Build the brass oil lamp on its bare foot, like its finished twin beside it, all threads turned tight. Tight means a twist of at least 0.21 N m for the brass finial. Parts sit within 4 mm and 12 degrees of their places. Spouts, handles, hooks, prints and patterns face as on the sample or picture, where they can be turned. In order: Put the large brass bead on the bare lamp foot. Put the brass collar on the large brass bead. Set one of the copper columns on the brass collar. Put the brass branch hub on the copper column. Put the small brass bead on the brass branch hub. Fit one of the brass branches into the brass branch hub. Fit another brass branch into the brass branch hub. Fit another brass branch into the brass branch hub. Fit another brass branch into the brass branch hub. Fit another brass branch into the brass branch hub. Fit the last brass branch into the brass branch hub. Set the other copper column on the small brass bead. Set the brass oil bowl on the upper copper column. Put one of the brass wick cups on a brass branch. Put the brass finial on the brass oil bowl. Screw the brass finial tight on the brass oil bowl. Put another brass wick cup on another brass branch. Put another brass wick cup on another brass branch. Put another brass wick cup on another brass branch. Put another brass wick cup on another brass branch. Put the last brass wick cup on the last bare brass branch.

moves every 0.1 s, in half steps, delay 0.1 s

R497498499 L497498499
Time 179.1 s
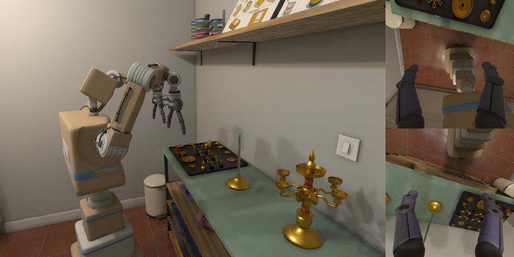C515 R478573529500600500444500583126t500426646i500574647e451509478 L445581614500600500556500417126t500575646i500426647e385517598

R497494499 L497494499
R497484499e511494508 L496484500e497486499
R496470500e517482507 L495472498e493468499
R496460500e515470508 L495460498e496458500
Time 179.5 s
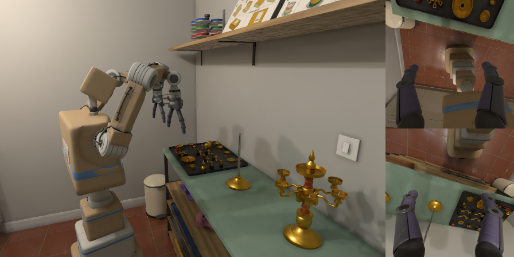C515 R478570529500600500444500583126t500426646i500574647e453507479 L445578614500600500556500417126t500575646i500426647e384514598

R497450499e503460510 L497450499e503460496
R497442499e489456514 L497442499e509464491
R497448499e492456511 L497448499e510466493
R497454499e499458507 L497452499e508462498
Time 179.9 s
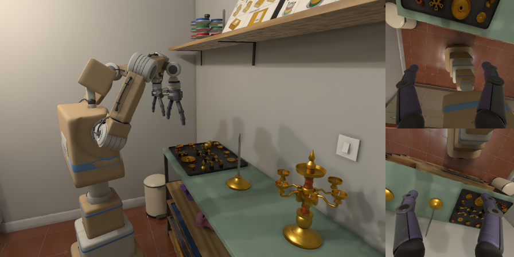C515 R478559529500600500444500583126t500426646i500574647e451497480 L444566613500600500556500417126t500575646i500426647e384504596

R497456499e501460506 L497456499e508464498
R497454499e499458507 L497454499e508464498
R496454500e500458504 L497454499e506462499
R496454500e500458504 L496456500e506462499
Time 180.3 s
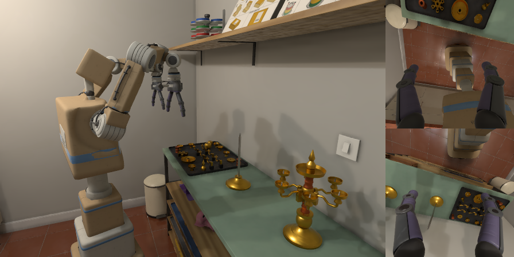C515 R478550529500600500444500583126t500426646i500574647e451488480 L445557613500600500556500417126t500575646i500426647e385495596

R497454499e499458507 L496454500e506462499
R497454499e501458506 L497454499e506460499
R497456499e503458505 L497456499e506462499
R497454499e502458504 L497454499e506462499
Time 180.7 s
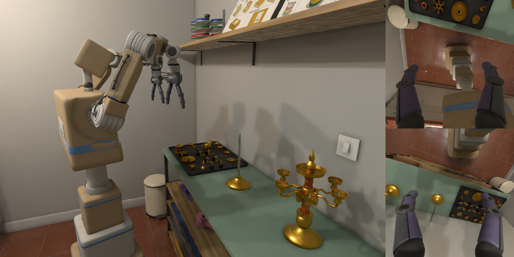C515 R478540529500600500444500583126t500426646i500574647e451478480 L445548614500600500556500417126t500575646i500426647e385486596

R497462499e507462501 L497462499e504462503
R497470499e513468498 L497472499e502466508
Re509484500 L496486500e503482505
L496494500e505498502
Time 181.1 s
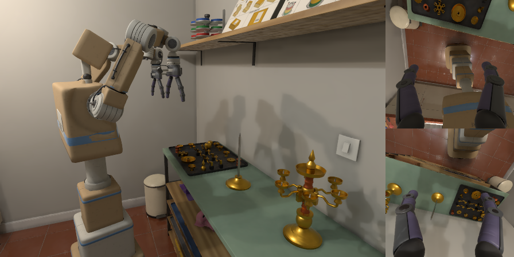C515 R478535529500600500444500583126t500426646i500574647e453471479 L445542614500600500556500417126t500575646i500426647e385479597

Le505506497
hold
hold
hold
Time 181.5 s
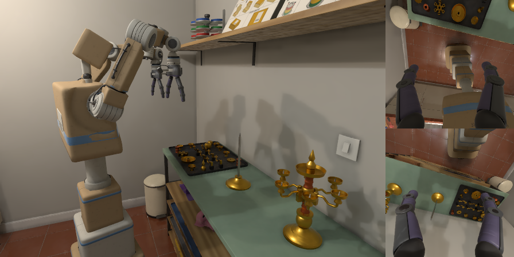C515 R478535529500600500444500583126t500426646i500574647e453472479 L445542614500600500556500417126t500575646i500426647e385479597

R496496500 B501500497
B502501489
B504502478
B506502468
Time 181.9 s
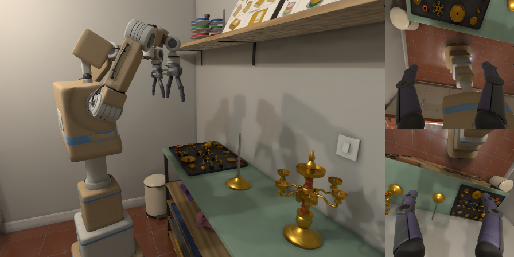C515 R479534527500600500446500584126t500426646i500574647e452472478 L448542612500600500553500415126t500575646i500426647e388479597

B508502459
B510503451
B512504442
B513504435
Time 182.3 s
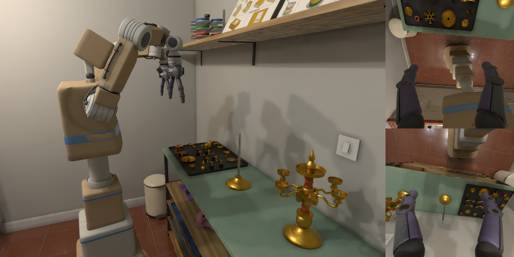C515 R481535515500600500459500591126t500426646i500574647e447472471 L463542604500600500541500409126t500575646i500426647e402479598

B514504430
B515504423
B516505419
B516505419
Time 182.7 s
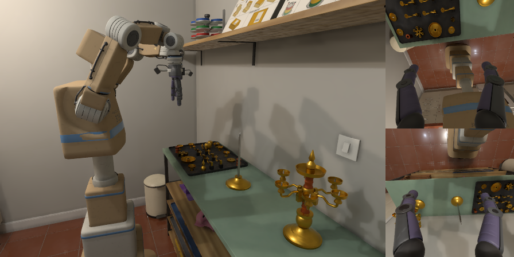C515 R481535497500600500480500598126t500426646i500574647e438472461 L483542588500600500520500402126t500575646i500426647e422479595

B517505418
R496498500 B517504418
B516504420
B514504426
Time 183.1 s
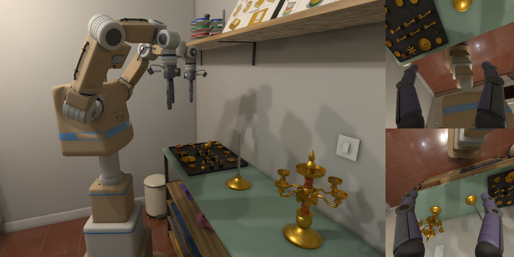C515 R477535478500600500504500600126t500426646i500574647e427472453 L501542565500600500495500400126t500575646i500426647e443479587

B514504430
B513504433
B511504442
B510503449
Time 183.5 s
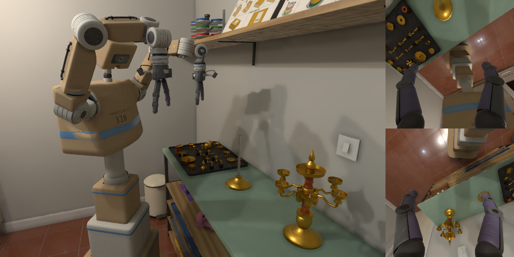C515 R470535463500600500524500597126t500426646i500574647e416472449 L510542544500600500476500403126t500575646i500426647e458479578

B509503459
B507502468
B504501477
B502501487
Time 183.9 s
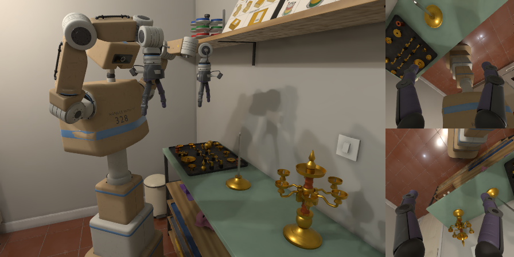C515 R466535456500600500534500594126t500426646i500574647e410472448 L514542533500600500466500406126t500575646i500426647e465479571

hold
hold
hold
hold
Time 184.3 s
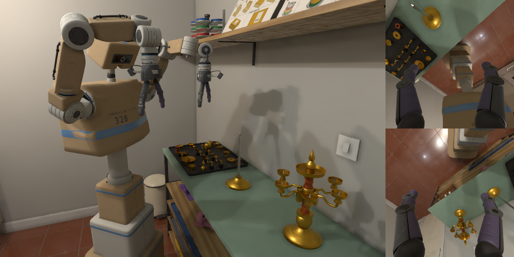C515 R465534456500600500534500594126t500426646i500574647e410472448 L514542532500600500466500406126t500575646i500426647e466479571

hold
hold
hold
L496510518499488498500t500495500i500506500
L494524537501474497500t500488500i500512500
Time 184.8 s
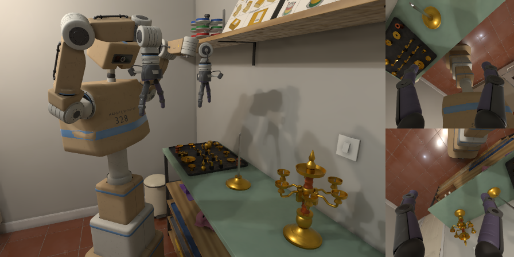C515 R465535456500600500534500594126t500426646i500574647e410472448 L514542532500600500466500406126t500574646i500426647e466479573

L495540561502460495500t500488500i500512500
L499554577501448493500t500490500i500511500
L503560586500442491500t500493500i500511500
L508564586500438491500t500495500i500511500
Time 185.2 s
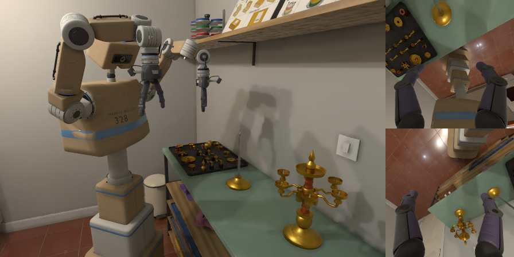C515 R465535456500600500534500594126t500426646i500574647e410472448 L514552545504600501498501400104t500561646i500440647e475479592

L510564585500438491500t500495500i500511500
L511562582498438492500t500494500i500504500
L511562582497438490500t500493500i500504500
L513562583497438490500t500499500i500501500
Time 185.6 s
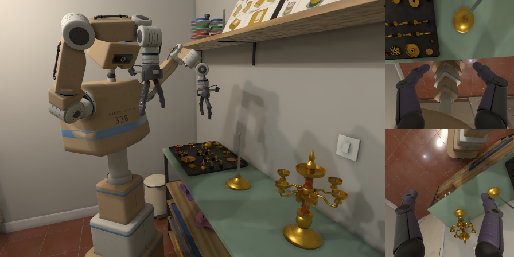C515 R465535456500600500534500594126t500426646i500574647e410472448 L517566564509600503543499409086t500554646i500451647e482487610

L514560585495440489500t500496500i500515499e513536565
L514558585495440489500t500499500i500501500
L512558586495440489500t500496500i500499500
L514556585495440489500
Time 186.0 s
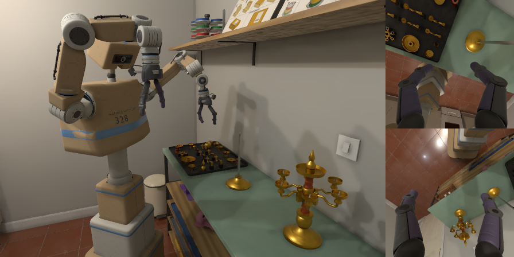C515 R465534456500600500534500594126t500426646i500574647e410472448 L521580582515599505577491437076t500550646i500458647e484495625

L515554587494440488500
L513552588492440488500
L510552589491440487500
L511548587491442487500
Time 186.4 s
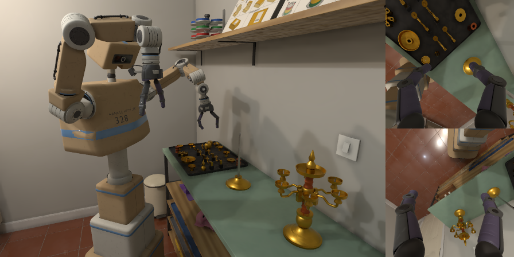C515 R465534456500600500534500594126t500426646i500574647e410472448 L524592601520598507596482478078t500548646i500453647e482506640

L510548589488440486500e477572566
L509548592488438486500e469578567
L508546595487438484500e460580563
L505544594487438484500e454572555
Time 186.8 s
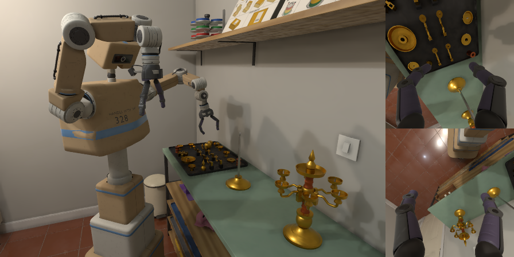C515 R465534456500600500534500594126t500426646i500574647e410472448 L527603621526596509593473524078t500548646i500453647e475522655

L504542595486438485500e448570551
L502540596483438484500
L500538597483438484500
L497538596483438484500
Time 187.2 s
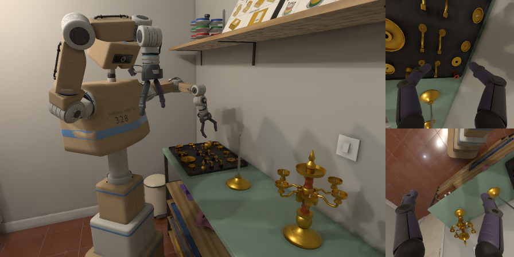C515 R465534456500600500534500594126t500426646i500574647e410472447 L528613642532594511569469565078t500548646i500453647e462535664

L495536595482440482500
L495536595482442482500
L491540597479442481500
L491542592479444481500e465508511
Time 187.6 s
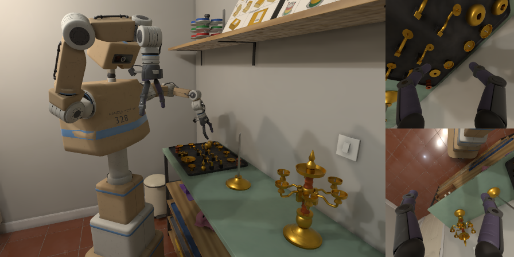C515 R465534456500600500534500594126t500426646i500574647e410472447 L528622663537592513529475592078t500548646i500453647e450542669

L490544590479446481500e479498506
L491546588479448481500e495492503
L492548581480454483500e513490498
L494548571483458484500e528490493
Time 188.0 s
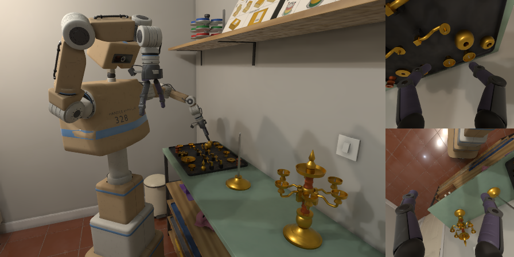C515 R465534456500600500534500594126t500426646i500574647e410472447 L526632683543589515488489599078t500548646i500453647e448541669

L494538555486468487500e533496490
L497526533490480489500e529500492
L499512512495490494500e520500492
L497502499
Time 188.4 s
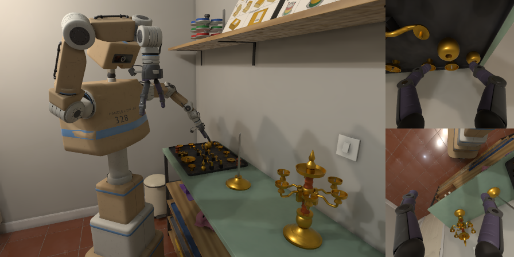C515 R465535456500600500534500594126t500426646i500574647e410472447 L525641694547587517467500594078t500548646i500453647e453541668

hold
hold
hold
hold
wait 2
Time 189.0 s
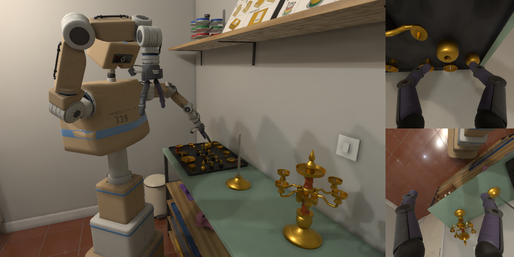C515 R465535456500600500534500594126t500426646i500574647e410472447 L525641694547587516467500594078t500548646i500453647e454541668

hold
L496492497
L495490496
hold
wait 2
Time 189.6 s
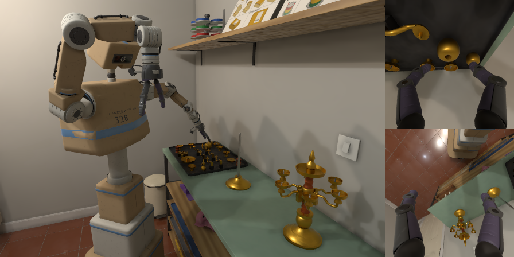C515 R465534456500600500534500594126t500426646i500574647e410472447 L525640693547587516467500594078t500548646i500453647e453540668

L499510498t500497500i500505500
L501528497
L503542496
L501546497t500498500i500505500e547528474
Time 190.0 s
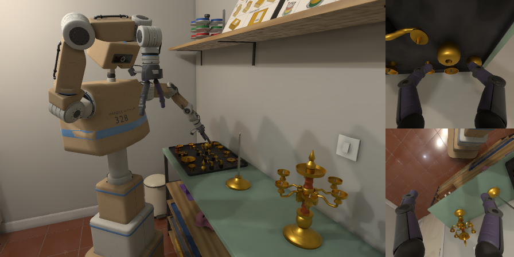C515 R465534456500600500534500594126t500426646i500574647e410472447 L526646693547587516467500594072t500545646i500457647e459542666

L498540496t500498500i500505500
L494528496t500498500i500505500
L496512497t500496500i500505500
Lt500496500i500505500
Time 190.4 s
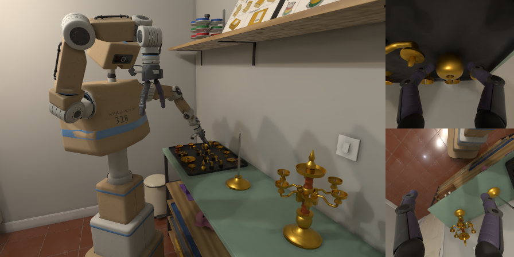C515 R465534456500600500534500594126t500426646i500574647e410472448 L526653693547587516467500594064t500543646i500462647e464546662

Lt500496500i500505500
Lt500495500i500505500
Lt500495500i500501500
Lt500495500
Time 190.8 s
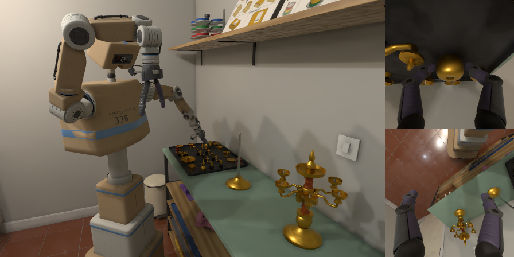C515 R465534456500600500534500594126t500426646i500574647e410472448 L526653693547587516467500594055t500537646i500466647e464547662

Lt500495500
Lt500498500
Lt500494499i500511498
Lt500488497i500521495
Lt500483495i500528492
Li500526492
Lt500482495i500527492
hold
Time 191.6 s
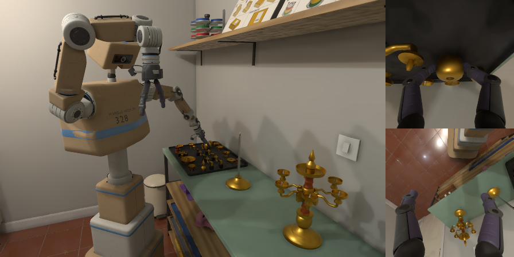C515 R465534456500600500534500594126t500426646i500574647e410472448 L526654693547587516467500594049t500533646i500468646e464547662

hold
L497492499
hold
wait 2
L497474499
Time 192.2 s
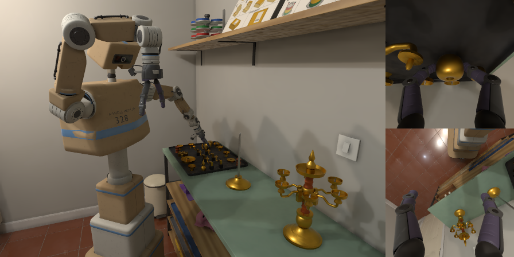C515 R465534456500600500534500594126t500426646i500574647e410472448 L526653693547587516467500594049t500533646i500468646e464546662

L498452496
L504436494500506500500
L514430488500510500500
L541440475500514500500
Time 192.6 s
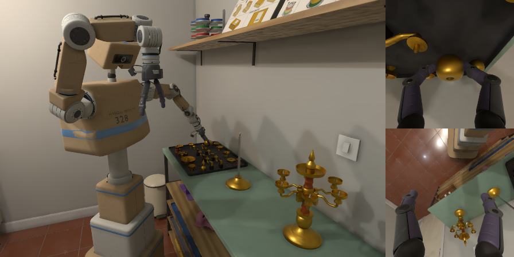C515 R465534456500600500534500594126t500426646i500574647e410472448 L527644692547587515469500595049t500533646i500468646e456541667

L565458460500518500500
L583474446500522500500
L585482438500522500500
L583484430499522498500
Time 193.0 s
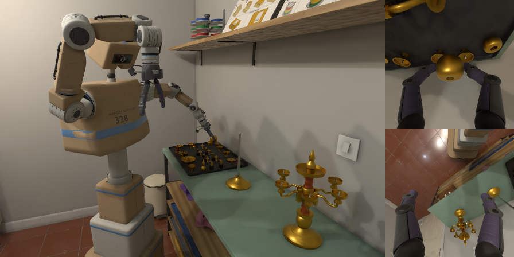C515 R465535456500600500534500594126t500426646i500574647e410472448 L542637683549587508483500599049t500533646i500468646e466542662

L575482428501522497500e559520461
L571478419501522497500
L561478417500522500500
L560468411500522500500
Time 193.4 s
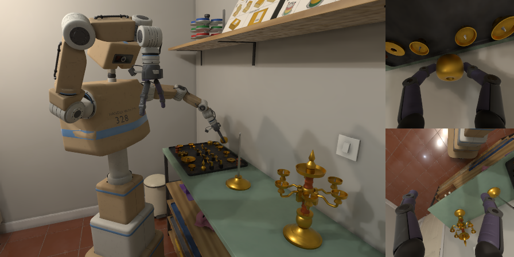C515 R465534456500600500534500594126t500426646i500574647e410472447 L558634667550587500499500600049t500533646i500468646e477544654

L551462411502522499500
L542454407501522497500
L533450407500522500500
L523444405500522500500
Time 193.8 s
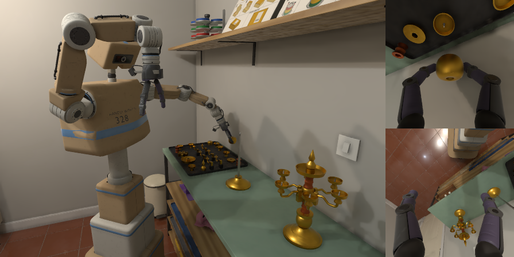C515 R465535456500600500534500594126t500426646i500574647e410472447 L570627648550587492516500599049t500533646i500468646e484542647

L515442407500522500500
L509438408500522500500
L504434406500524500500
L496434408500524500500e515464481
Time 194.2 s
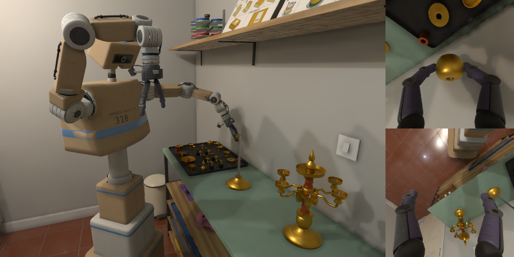C515 R465534456500600500534500594126t500426646i500574647e410472447 L574615628547587485532499595049t500533646i500468646e487536643

L491432408498522501500
L488432414498522501500
L485428409499524498500
L481430411500522500500
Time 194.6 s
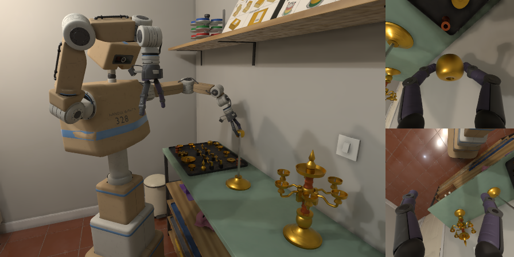C515 R465534456500600500534500594126t500426646i500574647e410472448 L572602609544587476547500588049t500533646i500468646e489529640

L477432411500522500500
L474432410500524500500
L473436413500522500500
L473438408498522501500
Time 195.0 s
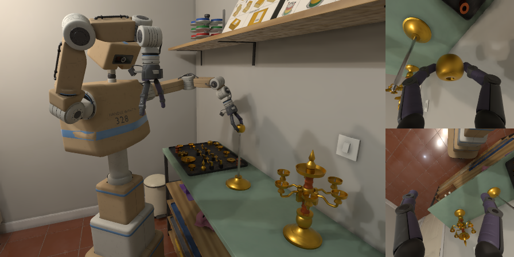C515 R465534456500600500534500594126t500426646i500574647e410472448 L568588590540587470562499579049t500533646i500468646e492522634

L472442406498524501500
L471446405500524500500e518464443
L474450401500522500500e516468440
L477464406500520500500e516476435
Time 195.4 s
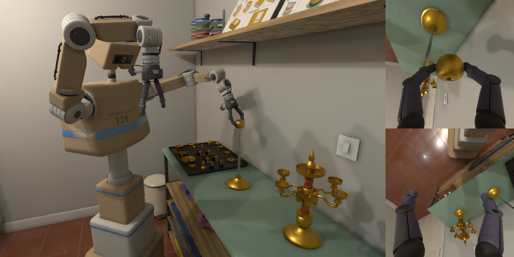C515 R465534456500600500534500594126t500426646i500574647e410471448 L563577569534587464574500567049t500533646i500468646e495515624

L480476409500520500500e515484434
L488486428500516500500
L492494450500510500500
L495496478
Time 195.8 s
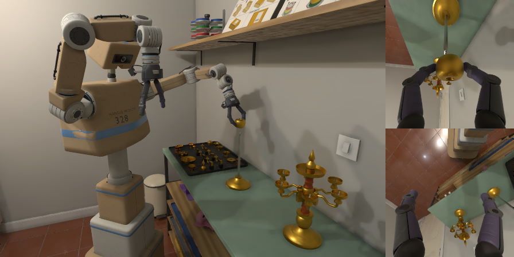C515 R465534456500600500534500594126t500426646i500574647e410472448 L560573552528587460582500557049t500533646i500468646e497513613

L495496494497502499500
hold
hold
hold
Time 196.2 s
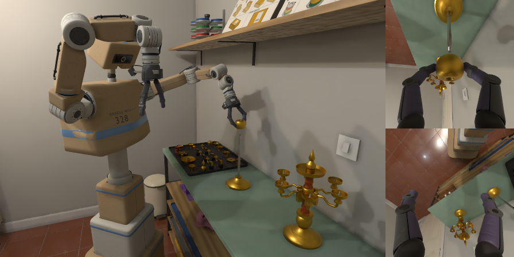C515 R465534456500600500534500594126t500426646i500574647e410472448 L560573550528587459583500556049t500533646i500468646e497513613

hold
hold
hold
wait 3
L494496501
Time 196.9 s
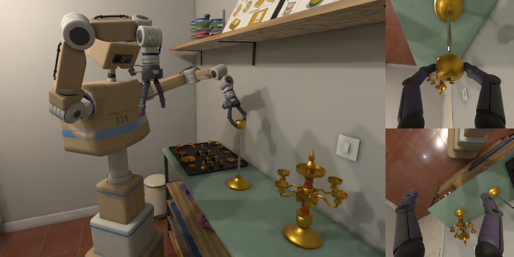C515 R465534456500600500534500594126t500426646i500574647e410472448 L560573550528587459583500556049t500533646i500468646e497513613

hold
hold
L496496497
hold
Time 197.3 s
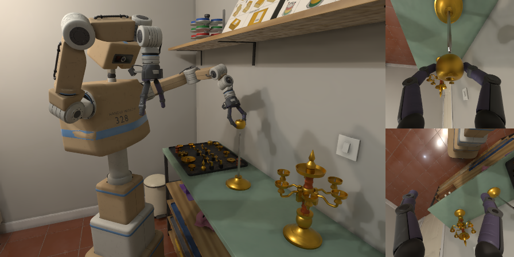C515 R465534456500600500534500594126t500426646i500574647e410472448 L560573550528587459583500556049t500533646i500468646e497513614

L496502500
L496516500496500497500
L496526500
L496528502
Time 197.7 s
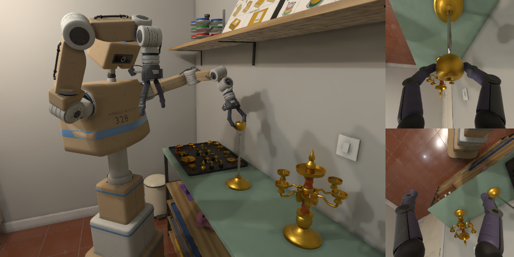C515 R465534456500600500534500594126t500426646i500574647e410472448 L560577550529586457583500556049t500533646i500468646e498516616

L496528502499500498500
L496528500
L495532498
L496542500
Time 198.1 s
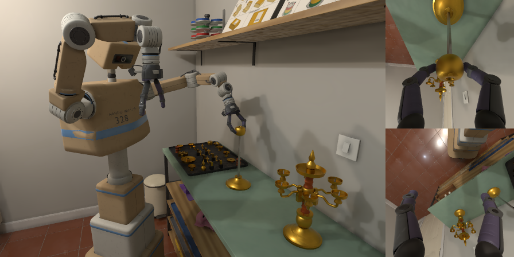C515 R465534456500600500534500594126t500426646i500574647e410472448 L560584550529585457583500556049t500533646i500468646e498520617

L496560500
L496580500
L494594501
L494596501
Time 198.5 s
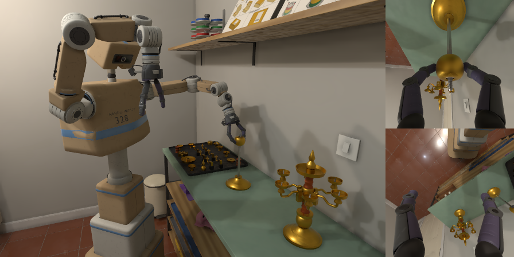C515 R465534456500600500534500594126t500426646i500574647e410472448 L560602550529585457583500556049t500533646i500468646e500530617

L494596501e506550486
L494600501
L494600501
L495596503
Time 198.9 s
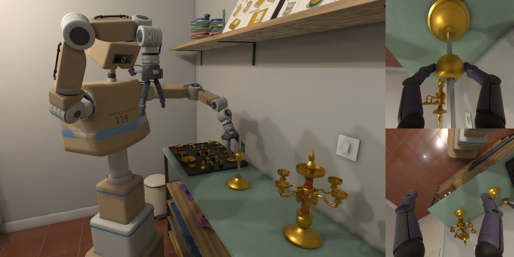C515 R465534456500600500534500594126t500426646i500574647e410472448 L560623550529585457583500556049t500533646i500468646e500541614

L495588503
L494572501
L494552501
L494532501
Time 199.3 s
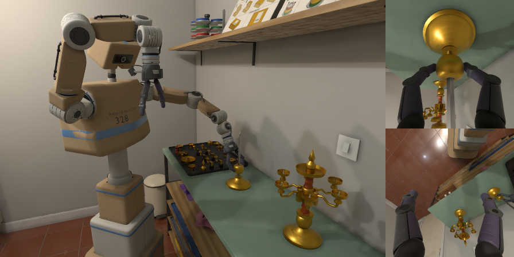C515 R465534456500600500534500594126t500426646i500574647e410472448 L560639550529585457583500556049t500533646i500468646e500551610

L495516503
hold
hold
hold
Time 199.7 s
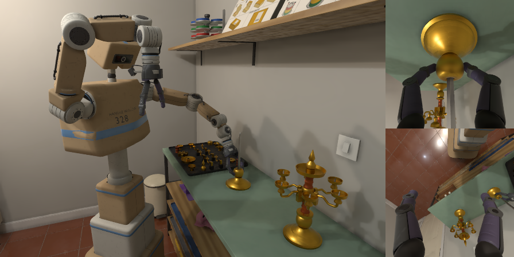C515 R465534456500600500534500594126t500426646i500574647e410472448 L560642550530585457583500556049t500533646i500468646e499553609

hold
L496496500t500491498i500514497
Lt500499500i500501500
Lt500502500i500498500
Lt500504500i500496500
Lt500510500i500489500
Lt500515500i500485500
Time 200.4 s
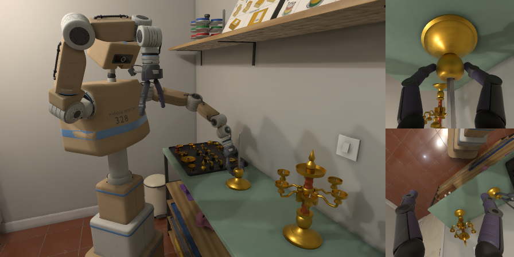C515 R465534456500600500534500594126t500426646i500574647e410472448 L560642550529585457583500556058t500538646i500463647e499553609

Lt500510500i500489500
hold
hold
hold
L491492509
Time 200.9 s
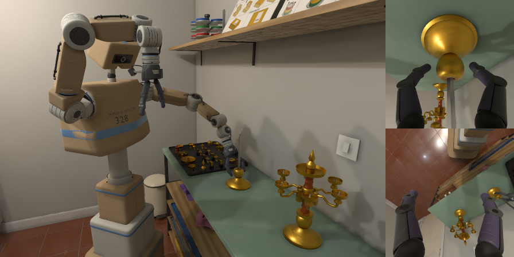C515 R465534456500600500534500594126t500426646i500574647e410472448 L560642550529585457583500556079t500548646i500453647e499553609

L482484523
L470476538500498500500
L462472549501496502500
L462472562502488504500
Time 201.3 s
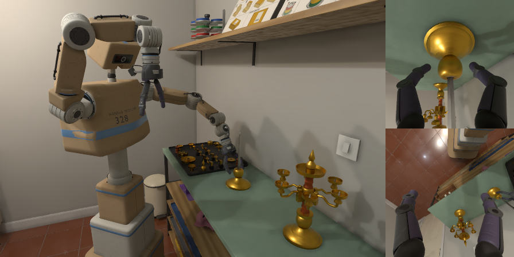C515 R465534456500600500534500594126t500426646i500574647e410472448 L556639556530585457582500557079t500548646i500453647e498550620

L469476567504476507500e485474555
L477484574506468508500
L487492576506466508500
L496498576505464506500
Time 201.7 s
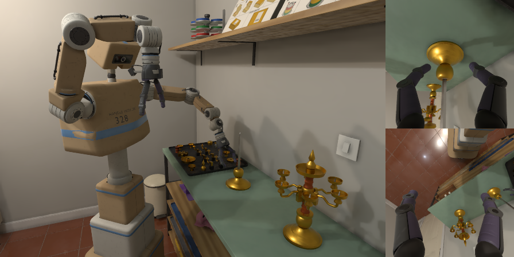C515 R465534456500600500534500594126t500426646i500574647e410472448 L551635571533588466570501571079t500548646i500453647e494545632

L503504575505464504500
L505506576504464503500
L505508576504464503500
L508508577503464501500
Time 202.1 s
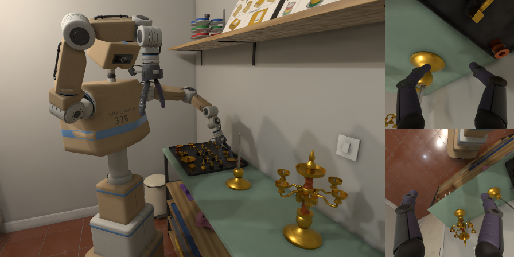C515 R465534456500600500534500594126t500426646i500574647e410472448 L552637589538590478548501587079t500548646i500453647e490546638

L511508575502464499500
L511510573502464499500
L511510575501462497500e495504507
L513510574502464495500
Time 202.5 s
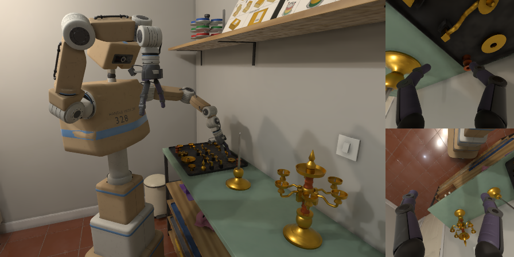C515 R465534456500600500534500594126t500426646i500574647e410472448 L555640605542590490523500597079t500548646i500453647e487547642

L518510574502464495500
L519512571501464493500
L520512566501466493500
L516512557501472493500
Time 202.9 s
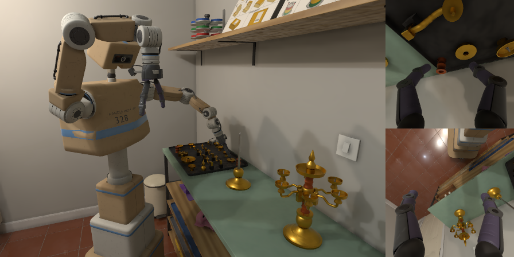C515 R465534456500600500534500594126t500426646i500574647e410472447 L559643621547588502497499600079t500548646i500453647e486549643

L513508538499480494500
L506502521500488496500
hold
hold
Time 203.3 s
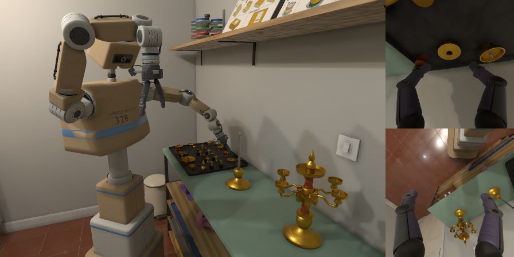C515 R465534456500600500534500594126t500426646i500574647e410472447 L562645629549587508484500599079t500548646i500453647e486551643

hold
L497496499
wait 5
L499494498
hold
hold
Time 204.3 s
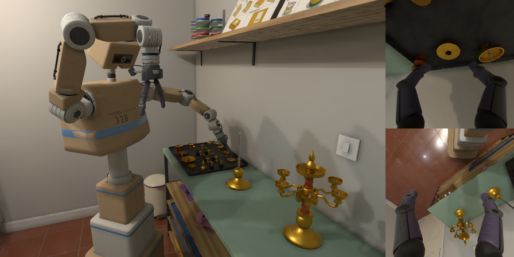C515 R465534456500600500534500594126t500426646i500574647e410472447 L562645629549587508484500599079t500548646i500453647e486551642

hold
L499510498t500494500i500505500
L501524497
L501536497i500505500
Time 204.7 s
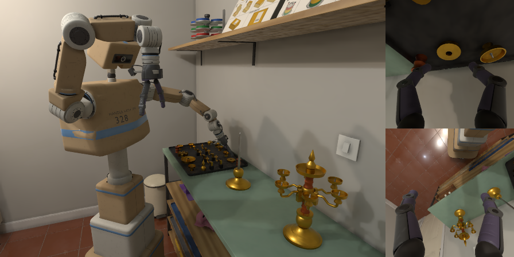C515 R465534456500600500534500594126t500426646i500574647e410472447 L562648629549587508484500599072t500544646i500456647e487552641

L498540496t500496500i500505500
L497534499t500496500i500505500
L497524499t500496500i500505500
L496508497t500495500i500505500
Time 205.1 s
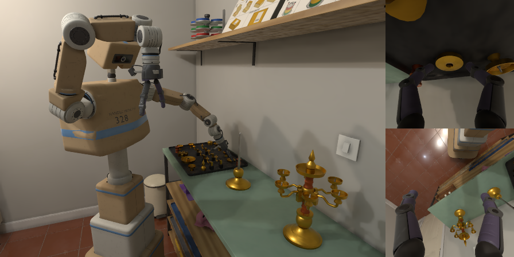C515 R465534456500600500534500594126t500426646i500574647e410472447 L563656629549587508484500599062t500540646i500461647e488558637

L496500500t500495500i500505500
Lt500495500i500505500
Lt500501500i500505500
Lt500498500i500504500
Lt500493498i500511498
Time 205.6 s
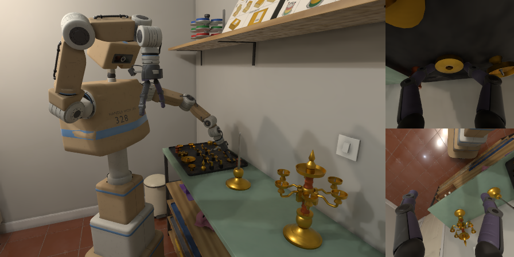C515 R465534456500600500534500594126t500426646i500574647e410472447 L563656628549587508484500599057t500537646i500463647e488558637

Lt500487498i500517497
Lt500487497i500519496
Lt500487497i500520496
Lt500487497
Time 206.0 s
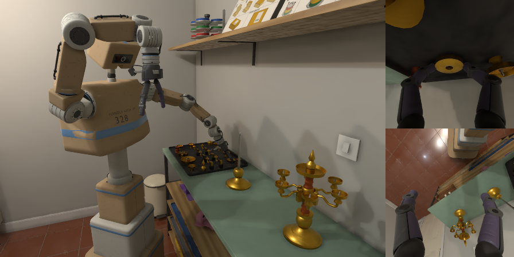C515 R465534456500600500534500594126t500426646i500574647e410472447 L563656629549587508484500599053t500534646i500465646e488558637

hold
L496494497
L496478497
L498456496
L499428494500508500500e498454523
L498410483500518500500
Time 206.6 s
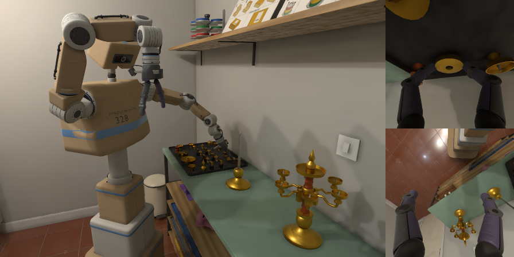C515 R465534456500600500534500594126t500426646i500574647e410471447 L563650628549587508485500599053t500534646i500465646e487552641

L498406465500524500500
L500406448500530500500
L502410438500532500500
L503414431500532500500
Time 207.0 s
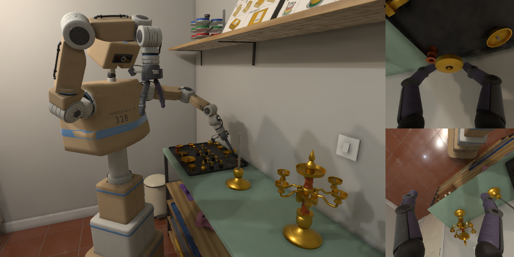C515 R465534456500600500534500594126t500426646i500574647e410471447 L563632620550587499503500600052t500534646i500465646e485543645

L503418427500532500500
L501420423500532500500
L499422424500530500500
Re506504504 L499422424500530500500e519464472
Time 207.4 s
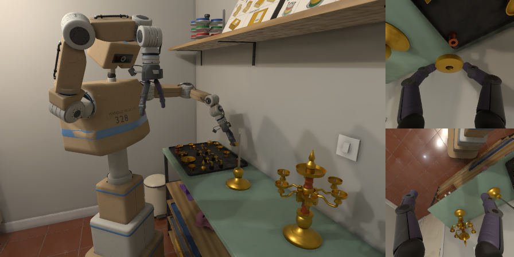C515 R465535456500600500534500594126t500426646i500574647e410471447 L564615604549586487526500596052t500534646i500465646e487537643

L497424425500530500500
L497422425500532500500
L496424426500532500500
L496426426500530500500
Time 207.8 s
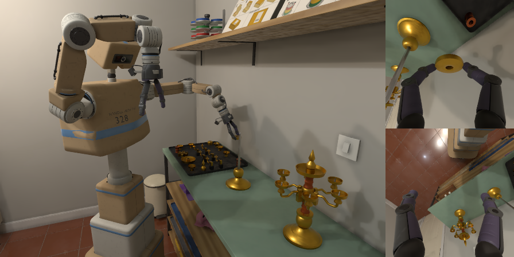C515 R465534456500600500534500594126t500426646i500574647e410472447 L564600588544586476548499588052t500534646i500465646e491529637

L495424424500530500500
L489424422501530502500
L487430421500530500500
L486436415500532500500
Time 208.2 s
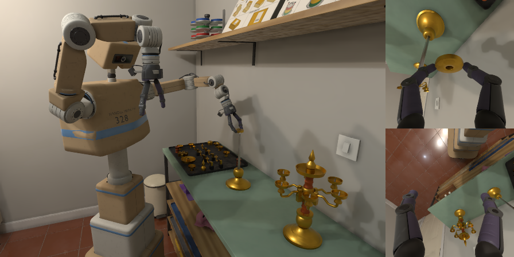C515 R465534456500600500534500594126t500426646i500574647e410472447 L563584572538587467566500575052t500534646i500465646e495522627

L488454414500530500500
L489470418500526500500
L490486433500520500500
L493494456500512500500
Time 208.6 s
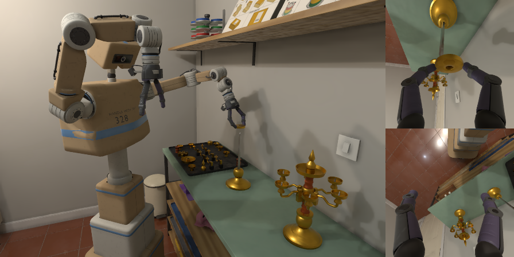C515 R465534456500600500534500594126t500426646i500574647e410472447 L561576554530587460580500559052t500534646i500465646e498517615

L494498479
L495496494499502498500
hold
hold
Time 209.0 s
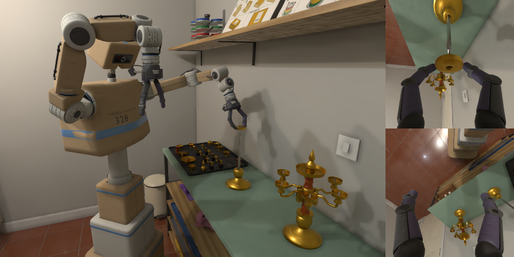C515 R465534456500600500534500594126t500426646i500574647e410472447 L561576550528587459583500556052t500534646i500465646e499517613

hold
hold
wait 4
L496498500
hold
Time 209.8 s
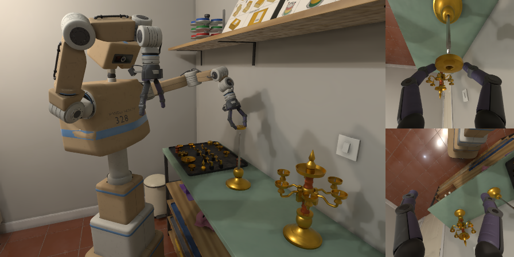C515 R465534456500600500534500594126t500426646i500574647e410472447 L561576550528587459583500556052t500534646i500465646e499518613

hold
hold
L495508498e502502495
L496522497501500502500e503506492
L497528499
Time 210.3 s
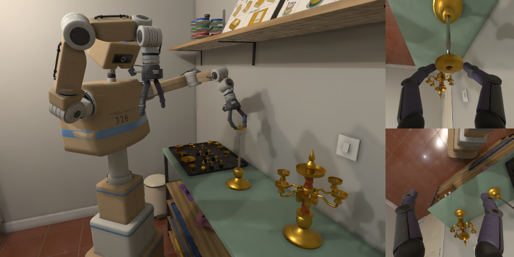C515 R465534456500600500534500594126t500426646i500574647e410472447 L561578550528587459583500556052t500534646i500465646e499518613

L496528497
L497528499
L496530500
L496538500
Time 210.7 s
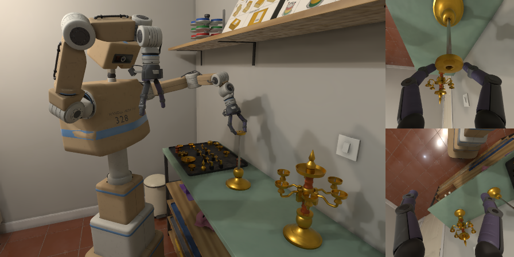C515 R465534456500600500534500594126t500426646i500574647e410472447 L561585550528587459583500556052t500534646i500465646e499522613

L495550498
L496570500
L496588500
L496596500
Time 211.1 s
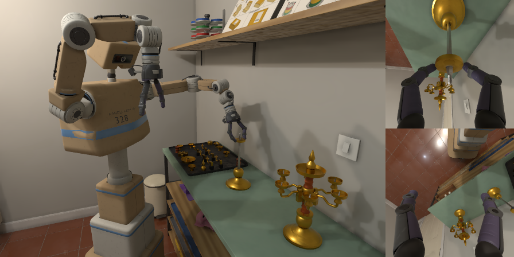C515 R465534456500600500534500594126t500426646i500574647e410472447 L561599550528587459583500556052t500534646i500465646e501530614

L496596500
L496594500
L496592500
L496576500
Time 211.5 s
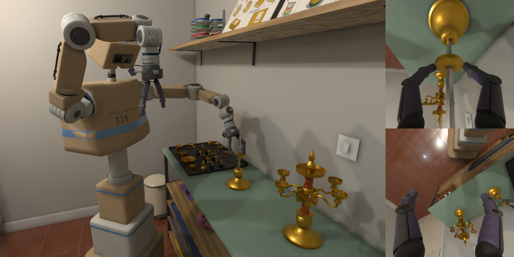C515 R465534456500600500534500594126t500426646i500574647e410472447 L561620550527587459583500556051t500534646i500466646e501542611

L496558500
L497538499
L496522500
L496508500
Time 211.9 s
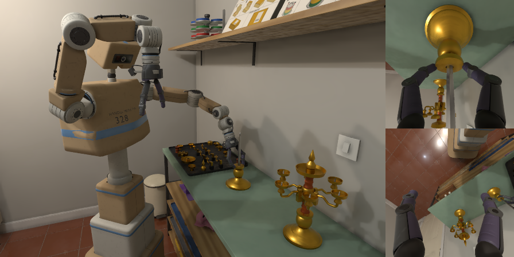C515 R465534456500600500534500594126t500426646i500574647e410472447 L561632550527587459583500556051t500534646i500466646e500548609

hold
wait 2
L497500499t500494499i500510498
Lt500501500i500501500
Lt500502500i500498500
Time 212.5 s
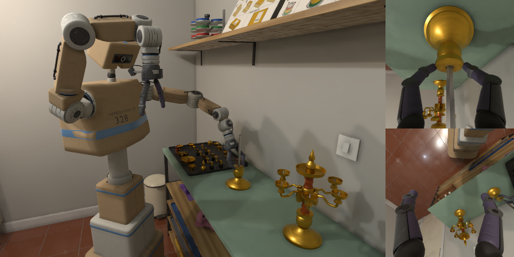C515 R465534456500600500534500594126t500426646i500574647e410472447 L561633550528587459583500556052t500534646i500465646e500549609

Lt500504500i500496500
Lt500509500i500491500
L496496500t500509500i500491500
Lt500506500i500494500
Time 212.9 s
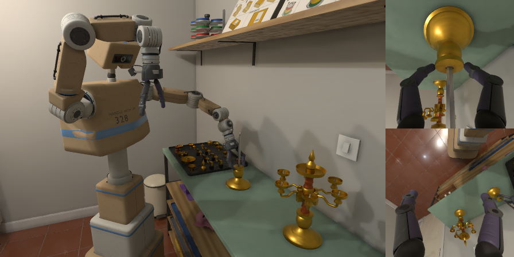C515 R465535456500600500534500594126t500426646i500574647e410472447 L561633550528587459583500556064t500541646i500460647e500549609

Li500498500
L491490509
L481484523
L469476541498498501500e492480556
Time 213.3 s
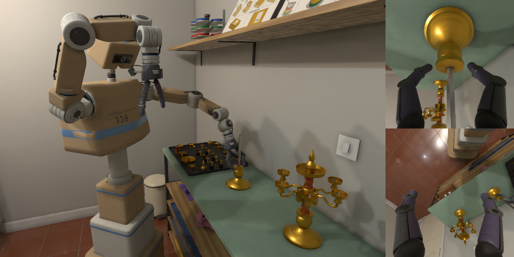C515 R465534456500600500534500594126t500426646i500574647e410472447 L560632551528587459583500556072t500544646i500456647e500548613

L458470555498496501500
L444472567500490500500
L430480574500482500500
L422490576500478500500
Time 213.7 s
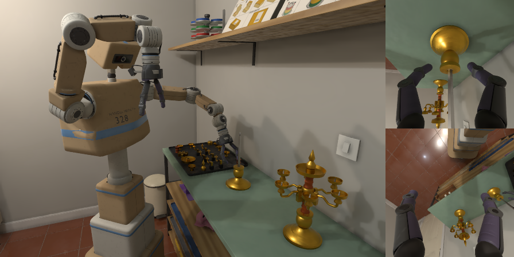C515 R465534456500600500534500594126t500426646i500574647e410472447 L551627563531587461579500561072t500544646i500456647e494544632

L419498575501478502500
L420502572499478503500
L419504575498476501500
L418506578500476500500
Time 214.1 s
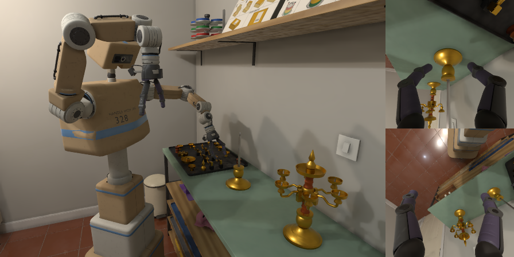C515 R465534456500600500534500594126t500426646i500574647e410472447 L534628580537587466567500574072t500544646i500456647e481543650

L418508578500476500500
L422510576500476500500
L425510577501476502500
L427510580501476502500
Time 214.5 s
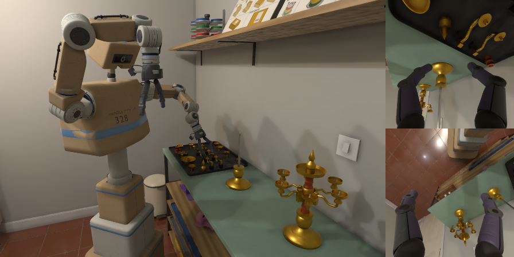C515 R465534456500600500534500594126t500426646i500574647e410472447 L518630597542587474553500585072t500544646i500456647e466542662

L427512582500476500500
L429512581500476500500e419474535
L430512583500476500500e418474529
L432512587500476500500e421474522
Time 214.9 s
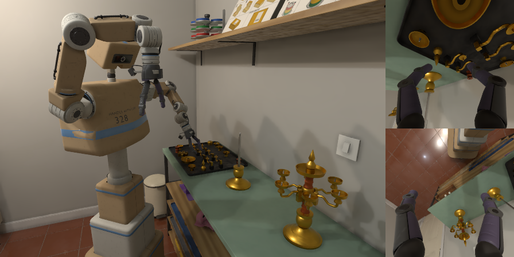C515 R465534456500600500534500594126t500426646i500574647e410472448 L503633615546587482536500593072t500544646i500456647e448536670

L435514587500476500500e427474515
L439512587499476498500
L442512588501476497500
L442512588502476499500
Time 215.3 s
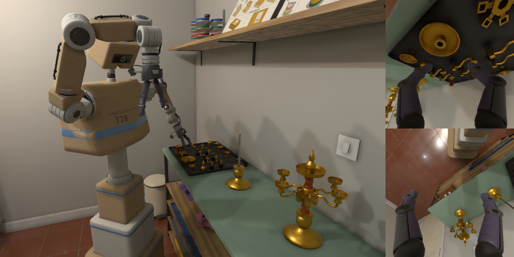C515 R465534456500600500534500594126t500426646i500574647e410472447 L489636634549587490519501598072t500544646i500456647e433530672

L444512592500476500500
L445510595500476500500e452484498
L447508594500476500500e455490496
L447506590500476500500e461494495
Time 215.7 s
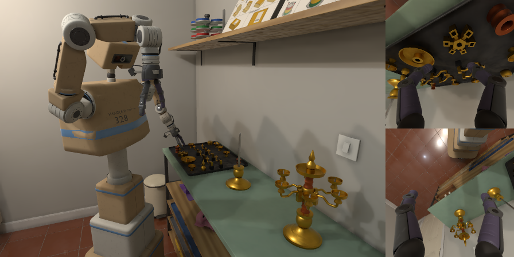C515 R465535456500600500534500594126t500426646i500574647e411472448 L478639654550587499502500600072t500544646i500456647e423527671

L448504583500478500500
L455502566502482499500
L464500548502486499500
L476498528500490500500
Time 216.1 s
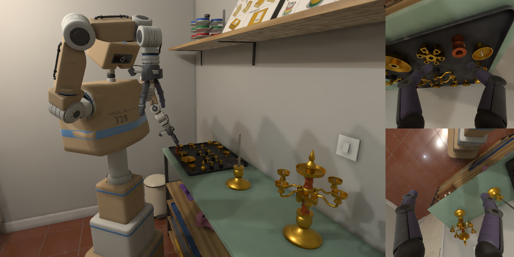C515 R465535456500600500534500594126t500426646i500574647e411472448 L468640671550587506487500599072t500544646i500456647e417526671

L488496511
hold
hold
hold
hold
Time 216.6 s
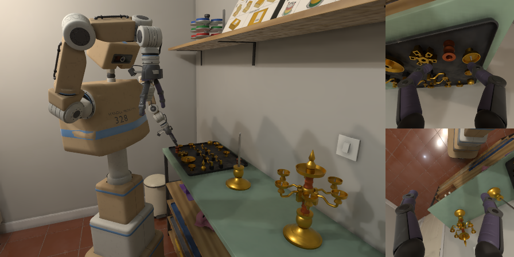C515 R465535456500600500534500594126t500426646i500574647e411472448 L466640673549587508484501599072t500544646i500456647e416525670

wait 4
L499498498
hold
hold
L499496498
hold
Lt500494500i500506500
Lt500488500i500512500
Lt500488500i500512500
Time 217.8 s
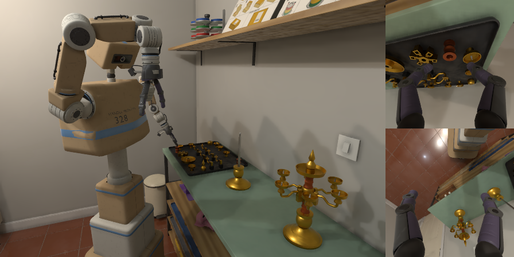C515 R465535456500600500534500594126t500426646i500574647e411472448 L466640673549587508484501599062t500539646i500460647e416525670

Lt500490500i500511500
Lt500497500i500506499
Lt500497500i500504500
Lt500497499i500505499
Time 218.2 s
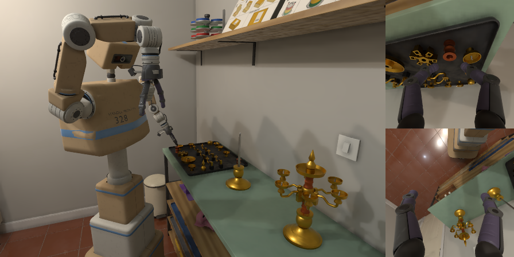C515 R465535456500600500534500594126t500426646i500574647e411472448 L466640673549587508484501599044t500531646i500470646e416525670

Lt500492499i500511498
Lt500498500i500503500
Lt500501501i500498501
hold
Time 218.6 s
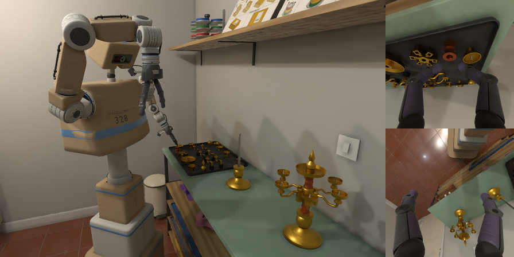C515 R465535456500600500534500594126t500426646i500574647e411472448 L466640673549587508484501599035t500527645i500476646e416525670

Li500496501
hold
L497500499e488504499
L500510500503500501500e452528493
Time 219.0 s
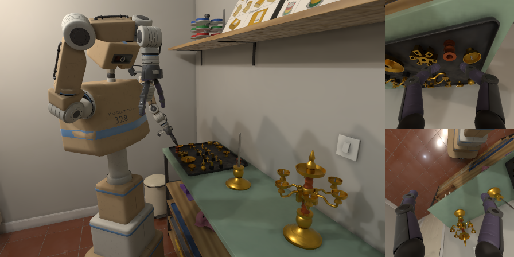C515 R465535456500600500534500594126t500426646i500574647e411472448 L466641673549587508484501599040t500528646i500472647e415526670

L501524502e426556486
Re504502503 L500538500e416584476
L499544498e429590471
L498538496e455578474
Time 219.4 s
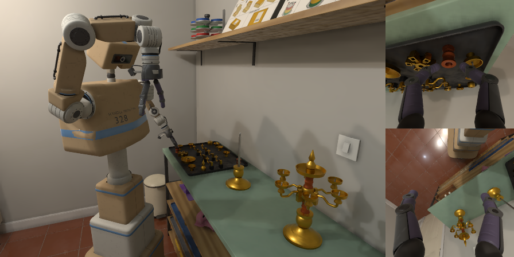C515 R465534456500600500534500594126t500426646i500574647e411472448 L467649674549587509484499599040t500528646i500472647e399542666

L499526498e477550482
L499512498e491526491
Le496506497
hold
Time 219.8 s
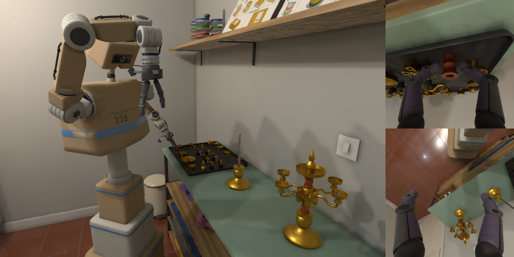C515 R465535456500600500534500594126t500426646i500574647e411472448 L467653673549587509484499599040t500528646i500472647e396549663

hold
Lt500495500i500505500
hold
Lt500495500i500505500
Lt500495500i500505500
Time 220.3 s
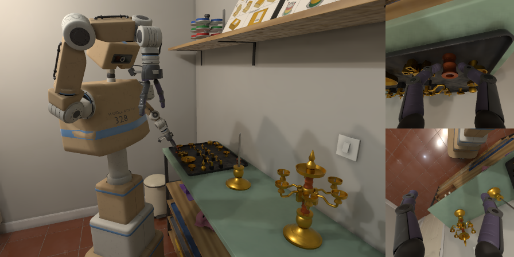C515 R465535456500600500534500594126t500426646i500574647e411472448 L467652673549587509484499599031t500524646i500476647e396548663

Lt500495500i500505500
Lt500495500i500505500
Lt500498499i500505498
L499498498t500494497i500510496
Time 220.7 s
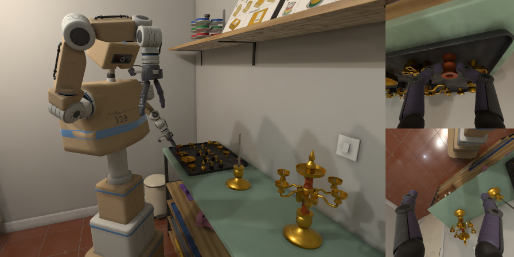C515 R465535456500600500534500594126t500426646i500574647e411472448 L467653673549587509484499599026t500521646i500479647e396548663

Lt500491496i500516494
Li500515495
Lt500490497
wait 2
L497476499
L499452498
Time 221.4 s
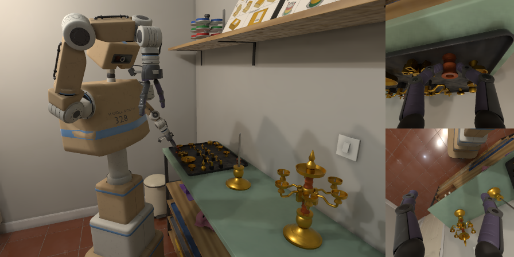C515 R465535456500600500534500594126t500426646i500574647e411472448 L467652673549587509484499599025t500521646i500479646e396547663

L505434493500504500500e508438512
L514426484499508498500e520426512
L536428466499512498500e530440514
L557436448500514500500e537462515
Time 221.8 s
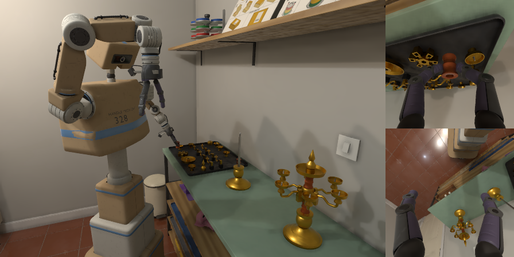C515 R465534456500600500534500594126t500426646i500574647e411472448 L469639671549587507487500599025t500521646i500479646e399534666

L566448437500516500500
L572456430500516500500
L571462428500516500500
L572462425499516498500
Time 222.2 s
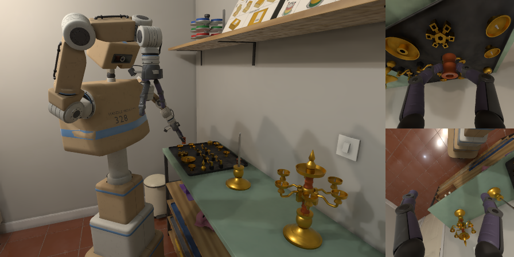C515 R465535456500600500534500594126t500426646i500574647e411472448 L484629657549587501499499600025t500521646i500479646e411530670

L569464424499516498500
L570462422500516500500e584512511
L567462421500516500500
L567460421499516498500
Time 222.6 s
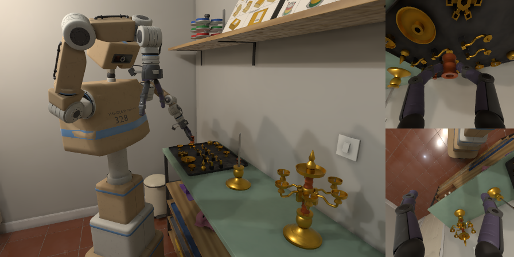C515 R465535456500600500534500594126t500426646i500574647e410472447 L500621641549587495511500599025t500521646i500479646e428531672

L565460420500516500500
L562458419500516500500
L559456418500516500500
L557454419500516500500
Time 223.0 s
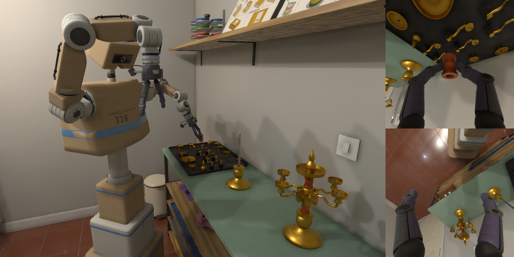C515 R465535456500600500534500594126t500426646i500574647e410472447 L514613624548587489523500597025t500521646i500479646e449534670

L555452418501516497500
L553450419501516497500
L552446417500516500500
L549444416500516500500e586492445
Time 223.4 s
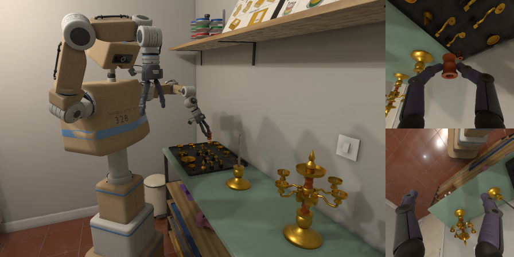C515 R465535456500600500534500594126t500426646i500574647e410472447 L527604607547587483534500594025t500521646i500479646e468537661

Re503500505 L548444417500516500500e579482439
L545444416500514500500e573480436
L543442417500514500500e566468431
L542440416499516498500e555452432
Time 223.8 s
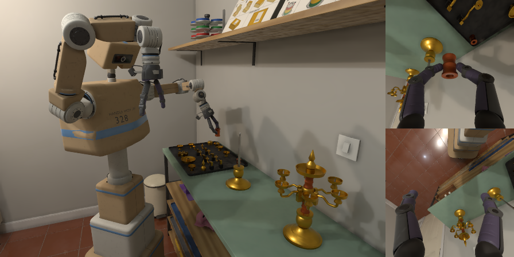C515 R465535456500600500534500594126t500426646i500574647e410472448 L537593589544587478544500590025t500521646i500479646e483532648

L542440416501516497500e549448428
L542442416501516497500e540444425
L543446413499516498500e537450418
L546448414499516498500
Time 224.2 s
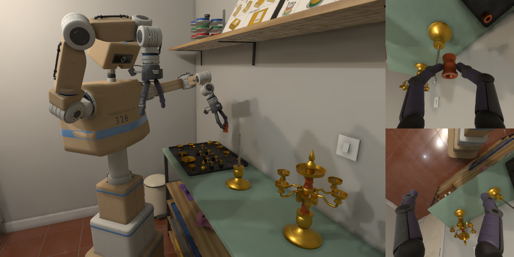C515 R465534456500600500534500594126t500426646i500574647e410472448 L547581571542587473555499584025t500521646i500479646e492520633

L547458415500516500500
L546468423499514498500
L537482441499510498500
L526490459499506498500
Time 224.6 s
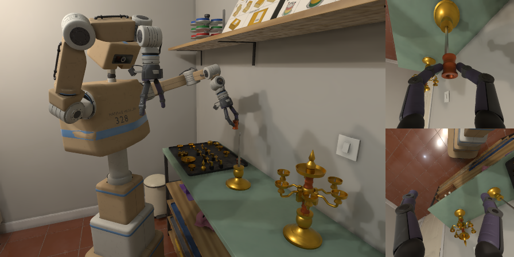C515 R465534456500600500534500594126t500426646i500574647e410472448 L558574553538587469564500577025t500520646i500479646e498516615

L511494481
L500496496
hold
hold
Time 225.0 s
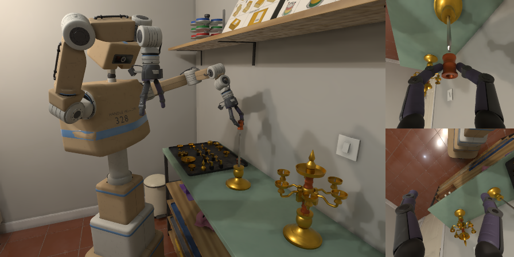C515 R465534456500600500534500594126t500426646i500574647e410472448 L561573550538587468565500576025t500521646i500479646e498516612

hold
L497512499
L497526499
L497532499
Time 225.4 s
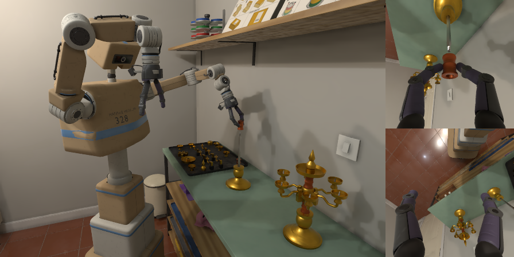C515 R465534456500600500534500594126t500426646i500574647e410472448 L561575550538587468565500576025t500521646i500479646e499517612

L496532500
L496530500
L496534500
L496550500
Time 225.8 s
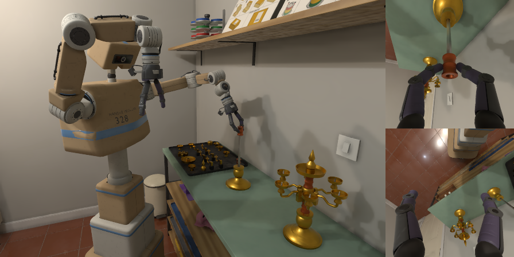C515 R465534456500600500534500594126t500426646i500574647e410472448 L561583550538587468565500576025t500521646i500479646e499522613

L496570500
L498590501
L498602501e506552495
L496604500
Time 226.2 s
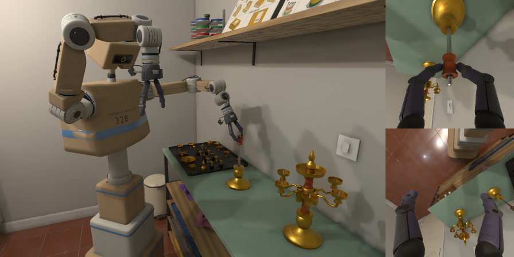C515 R465534456500600500534500594126t500426646i500574647e410472448 L561600550538587468565500576025t500520646i500479646e501532614

L496600500
L496590500
L497568499
L496544500
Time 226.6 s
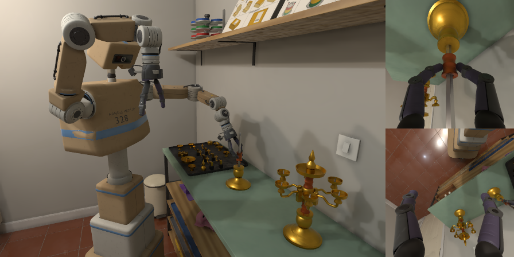C515 R465534456500600500534500594126t500426646i500574647e410472448 L561621550538587468565500576025t500520646i500479646e501542612

L496528500
hold
L497500499
hold
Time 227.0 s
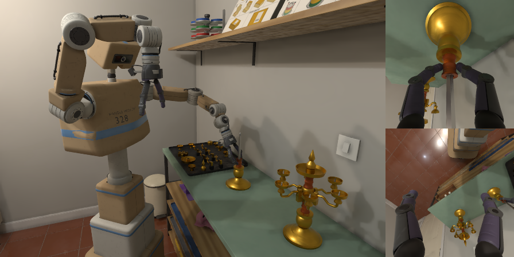C515 R465534456500600500534500594126t500426646i500574647e410472448 L561626550538587468565500576025t500520646i500479646e501545612

hold
L497496499
hold
hold
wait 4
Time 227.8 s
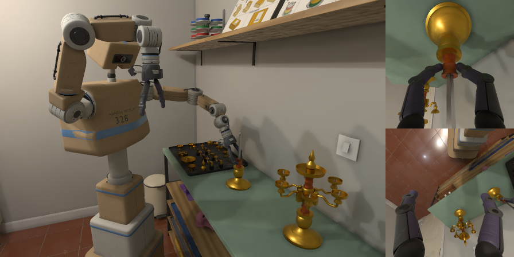C515 R465534456500600500534500594126t500426646i500574647e410472448 L561626550538587468565500576025t500520646i500479646e501545611

hold
Lt500491497i500514496
Lt500496499i500507498
Lt500501500i500499500
Lt500502500i500498500
Lt500504500i500496500
Lt500512500i500489500
Lt500524500i500477500
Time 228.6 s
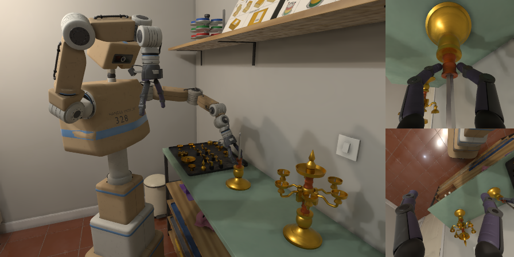C515 R465534456500600500534500594126t500426646i500574647e410472448 L561626550538587468565500576031t500524646i500476647e501545611

Lt500531500i500469500
hold
hold
hold
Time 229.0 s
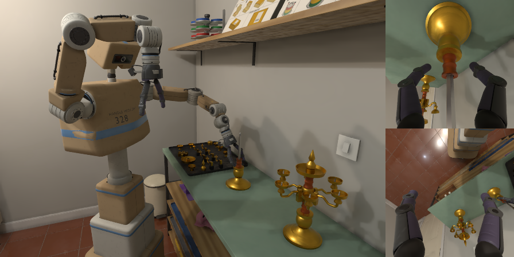C515 R465534456500600500534500594126t500426646i500574647e410472448 L561626550538587468565500576091t500555646i500447647e501545611

hold
hold
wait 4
L488492508
L476488519
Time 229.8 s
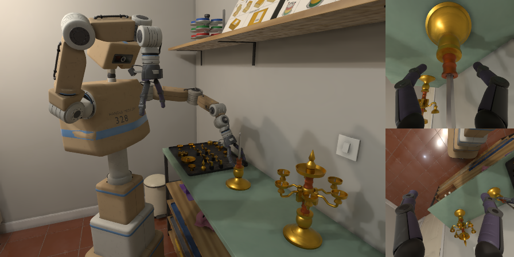C515 R465534456500600500534500594126t500426646i500574647e410472448 L561626550538587468565500576096t500557646i500444647e500544613

L462480531
L451472541
L440476553500496500500
L433488566500490500500
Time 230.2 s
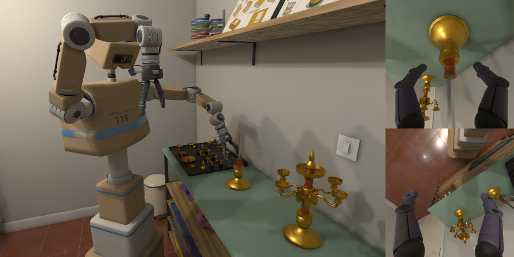C515 R465534456500600500534500594126t500426646i500574647e410472448 L553622557539586468565499576096t500557646i500444647e497542626

L428500575501488502500
L430508574501488502500
L431512576500486500500
L432516578500486500500e451498568
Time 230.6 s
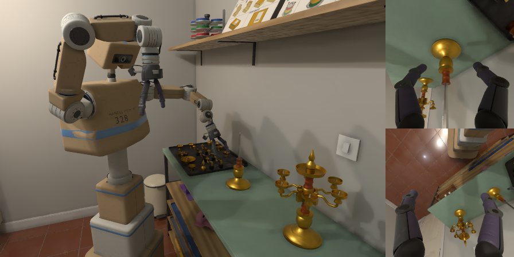C515 R465534456500600500534500594126t500426646i500574647e410472448 L538623573542587472557499582096t500557646i500444647e488543642

L432518578501486502500
L435518576499486503500
L435522578498486501500
L434524581500486500500
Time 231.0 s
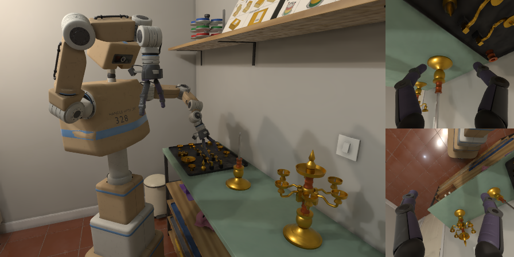C515 R465534456500600500534500594126t500426646i500574647e410472448 L524627590544587476548500588096t500557646i500444647e475542656

L435522580500486500500
L437520579500486500500
L438522581500486500500
L440522580500488500500
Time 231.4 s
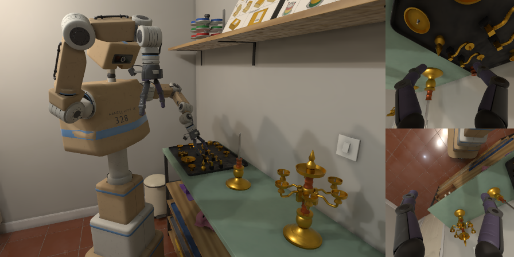C515 R465534456500600500534500594126t500426646i500574647e410472448 L511633607546587481539500592096t500557646i500444647e458540666

L442520579500488500500
L442518579500486500500
L441518582500486500500e443478516
L440518585500486500500e445482510
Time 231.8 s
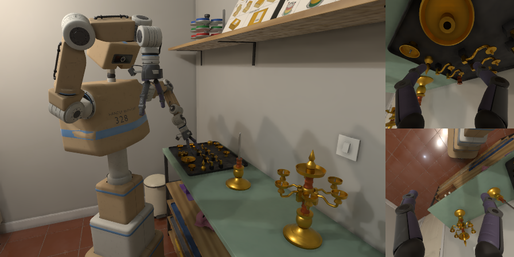C515 R465534456500600500534500594126t500426646i500574647e410472448 L499638625547587486529500596096t500557646i500444647e444534671

L441518582499486498500e464480505
L442516584499486498500e485474501
L444512580502486499500e505476497
L447510577502486499500e516482496
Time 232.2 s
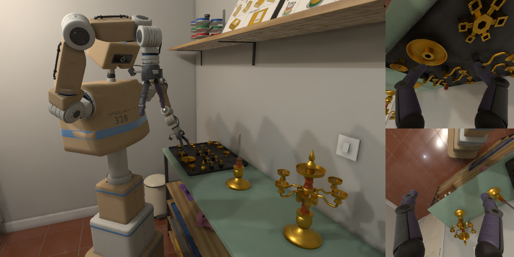C515 R465534456500600500534500594126t500426646i500574647e410472448 L486642643549587490520500598096t500557646i500444647e440529671

L455508561500490500500e522492495
L468504543500494500500e521496496
L481500523500496500500e514500497
Le508502498
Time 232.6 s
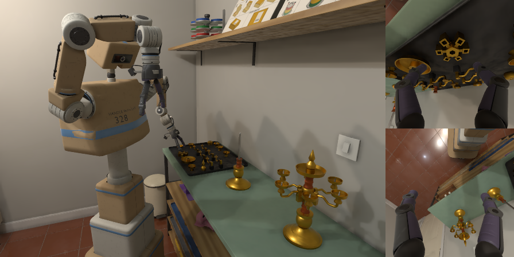C515 R465535456500600500534500594126t500426646i500574647e410472447 L478644655549587494513500599096t500557646i500444647e443528670

hold
hold
hold
L499512498
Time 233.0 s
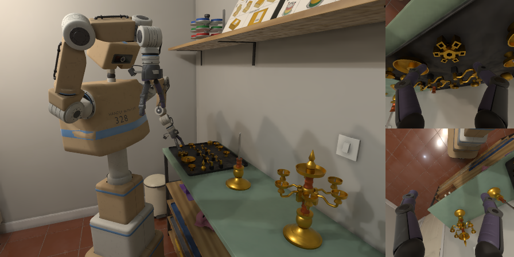C515 R465535456500600500534500594126t500426646i500574647e410472448 L478644656549587494513500599096t500557646i500444647e444528670

L499526498
L501536497501498497500
L499542498
L499536498
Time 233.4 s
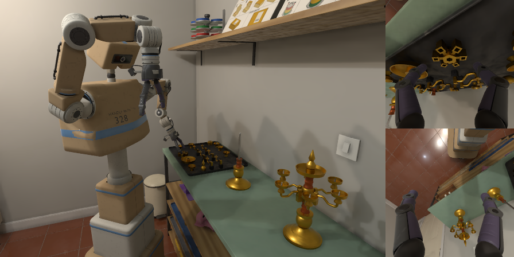C515 R465535456500600500534500594126t500426646i500574647e410472448 L478650655550586494512500599096t500557646i500444647e449537669

L497524499
L497512499
hold
hold
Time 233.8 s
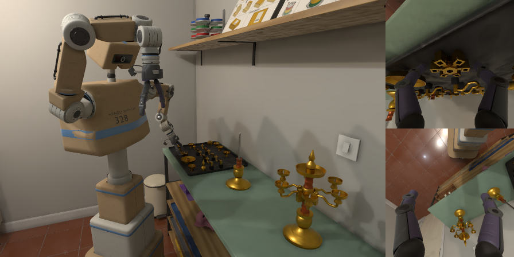C515 R465535456500600500534500594126t500426646i500574647e410472448 L478655656550586494512500599096t500557646i500444647e452541669

hold
Lt500491500i500505500
hold
Lt500493500
Lt500499500i500505500
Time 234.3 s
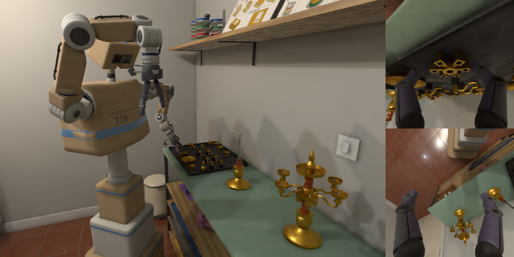C515 R465535456500600500534500594126t500426646i500574647e410472448 L478655655550586494512500599084t500548646i500448647e452541669

Lt500501500i500505500
Li500505500
Lt500498500i500505500
Lt500497500i500505500
Lt500496500i500505500
Lt500497500i500505500
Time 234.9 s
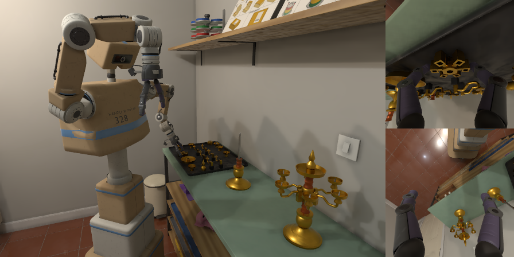C515 R465535456500600500534500594126t500426646i500574647e410472448 L478655655550586494512500599075t500547646i500456647e452541669

Lt500501500i500501500
Lt500493500i500513499
Lt500483499i500526496
Lt500476497i500535492
L497496499
Lt500475495i500536491
Lt500475496
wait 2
L497476499
L499452498
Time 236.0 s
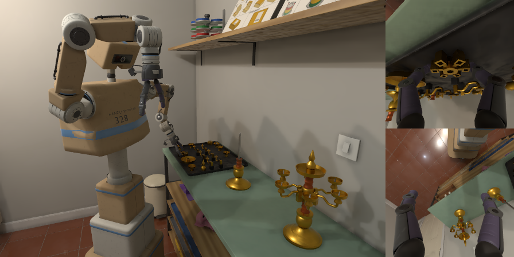C515 R465535456500600500534500594126t500426646i500574647e410472448 L478655655550586494512500599071t500545646i500458646e451539669

L504422495500502500500e460418509
L512402492500504500500
L528396484500506500500
L544400475500506500500
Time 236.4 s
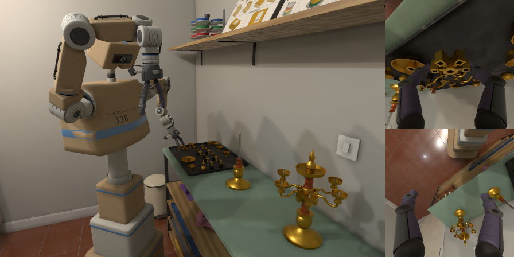C515 R465534456500600500534500594126t500426646i500574647e410472448 L481638654549587494513499599071t500545646i500458646e441520670

L554408470500506500500
L560414467499506498500
L566418462499506498500
L568422458499506498500
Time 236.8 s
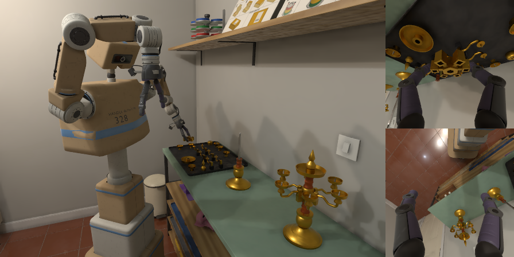C515 R465535456500600500534500594126t500426646i500574647e410472448 L493620648549587492517499598071t500545646i500458646e437507666

L570422453499506498500e507476487
L568424449499506498500e512484489
L566428444499506498500e524490490
L565428438500506500500e536496491
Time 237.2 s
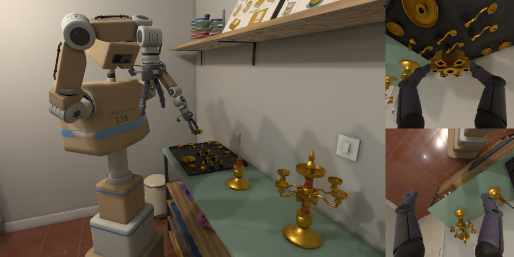C515 R465535456500600500534500594126t500426646i500574647e410472448 L508605638549587490522499598071t500545646i500458646e440502663

L561430431500506500500e544498489
L557430428499506498500e550496483
L556432424499506498500e556492478
L555432423501506497500e560482467
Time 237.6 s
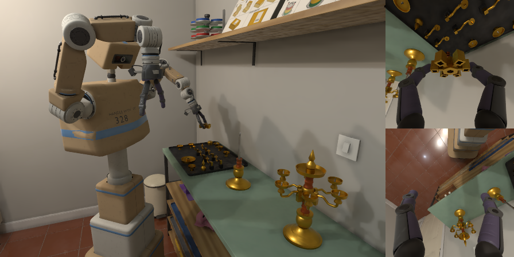C515 R465535456500600500534500594126t500426646i500574647e410472448 L521591624548587488525500597071t500545646i500458646e450501660

L553434423500506496500e558470455
L556434424498506496500e554460443
L557434426499506498500e549456437
L551442433499506498500e542464438
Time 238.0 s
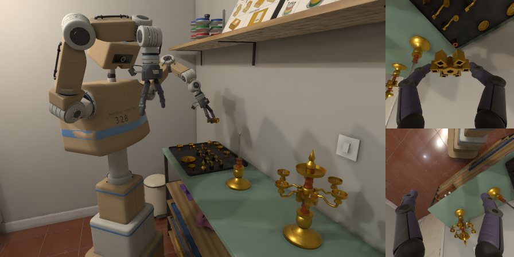C515 R465534456500600500534500594126t500426646i500574647e410472448 L533579609548587487529499596070t500545646i500458646e462492648

L540454450499506498500e529474451
L526468467e519486470
L511480483e510494484
Le504498495
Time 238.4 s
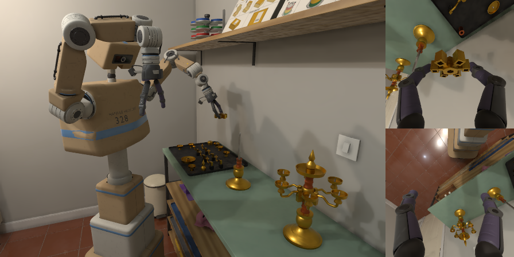C515 R465534456500600500534500594126t500426646i500574647e410472448 L541571599547587485532499595070t500545646i500458646e466488640

hold
L496496500499500498500
hold
hold
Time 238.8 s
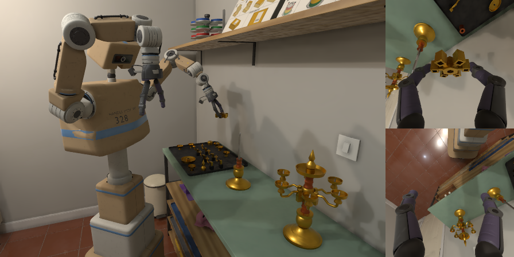C515 R465534456500600500534500594126t500426646i500574647e410472448 L541571599548586485532499595070t500545646i500458646e466489641

hold
hold
hold
L496494500
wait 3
B498501497
B494506487
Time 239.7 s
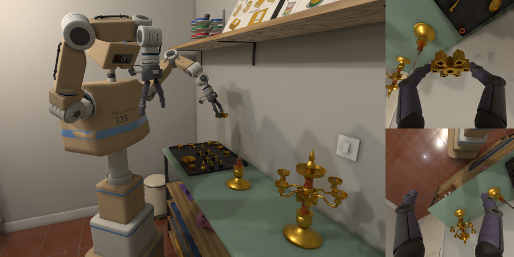C515 R465534456500600500534500594126t500426646i500574647e410472448 L541571599548586485532499595070t500545646i500458646e466489641

B488512472
B482518457
B477523446
B474527437
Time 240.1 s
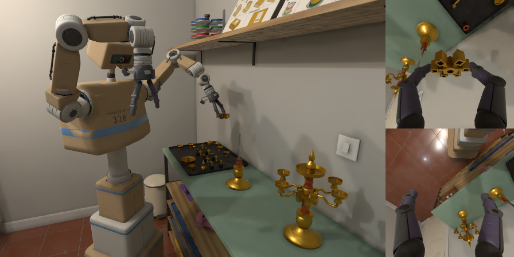C515 R454535458500600500543500590126t500426646i500574647e395472456 L543571593546586480541499591070t500545646i500458646e474489643

B471530430
B470531428
B470531428
B471531429
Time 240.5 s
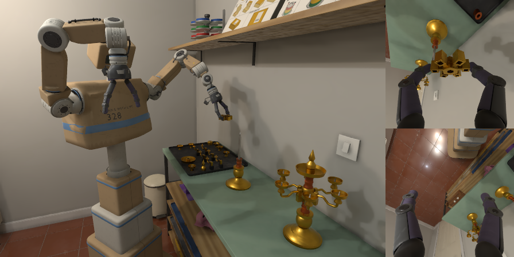C515 R430534465500600500561500579126t500426646i500574647e372472476 L546571579541586471559499581070t500545646i500458646e488489641

B474527437
B478522448
B482518459
B488512473
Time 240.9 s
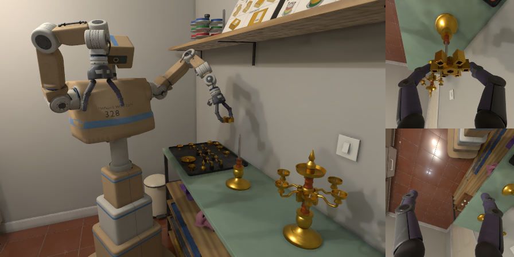C515 R412534475500600500574500567126t500426646i500574647e358472494 L546571567536586464572499570070t500545646i500458646e499489638

B495505488
hold
hold
hold
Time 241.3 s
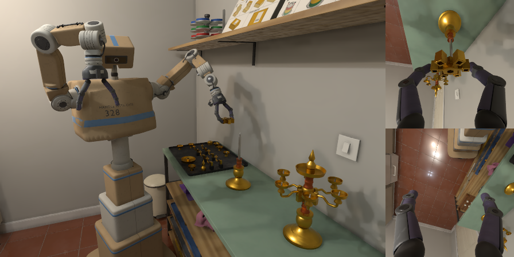C515 R408535477500600500576500565126t500426646i500574647e356472497 L545571564534586463574499567070t500545646i500458646e500489637

hold
L498512514
R496498502 L500534522
L494556537
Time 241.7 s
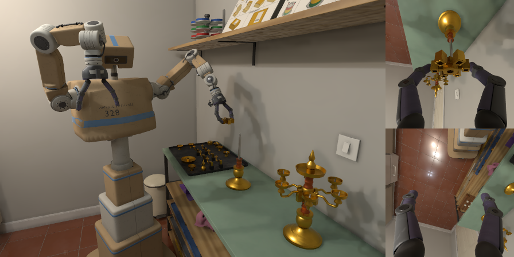C515 R408534477500600500576500565126t500426646i500574647e356472497 L545573566534586463574499567070t500545646i500458646e502491639

L484570553
L472570568
L463562573
L465544567500502500500e489540562
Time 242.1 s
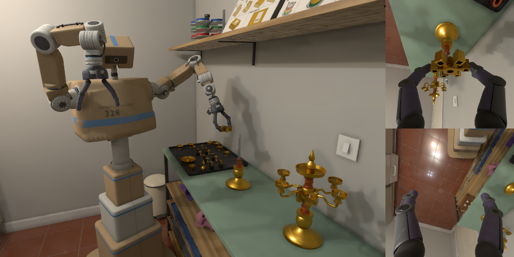C515 R409535477500600500576500565126t500426646i500574647e356472497 L542589578534586463574499567070t500545646i500458646e503502652

L475524556
L499498534
L525478510
L551458481
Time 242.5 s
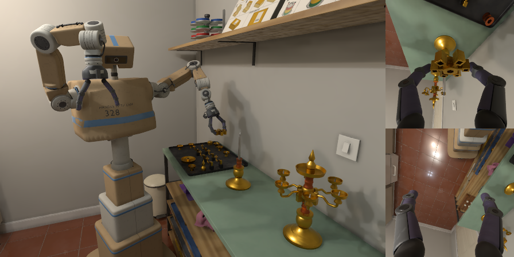C515 R408534477500600500576500565126t500426646i500574647e356472497 L540593587534586462575500566070t500545646i500458646e500504659

L564446458
L566442439
L558446430
L548452419
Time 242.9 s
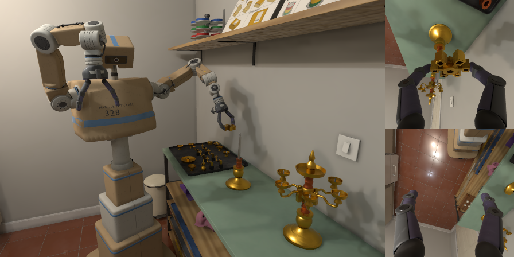C515 R409535477500600500576500565126t500426646i500574647e356472497 L554583577533587463575500566070t500545646i500458646e505499646

L539456410
L522468410499502498500
L505478414
L494488436
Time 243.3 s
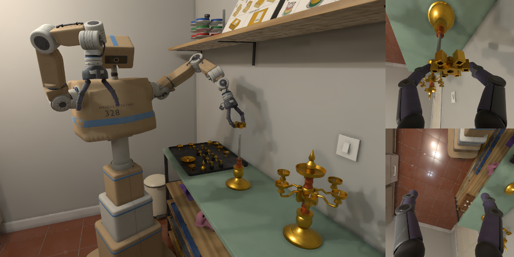C515 R408535477500600500576500565126t500426646i500574647e356472497 L562576558533587463575499566070t500545646i500458646e508495626

L487492457e507508465
L490494480497500499500
L494496496
hold
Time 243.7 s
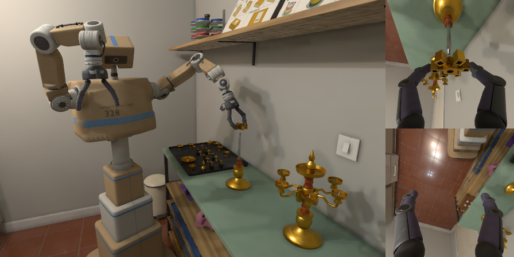C515 R408534477500600500576500565126t500426646i500574647e356472497 L561575550533586462575500566070t500545646i500458646e508496622

hold
hold
L497508499
L499520498
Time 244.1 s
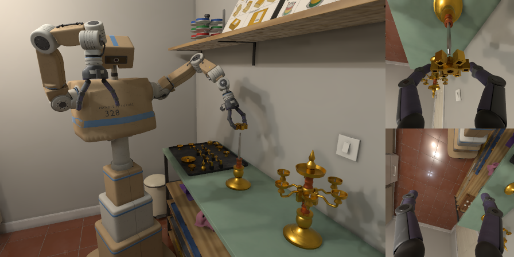C515 R408534477500600500576500565126t500426646i500574647e356472497 L561576550533586462575500566070t500545646i500458646e509496622

L499522498
L497520499
L496516500
L494514501
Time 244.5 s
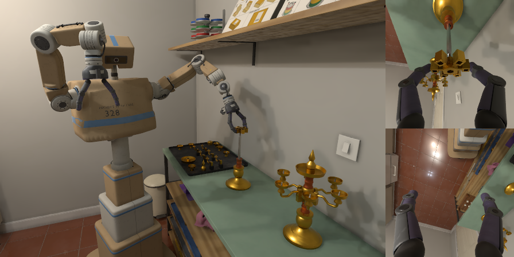C515 R409534477500600500576500565126t500426646i500574647e356472497 L561581549533586462575500566070t500545646i500458646e510498621

L496514502
L496514502
L496520502
L496528502
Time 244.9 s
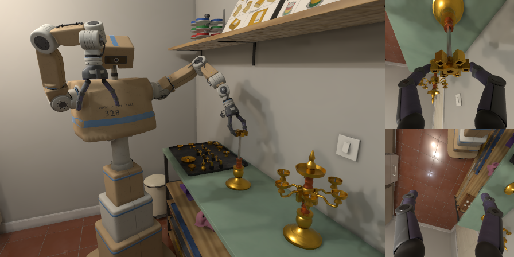C515 R408534477500600500576500565126t500426646i500574647e356472497 L561586550533586462575500566070t500545646i500458646e512501620

L498550501
L496574502
L496588502
L496590502
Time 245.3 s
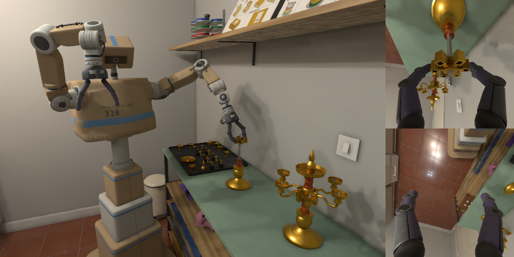C515 R408534477500600500576500565126t500426646i500574647e356472497 L561599549533586462575500566071t500545646i500458646e515508617

L496578502
L496558502
L496536502
L496522502
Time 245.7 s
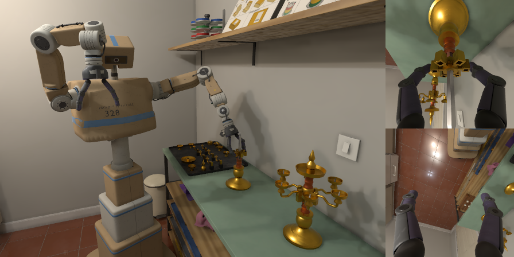C515 R408535477500600500576500565126t500426646i500574647e356472497 L561615549533586462575500566071t500545646i500458646e518517613

L496508502
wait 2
L498498501t500488499i500519498
Lt500499500i500500501
Lt500502500i500498500
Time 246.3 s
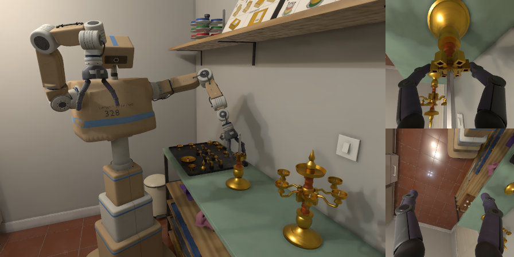C515 R408534477500600500576500565126t500426646i500574647e356472497 L561617550534586462575500566073t500546646i500456647e518518613

Lt500504500i500496500
Lt500509500i500492500
Li500491500
L496494500t500504500i500494500
Li500498500
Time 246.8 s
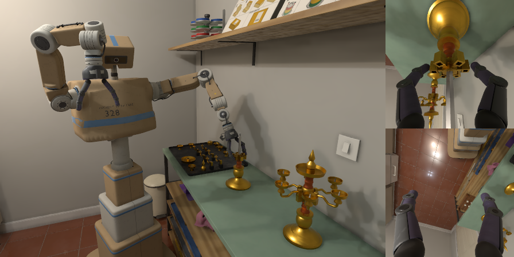C515 R409535477500600500576500565126t500426646i500574647e356472497 L561618550533586462575500566090t500554646i500448647e518518613

L488492508
L478484523
L466474540501498502500
L457466551502494504500
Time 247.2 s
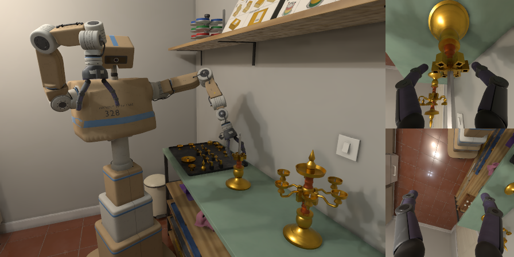C515 R409535477500600500576500565126t500426646i500574647e356472497 L558616553534586462575500566090t500553646i500447647e518515618

L453460562502486508500
L458452571503478514500
L460448576505470518500
L464450579505466518500
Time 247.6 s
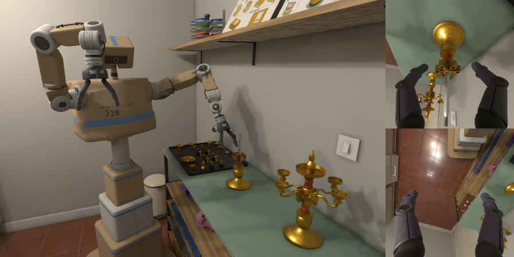C515 R408534477500600500576500565126t500426646i500574647e356472497 L549607566531589467567504574090t500553646i500447647e514509633

L466452583505464518500
L469456583506464517500
L468460586506464515500e470486556
L468462586505464513500
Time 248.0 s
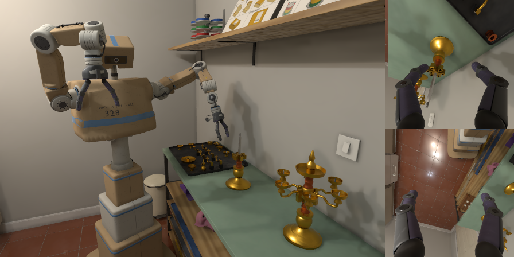C515 R408534477500600500576500565126t500426646i500574647e356472497 L543598584527593477545509589090t500553646i500447647e508506648

L468466586505462513500
L469472588506462512500
L470476590506462512500
L470478592508462512500
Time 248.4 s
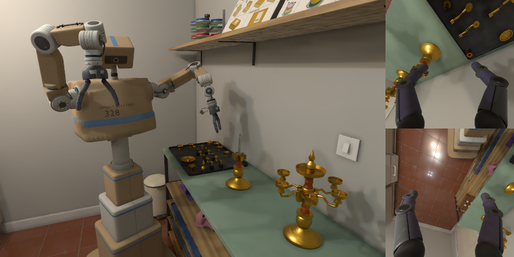C515 R408534477500600500576500565126t500426646i500574647e356472497 L536592602524596485519510598090t500553646i500447647e500506661

L469482592507462510500
L469488592507462510500e451472532
L470492594506462508500
L470498594508462507500
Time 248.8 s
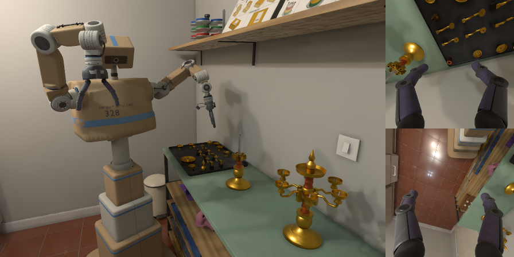C515 R408534477500600500576500565126t500426646i500574647e356472497 L530590621520598495491507599090t500553646i500447647e488501669

L472502591507462505500
L473506588507462505500
L473510588507464505500
L474516590509464504500
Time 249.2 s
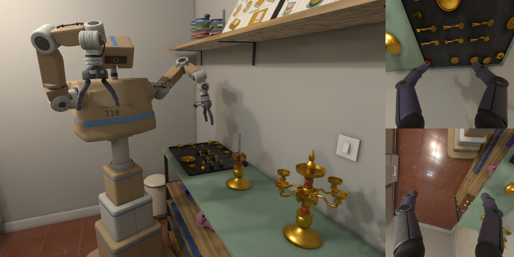C515 R408535477500600500576500565126t500426646i500574647e357472497 L524591641515599504464502593090t500553646i500447647e479499674

L477520591510462502500
L479524587509462500500
L480528584509464500500
L483534585511462499500
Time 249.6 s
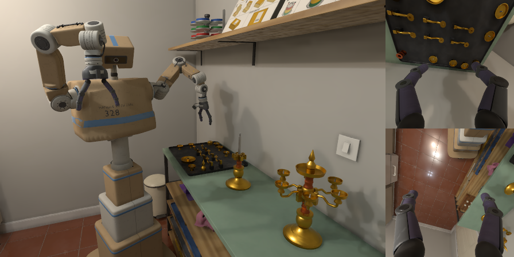C515 R408535477500600500576500565126t500426646i500574647e357472497 L520597660511598514440496580090t500553646i500447647e474499677

L486538583511464499500
L490542581510464497500
L493544578512464496500
L497548578513464495500
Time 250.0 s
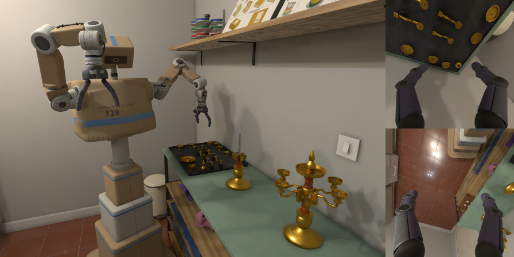C515 R408535477500600500576500565126t500426646i500574647e357472497 L517606678507597523421492560090t500553646i500447647e475503679

L502552573512464494500
L505556572512464494500
L510560569512464492500
L518562565513466491500
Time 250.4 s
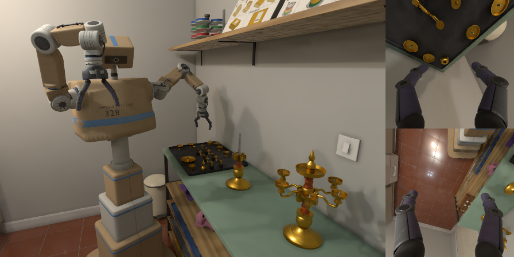C515 R408535477500600500576500565126t500426646i500574647e357472497 L518618694503594533407490536090t500553646i500447647e482512679

L523564562513466491500
L530564554513468491500
L525550541512474492500
L514522518
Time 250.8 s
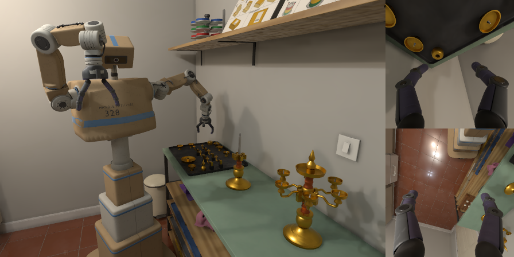C515 R408535477500600500576500565126t500426646i500574647e356472497 L524632708499591542401493511090t500553646i500447647e493525676

L501502502503498496500
hold
hold
L518526518505488497500t500487500i500511500
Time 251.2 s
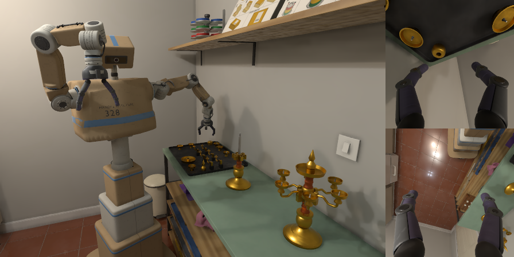C515 R408535477500600500576500565126t500426646i500574647e356472497 L525634709499590544400495508090t500553646i500447647e493526675

L535550534510476493500
L535546529510478493500i500511500
L525530519508486494500t500502500i500502500
L511512508t500496500i500512499
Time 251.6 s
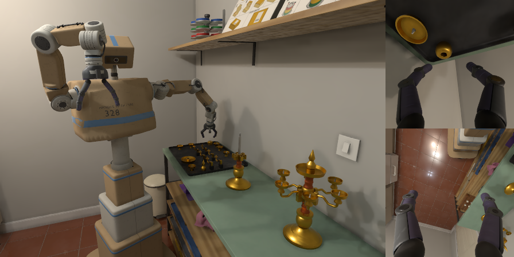C515 R409535477500600500576500565126t500426646i500574647e356472497 L531643715496587548400499494067t500541646i500458647e502538668

L499500503t500503500i500502500
L496498500502500499500t500500499
L498498501t500499500i500497500
Lt500498500
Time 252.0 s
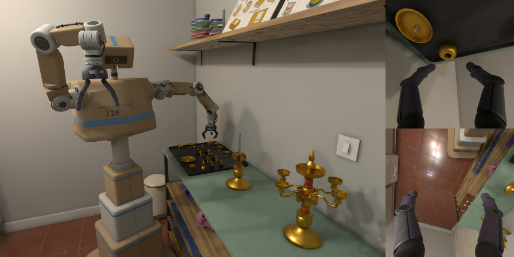C515 R408534477500600500576500565126t500426646i500574647e356472497 L532644715496587550400500493065t500543646i500461647e503540667

hold
hold
hold
L499510498t500495500i500505500
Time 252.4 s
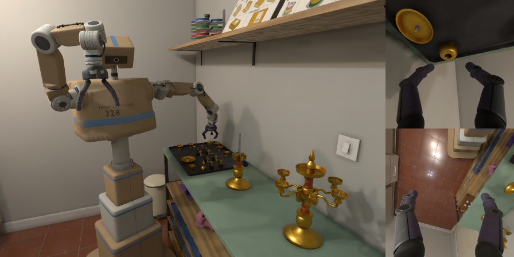C515 R408535477500600500576500565126t500426646i500574647e356472497 L532644715496587550400500493064t500541646i500460647e503540667

L502524495
L502536495t500495500i500505500
L501542497t500495500i500505500
L497536499t500495500i500505500
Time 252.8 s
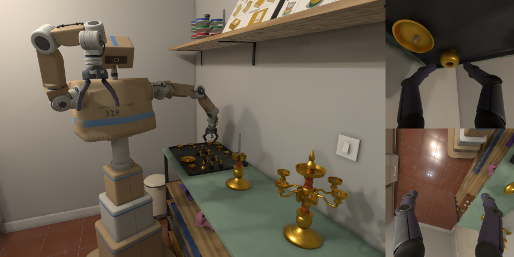C515 R409535477500600500576500565126t500426646i500574647e356472497 L533652715496587550400500493053t500535646i500465647e505547662

L496524500t500495500i500505500
L497510499499500498500t500495500i500505500
Lt500495500i500505500
Lt500495500i500505500
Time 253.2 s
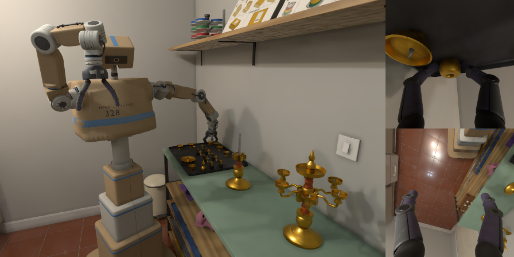C515 R408535477500600500576500565126t500426646i500574647e356472497 L533656714496587550400500492042t500529646i500471647e506550661

Lt500499500i500505500
Li500502500
Lt500495499i500507498
Lt500490497i500512496
L497498499t500487496i500517495
hold
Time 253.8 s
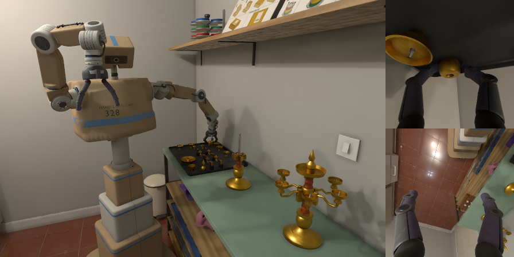C515 R408535477500600500576500565126t500426646i500574647e356472497 L533656714497587550400500493036t500527646i500474646e506550661

hold
L497474499
L497452499500502500500t500489497
L497434490500510500500
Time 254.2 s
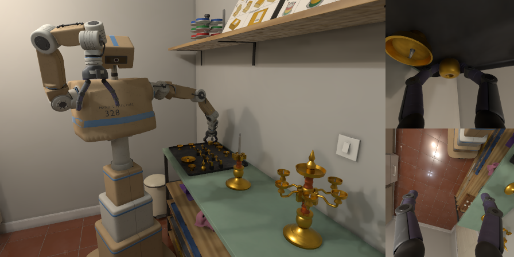C515 R409535477500600500576500565126t500426646i500574647e356472497 L533653714497587550400500493035t500526646i500474646e505546663

L499426476500522500500
L503424453500534500500
L509428430500544500500
L514432417500548500500e459456534
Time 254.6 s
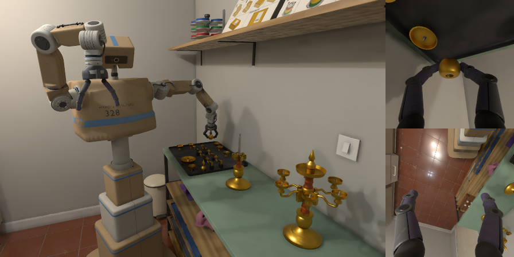C515 R408535477500600500576500565126t500426646i500574647e356472497 L535638707506587549401500512035t500526646i500474646e497530673

L517436410500548500500e465464524
L517444410500548500500e478474514
L518444408500550500500
L519446405500550500500
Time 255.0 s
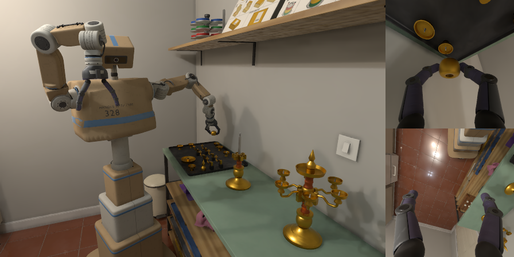C515 R408535477500600500576500565126t500426646i500574647e357472497 L539625688524586544412500547035t500526646i500474646e491523677

L518450408500548500500
L520450407500548500500
L520452407500548500500
L521452406498548501500
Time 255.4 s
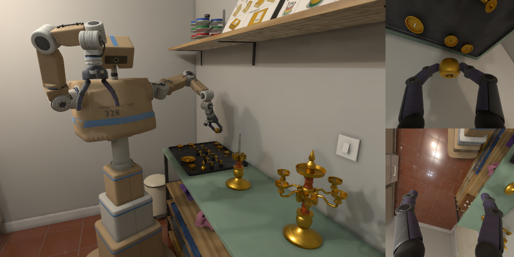C515 R408535477500600500576500565126t500426646i500574647e357472497 L544615667538586533434500575035t500526646i500474646e490521677

L522452403498548501500
L522452403500548500500
L520454407500548500500e516518492
L521454404499550498500e519518488
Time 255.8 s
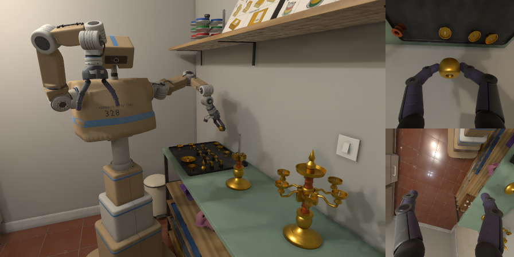C515 R408535477500600500576500565126t500426646i500574647e356472497 L550605646547587517466500594035t500526646i500474646e493523675

L521454406499548498500e524508481
L521454404500548500500e528504476
L521456404500548500500e529502474
L520458402499548498500e530504471
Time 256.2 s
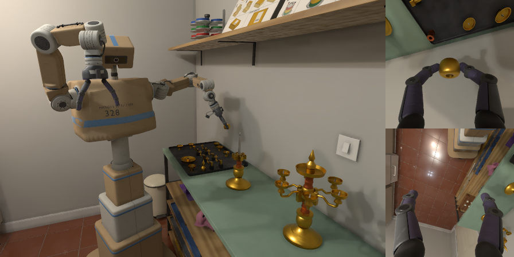C515 R408534477500600500576500565126t500426646i500574647e356472497 L555596625550587500501500600035t500526646i500474646e498524671

L516460409499546498500e531512468
L509470435498534501500e524518477
L503480462498520501500e515516486
L502486479499510498500e512510487
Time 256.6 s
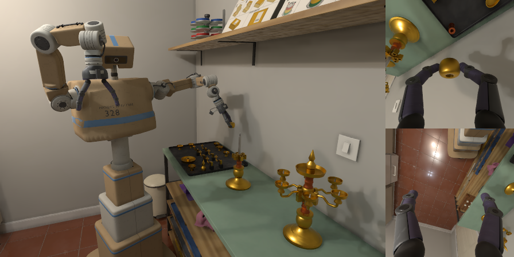C515 R409535477500600500576500565126t500426646i500574647e356472497 L559590608547587485529500596035t500526646i500474646e503527666

L502488481499508498500e511514490
L501488479499510498500e512520487
L501488479499510498500e513524486
L499490480500510500500e512526485
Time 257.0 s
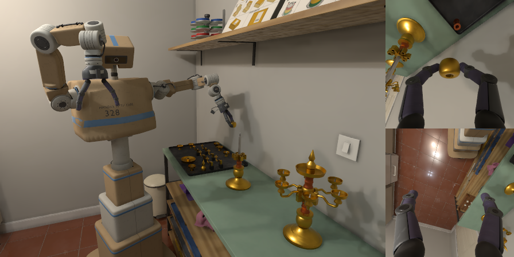C515 R408535477500600500576500565126t500426646i500574647e356472497 L560588604547587482536500593035t500526646i500474646e505530663

L502490495498504501500e499486498
Re505502502 L504490498499504498500e486422503
L501482468501516497500e489388479
L499474424502536499500e508410449
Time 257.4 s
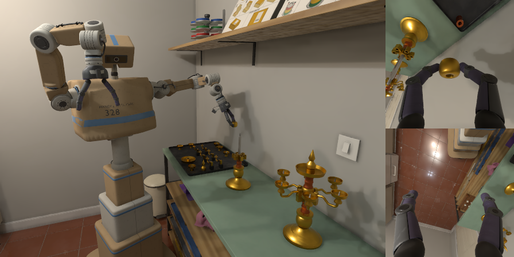C515 R409535477500600500576500565126t500426646i500574647e356472497 L561587602546586479541500591035t500526646i500474646e504518662

L504466399500546500500e518436435
L507466391498550501500
L503468393498550501500
R495498503 L500470394497550499500
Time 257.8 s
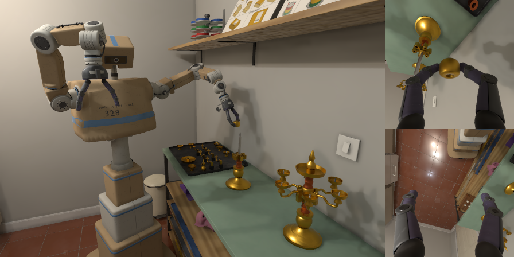C515 R409535477500600500576500565126t500426646i500574647e356472497 L563581580536587467568500573035t500526646i500474646e508505646

L495472394497550499500
L492476401497548499500
L491480408497544499500
L492486432499532498500
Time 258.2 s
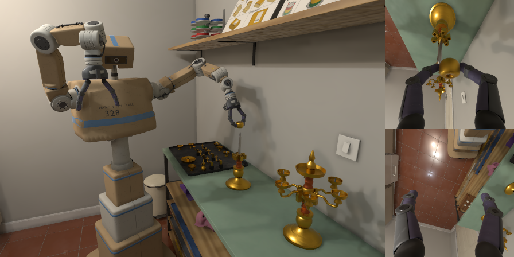C515 R408535477500600500576500565126t500426646i500574647e356472497 L562577558522587456589500545035t500526646i500474646e511501630

L493490456499520498500
L493492481
hold
hold
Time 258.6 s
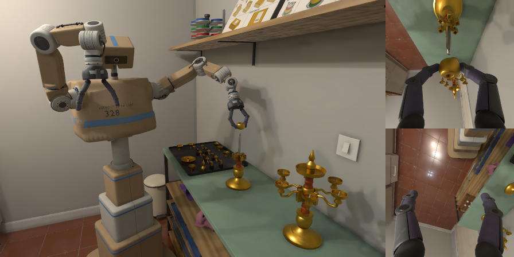C515 R408535477500600500576500565126t500426646i500574647e356472497 L561576550517587453594500533035t500526646i500474646e511501625

hold
L497496499500502500500
hold
hold
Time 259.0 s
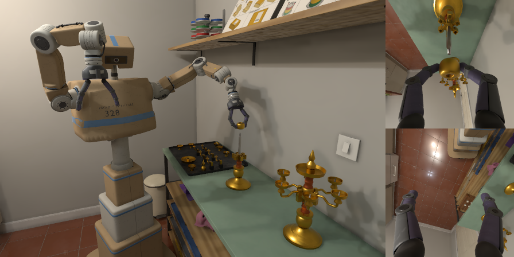C515 R408535477500600500576500565126t500426646i500574647e356472497 L561576550516587453595500533035t500526646i500474646e511501625

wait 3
L496496502
hold
L495494503
L495494503
hold
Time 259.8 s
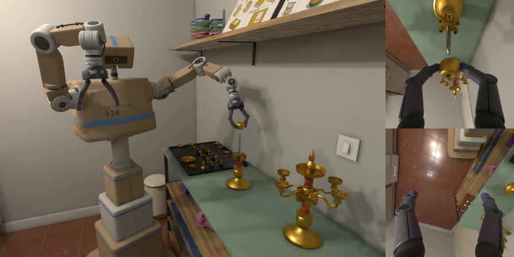C515 R408535477500600500576500565126t500426646i500574647e356472497 L561576550516587453595500533035t500526646i500474646e511501625

hold
L497510499497498499500
L497522499496498500500
L496528500496500500500
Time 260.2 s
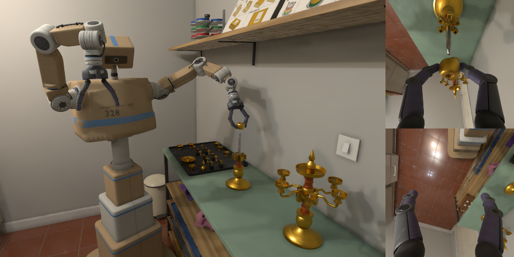C515 R408535477500600500576500565126t500426646i500574647e356472497 L561578550517586452594500534035t500526646i500474646e512503626

L496528500
L496528502
L496528502
L496538500
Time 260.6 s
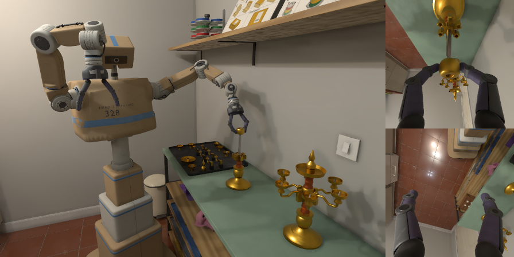C515 R408535477500600500576500565126t500426646i500574647e356472497 L561585550517585451594501533035t500526646i500474646e514506626

L496550500
L496570502i500517494
L498582501
L498576501
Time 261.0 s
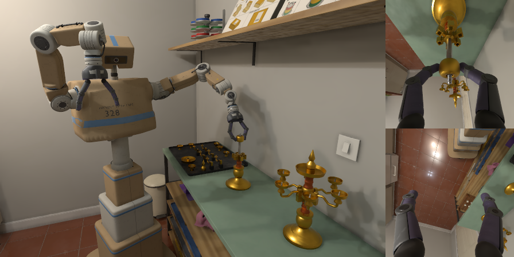C515 R408535477500600500576500565126t500426646i500574647e356472497 L561598550516586451594501533035t500526646i500474646e517513623

L496558500
L496540500
L496522500
L496508502
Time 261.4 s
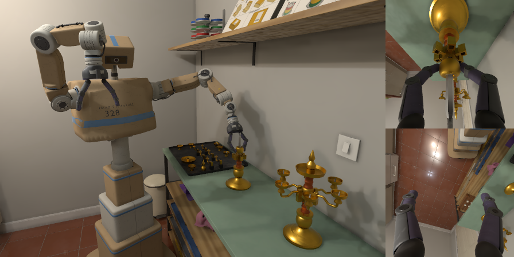C515 R408535477500600500576500565126t500426646i500574647e356472497 L561611550517585451594501533035t500526646i500474646e519519621

hold
hold
hold
Lt500494499i500509498
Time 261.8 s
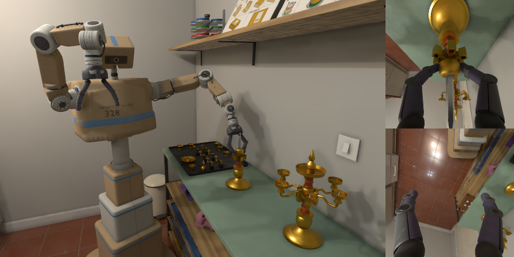C515 R408535477500600500576500565126t500426646i500574647e356472497 L561612550517585451594501533035t500526646i500474646e519519621

Lt500499500i500501500
Lt500502500i500498500
Lt500504500i500496500
Lt500509500i500491500
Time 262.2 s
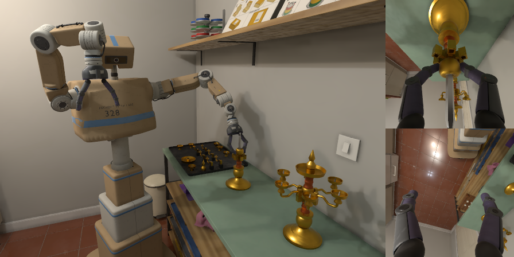C515 R408535477500600500576500565126t500426646i500574647e356472497 L561611550517585451594501533039t500528646i500472646e519519621

Lt500509500i500491500
Lt500506500i500494500
hold
L494492510
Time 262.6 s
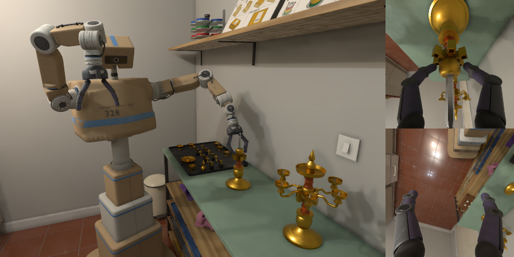C515 R408535477500600500576500565126t500426646i500574647e356472497 L561611550517585451594501533056t500536646i500464646e519519621

L489486526
L483476545e495494552
L476468562e489492571
L473460574503500501500
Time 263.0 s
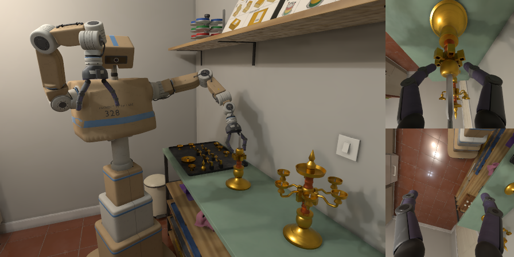C515 R408534477500600500576500565126t500426646i500574647e356472497 L559608557517585451594501533056t500537646i500464646e517517632

L471452584505500502500
L475444587506500504500
L480440589509500504500
L487438588509500504500
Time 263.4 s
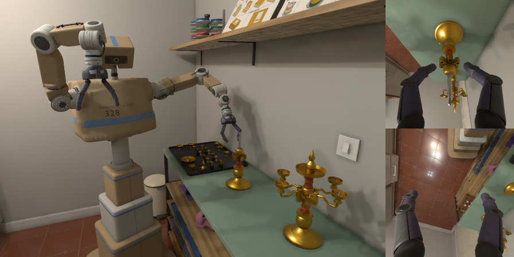C515 R408534477500600500576500565126t500426646i500574647e356472497 L554598574516587453594501533056t500537646i500464646e510517651

L487434588508500503500
L485438589510500502500e467498550
L480446593511500503500e461472542
L470460599511500503500e450458543
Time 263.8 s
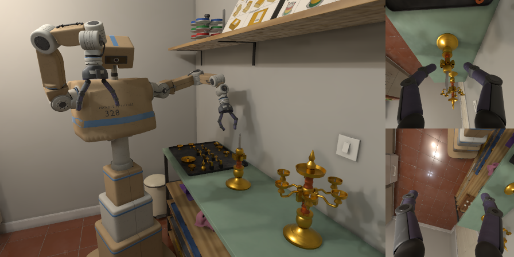C515 R408535477500600500576500565126t500426646i500574647e356472497 L552586592514589457594501533056t500537646i500464646e503517663

L456480599508498503500e441460546
L446498597508498503500
L441516591508500503500
L437530584509500504500
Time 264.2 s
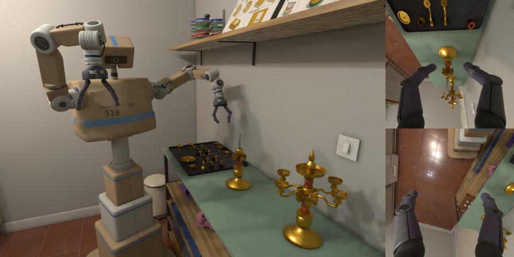C515 R408535477500600500576500565126t500426646i500574647e356472497 L543584612513592462594500534056t500537646i500464646e488509674

L436538578509500504500
L438544572508500503500
L437552570508500503500
L439556565508500503500
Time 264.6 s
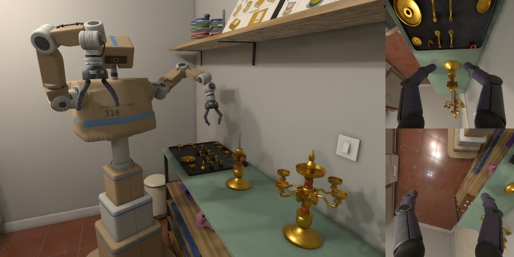C515 R408535477500600500576500565126t500426646i500574647e356472497 L530594629511594467594500534056t500537646i500464646e476507680

L442560561508500503500
L445564560508500503500
L447568559508500503500
L450574555508500503500
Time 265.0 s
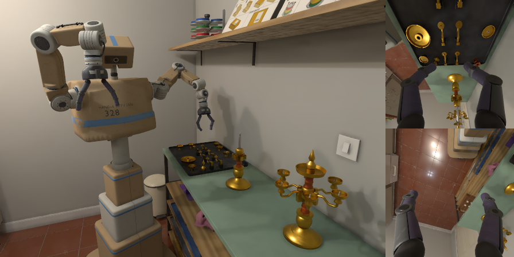C515 R408535477500600500576500565126t500426646i500574647e357472497 L518608642509596472594500534056t500537646i500464646e470509683

L452580551508500503500
L458580546507500501500
L465582541507500501500e514544509
L473570532507500501500
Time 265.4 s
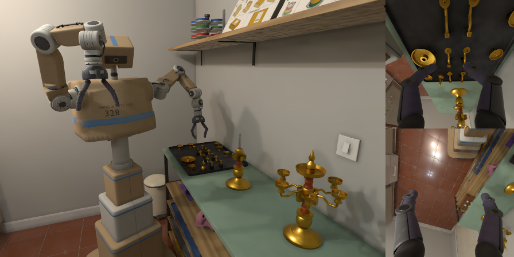C515 R408535477500600500576500565126t500426646i500574647e357472497 L509626653508597477594500534056t500537646i500464646e471516685

L483552520505498502500
L490532512
L493510504502500499500
hold
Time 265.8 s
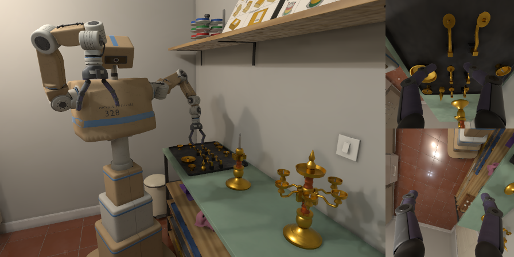C515 R408535477500600500576500565126t500426646i500574647e357472497 L506636656507598480594500534056t500537646i500464646e474520686

L496496502
hold
hold
hold
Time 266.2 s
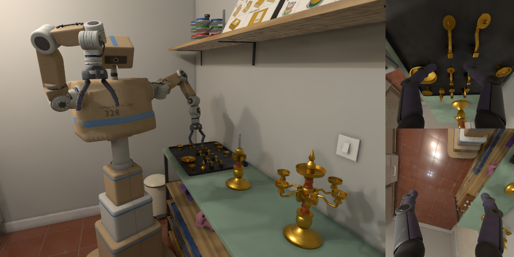C515 R408535477500600500576500565126t500426646i500574647e357472497 L506636657507598480594500534056t500537646i500464646e474520686

hold
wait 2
L497510499t500495500i500505500
L499524498
L502538499500500500500t500495500
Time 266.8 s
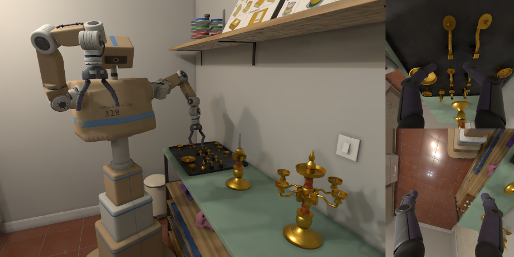C515 R408535477500600500576500565126t500426646i500574647e357472497 L506639656507598480594500534050t500533646i500467646e476522685

L500542500t500495500i500505500
L497534499t500495500i500505500
L497522499t500495500
L496510502t500495500i500505500
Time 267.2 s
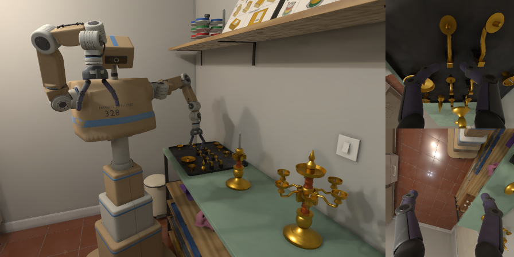C515 R408535477500600500576500565126t500426646i500574647e357472497 L506647656507598480594500534039t500528646i500472646e480527684

Lt500495500i500505500
Lt500495500
Lt500495500i500504500
Lt500495500i500504500
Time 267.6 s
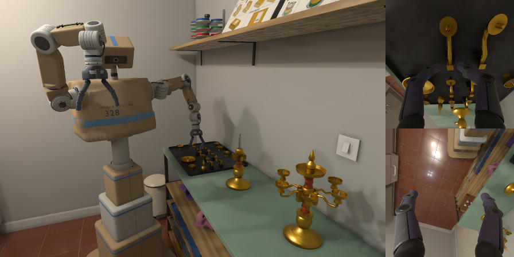C515 R408535477500600500576500565126t500426646i500574647e357472497 L506647657507598480594500534028t500522646i500477646e481528684

Lt500495500i500504500
Lt500495500i500504500
Lt500495500i500504500
Lt500495500i500504500
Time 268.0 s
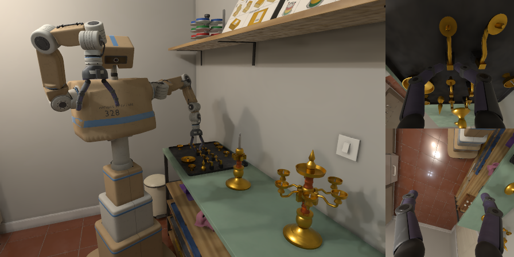C515 R408535477500600500576500565126t500426646i500574647e357472497 L506647657507598480594500534018t500515646i500481646e481528684

Lt500495500i500504500
Lt500500499i500504500
Lt500501499i500504500
Li500504500
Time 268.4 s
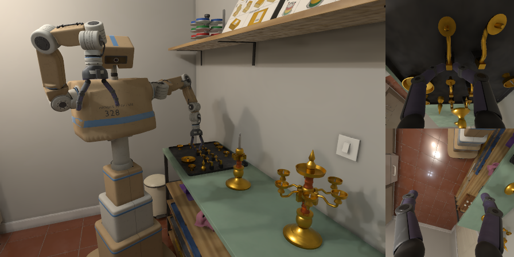C515 R408535477500600500576500565126t500426646i500574647e357472497 L506647657507598480594500534012t500514646i500486646e481528684

Lt500492498i500509497
Lt500480492i500524488
Lt500471484i500536475
Lt500471483i500539473
L497496499t500471483i500539473
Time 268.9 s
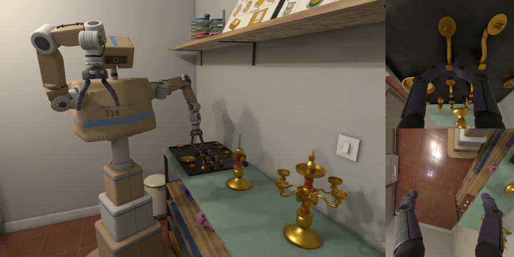C515 R408535477500600500576500565126t500426646i500574647e357472497 L506647657507598480594500534006t500511645i500488646e481528684

hold
hold
hold
L497484499
L497470499
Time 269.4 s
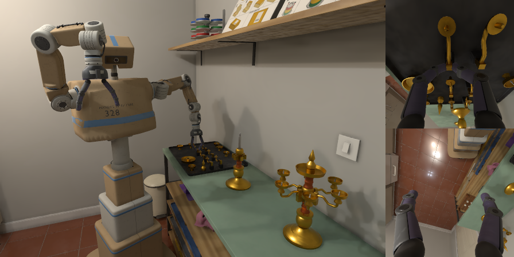C515 R408535477500600500576500565126t500426646i500574647e356472497 L506646656507598480594500534006t500511645i500488646e480527684

L496462500e477480507
L497456499500502500500e477478507
L502438499500514500500e479464502
L511420495500528500500e486452494
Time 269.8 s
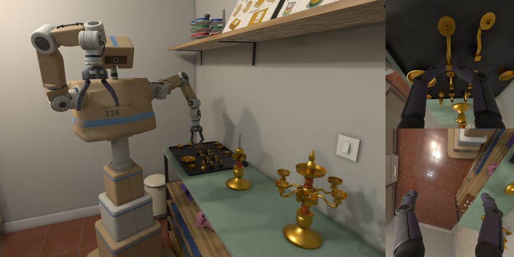C515 R408534477500600500576500565126t500426646i500574647e356472497 L507637656506598480595500530006t500510645i500488646e475521685

L528418485503540501500e501456488
L545420475503546501500
L561430462503550501500
L569440451502550499500
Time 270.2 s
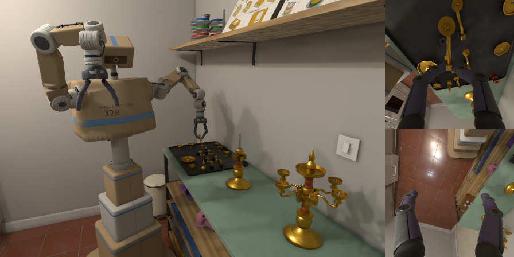C515 R408535477500600500576500565126t500426646i500574647e357472497 L516620651500598481600500498006t500510645i500488646e479513681

L568444445502550499500
L563442443502550499500
L556434442502552499500
L550426443502552499500
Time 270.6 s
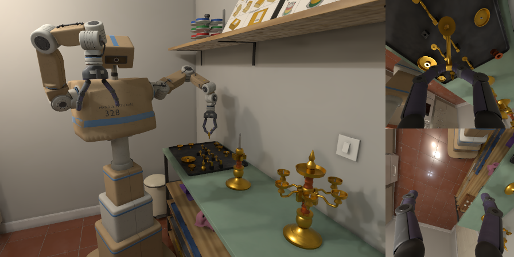C515 R408535477500600500576500565126t500426646i500574647e356472497 L530608640493598484592500461006t500510645i500488646e491514674

L541418448501550497500e548492453
L534410453501550497500e537458441
L529404460501550497500e524422425
L526402462499552498500e516416418
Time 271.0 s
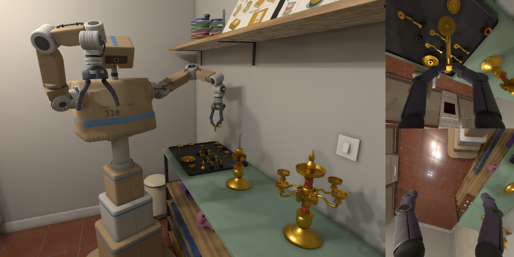C515 R408535477500600500576500565126t500426646i500574647e356472497 L538590630489599489572500431006t500510645i500488646e498505662

L522406468499548498500e508428419
L521412476501544497500
L515434486501534497500
L510454493500524500500
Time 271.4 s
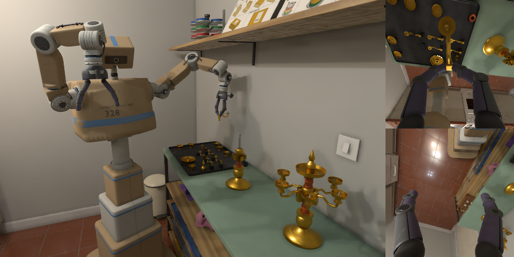C515 R408535477500600500576500565126t500426646i500574647e356472497 L543573625487599493547500411006t500510645i500488646e499491647

L504476498
hold
L496496502499500498500
hold
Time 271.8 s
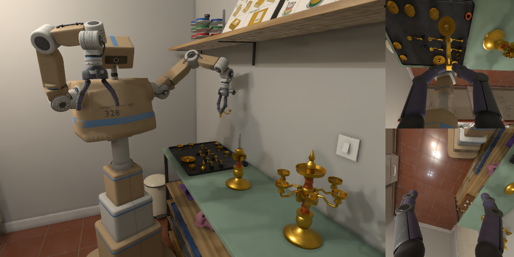C515 R408535477500600500576500565126t500426646i500574647e356472497 L544571624486599494542500409006t500510645i500488646e499490644

hold
hold
hold
B502498495
B510493483
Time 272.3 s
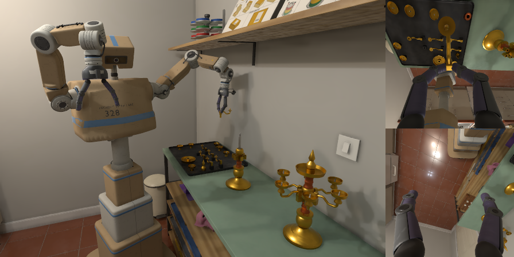C515 R408535477500600500576500565126t500426646i500574647e356472497 L544571624486599493542500409006t500510645i500488646e499490643

B520486467
B528480453
B533475443
B534473440
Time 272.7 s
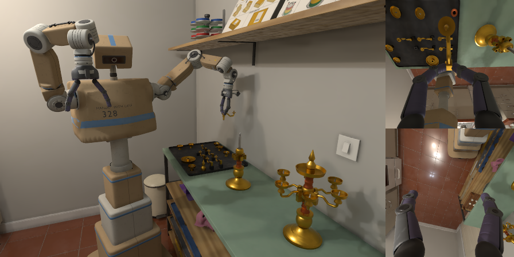C515 R398534465500600500583500556126t500426646i500574647e346472488 L548571596486599495532500405006t500510645i500488646e507489615

B531476446
B527480454
B518487470
B508495486
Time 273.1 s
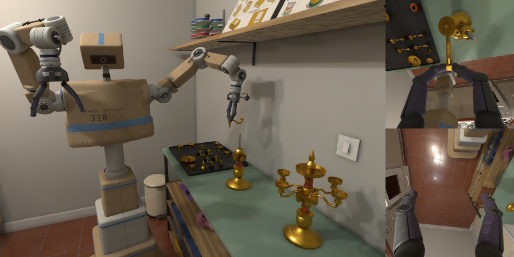C515 R381535448500600500590500543126t500426646i500574647e335472481 L549570556485599497517500401006t500510645i500488646e511490586

hold
hold
hold
hold
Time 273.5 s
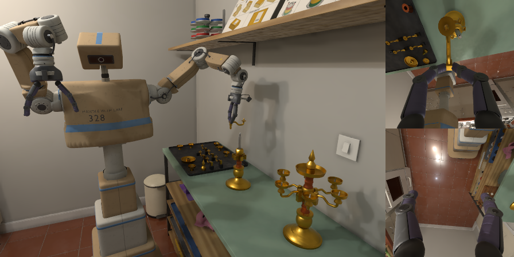C515 R380534449500600500591500542126t500426646i500574647e335472481 L550571555485599497516499401006t500510645i500488646e511490585

hold
hold
hold
hold
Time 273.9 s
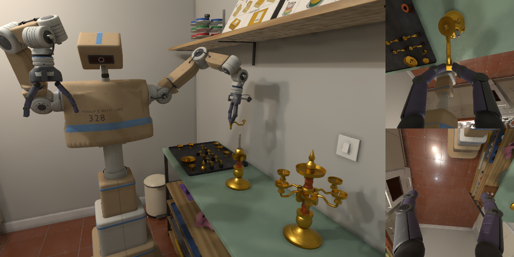C515 R380535448500600500591500542126t500426646i500574647e335472481 L550570553485599497516500401006t500510645i500488646e511490585

hold
L517500503500506500500
L540504504499512498500
L563508504499518498500
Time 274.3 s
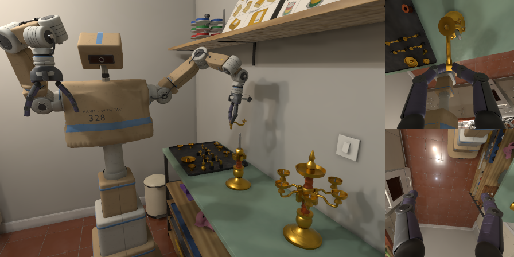C515 R380535448500600500591500542126t500426646i500574647e335472481 L553571554485599498513500401006t500510645i500488646e513491580

L574514500501522497500
L577528492501526497500
L571546484499528498500
L550566479498528496500
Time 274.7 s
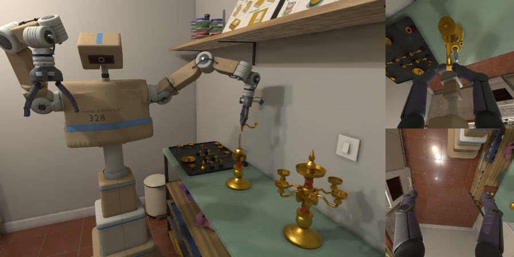C515 R380535448500600500591500542126t500426646i500574647e335472481 L569576553485599501496500400006t500510645i500488646e519502563

L528584476498528496500
L500590478498528496500
L477582478498526496500
L467560483498520496500
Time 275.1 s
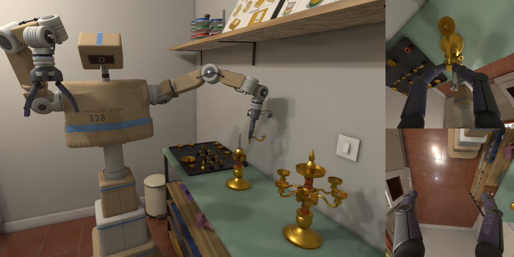C515 R380535448500600500591500542126t500426646i500574647e335472481 L574595548486599504476500403006t500510645i500488646e523511561

L468534490498514496500
L479514495
hold
hold
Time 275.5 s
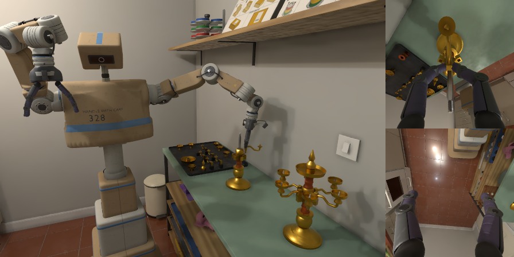C515 R380534448500600500591500542126t500426646i500574647e335472481 L569602546488599504467500405006t500510645i500488646e523510563

hold
hold
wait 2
L495498503
L494502501504502500500
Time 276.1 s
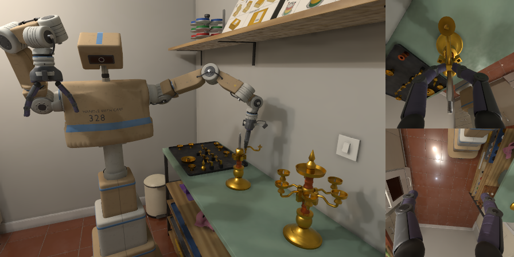C515 R380535448500600500591500542126t500426646i500574647e335472481 L569602546488599504468500405006t500510645i500488646e523510563

L494506501506502499500
L496508500
L496508500502500499500
L496508502
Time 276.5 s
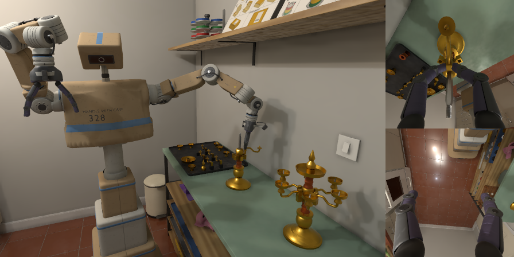C515 R380535448500600500591500542126t500426646i500574647e335472481 L569604546488599507467503406006t500510645i500488646e523511561

L496508502
L496506502
L496506502
L496506502
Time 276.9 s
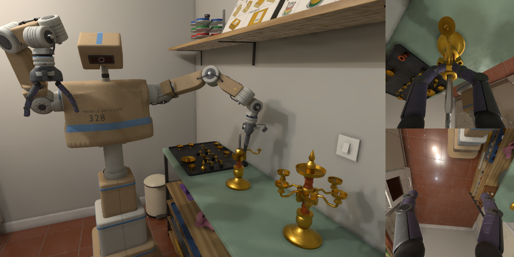C515 R380535448500600500591500542126t500426646i500574647e335472481 L569607546488599508467503406006t500510645i500488646e524513560

L496508502
L496508502499498498500
L496506502
L496506502
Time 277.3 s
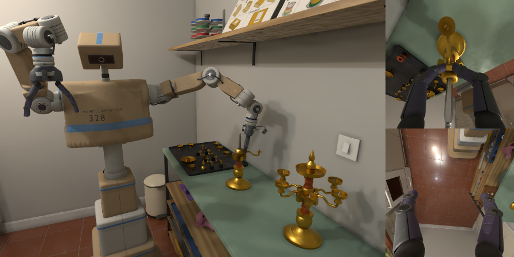C515 R380535448500600500591500542126t500426646i500574647e335472481 L569609546489599507468503405006t500510645i500488646e524514561

Lt500472483i500539475
hold
hold
L496496502
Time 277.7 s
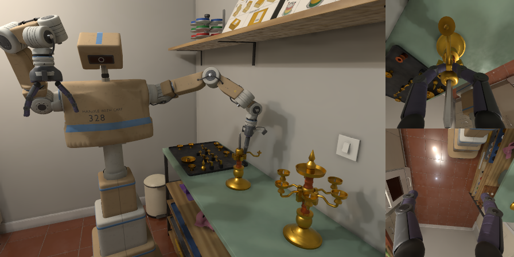C515 R380535448500600500591500542126t500426646i500574647e335472481 L569610546489599507468503405006t500510645i500488646e524515561

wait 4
L496496502
hold
hold
Lt500473484i500538476
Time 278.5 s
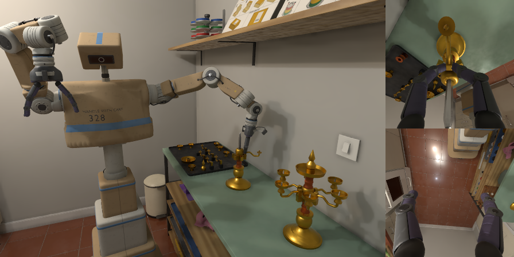C515 R380535448500600500591500542126t500426646i500574647e335472481 L569610546489599507468503405006t500510645i500488646e524514561

Lt500486494i500520491
Lt500501500i500500501
Lt500502500i500498500
Lt500504500i500497500
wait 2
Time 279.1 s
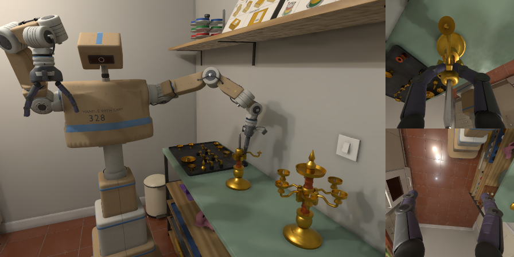C515 R380535448500600500591500542126t500426646i500574647e335472481 L569610546489599507468503405014t500515645i500484646e524514561

Lt500501500
Lt500502500i500499500
L498486501t500502500
L502470499t500502500i500499500
L505452497i500499500
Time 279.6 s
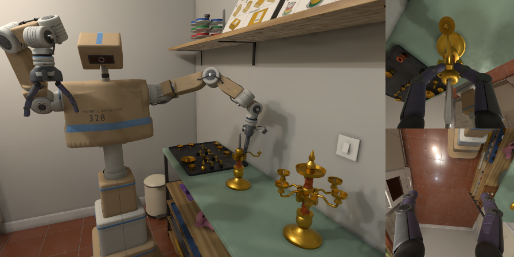C515 R380535448500600500591500542126t500426646i500574647e335472481 L569607546489599507468503405017t500517645i500483646e524513560

L508440498500498500500
L508432512501484497500
L506432533500464496500
L496436558499448494500t500501501
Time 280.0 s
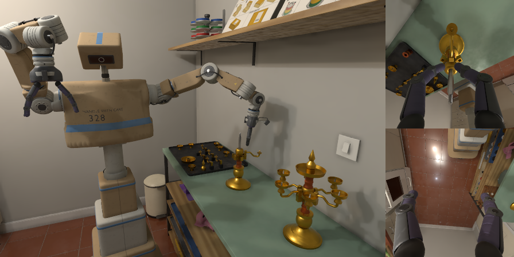C515 R380535448500600500591500542126t500426646i500574647e335472481 L572594548490599506480504402018t500517645i500483646e522507562

L486444582498438492500
L472464595498434492500
L459486600499432494500
L449506594498434496500
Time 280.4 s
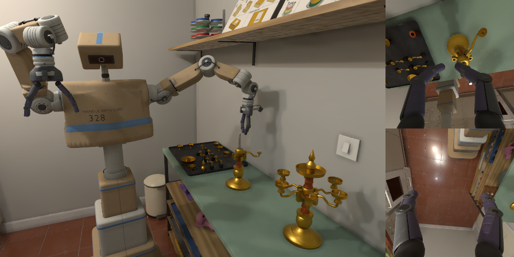C515 R380534448500600500591500542126t500426646i500574647e335472481 L567587567494600499527501404019t500518646i500483646e518500585

L443524586498434496500e473514624
L439540578498434496500e465522612
L435550571497434499500
L435556562496434500500
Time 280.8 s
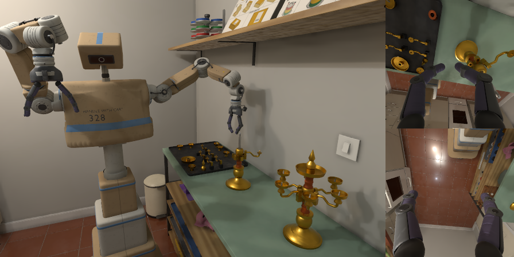C515 R380535448500600500591500542126t500426646i500574647e335472481 L555595583498600494569497428019t500518646i500483646e510504611

L436562555494434501500
L435570549492434502500
L435576544492432502500
L437576539492432502500
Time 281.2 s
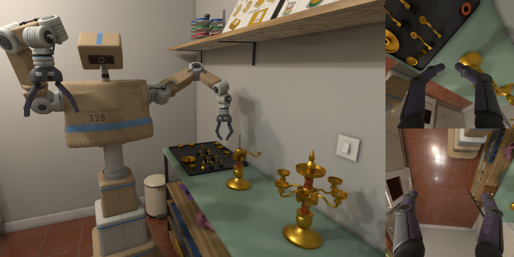C515 R380535448500600500591500542126t500426646i500574647e335472481 L543610594502599488595495469019t500518646i500483646e501510625

L438580532490432503500
L442580523489434505500
L448580513489438505500
L458570506491448505500
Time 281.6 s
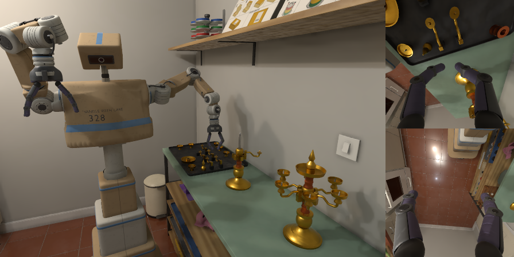C515 R380535448500600500591500542126t500426646i500574647e336472481 L531629598506598482598498519019t500518646i500483646e496518633

L471548501493466504500
L481526498496480502500e497526508
L491508500
hold
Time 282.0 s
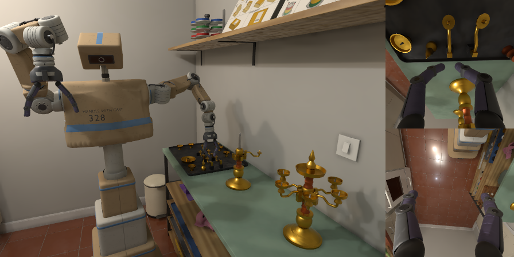C515 R380535448500600500591500542126t500426646i500574647e335472481 L527636598508598480593500536019t500518646i500483646e495524635

hold
L498498501500500500500
hold
hold
hold
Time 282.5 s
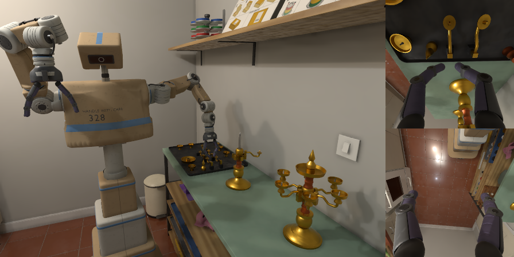C515 R380535448500600500591500542126t500426646i500574647e335472481 L527636598507598480593500536019t500518646i500483646e496524635

L498508501500502500500
L498524501
L499536503500502500500
L499542503
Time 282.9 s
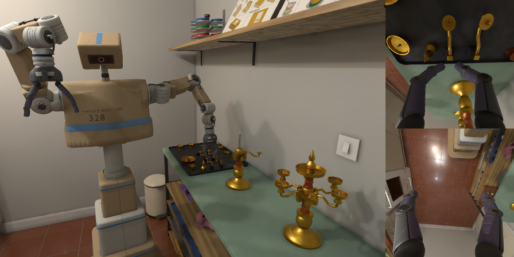C515 R380535448500600500591500542126t500426646i500574647e335472481 L527641598507598480594500534019t500518646i500483646e498527634

L498534501
L498522501
L496510502
hold
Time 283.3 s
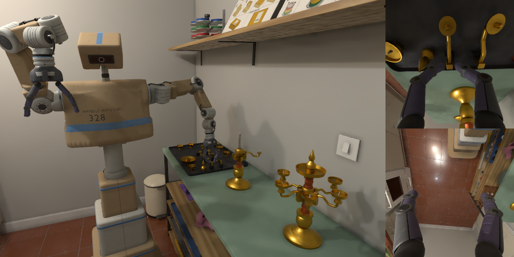C515 R380535448500600500591500542126t500426646i500574647e335472481 L528647598507598480594500534019t500518646i500483646e501531632

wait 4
L497498499
hold
hold
hold
Lt500494500i500505500
hold
Lt500494500
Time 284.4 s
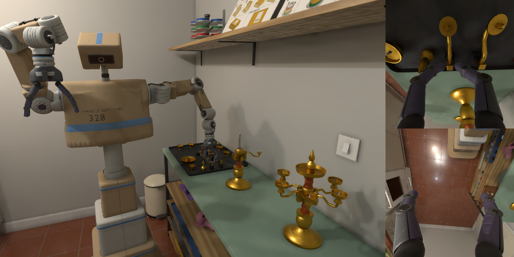C515 R380535448500600500591500542126t500426646i500574647e335472481 L527647598507598480594500534015t500516646i500484647e501531632

Lt500494500i500505500
Lt500493497i500508497
Lt500483491i500525487
Lt500473484i500538475
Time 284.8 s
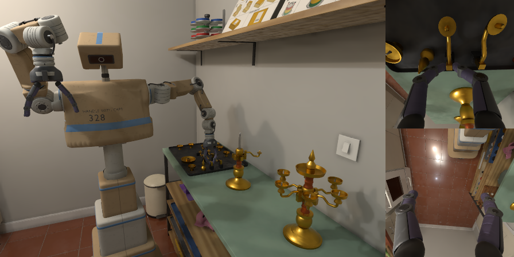C515 R380535448500600500591500542126t500426646i500574647e335472481 L528647598507598480594500534009t500512647i500487647e501531632

Lt500471482i500541472
hold
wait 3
L497494499
hold
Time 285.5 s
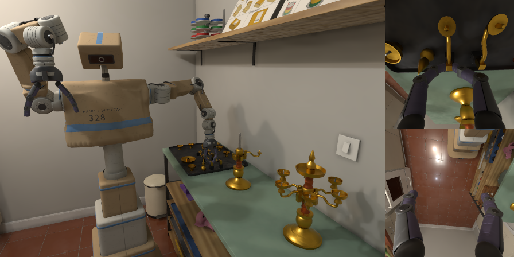C515 R380535448500600500591500542126t500426646i500574647e335472481 L528647598507598480594500534006t500511645i500488646e501531632

hold
L496494502
hold
L497492499
L498482501
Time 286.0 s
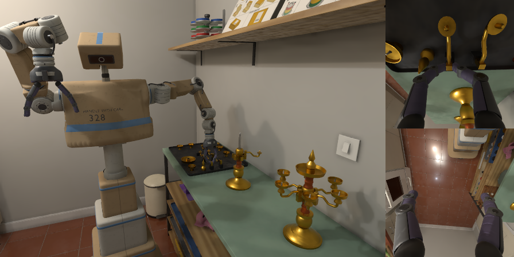C515 R380535448500600500591500542126t500426646i500574647e335472481 L528647598507598480594500534006t500511645i500488646e501531632

L496470502
L496458502
L497450499500496500500
L498432501500476500500e464468518
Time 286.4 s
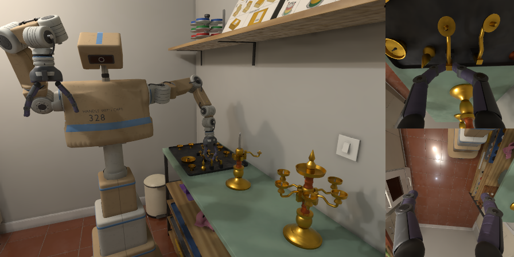C515 R380535448500600500591500542126t500426646i500574647e335472481 L527641598507598480594500535006t500510645i500488646e498525634

L500414500502452499500
L501402497503434501500
L503400492501428502500
L506402486501426502500
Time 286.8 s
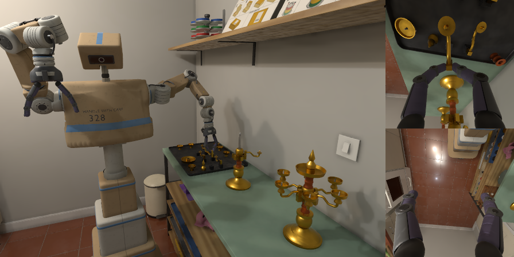C515 R380535448500600500591500542126t500426646i500574647e335472481 L528623597513598485575500566006t500510645i500488646e489515636

L510404479501426502500
L513404473499424503500
L515410463499426503500e521460467
L519418450499426503500
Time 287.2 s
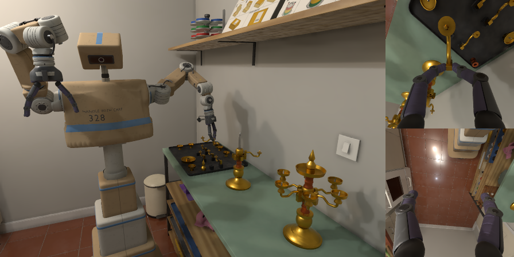C515 R380535448500600500591500542126t500426646i500574647e336472481 L531603593518598495530500595006t500510645i500488646e489505631

L521426435499424503500
L522442424499426503500
L521454413499424503500e569468406
L517472406499424503500e561460390
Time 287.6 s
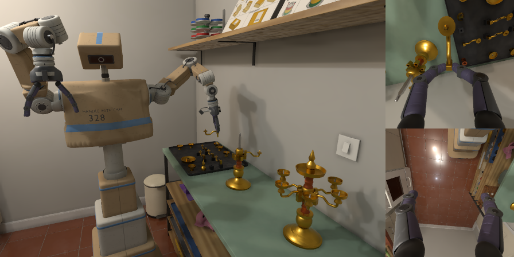C515 R380535448500600500591500542126t500426646i500574647e335472481 L536589579517598504476500597006t500510645i500488646e502498616

L514486401496426502500e558476385
L516498400496426500500e557500392
L520508407496426500500e549510394
L526520410496426502500t500473484i500541472
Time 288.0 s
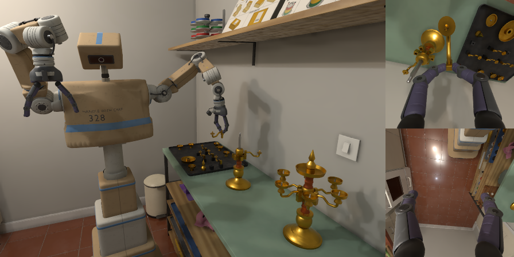C515 R380535448500600500591500542126t500426646i500574647e335472481 L540587558511599512428500570006t500510645i500488646e514495592

L534528417496426500500
L548538431497426499500
L560542451496430497500
L567538477496436497500
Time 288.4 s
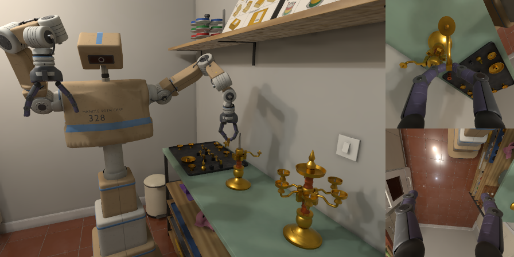C515 R380535448500600500591500542126t500426646i500574647e335472481 L549595542502599515403499523006t500510645i500488646e520502571

L563530499496444497500
L549520508496458497500
L534512510496470497500
L515502508498486496500
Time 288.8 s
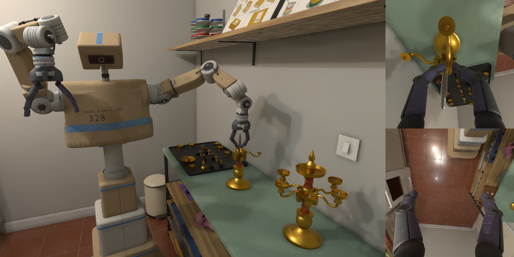C515 R380534448500600500591500542126t500426646i500574647e335472481 L561601541497599513401499485006t500510645i500488646e523509564

L503496505499496498500
L496496502499500498500
hold
L498496501
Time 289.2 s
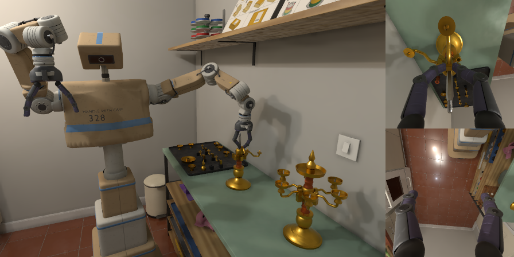C515 R380535448500600500591500542126t500426646i500574647e335472481 L562602541498599513402500481006t500511645i500488646e523510565

hold
hold
hold
L496498500501500497500
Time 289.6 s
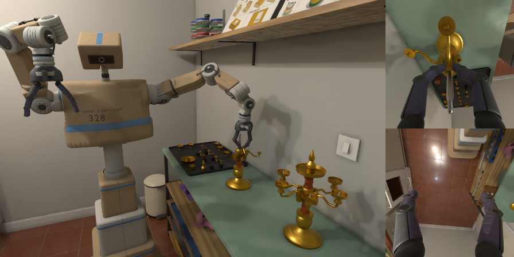C515 R380535448500600500591500542126t500426646i500574647e335472481 L563602541498599513402500481006t500510645i500488646e523510565

L496502500502498495500
L496506502503498492500
L496508502
L496508502e506520499
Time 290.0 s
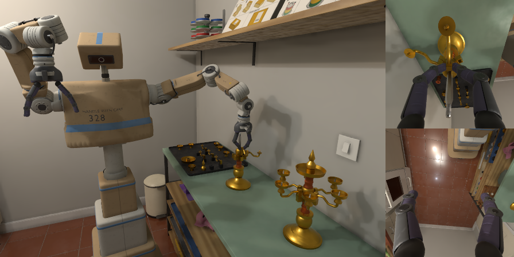C515 R380535448500600500591500542126t500426646i500574647e335472481 L563604541502599514402504481006t500511645i500488646e525513566

L496508502e505518497
L498506501e503512496
L496506502e502508495
L496508502e503510496
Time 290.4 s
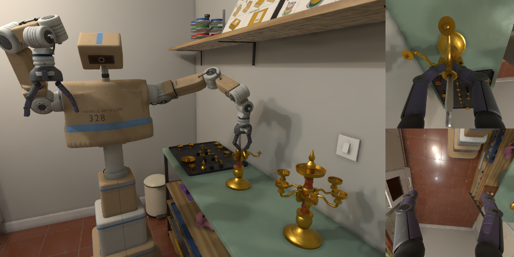C515 R380535448500600500591500542126t500426646i500574647e335472481 L563606541502599514402505480006t500511645i500488646e525516567

L496508502
L496508502
L496506502
L496506502499502498500i500541471
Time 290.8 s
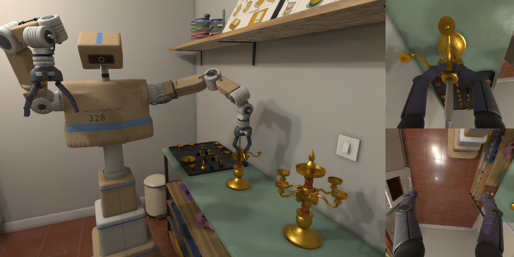C515 R380535448500600500591500542126t500426646i500574647e335472481 L563609541502599514402504480006t500511645i500488646e526517567

L496506500
L496506500
hold
hold
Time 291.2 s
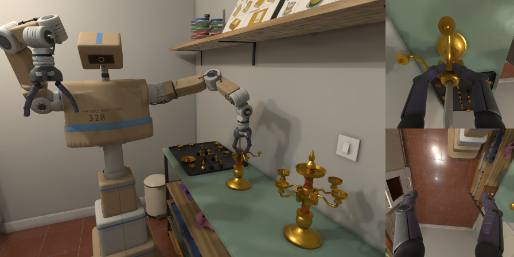C515 R380535448500600500591500542126t500426646i500574647e335472481 L563610541502599514402505481006t500510645i500488646e526518567

hold
L496496502
hold
hold
hold
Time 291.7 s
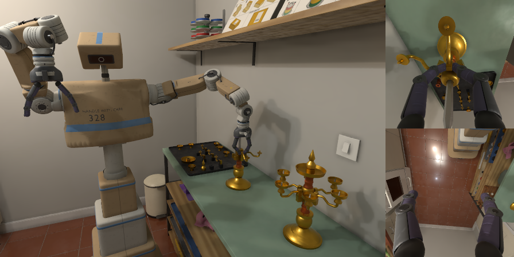C515 R380535448500600500591500542126t500426646i500574647e335472481 L563610541502599514402505481006t500510645i500488646e526518567

L496496502
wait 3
Lt500480490i500531482
Lt500494498i500510496
Lt500501500i500499500
Lt500503500i500497500
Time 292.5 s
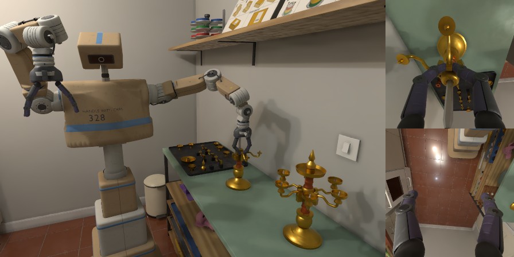C515 R380535448500600500591500542126t500426646i500574647e335472481 L563610541502599514402505481008t500511646i500487646e526518567

Lt500504500i500497500
hold
Li500498500
Lt500502500i500499500
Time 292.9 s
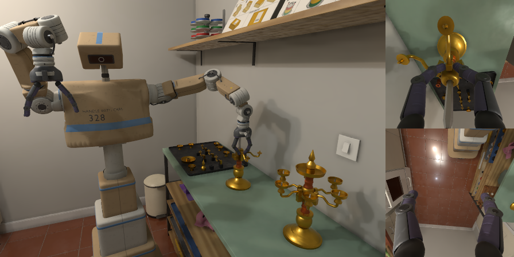C515 R380535448500600500591500542126t500426646i500574647e335472481 L563610541502599514402505481015t500516646i500484646e526518567

L496492500t500502500i500499500
L496478497t500502500
L498458492
L499438489500506500500
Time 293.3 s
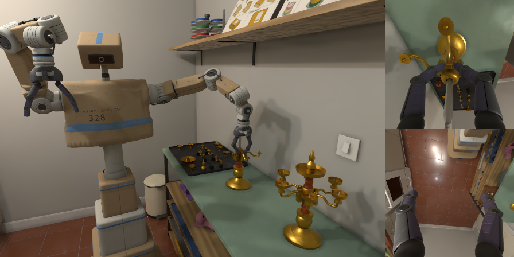C515 R380535448500600500591500542126t500426646i500574647e335472481 L563606540502599514402505481018t500518646i500483646e526516567

L500422487499518503500
L502408490498540505500e477446481
L504404500496558506500e469434489
L507406519494566505500e472438503
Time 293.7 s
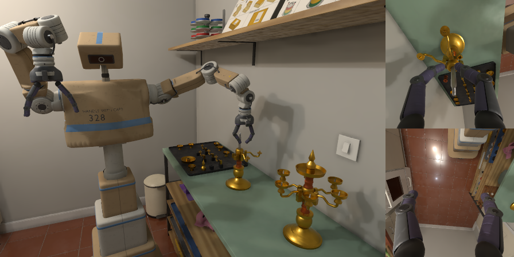C515 R380535448500600500591500542126t500426646i500574647e335472481 L564588538503599511400502509018t500518646i500483646e521504565

L510418537496566505500e476452519
L512442559496564505500e484468535
L512468577497562504500
L508498590496566502500
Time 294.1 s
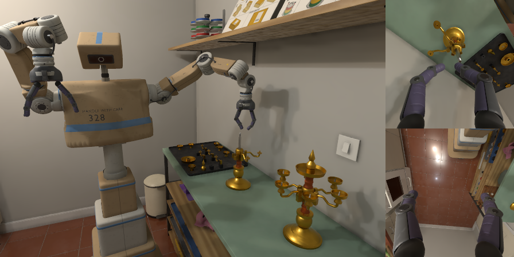C515 R380535448500600500591500542126t500426646i500574647e335472481 L567576549503600505415500553018t500518646i500483646e517496575

L500520592496568500500
L494540589496570500500
L488552582497572499500
L484560574498572496500
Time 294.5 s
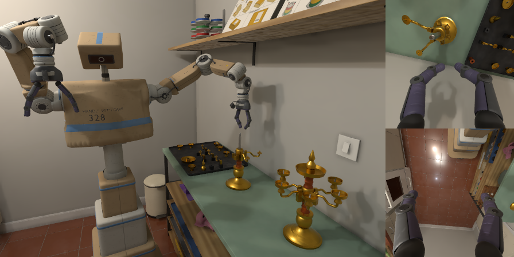C515 R380534448500600500591500542126t500426646i500574647e335472481 L567584568504600499453503588018t500518646i500483646e516500594

L476566568498572496500e487520563
L473570561498570496500e486518552
L469574558497572495500e485516546
L465578554496572493500
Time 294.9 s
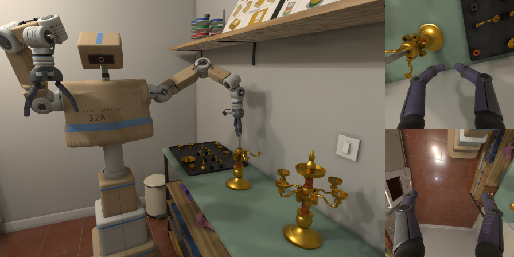C515 R380535448500600500591500542126t500426646i500574647e335472481 L562600581506600494504506600018t500518646i500483646e513504607

L461576551496570493500
L458576549496570493500
L457578547497572490500
L456576545496570488500
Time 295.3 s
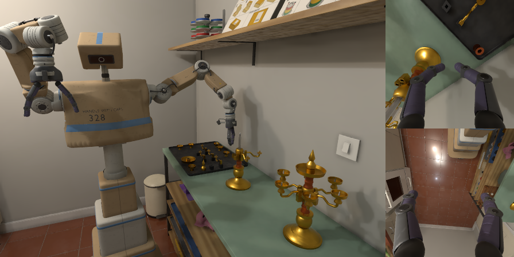C515 R380535448500600500591500542126t500426646i500574647e335472481 L554617591506599488554507584018t500518646i500483646e511507613

L451574545496570488500
L452568547498568487500
L457556544498558487500
L466540540497546490500
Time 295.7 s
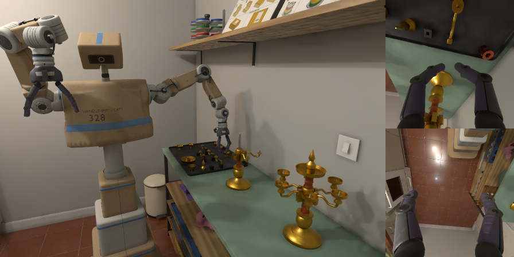C515 R380535448500600500591500542126t500426646i500574647e335472481 L545632600507598482587502549018t500518646i500483646e512513615

L478524527499530494500
L488508513500514496500
L494500505
L496498502500500500500
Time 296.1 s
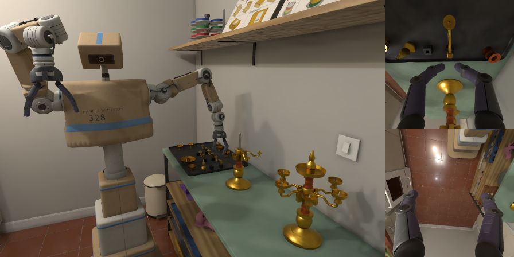C515 R380535448500600500591500542126t500426646i500574647e335472481 L543636603508598481593500536018t500518646i500483646e513515615

hold
L498496501
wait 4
L498498501
hold
hold
L498500501t500501500i500499500
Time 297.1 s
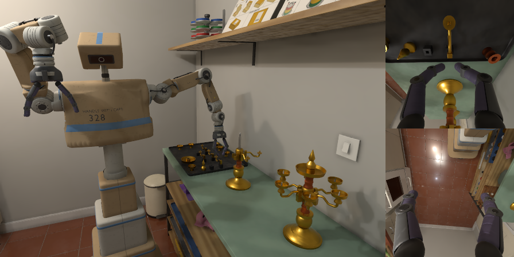C515 R380535448500600500591500542126t500426646i500574647e335472481 L543636603507598481593500536018t500518646i500483646e513515615

L498510501500502500500t500504500i500496500
L500524500
L500536500500502500500
L498542501499502498500
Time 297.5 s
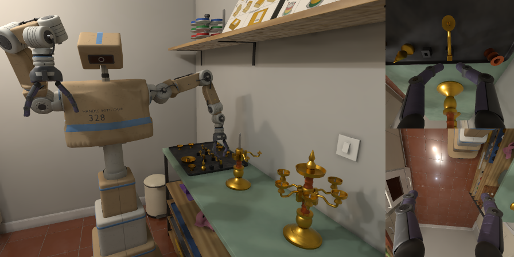C515 R380535448500600500591500542126t500426646i500574647e335472481 L543641603507598481594500535026t500522646i500479646e515520614

L498536501
L498524501
hold
L496500500
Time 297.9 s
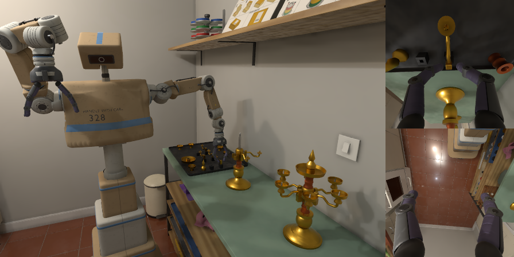C515 R380535448500600500591500542126t500426646i500574647e335472481 L543647603507598480594500534026t500522646i500479646e517525613

hold
hold
Lt500495500i500505500
hold
Lt500495500
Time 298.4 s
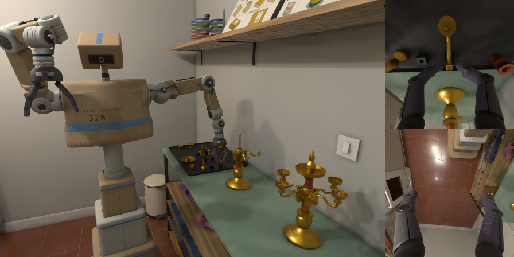C515 R380535448500600500591500542126t500426646i500574647e335472481 L543647603507598480594500534022t500520646i500481647e517525613

Lt500495500i500505500
Lt500495500i500505500
Lt500495500i500505500
Lt500495500i500505500
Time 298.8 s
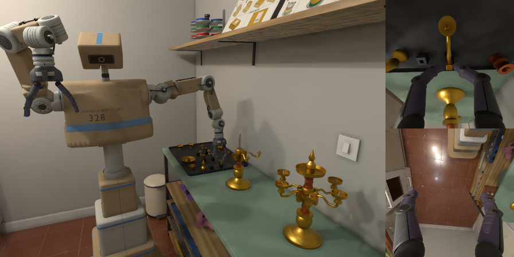C515 R380535448500600500591500542126t500426646i500574647e335472481 L543647603507598480594500534011t500514646i500486647e517525613

Lt500494497i500509496
Lt500483491i500525486
Lt500474484i500538474
Lt500472482i500540472
Lt500472483
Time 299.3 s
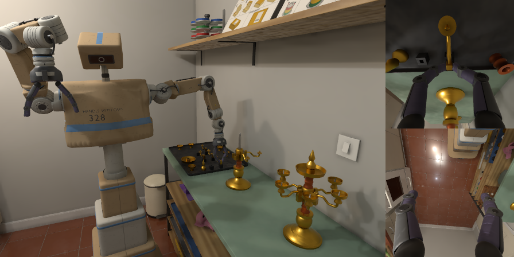C515 R380535448500600500591500542126t500426646i500574647e335472481 L543647603507598480594500534006t500511645i500488646e517525613

Li500540473
Lt500473484
hold
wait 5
L499482503
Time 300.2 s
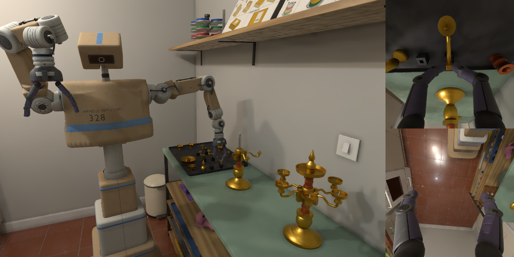C515 R380535448500600500591500542126t500426646i500574647e335472481 L543647603507598480594500534006t500511645i500488646e517525613

L497468504
L496460502
L498454501500502500500
L502446495501512502500
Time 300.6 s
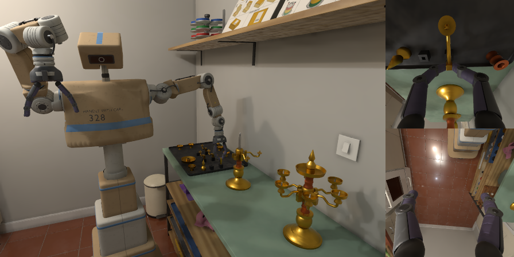C515 R380535448500600500591500542126t500426646i500574647e335472481 L543641603508598480594500534006t500511645i500488646e515519614

L505436488503522501500
L512436476503530501500
L520440465501534502500
L527446457500536500500
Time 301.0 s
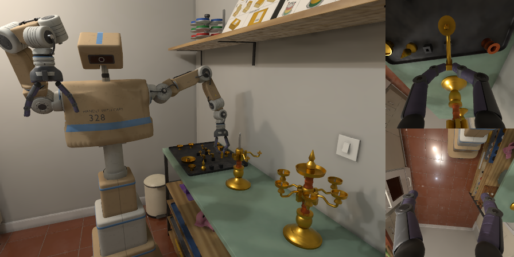C515 R380535448500600500591500542126t500426646i500574647e335472481 L545629600503598481598500518006t500511645i500488646e513510612

L532452452502536499500
L533456450502536499500
L532458448503536501500
L532458448502538499500
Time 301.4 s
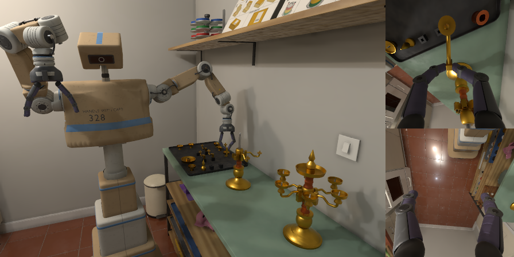C515 R380535448500600500591500542126t500426646i500574647e335472481 L552620589499598482600500491006t500511645i500488646e515506606

L532460448502538499500
L533460450502536499500
L531460451502534499500
L530458449501536497500
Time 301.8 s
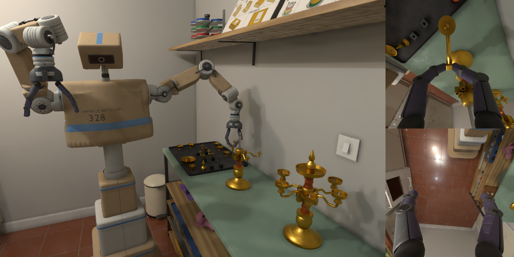C515 R380535448500600500591500542126t500426646i500574647e335472481 L560612578494599485593500464006t500511645i500488646e518505597

L526458446501536497500
L523460443502536499500
L519466441502536499500
L514476439501534497500
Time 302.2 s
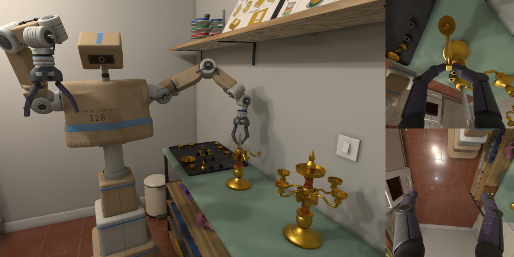C515 R380535448500600500591500542126t500426646i500574647e335472481 L566604566491599488580500440006t500511645i500488646e521504585

L505486444501530497500
L500490457501522497500
L499494471499514498500
L497496486499508498500
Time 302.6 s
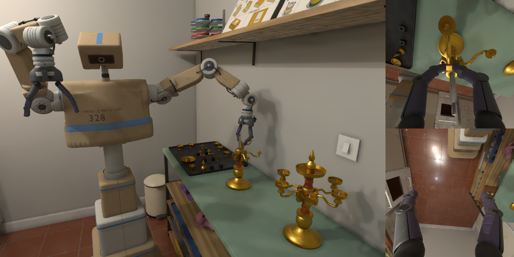C515 R380535448500600500591500542126t500426646i500574647e335472481 L568602555490599491567500426006t500511645i500488646e521504576

hold
hold
hold
hold
hold
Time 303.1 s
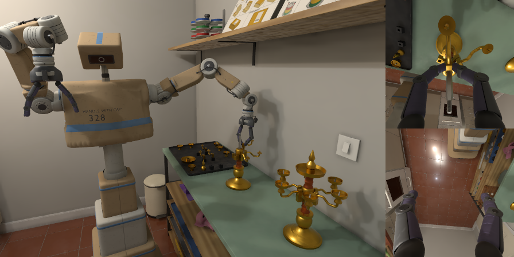C515 R380535448500600500591500542126t500426646i500574647e335472481 L568602554490599491565500424006t500511645i500488646e521504576

hold
L496498502501498502500
L495504503502496504500
L495506503502494504500
L495508503
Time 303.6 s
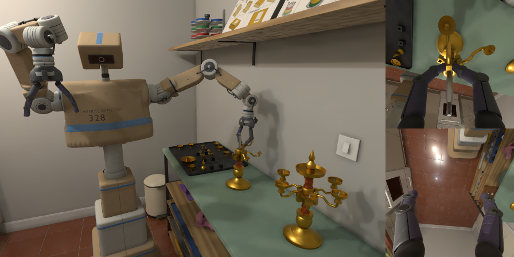C515 R380535448500600500591500542126t500426646i500574647e335472481 L568603554488599492567502426006t500511645i500488646e522505575

L496508500
L496508500
L496506502
L496506502
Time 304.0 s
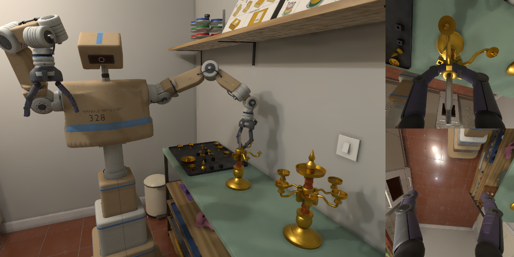C515 R380535448500600500591500542126t500426646i500574647e335472481 L567606554488599492568502427006t500511645i500488646e523506575

L496508502
L496508502502502499500
L496508502
L497506499499504498500
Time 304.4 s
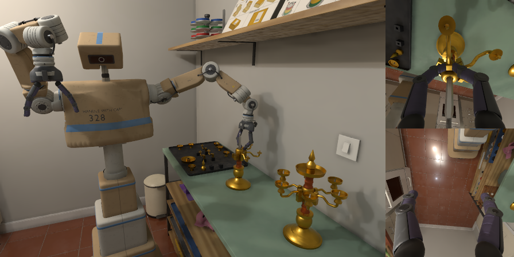C515 R380535448500600500591500542126t500426646i500574647e335472481 L567608554488599493567503426006t500511645i500488646e523508574

L497506499
L496506502500504500500
L496504502
hold
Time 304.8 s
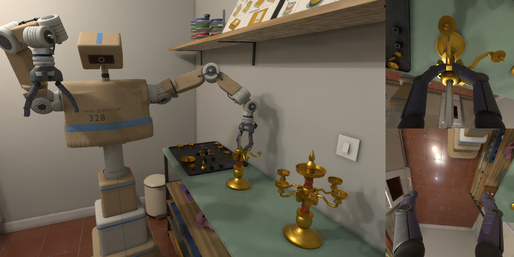C515 R380535448500600500591500542126t500426646i500574647e335472481 L568610554488599493565502424006t500511645i500488646e524509574

hold
L496496502
hold
hold
hold
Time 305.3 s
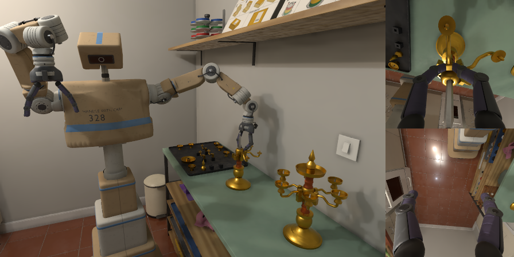C515 R380535448500600500591500542126t500426646i500574647e335472481 L568610554488599493565502424006t500511645i500488646e524509574

hold
L496496502
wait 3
Lt500483492i500527486
Lt500497499i500505499
Lt500502500i500499500
Lt500503500i500497500
Lt500503499i500497499
hold
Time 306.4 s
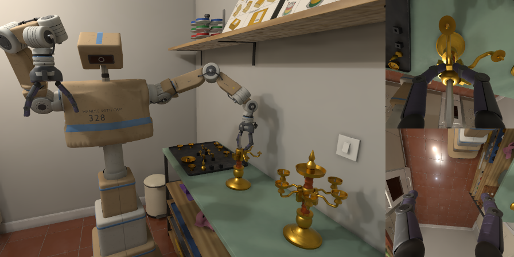C515 R380535448500600500591500542126t500426646i500574647e335472481 L568610554488599493565502424012t500514645i500485646e524509574

Li500499500
Lt500502501i500499501
L496490502t500502501i500499501
L500474504t500502501
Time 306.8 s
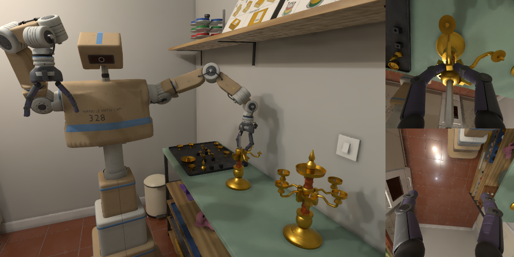C515 R380535448500600500591500542126t500426646i500574647e335472481 L568610554488599493565502424017t500516645i500483646e524509574

L504458507i500499500
L507444510
L507436519500494500500t500501500
L508440538498486501500
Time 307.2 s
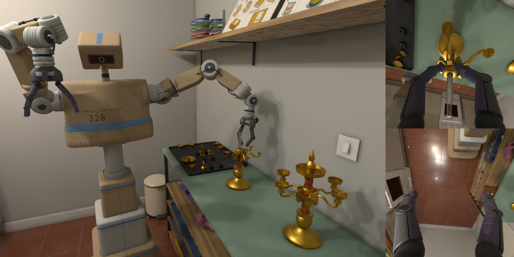C515 R380535448500600500591500542126t500426646i500574647e335472481 L570599556489599492566502425018t500517646i500483647e521504575

L507448562498476501500
L498460584498470501500
L488474599498468501500
L471492602499468503500
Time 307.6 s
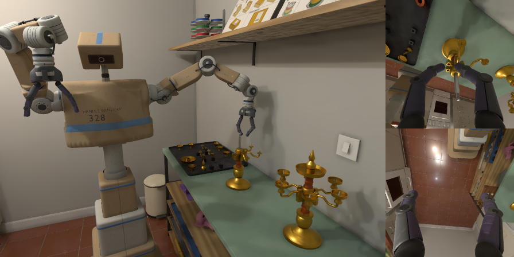C515 R380535448500600500591500542126t500426646i500574647e335472481 L570591572490599488580501440019t500518646i500483647e518499587

L461506599501468502500
L451520588500468500500
L444528583500468500500
L439536578498468501500
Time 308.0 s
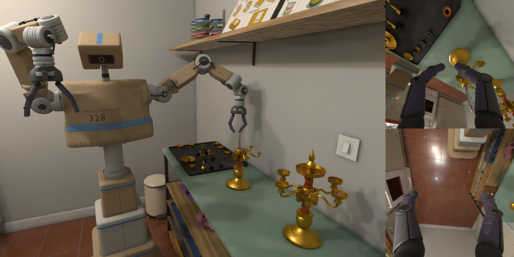C515 R380535448500600500591500542126t500426646i500574647e335472481 L561595592493599485592501461019t500518646i500483647e511498604

L436542573498468501500
L434546568500468500500
L430550565500466500500
L430552561498466501500
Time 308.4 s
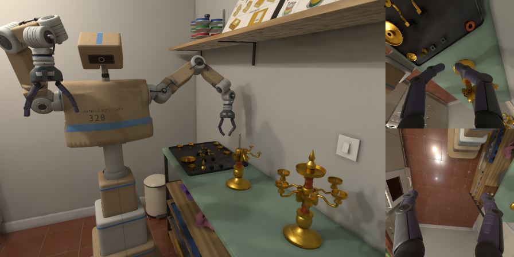C515 R380535448500600500591500542126t500426646i500574647e335472481 L547606606497598482599500484019t500518646i500483647e503500618

L429556559498468501500
L431556553500470500500
L430560552500468500500
L430560547499466498500
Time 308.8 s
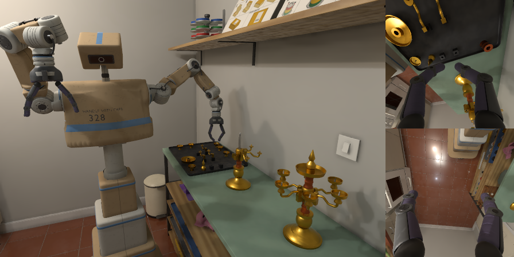C515 R380535448500600500591500542126t500426646i500574647e335472481 L533619617501598481600501508019t500518646i500483647e495505628

L429562545499466498500
L432560539500470500500
L442552532498474501500
L457540522500480500500
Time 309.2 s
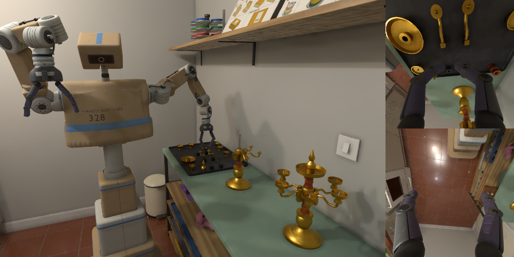C515 R380535448500600500591500542126t500426646i500574647e335472481 L519632626506598480595500531019t500518646i500483647e489512636

L475526513500488500500
hold
L496500502
hold
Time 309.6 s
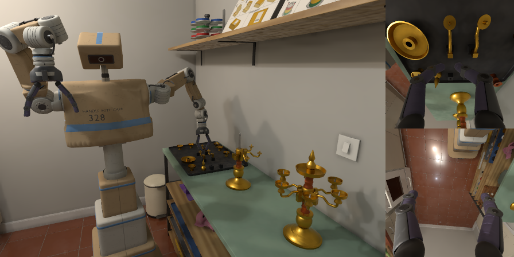C515 R380535448500600500591500542126t500426646i500574647e335472481 L517636627507598480593501536019t500518646i500483647e487515637

hold
hold
hold
L498498501
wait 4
L498510501t500504500i500496500
L500524500
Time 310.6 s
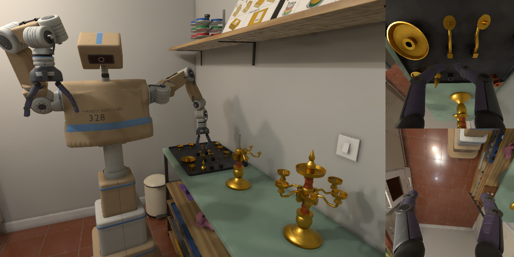C515 R380535448500600500591500542126t500426646i500574647e335472481 L517637627507598480593501536020t500519646i500482647e488516638

L501536502501502497500
L501542502
L498536501
L498522501
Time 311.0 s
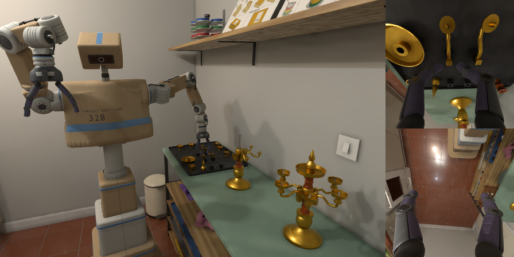C515 R380535448500600500591500542126t500426646i500574647e335472481 L517646627508598480594500535027t500522646i500479647e490524638

L497510499
hold
hold
L498496501
Lt500496500i500505500
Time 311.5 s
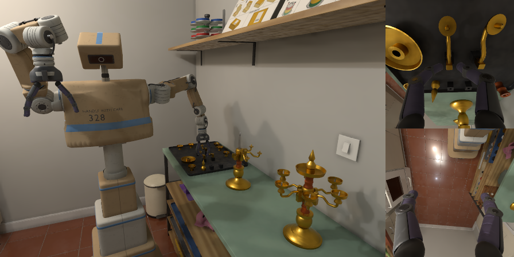C515 R380535448500600500591500542126t500426646i500574647e335472481 L517647627508598481594499535027t500522646i500479647e490525638

hold
Lt500496500i500505500
Lt500496500i500505500
Lt500496500i500505500
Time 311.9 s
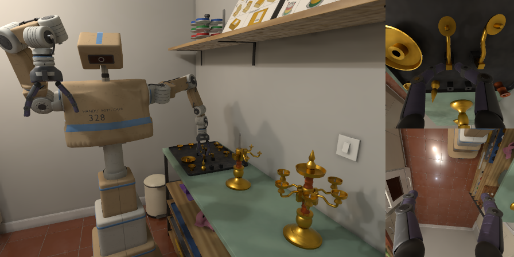C515 R380535448500600500591500542126t500426646i500574647e335472481 L517647627508598481594499535017t500517646i500484647e490525638

Lt500496500i500505500
Lt500496500i500505500
Lt500496501i500500499
Lt500496498i500509496
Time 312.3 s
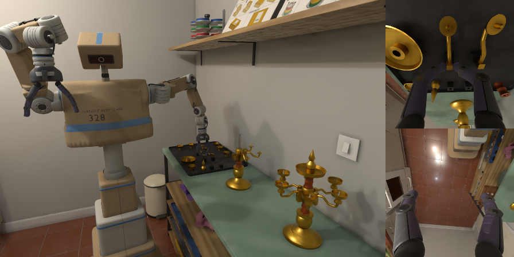C515 R380535448500600500591500542126t500426646i500574647e335472481 L517647627508598481594500535010t500514646i500487647e490525638

Lt500485492i500525487
Lt500476485i500539475
Lt500473483i500541472
Lt500473484
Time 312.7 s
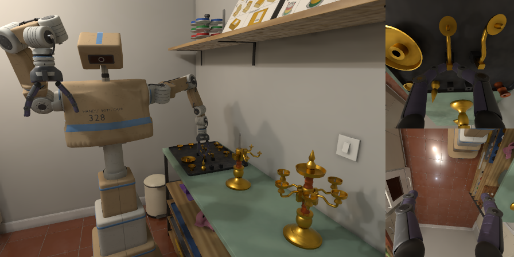C515 R380535448500600500591500542126t500426646i500574647e335472481 L517647627508598481594500535006t500512645i500489646e490526638

hold
hold
L498482501
L498468501
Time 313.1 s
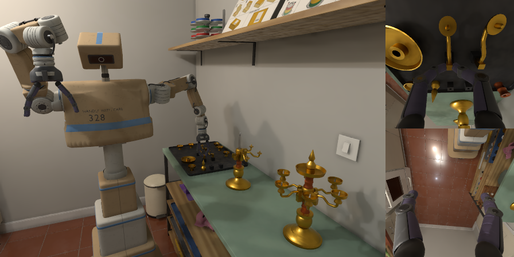C515 R380535448500600500591500542126t500426646i500574647e335472481 L517646627508598481594500535006t500511645i500489646e490525638

L496456502
L499450498500496500500
L503438487501482502500e479452498
L508424471501466502500e472442494
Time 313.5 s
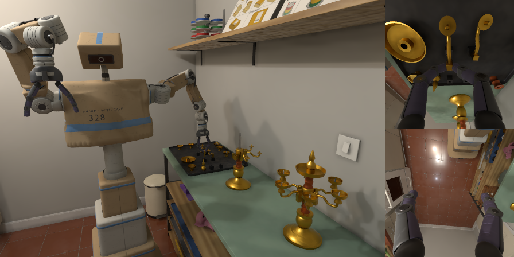C515 R380535448500600500591500542126t500426646i500574647e335472481 L518636626508598482592500540006t500511645i500489646e487515637

L517420449500454500500e483440484
L524422429500446500500e506438468
L528432418501444502500e522446460
L529438411501442502500e525458460
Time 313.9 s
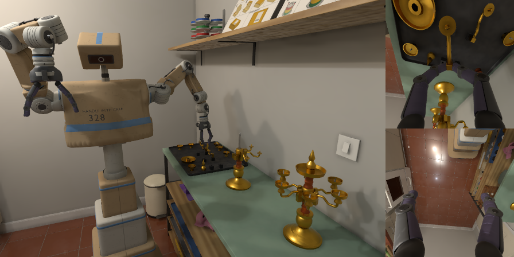C515 R380535448500600500591500542126t500426646i500574647e335472481 L523620613514598487570499571006t500511645i500489646e487502631

L529444407501442502500e530470462
L528446405499442503500e535484464
L528450405499442503500e544492459
L529452402498442501500
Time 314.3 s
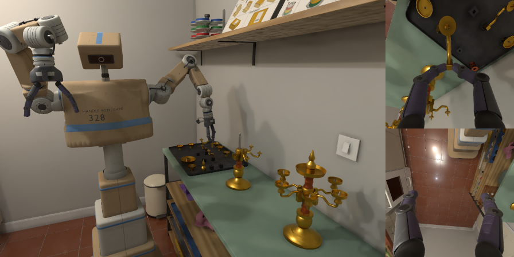C515 R380535448500600500591500542126t500426646i500574647e335472481 L530609593516599495535499594006t500511645i500489646e494497623

L529454398498440501500
L530458397498440501500
L530462397499442503500
L534466395498442501500
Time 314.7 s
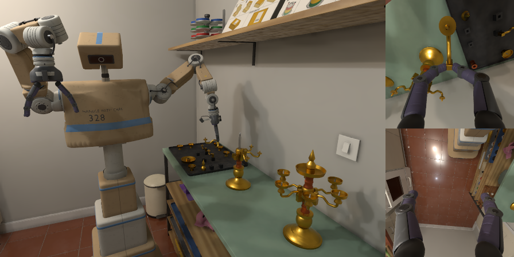C515 R380535448500600500591500542126t500426646i500574647e335472481 L537601571515599502492499600006t500511645i500489646e508498609

L539476397498442501500
L546486400498442501500e554524403
L554500412496444502500e540516399
L557510428496452500500
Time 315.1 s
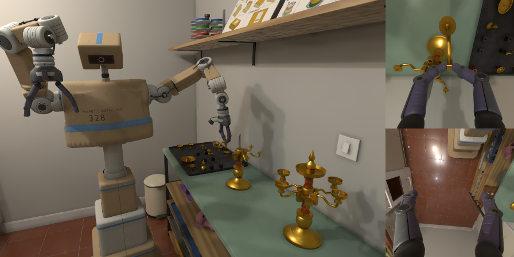C515 R380535448500600500591500542126t500426646i500574647e335472481 L547599551511599508451498587006t500511645i500489646e519503589

L550512452497464499500
L536510473496476497500
L519504488496488497500
hold
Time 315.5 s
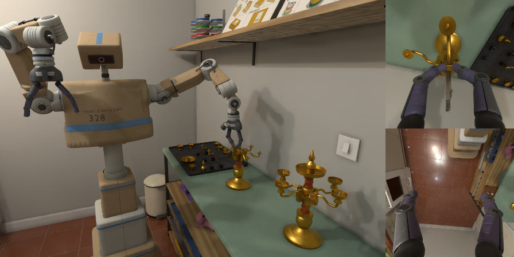C515 R380535448500600500591500542126t500426646i500574647e335472481 L555602544509599509435499576006t500511645i500489646e522505579

hold
hold
hold
hold
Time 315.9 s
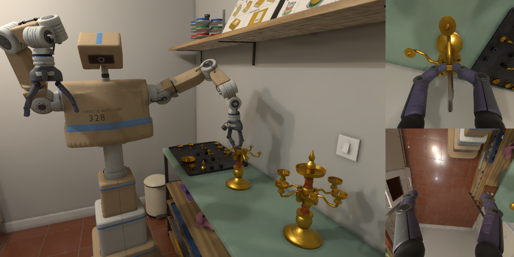C515 R380535448500600500591500542126t500426646i500574647e335472481 L555602544510599509435500576006t500511645i500489646e522505578

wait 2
L498500501
L498504501497500499500
L498508501
L498508501
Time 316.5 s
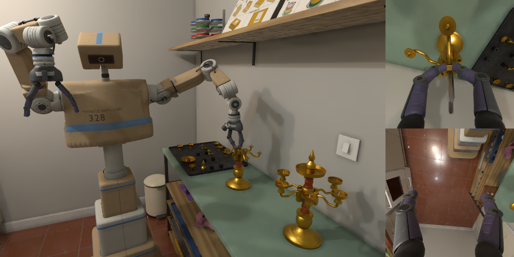C515 R380535448500600500591500542126t500426646i500574647e335472481 L555603544510599508435501576006t500511645i500489646e522506579

L498508501
L496508502
L496508502
L496508502
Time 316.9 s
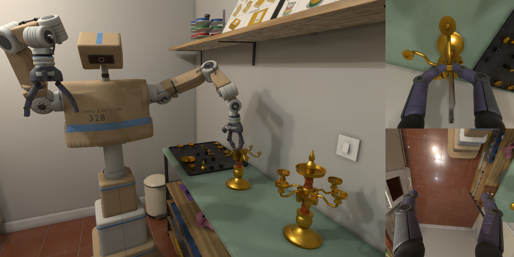C515 R380535448500600500591500542126t500426646i500574647e335472481 L556606544510599507435501576006t500511645i500489646e523508578

L496506502
L496506502
L496506502
L498508501
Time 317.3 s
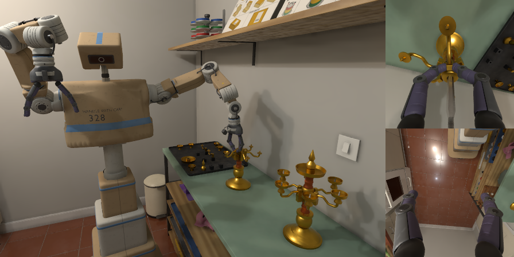C515 R380535448500600500591500542126t500426646i500574647e335472481 L556608544510599507435501576006t500511645i500489646e524509578

L498508501
L496506502
hold
hold
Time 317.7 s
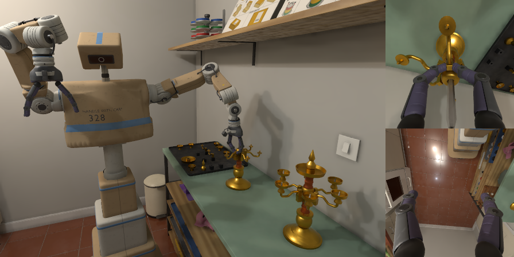C515 R380535448500600500591500542126t500426646i500574647e335472481 L556610544510599507435501576006t500511645i500489646e524510578

hold
Lt500485493i500525488
Lt500499499i500503499
Lt500502500i500498500
Lt500503500i500497500
hold
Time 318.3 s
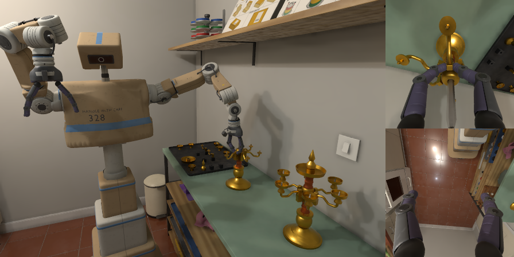C515 R380535448500600500591500542126t500426646i500574647e335472481 L556610544510599507435501576010t500514645i500487646e524510578

hold
L494488501i500499500
L492470497i500498500
L488450495t500501500
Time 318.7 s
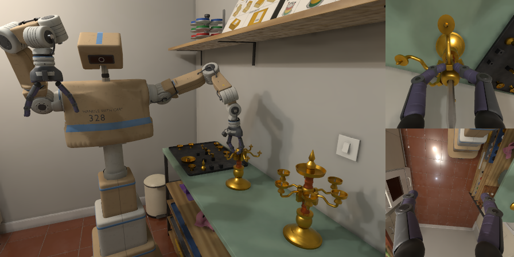C515 R380535448500600500591500542126t500426646i500574647e335472481 L555609544510599507435501576014t500515645i500485646e523509578

L486436494499502498500
L479432504502510499500t500502501i500499500
L473432525502526499500t500502501
L465438550502540499500
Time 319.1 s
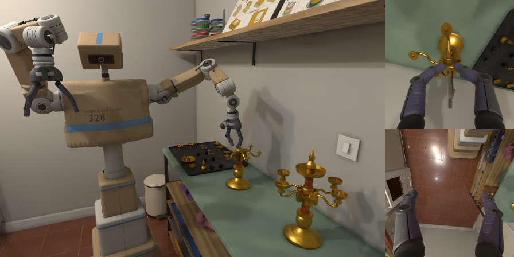C515 R380535448500600500591500542126t500426646i500574647e335472481 L552596544511599507439501579016t500516645i500483646e520502584

L457450574502546499500i500499500e467478589
L454466591504550498500e454476595
L454486600504552498500e446482597
L457504601504552498500e442490593
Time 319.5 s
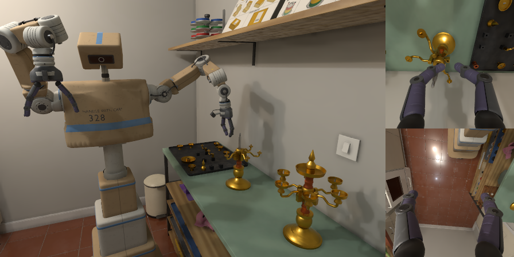C515 R380534448500600500591500542126t500426646i500574647e335472481 L544588559515599503470502595018t500517646i500483646e510498605

L462520601502552499500e436496586
L467530598502550499500
L469540597502552499500t500501500
L473548592502550499500
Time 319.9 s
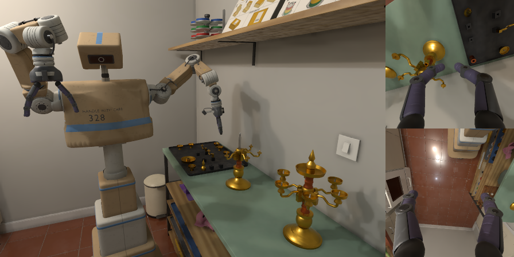C515 R380535448500600500591500542126t500426646i500574647e335472481 L537593580516599497508501600018t500517646i500482646e496498623

L477554591502550499500
L481560591501552497500
L484562587501552497500e469522532
L485564584501552497500
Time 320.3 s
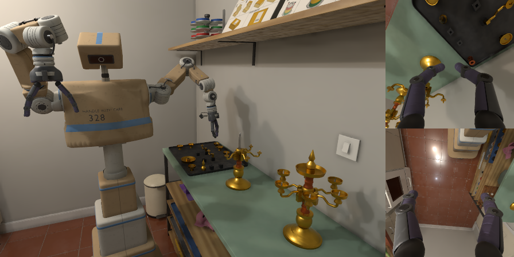C515 R380535448500600500591500542126t500426646i500574647e335472481 L533606599516598491544501590019t500518646i500482646e487503632

L488566582501552497500
L492568581501552497500
L495570581501552497500
L497566578499550498500
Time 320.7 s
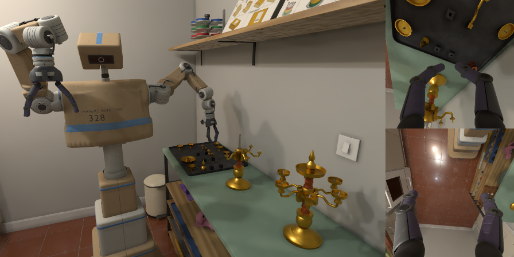C515 R380535448500600500591500542126t500426646i500574647e336472481 L531621616513598485575501567019t500518646i500482646e486511636

L500564574499548498500
L502554564501542497500
L502534548501530497500e515540503
L500518531502518499500
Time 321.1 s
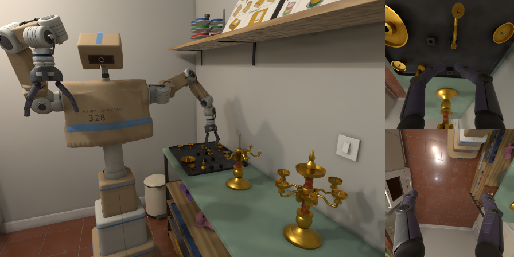C515 R380535448500600500591500542126t500426646i500574647e335472481 L532634630508598481592500539019t500518646i500482646e491521637

L497506513502508499500
hold
hold
hold
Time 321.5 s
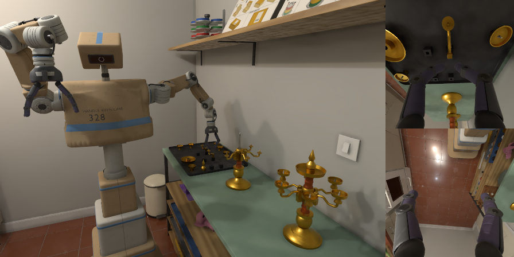C515 R380535448500600500591500542126t500426646i500574647e335472481 L532636633507598481594500534019t500518646i500482646e491522637

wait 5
L498498501
hold
L497498499
hold
hold
L498510501t500504500i500496500
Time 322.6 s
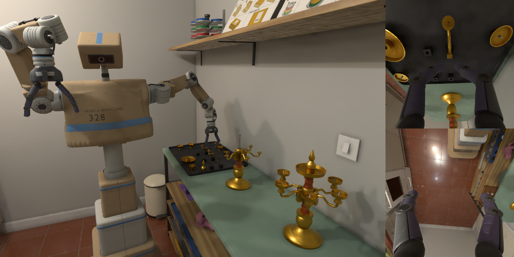C515 R380535448500600500591500542126t500426646i500574647e335472481 L532636633507598481594500534019t500518646i500482646e491522637

L500524500
L500536500t500503500
L499542498
L497536499
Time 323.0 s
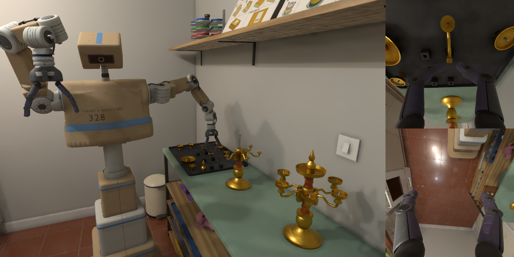C515 R380535448500600500591500542126t500426646i500574647e335472481 L532644633507598481594500534027t500522646i500479646e494529637

L498524501500500500500
L496510502
hold
hold
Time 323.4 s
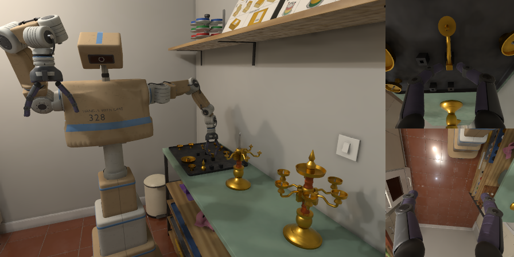C515 R380535448500600500591500542126t500426646i500574647e335472481 L532647633507598480594500534027t500522646i500479646e495532637

hold
Lt500496500i500504500
hold
Lt500496500i500504500
Lt500496500i500504500
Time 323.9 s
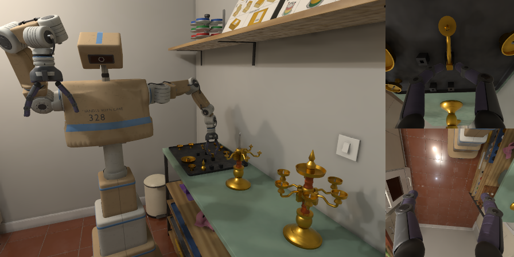C515 R380535448500600500591500542126t500426646i500574647e335472481 L532647633507598481594500534020t500518646i500482646e495532637

Lt500496500i500504500
Lt500496500i500504500
Lt500496500i500504500
Lt500496500i500504500
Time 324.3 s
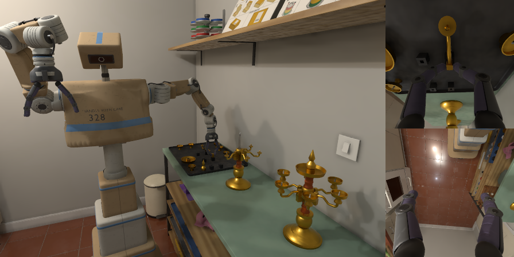C515 R380535448500600500591500542126t500426646i500574647e335472481 L532647633507598481594500534011t500513646i500486647e495532637

Lt500501500i500501500
Lt500490495i500516493
Lt500479488i500531482
Lt500471483i500540473
hold
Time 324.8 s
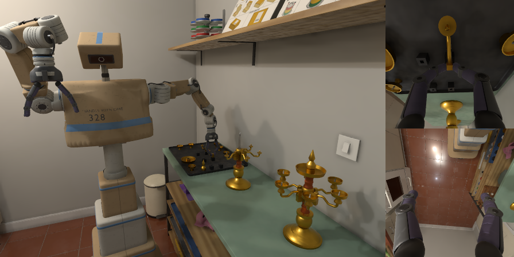C515 R380535448500600500591500542126t500426646i500574647e335472481 L532647633507598481594500534007t500512645i500488646e495532637

hold
L498482501
L498470501
L496462500
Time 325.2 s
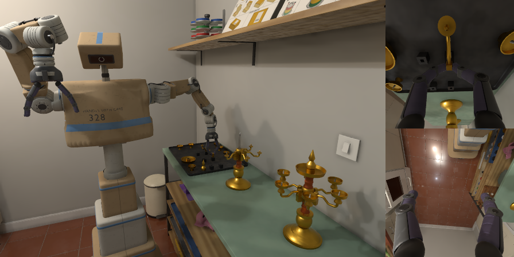C515 R380535448500600500591500542126t500426646i500574647e335472481 L532645633507598481594500534006t500511645i500488646e494529637

L497454499500498500500
L498438492500492500500
L499422480500484500500
L501414459500478500500
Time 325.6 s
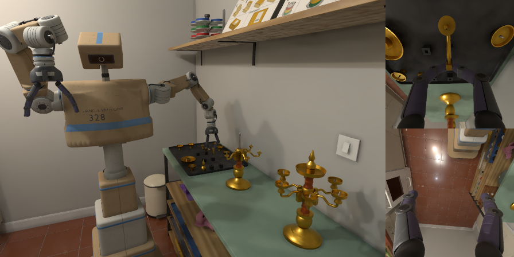C515 R380535448500600500591500542126t500426646i500574647e335472481 L532632631508598482592500539006t500511645i500488646e490519637

L504418437501476502500e478446493
L506426425501474502500
L508434419501474502500
L509440412501474502500
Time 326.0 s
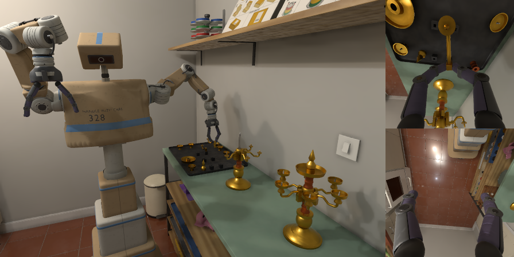C515 R380535448500600500591500542126t500426646i500574647e335472481 L534617615511598485583499556006t500511645i500488646e487508634

L511444411501474502500
L512448409501474502500
L513452408501474502500
L513456403499472503500
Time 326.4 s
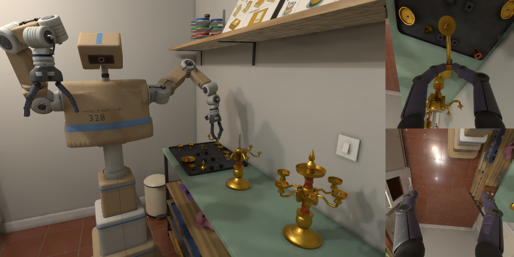C515 R380535448500600500591500542126t500426646i500574647e335472481 L538606596512599489570499571006t500511645i500488646e492503629

L516458404499472503500
L520462402501474502500
L524468402501474502500
L529476400501472502500
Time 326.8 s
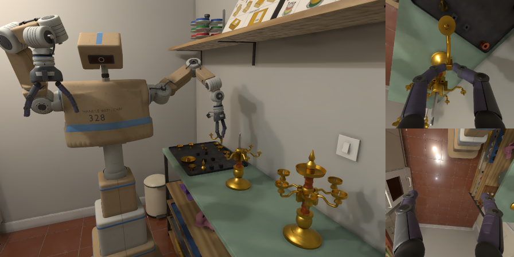C515 R380535448500600500591500542126t500426646i500574647e335472481 L542599575513599493555499584006t500511645i500488646e504503619

L534486404498474501500e573544436
L539500410498476501500e568548431
L540514424500478500500e554530425
L531520446500482500500e536516434
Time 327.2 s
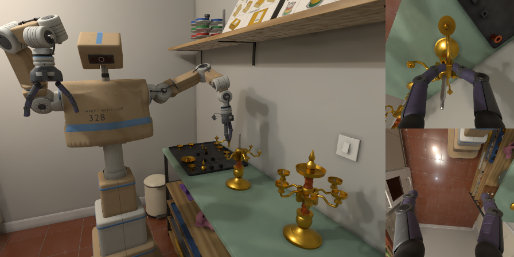C515 R380535448500600500591500542126t500426646i500574647e335472481 L551599556512599495539500592006t500511645i500488646e518511604

L521516467500488500500e523512457
L511506486497494499500
hold
hold
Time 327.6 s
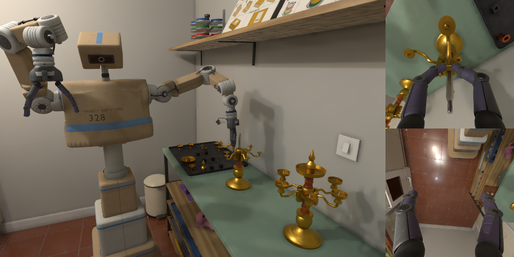C515 R380535448500600500591500542126t500426646i500574647e335472481 L554602552512599496533500595006t500511645i500488646e521513599

hold
hold
hold
hold
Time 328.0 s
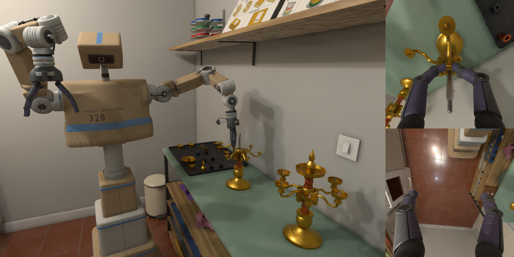C515 R380535448500600500591500542126t500426646i500574647e335472481 L554602552512599495533500594006t500511645i500488646e521513599

hold
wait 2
L496496505
hold
hold
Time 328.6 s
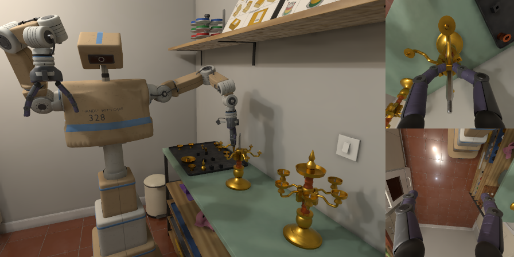C515 R380535448500600500591500542126t500426646i500574647e335472481 L554602552512599495533500594006t500511645i500488646e521513599

hold
L496498502
L496502502498500501500
L496506502496498502500
L496508502
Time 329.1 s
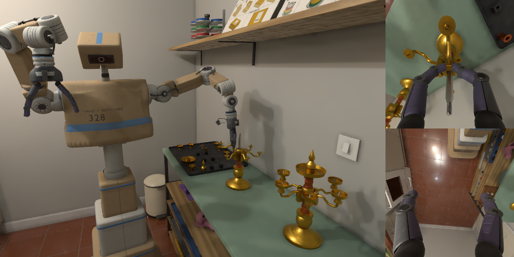C515 R380535448500600500591500542126t500426646i500574647e335472481 L554603552511599494533502595006t500511645i500488646e521514599

L496508502
L495508503
L496508502
L496506502
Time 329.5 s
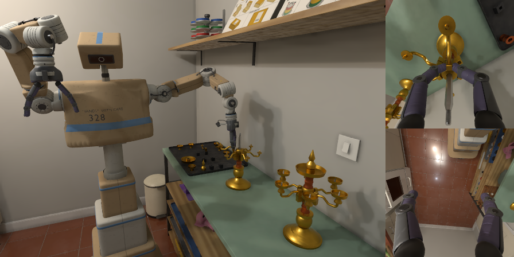C515 R380535448500600500591500542126t500426646i500574647e335472481 L554606552511599494532502595006t500511645i500488646e521515600

L496508502500502500500
L496508502
L496508502t500474485i500539473
L496508502
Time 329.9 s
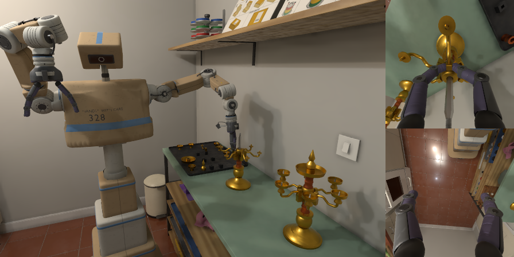C515 R380535448500600500591500542126t500426646i500574647e335472481 L554608552511599494533502594006t500511645i500488646e522517599

L496508502500502500500
L497506504
L497502504
hold
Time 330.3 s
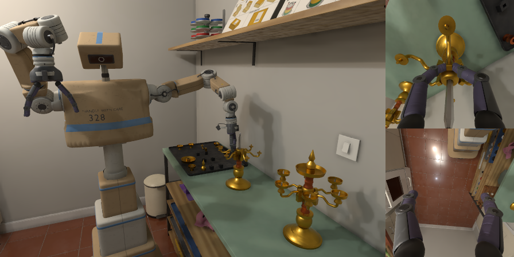C515 R380535448500600500591500542126t500426646i500574647e335472481 L554610552511599494534502594006t500511645i500488645e522518599

hold
hold
hold
L496496502
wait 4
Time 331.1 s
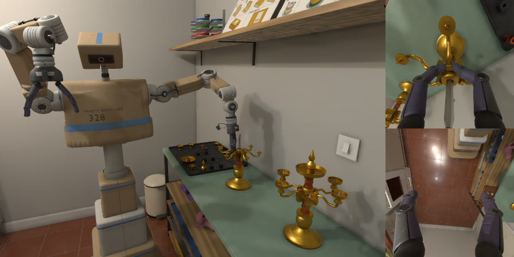C515 R380535448500600500591500542126t500426646i500574647e335472481 L554610552511599494534502594006t500511645i500488645e522518599

L496496502
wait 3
Lt500484492i500526486
Lt500497499i500505498
Lt500502500i500499500
Lt500503500i500497500
hold
hold
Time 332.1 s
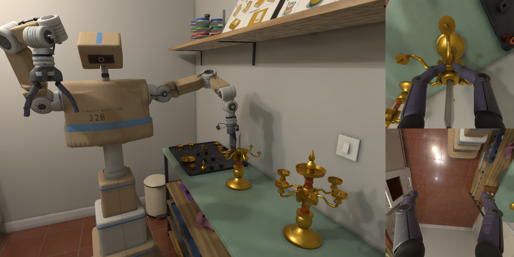C515 R380535448500600500591500542126t500426646i500574647e335472481 L554610552511599494534502594012t500514645i500486646e522518599

L495490503
L491476505
L486458507
L482444509500502500500
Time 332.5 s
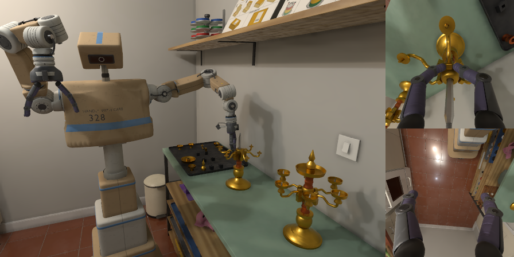C515 R380535448500600500591500542126t500426646i500574647e335472481 L553607552511599494534502594013t500515645i500485646e521515600

L481438516500504500500t500502501i500499501
L476442537500510500500t500503501i500498501
L471450562500516500500
L465466585500520500500
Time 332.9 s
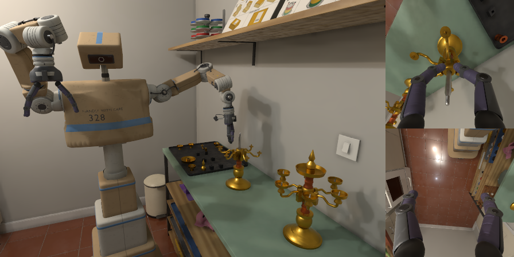C515 R380535448500600500591500542126t500426646i500574647e335472481 L549595557511599493539502592016t500516646i500484647e513505608

L464482597500520500500i500499500
L463498604498520501500t500501500
L464508601498522501500
L467516602500522500500
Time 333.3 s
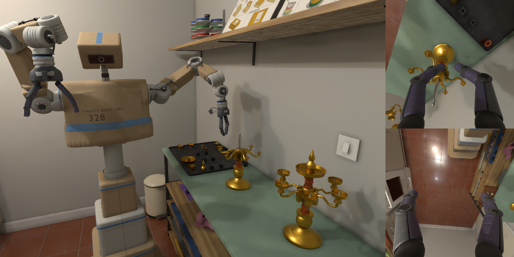C515 R380535448500600500591500542126t500426646i500574647e335472481 L542593578510599490552503585018t500518646i500483647e498500622

L470522599502520499500
L470528599500520500500
L469534601499522498500
L471536600499522498500
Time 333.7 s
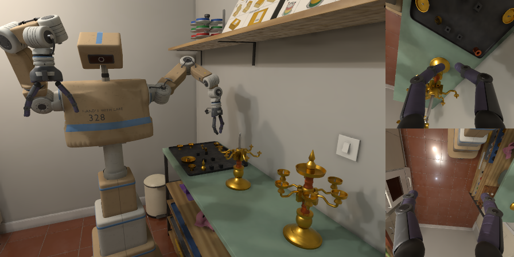C515 R380535448500600500591500542126t500426646i500574647e335472481 L536599599509599488565504576019t500518646i500483647e486500631

L473538597501522497500
L474542594501522497500
L473544592501520497500
L475546591501520497500
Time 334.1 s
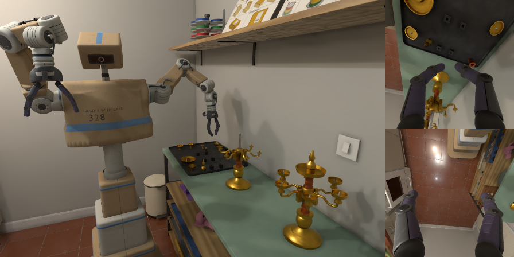C515 R380535448500600500591500542126t500426646i500574647e335472481 L531608619509599485576503565019t500518646i500483647e480504636

L475550591499522498500
L476552593498522496500
L477552591500522496500
L478554590501522497500
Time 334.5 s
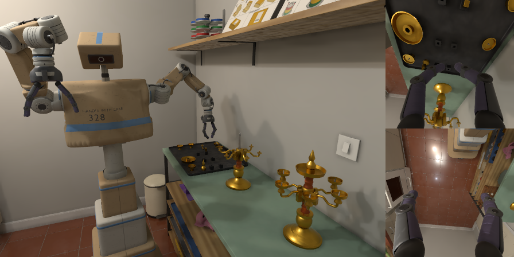C515 R380535448500600500591500542126t500426646i500574647e335472481 L526619639508598483585502552019t500518646i500483647e480512640

L479556587501520497500
L483554581500518496500
L486546570500516496500
L490532550501514497500
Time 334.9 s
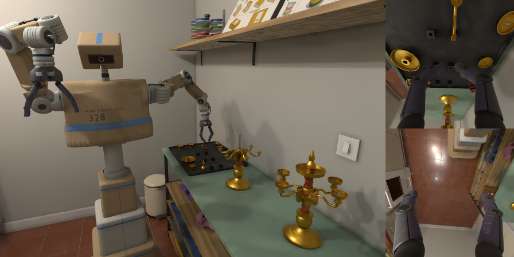C515 R380535448500600500591500542126t500426646i500574647e335472481 L522632657507598480592501539019t500518646i500483647e483525642

L494518532502508499500
L497506515
L497500504
L497498499502500499500
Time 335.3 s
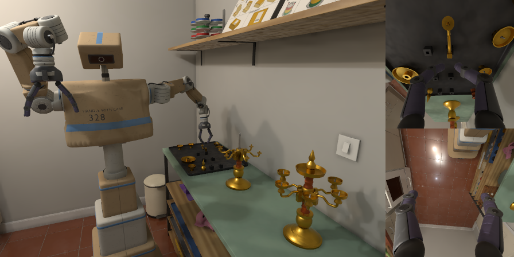C515 R380535448500600500591500542126t500426646i500574647e335472481 L521636663507598480594500534019t500518646i500483647e484530642

hold
hold
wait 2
L499498498
hold
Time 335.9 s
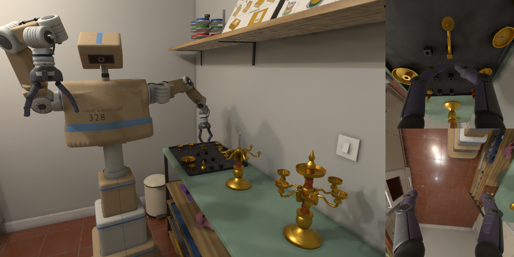C515 R380535448500600500591500542126t500426646i500574647e335472481 L521636663507598481594500534019t500518646i500483647e484529642

hold
hold
L499510498t500504500i500496500
L499524498
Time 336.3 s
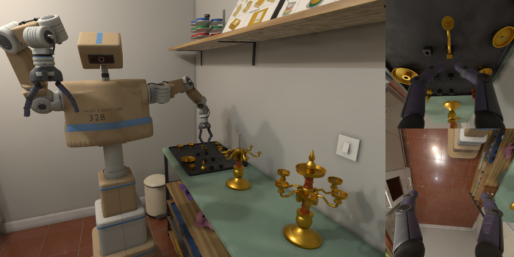C515 R380535448500600500591500542126t500426646i500574647e335472481 L521637662507598481594500534020t500519646i500482647e484530642

L501536497
L499542498
L500536500
L497524499
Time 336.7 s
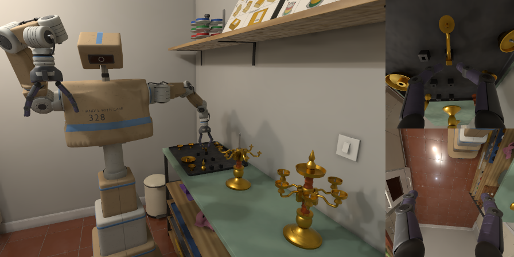C515 R380535448500600500591500542126t500426646i500574647e335472481 L522646662507598480594500534027t500522646i500479647e485540642

L497510499
hold
hold
hold
Lt500496500i500505500
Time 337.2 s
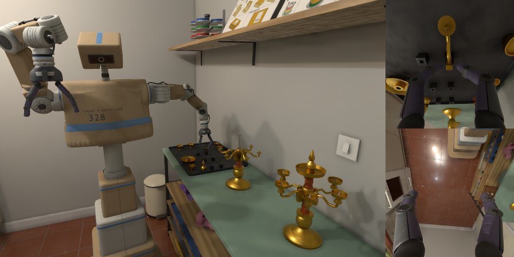C515 R380535448500600500591500542126t500426646i500574647e335472481 L522647662507598481594500534027t500522646i500479647e485542642

hold
Lt500496500i500505500
Lt500496500i500505500
Lt500496500i500505500
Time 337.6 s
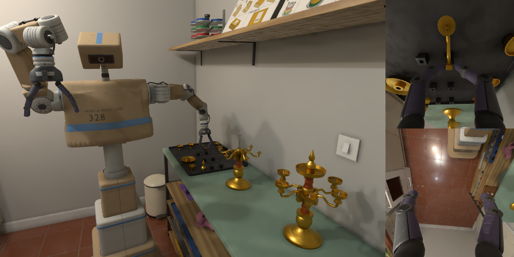C515 R380535448500600500591500542126t500426646i500574647e335472481 L522647662507598481594500534017t500517646i500484647e485542642

Lt500496500i500505500
Lt500496500i500506500
Lt500496500i500500499
Lt500496498i500509496
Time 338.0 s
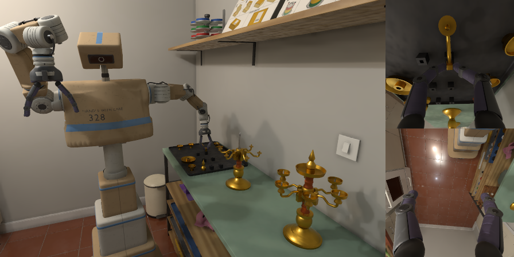C515 R380535448500600500591500542126t500426646i500574647e335472481 L522647662507598481594500534010t500514646i500487648e485542642

Lt500485493i500525487
Lt500475485i500539475
Lt500472483i500541471
Li500541472
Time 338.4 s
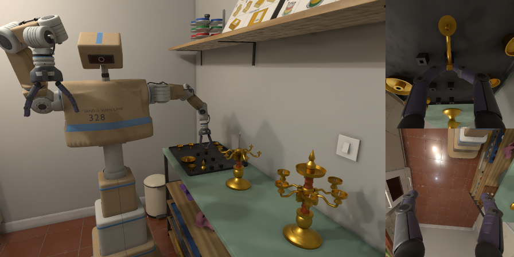C515 R380535448500600500591500542126t500426646i500574647e335472481 L522647662507598481594500534006t500512645i500489646e485542642

Lt500473484
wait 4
L498494501
hold
L498494501500498500500
hold
hold
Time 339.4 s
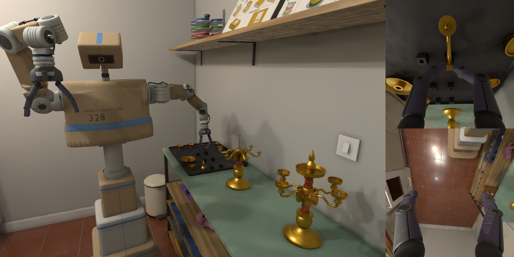C515 R380535448500600500591500542126t500426646i500574647e335472481 L522647662507598480594500534006t500511645i500489646e485542642

L498482501e495498503
L498468501e489490505
L497460499e489476505
L499454498
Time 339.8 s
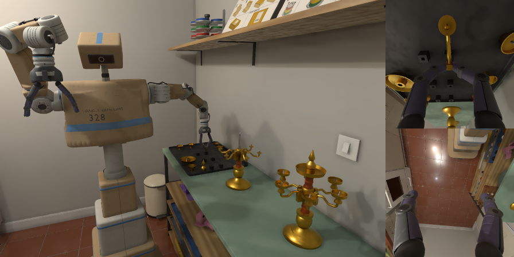C515 R380535448500600500591500542126t500426646i500574647e335472481 L522643662507598481594500535006t500511645i500489646e483539643

L502440490500502500500
L504430478
L511426456500504500500
L519430432500504500500
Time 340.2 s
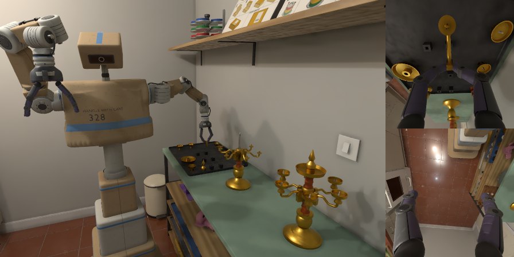C515 R380535449500600500591500542126t500426646i500574647e335472481 L524629657507598481594500533006t500511645i500489646e480527643

L527442417501504502500
L530448410501504502500
L531456408501504502500
L530460406500504500500
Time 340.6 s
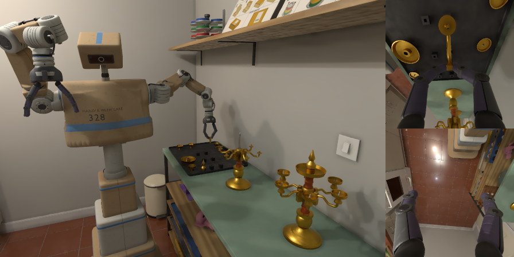C515 R380535448500600500591500542126t500426646i500574647e335472481 L530618639505598483595500530006t500511645i500489646e481517641

L530464406500504500500
L531464408500504500500
L534466404500504500500
L533468407500504500500
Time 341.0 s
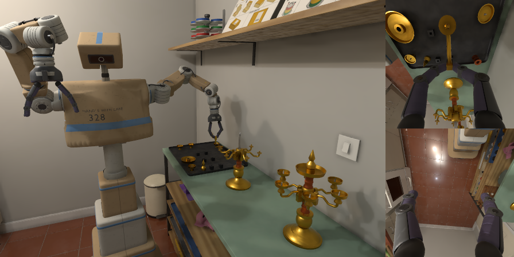C515 R380535448500600500591500542126t500426646i500574647e335472481 L538611618505599484596500527006t500511645i500489646e487513637

L533468407501504502500
L534466404
L533468407500504500500
L533470407502504499500
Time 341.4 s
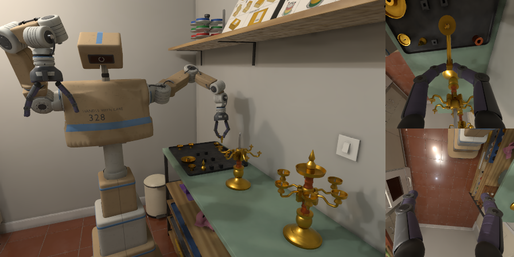C515 R380535448500600500591500542126t500426646i500574647e335472481 L546605598504599485597500525006t500511645i500489646e498512630

L533474407502504499500
L534476404500504500500e561522448
L534478404500504500500e561528444
L534482404502504499500e561518431
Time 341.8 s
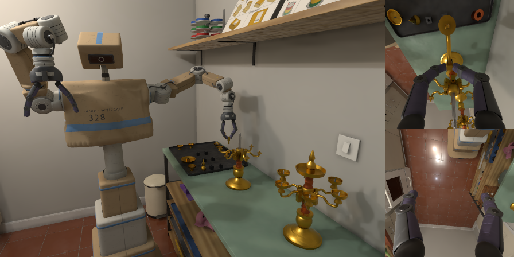C515 R380535448500600500591500542126t500426646i500574647e335472481 L554600577503599486598500522006t500511645i500489646e510515619

L530492408502504499500e554510425
L525502413e548512424
L517506433500502500500e533512442
L509506457e521506458
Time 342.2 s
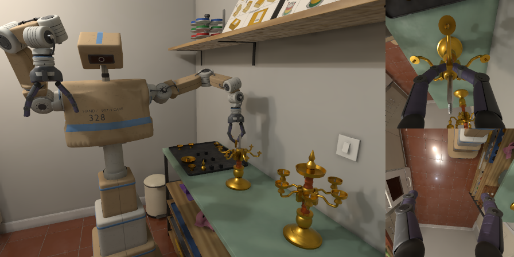C515 R380535448500600500591500542126t500426646i500574647e335472481 L560601560502599488598501520006t500511645i500489646e520517604

L502500481e510504479
hold
L498496501
hold
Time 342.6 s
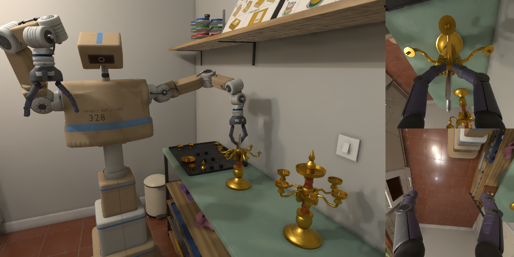C515 R380534448500600500591500542126t500426646i500574647e335472481 L561602557502599487598500520006t500511645i500489646e521518602

L496496502
hold
hold
hold
hold
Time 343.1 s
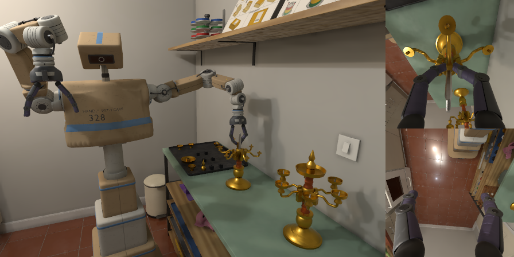C515 R380535448500600500591500542126t500426646i500574647e335472481 L561602557502599487598500520006t500511645i500489646e521518602

hold
L493498504
hold
hold
hold
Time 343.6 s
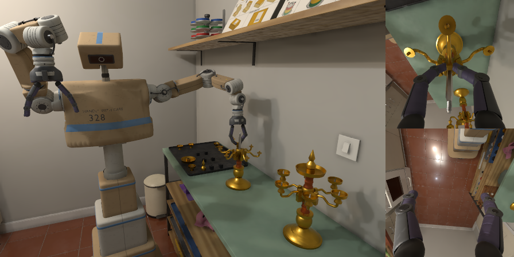C515 R380535448500600500591500542126t500426646i500574647e335472481 L560602557502599487598500520006t500511645i500489646e521518602

L495498503500502500500
L495502503
L494506501501504502500
L494508501
L495508503
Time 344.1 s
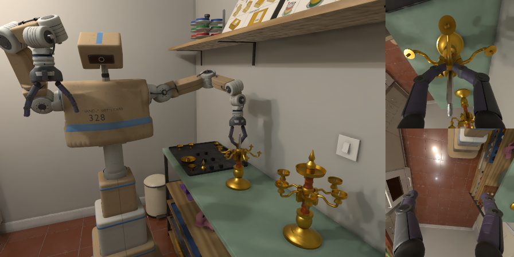C515 R380535448500600500591500542126t500426646i500574647e335472481 L560604557501599488598501517006t500511645i500489646e521519602

L496508502
L496508502
L495508503
L495508503
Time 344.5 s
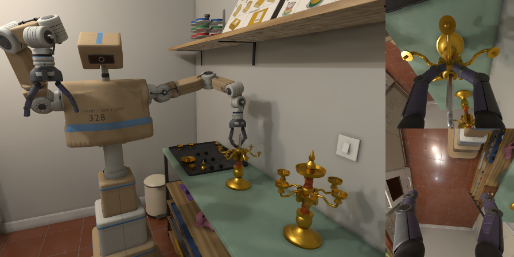C515 R380535448500600500591500542126t500426646i500574647e335472481 L560606557501599487598501517006t500511645i500489646e522520602

L496508502
L495508503
L495508503
L495508503
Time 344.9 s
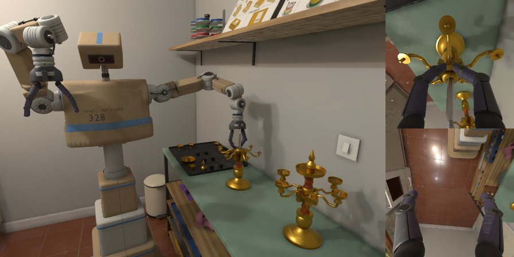C515 R380535448500600500591500542126t500426646i500574647e335472481 L560609557501599487598501517006t500511645i500489646e522521602

L495508503500498500500
L495504503
hold
hold
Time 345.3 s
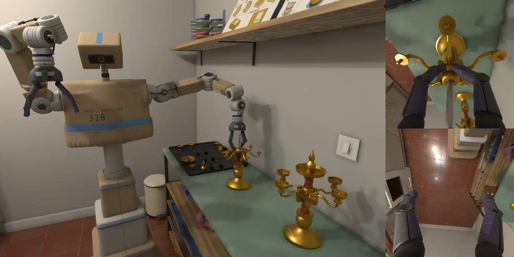C515 R380535448500600500591500542126t500426646i500574647e335472481 L560610557501599487598501518006t500511645i500489646e522522602

hold
hold
L496496502
hold
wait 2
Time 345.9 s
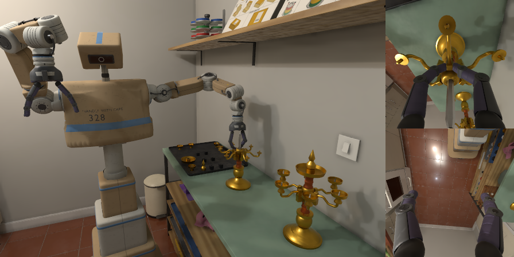C515 R380535448500600500591500542126t500426646i500574647e335472481 L560610557501599487598501518006t500511645i500489646e522522602

Lt500481490i500530483
Lt500494498i500510497
Lt500501500i500499500
Lt500503500i500497500
Lt500503499i500497499
hold
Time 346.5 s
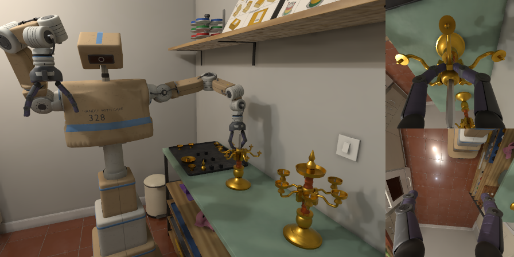C515 R380535448500600500591500542126t500426646i500574647e335472481 L560610557501599487598501518012t500515645i500486646e522522601

Lt500501500i500499500
Li500498501
L496492505t500501501
L495478507t500502501i500498500
L493460513
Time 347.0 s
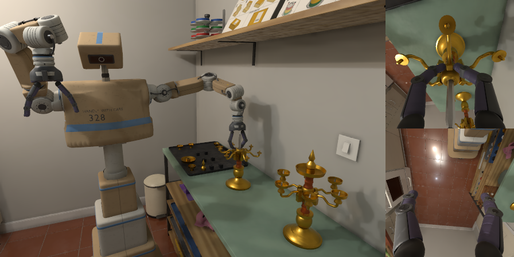C515 R380535448500600500591500542126t500426646i500574647e335472481 L560609557501599488598501518016t500516645i500484647e522521602

L493444517
L494436523497498499500
L497438542493492499500
L501450567489484497500
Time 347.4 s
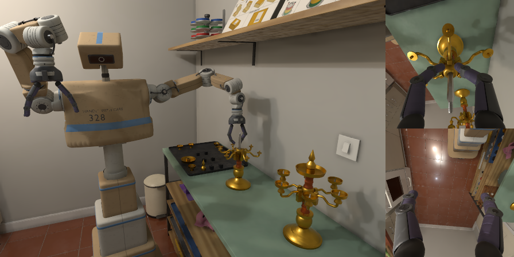C515 R380535448500600500591500542126t500426646i500574647e335472481 L559598561502599486598501520018t500517646i500483646e517512607

L503470593487480496500
L505494606487478496500
L507520606487478496500
L507540597488478495500
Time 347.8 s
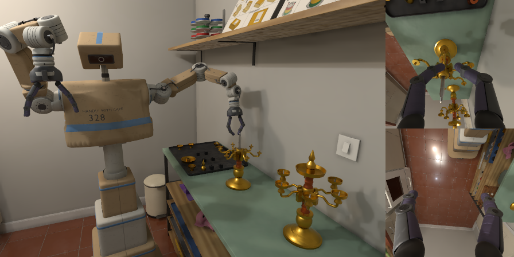C515 R380534449500600500591500542126t500426646i500574647e335472481 L561594580508597477594501534018t500518646i500483646e506509621

L507558588488478495500
L510570580487478493500
L511578571489478492500
L514586562489476492500
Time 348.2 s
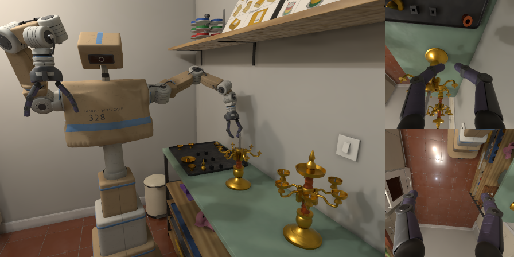C515 R380535448500600500591500542126t500426646i500574647e335472481 L564608598516594469587501549018t500518646i500483646e501518629

L516590553488476490500
L518592545490478489500
L520592535490478489500
L521584523493480490500
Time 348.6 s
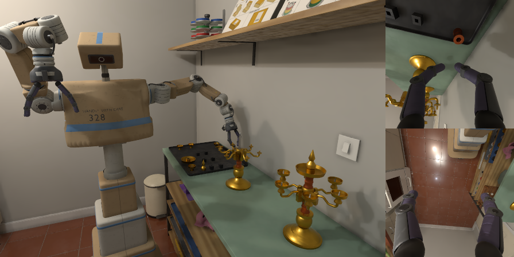C515 R380535448500600500591500542126t500426646i500574647e335472481 L568628608527590465578501562018t500518646i500483646e502533631

L518564513494484492500
L511540508497490495500
L504518503
L498502501
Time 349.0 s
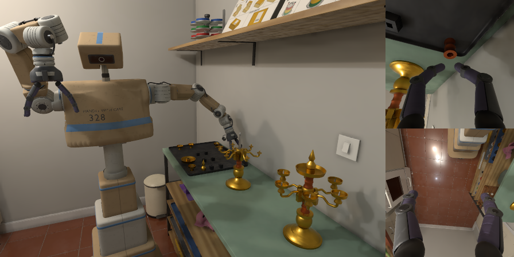C515 R380535448500600500591500542126t500426646i500574647e335472481 L572640611534587464572500569018t500518646i500483646e503542630

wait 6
L498496501
hold
hold
L497498499t500502500i500498500
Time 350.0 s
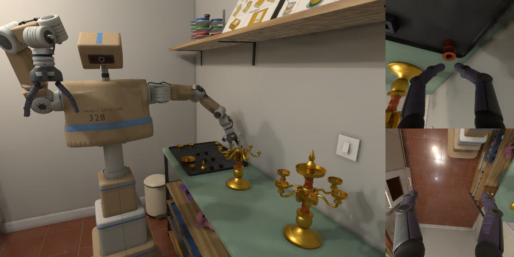C515 R380535448500600500591500542126t500426646i500574647e335472481 L573641611535587464572500569018t500518646i500483646e503542630

L499510498t500512500i500488500
L500524500499498498500
L501538502e498556492
L501544502e494574488
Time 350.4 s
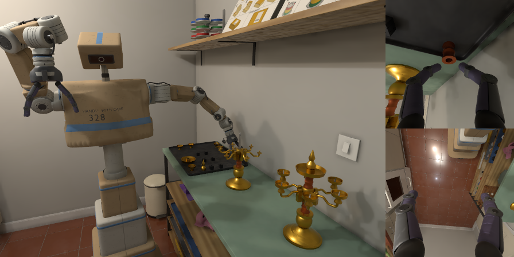C515 R380535448500600500591500542126t500426646i500574647e335472481 L573646611535586464571499570040t500529646i500472646e503549629

L497538499e492568484
L495526498e499546485
L495510498e502522490
Le504508495
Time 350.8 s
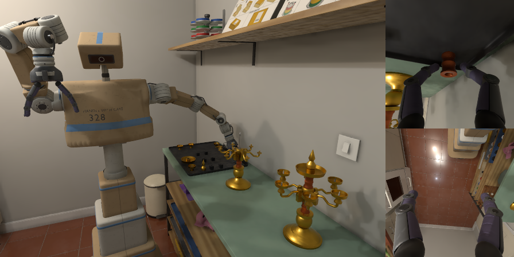C515 R380535448500600500591500542126t500426646i500574647e335472481 L573653611535586464571500570042t500529646i500471646e502559626

L496496502500500500500
hold
hold
Lt500496500i500505500
hold
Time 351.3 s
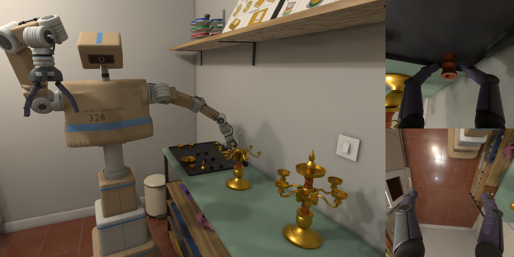C515 R380535448500600500591500542126t500426646i500574647e335472481 L573653611535586464571500570042t500529646i500471646e502559626

Lt500496500
Lt500496500i500505500
Lt500496500i500504500
Lt500496500i500504500
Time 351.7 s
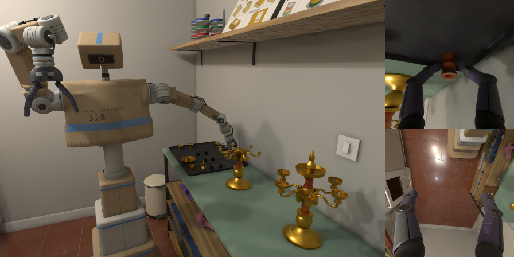C515 R380535448500600500591500542126t500426646i500574647e335472481 L573653611535586464571500570031t500524646i500477646e502559626

Lt500496500i500505500
Lt500496500i500505500
Lt500499500i500503499
L497496499t500495498i500508497
Lt500492497i500513495
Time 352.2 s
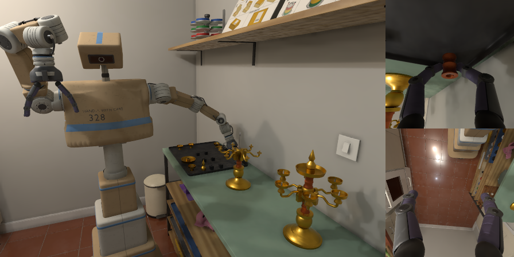C515 R380535448500600500591500542126t500426646i500574647e335472481 L573653611535586464571500570026t500521646i500479647e502559626

Lt500491497i500514495
Lt500490497i500514495
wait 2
L496476502
L496454500e491482518
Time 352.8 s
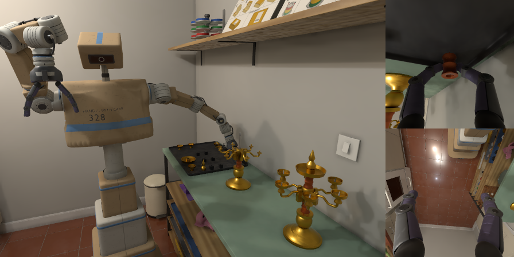C515 R380535448500600500591500542126t500426646i500574647e335472481 L573652610535586464571500570024t500520646i500480646e502558627

L495432494500504500500e487472522
L495412487500508500500
L493404472500512500500
L489404456498512501500
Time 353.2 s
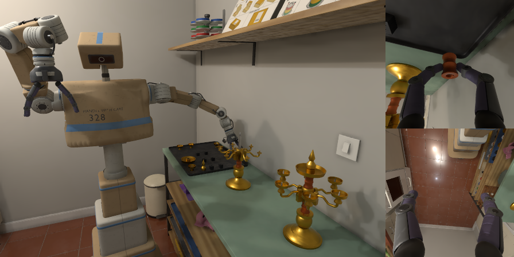C515 R380535448500600500591500542126t500426646i500574647e335472481 L573637609534587463574499567024t500520646i500480646e498549633

L488406446498514501500
L488410441498514501500
L487414439497514499500
L484412438497514499500
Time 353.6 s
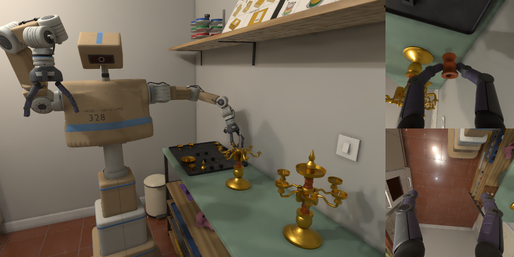C515 R380535448500600500591500542126t500426646i500574647e335472481 L571619597530587460580500560024t500520646i500480646e497540635

L482412439500514500500
L485414440500514500500
L484414438498514501500
L482416439498514501500
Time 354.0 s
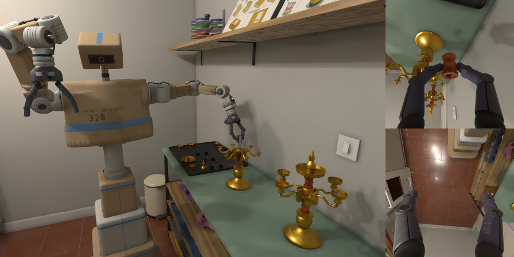C515 R380535448500600500591500542126t500426646i500574647e335472481 L568601584526587458586499552024t500520646i500480646e499532633

L482414438498514501500
L482416438498514501500e522462477
L481420433497514499500e520450474
L481428429499512498500e522450468
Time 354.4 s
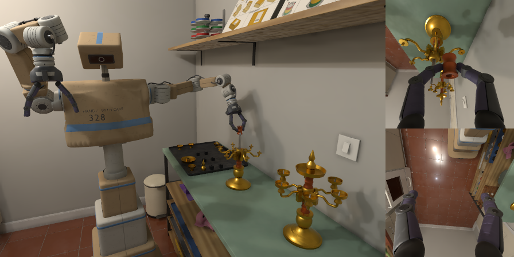C515 R380535448500600500591500542126t500426646i500574647e335472481 L564583570522587455590500543024t500520646i500480646e503524629

L482444421500512500500e526458464
L484460421498512501500e531474459
L488476437498510501500
L492488459497506499500
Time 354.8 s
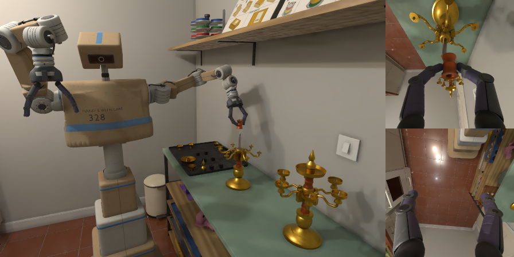C515 R380535448500600500591500542126t500426646i500574647e335472481 L561573554517587453594500535024t500520646i500480646e509518621

L494494480e508496489
hold
hold
hold
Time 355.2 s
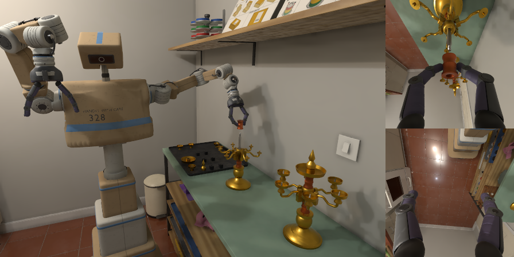C515 R380535448500600500591500542126t500426646i500574647e335472481 L561573550517586452594500533024t500520646i500480646e510517621

hold
L500510500502502499500
L500524500
L498530501502500499500
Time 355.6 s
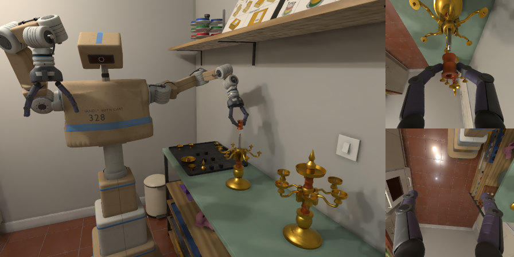C515 R380535448500600500591500542126t500426646i500574647e335472481 L561575550517587453595500533024t500520646i500480646e510518620

L496530500
L496530500
L496530502500500500500
L496544502
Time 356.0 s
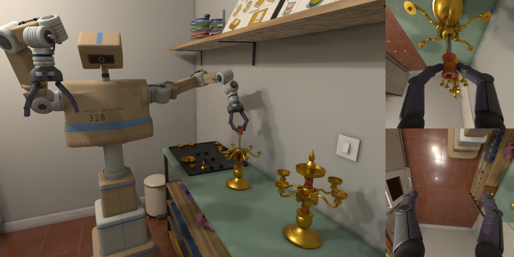C515 R380535448500600500591500542126t500426646i500574647e335472481 L561582549517587454594499533024t500520646i500480646e510520621

L496558502
L496562502
L496558502
L496542502
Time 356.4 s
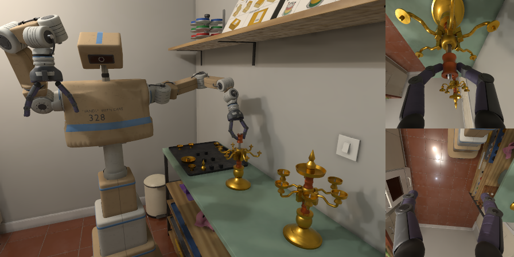C515 R380535448500600500591500542126t500426646i500574647e335472481 L561595549517587454594500533024t500520646i500480646e511523620

L496526502
L496510502
hold
hold
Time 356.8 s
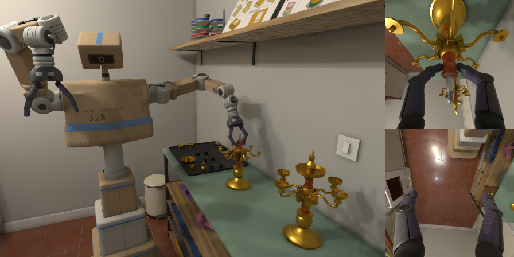C515 R380535448500600500591500542126t500426646i500574647e335472481 L561601549517587453594499533024t500520646i500480646e512523620

Lt500495498i500507498
Lt500499500i500501500
Lt500502500i500498500
Lt500504500i500496500
Lt500511500i500490500
Lt500512500i500488500
Lt500508500i500491500
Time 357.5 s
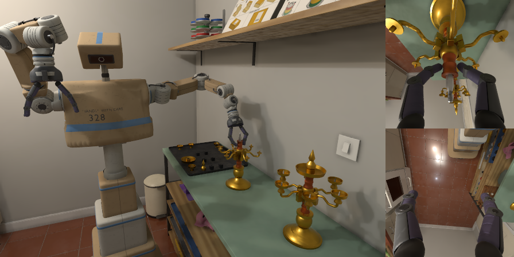C515 R380535448500600500591500542126t500426646i500574647e335472481 L561600549517587453594499533038t500528646i500473647e512523620

Li500496500
hold
hold
L494494510
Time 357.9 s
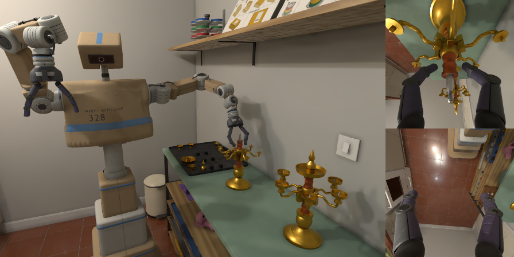C515 R380535448500600500591500542126t500426646i500574647e335472481 L561600549517587453594499533049t500533646i500467647e512523620

L489486526
L483478542500502500500
L477472557500506500500
L468478561498522501500
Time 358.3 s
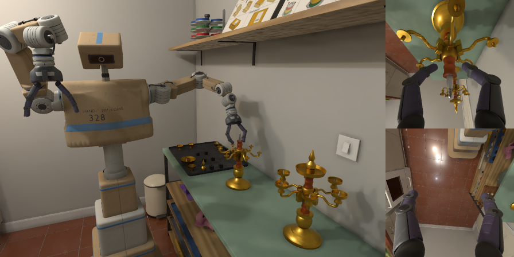C515 R380535448500600500591500542126t500426646i500574647e335472481 L558597558516587453595499531049t500533646i500467647e506520625

L457490560497544499500
L445506555496560500500e481488512
L438518550494568501500
L435528544494570501500
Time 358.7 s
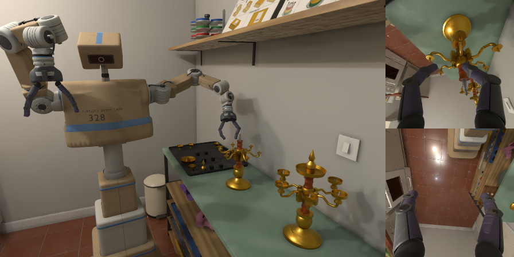C515 R380535448500600500591500542126t500426646i500574647e335472481 L547598569496585448600499492049t500533646i500467647e501516629

L432532544496572502500
L432534539496570502500
L434538538496570502500
L436540537496572502500
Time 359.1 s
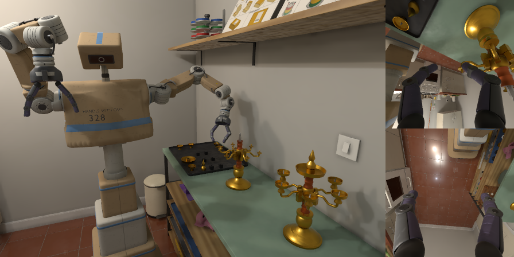C515 R380535448500600500591500542126t500426646i500574647e335472481 L533606578469583455582499443049t500533646i500467647e506513623

L437540539497572504500
L438542541498570505500
L438542541498572505500
L439542543497572504500e536526457
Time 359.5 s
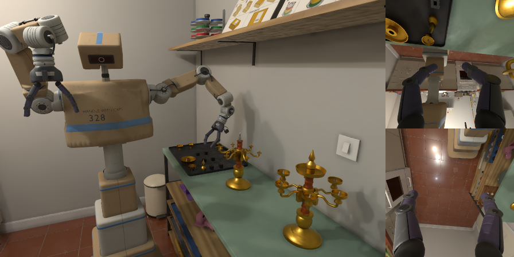C515 R380535448500600500591500542126t500426646i500574647e335472481 L519616587447581476542500409049t500533646i500467647e515514612

L440542544498570505500
L443542547500570504500
L445542551500570504500
L449542553502572504500
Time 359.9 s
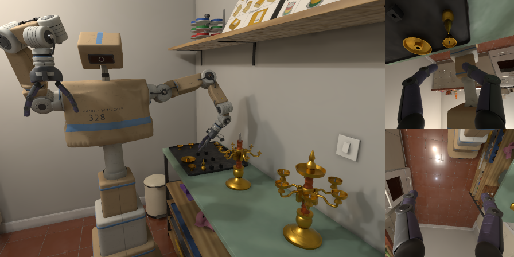C515 R380535448500600500591500542126t500426646i500574647e335472481 L507625597438579505491499400049t500533646i500467647e521521605

L450542555502572504500
L449540558502572504500
L452538560504570503500
L457534560504568503500
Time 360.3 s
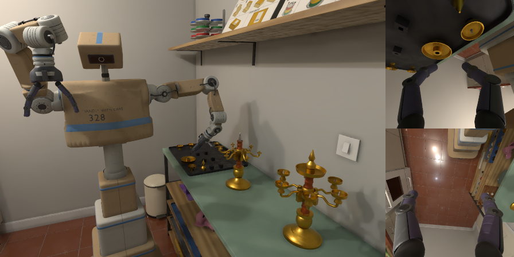C515 R380535448500600500591500542126t500426646i500574647e335472481 L497635611447576537442500419049t500533646i500467647e523530602

L461532560504564503500
L467526553504556503500
L476516537503540501500
L485508523502524499500
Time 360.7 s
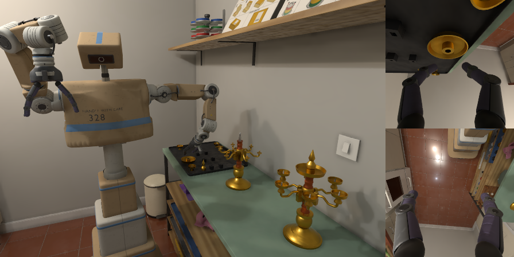C515 R380535448500600500591500542126t500426646i500574647e335472481 L491641622464574557415499448049t500533646i500467647e523540603

hold
hold
hold
L498498501
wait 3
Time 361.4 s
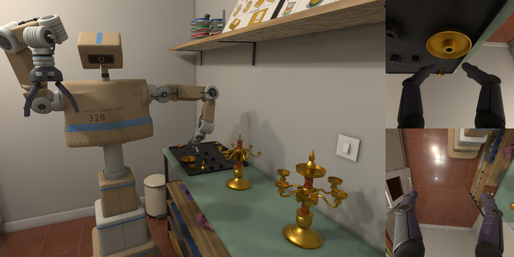C515 R380535448500600500591500542126t500426646i500574647e335472481 L490641623467574558413500451049t500533646i500467647e523541603

L498512501t500495500i500505500
L500526500
L498538501t500495500i500505500
L498542501t500495500i500505500
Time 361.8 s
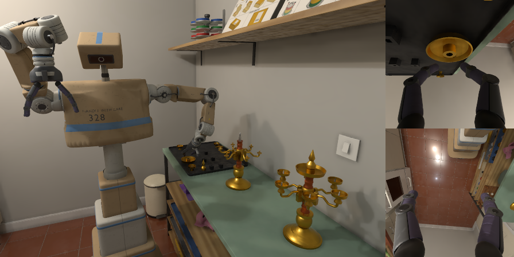C515 R380535448500600500591500542126t500426646i500574647e335472481 L491647623467574558413500451041t500529646i500471647e522546603

L498536501t500495500i500505500
L497522499t500495500i500505500
L497510499t500495500i500505500
Lt500495500i500505500
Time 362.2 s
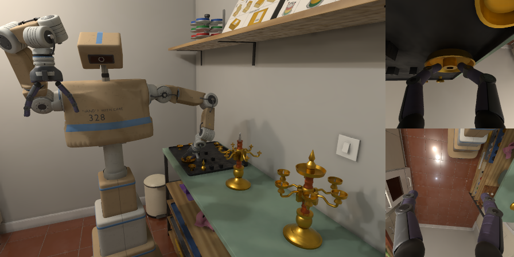C515 R380535448500600500591500542126t500426646i500574647e335472481 L490653623467574558413500451029t500523646i500477647e521552602

Lt500495500i500505500
Lt500498499i500503499
Lt500494498i500510497
Lt500490496i500517494
L498500501t500488495i500518493
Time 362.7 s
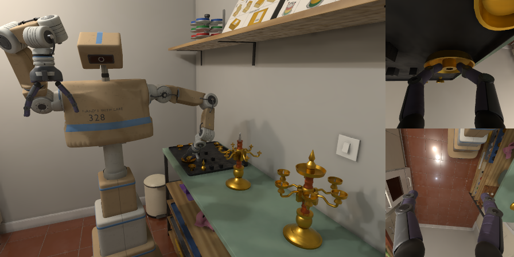C515 R380535448500600500591500542126t500426646i500574647e335472481 L491653623467574558413500451025t500521646i500479647e521552602

Lt500487495i500518493
L498498501t500488496
hold
hold
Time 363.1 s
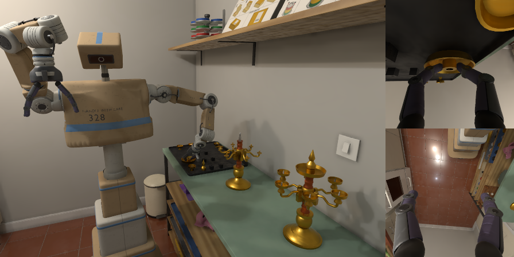C515 R380535448500600500591500542126t500426646i500574647e335472481 L491653623467574558413500451024t500520646i500480646e521552602

L498478501
L500454500500498500500
L506428495500480500500
L516410487500458500500
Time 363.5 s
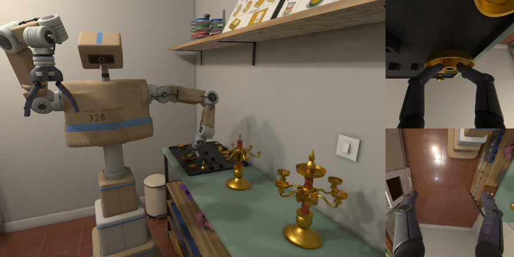C515 R380535448500600500591500542126t500426646i500574647e335472481 L492645622464575556416500446024t500521646i500480646e523543603

L530404476500440500500
L542406463500432500500
L551412456501428502500e488428504
L556414451501426502500
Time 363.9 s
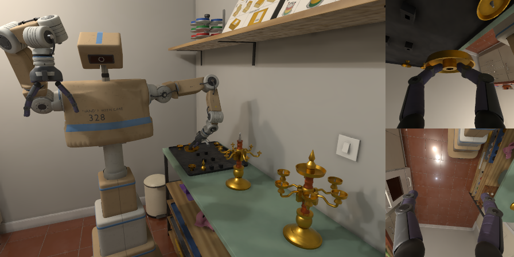C515 R380535448500600500591500542126t500426646i500574647e335472481 L500626614443574534449500414024t500521646i500480646e522522602

L558420450498426501500
L559422448498426501500
L558422446500424500500
L558424446500426500500
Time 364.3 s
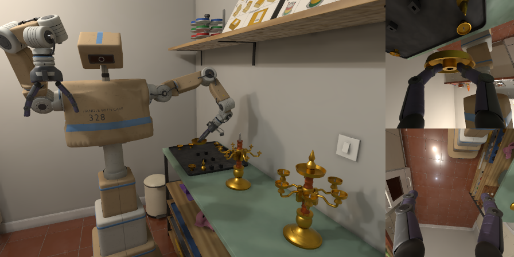C515 R380535448500600500591500542126t500426646i500574647e335472480 L512610602433575499501500400024t500521646i500480646e519514604

L557426444500426500500
L555430445498428501500
L556432442498428501500
L557432440498426501500
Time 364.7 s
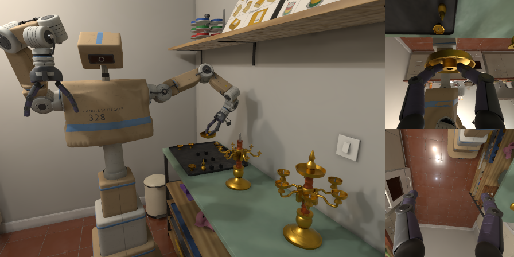C515 R380535448500600500591500542126t500426646i500574647e335472480 L526595589444575465553500415024t500521646i500480646e515510610

L557434440500426500500e459506561
L557438440500428500500e455516566
L555440436500428500500e453530567
L556442433498428501500e459546561
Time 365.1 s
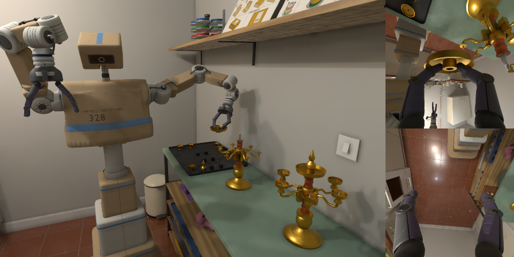C515 R380535448500600500591500542126t500426646i500574647e335472481 L540582575470575441589500455024t500521646i500480646e505514624

L558446430498428501500e474556545
L559452427499426498500e485556528
L558460425499428498500
L552466426497434499500
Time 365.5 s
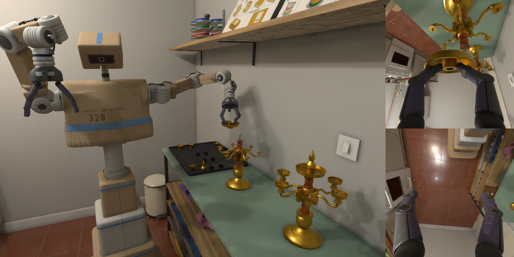C515 R380535448500600500591500542126t500426646i500574647e335472481 L554573559504575434600500506024t500521646i500480646e501525631

L539476440497450499500
L525484460499466498500
L512490480499482498500
L502494495
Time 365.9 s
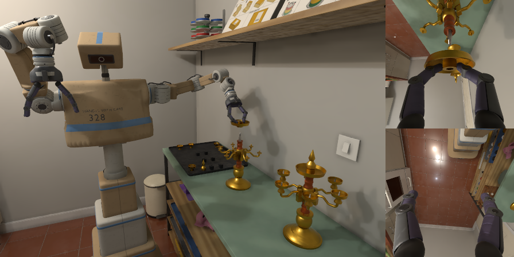C515 R380535448500600500591500542126t500426646i500574647e335472481 L561570550522574437594500533024t500521646i500480646e504528629

hold
hold
hold
hold
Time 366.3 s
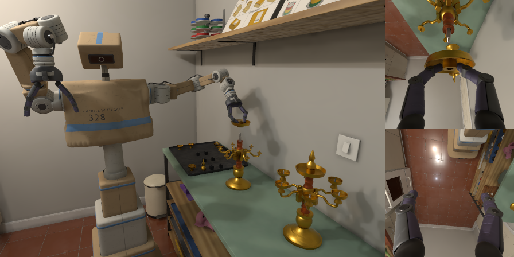C515 R380535448500600500591500542126t500426646i500574647e335472481 L561570550522574437594500533024t500521646i500480646e504528629

hold
hold
hold
L495496503
hold
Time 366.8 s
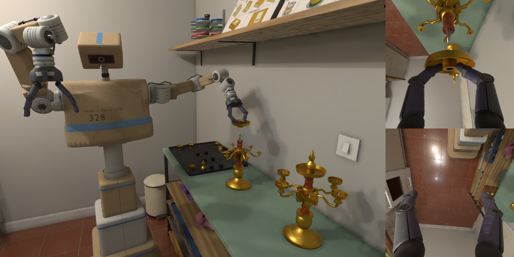C515 R380535448500600500591500542126t500426646i500574647e335472481 L561570550522574437595500533024t500521646i500480646e504528629

hold
hold
L496506500
L496520500
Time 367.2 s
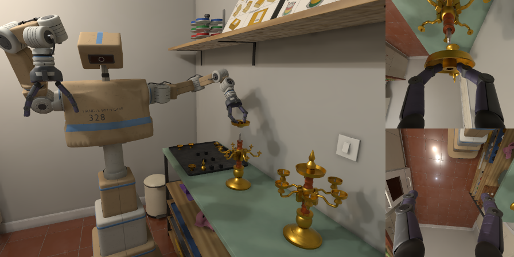C515 R380535448500600500591500542126t500426646i500574647e335472481 L561571550522574437595500533024t500521646i500480646e504528629

L496528502502500499500
L497528504
L497526504
L496526502
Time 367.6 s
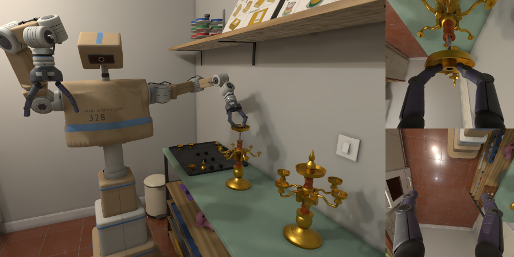C515 R380535448500600500591500542126t500426646i500574647e335472481 L561578550522575437595499533024t500521646i500480646e503529630

L495526503
L496526502
L496528502
L496528500
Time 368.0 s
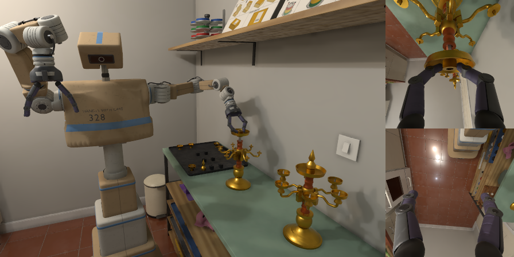C515 R380535448500600500591500542126t500426646i500574647e335472481 L561585550522574437595499533024t500521646i500480646e503531630

L496524502
L496516502t500487495i500516494
L496506502
hold
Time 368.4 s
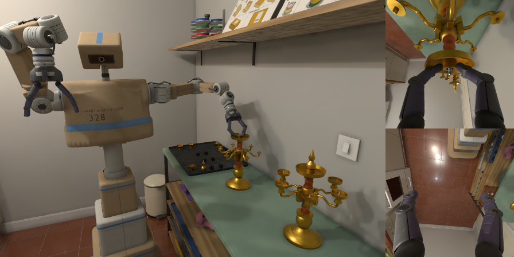C515 R380535448500600500591500542126t500426646i500574647e335472481 L561589550522574437595499533024t500520646i500480646e503532630

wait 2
L496498502t500493498i500509498
Lt500501500i500501500
Lt500502500i500498500
Lt500504500i500496500
Lt500507500i500493500
Lt500507500i500493500
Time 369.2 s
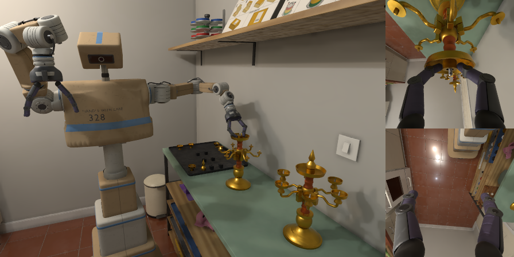C515 R380535448500600500591500542126t500426646i500574647e335472481 L561589550522575437595499533030t500524646i500477646e503532630

Lt500507500
Li500496500
L496488505t500504500i500497500e500506500
L494470510i500497500
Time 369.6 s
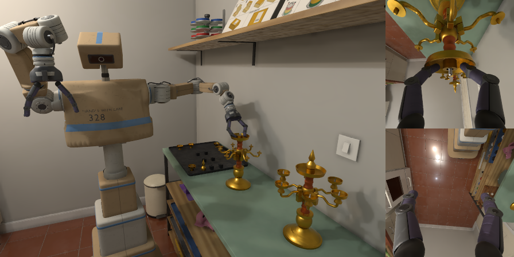C515 R380535448500600500591500542126t500426646i500574647e335472481 L561589550522575437595499533042t500530646i500472646e503532631

L491454518500496500500t500500501i500499500
L489450526502492499500t500498500
L488460542504480500500i500501500
L487474567506466504500
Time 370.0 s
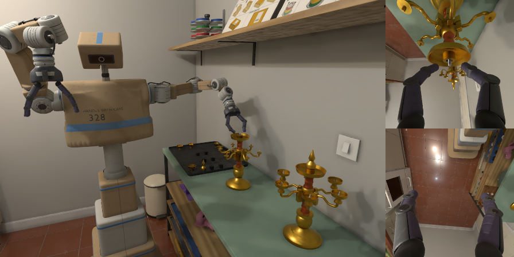C515 R380535448500600500591500542126t500426646i500574647e335472481 L559581555525575439593499537044t500531646i500470646e498530634

L487494588508454507500t500499500
L489514598511448508500
L491530597511448508500e456506525
L493540596509446509500
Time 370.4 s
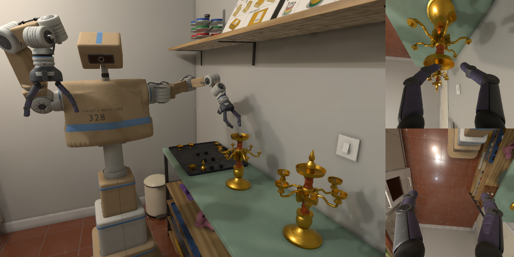C515 R380535448500600500591500542126t500426646i500574647e335472481 L558582574540580456575499566042t500530646i500471646e487529640

L494548593507446510500
L494552589508446512500
L495556588506444512500
L497558587505444511500
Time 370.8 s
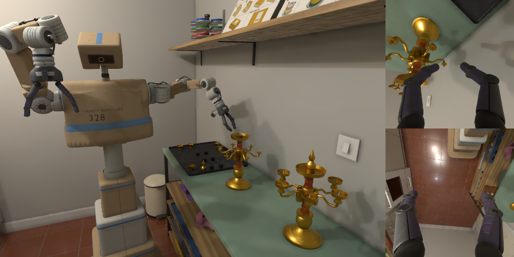C515 R380535448500600500591500542126t500426646i500574647e335472481 L557593594547585478543500590042t500529646i500471646e482530643

L498560584505446511500
L499562581504446512500
L499566581502444513500e515520494
L500564579500446513500e519528493
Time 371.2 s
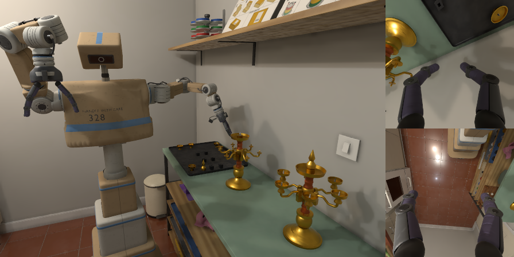C515 R380535448500600500591500542126t500426646i500574647e335472481 L557607612544590499504500600042t500529646i500471646e483533642

L500566579497448513500e523526493
L500566579497446513500e527526486
L500566579497446513500
L501566580497446511500
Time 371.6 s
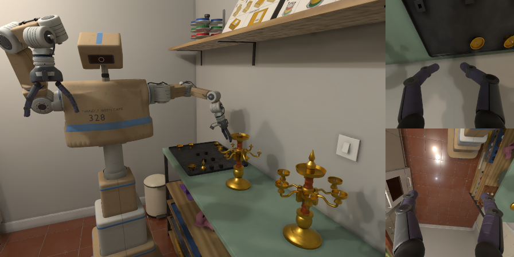C515 R380535448500600500591500542126t500426646i500574647e335472480 L557622630532594512464500593042t500529646i500471646e489539640

L500562579496448509500
L499558577494450510500
L500546565495458507500
L500530549497468504500
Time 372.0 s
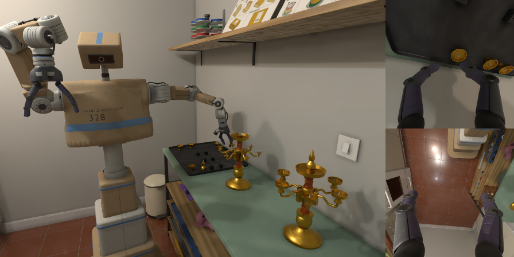C515 R380535448500600500591500542126t500426646i500574647e335472480 L557636646519597518432500574042t500529646i500471646e496546635

L498514530498482501500
hold
L496498505500498500500
hold
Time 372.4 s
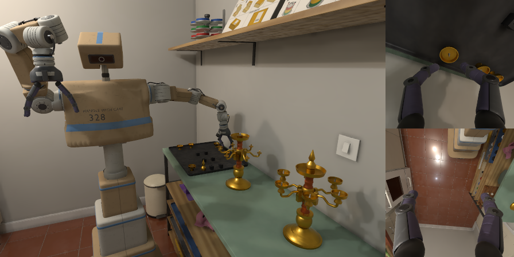C515 R380535448500600500591500542126t500426646i500574647e335472480 L558640651516597518424500565042t500529646i500471646e498547633

hold
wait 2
L497496499
hold
hold
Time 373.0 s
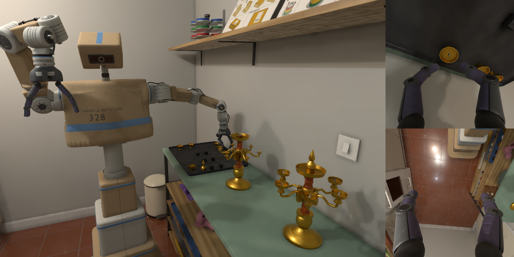C515 R380535448500600500591500542126t500426646i500574647e335472480 L558640651516597519424500565042t500529646i500471646e499547633

L498510501t500507500i500494500
L500526500t500510500i500490500
L501538497
L499542498e509538482
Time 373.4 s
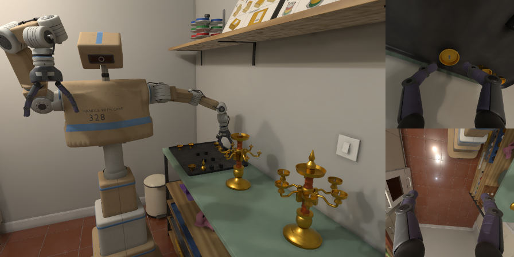C515 R380535448500600500591500542126t500426646i500574647e335472480 L558645651516597518424500565058t500538646i500463646e500551631

L498532501e503536485
L496522502
L496510500
hold
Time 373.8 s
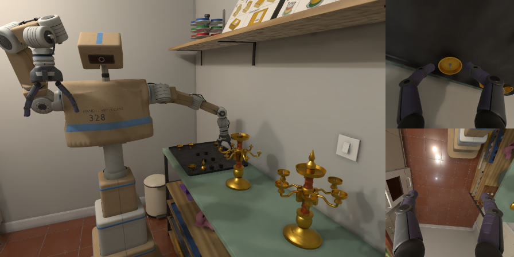C515 R380535448500600500591500542126t500426646i500574647e335472481 L558651651516597518424500565062t500539646i500461646e501556628

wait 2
L496496502t500495500i500505500
hold
Lt500495500
Lt500495500i500505500
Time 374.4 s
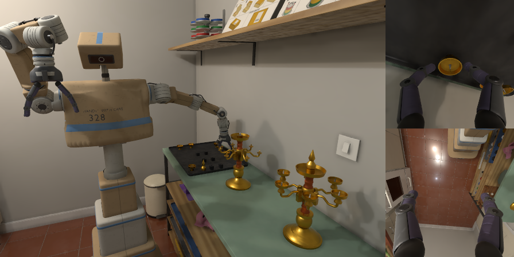C515 R380535448500600500591500542126t500426646i500574647e335472481 L558651651516597518424500565054t500535646i500465646e501556629

Lt500495500i500505500
Lt500495500
Lt500495500i500505500
Lt500499500i500500501
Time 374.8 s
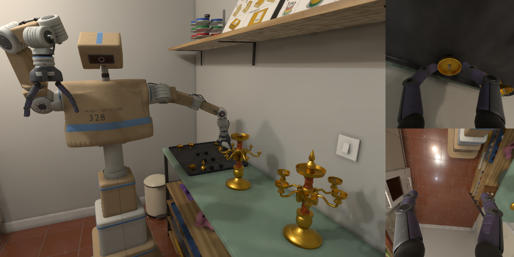C515 R380535448500600500591500542126t500426646i500574647e335472481 L558651651516597519424500565045t500530646i500468647e501556629

Lt500497499i500506499
Lt500493498i500512497
Lt500490498i500516496
hold
Lt500489498i500515497
hold
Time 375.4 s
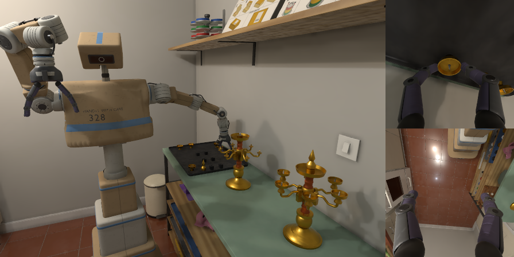C515 R380535448500600500591500542126t500426646i500574647e335472481 L558651651516597518424500565042t500529646i500470646e501556629

hold
L496476500
L497454499500502500500
L502434495500510500500
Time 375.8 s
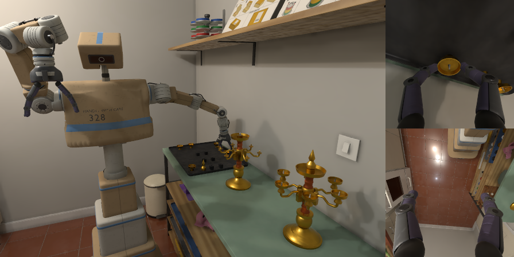C515 R380535448500600500591500542126t500426646i500574647e335472481 L558647651516597519425500566042t500528646i500470647e500553630

L508420489500516500500
L518410477500524500500
L526406467500530500500
L530408458500532500500
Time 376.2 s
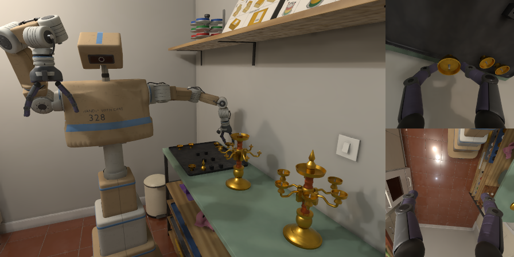C515 R380535448500600500591500542126t500426646i500574647e335472481 L562629647519597516436500577042t500528646i500470647e499542633

L533408450498534501500
L533412445498534501500
L533414441500534500500e524444477
L531420437499534498500e525438474
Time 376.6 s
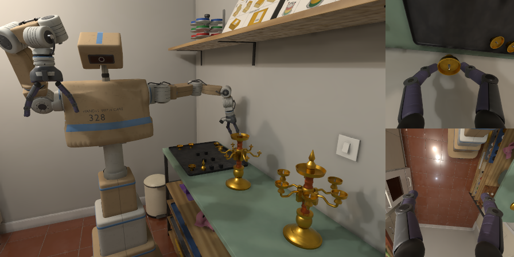C515 R380535448500600500591500542126t500426646i500574647e335472481 L570610635522597511457500590042t500528646i500470647e503531630

L530424431500534500500e524438468
L530430426500532500500e526438459
L529436420500532500500e526450455
L527442417498532501500e525458453
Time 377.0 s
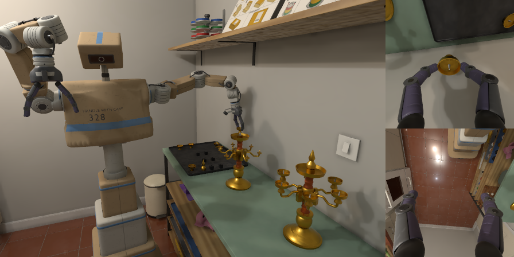C515 R380535448500600500591500542126t500426646i500574647e335472480 L577596619524597505480499598042t500528646i500470647e508518623

L525446413499534498500e527464452
L522454410499534498500e526468451
L520460407499534498500e527476448
L518468403500532500500
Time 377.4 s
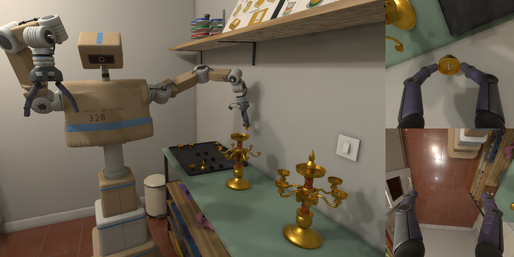C515 R380535448500600500591500542126t500426646i500574647e335472481 L583586600524597499505499600042t500528646i500470647e513511612

L517474397498532501500
L512486397497532499500
L508494397499534498500
L503500397499534498500
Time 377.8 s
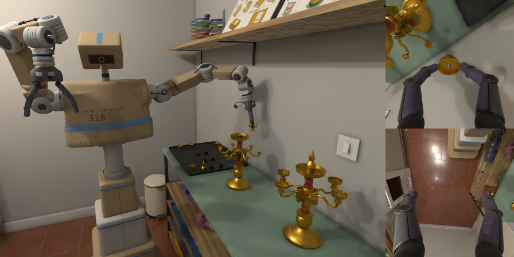C515 R380535448500600500591500542126t500426646i500574647e335472481 L586583577523597494529499596042t500528646i500470647e519509600

L501508396497534499500
L499518397497532499500
L496526401499532498500
L492530410499532498500
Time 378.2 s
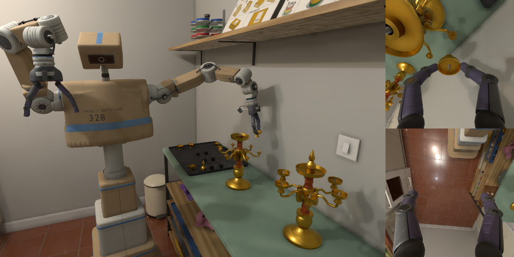C515 R380535448500600500591500542126t500426646i500574647e335472481 L587588555521597489551499586042t500528646i500470647e523509587

L489532421497530499500
L490526440497522499500
L492520462497514499500
L494508483
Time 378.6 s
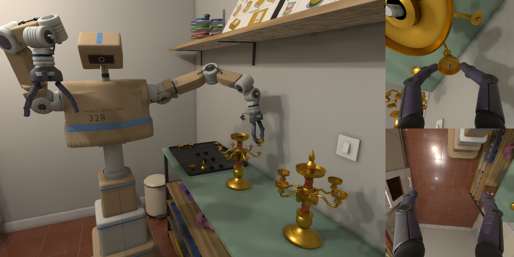C515 R380535448500600500591500542126t500426646i500574647e335472481 L585595541519597485564500576042t500528646i500470647e524511579

hold
L496496502500502500500
L496496502500502500500
hold
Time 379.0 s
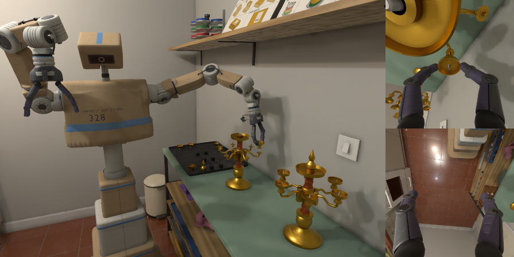C515 R380534448500600500591500542126t500426646i500574647e335472481 L585595540518597484566500575042t500528646i500470647e524511579

hold
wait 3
L495494503
hold
hold
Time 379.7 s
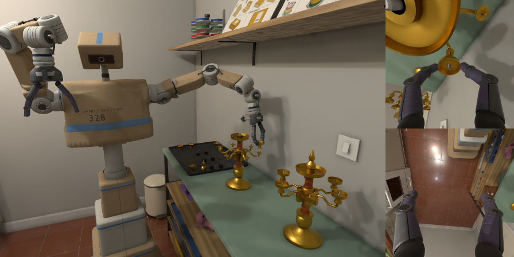C515 R380535448500600500591500542126t500426646i500574647e335472481 L585595541518597484566500575042t500528646i500470647e524511579

hold
L499506503
L500516504
L500522504501498502500
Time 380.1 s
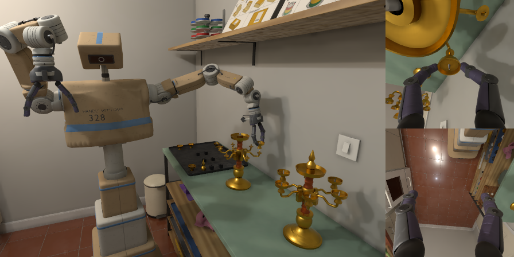C515 R380535448500600500591500542126t500426646i500574647e335472481 L586597541518597484566500575042t500528646i500470647e525512579

L499520503501500506500
L498518501502500508500
L499514498504500507500
L497506499503500505500
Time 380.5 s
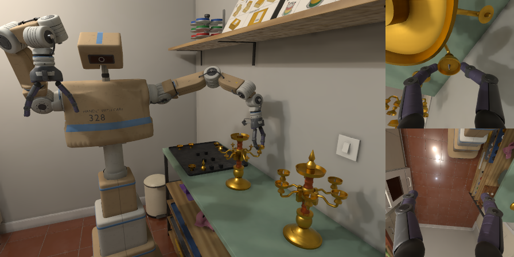C515 R380535448500600500591500542126t500426646i500574647e335472481 L586602541513598486565502576042t500528646i500470647e526515573

hold
hold
hold
hold
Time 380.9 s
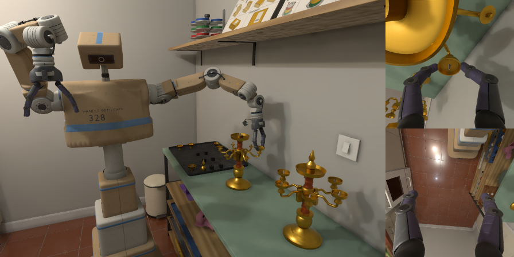C515 R380534448500600500591500542126t500426646i500574647e335472481 L586602541512598486565502576042t500528646i500470647e526516572

Lt500495499i500509498
Lt500499500i500501500
Lt500502500i500498500
Lt500504500i500496500
Lt500510500i500492500
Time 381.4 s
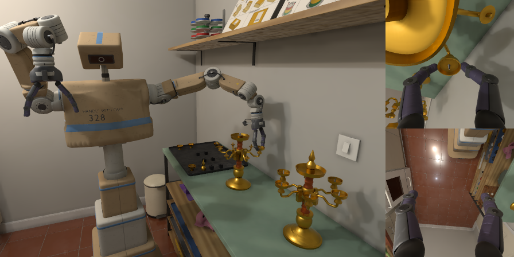C515 R380535448500600500591500542126t500426646i500574647e335472481 L586602541512598486565502576047t500531646i500468647e526516572

Li500492500
Lt500506500i500496500
hold
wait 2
L495488503
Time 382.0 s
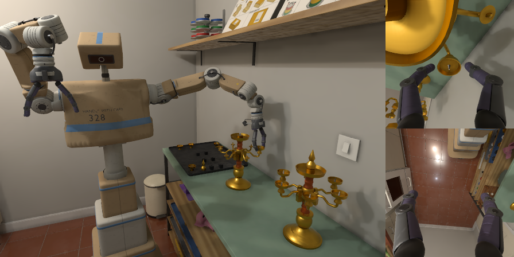C515 R380535448500600500591500542126t500426646i500574647e335472481 L586602541512598486565502576061t500539646i500461647e526516572

L494470505
L493448508
L493428513501502502500
L494424528
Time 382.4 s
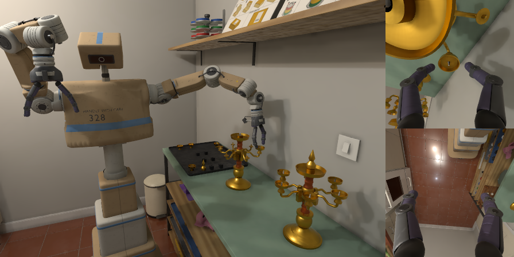C515 R380535448500600500591500542126t500426646i500574647e335472481 L586595542512598486566503575061t500539646i500462647e524511573

L495428552504504503500
L495444579504506503500
L493464596504508503500
L487486606505508502500
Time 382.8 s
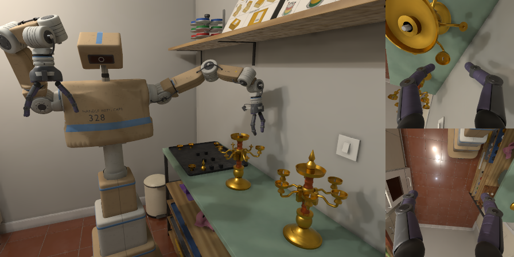C515 R380535448500600500591500542126t500426646i500574647e335472481 L585582554510599487568503573061t500539646i500462647e522505580

L481508604505506502500
L474526603506506504500
L470538599506506504500
L469546592505506502500
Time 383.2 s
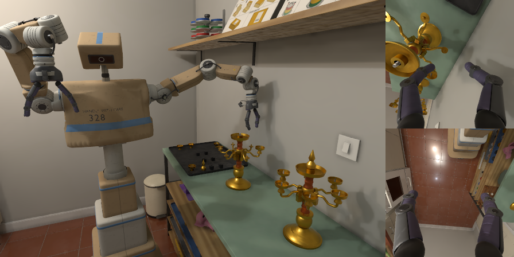C515 R380535448500600500591500542126t500426646i500574647e335472481 L582585576507599490572502570061t500539646i500462647e520507594

L466554587505506502500
L463558582506508504500
L460560579506508504500
L459564577504506503500
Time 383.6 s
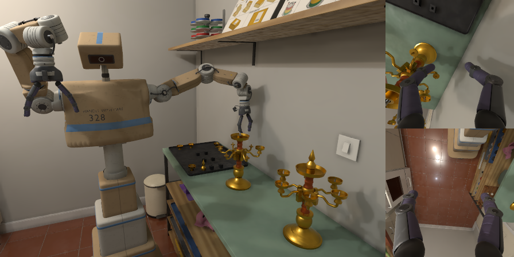C515 R380535448500600500591500542126t500426646i500574647e335472481 L575598594505600493575501566061t500539646i500462647e517512607

L456564576504506503500
L455562575505506502500
L455562575505506502500
L454562577505506502500
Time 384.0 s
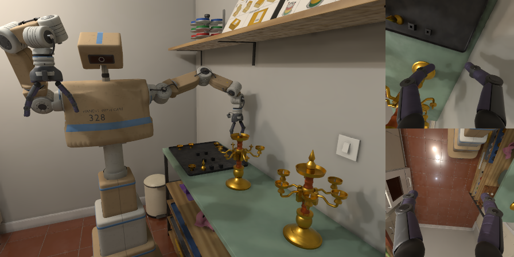C515 R380535448500600500591500542126t500426646i500574647e335472481 L566612610503600495578501562061t500539646i500462647e513516616

L453556580505506502500
L453550580505506502500
L453544580505506502500
L460532570505506502500
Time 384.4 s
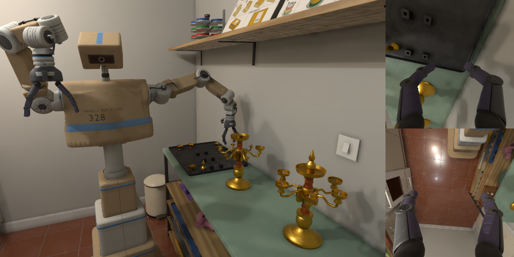C515 R380535448500600500591500542126t500426646i500574647e335472481 L557625627501600498581501558061t500539646i500462647e510520621

L471518553
L482508534502502499500
L489500514
hold
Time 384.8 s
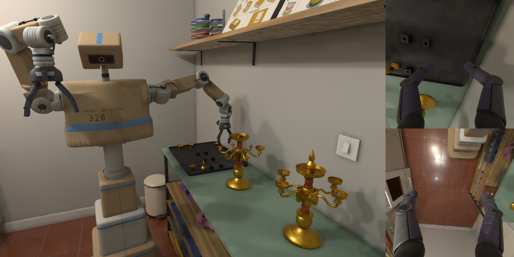C515 R380535448500600500591500542126t500426646i500574647e335472481 L552629637500600500583500556061t500539646i500462647e509521623

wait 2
L498498501
hold
B502499502
B507497505
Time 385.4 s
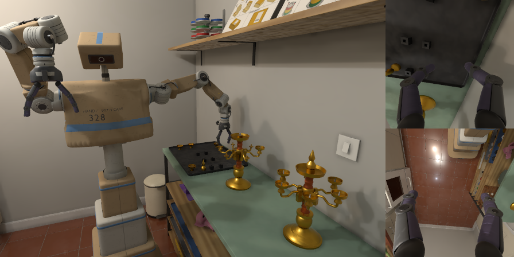C515 R380535448500600500591500542126t500426646i500574647e335472480 L552629637501600500583500556061t500539646i500462647e509521622

B513494509
B518491513
B523489517
B528487520
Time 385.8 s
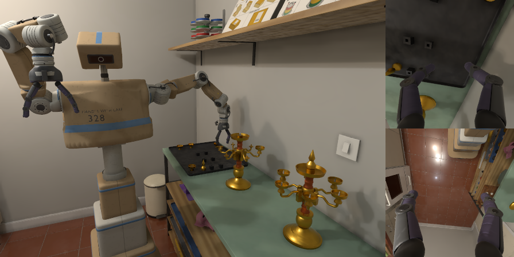C515 R383534442500600500589500545126t500426646i500574647e338472470 L549629635500600500581500559061t500539646i500462647e506521619

B533485523
B538482527
B540481529
B544480531
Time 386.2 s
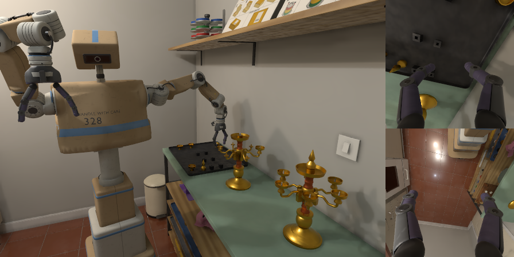C515 R391535425500600500586500551126t500426646i500574647e344472449 L543629630500600500576500564061t500539646i500462647e501521610

B547479533
B549478535
B552477537
B554477538
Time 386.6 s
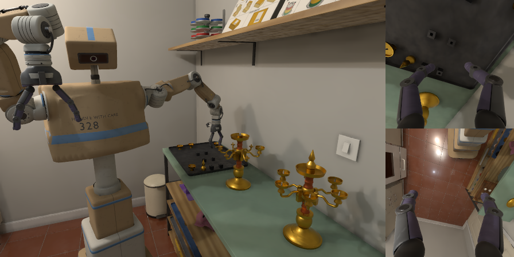C515 R404534404500600500580500560126t500426646i500574647e356472422 L534629623501600500570500572061t500539646i500462647e495521599

B553477537
B553476537
B551477537
B551477536
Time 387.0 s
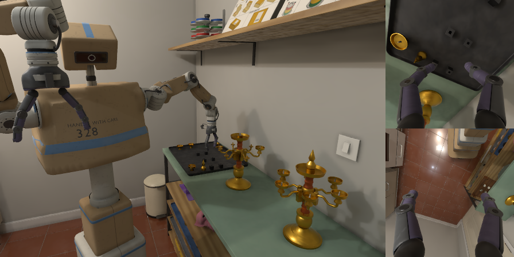C515 R422535381500600500573500568126t500426646i500574647e371472394 L527629614500600500561500579061t500539646i500462647e490521585

B549478535
B547479534
B544480532
B540482528
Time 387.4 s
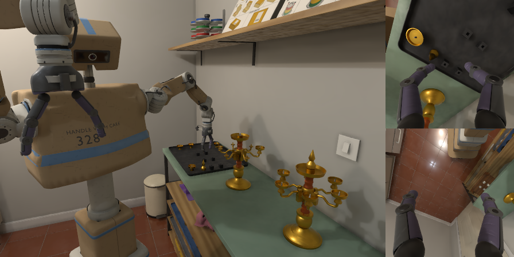C515 R440535362500600500566500575126t500426646i500574647e388472371 L520629605500600500553500585061t500539646i500462647e486521573

B536483525
B532485523
B528487520
L497496499 B522490516
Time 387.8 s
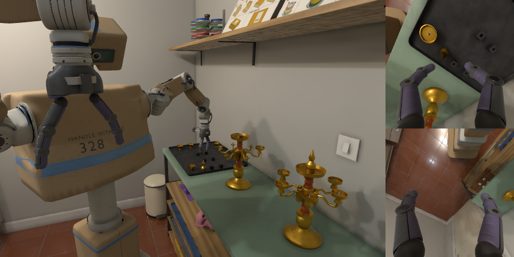C515 R454535350500600500560500580126t500426646i500574647e400472356 L515629598500600500546500589061t500539646i500462647e484521564

B516493512
B512495508
B506497504
hold
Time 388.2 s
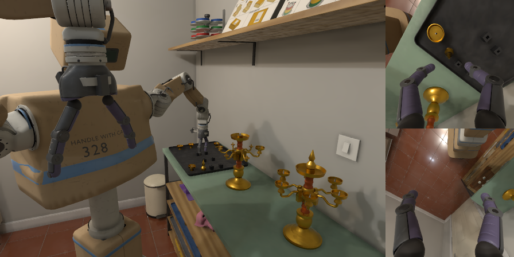C515 R460535346500600500557500582126t500426646i500574647e405472351 L514629595500600500543500590061t500539646i500462647e484521561

hold
hold
hold
hold
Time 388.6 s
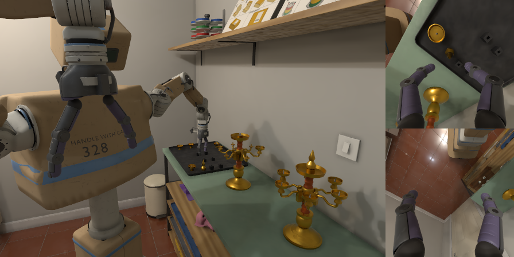C515 R460534346500600500557500582126t500426646i500574647e405472351 L514629595500600500543500590061t500539646i500462647e484521561

hold
hold
L497498499t500499500i500501500
L497508499t500497499i500504499
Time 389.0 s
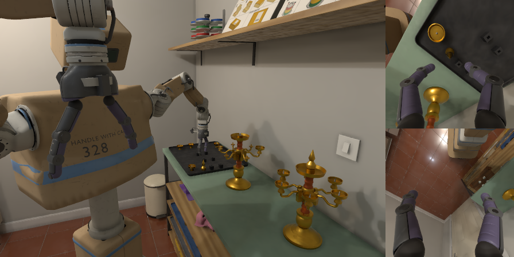C515 R460535345500600500557500582126t500426646i500574647e405472351 L514629595500600500543500590061t500539646i500462647e484521561

L499518498t500493499i500510499
L499520498t500497500i500503500
L497518499t500501500i500498500
L497510499500502500500
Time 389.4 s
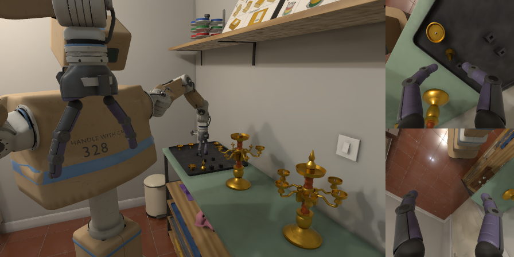C515 R460535345500600500557500582126t500426646i500574647e405472351 L514634595500600500543500590052t500535646i500467646e486524561

Li500497500
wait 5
L497498499
hold
L497498499
hold
hold
L497514499t500495500i500505500
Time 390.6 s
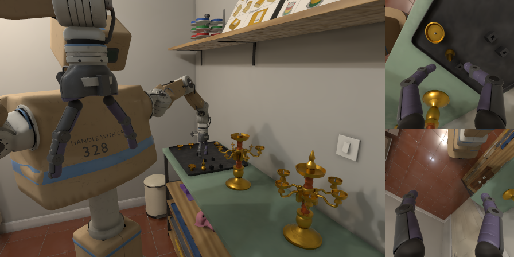C515 R460535345500600500557500582126t500426646i500574647e405472351 L514634595500600500544500590057t500537646i500464646e486525561

L499532498500498500500
L500548500
L498552501t500496500i500505500
L497542499t500496500i500505500
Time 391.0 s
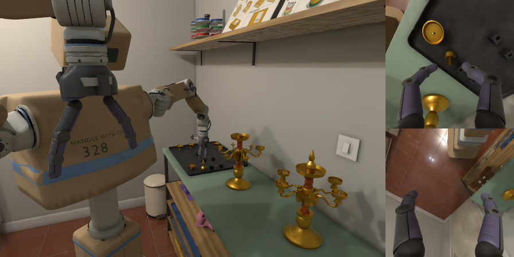C515 R460535345500600500557500582126t500426646i500574647e405472351 L514643595500600500543500590048t500532646i500468646e490533560

L501524502502500499500t500496500
L509510513507500496500t500496500i500504500e539514484
L505512504504500498500t500496500i500504500e560518472
L491518491498500501500t500496500i500504500e552532471
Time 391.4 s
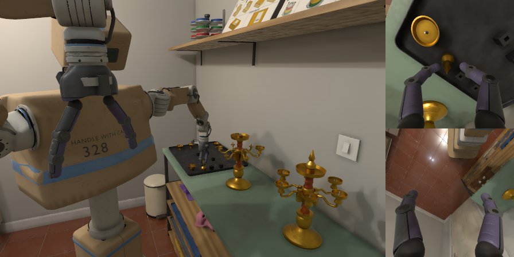C515 R460534345500600500557500582126t500426646i500574647e405472350 L516648597501600502543497590038t500528646i500473646e497537557

L487522488496500502500t500496500i500499500
L492520493t500496500
L495522496t500496500
L495516496t500496500
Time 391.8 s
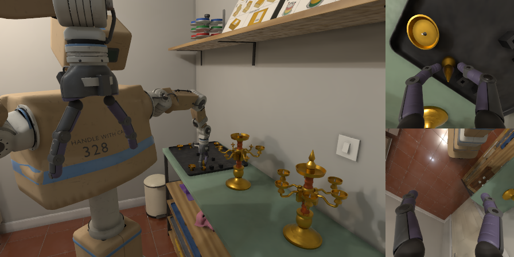C515 R460535345500600500557500582126t500426646i500574647e405472350 L515654595499600501543500590033t500523646i500473646e503546553

Lt500496500
L498498496499500498500t500499500i500503500
L498496496t500496498i500509498
Lt500493497i500514496
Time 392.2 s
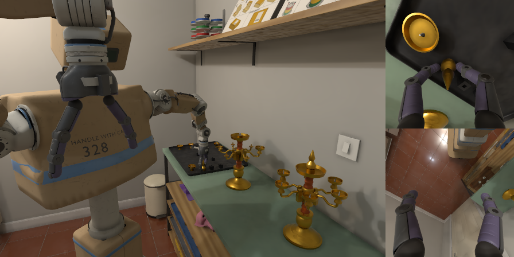C515 R460535345500600500557500582126t500426646i500574647e405472350 L514656595500600500543500590030t500520646i500473646e502549552

Lt500491497i500515496
Lt500491497
Li500512497
hold
L498492496
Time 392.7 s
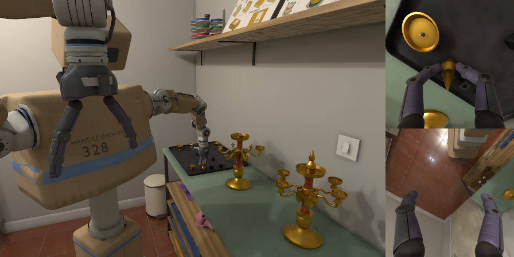C515 R460535345500600500557500582126t500426646i500574647e405472350 L514656595500600500543500590026t500519645i500476646e502549552

hold
hold
hold
L498476501
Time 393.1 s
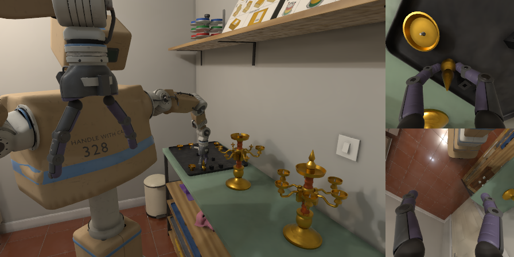C515 R460535345500600500557500582126t500426646i500574647e405472350 L515655595500600500543500590026t500519645i500476646e503548552

L498454501500496500500
L492432497500478500500
L488416490498460501500
L489408488498444501500
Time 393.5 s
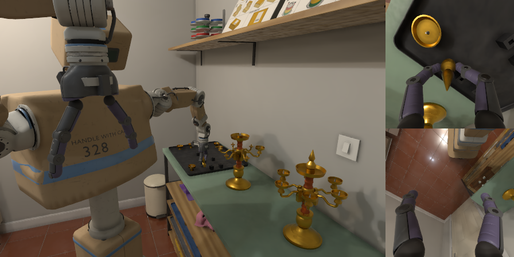C515 R460535345500600500557500582126t500426646i500574647e405472350 L514646595500600500534500594026t500519645i500476646e496530557

L491408487500434500500
L494412480500430500500
L499414476498428501500
L507416470498426501500
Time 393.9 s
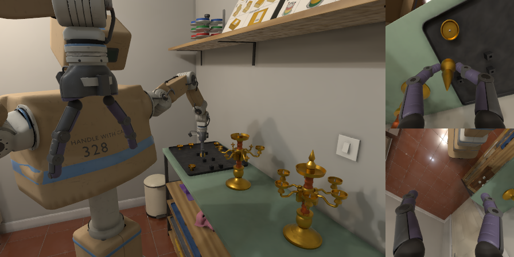C515 R460535345500600500557500582126t500426646i500574647e405472350 L513627591500600500486500599026t500519645i500476646e487512557

L512420467500428500500
L517420462500428500500
L522424460498428501500
L527428457498430501500
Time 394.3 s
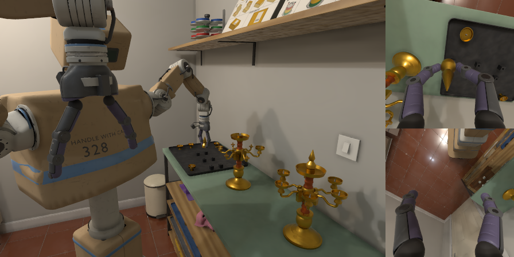C515 R460535345500600500557500582126t500426646i500574647e405472350 L517610584500600501438499578026t500519645i500476646e481501554

L532432457498430501500
L535434455498430501500
L538438456499430498500
L540442455499430498500
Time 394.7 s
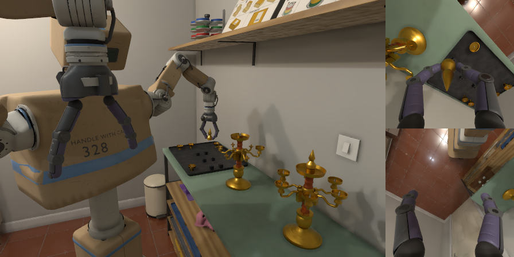C515 R460535345500600500557500582126t500426646i500574647e405472350 L524596574499600501407499537026t500519645i500476646e480496552

L543442453498428501500
L547444451498428501500e531490482
L550450452499430498500e535492480
L552452453499430498500
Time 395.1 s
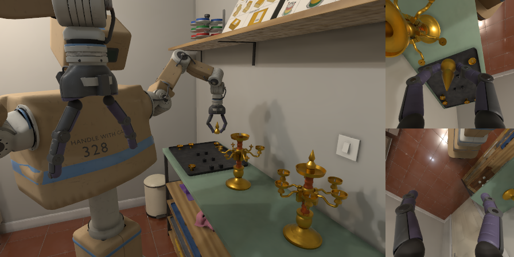C515 R460535345500600500557500582126t500426646i500574647e405472350 L535585564500600500401500484026t500519645i500476646e485494548

L553454455500430500500
L558456455500428500500
L560462456499430498500e558498464
L561468462499434498500i500513496e560500456
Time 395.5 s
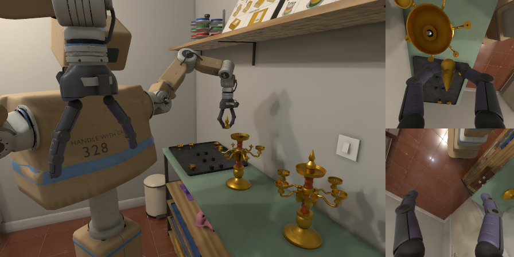C515 R460535345500600500557500582126t500426646i500574647e405472351 L547576555499600500422500437026t500519645i500476646e495493542

L561472466499438498500e564506454
L548484475499452498500e552510462
L531492486499468498500
L513494495499484498500
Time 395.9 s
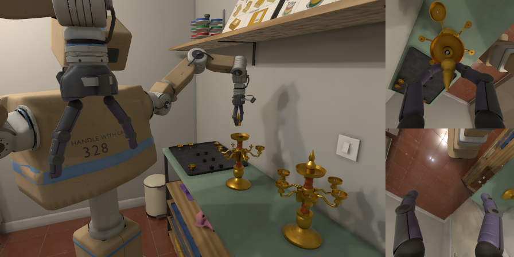C515 R461535345500600500557500582126t500426646i500574647e405472351 L560572549499600500453499412026t500519645i500476646e506495534

hold
L496496500
hold
hold
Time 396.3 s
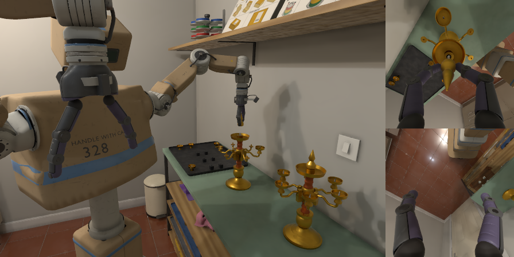C515 R460534345500600500557500582126t500426646i500574647e405472351 L561572548500600499457499410026t500519645i500476646e507495534

hold
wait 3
L494496501
hold
hold
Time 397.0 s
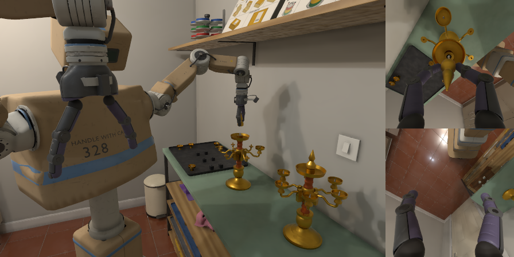C515 R460535345500600500557500582126t500426646i500574647e405472351 L561572549500600499457499410026t500519645i500476646e506495534

hold
L495508498502500499500
L495522498
L496532500
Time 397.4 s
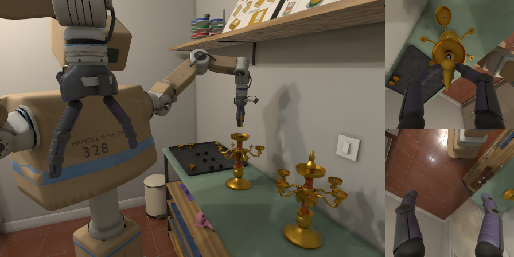C515 R460535345500600500557500582126t500426646i500574647e405472351 L561575549500600500457500410026t500519645i500476646e506496536

L496534500
L496528500
L496516497
L495506498
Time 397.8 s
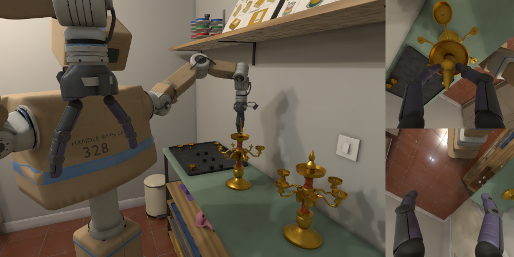C515 R461535345500600500557500582126t500426646i500574647e405472351 L561581549500600500457500410026t500519645i500476646e506500539

hold
hold
hold
L496500500500504500500
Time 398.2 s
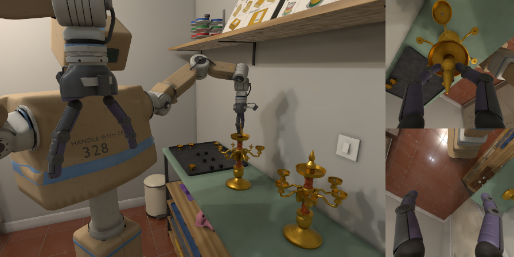C515 R460535345500600500557500582126t500426646i500574647e405472351 L561582549500600500457500410026t500519645i500476646e506501539

L496504500501508502500
L496506500501514502500
L496502500500522500500
L494500501499538498500
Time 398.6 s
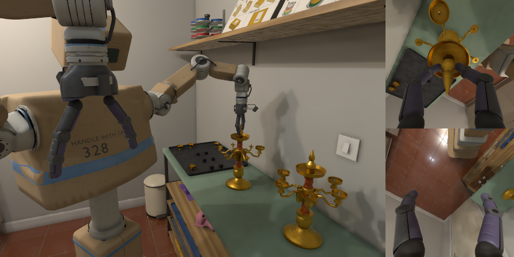C515 R461535345500600500557500582126t500426646i500574647e405472351 L561584548499600500447500415026t500519645i500476646e507501539

L494498501502554499500
L493496504502578499500
L493496504500600500500
L493496504500610500500
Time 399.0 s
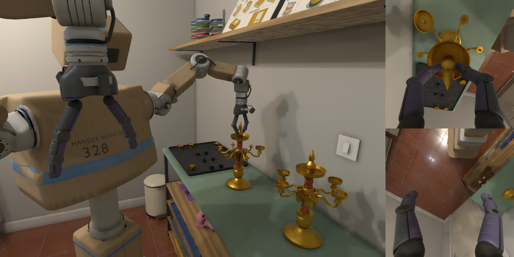C515 R460535345500600500557500582126t500426646i500574647e405472351 L561584549500600500410500456026t500519645i500476646e506499538

L493496504500612500500
L494496505500612500500
L496496505500614500500
L496496505500616500500
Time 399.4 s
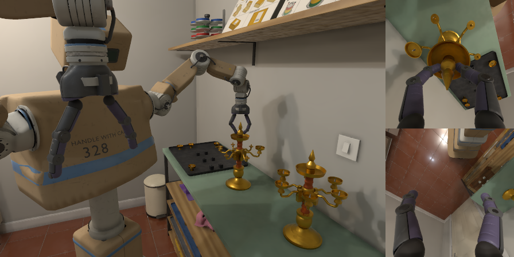C515 R460535345500600500557500582126t500426646i500574647e405472351 L561584549500600500406500535026t500518645i500476646e506495535

L496496505500616500500
L497496504500614500500
L499496503500612500500t500494498i500515495
L498496501502614499500
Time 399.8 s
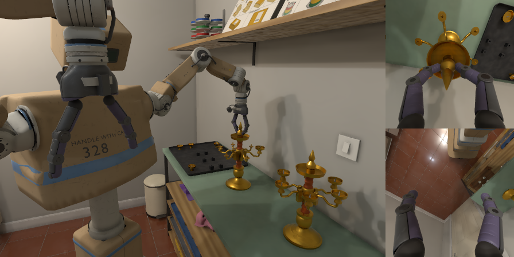C515 R460535345500600500557500582126t500426646i500574647e405472351 L561584550500600500464500593026t500518645i500475646e507492531

L498496501502614499500
L498496501500616500500
L497496499500614500500e514492470
L497496499500614500500
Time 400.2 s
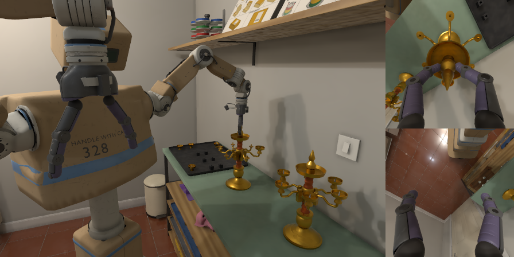C515 R460535345500600500557500582126t500426646i500574647e405472351 L562584550500600500545500589026t500518645i500476646e509490526

L497496499500614500500
L497496499500614500500
L496496497500614500500
L495496498500612500500
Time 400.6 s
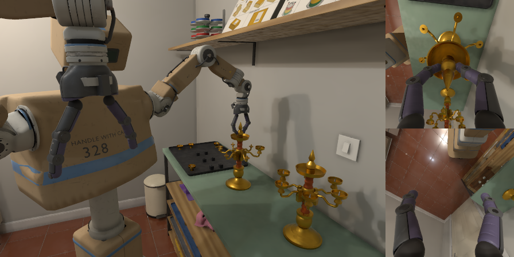C515 R460535345500600500557500582126t500426646i500574647e405472351 L562584549500600500596500527026t500519645i500476646e511489521

L495496498500614500500
L495496498500614500500
L495496498500614500500t500491497i500512496
L495496498500612500500
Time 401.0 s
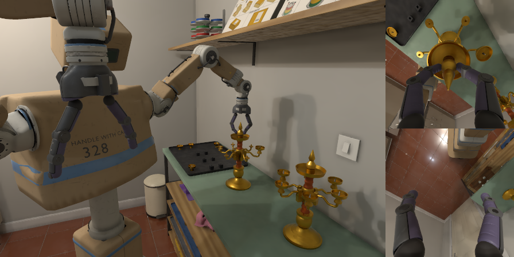C515 R460535345500600500557500582126t500426646i500574647e405472351 L562584549500600501584500446026t500520646i500477645e513489516

L492496497500612500500
L492496497498614501500
L493496499498616501500e522518482
L491496500500616500500
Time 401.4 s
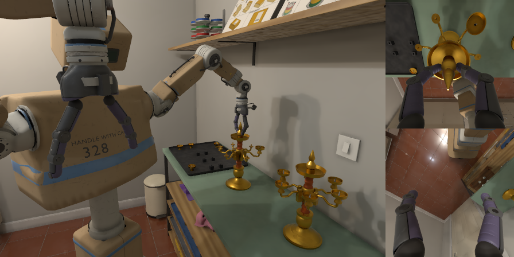C515 R461534345500600500557500582126t500426646i500574647e405472351 L562584549500600500518500402026t500520645i500477645e517491513

L491496500500614500500
L491496500500614500500
L492496502500614500500
L492496502501612502500
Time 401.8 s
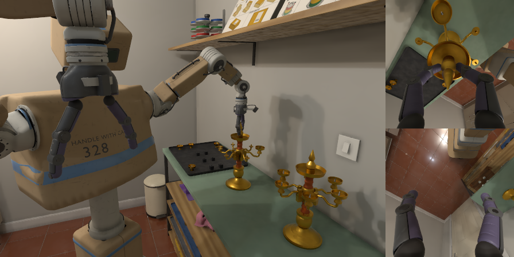C515 R461535345500600500557500582126t500426646i500574647e405472350 L561584549501600500438500421026t500519645i500477646e520495509

L490496503501612502500
L493496504500612500500
L493496504500606500500
L493496504500568500500
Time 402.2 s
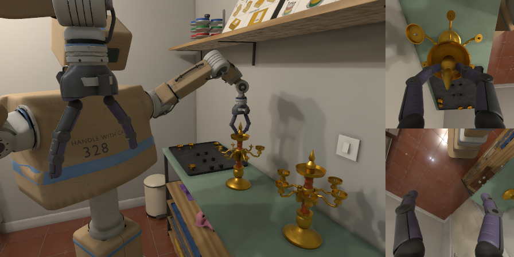C515 R460535345500600500557500582126t500426646i500574647e405472350 L561584549500600500401500489026t500518645i500476646e524499508

hold
hold
hold
L496496500500500500500
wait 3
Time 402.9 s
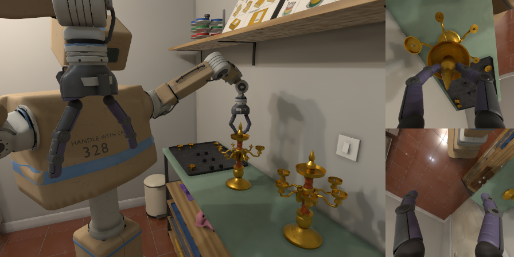C515 R460535345500600500557500582126t500426646i500574647e405472351 L561584549500600500400500501026t500518645i500476646e524500508

L496496500500490500500t500496499i500509498
L494496501500474500500t500499500i500501500
L495496503500438500500t500502500i500498500
L496496502500404500500t500504500i500497500
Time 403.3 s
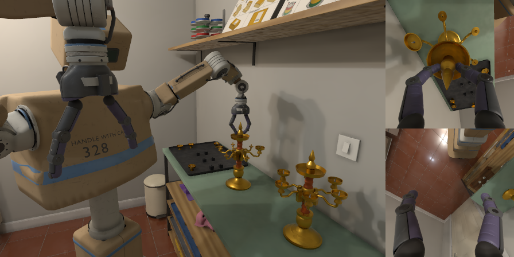C515 R460535345500600500557500582126t500426646i500574647e405472351 L560584549500600500402500479029t500519646i500474646e523498509

L497498499500388500500i500497500
L499496498500386500500i500498500
L499496498502384499500t500504500i500501500
L499496498502384499500t500505500
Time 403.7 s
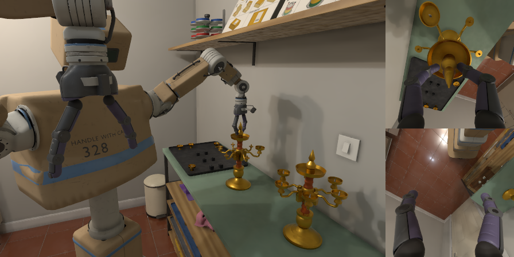C515 R460535345500600500557500582126t500426646i500574647e405472351 L561584549500600500450500413035t500524646i500472646e519494511

L499496498502386499500
L499496498500384500500
L497496499500384500500i500500501
L496496500502384499500
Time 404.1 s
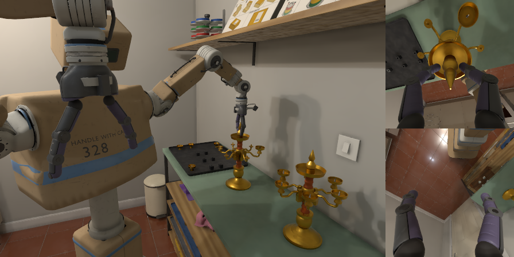C515 R460535345500600500557500582126t500426646i500574647e405472351 L561584549499600500533500406038t500527646i500473646e516491514

L496496500502388499500
L497496499502384499500
L497496499500386500500
L497496499500388500500
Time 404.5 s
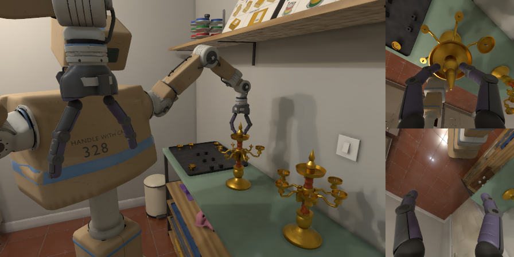C515 R460535345500600500557500582126t500426646i500574647e405472351 L561584549500600500593500462038t500527646i500473647e512489518

L497498499502386499500i500499500e493500513
L495498498502386499500
L496496500502384499500
L497496499500386500500
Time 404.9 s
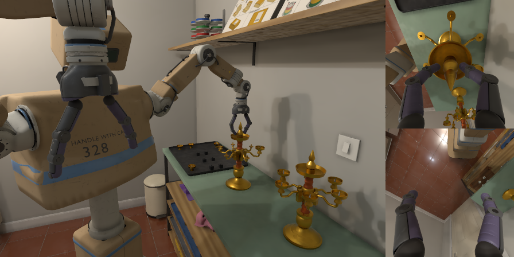C515 R460535345500600500557500582126t500426646i500574647e405472351 L561584549500600500590500544039t500527646i500472647e510488522

L497496499500384500500
L497496499500386500500
L497496499500388500500
L497496499500384500500e498510514
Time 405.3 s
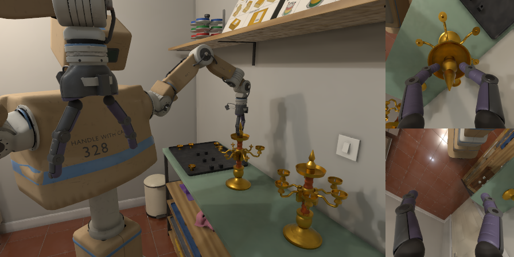C515 R460535345500600500557500582126t500426646i500574647e405472351 L561584549500600500527500596039t500527646i500472647e508490527

L497496499500384500500
L496496500500386500500
L496498500500384500500
L496498500500386500500
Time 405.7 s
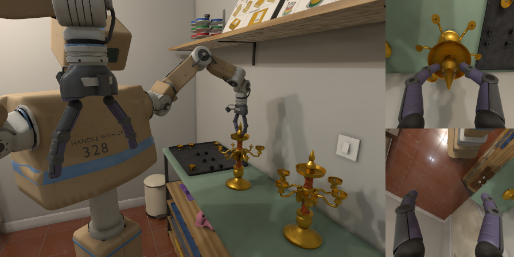C515 R460535345500600500557500582126t500426646i500574647e405472351 L561584549500600500444500583039t500527646i500472647e507493532

L497496499500386500500
L497496499500384500500
L496496497500388500500
L495496498500386500500
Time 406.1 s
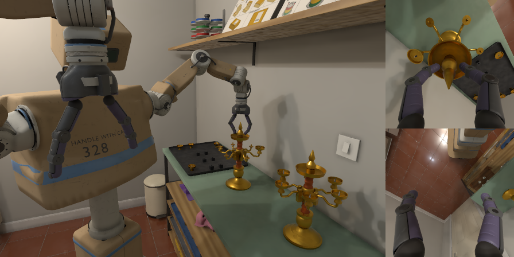C515 R460535345500600500557500582126t500426646i500574647e405472351 L561584549500600500401500513039t500527646i500472647e506497536

L496496500500386500500e506516508
L496498500500384500500
L496498500501386502500
L497496499500394500500
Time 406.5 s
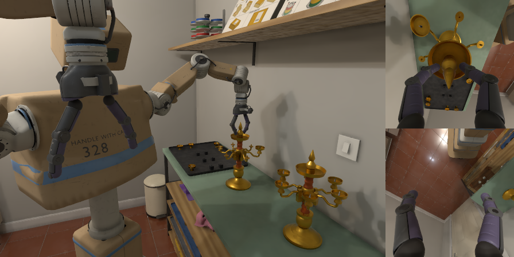C515 R460535345500600500557500582126t500426646i500574647e405472351 L561584549500600500425500434039t500527646i500472647e507501539

L497496499500434500500
L495498498500474500500
hold
L496496500
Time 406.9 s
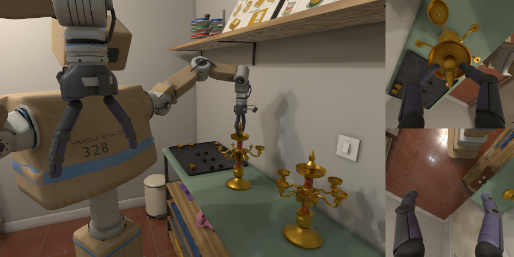C515 R460535345500600500557500582126t500426646i500574647e405472351 L561584549500600500448500415039t500527646i500472647e507503540

hold
Lt500496501i500506500
L496496500502504499500
L496496500502506499500t500496500
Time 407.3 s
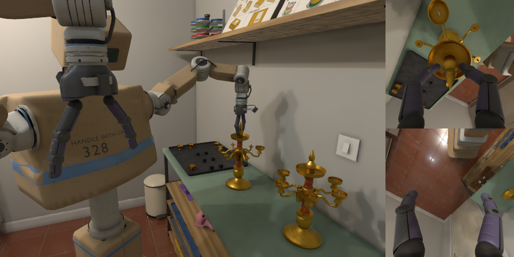C515 R460535345500600500557500582126t500426646i500574647e405472351 L561584549500600500447500415033t500525646i500476647e507503540

L495496498500510500500t500494500i500506500
L495496498500520500500t500499500i500506500
L497498499500542500500t500499499i500503499
L497498499500566500500t500490496i500515494
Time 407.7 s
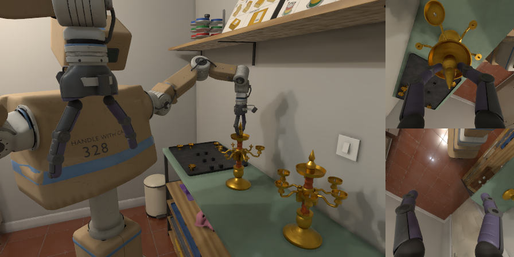C515 R460535345500600500557500582126t500426646i500574647e405472351 L561584549500600501433500425029t500524647i500479648e507502539

L496498497500588500500t500481492i500526488
L495496498500604500500t500485495i500521491
L495496498498612501500t500488496i500518493e501476479
L495496498498614501500t500487496i500521492
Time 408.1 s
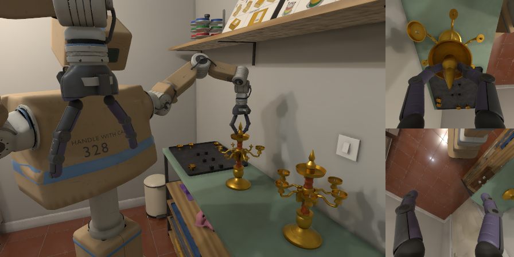C515 R461535345500600500557500582126t500426646i500574647e405472350 L561584550500600500401500489026t500521645i500479646e507498537

L494498496500612500500t500484494i500525489
L495498498500612500500t500482493i500529487
L493498499500614500500t500480492i500532485
L493498499500614500500t500478491i500535483
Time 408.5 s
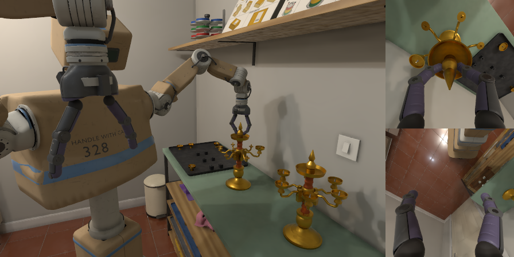C515 R461535345500600500557500582126t500426646i500574647e405472350 L562585549500600500425500566025t500521645i500479646e507494533

L493498499500612500500
L493498499501612502500
L493498499501612502500
L491498500500612500500e510490472
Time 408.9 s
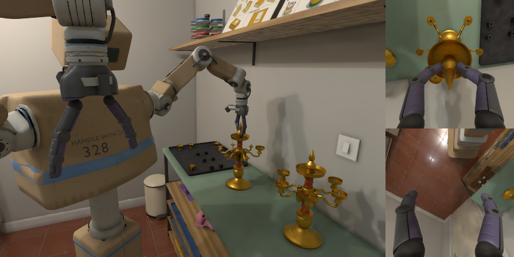C515 R460535345500600500557500582126t500426646i500574647e405472350 L562585549500600500499500600025t500521645i500479646e508491529

L491498500500612500500
L492498502500614500500
L492498502501612502500
L492498502501612502500
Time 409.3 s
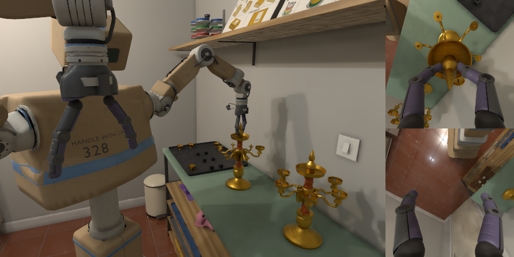C515 R460535345500600500557500582126t500426646i500574647e405472351 L562585549500600500573500568025t500521645i500480646e509489524

L493498504500614500500
L493498504500614500500
L493498504500610500500
L495498503500612500500
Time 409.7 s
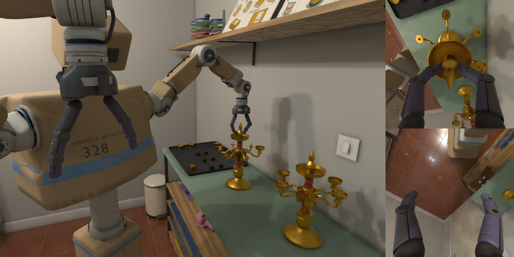C515 R460535345500600500557500582126t500426646i500574647e405472351 L561585549500600500600500492025t500521646i500480646e511489519

L496498505500612500500
L496498505500612500500
L496498502500614500500
L496498502500614500500
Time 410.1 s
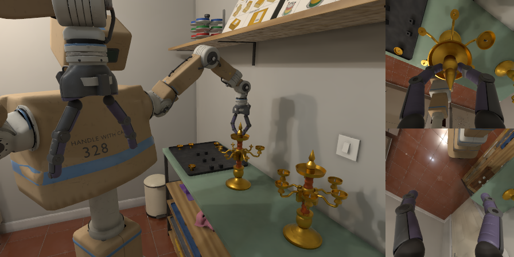C515 R460535345500600500557500582126t500426646i500574647e405472351 L561585549499600500561500421025t500521646i500480646e514490516

L496498502499612498500e523516479
L496498502499614498500
L498498501500614500500
L497498499500614500500
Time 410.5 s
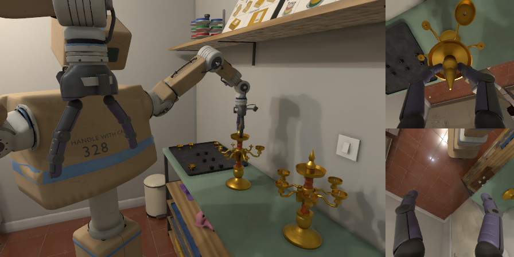C515 R460535345500600500557500582126t500426646i500574647e405472350 L561585549500600500482500402025t500521646i500480646e519493512

L497498499500612500500
L497498499500612500500
L495498498500612500500
L495498498500610500500
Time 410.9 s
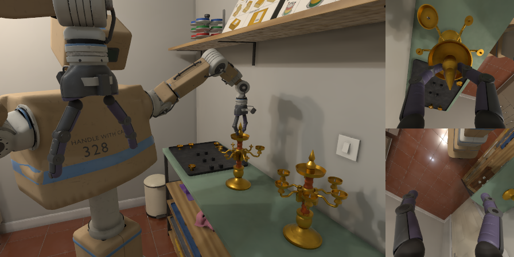C515 R461535345500600500557500582126t500426646i500574647e405472350 L561585549500600501415500447025t500521646i500480646e522497509

L495498498498596501500
L495498498498578501500
L493498499500546500500
hold
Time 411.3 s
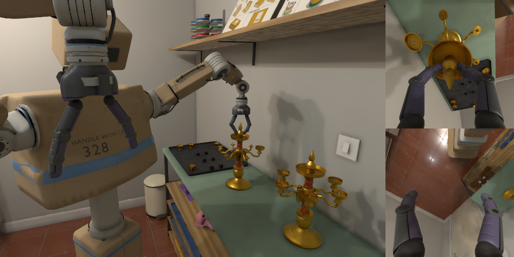C515 R461535345500600500557500582126t500426646i500574647e405472350 L561585549500600501400500500025t500521646i500480646e524500508

L493498499500502500500
hold
L496496500
hold
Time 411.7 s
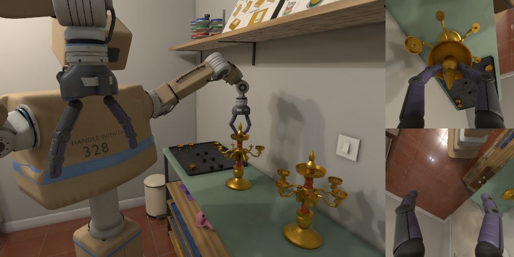C515 R460535345500600500557500582126t500426646i500574647e405472350 L561585549500600501400500502025t500521646i500480646e524500508

hold
hold
L496496500500500500500
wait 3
L495496498500498500500t500479491i500532484
L495498498500488500500t500490496i500517494
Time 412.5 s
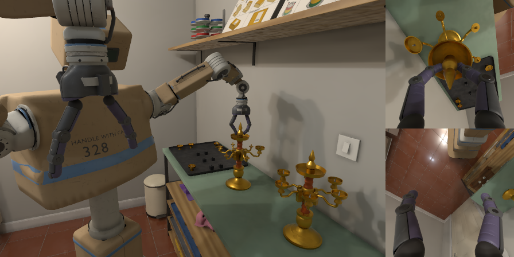C515 R460535345500600500557500582126t500426646i500574647e405472350 L561585549500600500400500502025t500521646i500480646e524500509

L493498499500474500500t500501500i500500501
L495498498500438500500t500503500i500498500
L495498498500404500500t500505500i500497500
L495496498499386498500t500506500i500495499
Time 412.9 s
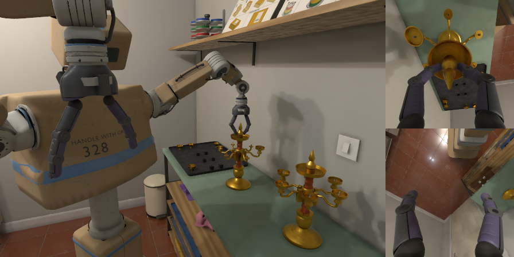C515 R460535345500600500557500582126t500426646i500574647e405472350 L561585549500600500408500460031t500524646i500477647e523498509

L497494499501384497500t500504500i500495499
L497494499502384499500
L497496499500384500500i500499500
L497496499500384500500
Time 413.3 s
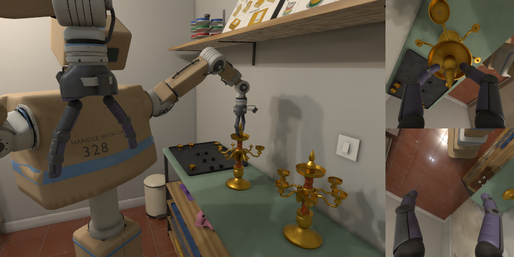C515 R460535345500600500557500582126t500426646i500574647e405472350 L561585549500600500469500405039t500528646i500472646e519493512

L497496499500384500500
L497496499502384499500
L496496500502386499500
L497494499502388499500
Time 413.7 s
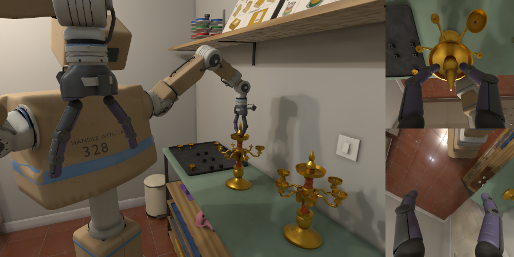C515 R460535345500600500557500582126t500426646i500574647e405472350 L561585549500600500551500414039t500528646i500472646e515490515

L496496497500384500500
L496496497500386500500
L496496500502384499500e491498514
L496496500502384499500
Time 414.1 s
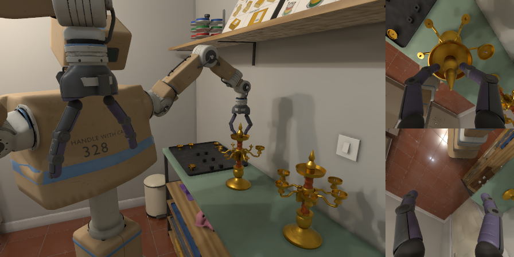C515 R460535345500600500557500582126t500426646i500574647e405472350 L561585549500600500598500482039t500528646i500472646e512489519

L497496499500384500500
L497496499500386500500
L498498501502386499500
L497496499502386499500
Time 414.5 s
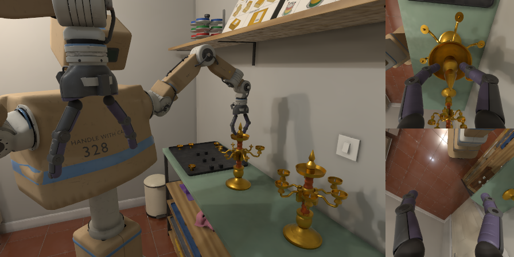C515 R460535345500600500557500582126t500426646i500574647e405472350 L561585549500600500578500562039t500528646i500472646e509489524

L497496499500386500500
L496496500500386500500e497510517
L496498500500386500500
L497496499500386500500
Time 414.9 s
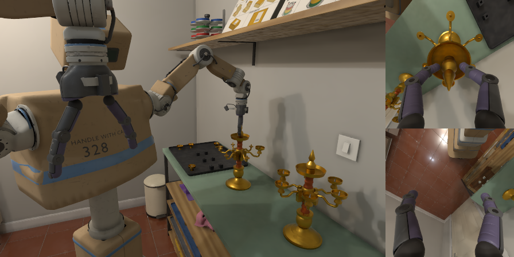C515 R460535345500600500557500582126t500426646i500574647e405472350 L561585549500600500505500600039t500528646i500472646e508491528

L497496499500386500500
L497496499500384500500
L495498498500384500500
L496498500502386499500e503516514
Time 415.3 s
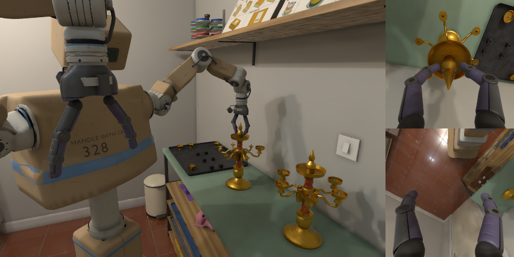C515 R460535345500600500557500582126t500426646i500574647e405472350 L561585549500600500429500570039t500528646i500472646e507494533

L496496500502384499500
L497496499500386500500
L496498497499384498500
L496498500500386500500
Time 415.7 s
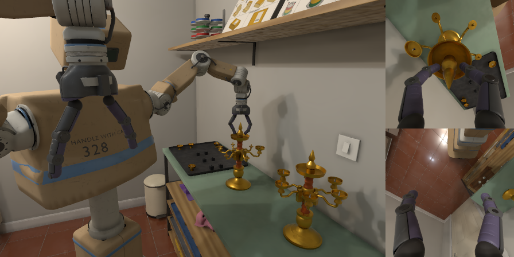C515 R460535345500600500557500582126t500426646i500574647e405472350 L561585549500600500400500493039t500528646i500473646e507498537

L496496500500384500500
L496496500500384500500e506518508
L496496497500392500500
L496496497500432500500
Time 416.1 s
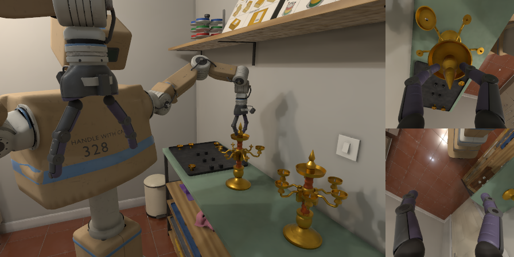C515 R460535345500600500557500582126t500426646i500574647e405472350 L561585549500600500439500421039t500528646i500473646e507502540

L496498500502476499500
hold
L496496500500500500500
hold
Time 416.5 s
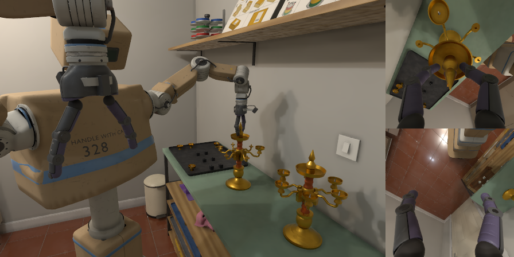C515 R460535345500600500557500582126t500426646i500574647e405472350 L561585549500600500448500415039t500528646i500473646e507503540

hold
L495496498500502500500t500496500i500505500
L495496498500506500500
L496496500500512500500t500496500
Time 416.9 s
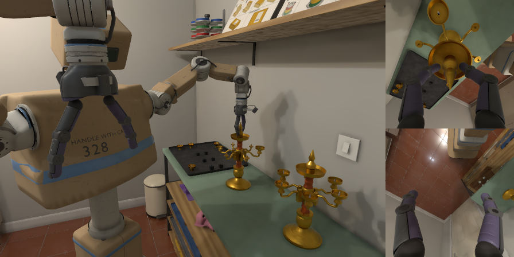C515 R460535345500600500557500582126t500426646i500574647e405472350 L561585549500600500446500416033t500525646i500475646e507503540

L497498499500520500500t500496500i500505500
L497498499499540498500t500496500i500505500
L496496500500566500500t500501500
L496496500500588500500t500496499i500507498
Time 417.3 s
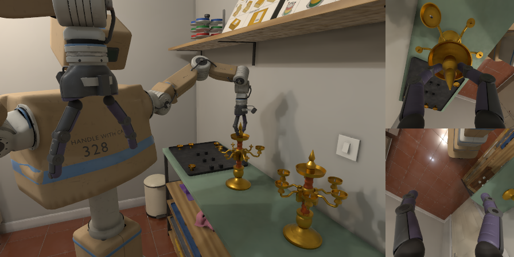C515 R460535345500600500557500582126t500426646i500574647e405472350 L561585549500600500424500435029t500523646i500478647e507501539

L495498498500604500500t500486495i500520492
L495498498500612500500t500477491i500531485
L495498498500616500500t500477490i500533483e501478479
L495498496500612500500i500534483
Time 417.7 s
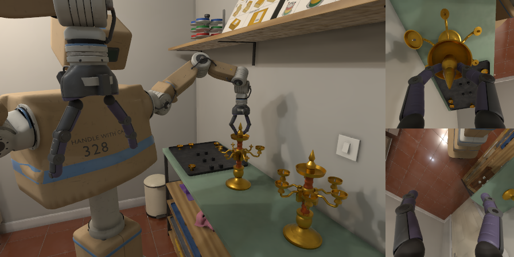C515 R461535345500600500557500582126t500426646i500574647e405472350 L561585550500600501400500510024t500520645i500479646e507497536

L494498496500612500500
L494498496498614501500
L492498497498616501500
L492498497500612500500
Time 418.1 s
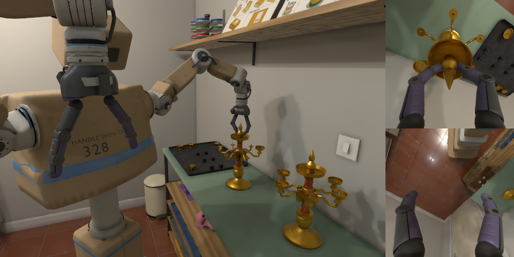C515 R461535345500600500557500582126t500426646i500574647e405472350 L562585550500600500441500581024t500520645i500479646e507493533

L490498498501610502500
L490498498501612502500e511488469
L490498498501614502500
L489498501500612500500
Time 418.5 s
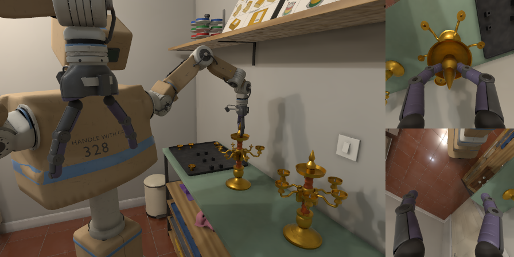C515 R461535345500600500557500582126t500426646i500574647e405472350 L562585549500600500519500598024t500520645i500480646e508490527

L490498503500614500500
L490498503500610500500
L490498503501610502500
L491498505503612501500
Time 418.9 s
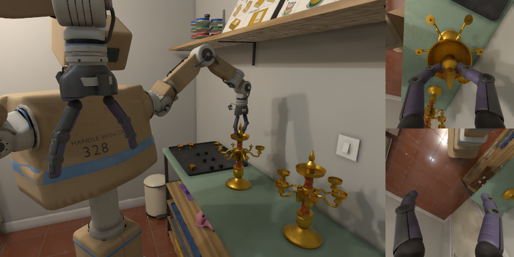C515 R460535345500600500557500582126t500426646i500574647e405472350 L562585548500600500586500552024t500521645i500480646e510489523

L492498506502612499500
L492498506500614500500
L495498507500610500500
L495498507502586499500
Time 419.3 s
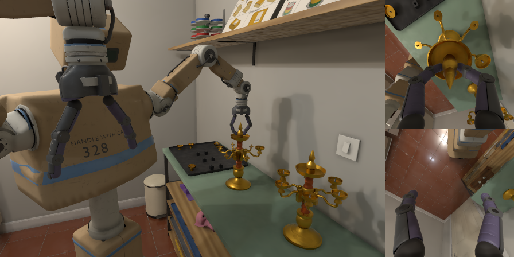C515 R460535345500600500557500582126t500426646i500574647e405472350 L561585548500600500596500472024t500521645i500480646e512489519

L496498506502560499500
L496498506502548499500
L498498505500546500500
L498498505500546500500e514510488
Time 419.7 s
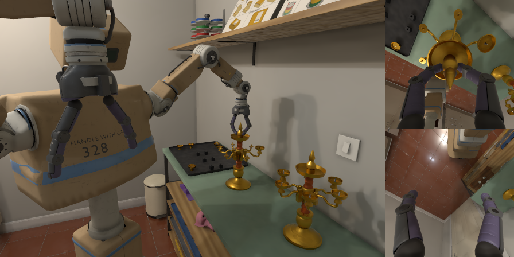C515 R460535345500600500557500582126t500426646i500574647e405472351 L561585549500600500577500436024t500521645i500481646e514490517

L498498505502546499500
L498498505502546499500
L500498504500546500500
L500498504500546500500
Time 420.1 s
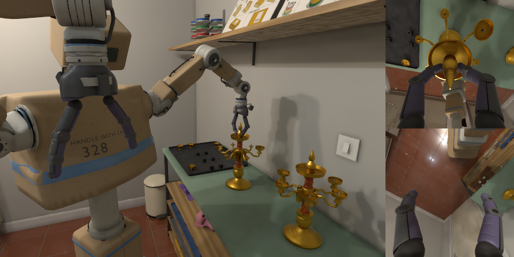C515 R460535345500600500557500582126t500426646i500574647e405472351 L561585549499600500550500413024t500521645i500481646e516491515

L499498503501546497500
L499496503501546497500
L499496503500546500500
L501498502500546500500
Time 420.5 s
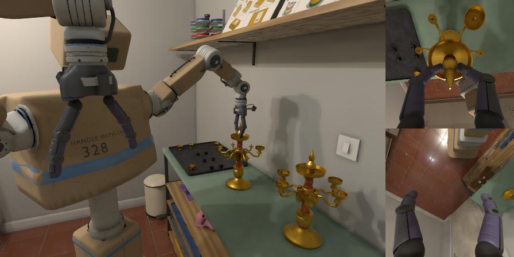C515 R460535345500600500557500582126t500426646i500574647e405472351 L561585549500600500518500402024t500521645i500481646e517492513

L501498502500546500500
L500496500501546497500
L500498500501548497500
L500498500500548500500
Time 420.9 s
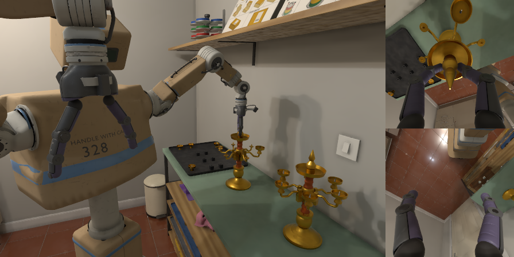C515 R460535345500600500557500582126t500426646i500574647e405472350 L561585549500600500484500401024t500521645i500481646e518493512

L500496500500548500500
L500496500499546498500
L499496498499546498500
L499498498500534500500
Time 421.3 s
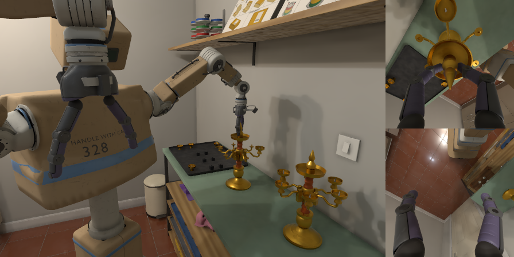C515 R460535345500600500557500582126t500426646i500574647e405472350 L561585550500600500451500413024t500521645i500480646e520494511

L499498498500524500500
L498496496499518498500
L498496496499516498500
L497496499500498500500
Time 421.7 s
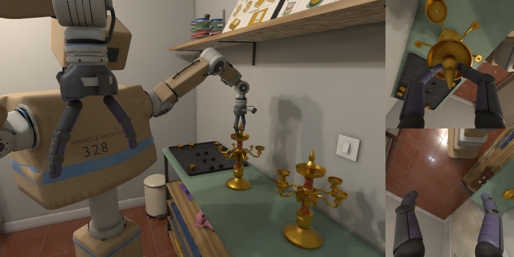C515 R460535345500600500557500582126t500426646i500574647e405472350 L561585550500600500439500421024t500521645i500480646e520495511

hold
hold
hold
hold
L497500499500506500500
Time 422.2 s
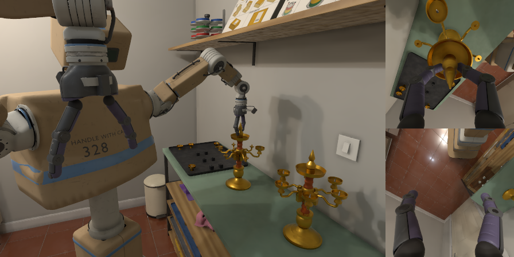C515 R460535345500600500557500582126t500426646i500574647e405472350 L561585550499600500442500418024t500521645i500481646e520495511

L497502499500512500500
L497502499499530498500
L497500499499550498500
L496500497500560500500
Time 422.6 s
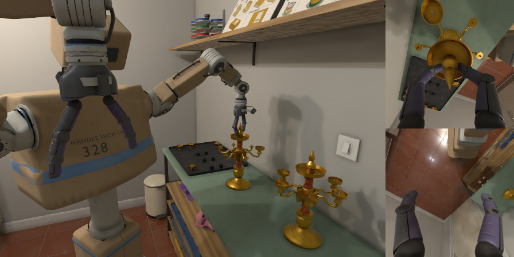C515 R460535345500600500557500582126t500426646i500574647e405472350 L561585550500600500427500432024t500521645i500480646e521496510

L496500497500560500500
L496500497498540501500
hold
hold
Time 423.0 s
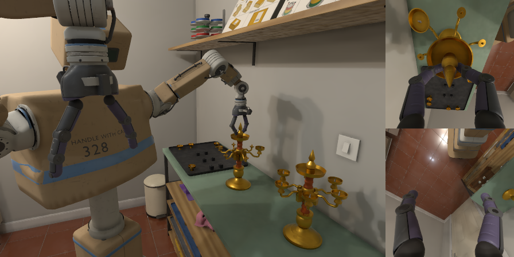C515 R460534346500600500557500582126t500426646i500574647e405472350 L560586551500600500411500454021t500519645i500481645e522497510

L497498490500502500500
hold
hold
L497502495498506501500
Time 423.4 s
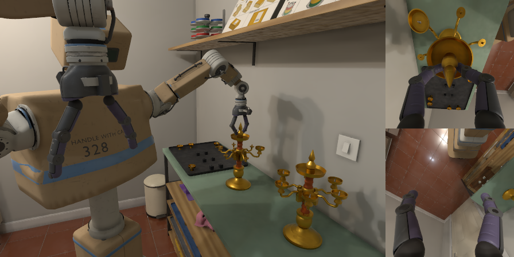C515 R460535345500600500557500582126t500426646i500574647e405472350 L561586551500600501411500455022t500519645i500481645e522497509

L495504496498512501500
L497504495498524501500
L496504493498538501500
L496502493497546499500
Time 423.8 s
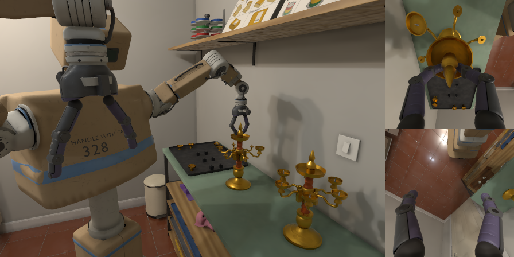C515 R460535345500600500557500582126t500426646i500574647e405472350 L561586551499600501405500470021t500519644i500482645e523499510

L496502493497544499500
L495502494500528500500
Lt500482493i500528487
hold
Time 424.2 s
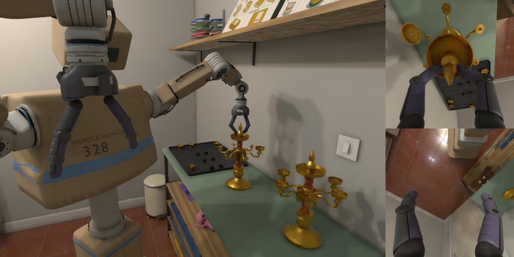C515 R460535345500600500557500582126t500426646i500574647e405472350 L561586551500600501401500490016t500517644i500485644e524500509

hold
L497496499500500500500
hold
hold
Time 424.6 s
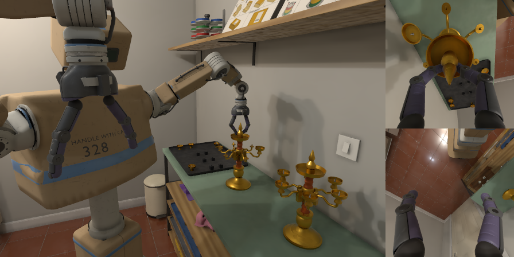C515 R461535345500600500557500582126t500426646i500574647e405472350 L561586552500600501401500489016t500517644i500485644e524500509

hold
hold
L494498492t500483492i500526487
L493500490498492501500t500492497i500513495
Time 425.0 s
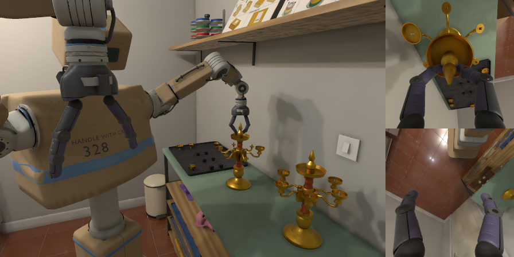C515 R460535345500600500557500582126t500426646i500574647e405472350 L561586552500600502401501489016t500517644i500485644e524500509

L494502488496476502500t500501500i500500501
L495500489497444499500t500502500i500498500
L496498488497414499500t500504500i500497500
L499496489498398501500t500507500i500495500
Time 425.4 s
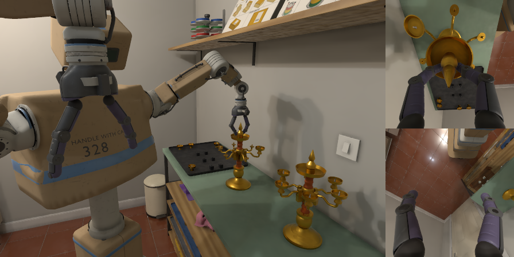C515 R460535345500600500557500582126t500426646i500574647e405472350 L561586550500600500411500454026t500521645i500479646e522497510

L499494494500394500500t500507500i500495500
L498494496500394500500t500507501i500494501
L497494499499396498500t500503501i500496501
L496494500502394499500i500498501
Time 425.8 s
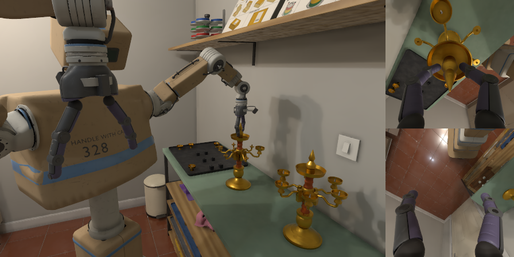C515 R460535345500600500557500582126t500426646i500574647e405472350 L561586549500600499469499405039t500529646i500473646e518493513

L497494499502402499500
L498494496500440500500
L496496497500478500500
hold
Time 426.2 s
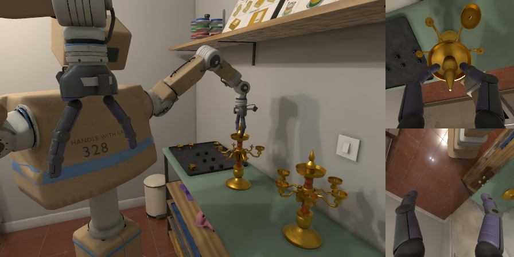C515 R460535345500600500557500582126t500426646i500574647e405472350 L561585549500600500515500401039t500528646i500472647e516491514

hold
Lt500495500i500505500
hold
Lt500495500i500505500
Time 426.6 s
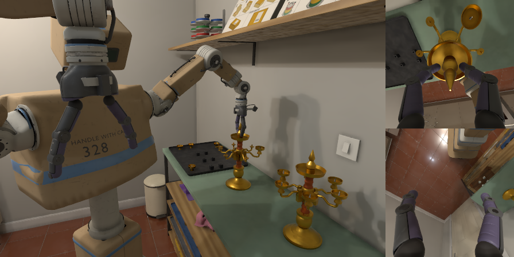C515 R460535345500600500557500582126t500426646i500574647e405472350 L561585549500600500515500401033t500525646i500475647e516491514

L497496499t500495500i500505500
Lt500499500i500505500
Lt500501500i500502500
Lt500491497i500513496
Lt500481493i500525489
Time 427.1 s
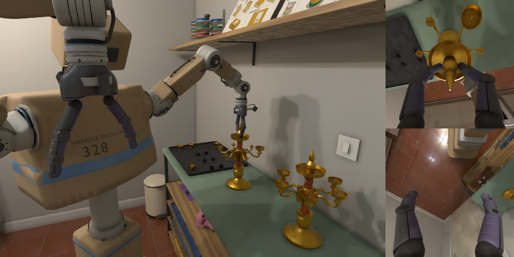C515 R460535345500600500557500582126t500426646i500574647e405472350 L561585549500600500515500401027t500523646i500479647e516491514

Lt500475489i500533483
hold
Lt500476490i500533484
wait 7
L497494499
hold
hold
L498498501500504500500
L498500501500510500500
L497500499500522500500
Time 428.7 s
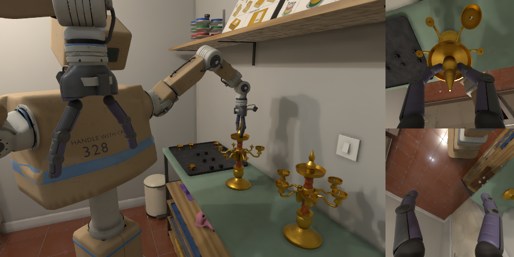C515 R460535345500600500557500582126t500426646i500574647e405472350 L561585549500600500513500401024t500521645i500480646e517492514

L497500499500534500500
L498500501500542500500
L497498499499542498500
L496498500499526498500
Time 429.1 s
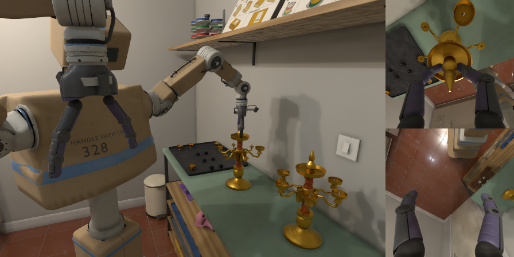C515 R460535345500600500557500582126t500426646i500574647e405472350 L561586549500600500489500401025t500521645i500480646e518493513

L496500500500512500500
hold
hold
Lt500482493i500526489
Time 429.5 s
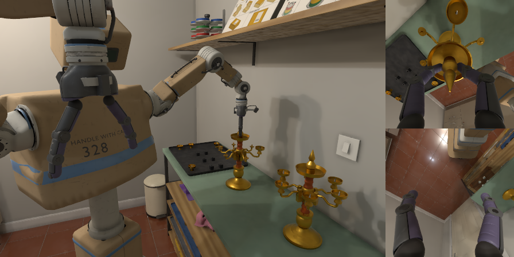C515 R460535345500600500557500582126t500426646i500574647e405472350 L561586549500600500481500402025t500521645i500480646e518493513

Lt500494498i500509497
Lt500501500i500499500
Lt500503500i500497500
Lt500505500i500495500
Lt500508500i500491500
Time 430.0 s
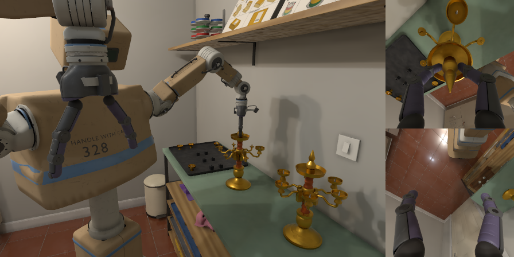C515 R461535345500600500557500582126t500426646i500574647e405472350 L561586549500600500481500402032t500525646i500477646e518493513

Lt500508500i500493500
Lt500504500
hold
Lt500499500
hold
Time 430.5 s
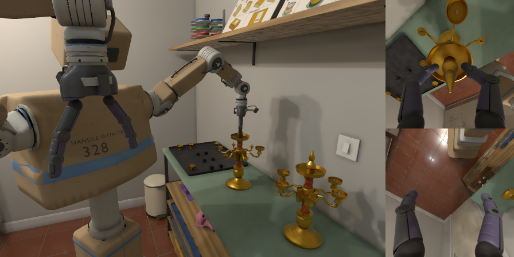C515 R460535345500600500557500582126t500426646i500574647e405472350 L561586549500600500481500402044t500531646i500470646e518493513

hold
L497488499t500496500i500505500
L497482499
Lt500496500
Lt500496500i500505500
Lt500496500i500504500
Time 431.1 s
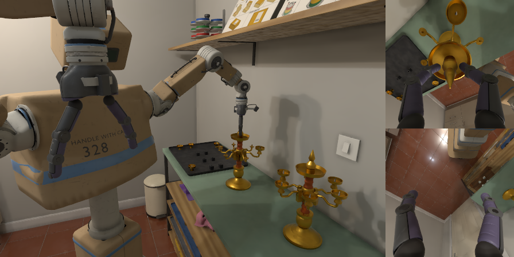C515 R460535345500600500557500582126t500426646i500574647e405472350 L561584549500600500480500402036t500527646i500474646e517492513

Lt500496500i500504500
Lt500496500i500504500
L496496500502498499500t500501500i500501500
L496496500502496499500t500492497i500512496
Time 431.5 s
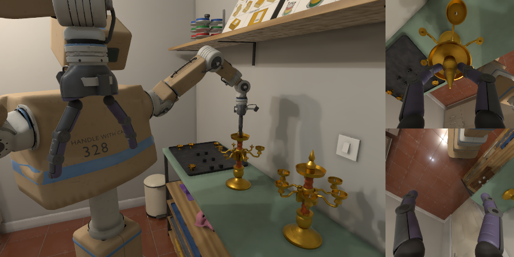C515 R460535345500600500557500582126t500426646i500574647e405472350 L561584549500600500481500402029t500523646i500478647e517492512

L497498499500490500500t500483494i500525490
L496500497500480500500t500476490i500533484
L497498499500466500500
L497498499500452500500t500477490i500532484
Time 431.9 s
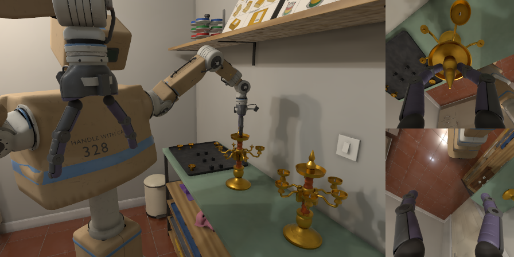C515 R460535345500600500557500582126t500426646i500574647e405472350 L561584549500600500496500400025t500521645i500480646e517492513

L496498500499440498500t500478491
L496498500499430498500
L496498500500426500500
L496498500500424500500
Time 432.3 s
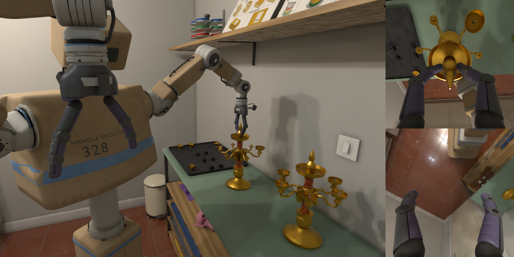C515 R460535345500600500557500582126t500426646i500574647e405472350 L561584549501600500542500409024t500521645i500480646e515490515

L496498497500424500500
L496498497500428500500
L497498499500436500500
L497498499500460500500
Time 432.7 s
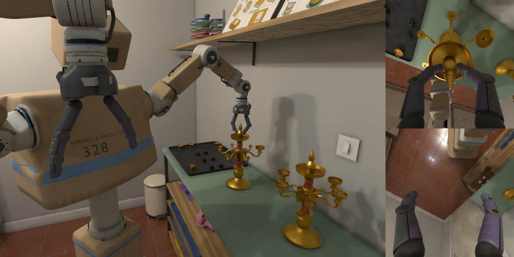C515 R460535345500600500557500582126t500426646i500574647e405472350 L561584549500600500582500443024t500521645i500480646e513489518

L497498499500484500500
hold
hold
L497498499500520500500
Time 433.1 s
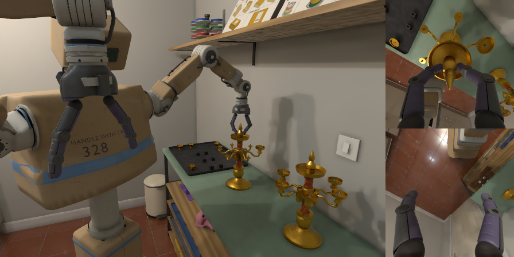C515 R460535345500600500557500582126t500426646i500574647e405472350 L561584549500600500586500449024t500521645i500480646e513489518

L497498499500540500500
L497500499500548500500
L496500500499548498500
L496498500499550498500
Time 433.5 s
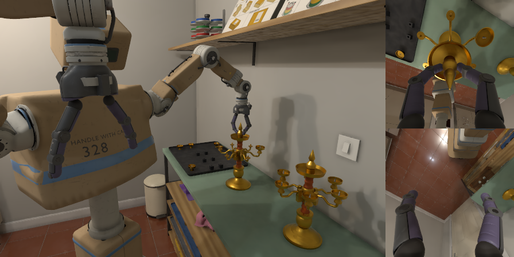C515 R460535345500600500557500582126t500426646i500574647e405472350 L561584549500600500567500426024t500521645i500480646e514489517

L497498499500548500500e513508486
L497500499500530500500
hold
hold
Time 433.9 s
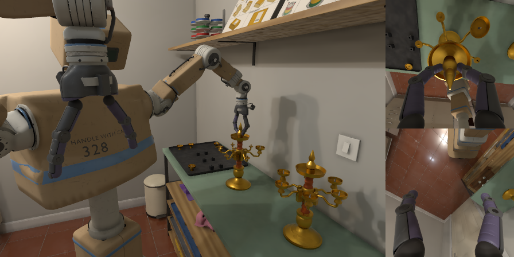C515 R460535345500600500557500582126t500426646i500574647e405472350 L561585549500600500549500413024t500521645i500480645e515490515

L496498500500546500500
L496498500502584499500
L496498497502566499500
L495498498500528500500
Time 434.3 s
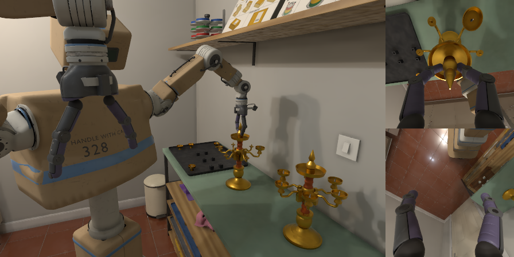C515 R461535345500600500557500582126t500426646i500574647e405472350 L562584549501600501514501401024t500521645i500480646e517491513

hold
hold
hold
L496500500500518500500
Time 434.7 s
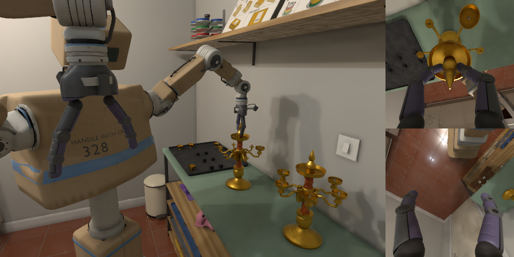C515 R460535345500600500557500582126t500426646i500574647e405472350 L561584549500600500511500401024t500521645i500480645e517491513

L497502499500536500500
L497502499500544500500
L497500499500542500500
L497502499500528500500
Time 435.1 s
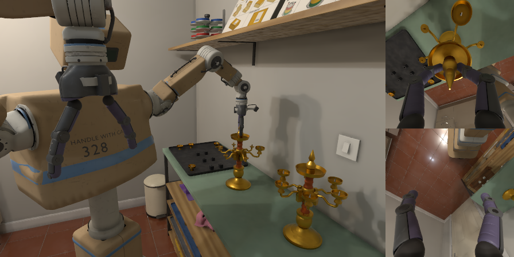C515 R460535345500600500557500582126t500426646i500574647e405472350 L561585549500600500485500401025t500521645i500480645e518492513

hold
L496500500
hold
L496500500500508500500
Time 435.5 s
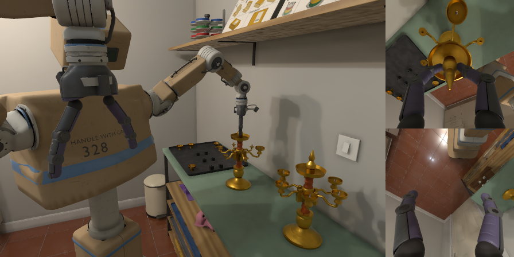C515 R460535345500600500557500582126t500426646i500574647e405472350 L561585549500600500481500402025t500521645i500480645e518492512

L497500499500530500500
L497502499500550500500
L497502499500540500500
L497500499500520500500
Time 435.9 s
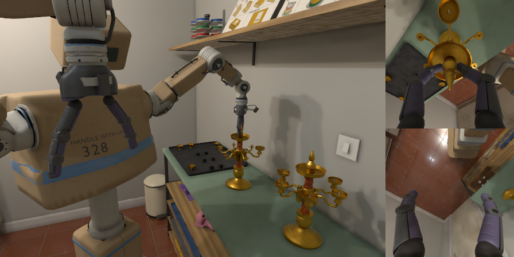C515 R460535345500600500557500582126t500426646i500574647e405472350 L561585549500600500459500409025t500521645i500480645e519493512

hold
hold
L497502499499482498500
L497502499499462498500
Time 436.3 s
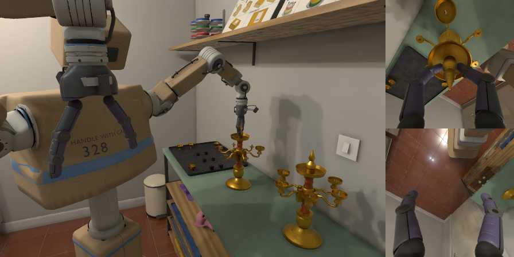C515 R460535345500600500557500582126t500426646i500574647e405472350 L561585549500600500463500407025t500521645i500480645e519493512

L497500499500470500500
hold
hold
hold
L497500499500478500500
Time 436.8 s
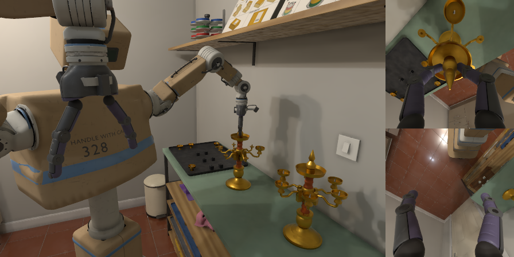C515 R460535345500600500557500582126t500426646i500574647e405472350 L561585549500600500475500403024t500521645i500480645e518493512

L497500499499460498500
L496500500499470498500
L496500500500488500500
hold
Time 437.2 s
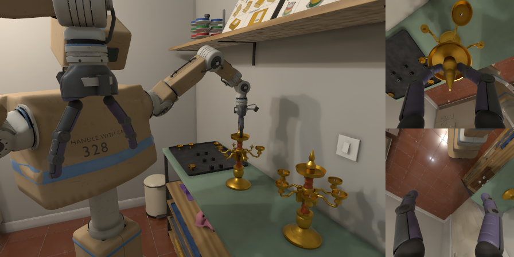C515 R460535345500600500557500582126t500426646i500574647e405472350 L562585549501600500493500400025t500521645i500480645e517492513

hold
L496500500500458500500
L496500500500426500500
L496500500500442500500
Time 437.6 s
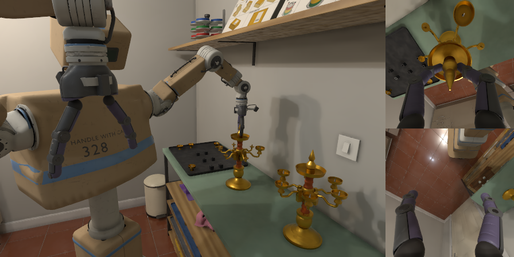C515 R460535345500600500557500582126t500426646i500574647e405472350 L562585549500600500512500401025t500521645i500480645e516491514

hold
hold
hold
L497500499500474500500
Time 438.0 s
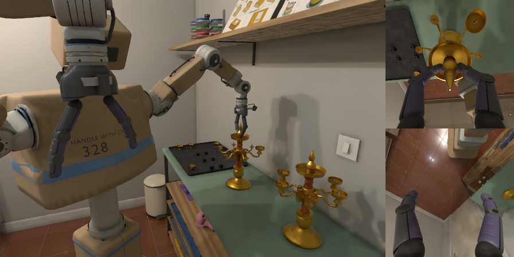C515 R460535345500600500557500582126t500426646i500574647e405472350 L561585549500600500528500404025t500521645i500480645e516491515

L497500499500454500500
L497500499500466500500
hold
L497500499500496500500
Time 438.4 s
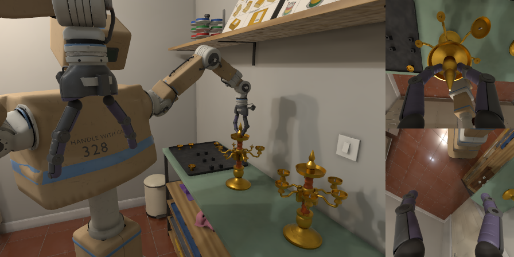C515 R460535345500600500557500582126t500426646i500574647e405472350 L561585549500600500547500412025t500521645i500480645e515490516

hold
L497500499499494498500
L496500500499476498500
L497500499500458500500
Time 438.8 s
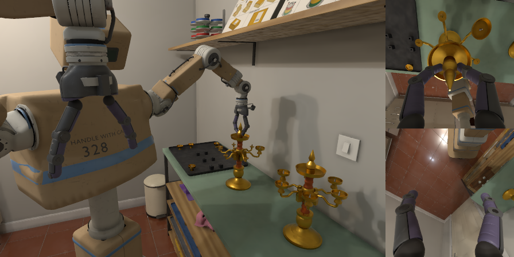C515 R460535345500600500557500582126t500426646i500574647e405472350 L561585549500600500551500414025t500521645i500480645e515490516

L497500499500466500500
hold
hold
L497500499500476500500
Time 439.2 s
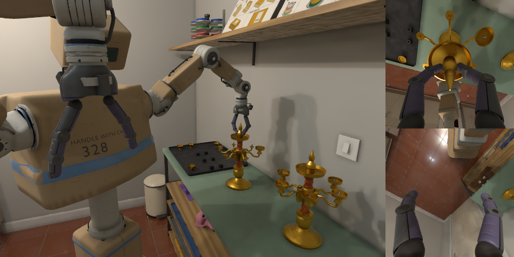C515 R460535345500600500557500582126t500426646i500574647e405472350 L561585549500600500565500424025t500521645i500480645e514490517

L497500499500456500500
L497500499500466500500
hold
hold
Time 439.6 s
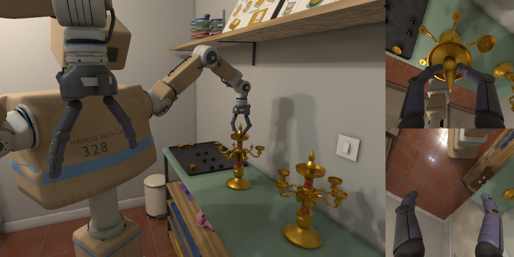C515 R460535345500600500557500582126t500426646i500574647e405472350 L561585549500600500580500439025t500521645i500480645e513489518

L497500499500522500500
L497500499500546500500
L497500499502556499500
L497500499502558499500
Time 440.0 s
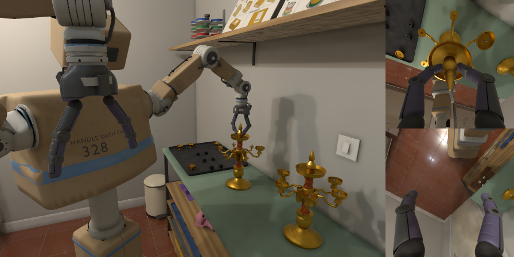C515 R460535345500600500557500582126t500426646i500574647e405472350 L561585549500600500566500425024t500521645i500480645e514490516

L497500499500558500500
L497500499500550500500
L497500499499532498500
hold
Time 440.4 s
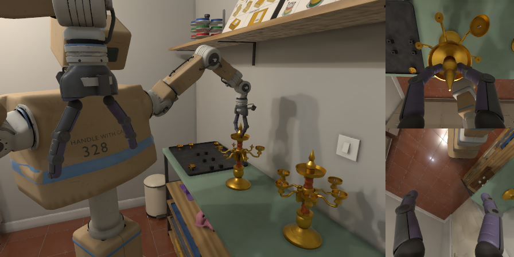C515 R460535345500600500557500582126t500426646i500574647e405472350 L562585549500600501534501406024t500521645i500480645e515490515

hold
L497496499500500500500
hold
hold
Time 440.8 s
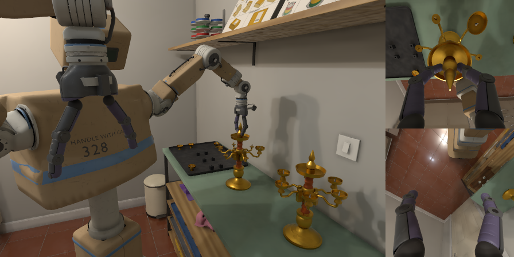C515 R460535345500600500557500582126t500426646i500574647e405472350 L562585549500600500533500406024t500521645i500480645e515490515

hold
L496496500500500500500
hold
Lt500477490i500531486
hold
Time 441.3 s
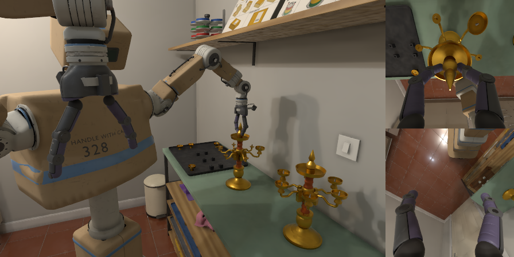C515 R460535345500600500557500582126t500426646i500574647e405472350 L561585549500600500534500406024t500521645i500480646e515490515

Lt500478491i500530487
Lt500489496i500515495
Lt500501500i500501500
Lt500502500i500498500
Lt500504500i500496500
Lt500507500i500492500
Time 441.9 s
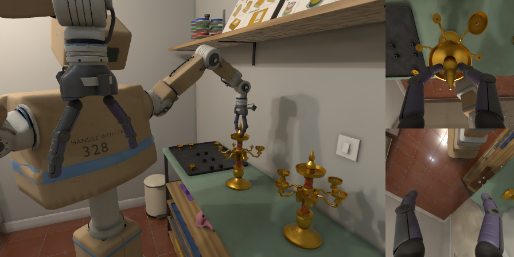C515 R460535345500600500557500582126t500426646i500574647e405472350 L561585549500600500533500406030t500524645i500478646e515490515

Lt500508500i500492500
Lt500504500
hold
hold
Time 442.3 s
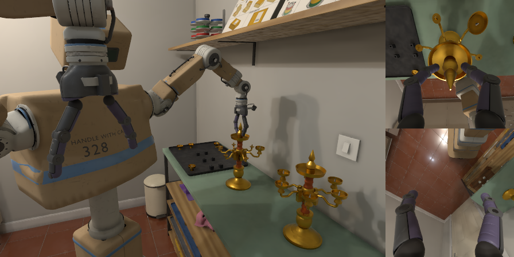C515 R460535345500600500557500582126t500426646i500574647e405472350 L561585549500600500533500406044t500531645i500470646e515490515

Lt500500501i500500501
L497486499500504500500
L497468499
L497446499
L496428500
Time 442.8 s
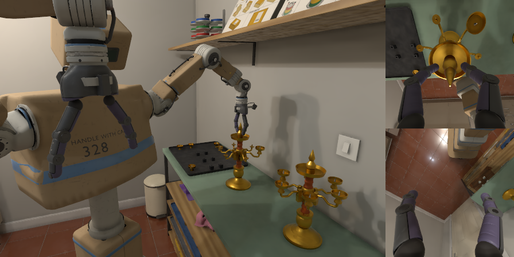C515 R461535345500600500557500582126t500426646i500574647e405472350 L562581549500600500531500405044t500531646i500470647e513488514

L497424499500490500500e468472507
L496432497500472500500e460472518
L491442491500454500500e458476524
L486454480500438500500e467482519
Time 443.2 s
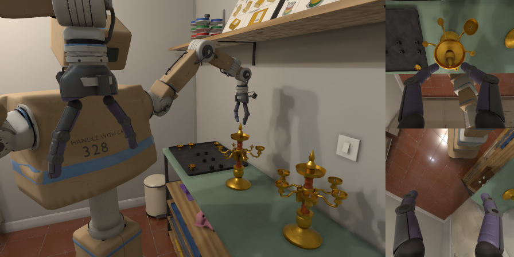C515 R460535345500600500557500582126t500426646i500574647e405472350 L562566549501600500544500410044t500531646i500470647e505481518

L479464472501430502500e473486514
L474472466501426502500e477490512
L470484464501428502500e480496517
L468492465501428502500e482502527
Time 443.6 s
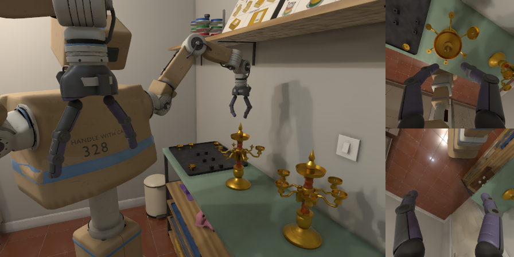C515 R460535345500600500557500582126t500426646i500574647e405472350 L558560543501600500583499444044t500531646i500470647e498478522

L468500465501428502500e485510537
L467508465501426502500e491522547
L466516468499426503500e493528548
L468520472499428503500
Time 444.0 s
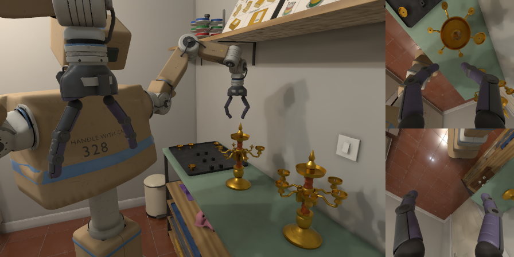C515 R460535345500600500557500582126t500426646i500574647e405472350 L552561535501600500600499494044t500531646i500470647e494482532

L468524473501426502500
L468530478500426500500e492520529
L471534483500428500500
L473538487498426501500
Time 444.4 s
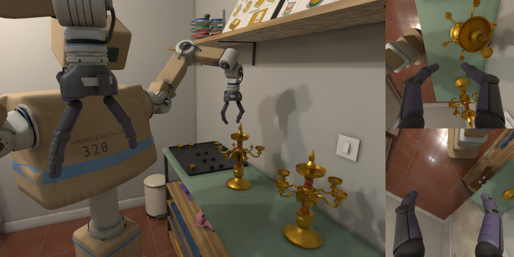C515 R460535345500600500557500582126t500426646i500574647e405472350 L546567530500600500589500546044t500531646i500470647e491487539

L478538493500426500500e501524524
L481542498500426500500e502518517
L482542500500426500500
L484542504500426500500
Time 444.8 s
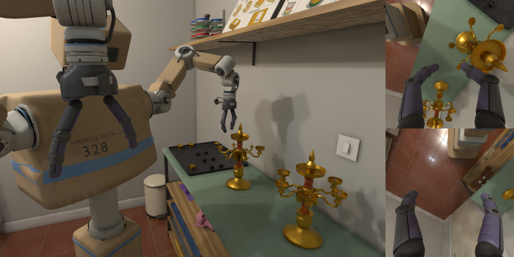C515 R460535345500600500557500582126t500426646i500574647e405472350 L542576529500600500552500585044t500531646i500470647e491492544

L488542508500426500500
L489544510500426500500
L492542511500428500500
L495542512500426500500
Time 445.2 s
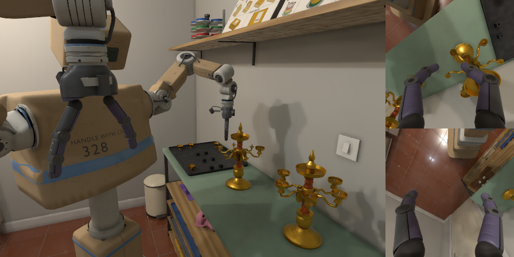C515 R460535345500600500557500582126t500426646i500574647e405472350 L540586531499600500501500600044t500531646i500470647e492500549

L497540511500428500500
L498538510502432499500
L499530507502446499500
L499522503499460498500
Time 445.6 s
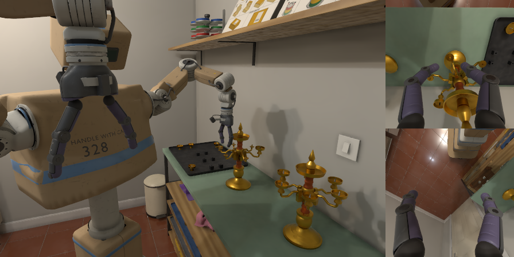C515 R460535345500600500557500582126t500426646i500574647e405472350 L540595533499600500452500588044t500531646i500470647e494506552

L498512501499476498500
hold
hold
hold
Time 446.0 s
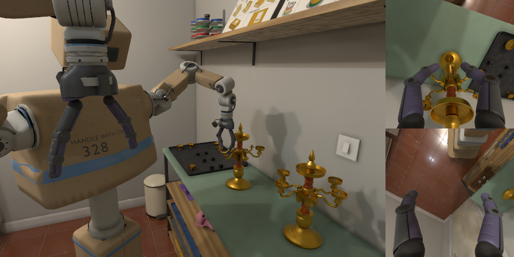C515 R460535345500600500557500582126t500426646i500574647e405472350 L541598533500600500440500580044t500531646i500470647e494507552

hold
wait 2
L496508500t500494500i500506500
L497522499500498500500
L497528499t500494500i500506500
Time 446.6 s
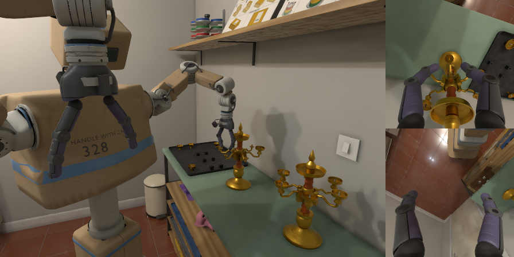C515 R460535345500600500557500582126t500426646i500574647e405472350 L541600533500600500440500580039t500528646i500472647e495509553

L497530499t500497499i500504499
L497526499502500499500t500489497i500515495
L497520499t500495499i500508498
L496516500t500489497i500516495
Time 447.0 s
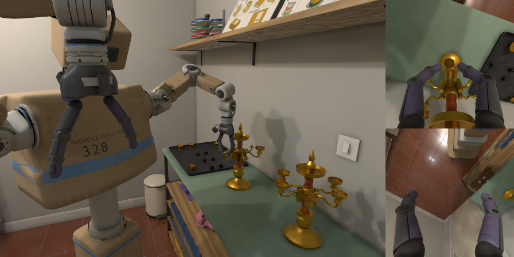C515 R460535345500600500557500582126t500426646i500574647e405472350 L541606533500600500439500579020t500519645i500483645e497512553

L496514500t500504502i500494503
L496508500i500492503
Lt500508502i500489503
Lt500505501i500489504
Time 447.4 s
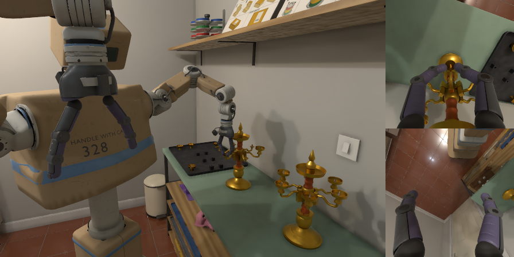C515 R460535345500600500557500582126t500426646i500574647e405472350 L540609533500600500439500579021t500520646i500483645e497513553

Lt500502500i500495501
L497496499t500499500i500499500
L498496496500496500500i500502500
L501496493500492500500
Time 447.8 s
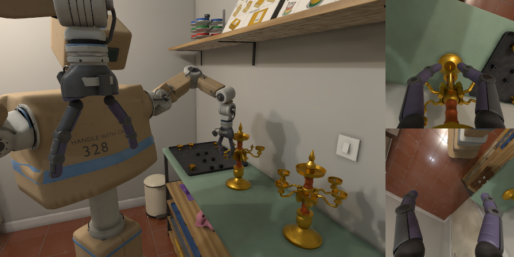C515 R460535345500600500557500582126t500426646i500574647e405472350 L541609533500600500439500579030t500523646i500476647e497513553

L503496492500490500500i500502500
L504496494500490500500
hold
hold
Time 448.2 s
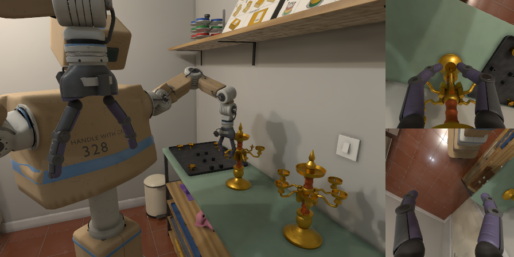C515 R460535345500600500557500582126t500426646i500574647e405472350 L542609532499600500434499575027t500522646i500478647e499514553

hold
hold
L498496496500498500500
L500498496500494500500
L502498495500492500500
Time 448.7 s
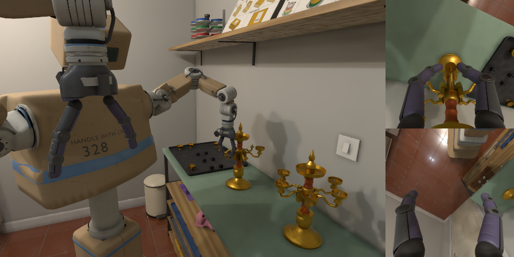C515 R460535345500600500557500582126t500426646i500574647e405472350 L542609532499600500433499574027t500522646i500478647e499515552

L502496495499492498500
L502496495
L498496496500498500500
Lt500498499
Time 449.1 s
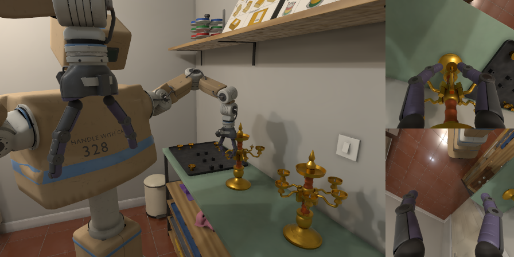C515 R460535345500600500557500582126t500426646i500574647e405472350 L543609531500600500430500571029t500524647i500478647e500515552

hold
hold
Lt500497499
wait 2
L499496498500498500500
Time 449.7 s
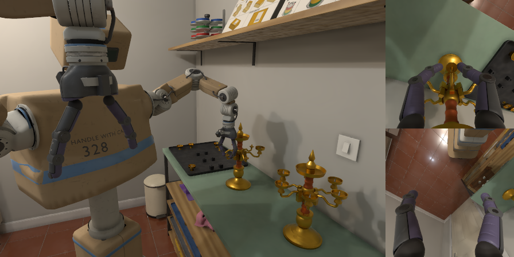C515 R460535345500600500557500582126t500426646i500574647e405472350 L543609531499600500429500571028t500523646i500478647e500516552

L501496497502494499500
L502498495502494499500
L502498495499496498500
Lt500497500
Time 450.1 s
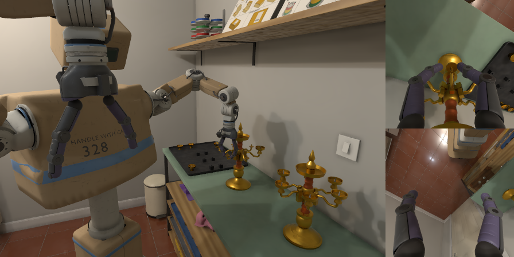C515 R460535345500600500557500582126t500426646i500574647e405472350 L544609530500600500427500568028t500523646i500478647e500516552

L497496499500498500500
Lt500496499
hold
Lt500496499
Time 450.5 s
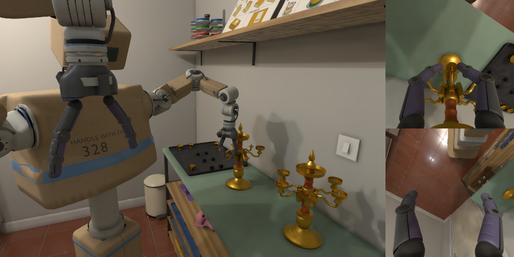C515 R460535345500600500557500582126t500426646i500574647e405472350 L544609530500600500426499568027t500522646i500478647e500517552

hold
hold
hold
L496496502500504500500
L493496504500510500500
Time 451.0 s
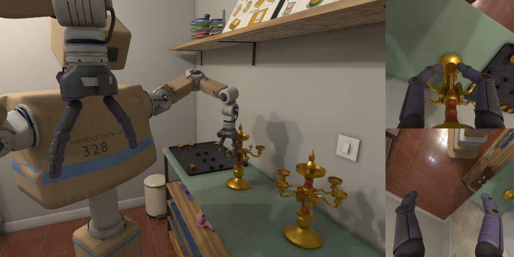C515 R460535345500600500557500582126t500426646i500574647e405472350 L544609530500600500427499568027t500521646i500478647e500516552

L490498507500512500500t500498499
L488496508499512498500
L488496508499512498500
L489496505500510500500t500502501
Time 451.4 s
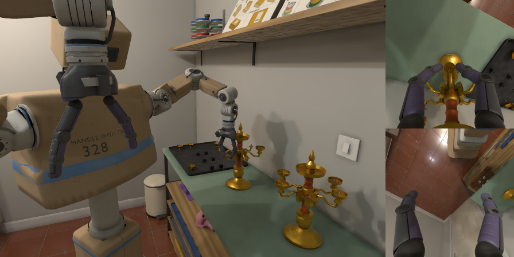C515 R461535345500600500557500582126t500426646i500574647e405472350 L542609531500600500433500574024t500519645i500478647e498514553

L493496504
L495498503t500502501
hold
Lt500501500
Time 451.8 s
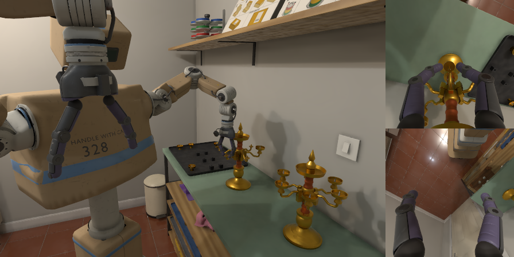C515 R460535345500600500557500582126t500426646i500574647e405472350 L542609532500600500435500576026t500521646i500478647e498514553

hold
hold
Lt500506500i500495500
hold
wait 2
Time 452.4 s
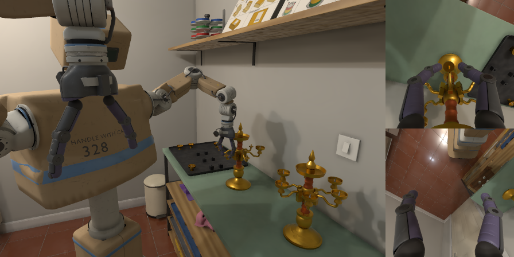C515 R460535345500600500557500582126t500426646i500574647e405472350 L541609532500600500435500576036t500527646i500475647e498514553

hold
hold
L497486499
L497466499
L499442503
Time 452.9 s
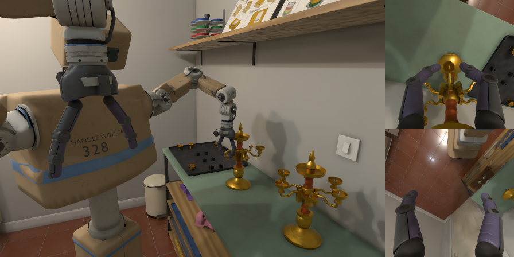C515 R460535345500600500557500582126t500426646i500574647e405472350 L542608532500600500435500576038t500528646i500473647e497512553

L503420505e490454485
L514406513500502500500e491436473
L527402522e500428460
L539404532e509436453
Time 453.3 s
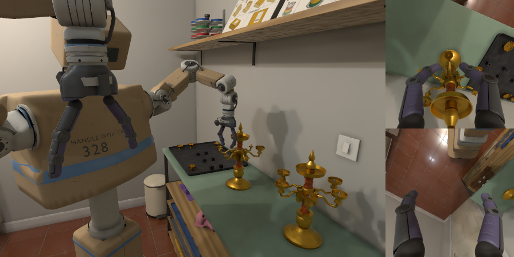C515 R460535345500600500557500582126t500426646i500574647e405472350 L544591535500600500436500576038t500528646i500473647e495500548

L546410542
L550422544
L553428547
L545442540
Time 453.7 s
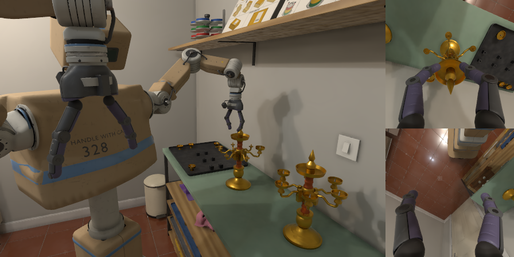C515 R460535345500600500557500582126t500426646i500574647e405472350 L555573543499600500436500577038t500528646i500473647e501492536

L532456528
L516472519
hold
hold
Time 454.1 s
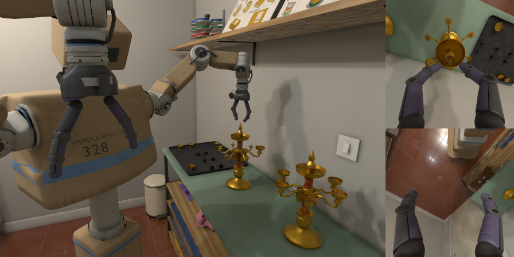C515 R461535345500600500557500582126t500426646i500574647e405472350 L561566549499600500436500577038t500528646i500473647e507491530

hold
L497496499500502500500
hold
hold
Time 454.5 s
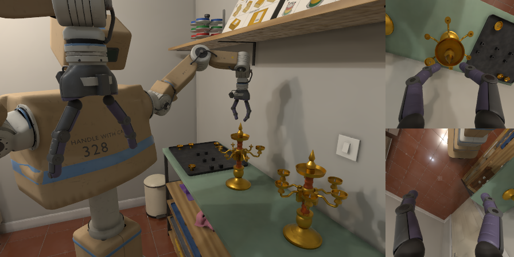C515 R460535345500600500557500582126t500426646i500574647e405472350 L561565549499600500436500577038t500528646i500473647e507491529

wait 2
L496498500
hold
L496500500
hold
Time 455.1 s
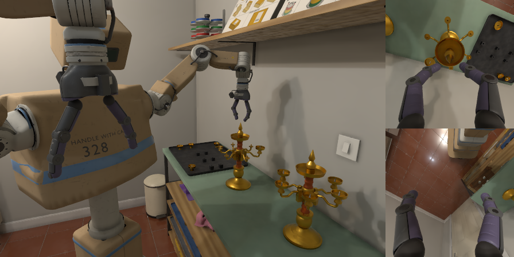C515 R460535345500600500557500582126t500426646i500574647e405472350 L561566549499600500436500577038t500528646i500473647e507491530

hold
hold
L496510497t500503500i500497500
L496526497
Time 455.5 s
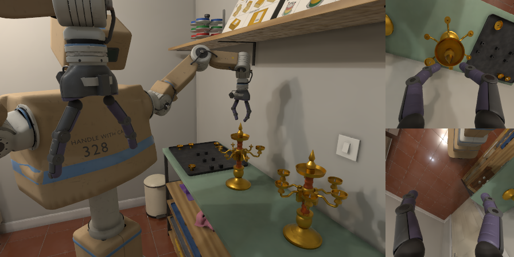C515 R460535345500600500557500582126t500426646i500574647e405472350 L561567549499600500436500577039t500528646i500473647e507492530

L496540500499498498500
L496548500
L495552498
L495550498
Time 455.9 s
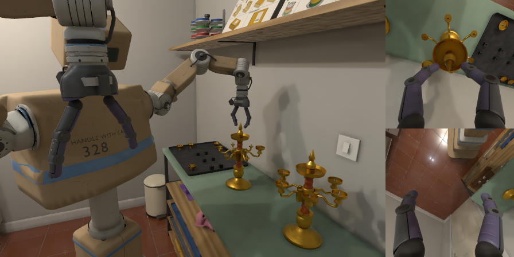C515 R460535345500600500557500582126t500426646i500574647e405472350 L561577549500600500436500577043t500531646i500471647e507496536

L496540497
L497528499
L496514500
hold
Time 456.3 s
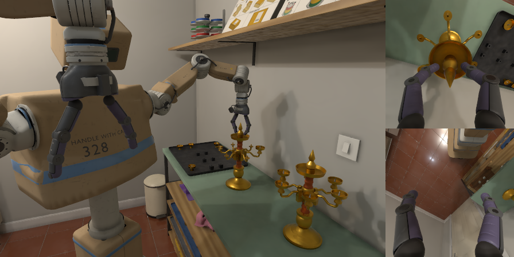C515 R460535345500600500557500582126t500426646i500574647e405472350 L561585549500600500436500577044t500531646i500471647e507500538

hold
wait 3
L497494499
hold
hold
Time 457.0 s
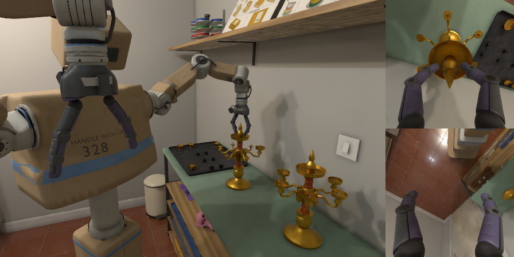C515 R460535345500600500557500582126t500426646i500574647e405472350 L561584549500600500436500577044t500531646i500471647e507500538

hold
L496496500502500499500t500494500i500506500
hold
Li500506500
Lt500494500i500506500
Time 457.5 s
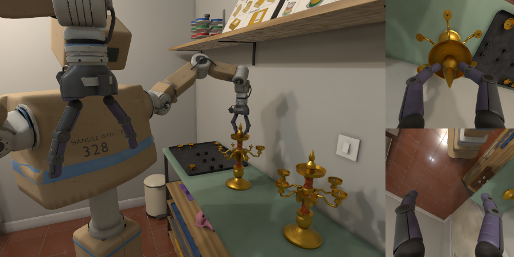C515 R460535345500600500557500582126t500426646i500574647e405472350 L561584549500600500436500577033t500525646i500476647e507500538

Lt500494500i500506500
Lt500494500i500503500
Lt500492497i500514495
Lt500483493i500527488
L495500498500504500500t500476489i500536481
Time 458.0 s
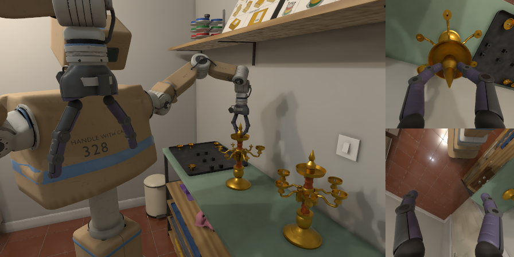C515 R460535345500600500557500582126t500426646i500574647e405472350 L561584549500600500436500577027t500522646i500479647e507500538

L495500498500508500500i500535482
L495498498500516500500t500476489i500535482
L495498498500522500500
L495498498500526500500i500535483
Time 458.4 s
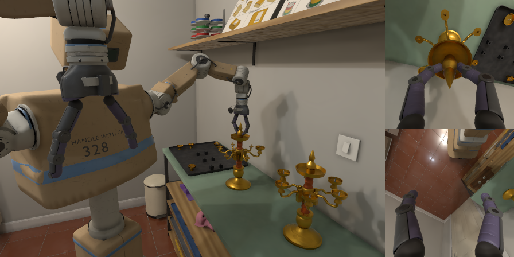C515 R460535345500600500557500582126t500426646i500574647e405472350 L562585549500600500444500583025t500521646i500479646e507500538

L495498498500528500500
L496498500500528500500
L497498499500528500500
L497498499500518500500
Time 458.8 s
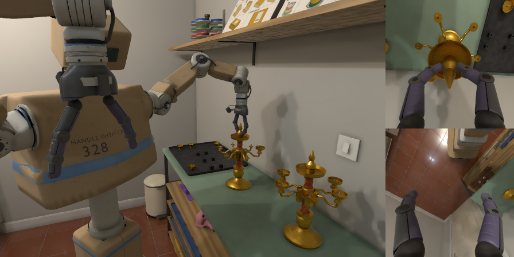C515 R460535345500600500557500582126t500426646i500574647e405472350 L561585549500600500461500592024t500520645i500479646e507499537

hold
hold
L496500500500512500500
L496500500500524500500
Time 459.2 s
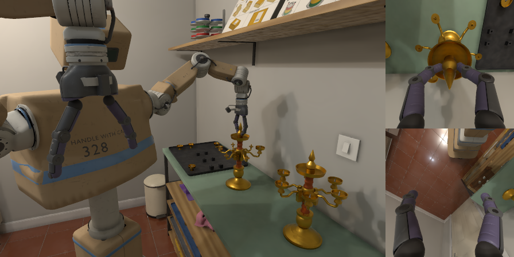C515 R460535345500600500557500582126t500426646i500574647e405472350 L561585549500600500467500594024t500520645i500479646e507498537

L496500500500530500500
L497500499500530500500
L497500499500530500500
L496500500500528500500
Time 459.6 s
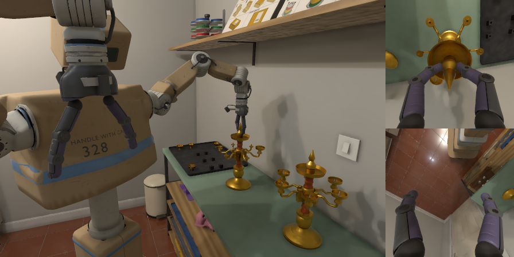C515 R460535345500600500557500582126t500426646i500574647e405472350 L561585549500600500486500599024t500520645i500479646e507498536

L495500498500518500500
L495500498502508499500
hold
L496500500500502500500
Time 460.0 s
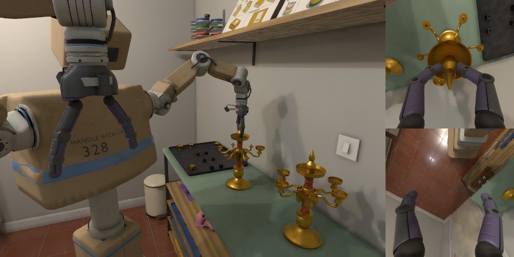C515 R460535345500600500557500582126t500426646i500574647e405472350 L561585549500600501494499600024t500520645i500479646e507497536

hold
hold
L497500499500516500500
L497500499500530500500
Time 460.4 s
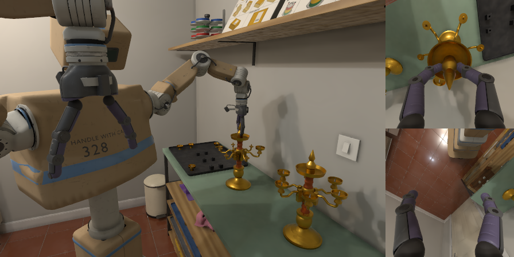C515 R460535345500600500557500582126t500426646i500574647e405472350 L561585549500600500498500600024t500520645i500479646e507497536

L496500500500534500500
L496500500500532500500
L495500498500522500500
hold
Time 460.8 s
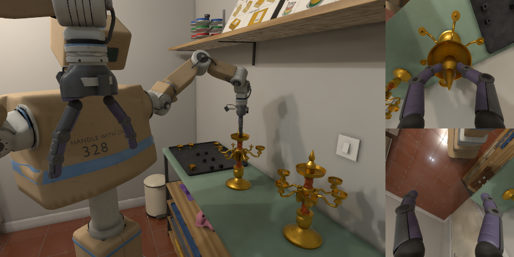C515 R460535345500600500557500582126t500426646i500574647e405472350 L561585549500600500517500599024t500520645i500479646e507496535

hold
hold
L497500499500512500500
L497500499500522500500
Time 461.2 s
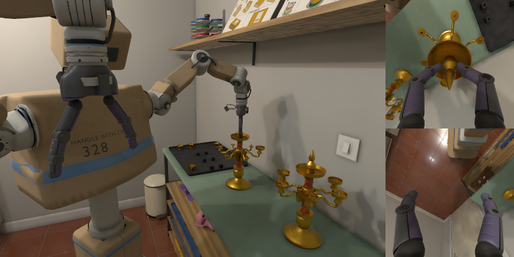C515 R460535345500600500557500582126t500426646i500574647e405472350 L561585549500600500520500598025t500520645i500479646e507496535

L496500500502526499500
L496502500502526499500
L496500500500518500500
hold
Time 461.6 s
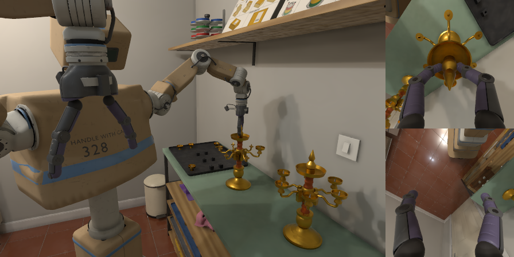C515 R460535345500600500557500582126t500426646i500574647e405472350 L561585549500600500534500594025t500520645i500479646e507495534

hold
hold
L496496500500500500500
hold
hold
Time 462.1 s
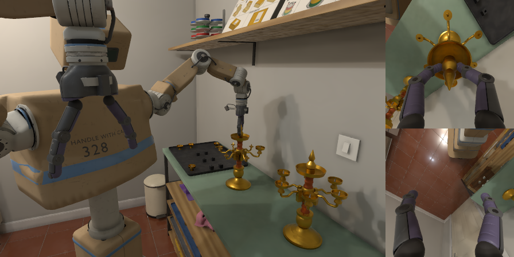C515 R460535345500600500557500582126t500426646i500574647e405472350 L561585549500600500534500594025t500520645i500479646e507495534

hold
Lt500481492i500531486
Lt500492497i500514496
Lt500501500i500499500
Lt500503500i500497500
Lt500504500i500496500
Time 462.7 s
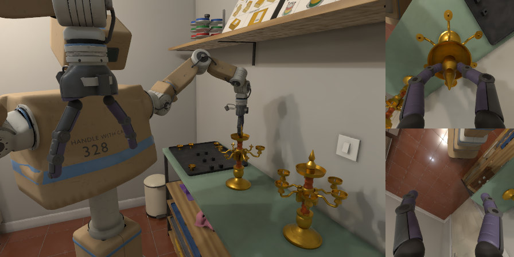C515 R460535345500600500557500582126t500426646i500574647e405472350 L561585549500600500534500594028t500522646i500477647e507495534

Lt500508500i500492499
hold
Li500495500
Li500499500
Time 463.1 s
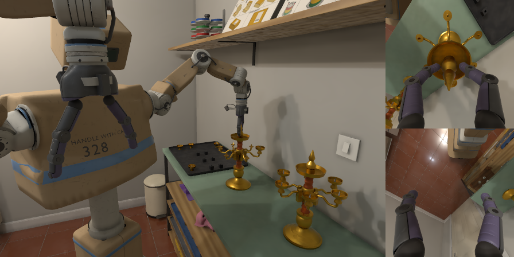C515 R460535345500600500557500582126t500426646i500574647e405472350 L561585549500600500535500594043t500530646i500470646e507495534

hold
hold
L497480499500502500500
L496460497
L496440497
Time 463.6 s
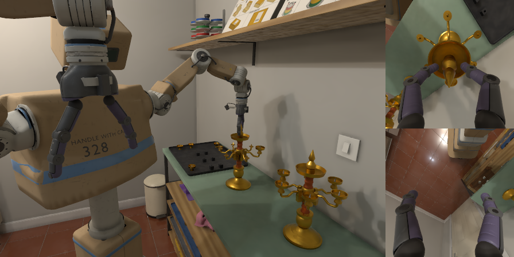C515 R461535345500600500557500582126t500426646i500574647e405472350 L561581549500600500535500593044t500530646i500470646e506493533

L495428498
L492432502
L486444507500498500500
L466464522499492498500
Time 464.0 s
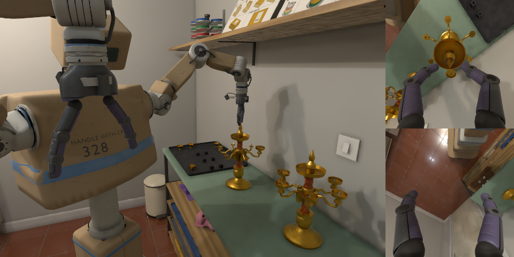C515 R460535345500600500557500582126t500426646i500574647e405472350 L560568550500600500535500594044t500530646i500470646e504487529

L443482538500488496500
L424506548499484494500
L416528552497482495500
L422546549497482495500
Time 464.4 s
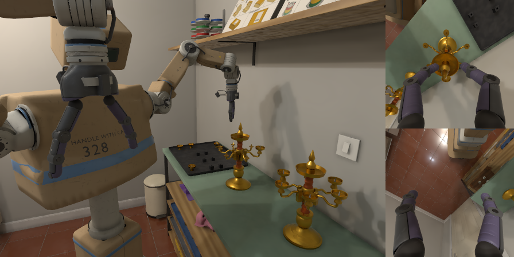C515 R460534345500600500557500582126t500426646i500574647e405472350 L546569559505600499524500597044t500530646i500470646e489486540

L430558547500482496500
L432566544500482496500
L435570540500482496500
L439572538501482493500
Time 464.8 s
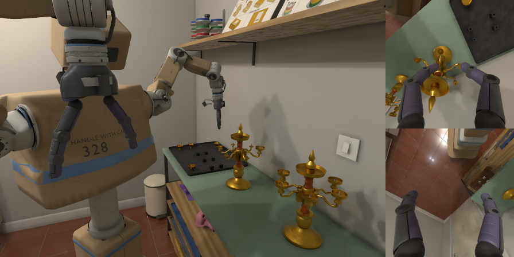C515 R460535345500600500557500582126t500426646i500574647e405472350 L532584569509600499511500599044t500530646i500470646e476493551

L440574537501482493500
L440576537501482493500
L442578536502482495500
L445580537502482495500
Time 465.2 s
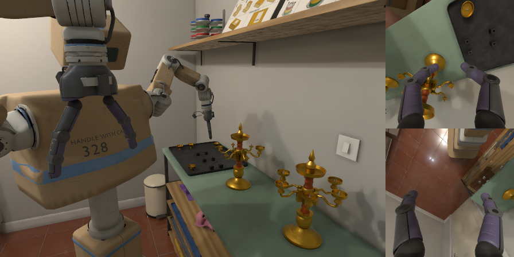C515 R460535345500600500557500582126t500426646i500574647e405472350 L521601577514599500498500600044t500530646i500470646e466502558

L446582535501482493500
L448580534501482493500
L446580535502482495500
L446580535502482495500
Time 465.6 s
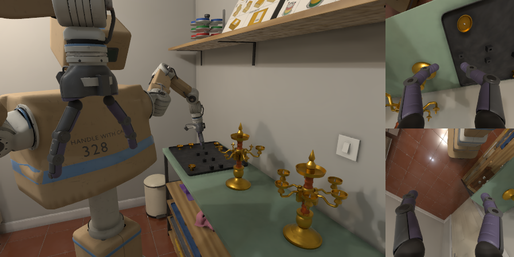C515 R460535345500600500557500582126t500426646i500574647e405472350 L510619585518598503485500599044t500530646i500470646e460512562

L446580535502480495500
L448576534504482494500
L451566532504484494500
L461548525503488496500
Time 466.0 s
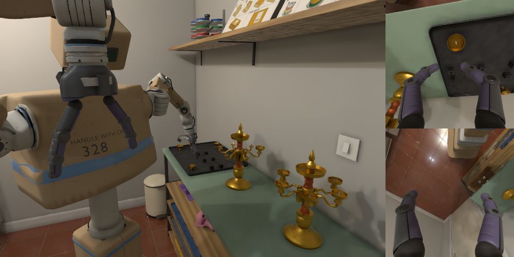C515 R460535345500600500557500582126t500426646i500574647e405472350 L500636592522597506472500596044t500530646i500470646e454525565

L472530515501492497500
L483514506
hold
hold
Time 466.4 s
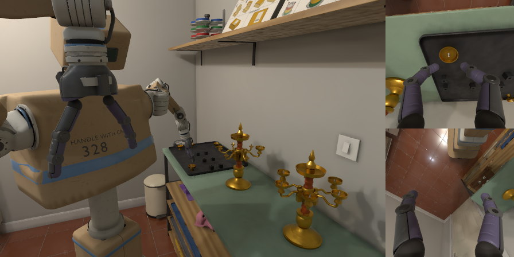C515 R460535345500600500557500582126t500426646i500574647e405472350 L496641594523597508469500595044t500530646i500470646e452529565

hold
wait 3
L502496499
hold
hold
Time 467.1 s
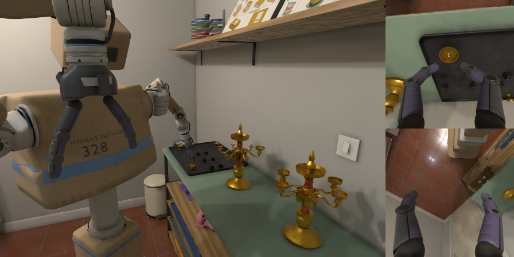C515 R460535345500600500557500582126t500426646i500574647e405472350 L496640594523597508469500595044t500530646i500470646e453529565

hold
L499510498t500509500i500491500
L499524498500498500500
L500536500
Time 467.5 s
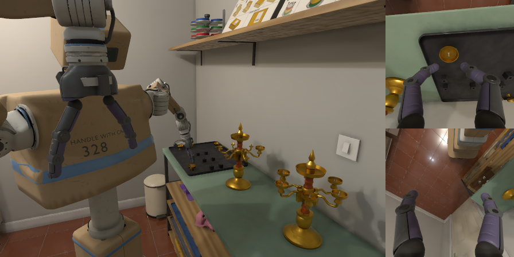C515 R460535345500600500557500582126t500426646i500574647e405472350 L497642594523597507468500595051t500534646i500467646e453531565

L499542498
L499534498
L497522499
L497510499502500499500
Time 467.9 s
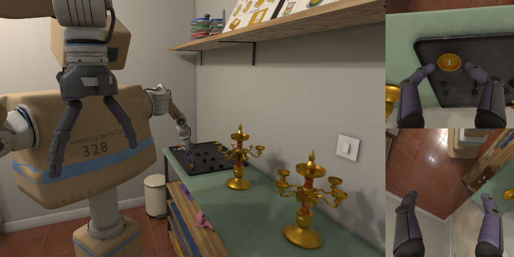C515 R460535345500600500557500582126t500426646i500574647e405472350 L497650594523597507468500595061t500539646i500461646e455538565

hold
hold
Lt500495500i500505500
hold
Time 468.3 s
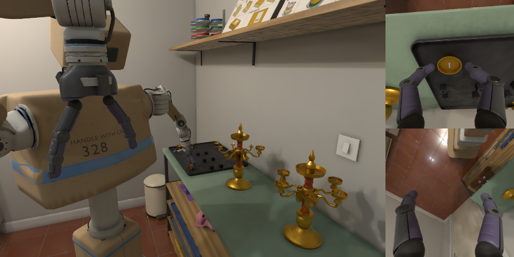C515 R460535345500600500557500582126t500426646i500574647e405472350 L497651594523597508468500595060t500539646i500462646e455538565

hold
Lt500496500i500505500
Lt500496500i500505500
Lt500496500i500505500
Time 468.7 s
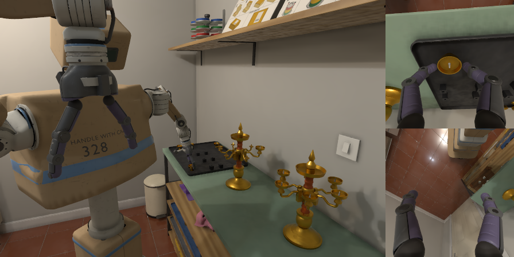C515 R460535345500600500557500582126t500426646i500574647e405472350 L497651594523597508468500595048t500533646i500468646e455538565

Lt500496500i500505500
Lt500496500i500505500
Lt500498500
Lt500495499i500509498
Lt500491498i500515496
hold
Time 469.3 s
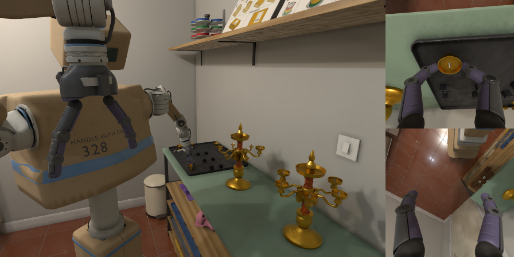C515 R460535345500600500557500582126t500426646i500574647e405472350 L497651594523597508468500595042t500530646i500471646e455538565

Lt500489497i500515496
hold
hold
L497476499
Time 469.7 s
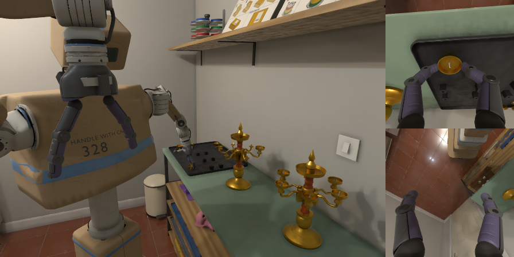C515 R460535345500600500557500582126t500426646i500574647e405472350 L497651594523597508468500595041t500530646i500472646e455538565

L499452498
L503430492500496500500
L509416482500492500500
L518410469500490500500
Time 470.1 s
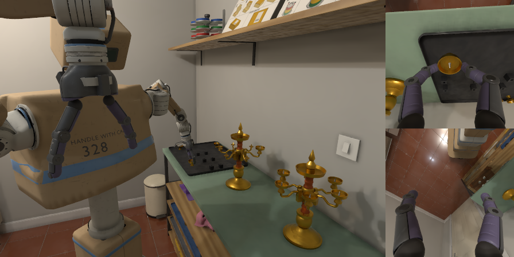C515 R460535345500600500557500582126t500426646i500574647e405472350 L498638592523597509465499594041t500530646i500472646e453527565

L526404455500488500500
L533408445499488498500
L536410439497488499500
L539416435498488501500
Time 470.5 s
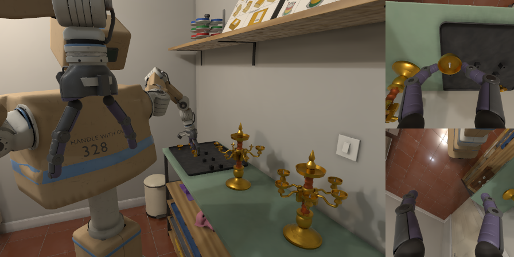C515 R460535345500600500557500582126t500426646i500574647e405472350 L505619582522597511457499590041t500530646i500472646e452511561

L540422433500486500500
L541426427499486498500
L544430424497488499500
L545438421497488499500e537468485
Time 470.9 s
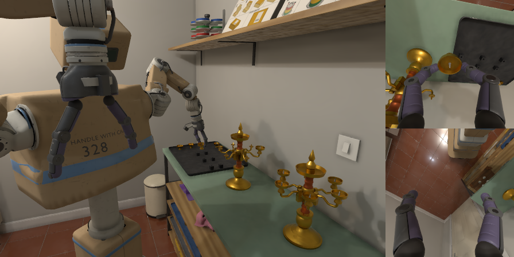C515 R460535345500600500557500582126t500426646i500574647e405472350 L514603566521597513448499586041t500530646i500472646e457501557

L548442419500488500500e547476487
L552448417500488500500e561478487
L556456415499486498500e572480483
L560462415499486498500
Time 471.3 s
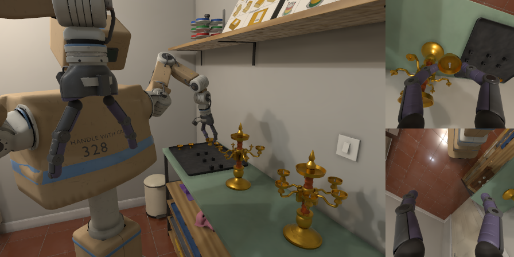C515 R460535345500600500557500582126t500426646i500574647e405472350 L526593549519597516440499580041t500530646i500472646e469495554

L563470416497488499500
L569478415499488498500
L574488421499488498500
L582498427499488498500
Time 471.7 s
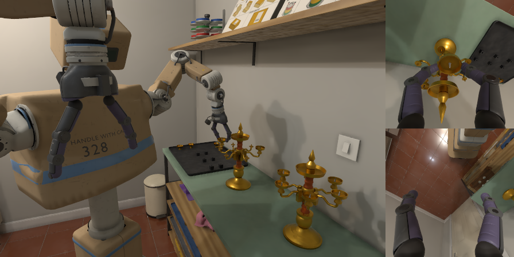C515 R460535345500600500557500582126t500426646i500574647e405472350 L541589532517597518433499574041t500530646i500472646e490496548

L587508437499488498500e601522448
L589520459499488498500e586520445
L586526479499490498500e572520447
L567520495498492496500
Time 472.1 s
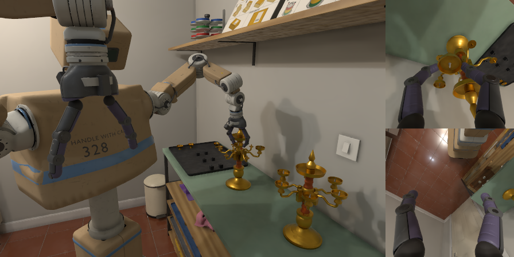C515 R461535345500600500557500582126t500426646i500574647e405472350 L560593523514597519426498567041t500529646i500472646e509500536

L545512504
L521504505
L505498502501500497500
L498494501
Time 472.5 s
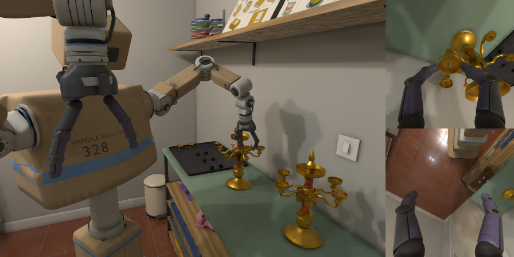C515 R460534345500600500557500582126t500426646i500574647e405472350 L566596523515597519425499566041t500529646i500472646e513502533

hold
hold
hold
hold
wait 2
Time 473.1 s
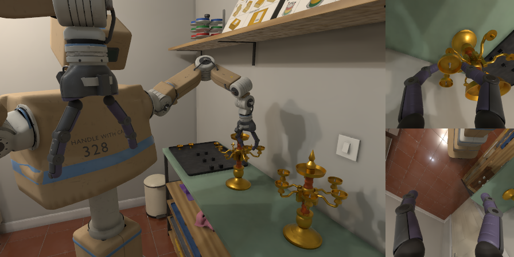C515 R460535345500600500557500582126t500426646i500574647e405472350 L566596523516597519425499566041t500529646i500472646e513502533

hold
L493496499
hold
L496496500
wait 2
L499504503498500501500
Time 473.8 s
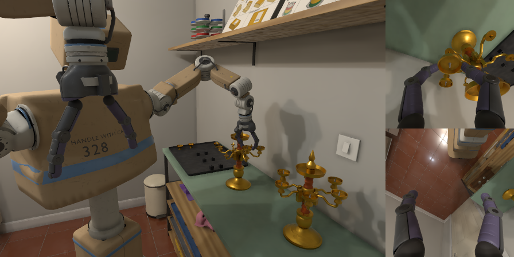C515 R460535345500600500557500582126t500426646i500574647e405472350 L566596523516597519425499566041t500529646i500472646e513502534

L500514504496500502500
L499520503499500503500
L497522499505500502500
L496518497509500500500
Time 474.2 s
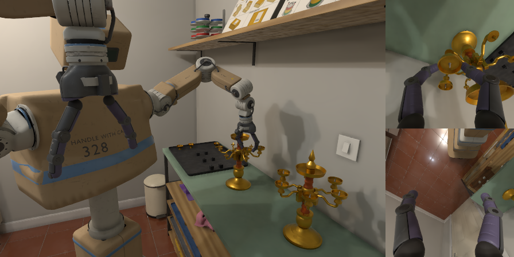C515 R460535345500600500557500582126t500426646i500574647e405472350 L567599524514597518425498566041t500529646i500472646e515504532

L498514496510500502500
hold
L497500499
hold
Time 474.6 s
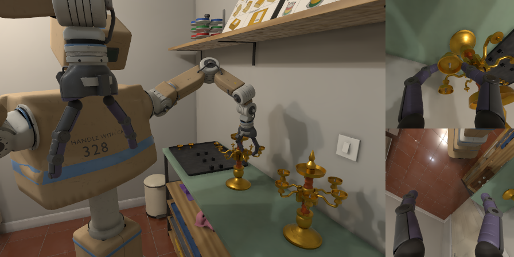C515 R460535345500600500557500582126t500426646i500574647e405472350 L567602523513596524425494566041t500529646i500472646e518505529

hold
Lt500492499i500511498
Lt500497500i500504500
Lt500501500i500499500
Lt500503500i500497500
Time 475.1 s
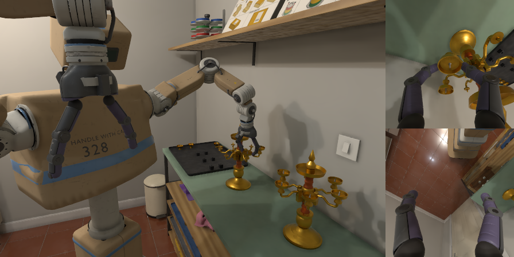C515 R460535345500600500557500582126t500426646i500574647e405472350 L567602524513596523425494566043t500530646i500471647e518505529

Lt500505500i500495500
Lt500513500i500487500
Lt500510500i500489500
hold
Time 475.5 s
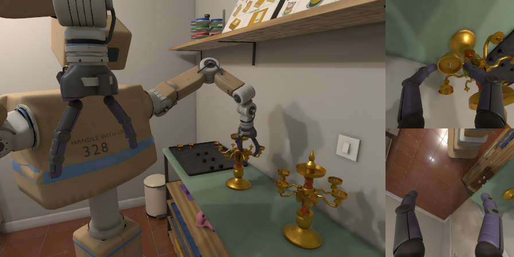C515 R460535345500600500557500582126t500426646i500574647e405472350 L567603524513596523425494566063t500541646i500461647e518505529

hold
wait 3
L496494500
L495478498
L493460495
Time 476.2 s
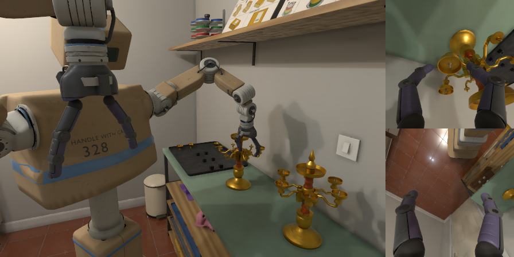C515 R460535345500600500557500582126t500426646i500574647e405472350 L567602524513596523425494566068t500542646i500458646e517504529

L487440493502498499500
L481430494503498496500
L462428506504496495500
L443434520506496495500e449456519
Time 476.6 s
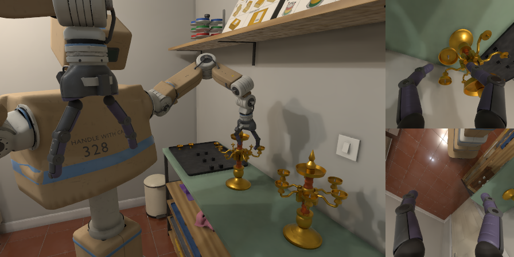C515 R460535345500600500557500582126t500426646i500574647e405472350 L564590523515596525424495565068t500542646i500458646e511497532

L430446538508494494500e437454526
L422458554508494494500
L422474567508494494500
L428486575508494494500
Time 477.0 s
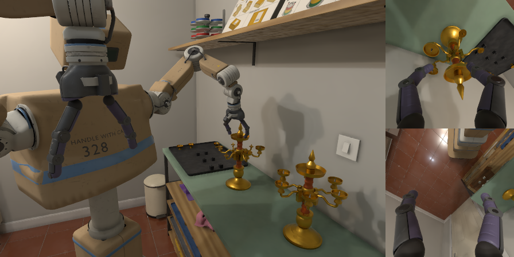C515 R460535345500600500557500582126t500426646i500574647e405472350 L550580532519594530421496562068t500543646i500458646e495491541

L435498580508494494500
L439508583508494494500
L449516580509494495500
L458518571507494496500
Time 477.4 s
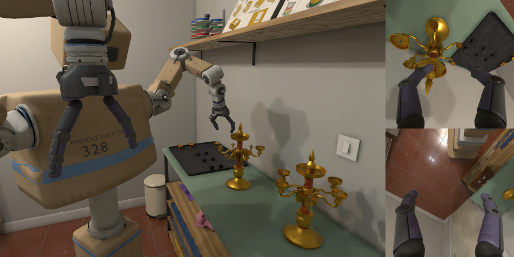C515 R460535345500600500557500582126t500426646i500574647e405472350 L537581549522591536419497558068t500543646i500458646e480493550

L470518556507494496500
L481514537
L489506519
L496500505502500499500
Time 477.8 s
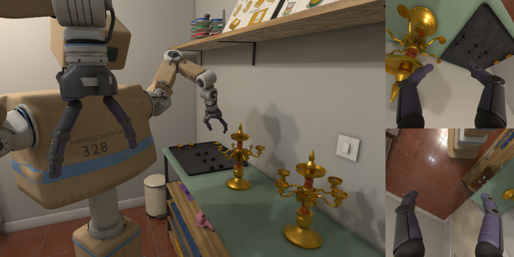C515 R460535345500600500557500582126t500426646i500574647e405472350 L532585560523589539417497556068t500543646i500458646e474495552

hold
hold
hold
B498502500
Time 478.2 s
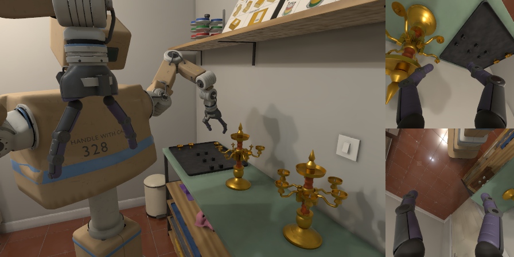C515 R460535345500600500557500582126t500426646i500574647e405472350 L531585560523589540417496556068t500543646i500458646e475495552

B494506500
B489511500
L496498505 B484516500
B480520500
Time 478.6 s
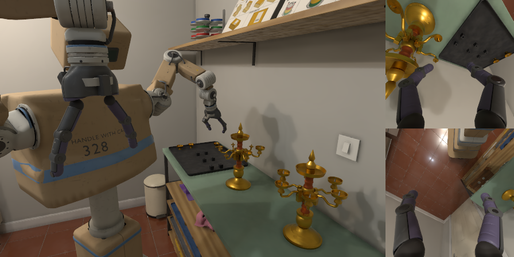C515 R460535349500600500557500582126t500426646i500574647e404471356 L531585564523589540417496556068t500543646i500458646e473495558

B476524500
B472527500
B469530499
B466533499
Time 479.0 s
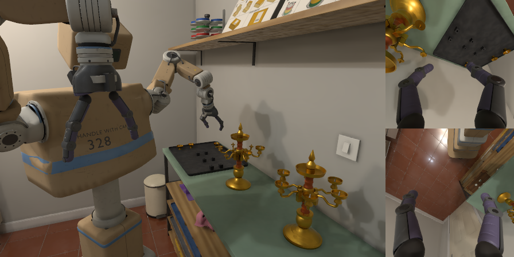C515 R457535364500600500557500582126t500426646i500574647e401472372 L528585579523589540417496556068t500543646i500458646e470495574

B464536500
B463537500
B462538500
B460540500
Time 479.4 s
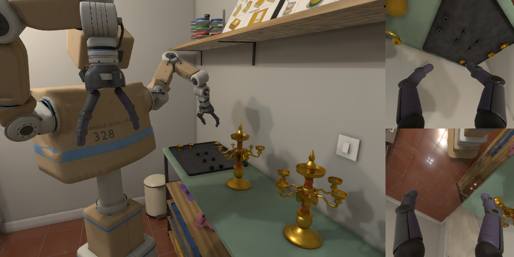C515 R453535386500600500557500582126t500426646i500574647e397472394 L524585601523589540417496556068t500543646i500458646e467495596

B460540500
B460540500
B462538500
B463537500
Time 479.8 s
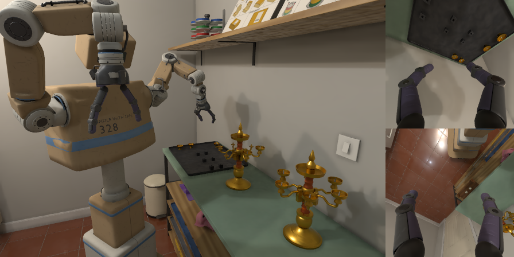C515 R449534410500600500557500582126t500426646i500574647e393472417 L520585624523589540417497556068t500543646i500458646e463494619

B465534500
B468531500
B470529499
B474526499
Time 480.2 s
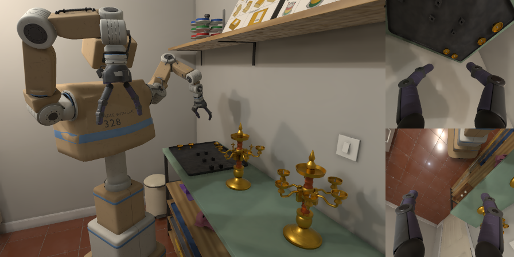C515 R445535430500600500557500582126t500426646i500574647e389472436 L516585644523589540417497556068t500543646i500458646e459494638

B478522500
B482518500
B486514500
B491509500
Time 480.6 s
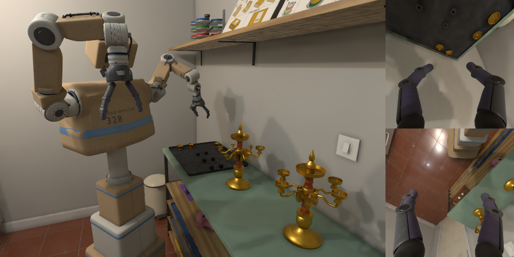C515 R442535442500600500557500582126t500426646i500574647e387472448 L514585657523589540417497556068t500543646i500458646e457494650

B496504500
hold
hold
hold
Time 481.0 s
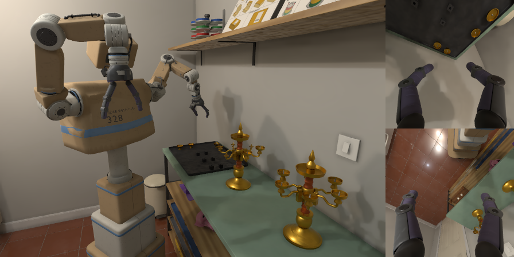C515 R442535444500600500557500582126t500426646i500574647e387472449 L514585659523589540417496556068t500543646i500458646e457494651

hold
hold
hold
hold
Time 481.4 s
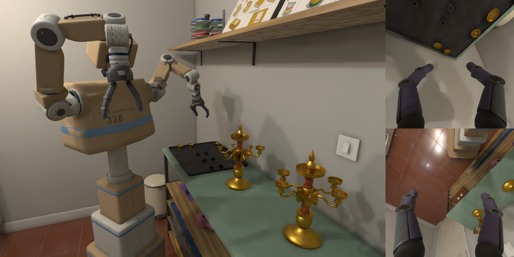C515 R442535445500600500557500582126t500426646i500574647e387472449 L514585659523589540417497556068t500543646i500458646e457495651

L499512512502498499500
L500530527503498496500
L505552545504496495500
L513568556506496495500
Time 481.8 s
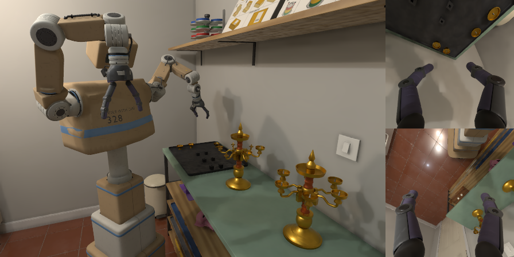C515 R442535444500600500557500582126t500426646i500574647e387472449 L515590663524588541416497555068t500543646i500458646e459499653

L520574562508494494500
L526576563509494491500
L531576561509494491500
L535574559510496493500
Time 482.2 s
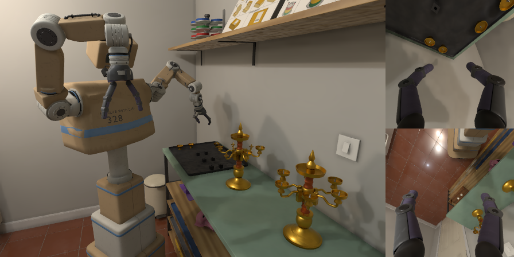C515 R442535444500600500557500582126t500426646i500574647e387472449 L520606676526584547414498551068t500543646i500458646e466510657

R496498500 L540574556510496493500
L546574555510494493500
L551572552510494493500
L557572550510496493500
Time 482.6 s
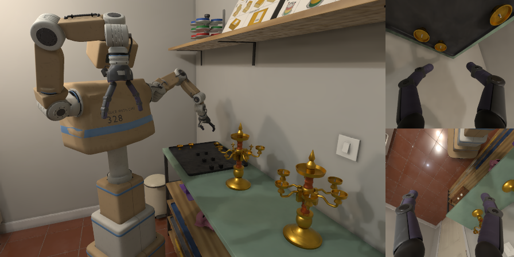C515 R442535444500600500557500582126t500426646i500574647e387472449 L529623689527580554412498547068t500543646i500458646e478524655

L558568542509496491500
L554562535507496492500
L540546525506496495500
L524532517
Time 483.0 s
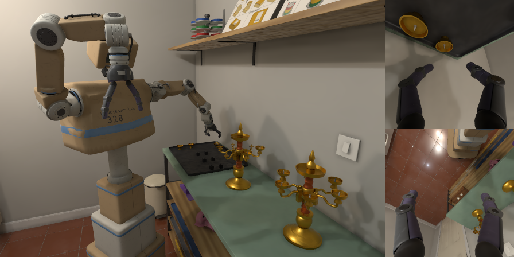C515 R442535444500600500557500582126t500426646i500574647e387472449 L542637698529576559410500544068t500543646i500458646e489540650

L511514508
L501502502501500497500
hold
hold
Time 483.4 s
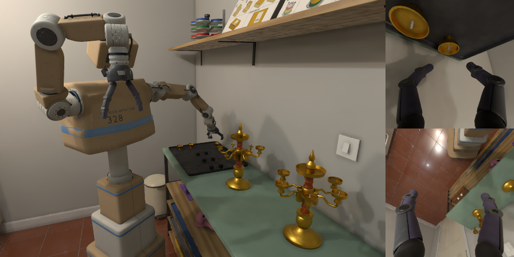C515 R442534444500600500557500582126t500426646i500574647e387472449 L544640700529574560410500544068t500543646i500458646e490543648

hold
hold
hold
L499510498t500495500i500505500
L499524498
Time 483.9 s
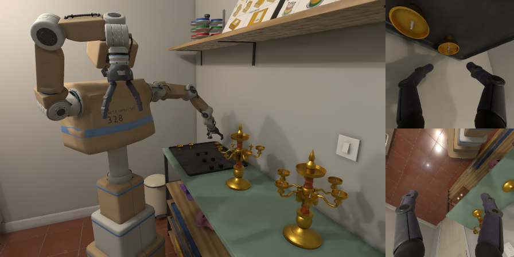C515 R442535444500600500557500582126t500426646i500574647e387472449 L544641700529574560410500544067t500542646i500459646e490544648

L499536498t500495500i500505500
L497542499t500495500i500505500
L496534497t500495500i500505500
L496522497t500495500i500505500
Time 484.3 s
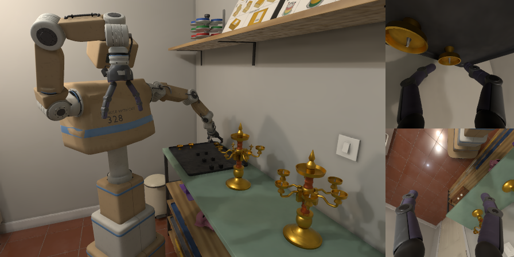C515 R442535444500600500557500582126t500426646i500574647e387472449 L544650699529575560410500544054t500535646i500465647e492552644

L496508500t500495500i500505500
Lt500495500i500505500
L497496499t500495500i500505500
Lt500499500i500501500
Lt500496499i500507499
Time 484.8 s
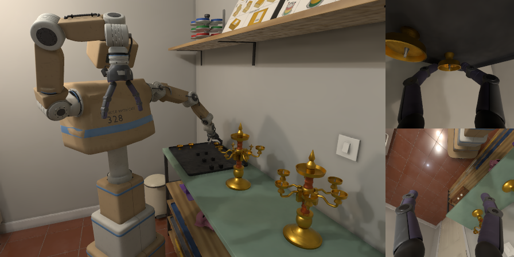C515 R442535444500600500557500582126t500426646i500574647e387472449 L544652699529574560410500544045t500530646i500469647e493554643

Lt500493498i500513497
L497484499t500490497i500516496
L497466499
L500442496500506500500t500489497i500516496
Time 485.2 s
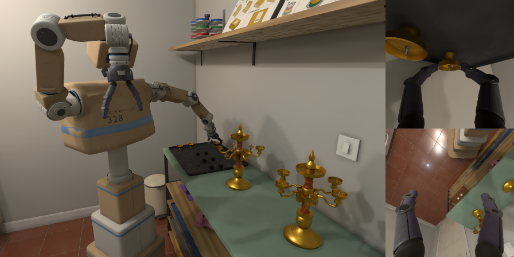C515 R442535444500600500557500582126t500426646i500574647e387472449 L544649699529574560410500544042t500529646i500470646e492551645

L500426487500518500500t500490498
L506420468500532500500
L516426443500542500500
L525438422500546500500
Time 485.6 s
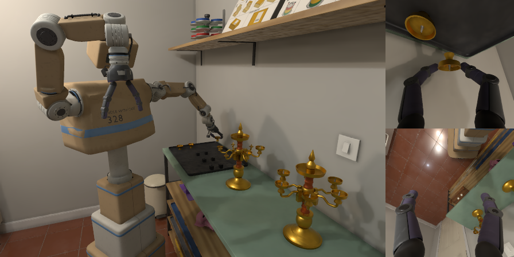C515 R442534444500600500557500582126t500426646i500574647e387472449 L547634693541574553421500561042t500529646i500470646e486534652

L532450409500550500500
L534458404500550500500
L531464403499550498500e482480509
L530466401499552498500
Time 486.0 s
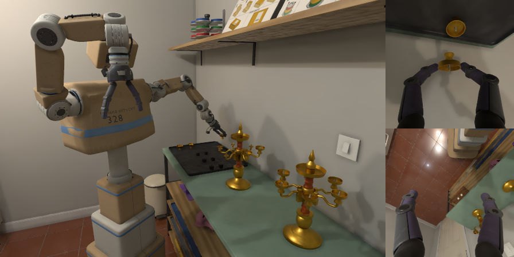C515 R442535444500600500557500582126t500426646i500574647e387472449 L555625672557574536447499585042t500529646i500470646e481526654

L530468401500552500500
L532468400498550501500
L531468403498548501500
L531468403499550498500
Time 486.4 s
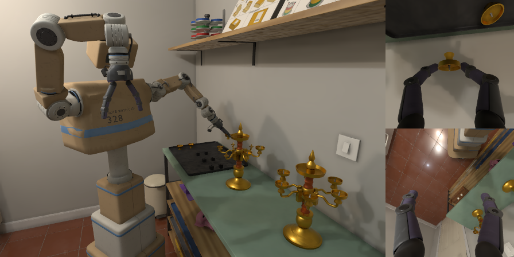C515 R442535444500600500557500582126t500426646i500574647e387472449 L562619651565575512482499598042t500529646i500470646e480524655

L531466403499550498500
L530466404498550501500
L529464402500550500500
L529462402500550500500
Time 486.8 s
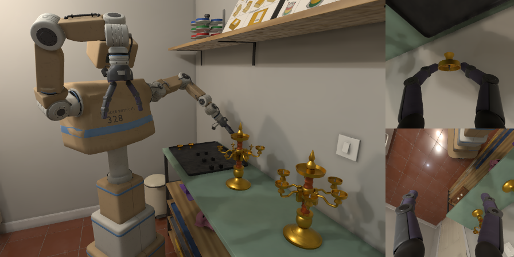C515 R442535444500600500557500582126t500426646i500574647e387472449 L569612629566575488519499598042t500529646i500470646e481525654

L527462403500550500500
L525460404498548501500
L524458402497550499500
L525458404499548498500
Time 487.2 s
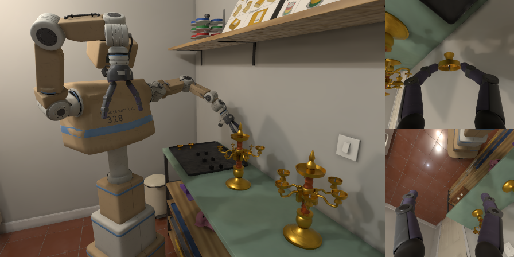C515 R442535444500600500557500582126t500426646i500574647e387472449 L576605608557575465553500585042t500529646i500470646e487530651

L522458403500548500500
L521458400500550500500
L515462398500550500500
L509470399500548500500
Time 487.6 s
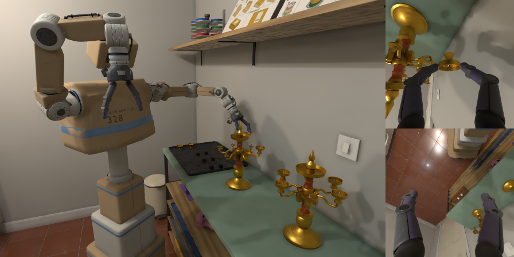C515 R442535444500600500557500582126t500426646i500574647e387472449 L581597587541574447579500561042t500529646i500470646e499542640

L505480401500546500500
L500490417502538499500
L496498439502528499500
L494502467502516499500e525482451
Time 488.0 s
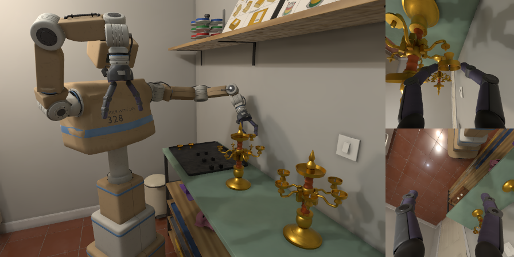C515 R442535444500600500557500582126t500426646i500574647e386471449 L582595568524574437593501536042t500529646i500470646e511542620

hold
hold
hold
hold
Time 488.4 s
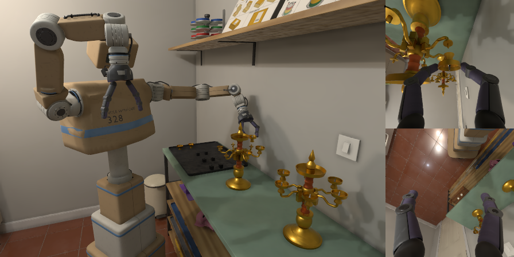C515 R442534445500600500557500582126t500426646i500574647e386471449 L581595567522574437594500533042t500529646i500470646e512540618

hold
hold
hold
hold
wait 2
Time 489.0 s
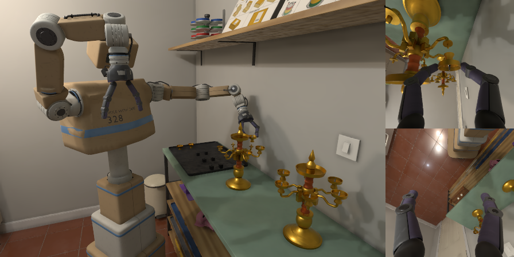C515 R442534444500600500557500582126t500426646i500574647e387471449 L582595567522574437594500533042t500529646i500470646e512540618

L493496499
hold
hold
hold
L491506500
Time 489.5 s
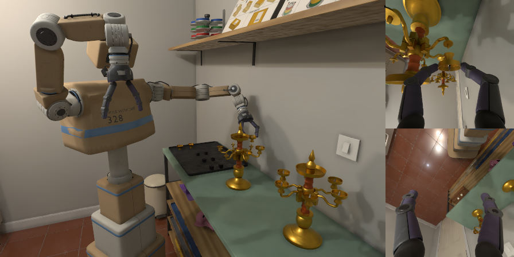C515 R442534444500600500557500582126t500426646i500574647e387471449 L581595567522574437594500533042t500529646i500470646e512541619

L489518501497502499500
L492522502495502503500
L495522503494500505500
L495520498495500507500
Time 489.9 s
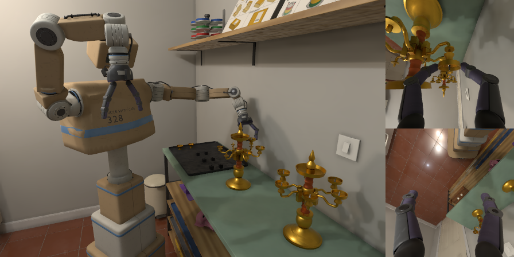C515 R442534444500600500557500582126t500426646i500574647e387471449 L581600567520573435594503533042t500529646i500470646e513543617

L496514500495500507500
hold
hold
hold
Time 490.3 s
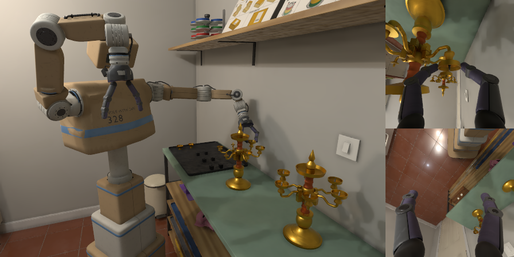C515 R442535444500600500557500582126t500426646i500574647e386471449 L581602567518572433594507532042t500529646i500471646e515541611

hold
hold
hold
hold
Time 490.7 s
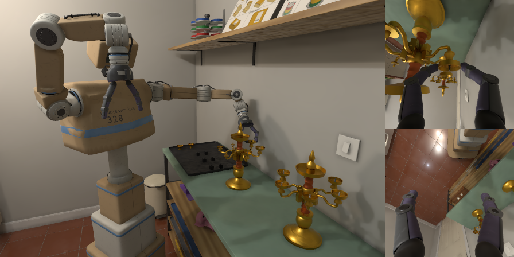C515 R442534444500600500557500582126t500426646i500574647e387471449 L581603568518572433594507532042t500529646i500471646e515541611

L492498497
hold
hold
Lt500492498i500512497
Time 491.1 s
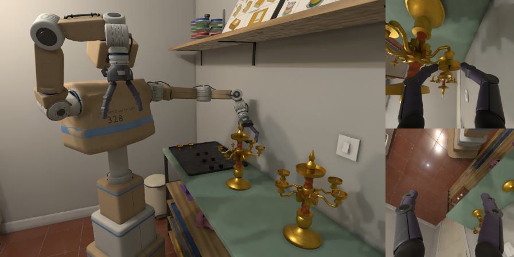C515 R442534444500600500557500582126t500426646i500574647e387471449 L581603567518572433594507532042t500529646i500471646e514542611

Lt500497499i500504499
Lt500501500i500499500
Lt500503500i500497500
Lt500505500i500495500
Lt500513500i500487500
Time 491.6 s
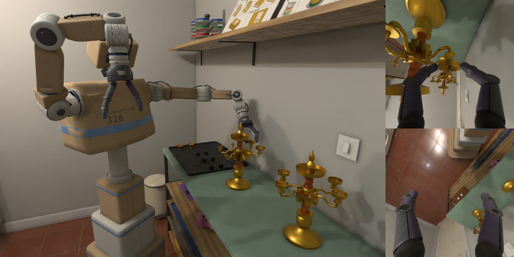C515 R442535444500600500557500582126t500426646i500574647e387471449 L581603567518572433594507532048t500532646i500468647e514542611

Lt500511500i500490500
Lt500507500
Li500498500
hold
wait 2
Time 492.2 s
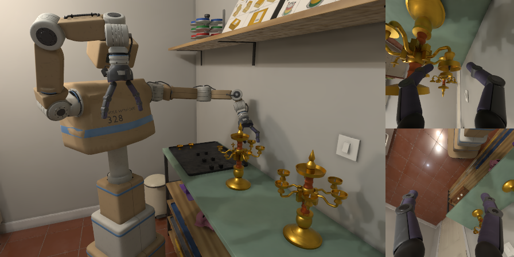C515 R442534444500600500557500582126t500426646i500574647e386471449 L581603567518572433594507532068t500542646i500458647e514542611

L493494499
L491478505e494492519
L488462513
L484454522502496504500
L484454526505492506500e491472527
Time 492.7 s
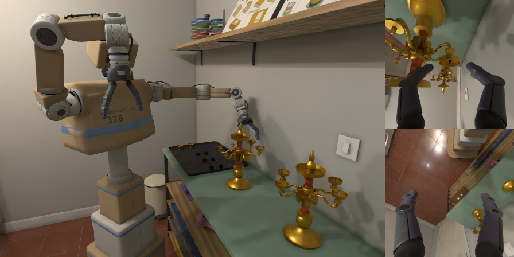C515 R442534444500600500557500582126t500426646i500574647e386471449 L580597570518573434594508534068t500542646i500458647e513539617

L479472542511482512500e488478538
Re508502503 L472494559515472521500e483484538
L468516577519462528500e482488540
L467530584521456528500e482500539
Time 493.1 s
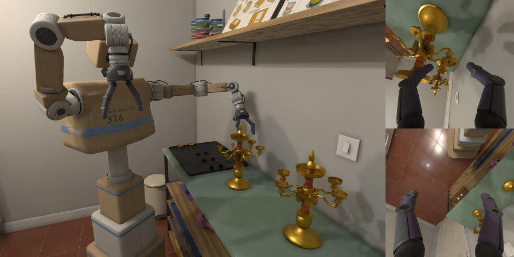C515 R442535444500600500557500582126t500426646i500574647e387472449 L576596583519582445584516552068t500542646i500458647e509535627

L466536587521450528500e480504535
L467540584520446526500
L468542586519444524500
L468542586517442520500
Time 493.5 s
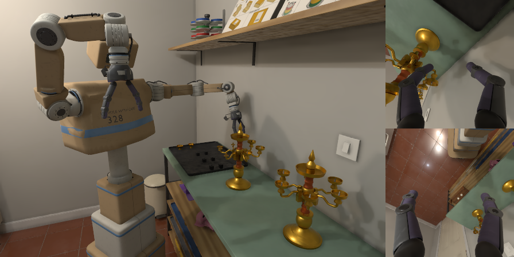C515 R442535444500600500557500582126t500426646i500574647e387472449 L570605602520592465553520582068t500542646i500458647e503536635

L470542585517442516500
L470544585518442513500
L470542585517442511500
L471542584515442508500
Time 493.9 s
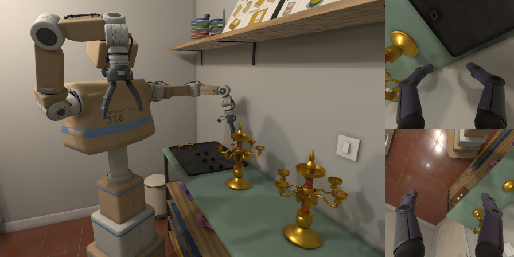C515 R442534444500600500557500582126t500426646i500574647e387472449 L564615621520597486512512599068t500542646i500458647e498537641

L472542586515442503500
L471540589516442501500
L471538589517442498500
L473538588515442494500
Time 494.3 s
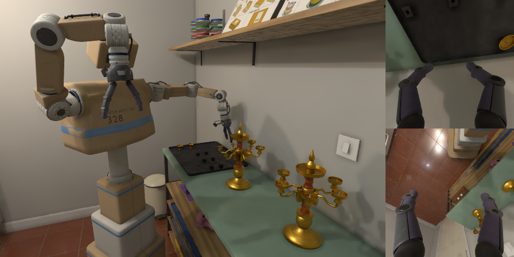C515 R442534444500600500557500582126t500426646i500574647e387472449 L558625641520598506469501595068t500542646i500458647e494538645

L474538590515442490500
L474536590516444487500
L472534591515444486500
L475532591516444483500
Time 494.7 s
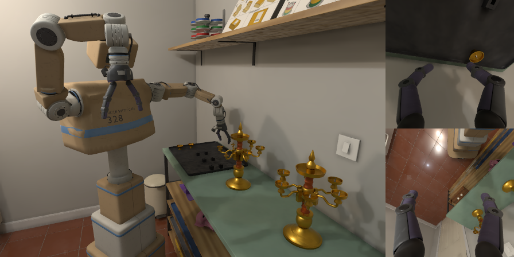C515 R442535444500600500557500582126t500426646i500574647e387472449 L553633661521594525432495574068t500542646i500458647e492539647

L477530586516450483500
L477526579515456481500
L482518561512466485500
L487510540510478488500
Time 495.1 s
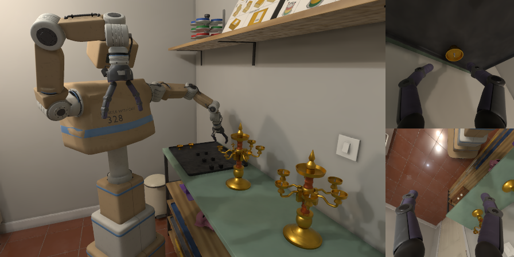C515 R442535444500600500557500582126t500426646i500574647e387472449 L549639678521588542412499548068t500542646i500458647e492541647

L492504520505490493500
hold
hold
hold
hold
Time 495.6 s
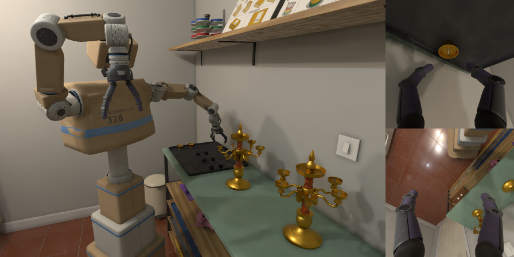C515 R442535444500600500557500582126t500426646i500574647e387472449 L549640680522587545410500544068t500542646i500458647e492542647

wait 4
L500496500
hold
hold
hold
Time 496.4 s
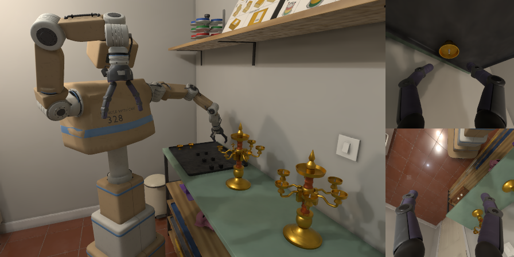C515 R442535444500600500557500582126t500426646i500574647e387472449 L549640680522587545410500544068t500542646i500458647e492542646

L499508498t500495500i500505500
L500522500500498500500
L499536498t500495500i500505500
L499540498t500495500i500505500
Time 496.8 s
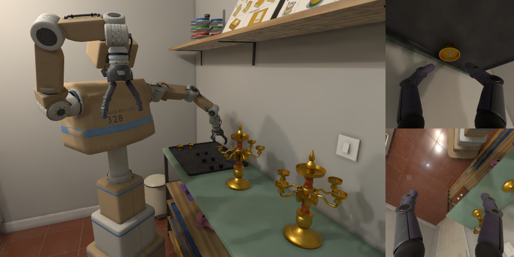C515 R442535444500600500557500582126t500426646i500574647e387472449 L550645680521587545410500543059t500538646i500462647e494546644

L497534499t500495500i500505500
L497524499t500495500i500505500
Lt500495500i500505500
Lt500495500i500505500
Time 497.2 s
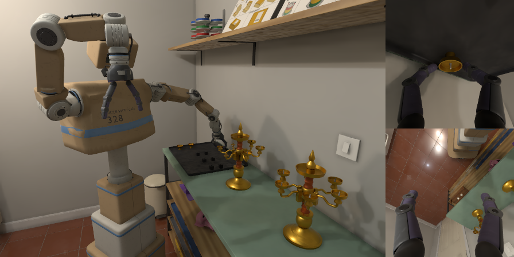C515 R442535444500600500557500582126t500426646i500574647e387472449 L550651680521587545410500543049t500532646i500467647e496551641

L497496499t500495500i500505500
Lt500499500i500505500
Lt500497499i500506499
Lt500493498i500511497
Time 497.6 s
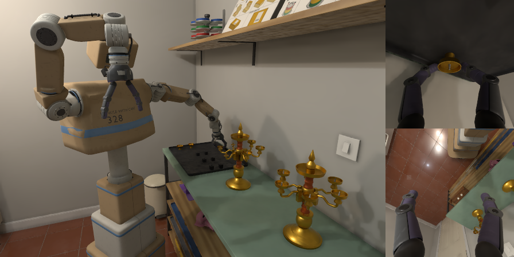C515 R442535444500600500557500582126t500426646i500574647e387472449 L550651680522587545410500543044t500531646i500470647e496551641

Lt500489497i500515496
hold
Lt500489497i500515496
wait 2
L496474500
L496450497500502500500
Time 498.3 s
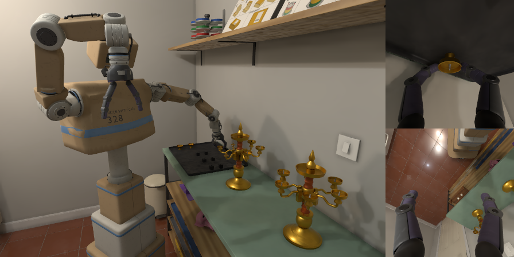C515 R442535444500600500557500582126t500426646i500574647e387472449 L550651680521587545410500543042t500529646i500471646e496549642

L497420495500510500500
L497402490500518500500
L498392479500524500500
L500392464500526500500
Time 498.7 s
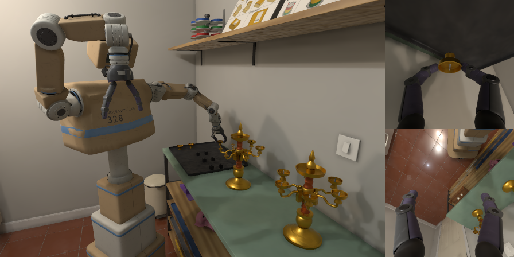C515 R442534444500600500557500582126t500426646i500574647e387472449 L550634679526587543414500551042t500529646i500471646e488536651

L501396450500528500500
L503402440500528500500e462476522
L500412430500528500500
L498420422500528500500
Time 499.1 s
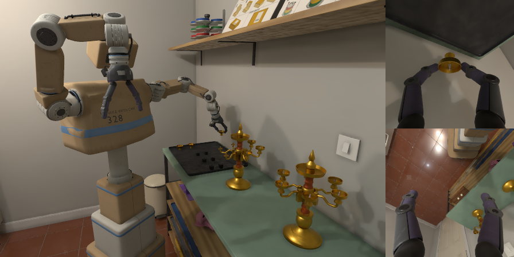C515 R442535444500600500558500582126t500426646i500574647e387472449 L551613668534586537426500567042t500529646i500471646e479529656

L496424412501530502500
L493432407499530503500
L491442403498528501500e515488490
L488448398500528500500e520486487
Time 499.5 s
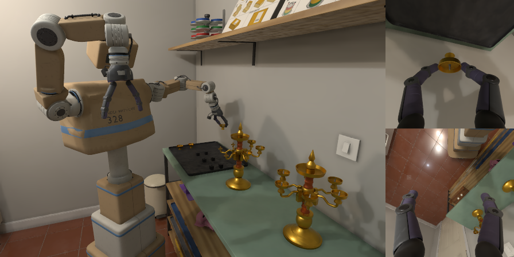C515 R442535444500600500557500582126t500426646i500574647e387472449 L551598649541586529442500582042t500529646i500471646e478527656

L486458397500528500500e527482482
L485466400498526501500e528474479
L481472397499526503500e535466471
L480476400499526503500e534464469
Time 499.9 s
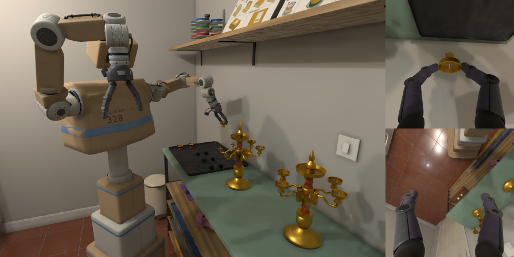C515 R442535444500600500557500582126t500426646i500574647e387472449 L548590628546586521460500592042t500529646i500471646e484521651

L479482398498526501500e533454463
L479484394498526501500e532428448
L477488388498528501500e528410432
L475494385498530501500e530422426
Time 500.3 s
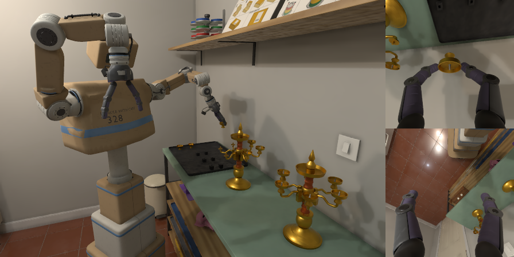C515 R442535444500600500557500582126t500426646i500574647e387472449 L545586606549586512478499598042t500529646i500471646e491506640

L474498388496530502500
L477502388496530502500
L477506388496530502500
L477508390498528501500
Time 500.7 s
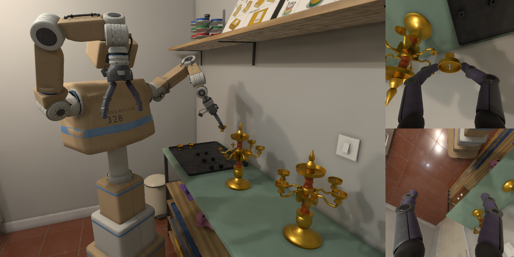C515 R442535444500600500557500582126t500426646i500574647e387472449 L541587582550586501500499600042t500529646i500471646e498496623

L479510389498528501500
L483512387498528501500e537514427
L488516389496530502500e541534439
L494518395496528502500e532532436
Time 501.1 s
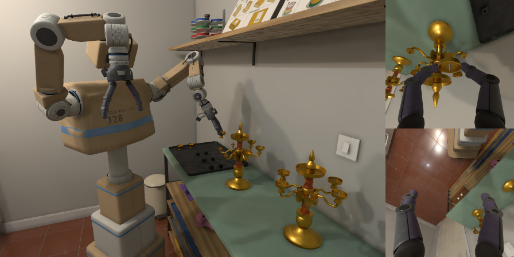C515 R442535444500600500557500582126t500426646i500574647e387471449 L537590558549587491520499598042t500529646i500471646e505496605

L504516403497526499500e528532441
L513516408497524499500e525536449
L518514426497520499500e518530460
L518508448500516500500
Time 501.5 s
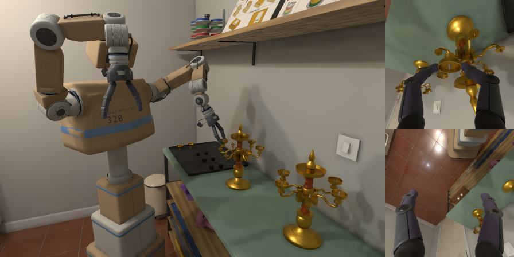C515 R442534444500600500558500582126t500426646i500574647e387471449 L539594537546587482538500592042t500529646i500471646e510502594

L513502473
L504498491497504499500
hold
hold
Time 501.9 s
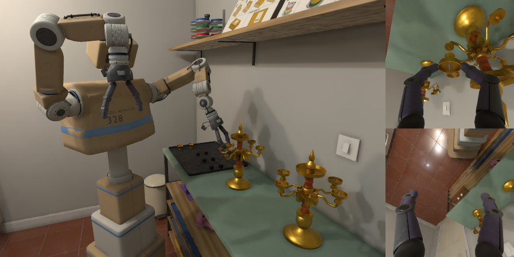C515 R442534444500600500557500582126t500426646i500574647e387471449 L541595532545587479543500590042t500529646i500471646e510503592

hold
hold
hold
hold
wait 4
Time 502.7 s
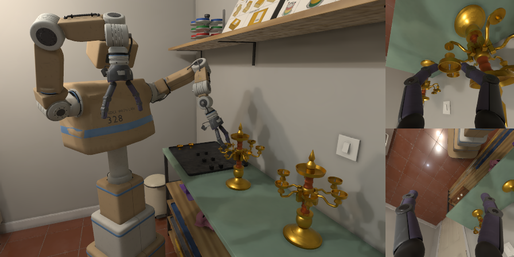C515 R442535444500600500557500582126t500426646i500574647e387471449 L542595532545587478543500590042t500529646i500471646e510503592

L497506504498500501500
L497514504496500502500
L496522502
L496524500503500496500
L495520498505500493500
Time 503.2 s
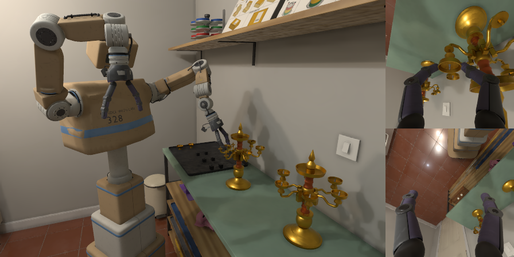C515 R442534444500600500557500582126t500426646i500574647e387471449 L542599533544587477543501590042t500529646i500471646e512506592

L495516498507500492500e505516470
L496508497
hold
L499498503
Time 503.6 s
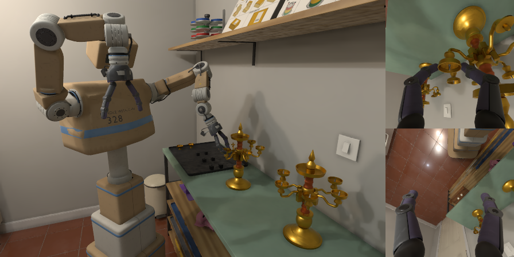C515 R442535444500600500557500582126t500426646i500574647e387472449 L541602532548586480543496590042t500529645i500471646e512508588

hold
Lt500492499i500512497
Lt500498500i500504500
Lt500501500i500499500
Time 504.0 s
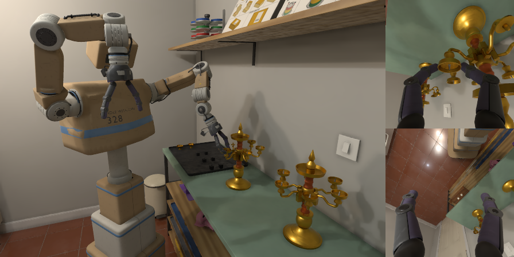C515 R442535444500600500557500582126t500426646i500574647e387472449 L541602532548586480543497590042t500529646i500470646e512508588

Lt500503500i500497500
Lt500505500i500496500
Lt500513500i500488500
Lt500510500i500490500
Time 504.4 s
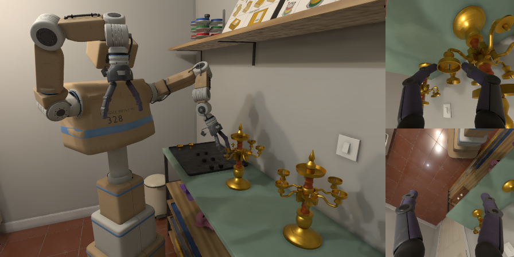C515 R442535444500600500557500582126t500426646i500574647e387472449 L542603532548586480543496590053t500535646i500465647e512508588

Lt500507500
hold
Li500499500
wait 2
L496494500
L492478502
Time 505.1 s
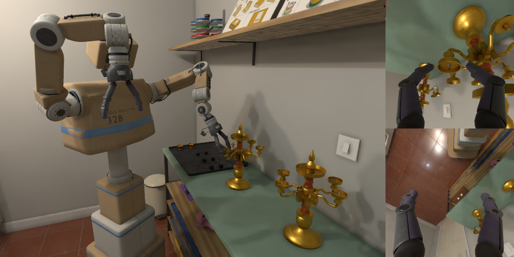C515 R442535444500600500557500582126t500426646i500574647e387472449 L541603532548586480543496590067t500542646i500458647e512508588

L487458505
L483440511500496500500
L481426519499490503500
L484428540501484506500
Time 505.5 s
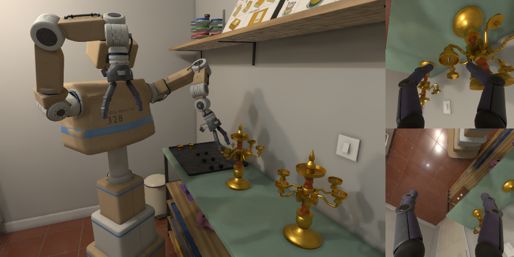C515 R442535444500600500557500582126t500426646i500574647e387472449 L539593534548586481542497591068t500542646i500458647e509500592

L490440564502480508500
L496458585500478509500
L500476601500476509500
L500494606500474509500e490518586
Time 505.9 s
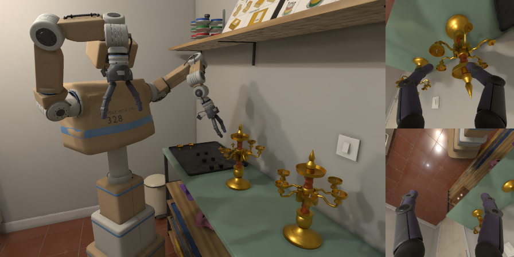C515 R442535444500600500557500582126t500426646i500574647e387472449 L537582549545588487528499596068t500542646i500458647e504496608

L498504606502474508500e487522581
L497514605501474506500e481518573
L497518603501474506500e474514567
L493524605502474504500e472518564
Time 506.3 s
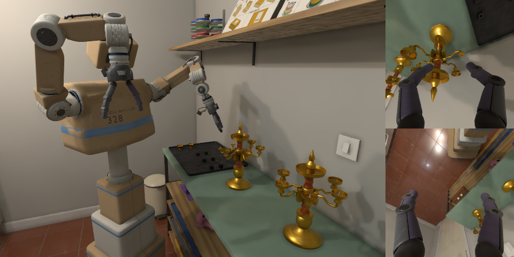C515 R442534444500600500557500582126t500426646i500574647e387472449 L538584572542591495510501600068t500542646i500458647e500501625

L490528604502474504500e468518561
L488532600502474504500e468514552
L486534599502472504500e467518550
L481536599502472504500e464520548
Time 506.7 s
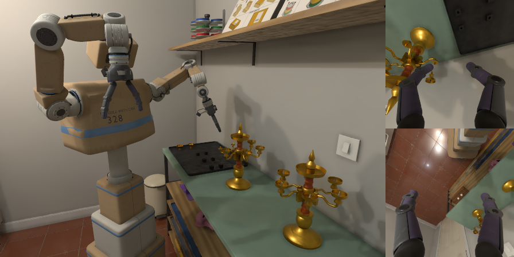C515 R442534444500600500557500582126t500426646i500574647e387471449 L536591594539592503491501600068t500542646i500458647e492506639

L479540599504474503500e463522546
L476542598504474503500e463514537
L473544597504472503500
L470544596503472501500
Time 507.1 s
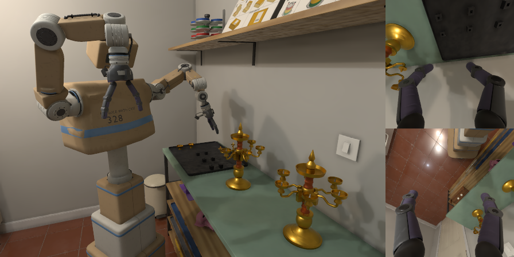C515 R442535444500600500557500582126t500426646i500574647e387472449 L532601614536593510472500596068t500542646i500458647e483509648

L468546595503472501500
L463546591503474501500
L462546589504474500500
L460546588504474498500
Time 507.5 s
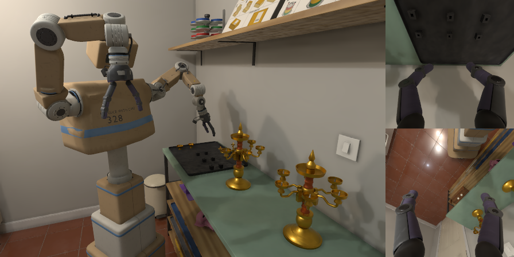C515 R442535444500600500557500582126t500426646i500574647e387472449 L526611634532593518454499589068t500542646i500458647e477507651

L458546589504472498500
L455544588504472498500
L453544585504474498500
L452544585504474495500
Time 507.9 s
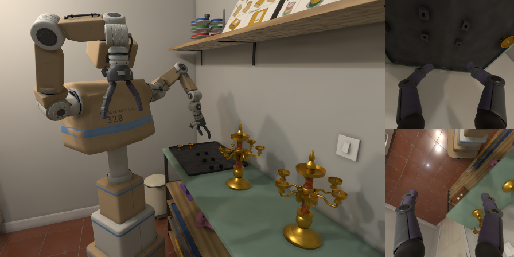C515 R442535444500600500557500582126t500426646i500574647e387472449 L517622653529592527437497577068t500542646i500458647e475509653

L449544585504474495500
L448540583504476495500
L446538584504476495500
L445534586504474495500
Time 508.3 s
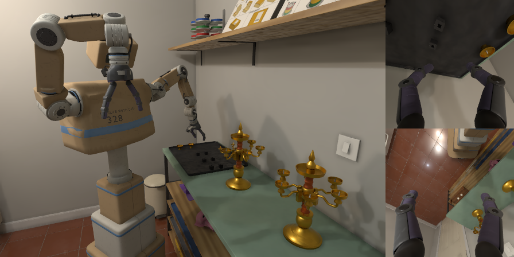C515 R442535444500600500557500582126t500426646i500574647e387472449 L507632672526590535423497564068t500542646i500458647e476514654

L449530585504474494500
L452526585505476493500
L456520581506480495500
L467512562504484495500
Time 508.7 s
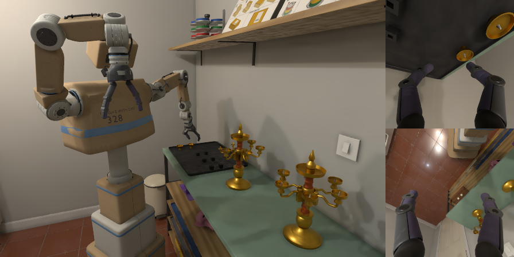C515 R442535444500600500557500582126t500426646i500574647e387472449 L497638690523588542413499549068t500542646i500458647e478520655

L477504543503488496500
L488500520
L494498505502498499500
hold
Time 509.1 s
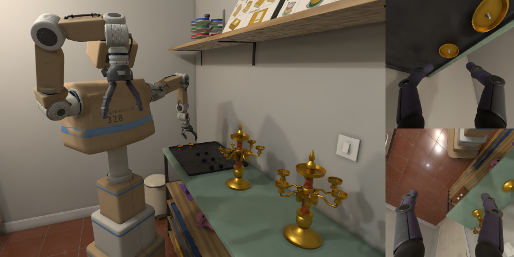C515 R442535444500600500557500582126t500426646i500574647e387472449 L493640698522587545410500543068t500542646i500458647e478523655

hold
hold
hold
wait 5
L499510498t500495500i500505500
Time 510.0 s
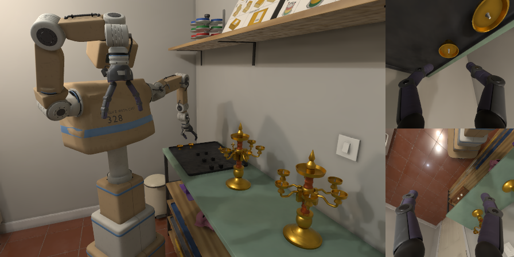C515 R442535444500600500557500582126t500426646i500574647e387472449 L493640698522586545410500543068t500542646i500458647e478523655

L499524498
L499538498t500495500i500505500
L499542498t500495500i500505500
L499536498t500495500i500505500
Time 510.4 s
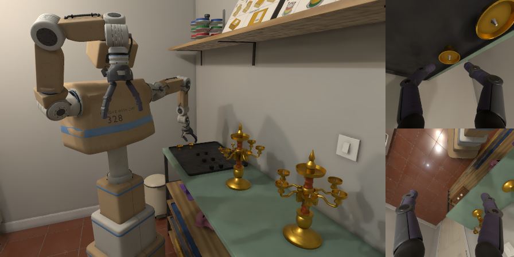C515 R442535444500600500557500582126t500426646i500574647e387472449 L493648698522587545410500543057t500536646i500463647e481531655

L497522499t500495500i500505500
L497510499t500495500i500505500
Lt500495500i500505500
Lt500495500i500505500
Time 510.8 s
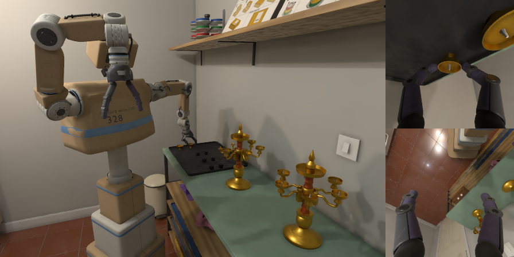C515 R442535444500600500557500582126t500426646i500574647e387472449 L493651698522586545410500543046t500531646i500468647e483535654

Lt500499500i500503500
Lt500495499i500508498
Lt500492498i500514497
Lt500490497i500516496
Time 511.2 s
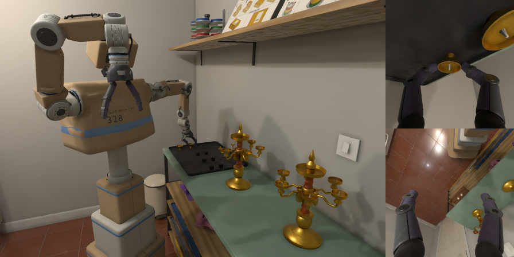C515 R442535444500600500557500582126t500426646i500574647e387472449 L493651698522586545410500543044t500530646i500470647e483535654

Lt500489497i500516496
hold
hold
L496476500
L497454499500502500500
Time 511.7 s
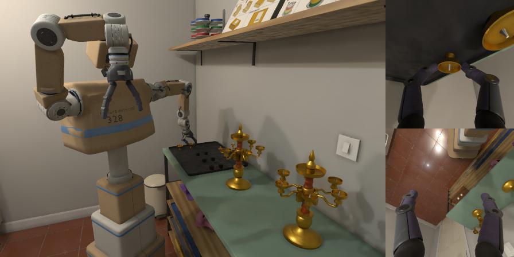C515 R442535444500600500557500582126t500426646i500574647e387472449 L493651697522587545410500543043t500529646i500470647e482533654

L501436493500512500500
L504428482500524500500
L517430458500536500500
L527438434499546498500
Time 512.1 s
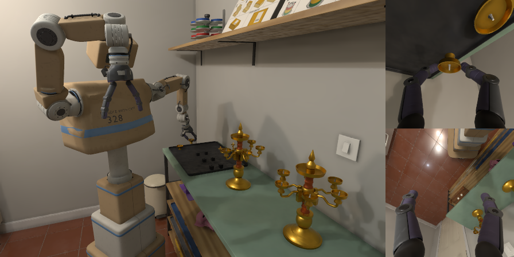C515 R442535444500600500557500582126t500426646i500574647e387472449 L494638695526586543416499554043t500529646i500470647e477519655

L532452418499550498500
L536462412500550500500
L538466407500552500500
L537470405497552499500e487474496
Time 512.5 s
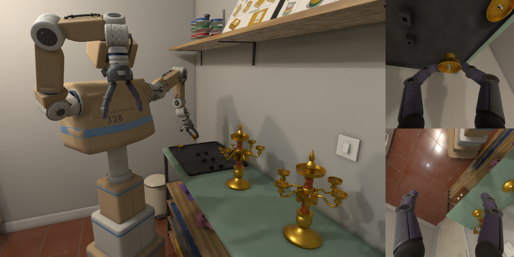C515 R442535444500600500557500582126t500426646i500574647e387472449 L503628677540586531440499580043t500529646i500470647e475510653

L534472404497552499500
L532472405500552500500
L532472405500552500500
L533470402499552498500
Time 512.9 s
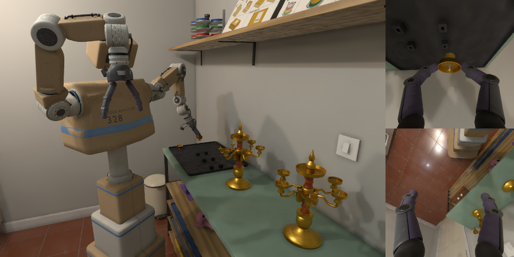C515 R442535444500600500557500582126t500426646i500574647e387472449 L511623656548587513475499597043t500529646i500470647e473505652

L530470404499552498500
L527468403500552500500
L527468403498552501500
L527466403498552501500
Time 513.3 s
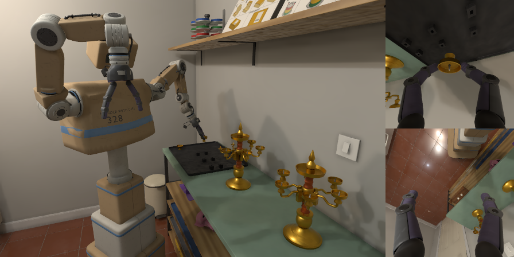C515 R442535444500600500557500582126t500426646i500574647e387472449 L518617635550587494513499599043t500529646i500470647e474501649

L525466404500552500500
L525464404499552498500
L523464405497550499500
L522462403498550501500
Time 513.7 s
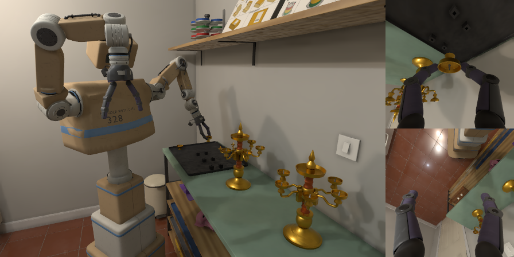C515 R442535444500600500557500582126t500426646i500574647e387472449 L524610613544587476549499587043t500529646i500470647e476498646

L521460404500550500500
L521458401499552498500
L521460401499552498500
L519460401500552500500
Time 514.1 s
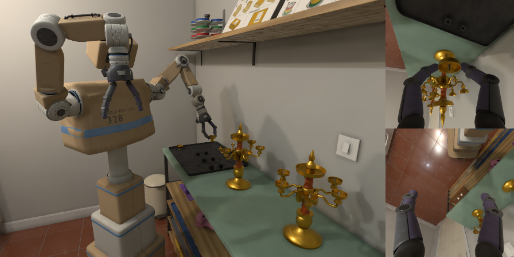C515 R442535444500600500557500582126t500426646i500574647e387472449 L529603592532587461578499562043t500529646i500470647e481497642

L520462402498552501500e547504465
L521464401497550499500e552504453
L521472406499546498500e555504445
L521480413499542498500
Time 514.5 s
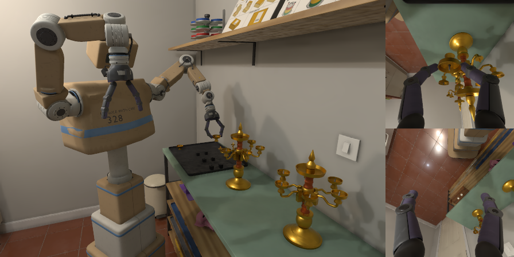C515 R442535444500600500557500582126t500426646i500574647e387472449 L533596571515587453596500529043t500529646i500470647e492497632

L515492434497532499500
L511498456497522499500
L504498478499512498500
hold
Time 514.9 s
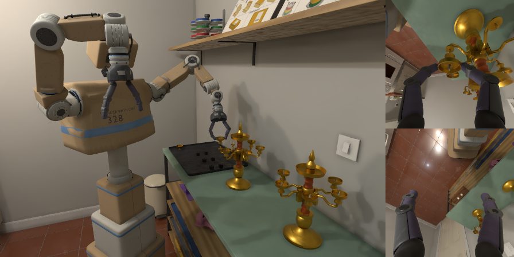C515 R442535444500600500557500582126t500426646i500574647e387471449 L537595559504587451600500508043t500529646i500470647e499498623

hold
hold
hold
hold
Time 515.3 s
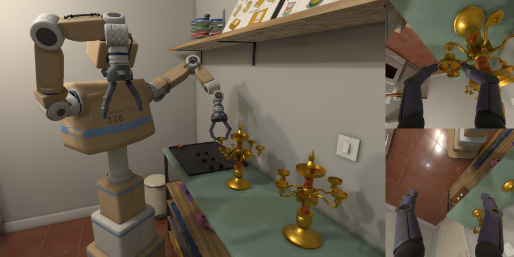C515 R442534444500600500557500582126t500426646i500574647e387471449 L537595558504587450600499508043t500529646i500470647e499498624

hold
hold
L497500499498500505500
L498504501498500510500
L498510501499500507500
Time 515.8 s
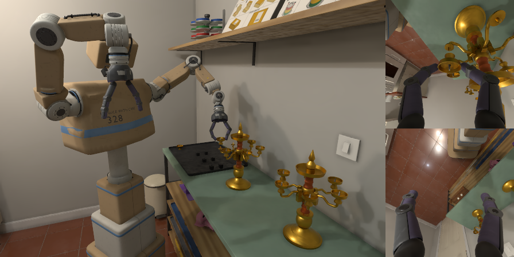C515 R442534444500600500557500582126t500426646i500574647e387471449 L537596559501586450600503508043t500529646i500470647e500499623

L498516501
L496518500499500498500
L494518501497500495500
L494514501497500490500
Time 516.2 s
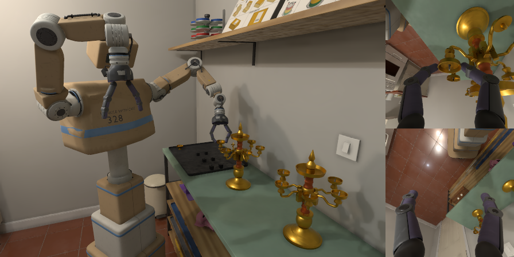C515 R442535444500600500557500582126t500426646i500574647e387471449 L537600559501586449600503508043t500529646i500470647e502502623

L496510500497500490500
L496504500
hold
hold
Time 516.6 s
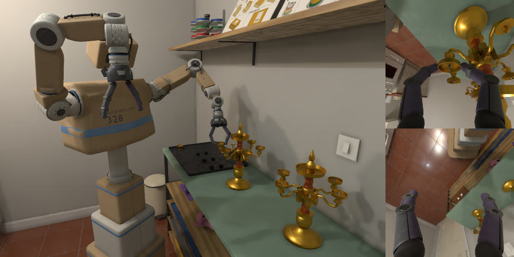C515 R442534444500600500557500582126t500426646i500574647e387471449 L537602559505585448600499507043t500529646i500470647e502504625

L497496499
Lt500492498i500512497
Lt500497499i500504499
Lt500501500i500499500
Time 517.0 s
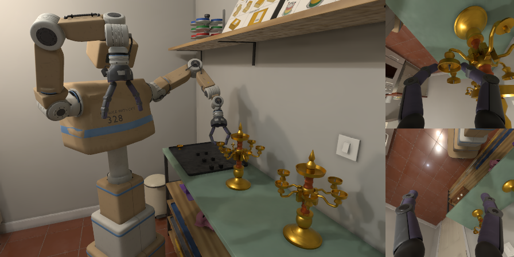C515 R442535444500600500557500582126t500426646i500574647e387471449 L537602559505585448600499507044t500530646i500469647e502504625

Lt500503500i500497500
Lt500505500i500495500
Lt500513500i500488500
Lt500511500i500490500
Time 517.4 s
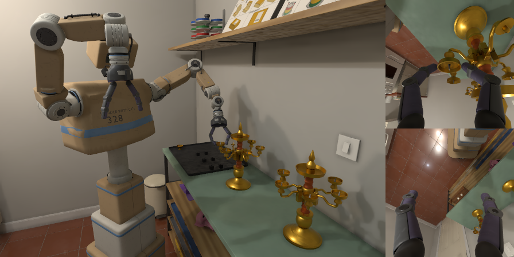C515 R442535444500600500557500582126t500426646i500574647e387471449 L537602559505585448600499508055t500536646i500464647e502504625

Lt500507500i500494500
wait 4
L496494500
L496478505
L497460511
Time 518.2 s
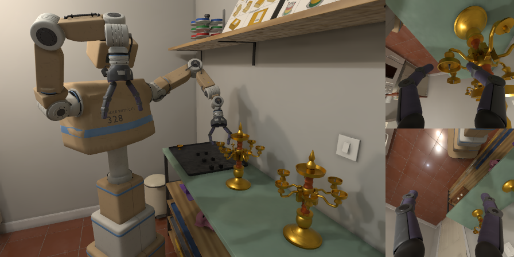C515 R442535444500600500557500582126t500426646i500574647e387471449 L537602559505585448600499508068t500542646i500458647e501503625

L493448517501496502500
L489448526505490504500
L476462546507480510500
L464480566511470517500e457472526
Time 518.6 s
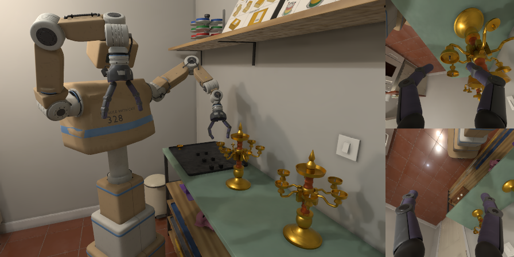C515 R442534444500600500557500582126t500426646i500574647e387471449 L536592564506586450599501513068t500542646i500458647e493497630

L453498580513462520500e456476527
L447510590514456522500e455482530
L446520593515452521500e458486528
L448526592514452520500e462488522
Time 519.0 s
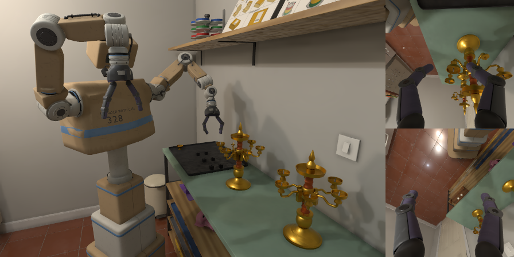C515 R442534444500600500557500582126t500426646i500574647e387471449 L526593581506591459590513541068t500542646i500458647e483493637

L447530590514450520500e466490517
L449530589514448518500e469490514
L451530588513448516500
L450532591514448513500
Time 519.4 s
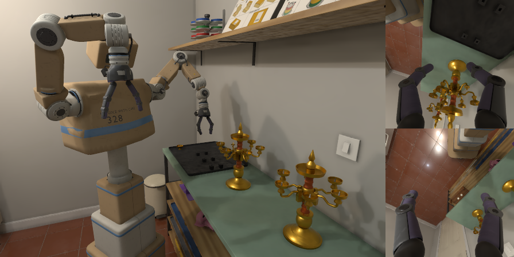C515 R442535444500600500557500582126t500426646i500574647e387472449 L516600601507595470566518573068t500542646i500458647e475491641

L449534589514446513500
L451534588513446512500
L451534588512448510500
L454534586511448508500
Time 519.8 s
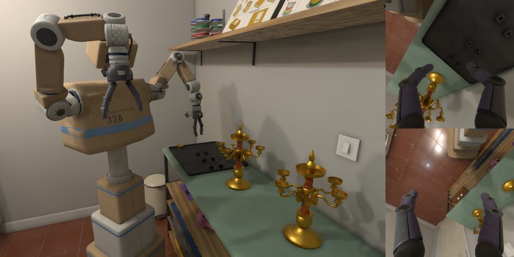C515 R442535444500600500557500582126t500426646i500574647e387472449 L505608620508598481530515594068t500542646i500458647e470491644

L453536589513446507500
L453536589512446505500
L454536586513448503500
L453538587513446503500
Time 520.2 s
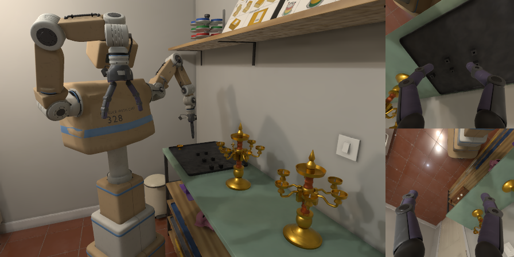C515 R442535444500600500557500582126t500426646i500574647e387472449 L496616640509599492491509599068t500542646i500458647e467495648

L454538586512448501500
L453538589511446499500
L455538588510446497500
L455538588512448496500
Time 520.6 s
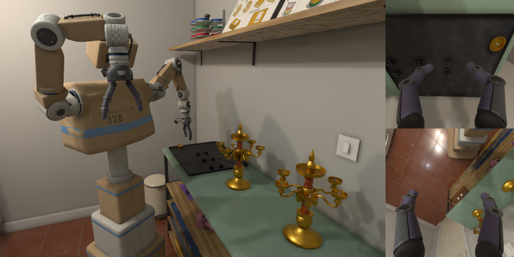C515 R442535444500600500557500582126t500426646i500574647e387472449 L487625659509600503453502588068t500542646i500458647e466502653

L454538586512448494500
L453538585512448492500
L453538580510450493500
L457536574509454491500
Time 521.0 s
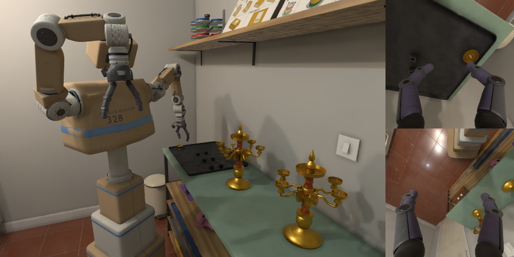C515 R442535444500600500557500582126t500426646i500574647e387472449 L477634678510598514423499563068t500542646i500458647e464511658

L466526556507464492500
L475516535506478495500
L487506518504490498500
hold
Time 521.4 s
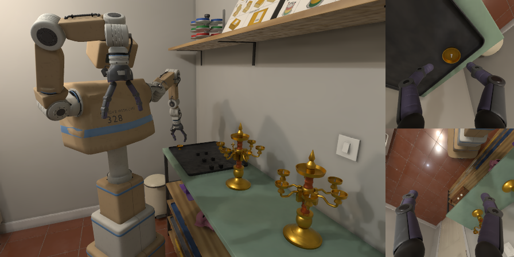C515 R442535444500600500557500582126t500426646i500574647e387472449 L471640689511597521410500544068t500542646i500458647e463517660

L496496500
hold
hold
L497498499
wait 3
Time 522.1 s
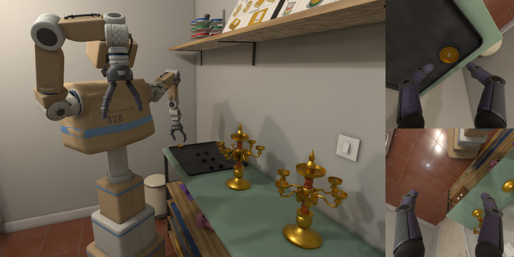C515 R442535444500600500557500582126t500426646i500574647e387472449 L471640689511597521410500544068t500542646i500458647e464517660

L497510499t500495500i500505500
L500524500502498499500e521530501
L503536501t500495500i500505500e558550491
L503540501t500495500i500505500e590564474
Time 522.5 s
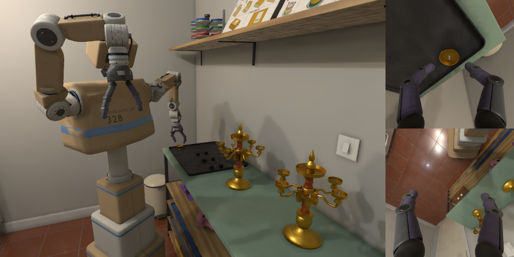C515 R442535444500600500557500582126t500426646i500574647e387472449 L471645689511597522410500543059t500538646i500462647e469523659

L496536497t500495500i500505500e570564478
L493526495t500495500i500505500
L496510497t500495500i500505500
Lt500496500i500505500
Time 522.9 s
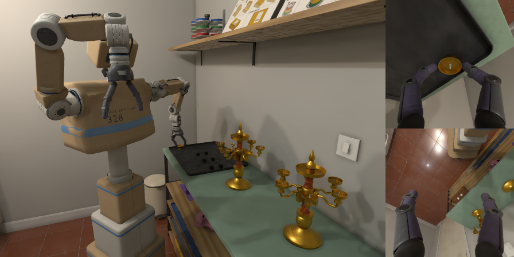C515 R442535444500600500557500582126t500426646i500574647e387471449 L471651689511597522410500543048t500532646i500467647e479532656

L498496501500500500500t500495500i500505500
Lt500499500i500502499
L497498499t500496499i500507498
Lt500492498i500513497
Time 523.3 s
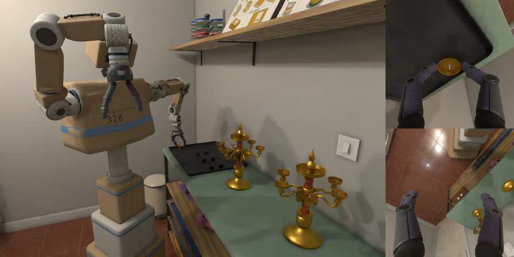C515 R442535444500600500557500582126t500426646i500574647e387471449 L471651689511597522410500543045t500531646i500469647e479532656

Lt500490497i500515496
L497494499
L497476499t500490498i500515497
L497458499
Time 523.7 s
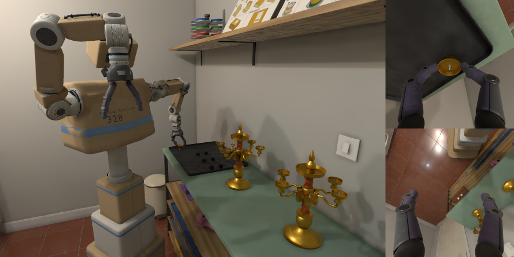C515 R442535444500600500557500582126t500426646i500574647e387471449 L471650689510597522410500543043t500530645i500470646e478530656

L502450495500506500500e483448502
L508448485500514500500
L523452461500526500500
L540460437499538498500
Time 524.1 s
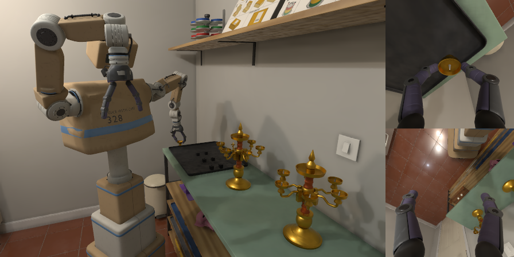C515 R442535444500600500558500582126t500426646i500574647e387472449 L474640685512597521415499552043t500530646i500471647e475518656

L552468422499544498500
L555474418500546500500
L556478413500548500500
L556478413498548501500
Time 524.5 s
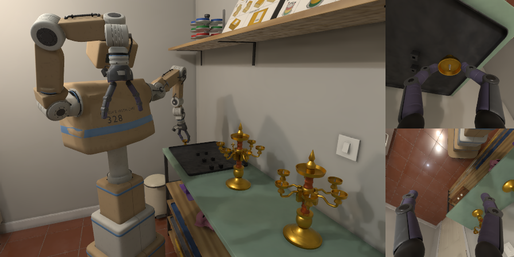C515 R442535444500600500557500582126t500426646i500574647e387472449 L486634667519597516437499578042t500530646i500471647e475510653

L556478415497546499500
L557476414499548498500
L556476415500548500500
L556474415500546500500
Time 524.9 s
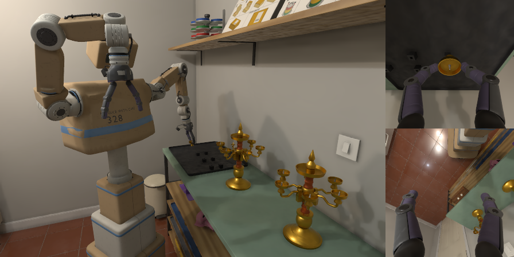C515 R442535444500600500557500582126t500426646i500574647e387472449 L499630649523597508468499595042t500530646i500471647e476506651

L557470414499546498500
L556468417497546499500
L556466417498548501500
L557462419500548500500
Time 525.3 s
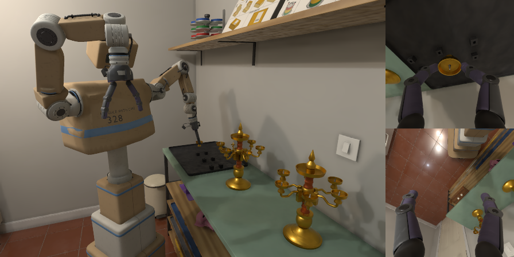C515 R442535444500600500557500582126t500426646i500574647e387472449 L512624631524597500502500600042t500530646i500471647e479504648

L557460419499548498500
L557456419499548498500
L557454422500546500500
L557450422500546500500
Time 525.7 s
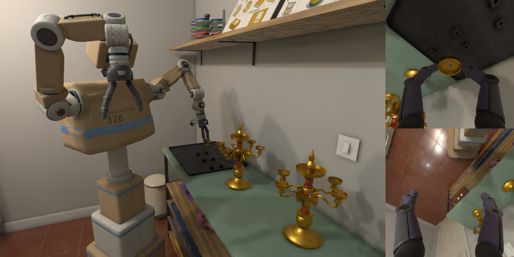C515 R442535444500600500557500582126t500426646i500574647e387472449 L524615614522597492537499593043t500530646i500471647e483504646

L556448424499546498500
L557444426499548498500
L558442425497548499500
L559442427497546499500e542484450
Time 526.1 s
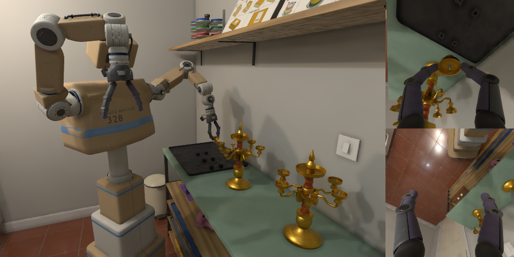C515 R442535444500600500557500582126t500426646i500574647e387472449 L537605598518597484566500575042t500530646i500471647e490506641

L559444427499548498500
L560448424499548498500
L557462428499544498500
L554476434499540498500
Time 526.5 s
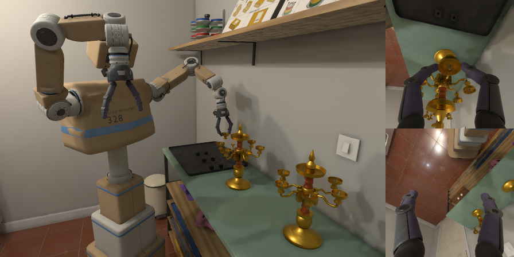C515 R442535444500600500557500582126t500426646i500574647e387472449 L550595583512597479588500548042t500530646i500471647e499500625

L542492450499530498500
L529500465497520499500
L513500482497510499500
hold
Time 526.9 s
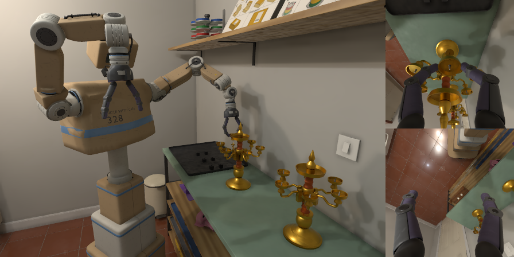C515 R442535444500600500557500582126t500426646i500574647e387471449 L557595575508597477594501533042t500530646i500471647e504501615

hold
hold
hold
hold
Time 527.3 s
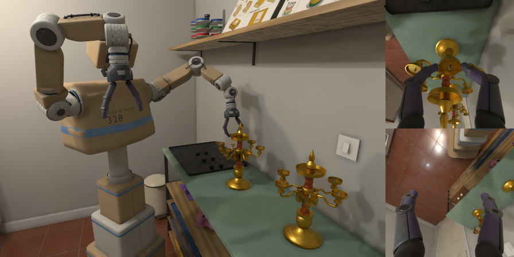C515 R442534444500600500557500582126t500426646i500574647e387471449 L557595575508597477594500533042t500530646i500471647e504500615

hold
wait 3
L496496502
hold
L496494502
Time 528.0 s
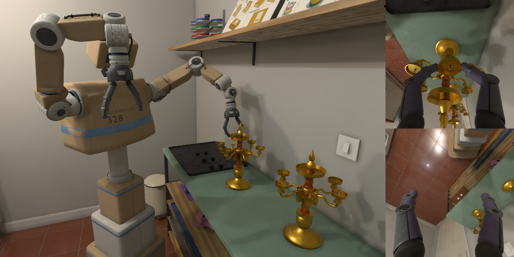C515 R442534444500600500557500582126t500426646i500574647e387471449 L557595575508597477594500533042t500530646i500471647e504501615

hold
L496496500
L496498500
L496508500
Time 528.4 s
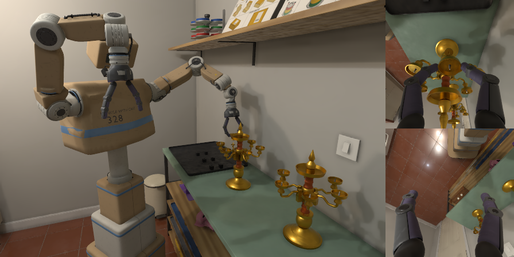C515 R442534444500600500557500582126t500426646i500574647e387471449 L557595575508597477594500533042t500530646i500471647e504500615

L496516500
L496522500497500499500
L496520500494500496500
L495518503492500497500
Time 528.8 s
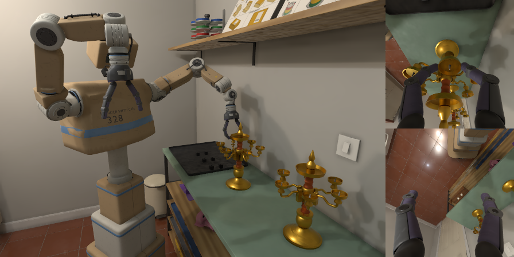C515 R442535444500600500557500582126t500426646i500574647e387471449 L557600575509596475594500533042t500530646i500471647e505503617

L495514503490500498500
hold
hold
L496496500499500498500
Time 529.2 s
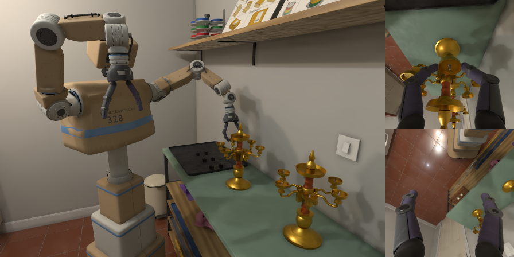C515 R442534444500600500557500582126t500426646i500574647e387471449 L557602576509595470594501533042t500530646i500471647e505506620

hold
hold
Lt500492498i500511497
Lt500497499i500504499
Lt500501500i500499500
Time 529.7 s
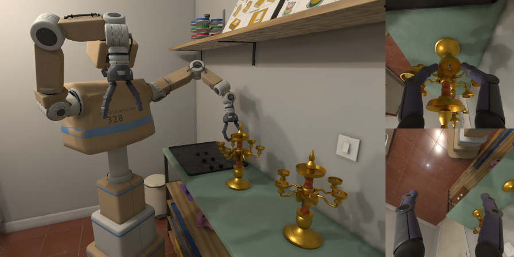C515 R442534444500600500557500582126t500426646i500574647e387471449 L557602576510595470594501533044t500530646i500469647e505506620

Lt500503500i500497500
Lt500505500i500495500
Lt500518500i500483500
Lt500522500i500478500
Lt500517500i500483500
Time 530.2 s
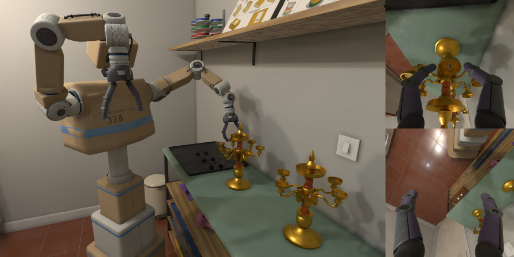C515 R442535444500600500557500582126t500426646i500574647e387471449 L557602576510595470594501533073t500546646i500456647e505506620

hold
hold
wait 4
L497494499
L496478502
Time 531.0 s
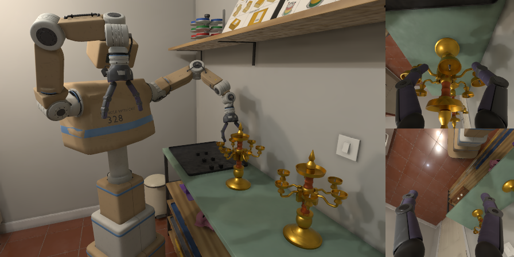C515 R442534444500600500557500582126t500426646i500574647e387471449 L557602576510595470594501533090t500554646i500447647e505506620

L494460505
L491450509
L488444513
L473440527
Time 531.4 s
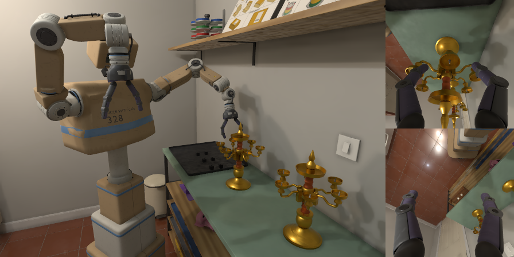C515 R442534444500600500557500582126t500426646i500574647e387471449 L556594577510595470594500533090t500554646i500447647e501501623

L455442543
L437452557
L427466564
L425478563
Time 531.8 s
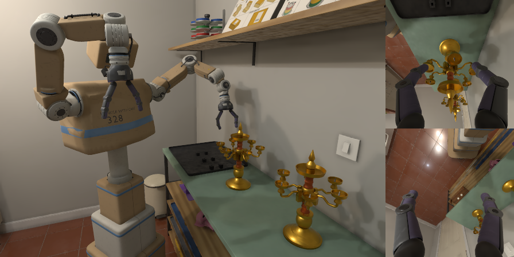C515 R442534444500600500557500582126t500426646i500574647e387471449 L546584587511595470594500533090t500554646i500447647e489498636

L429486559e439494547
L445490546
L465490532
L481492516
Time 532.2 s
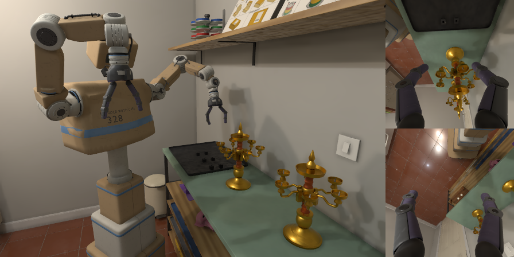C515 R442535444500600500558500582126t500426646i500574647e387472449 L534581598511595469594500533090t500554646i500447647e477497644

L492496506
hold
hold
hold
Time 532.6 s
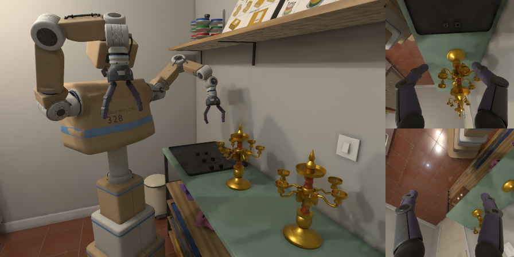C515 R442535444500600500557500582126t500426646i500574647e387472449 L533581599510595470594501533090t500554646i500447647e476496645

hold
hold
hold
hold
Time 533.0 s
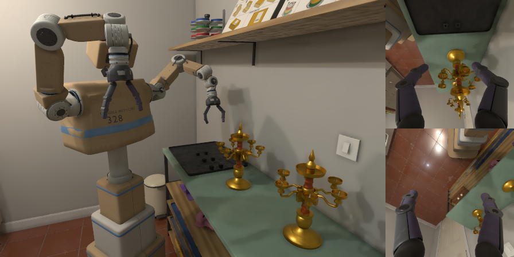C515 R442535444500600500557500582126t500426646i500574647e387472449 L533581599510595470594501533090t500554646i500447647e477496644

hold
hold
hold
hold
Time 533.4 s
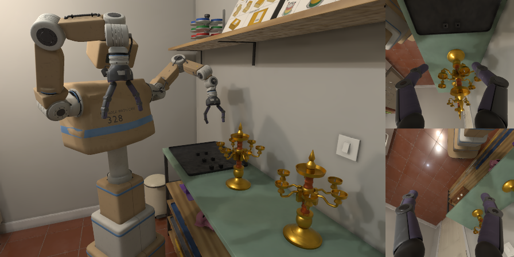C515 R442535444500600500557500582126t500426646i500574647e387472449 L533581599510595470594501533090t500554646i500447647e477496644

done
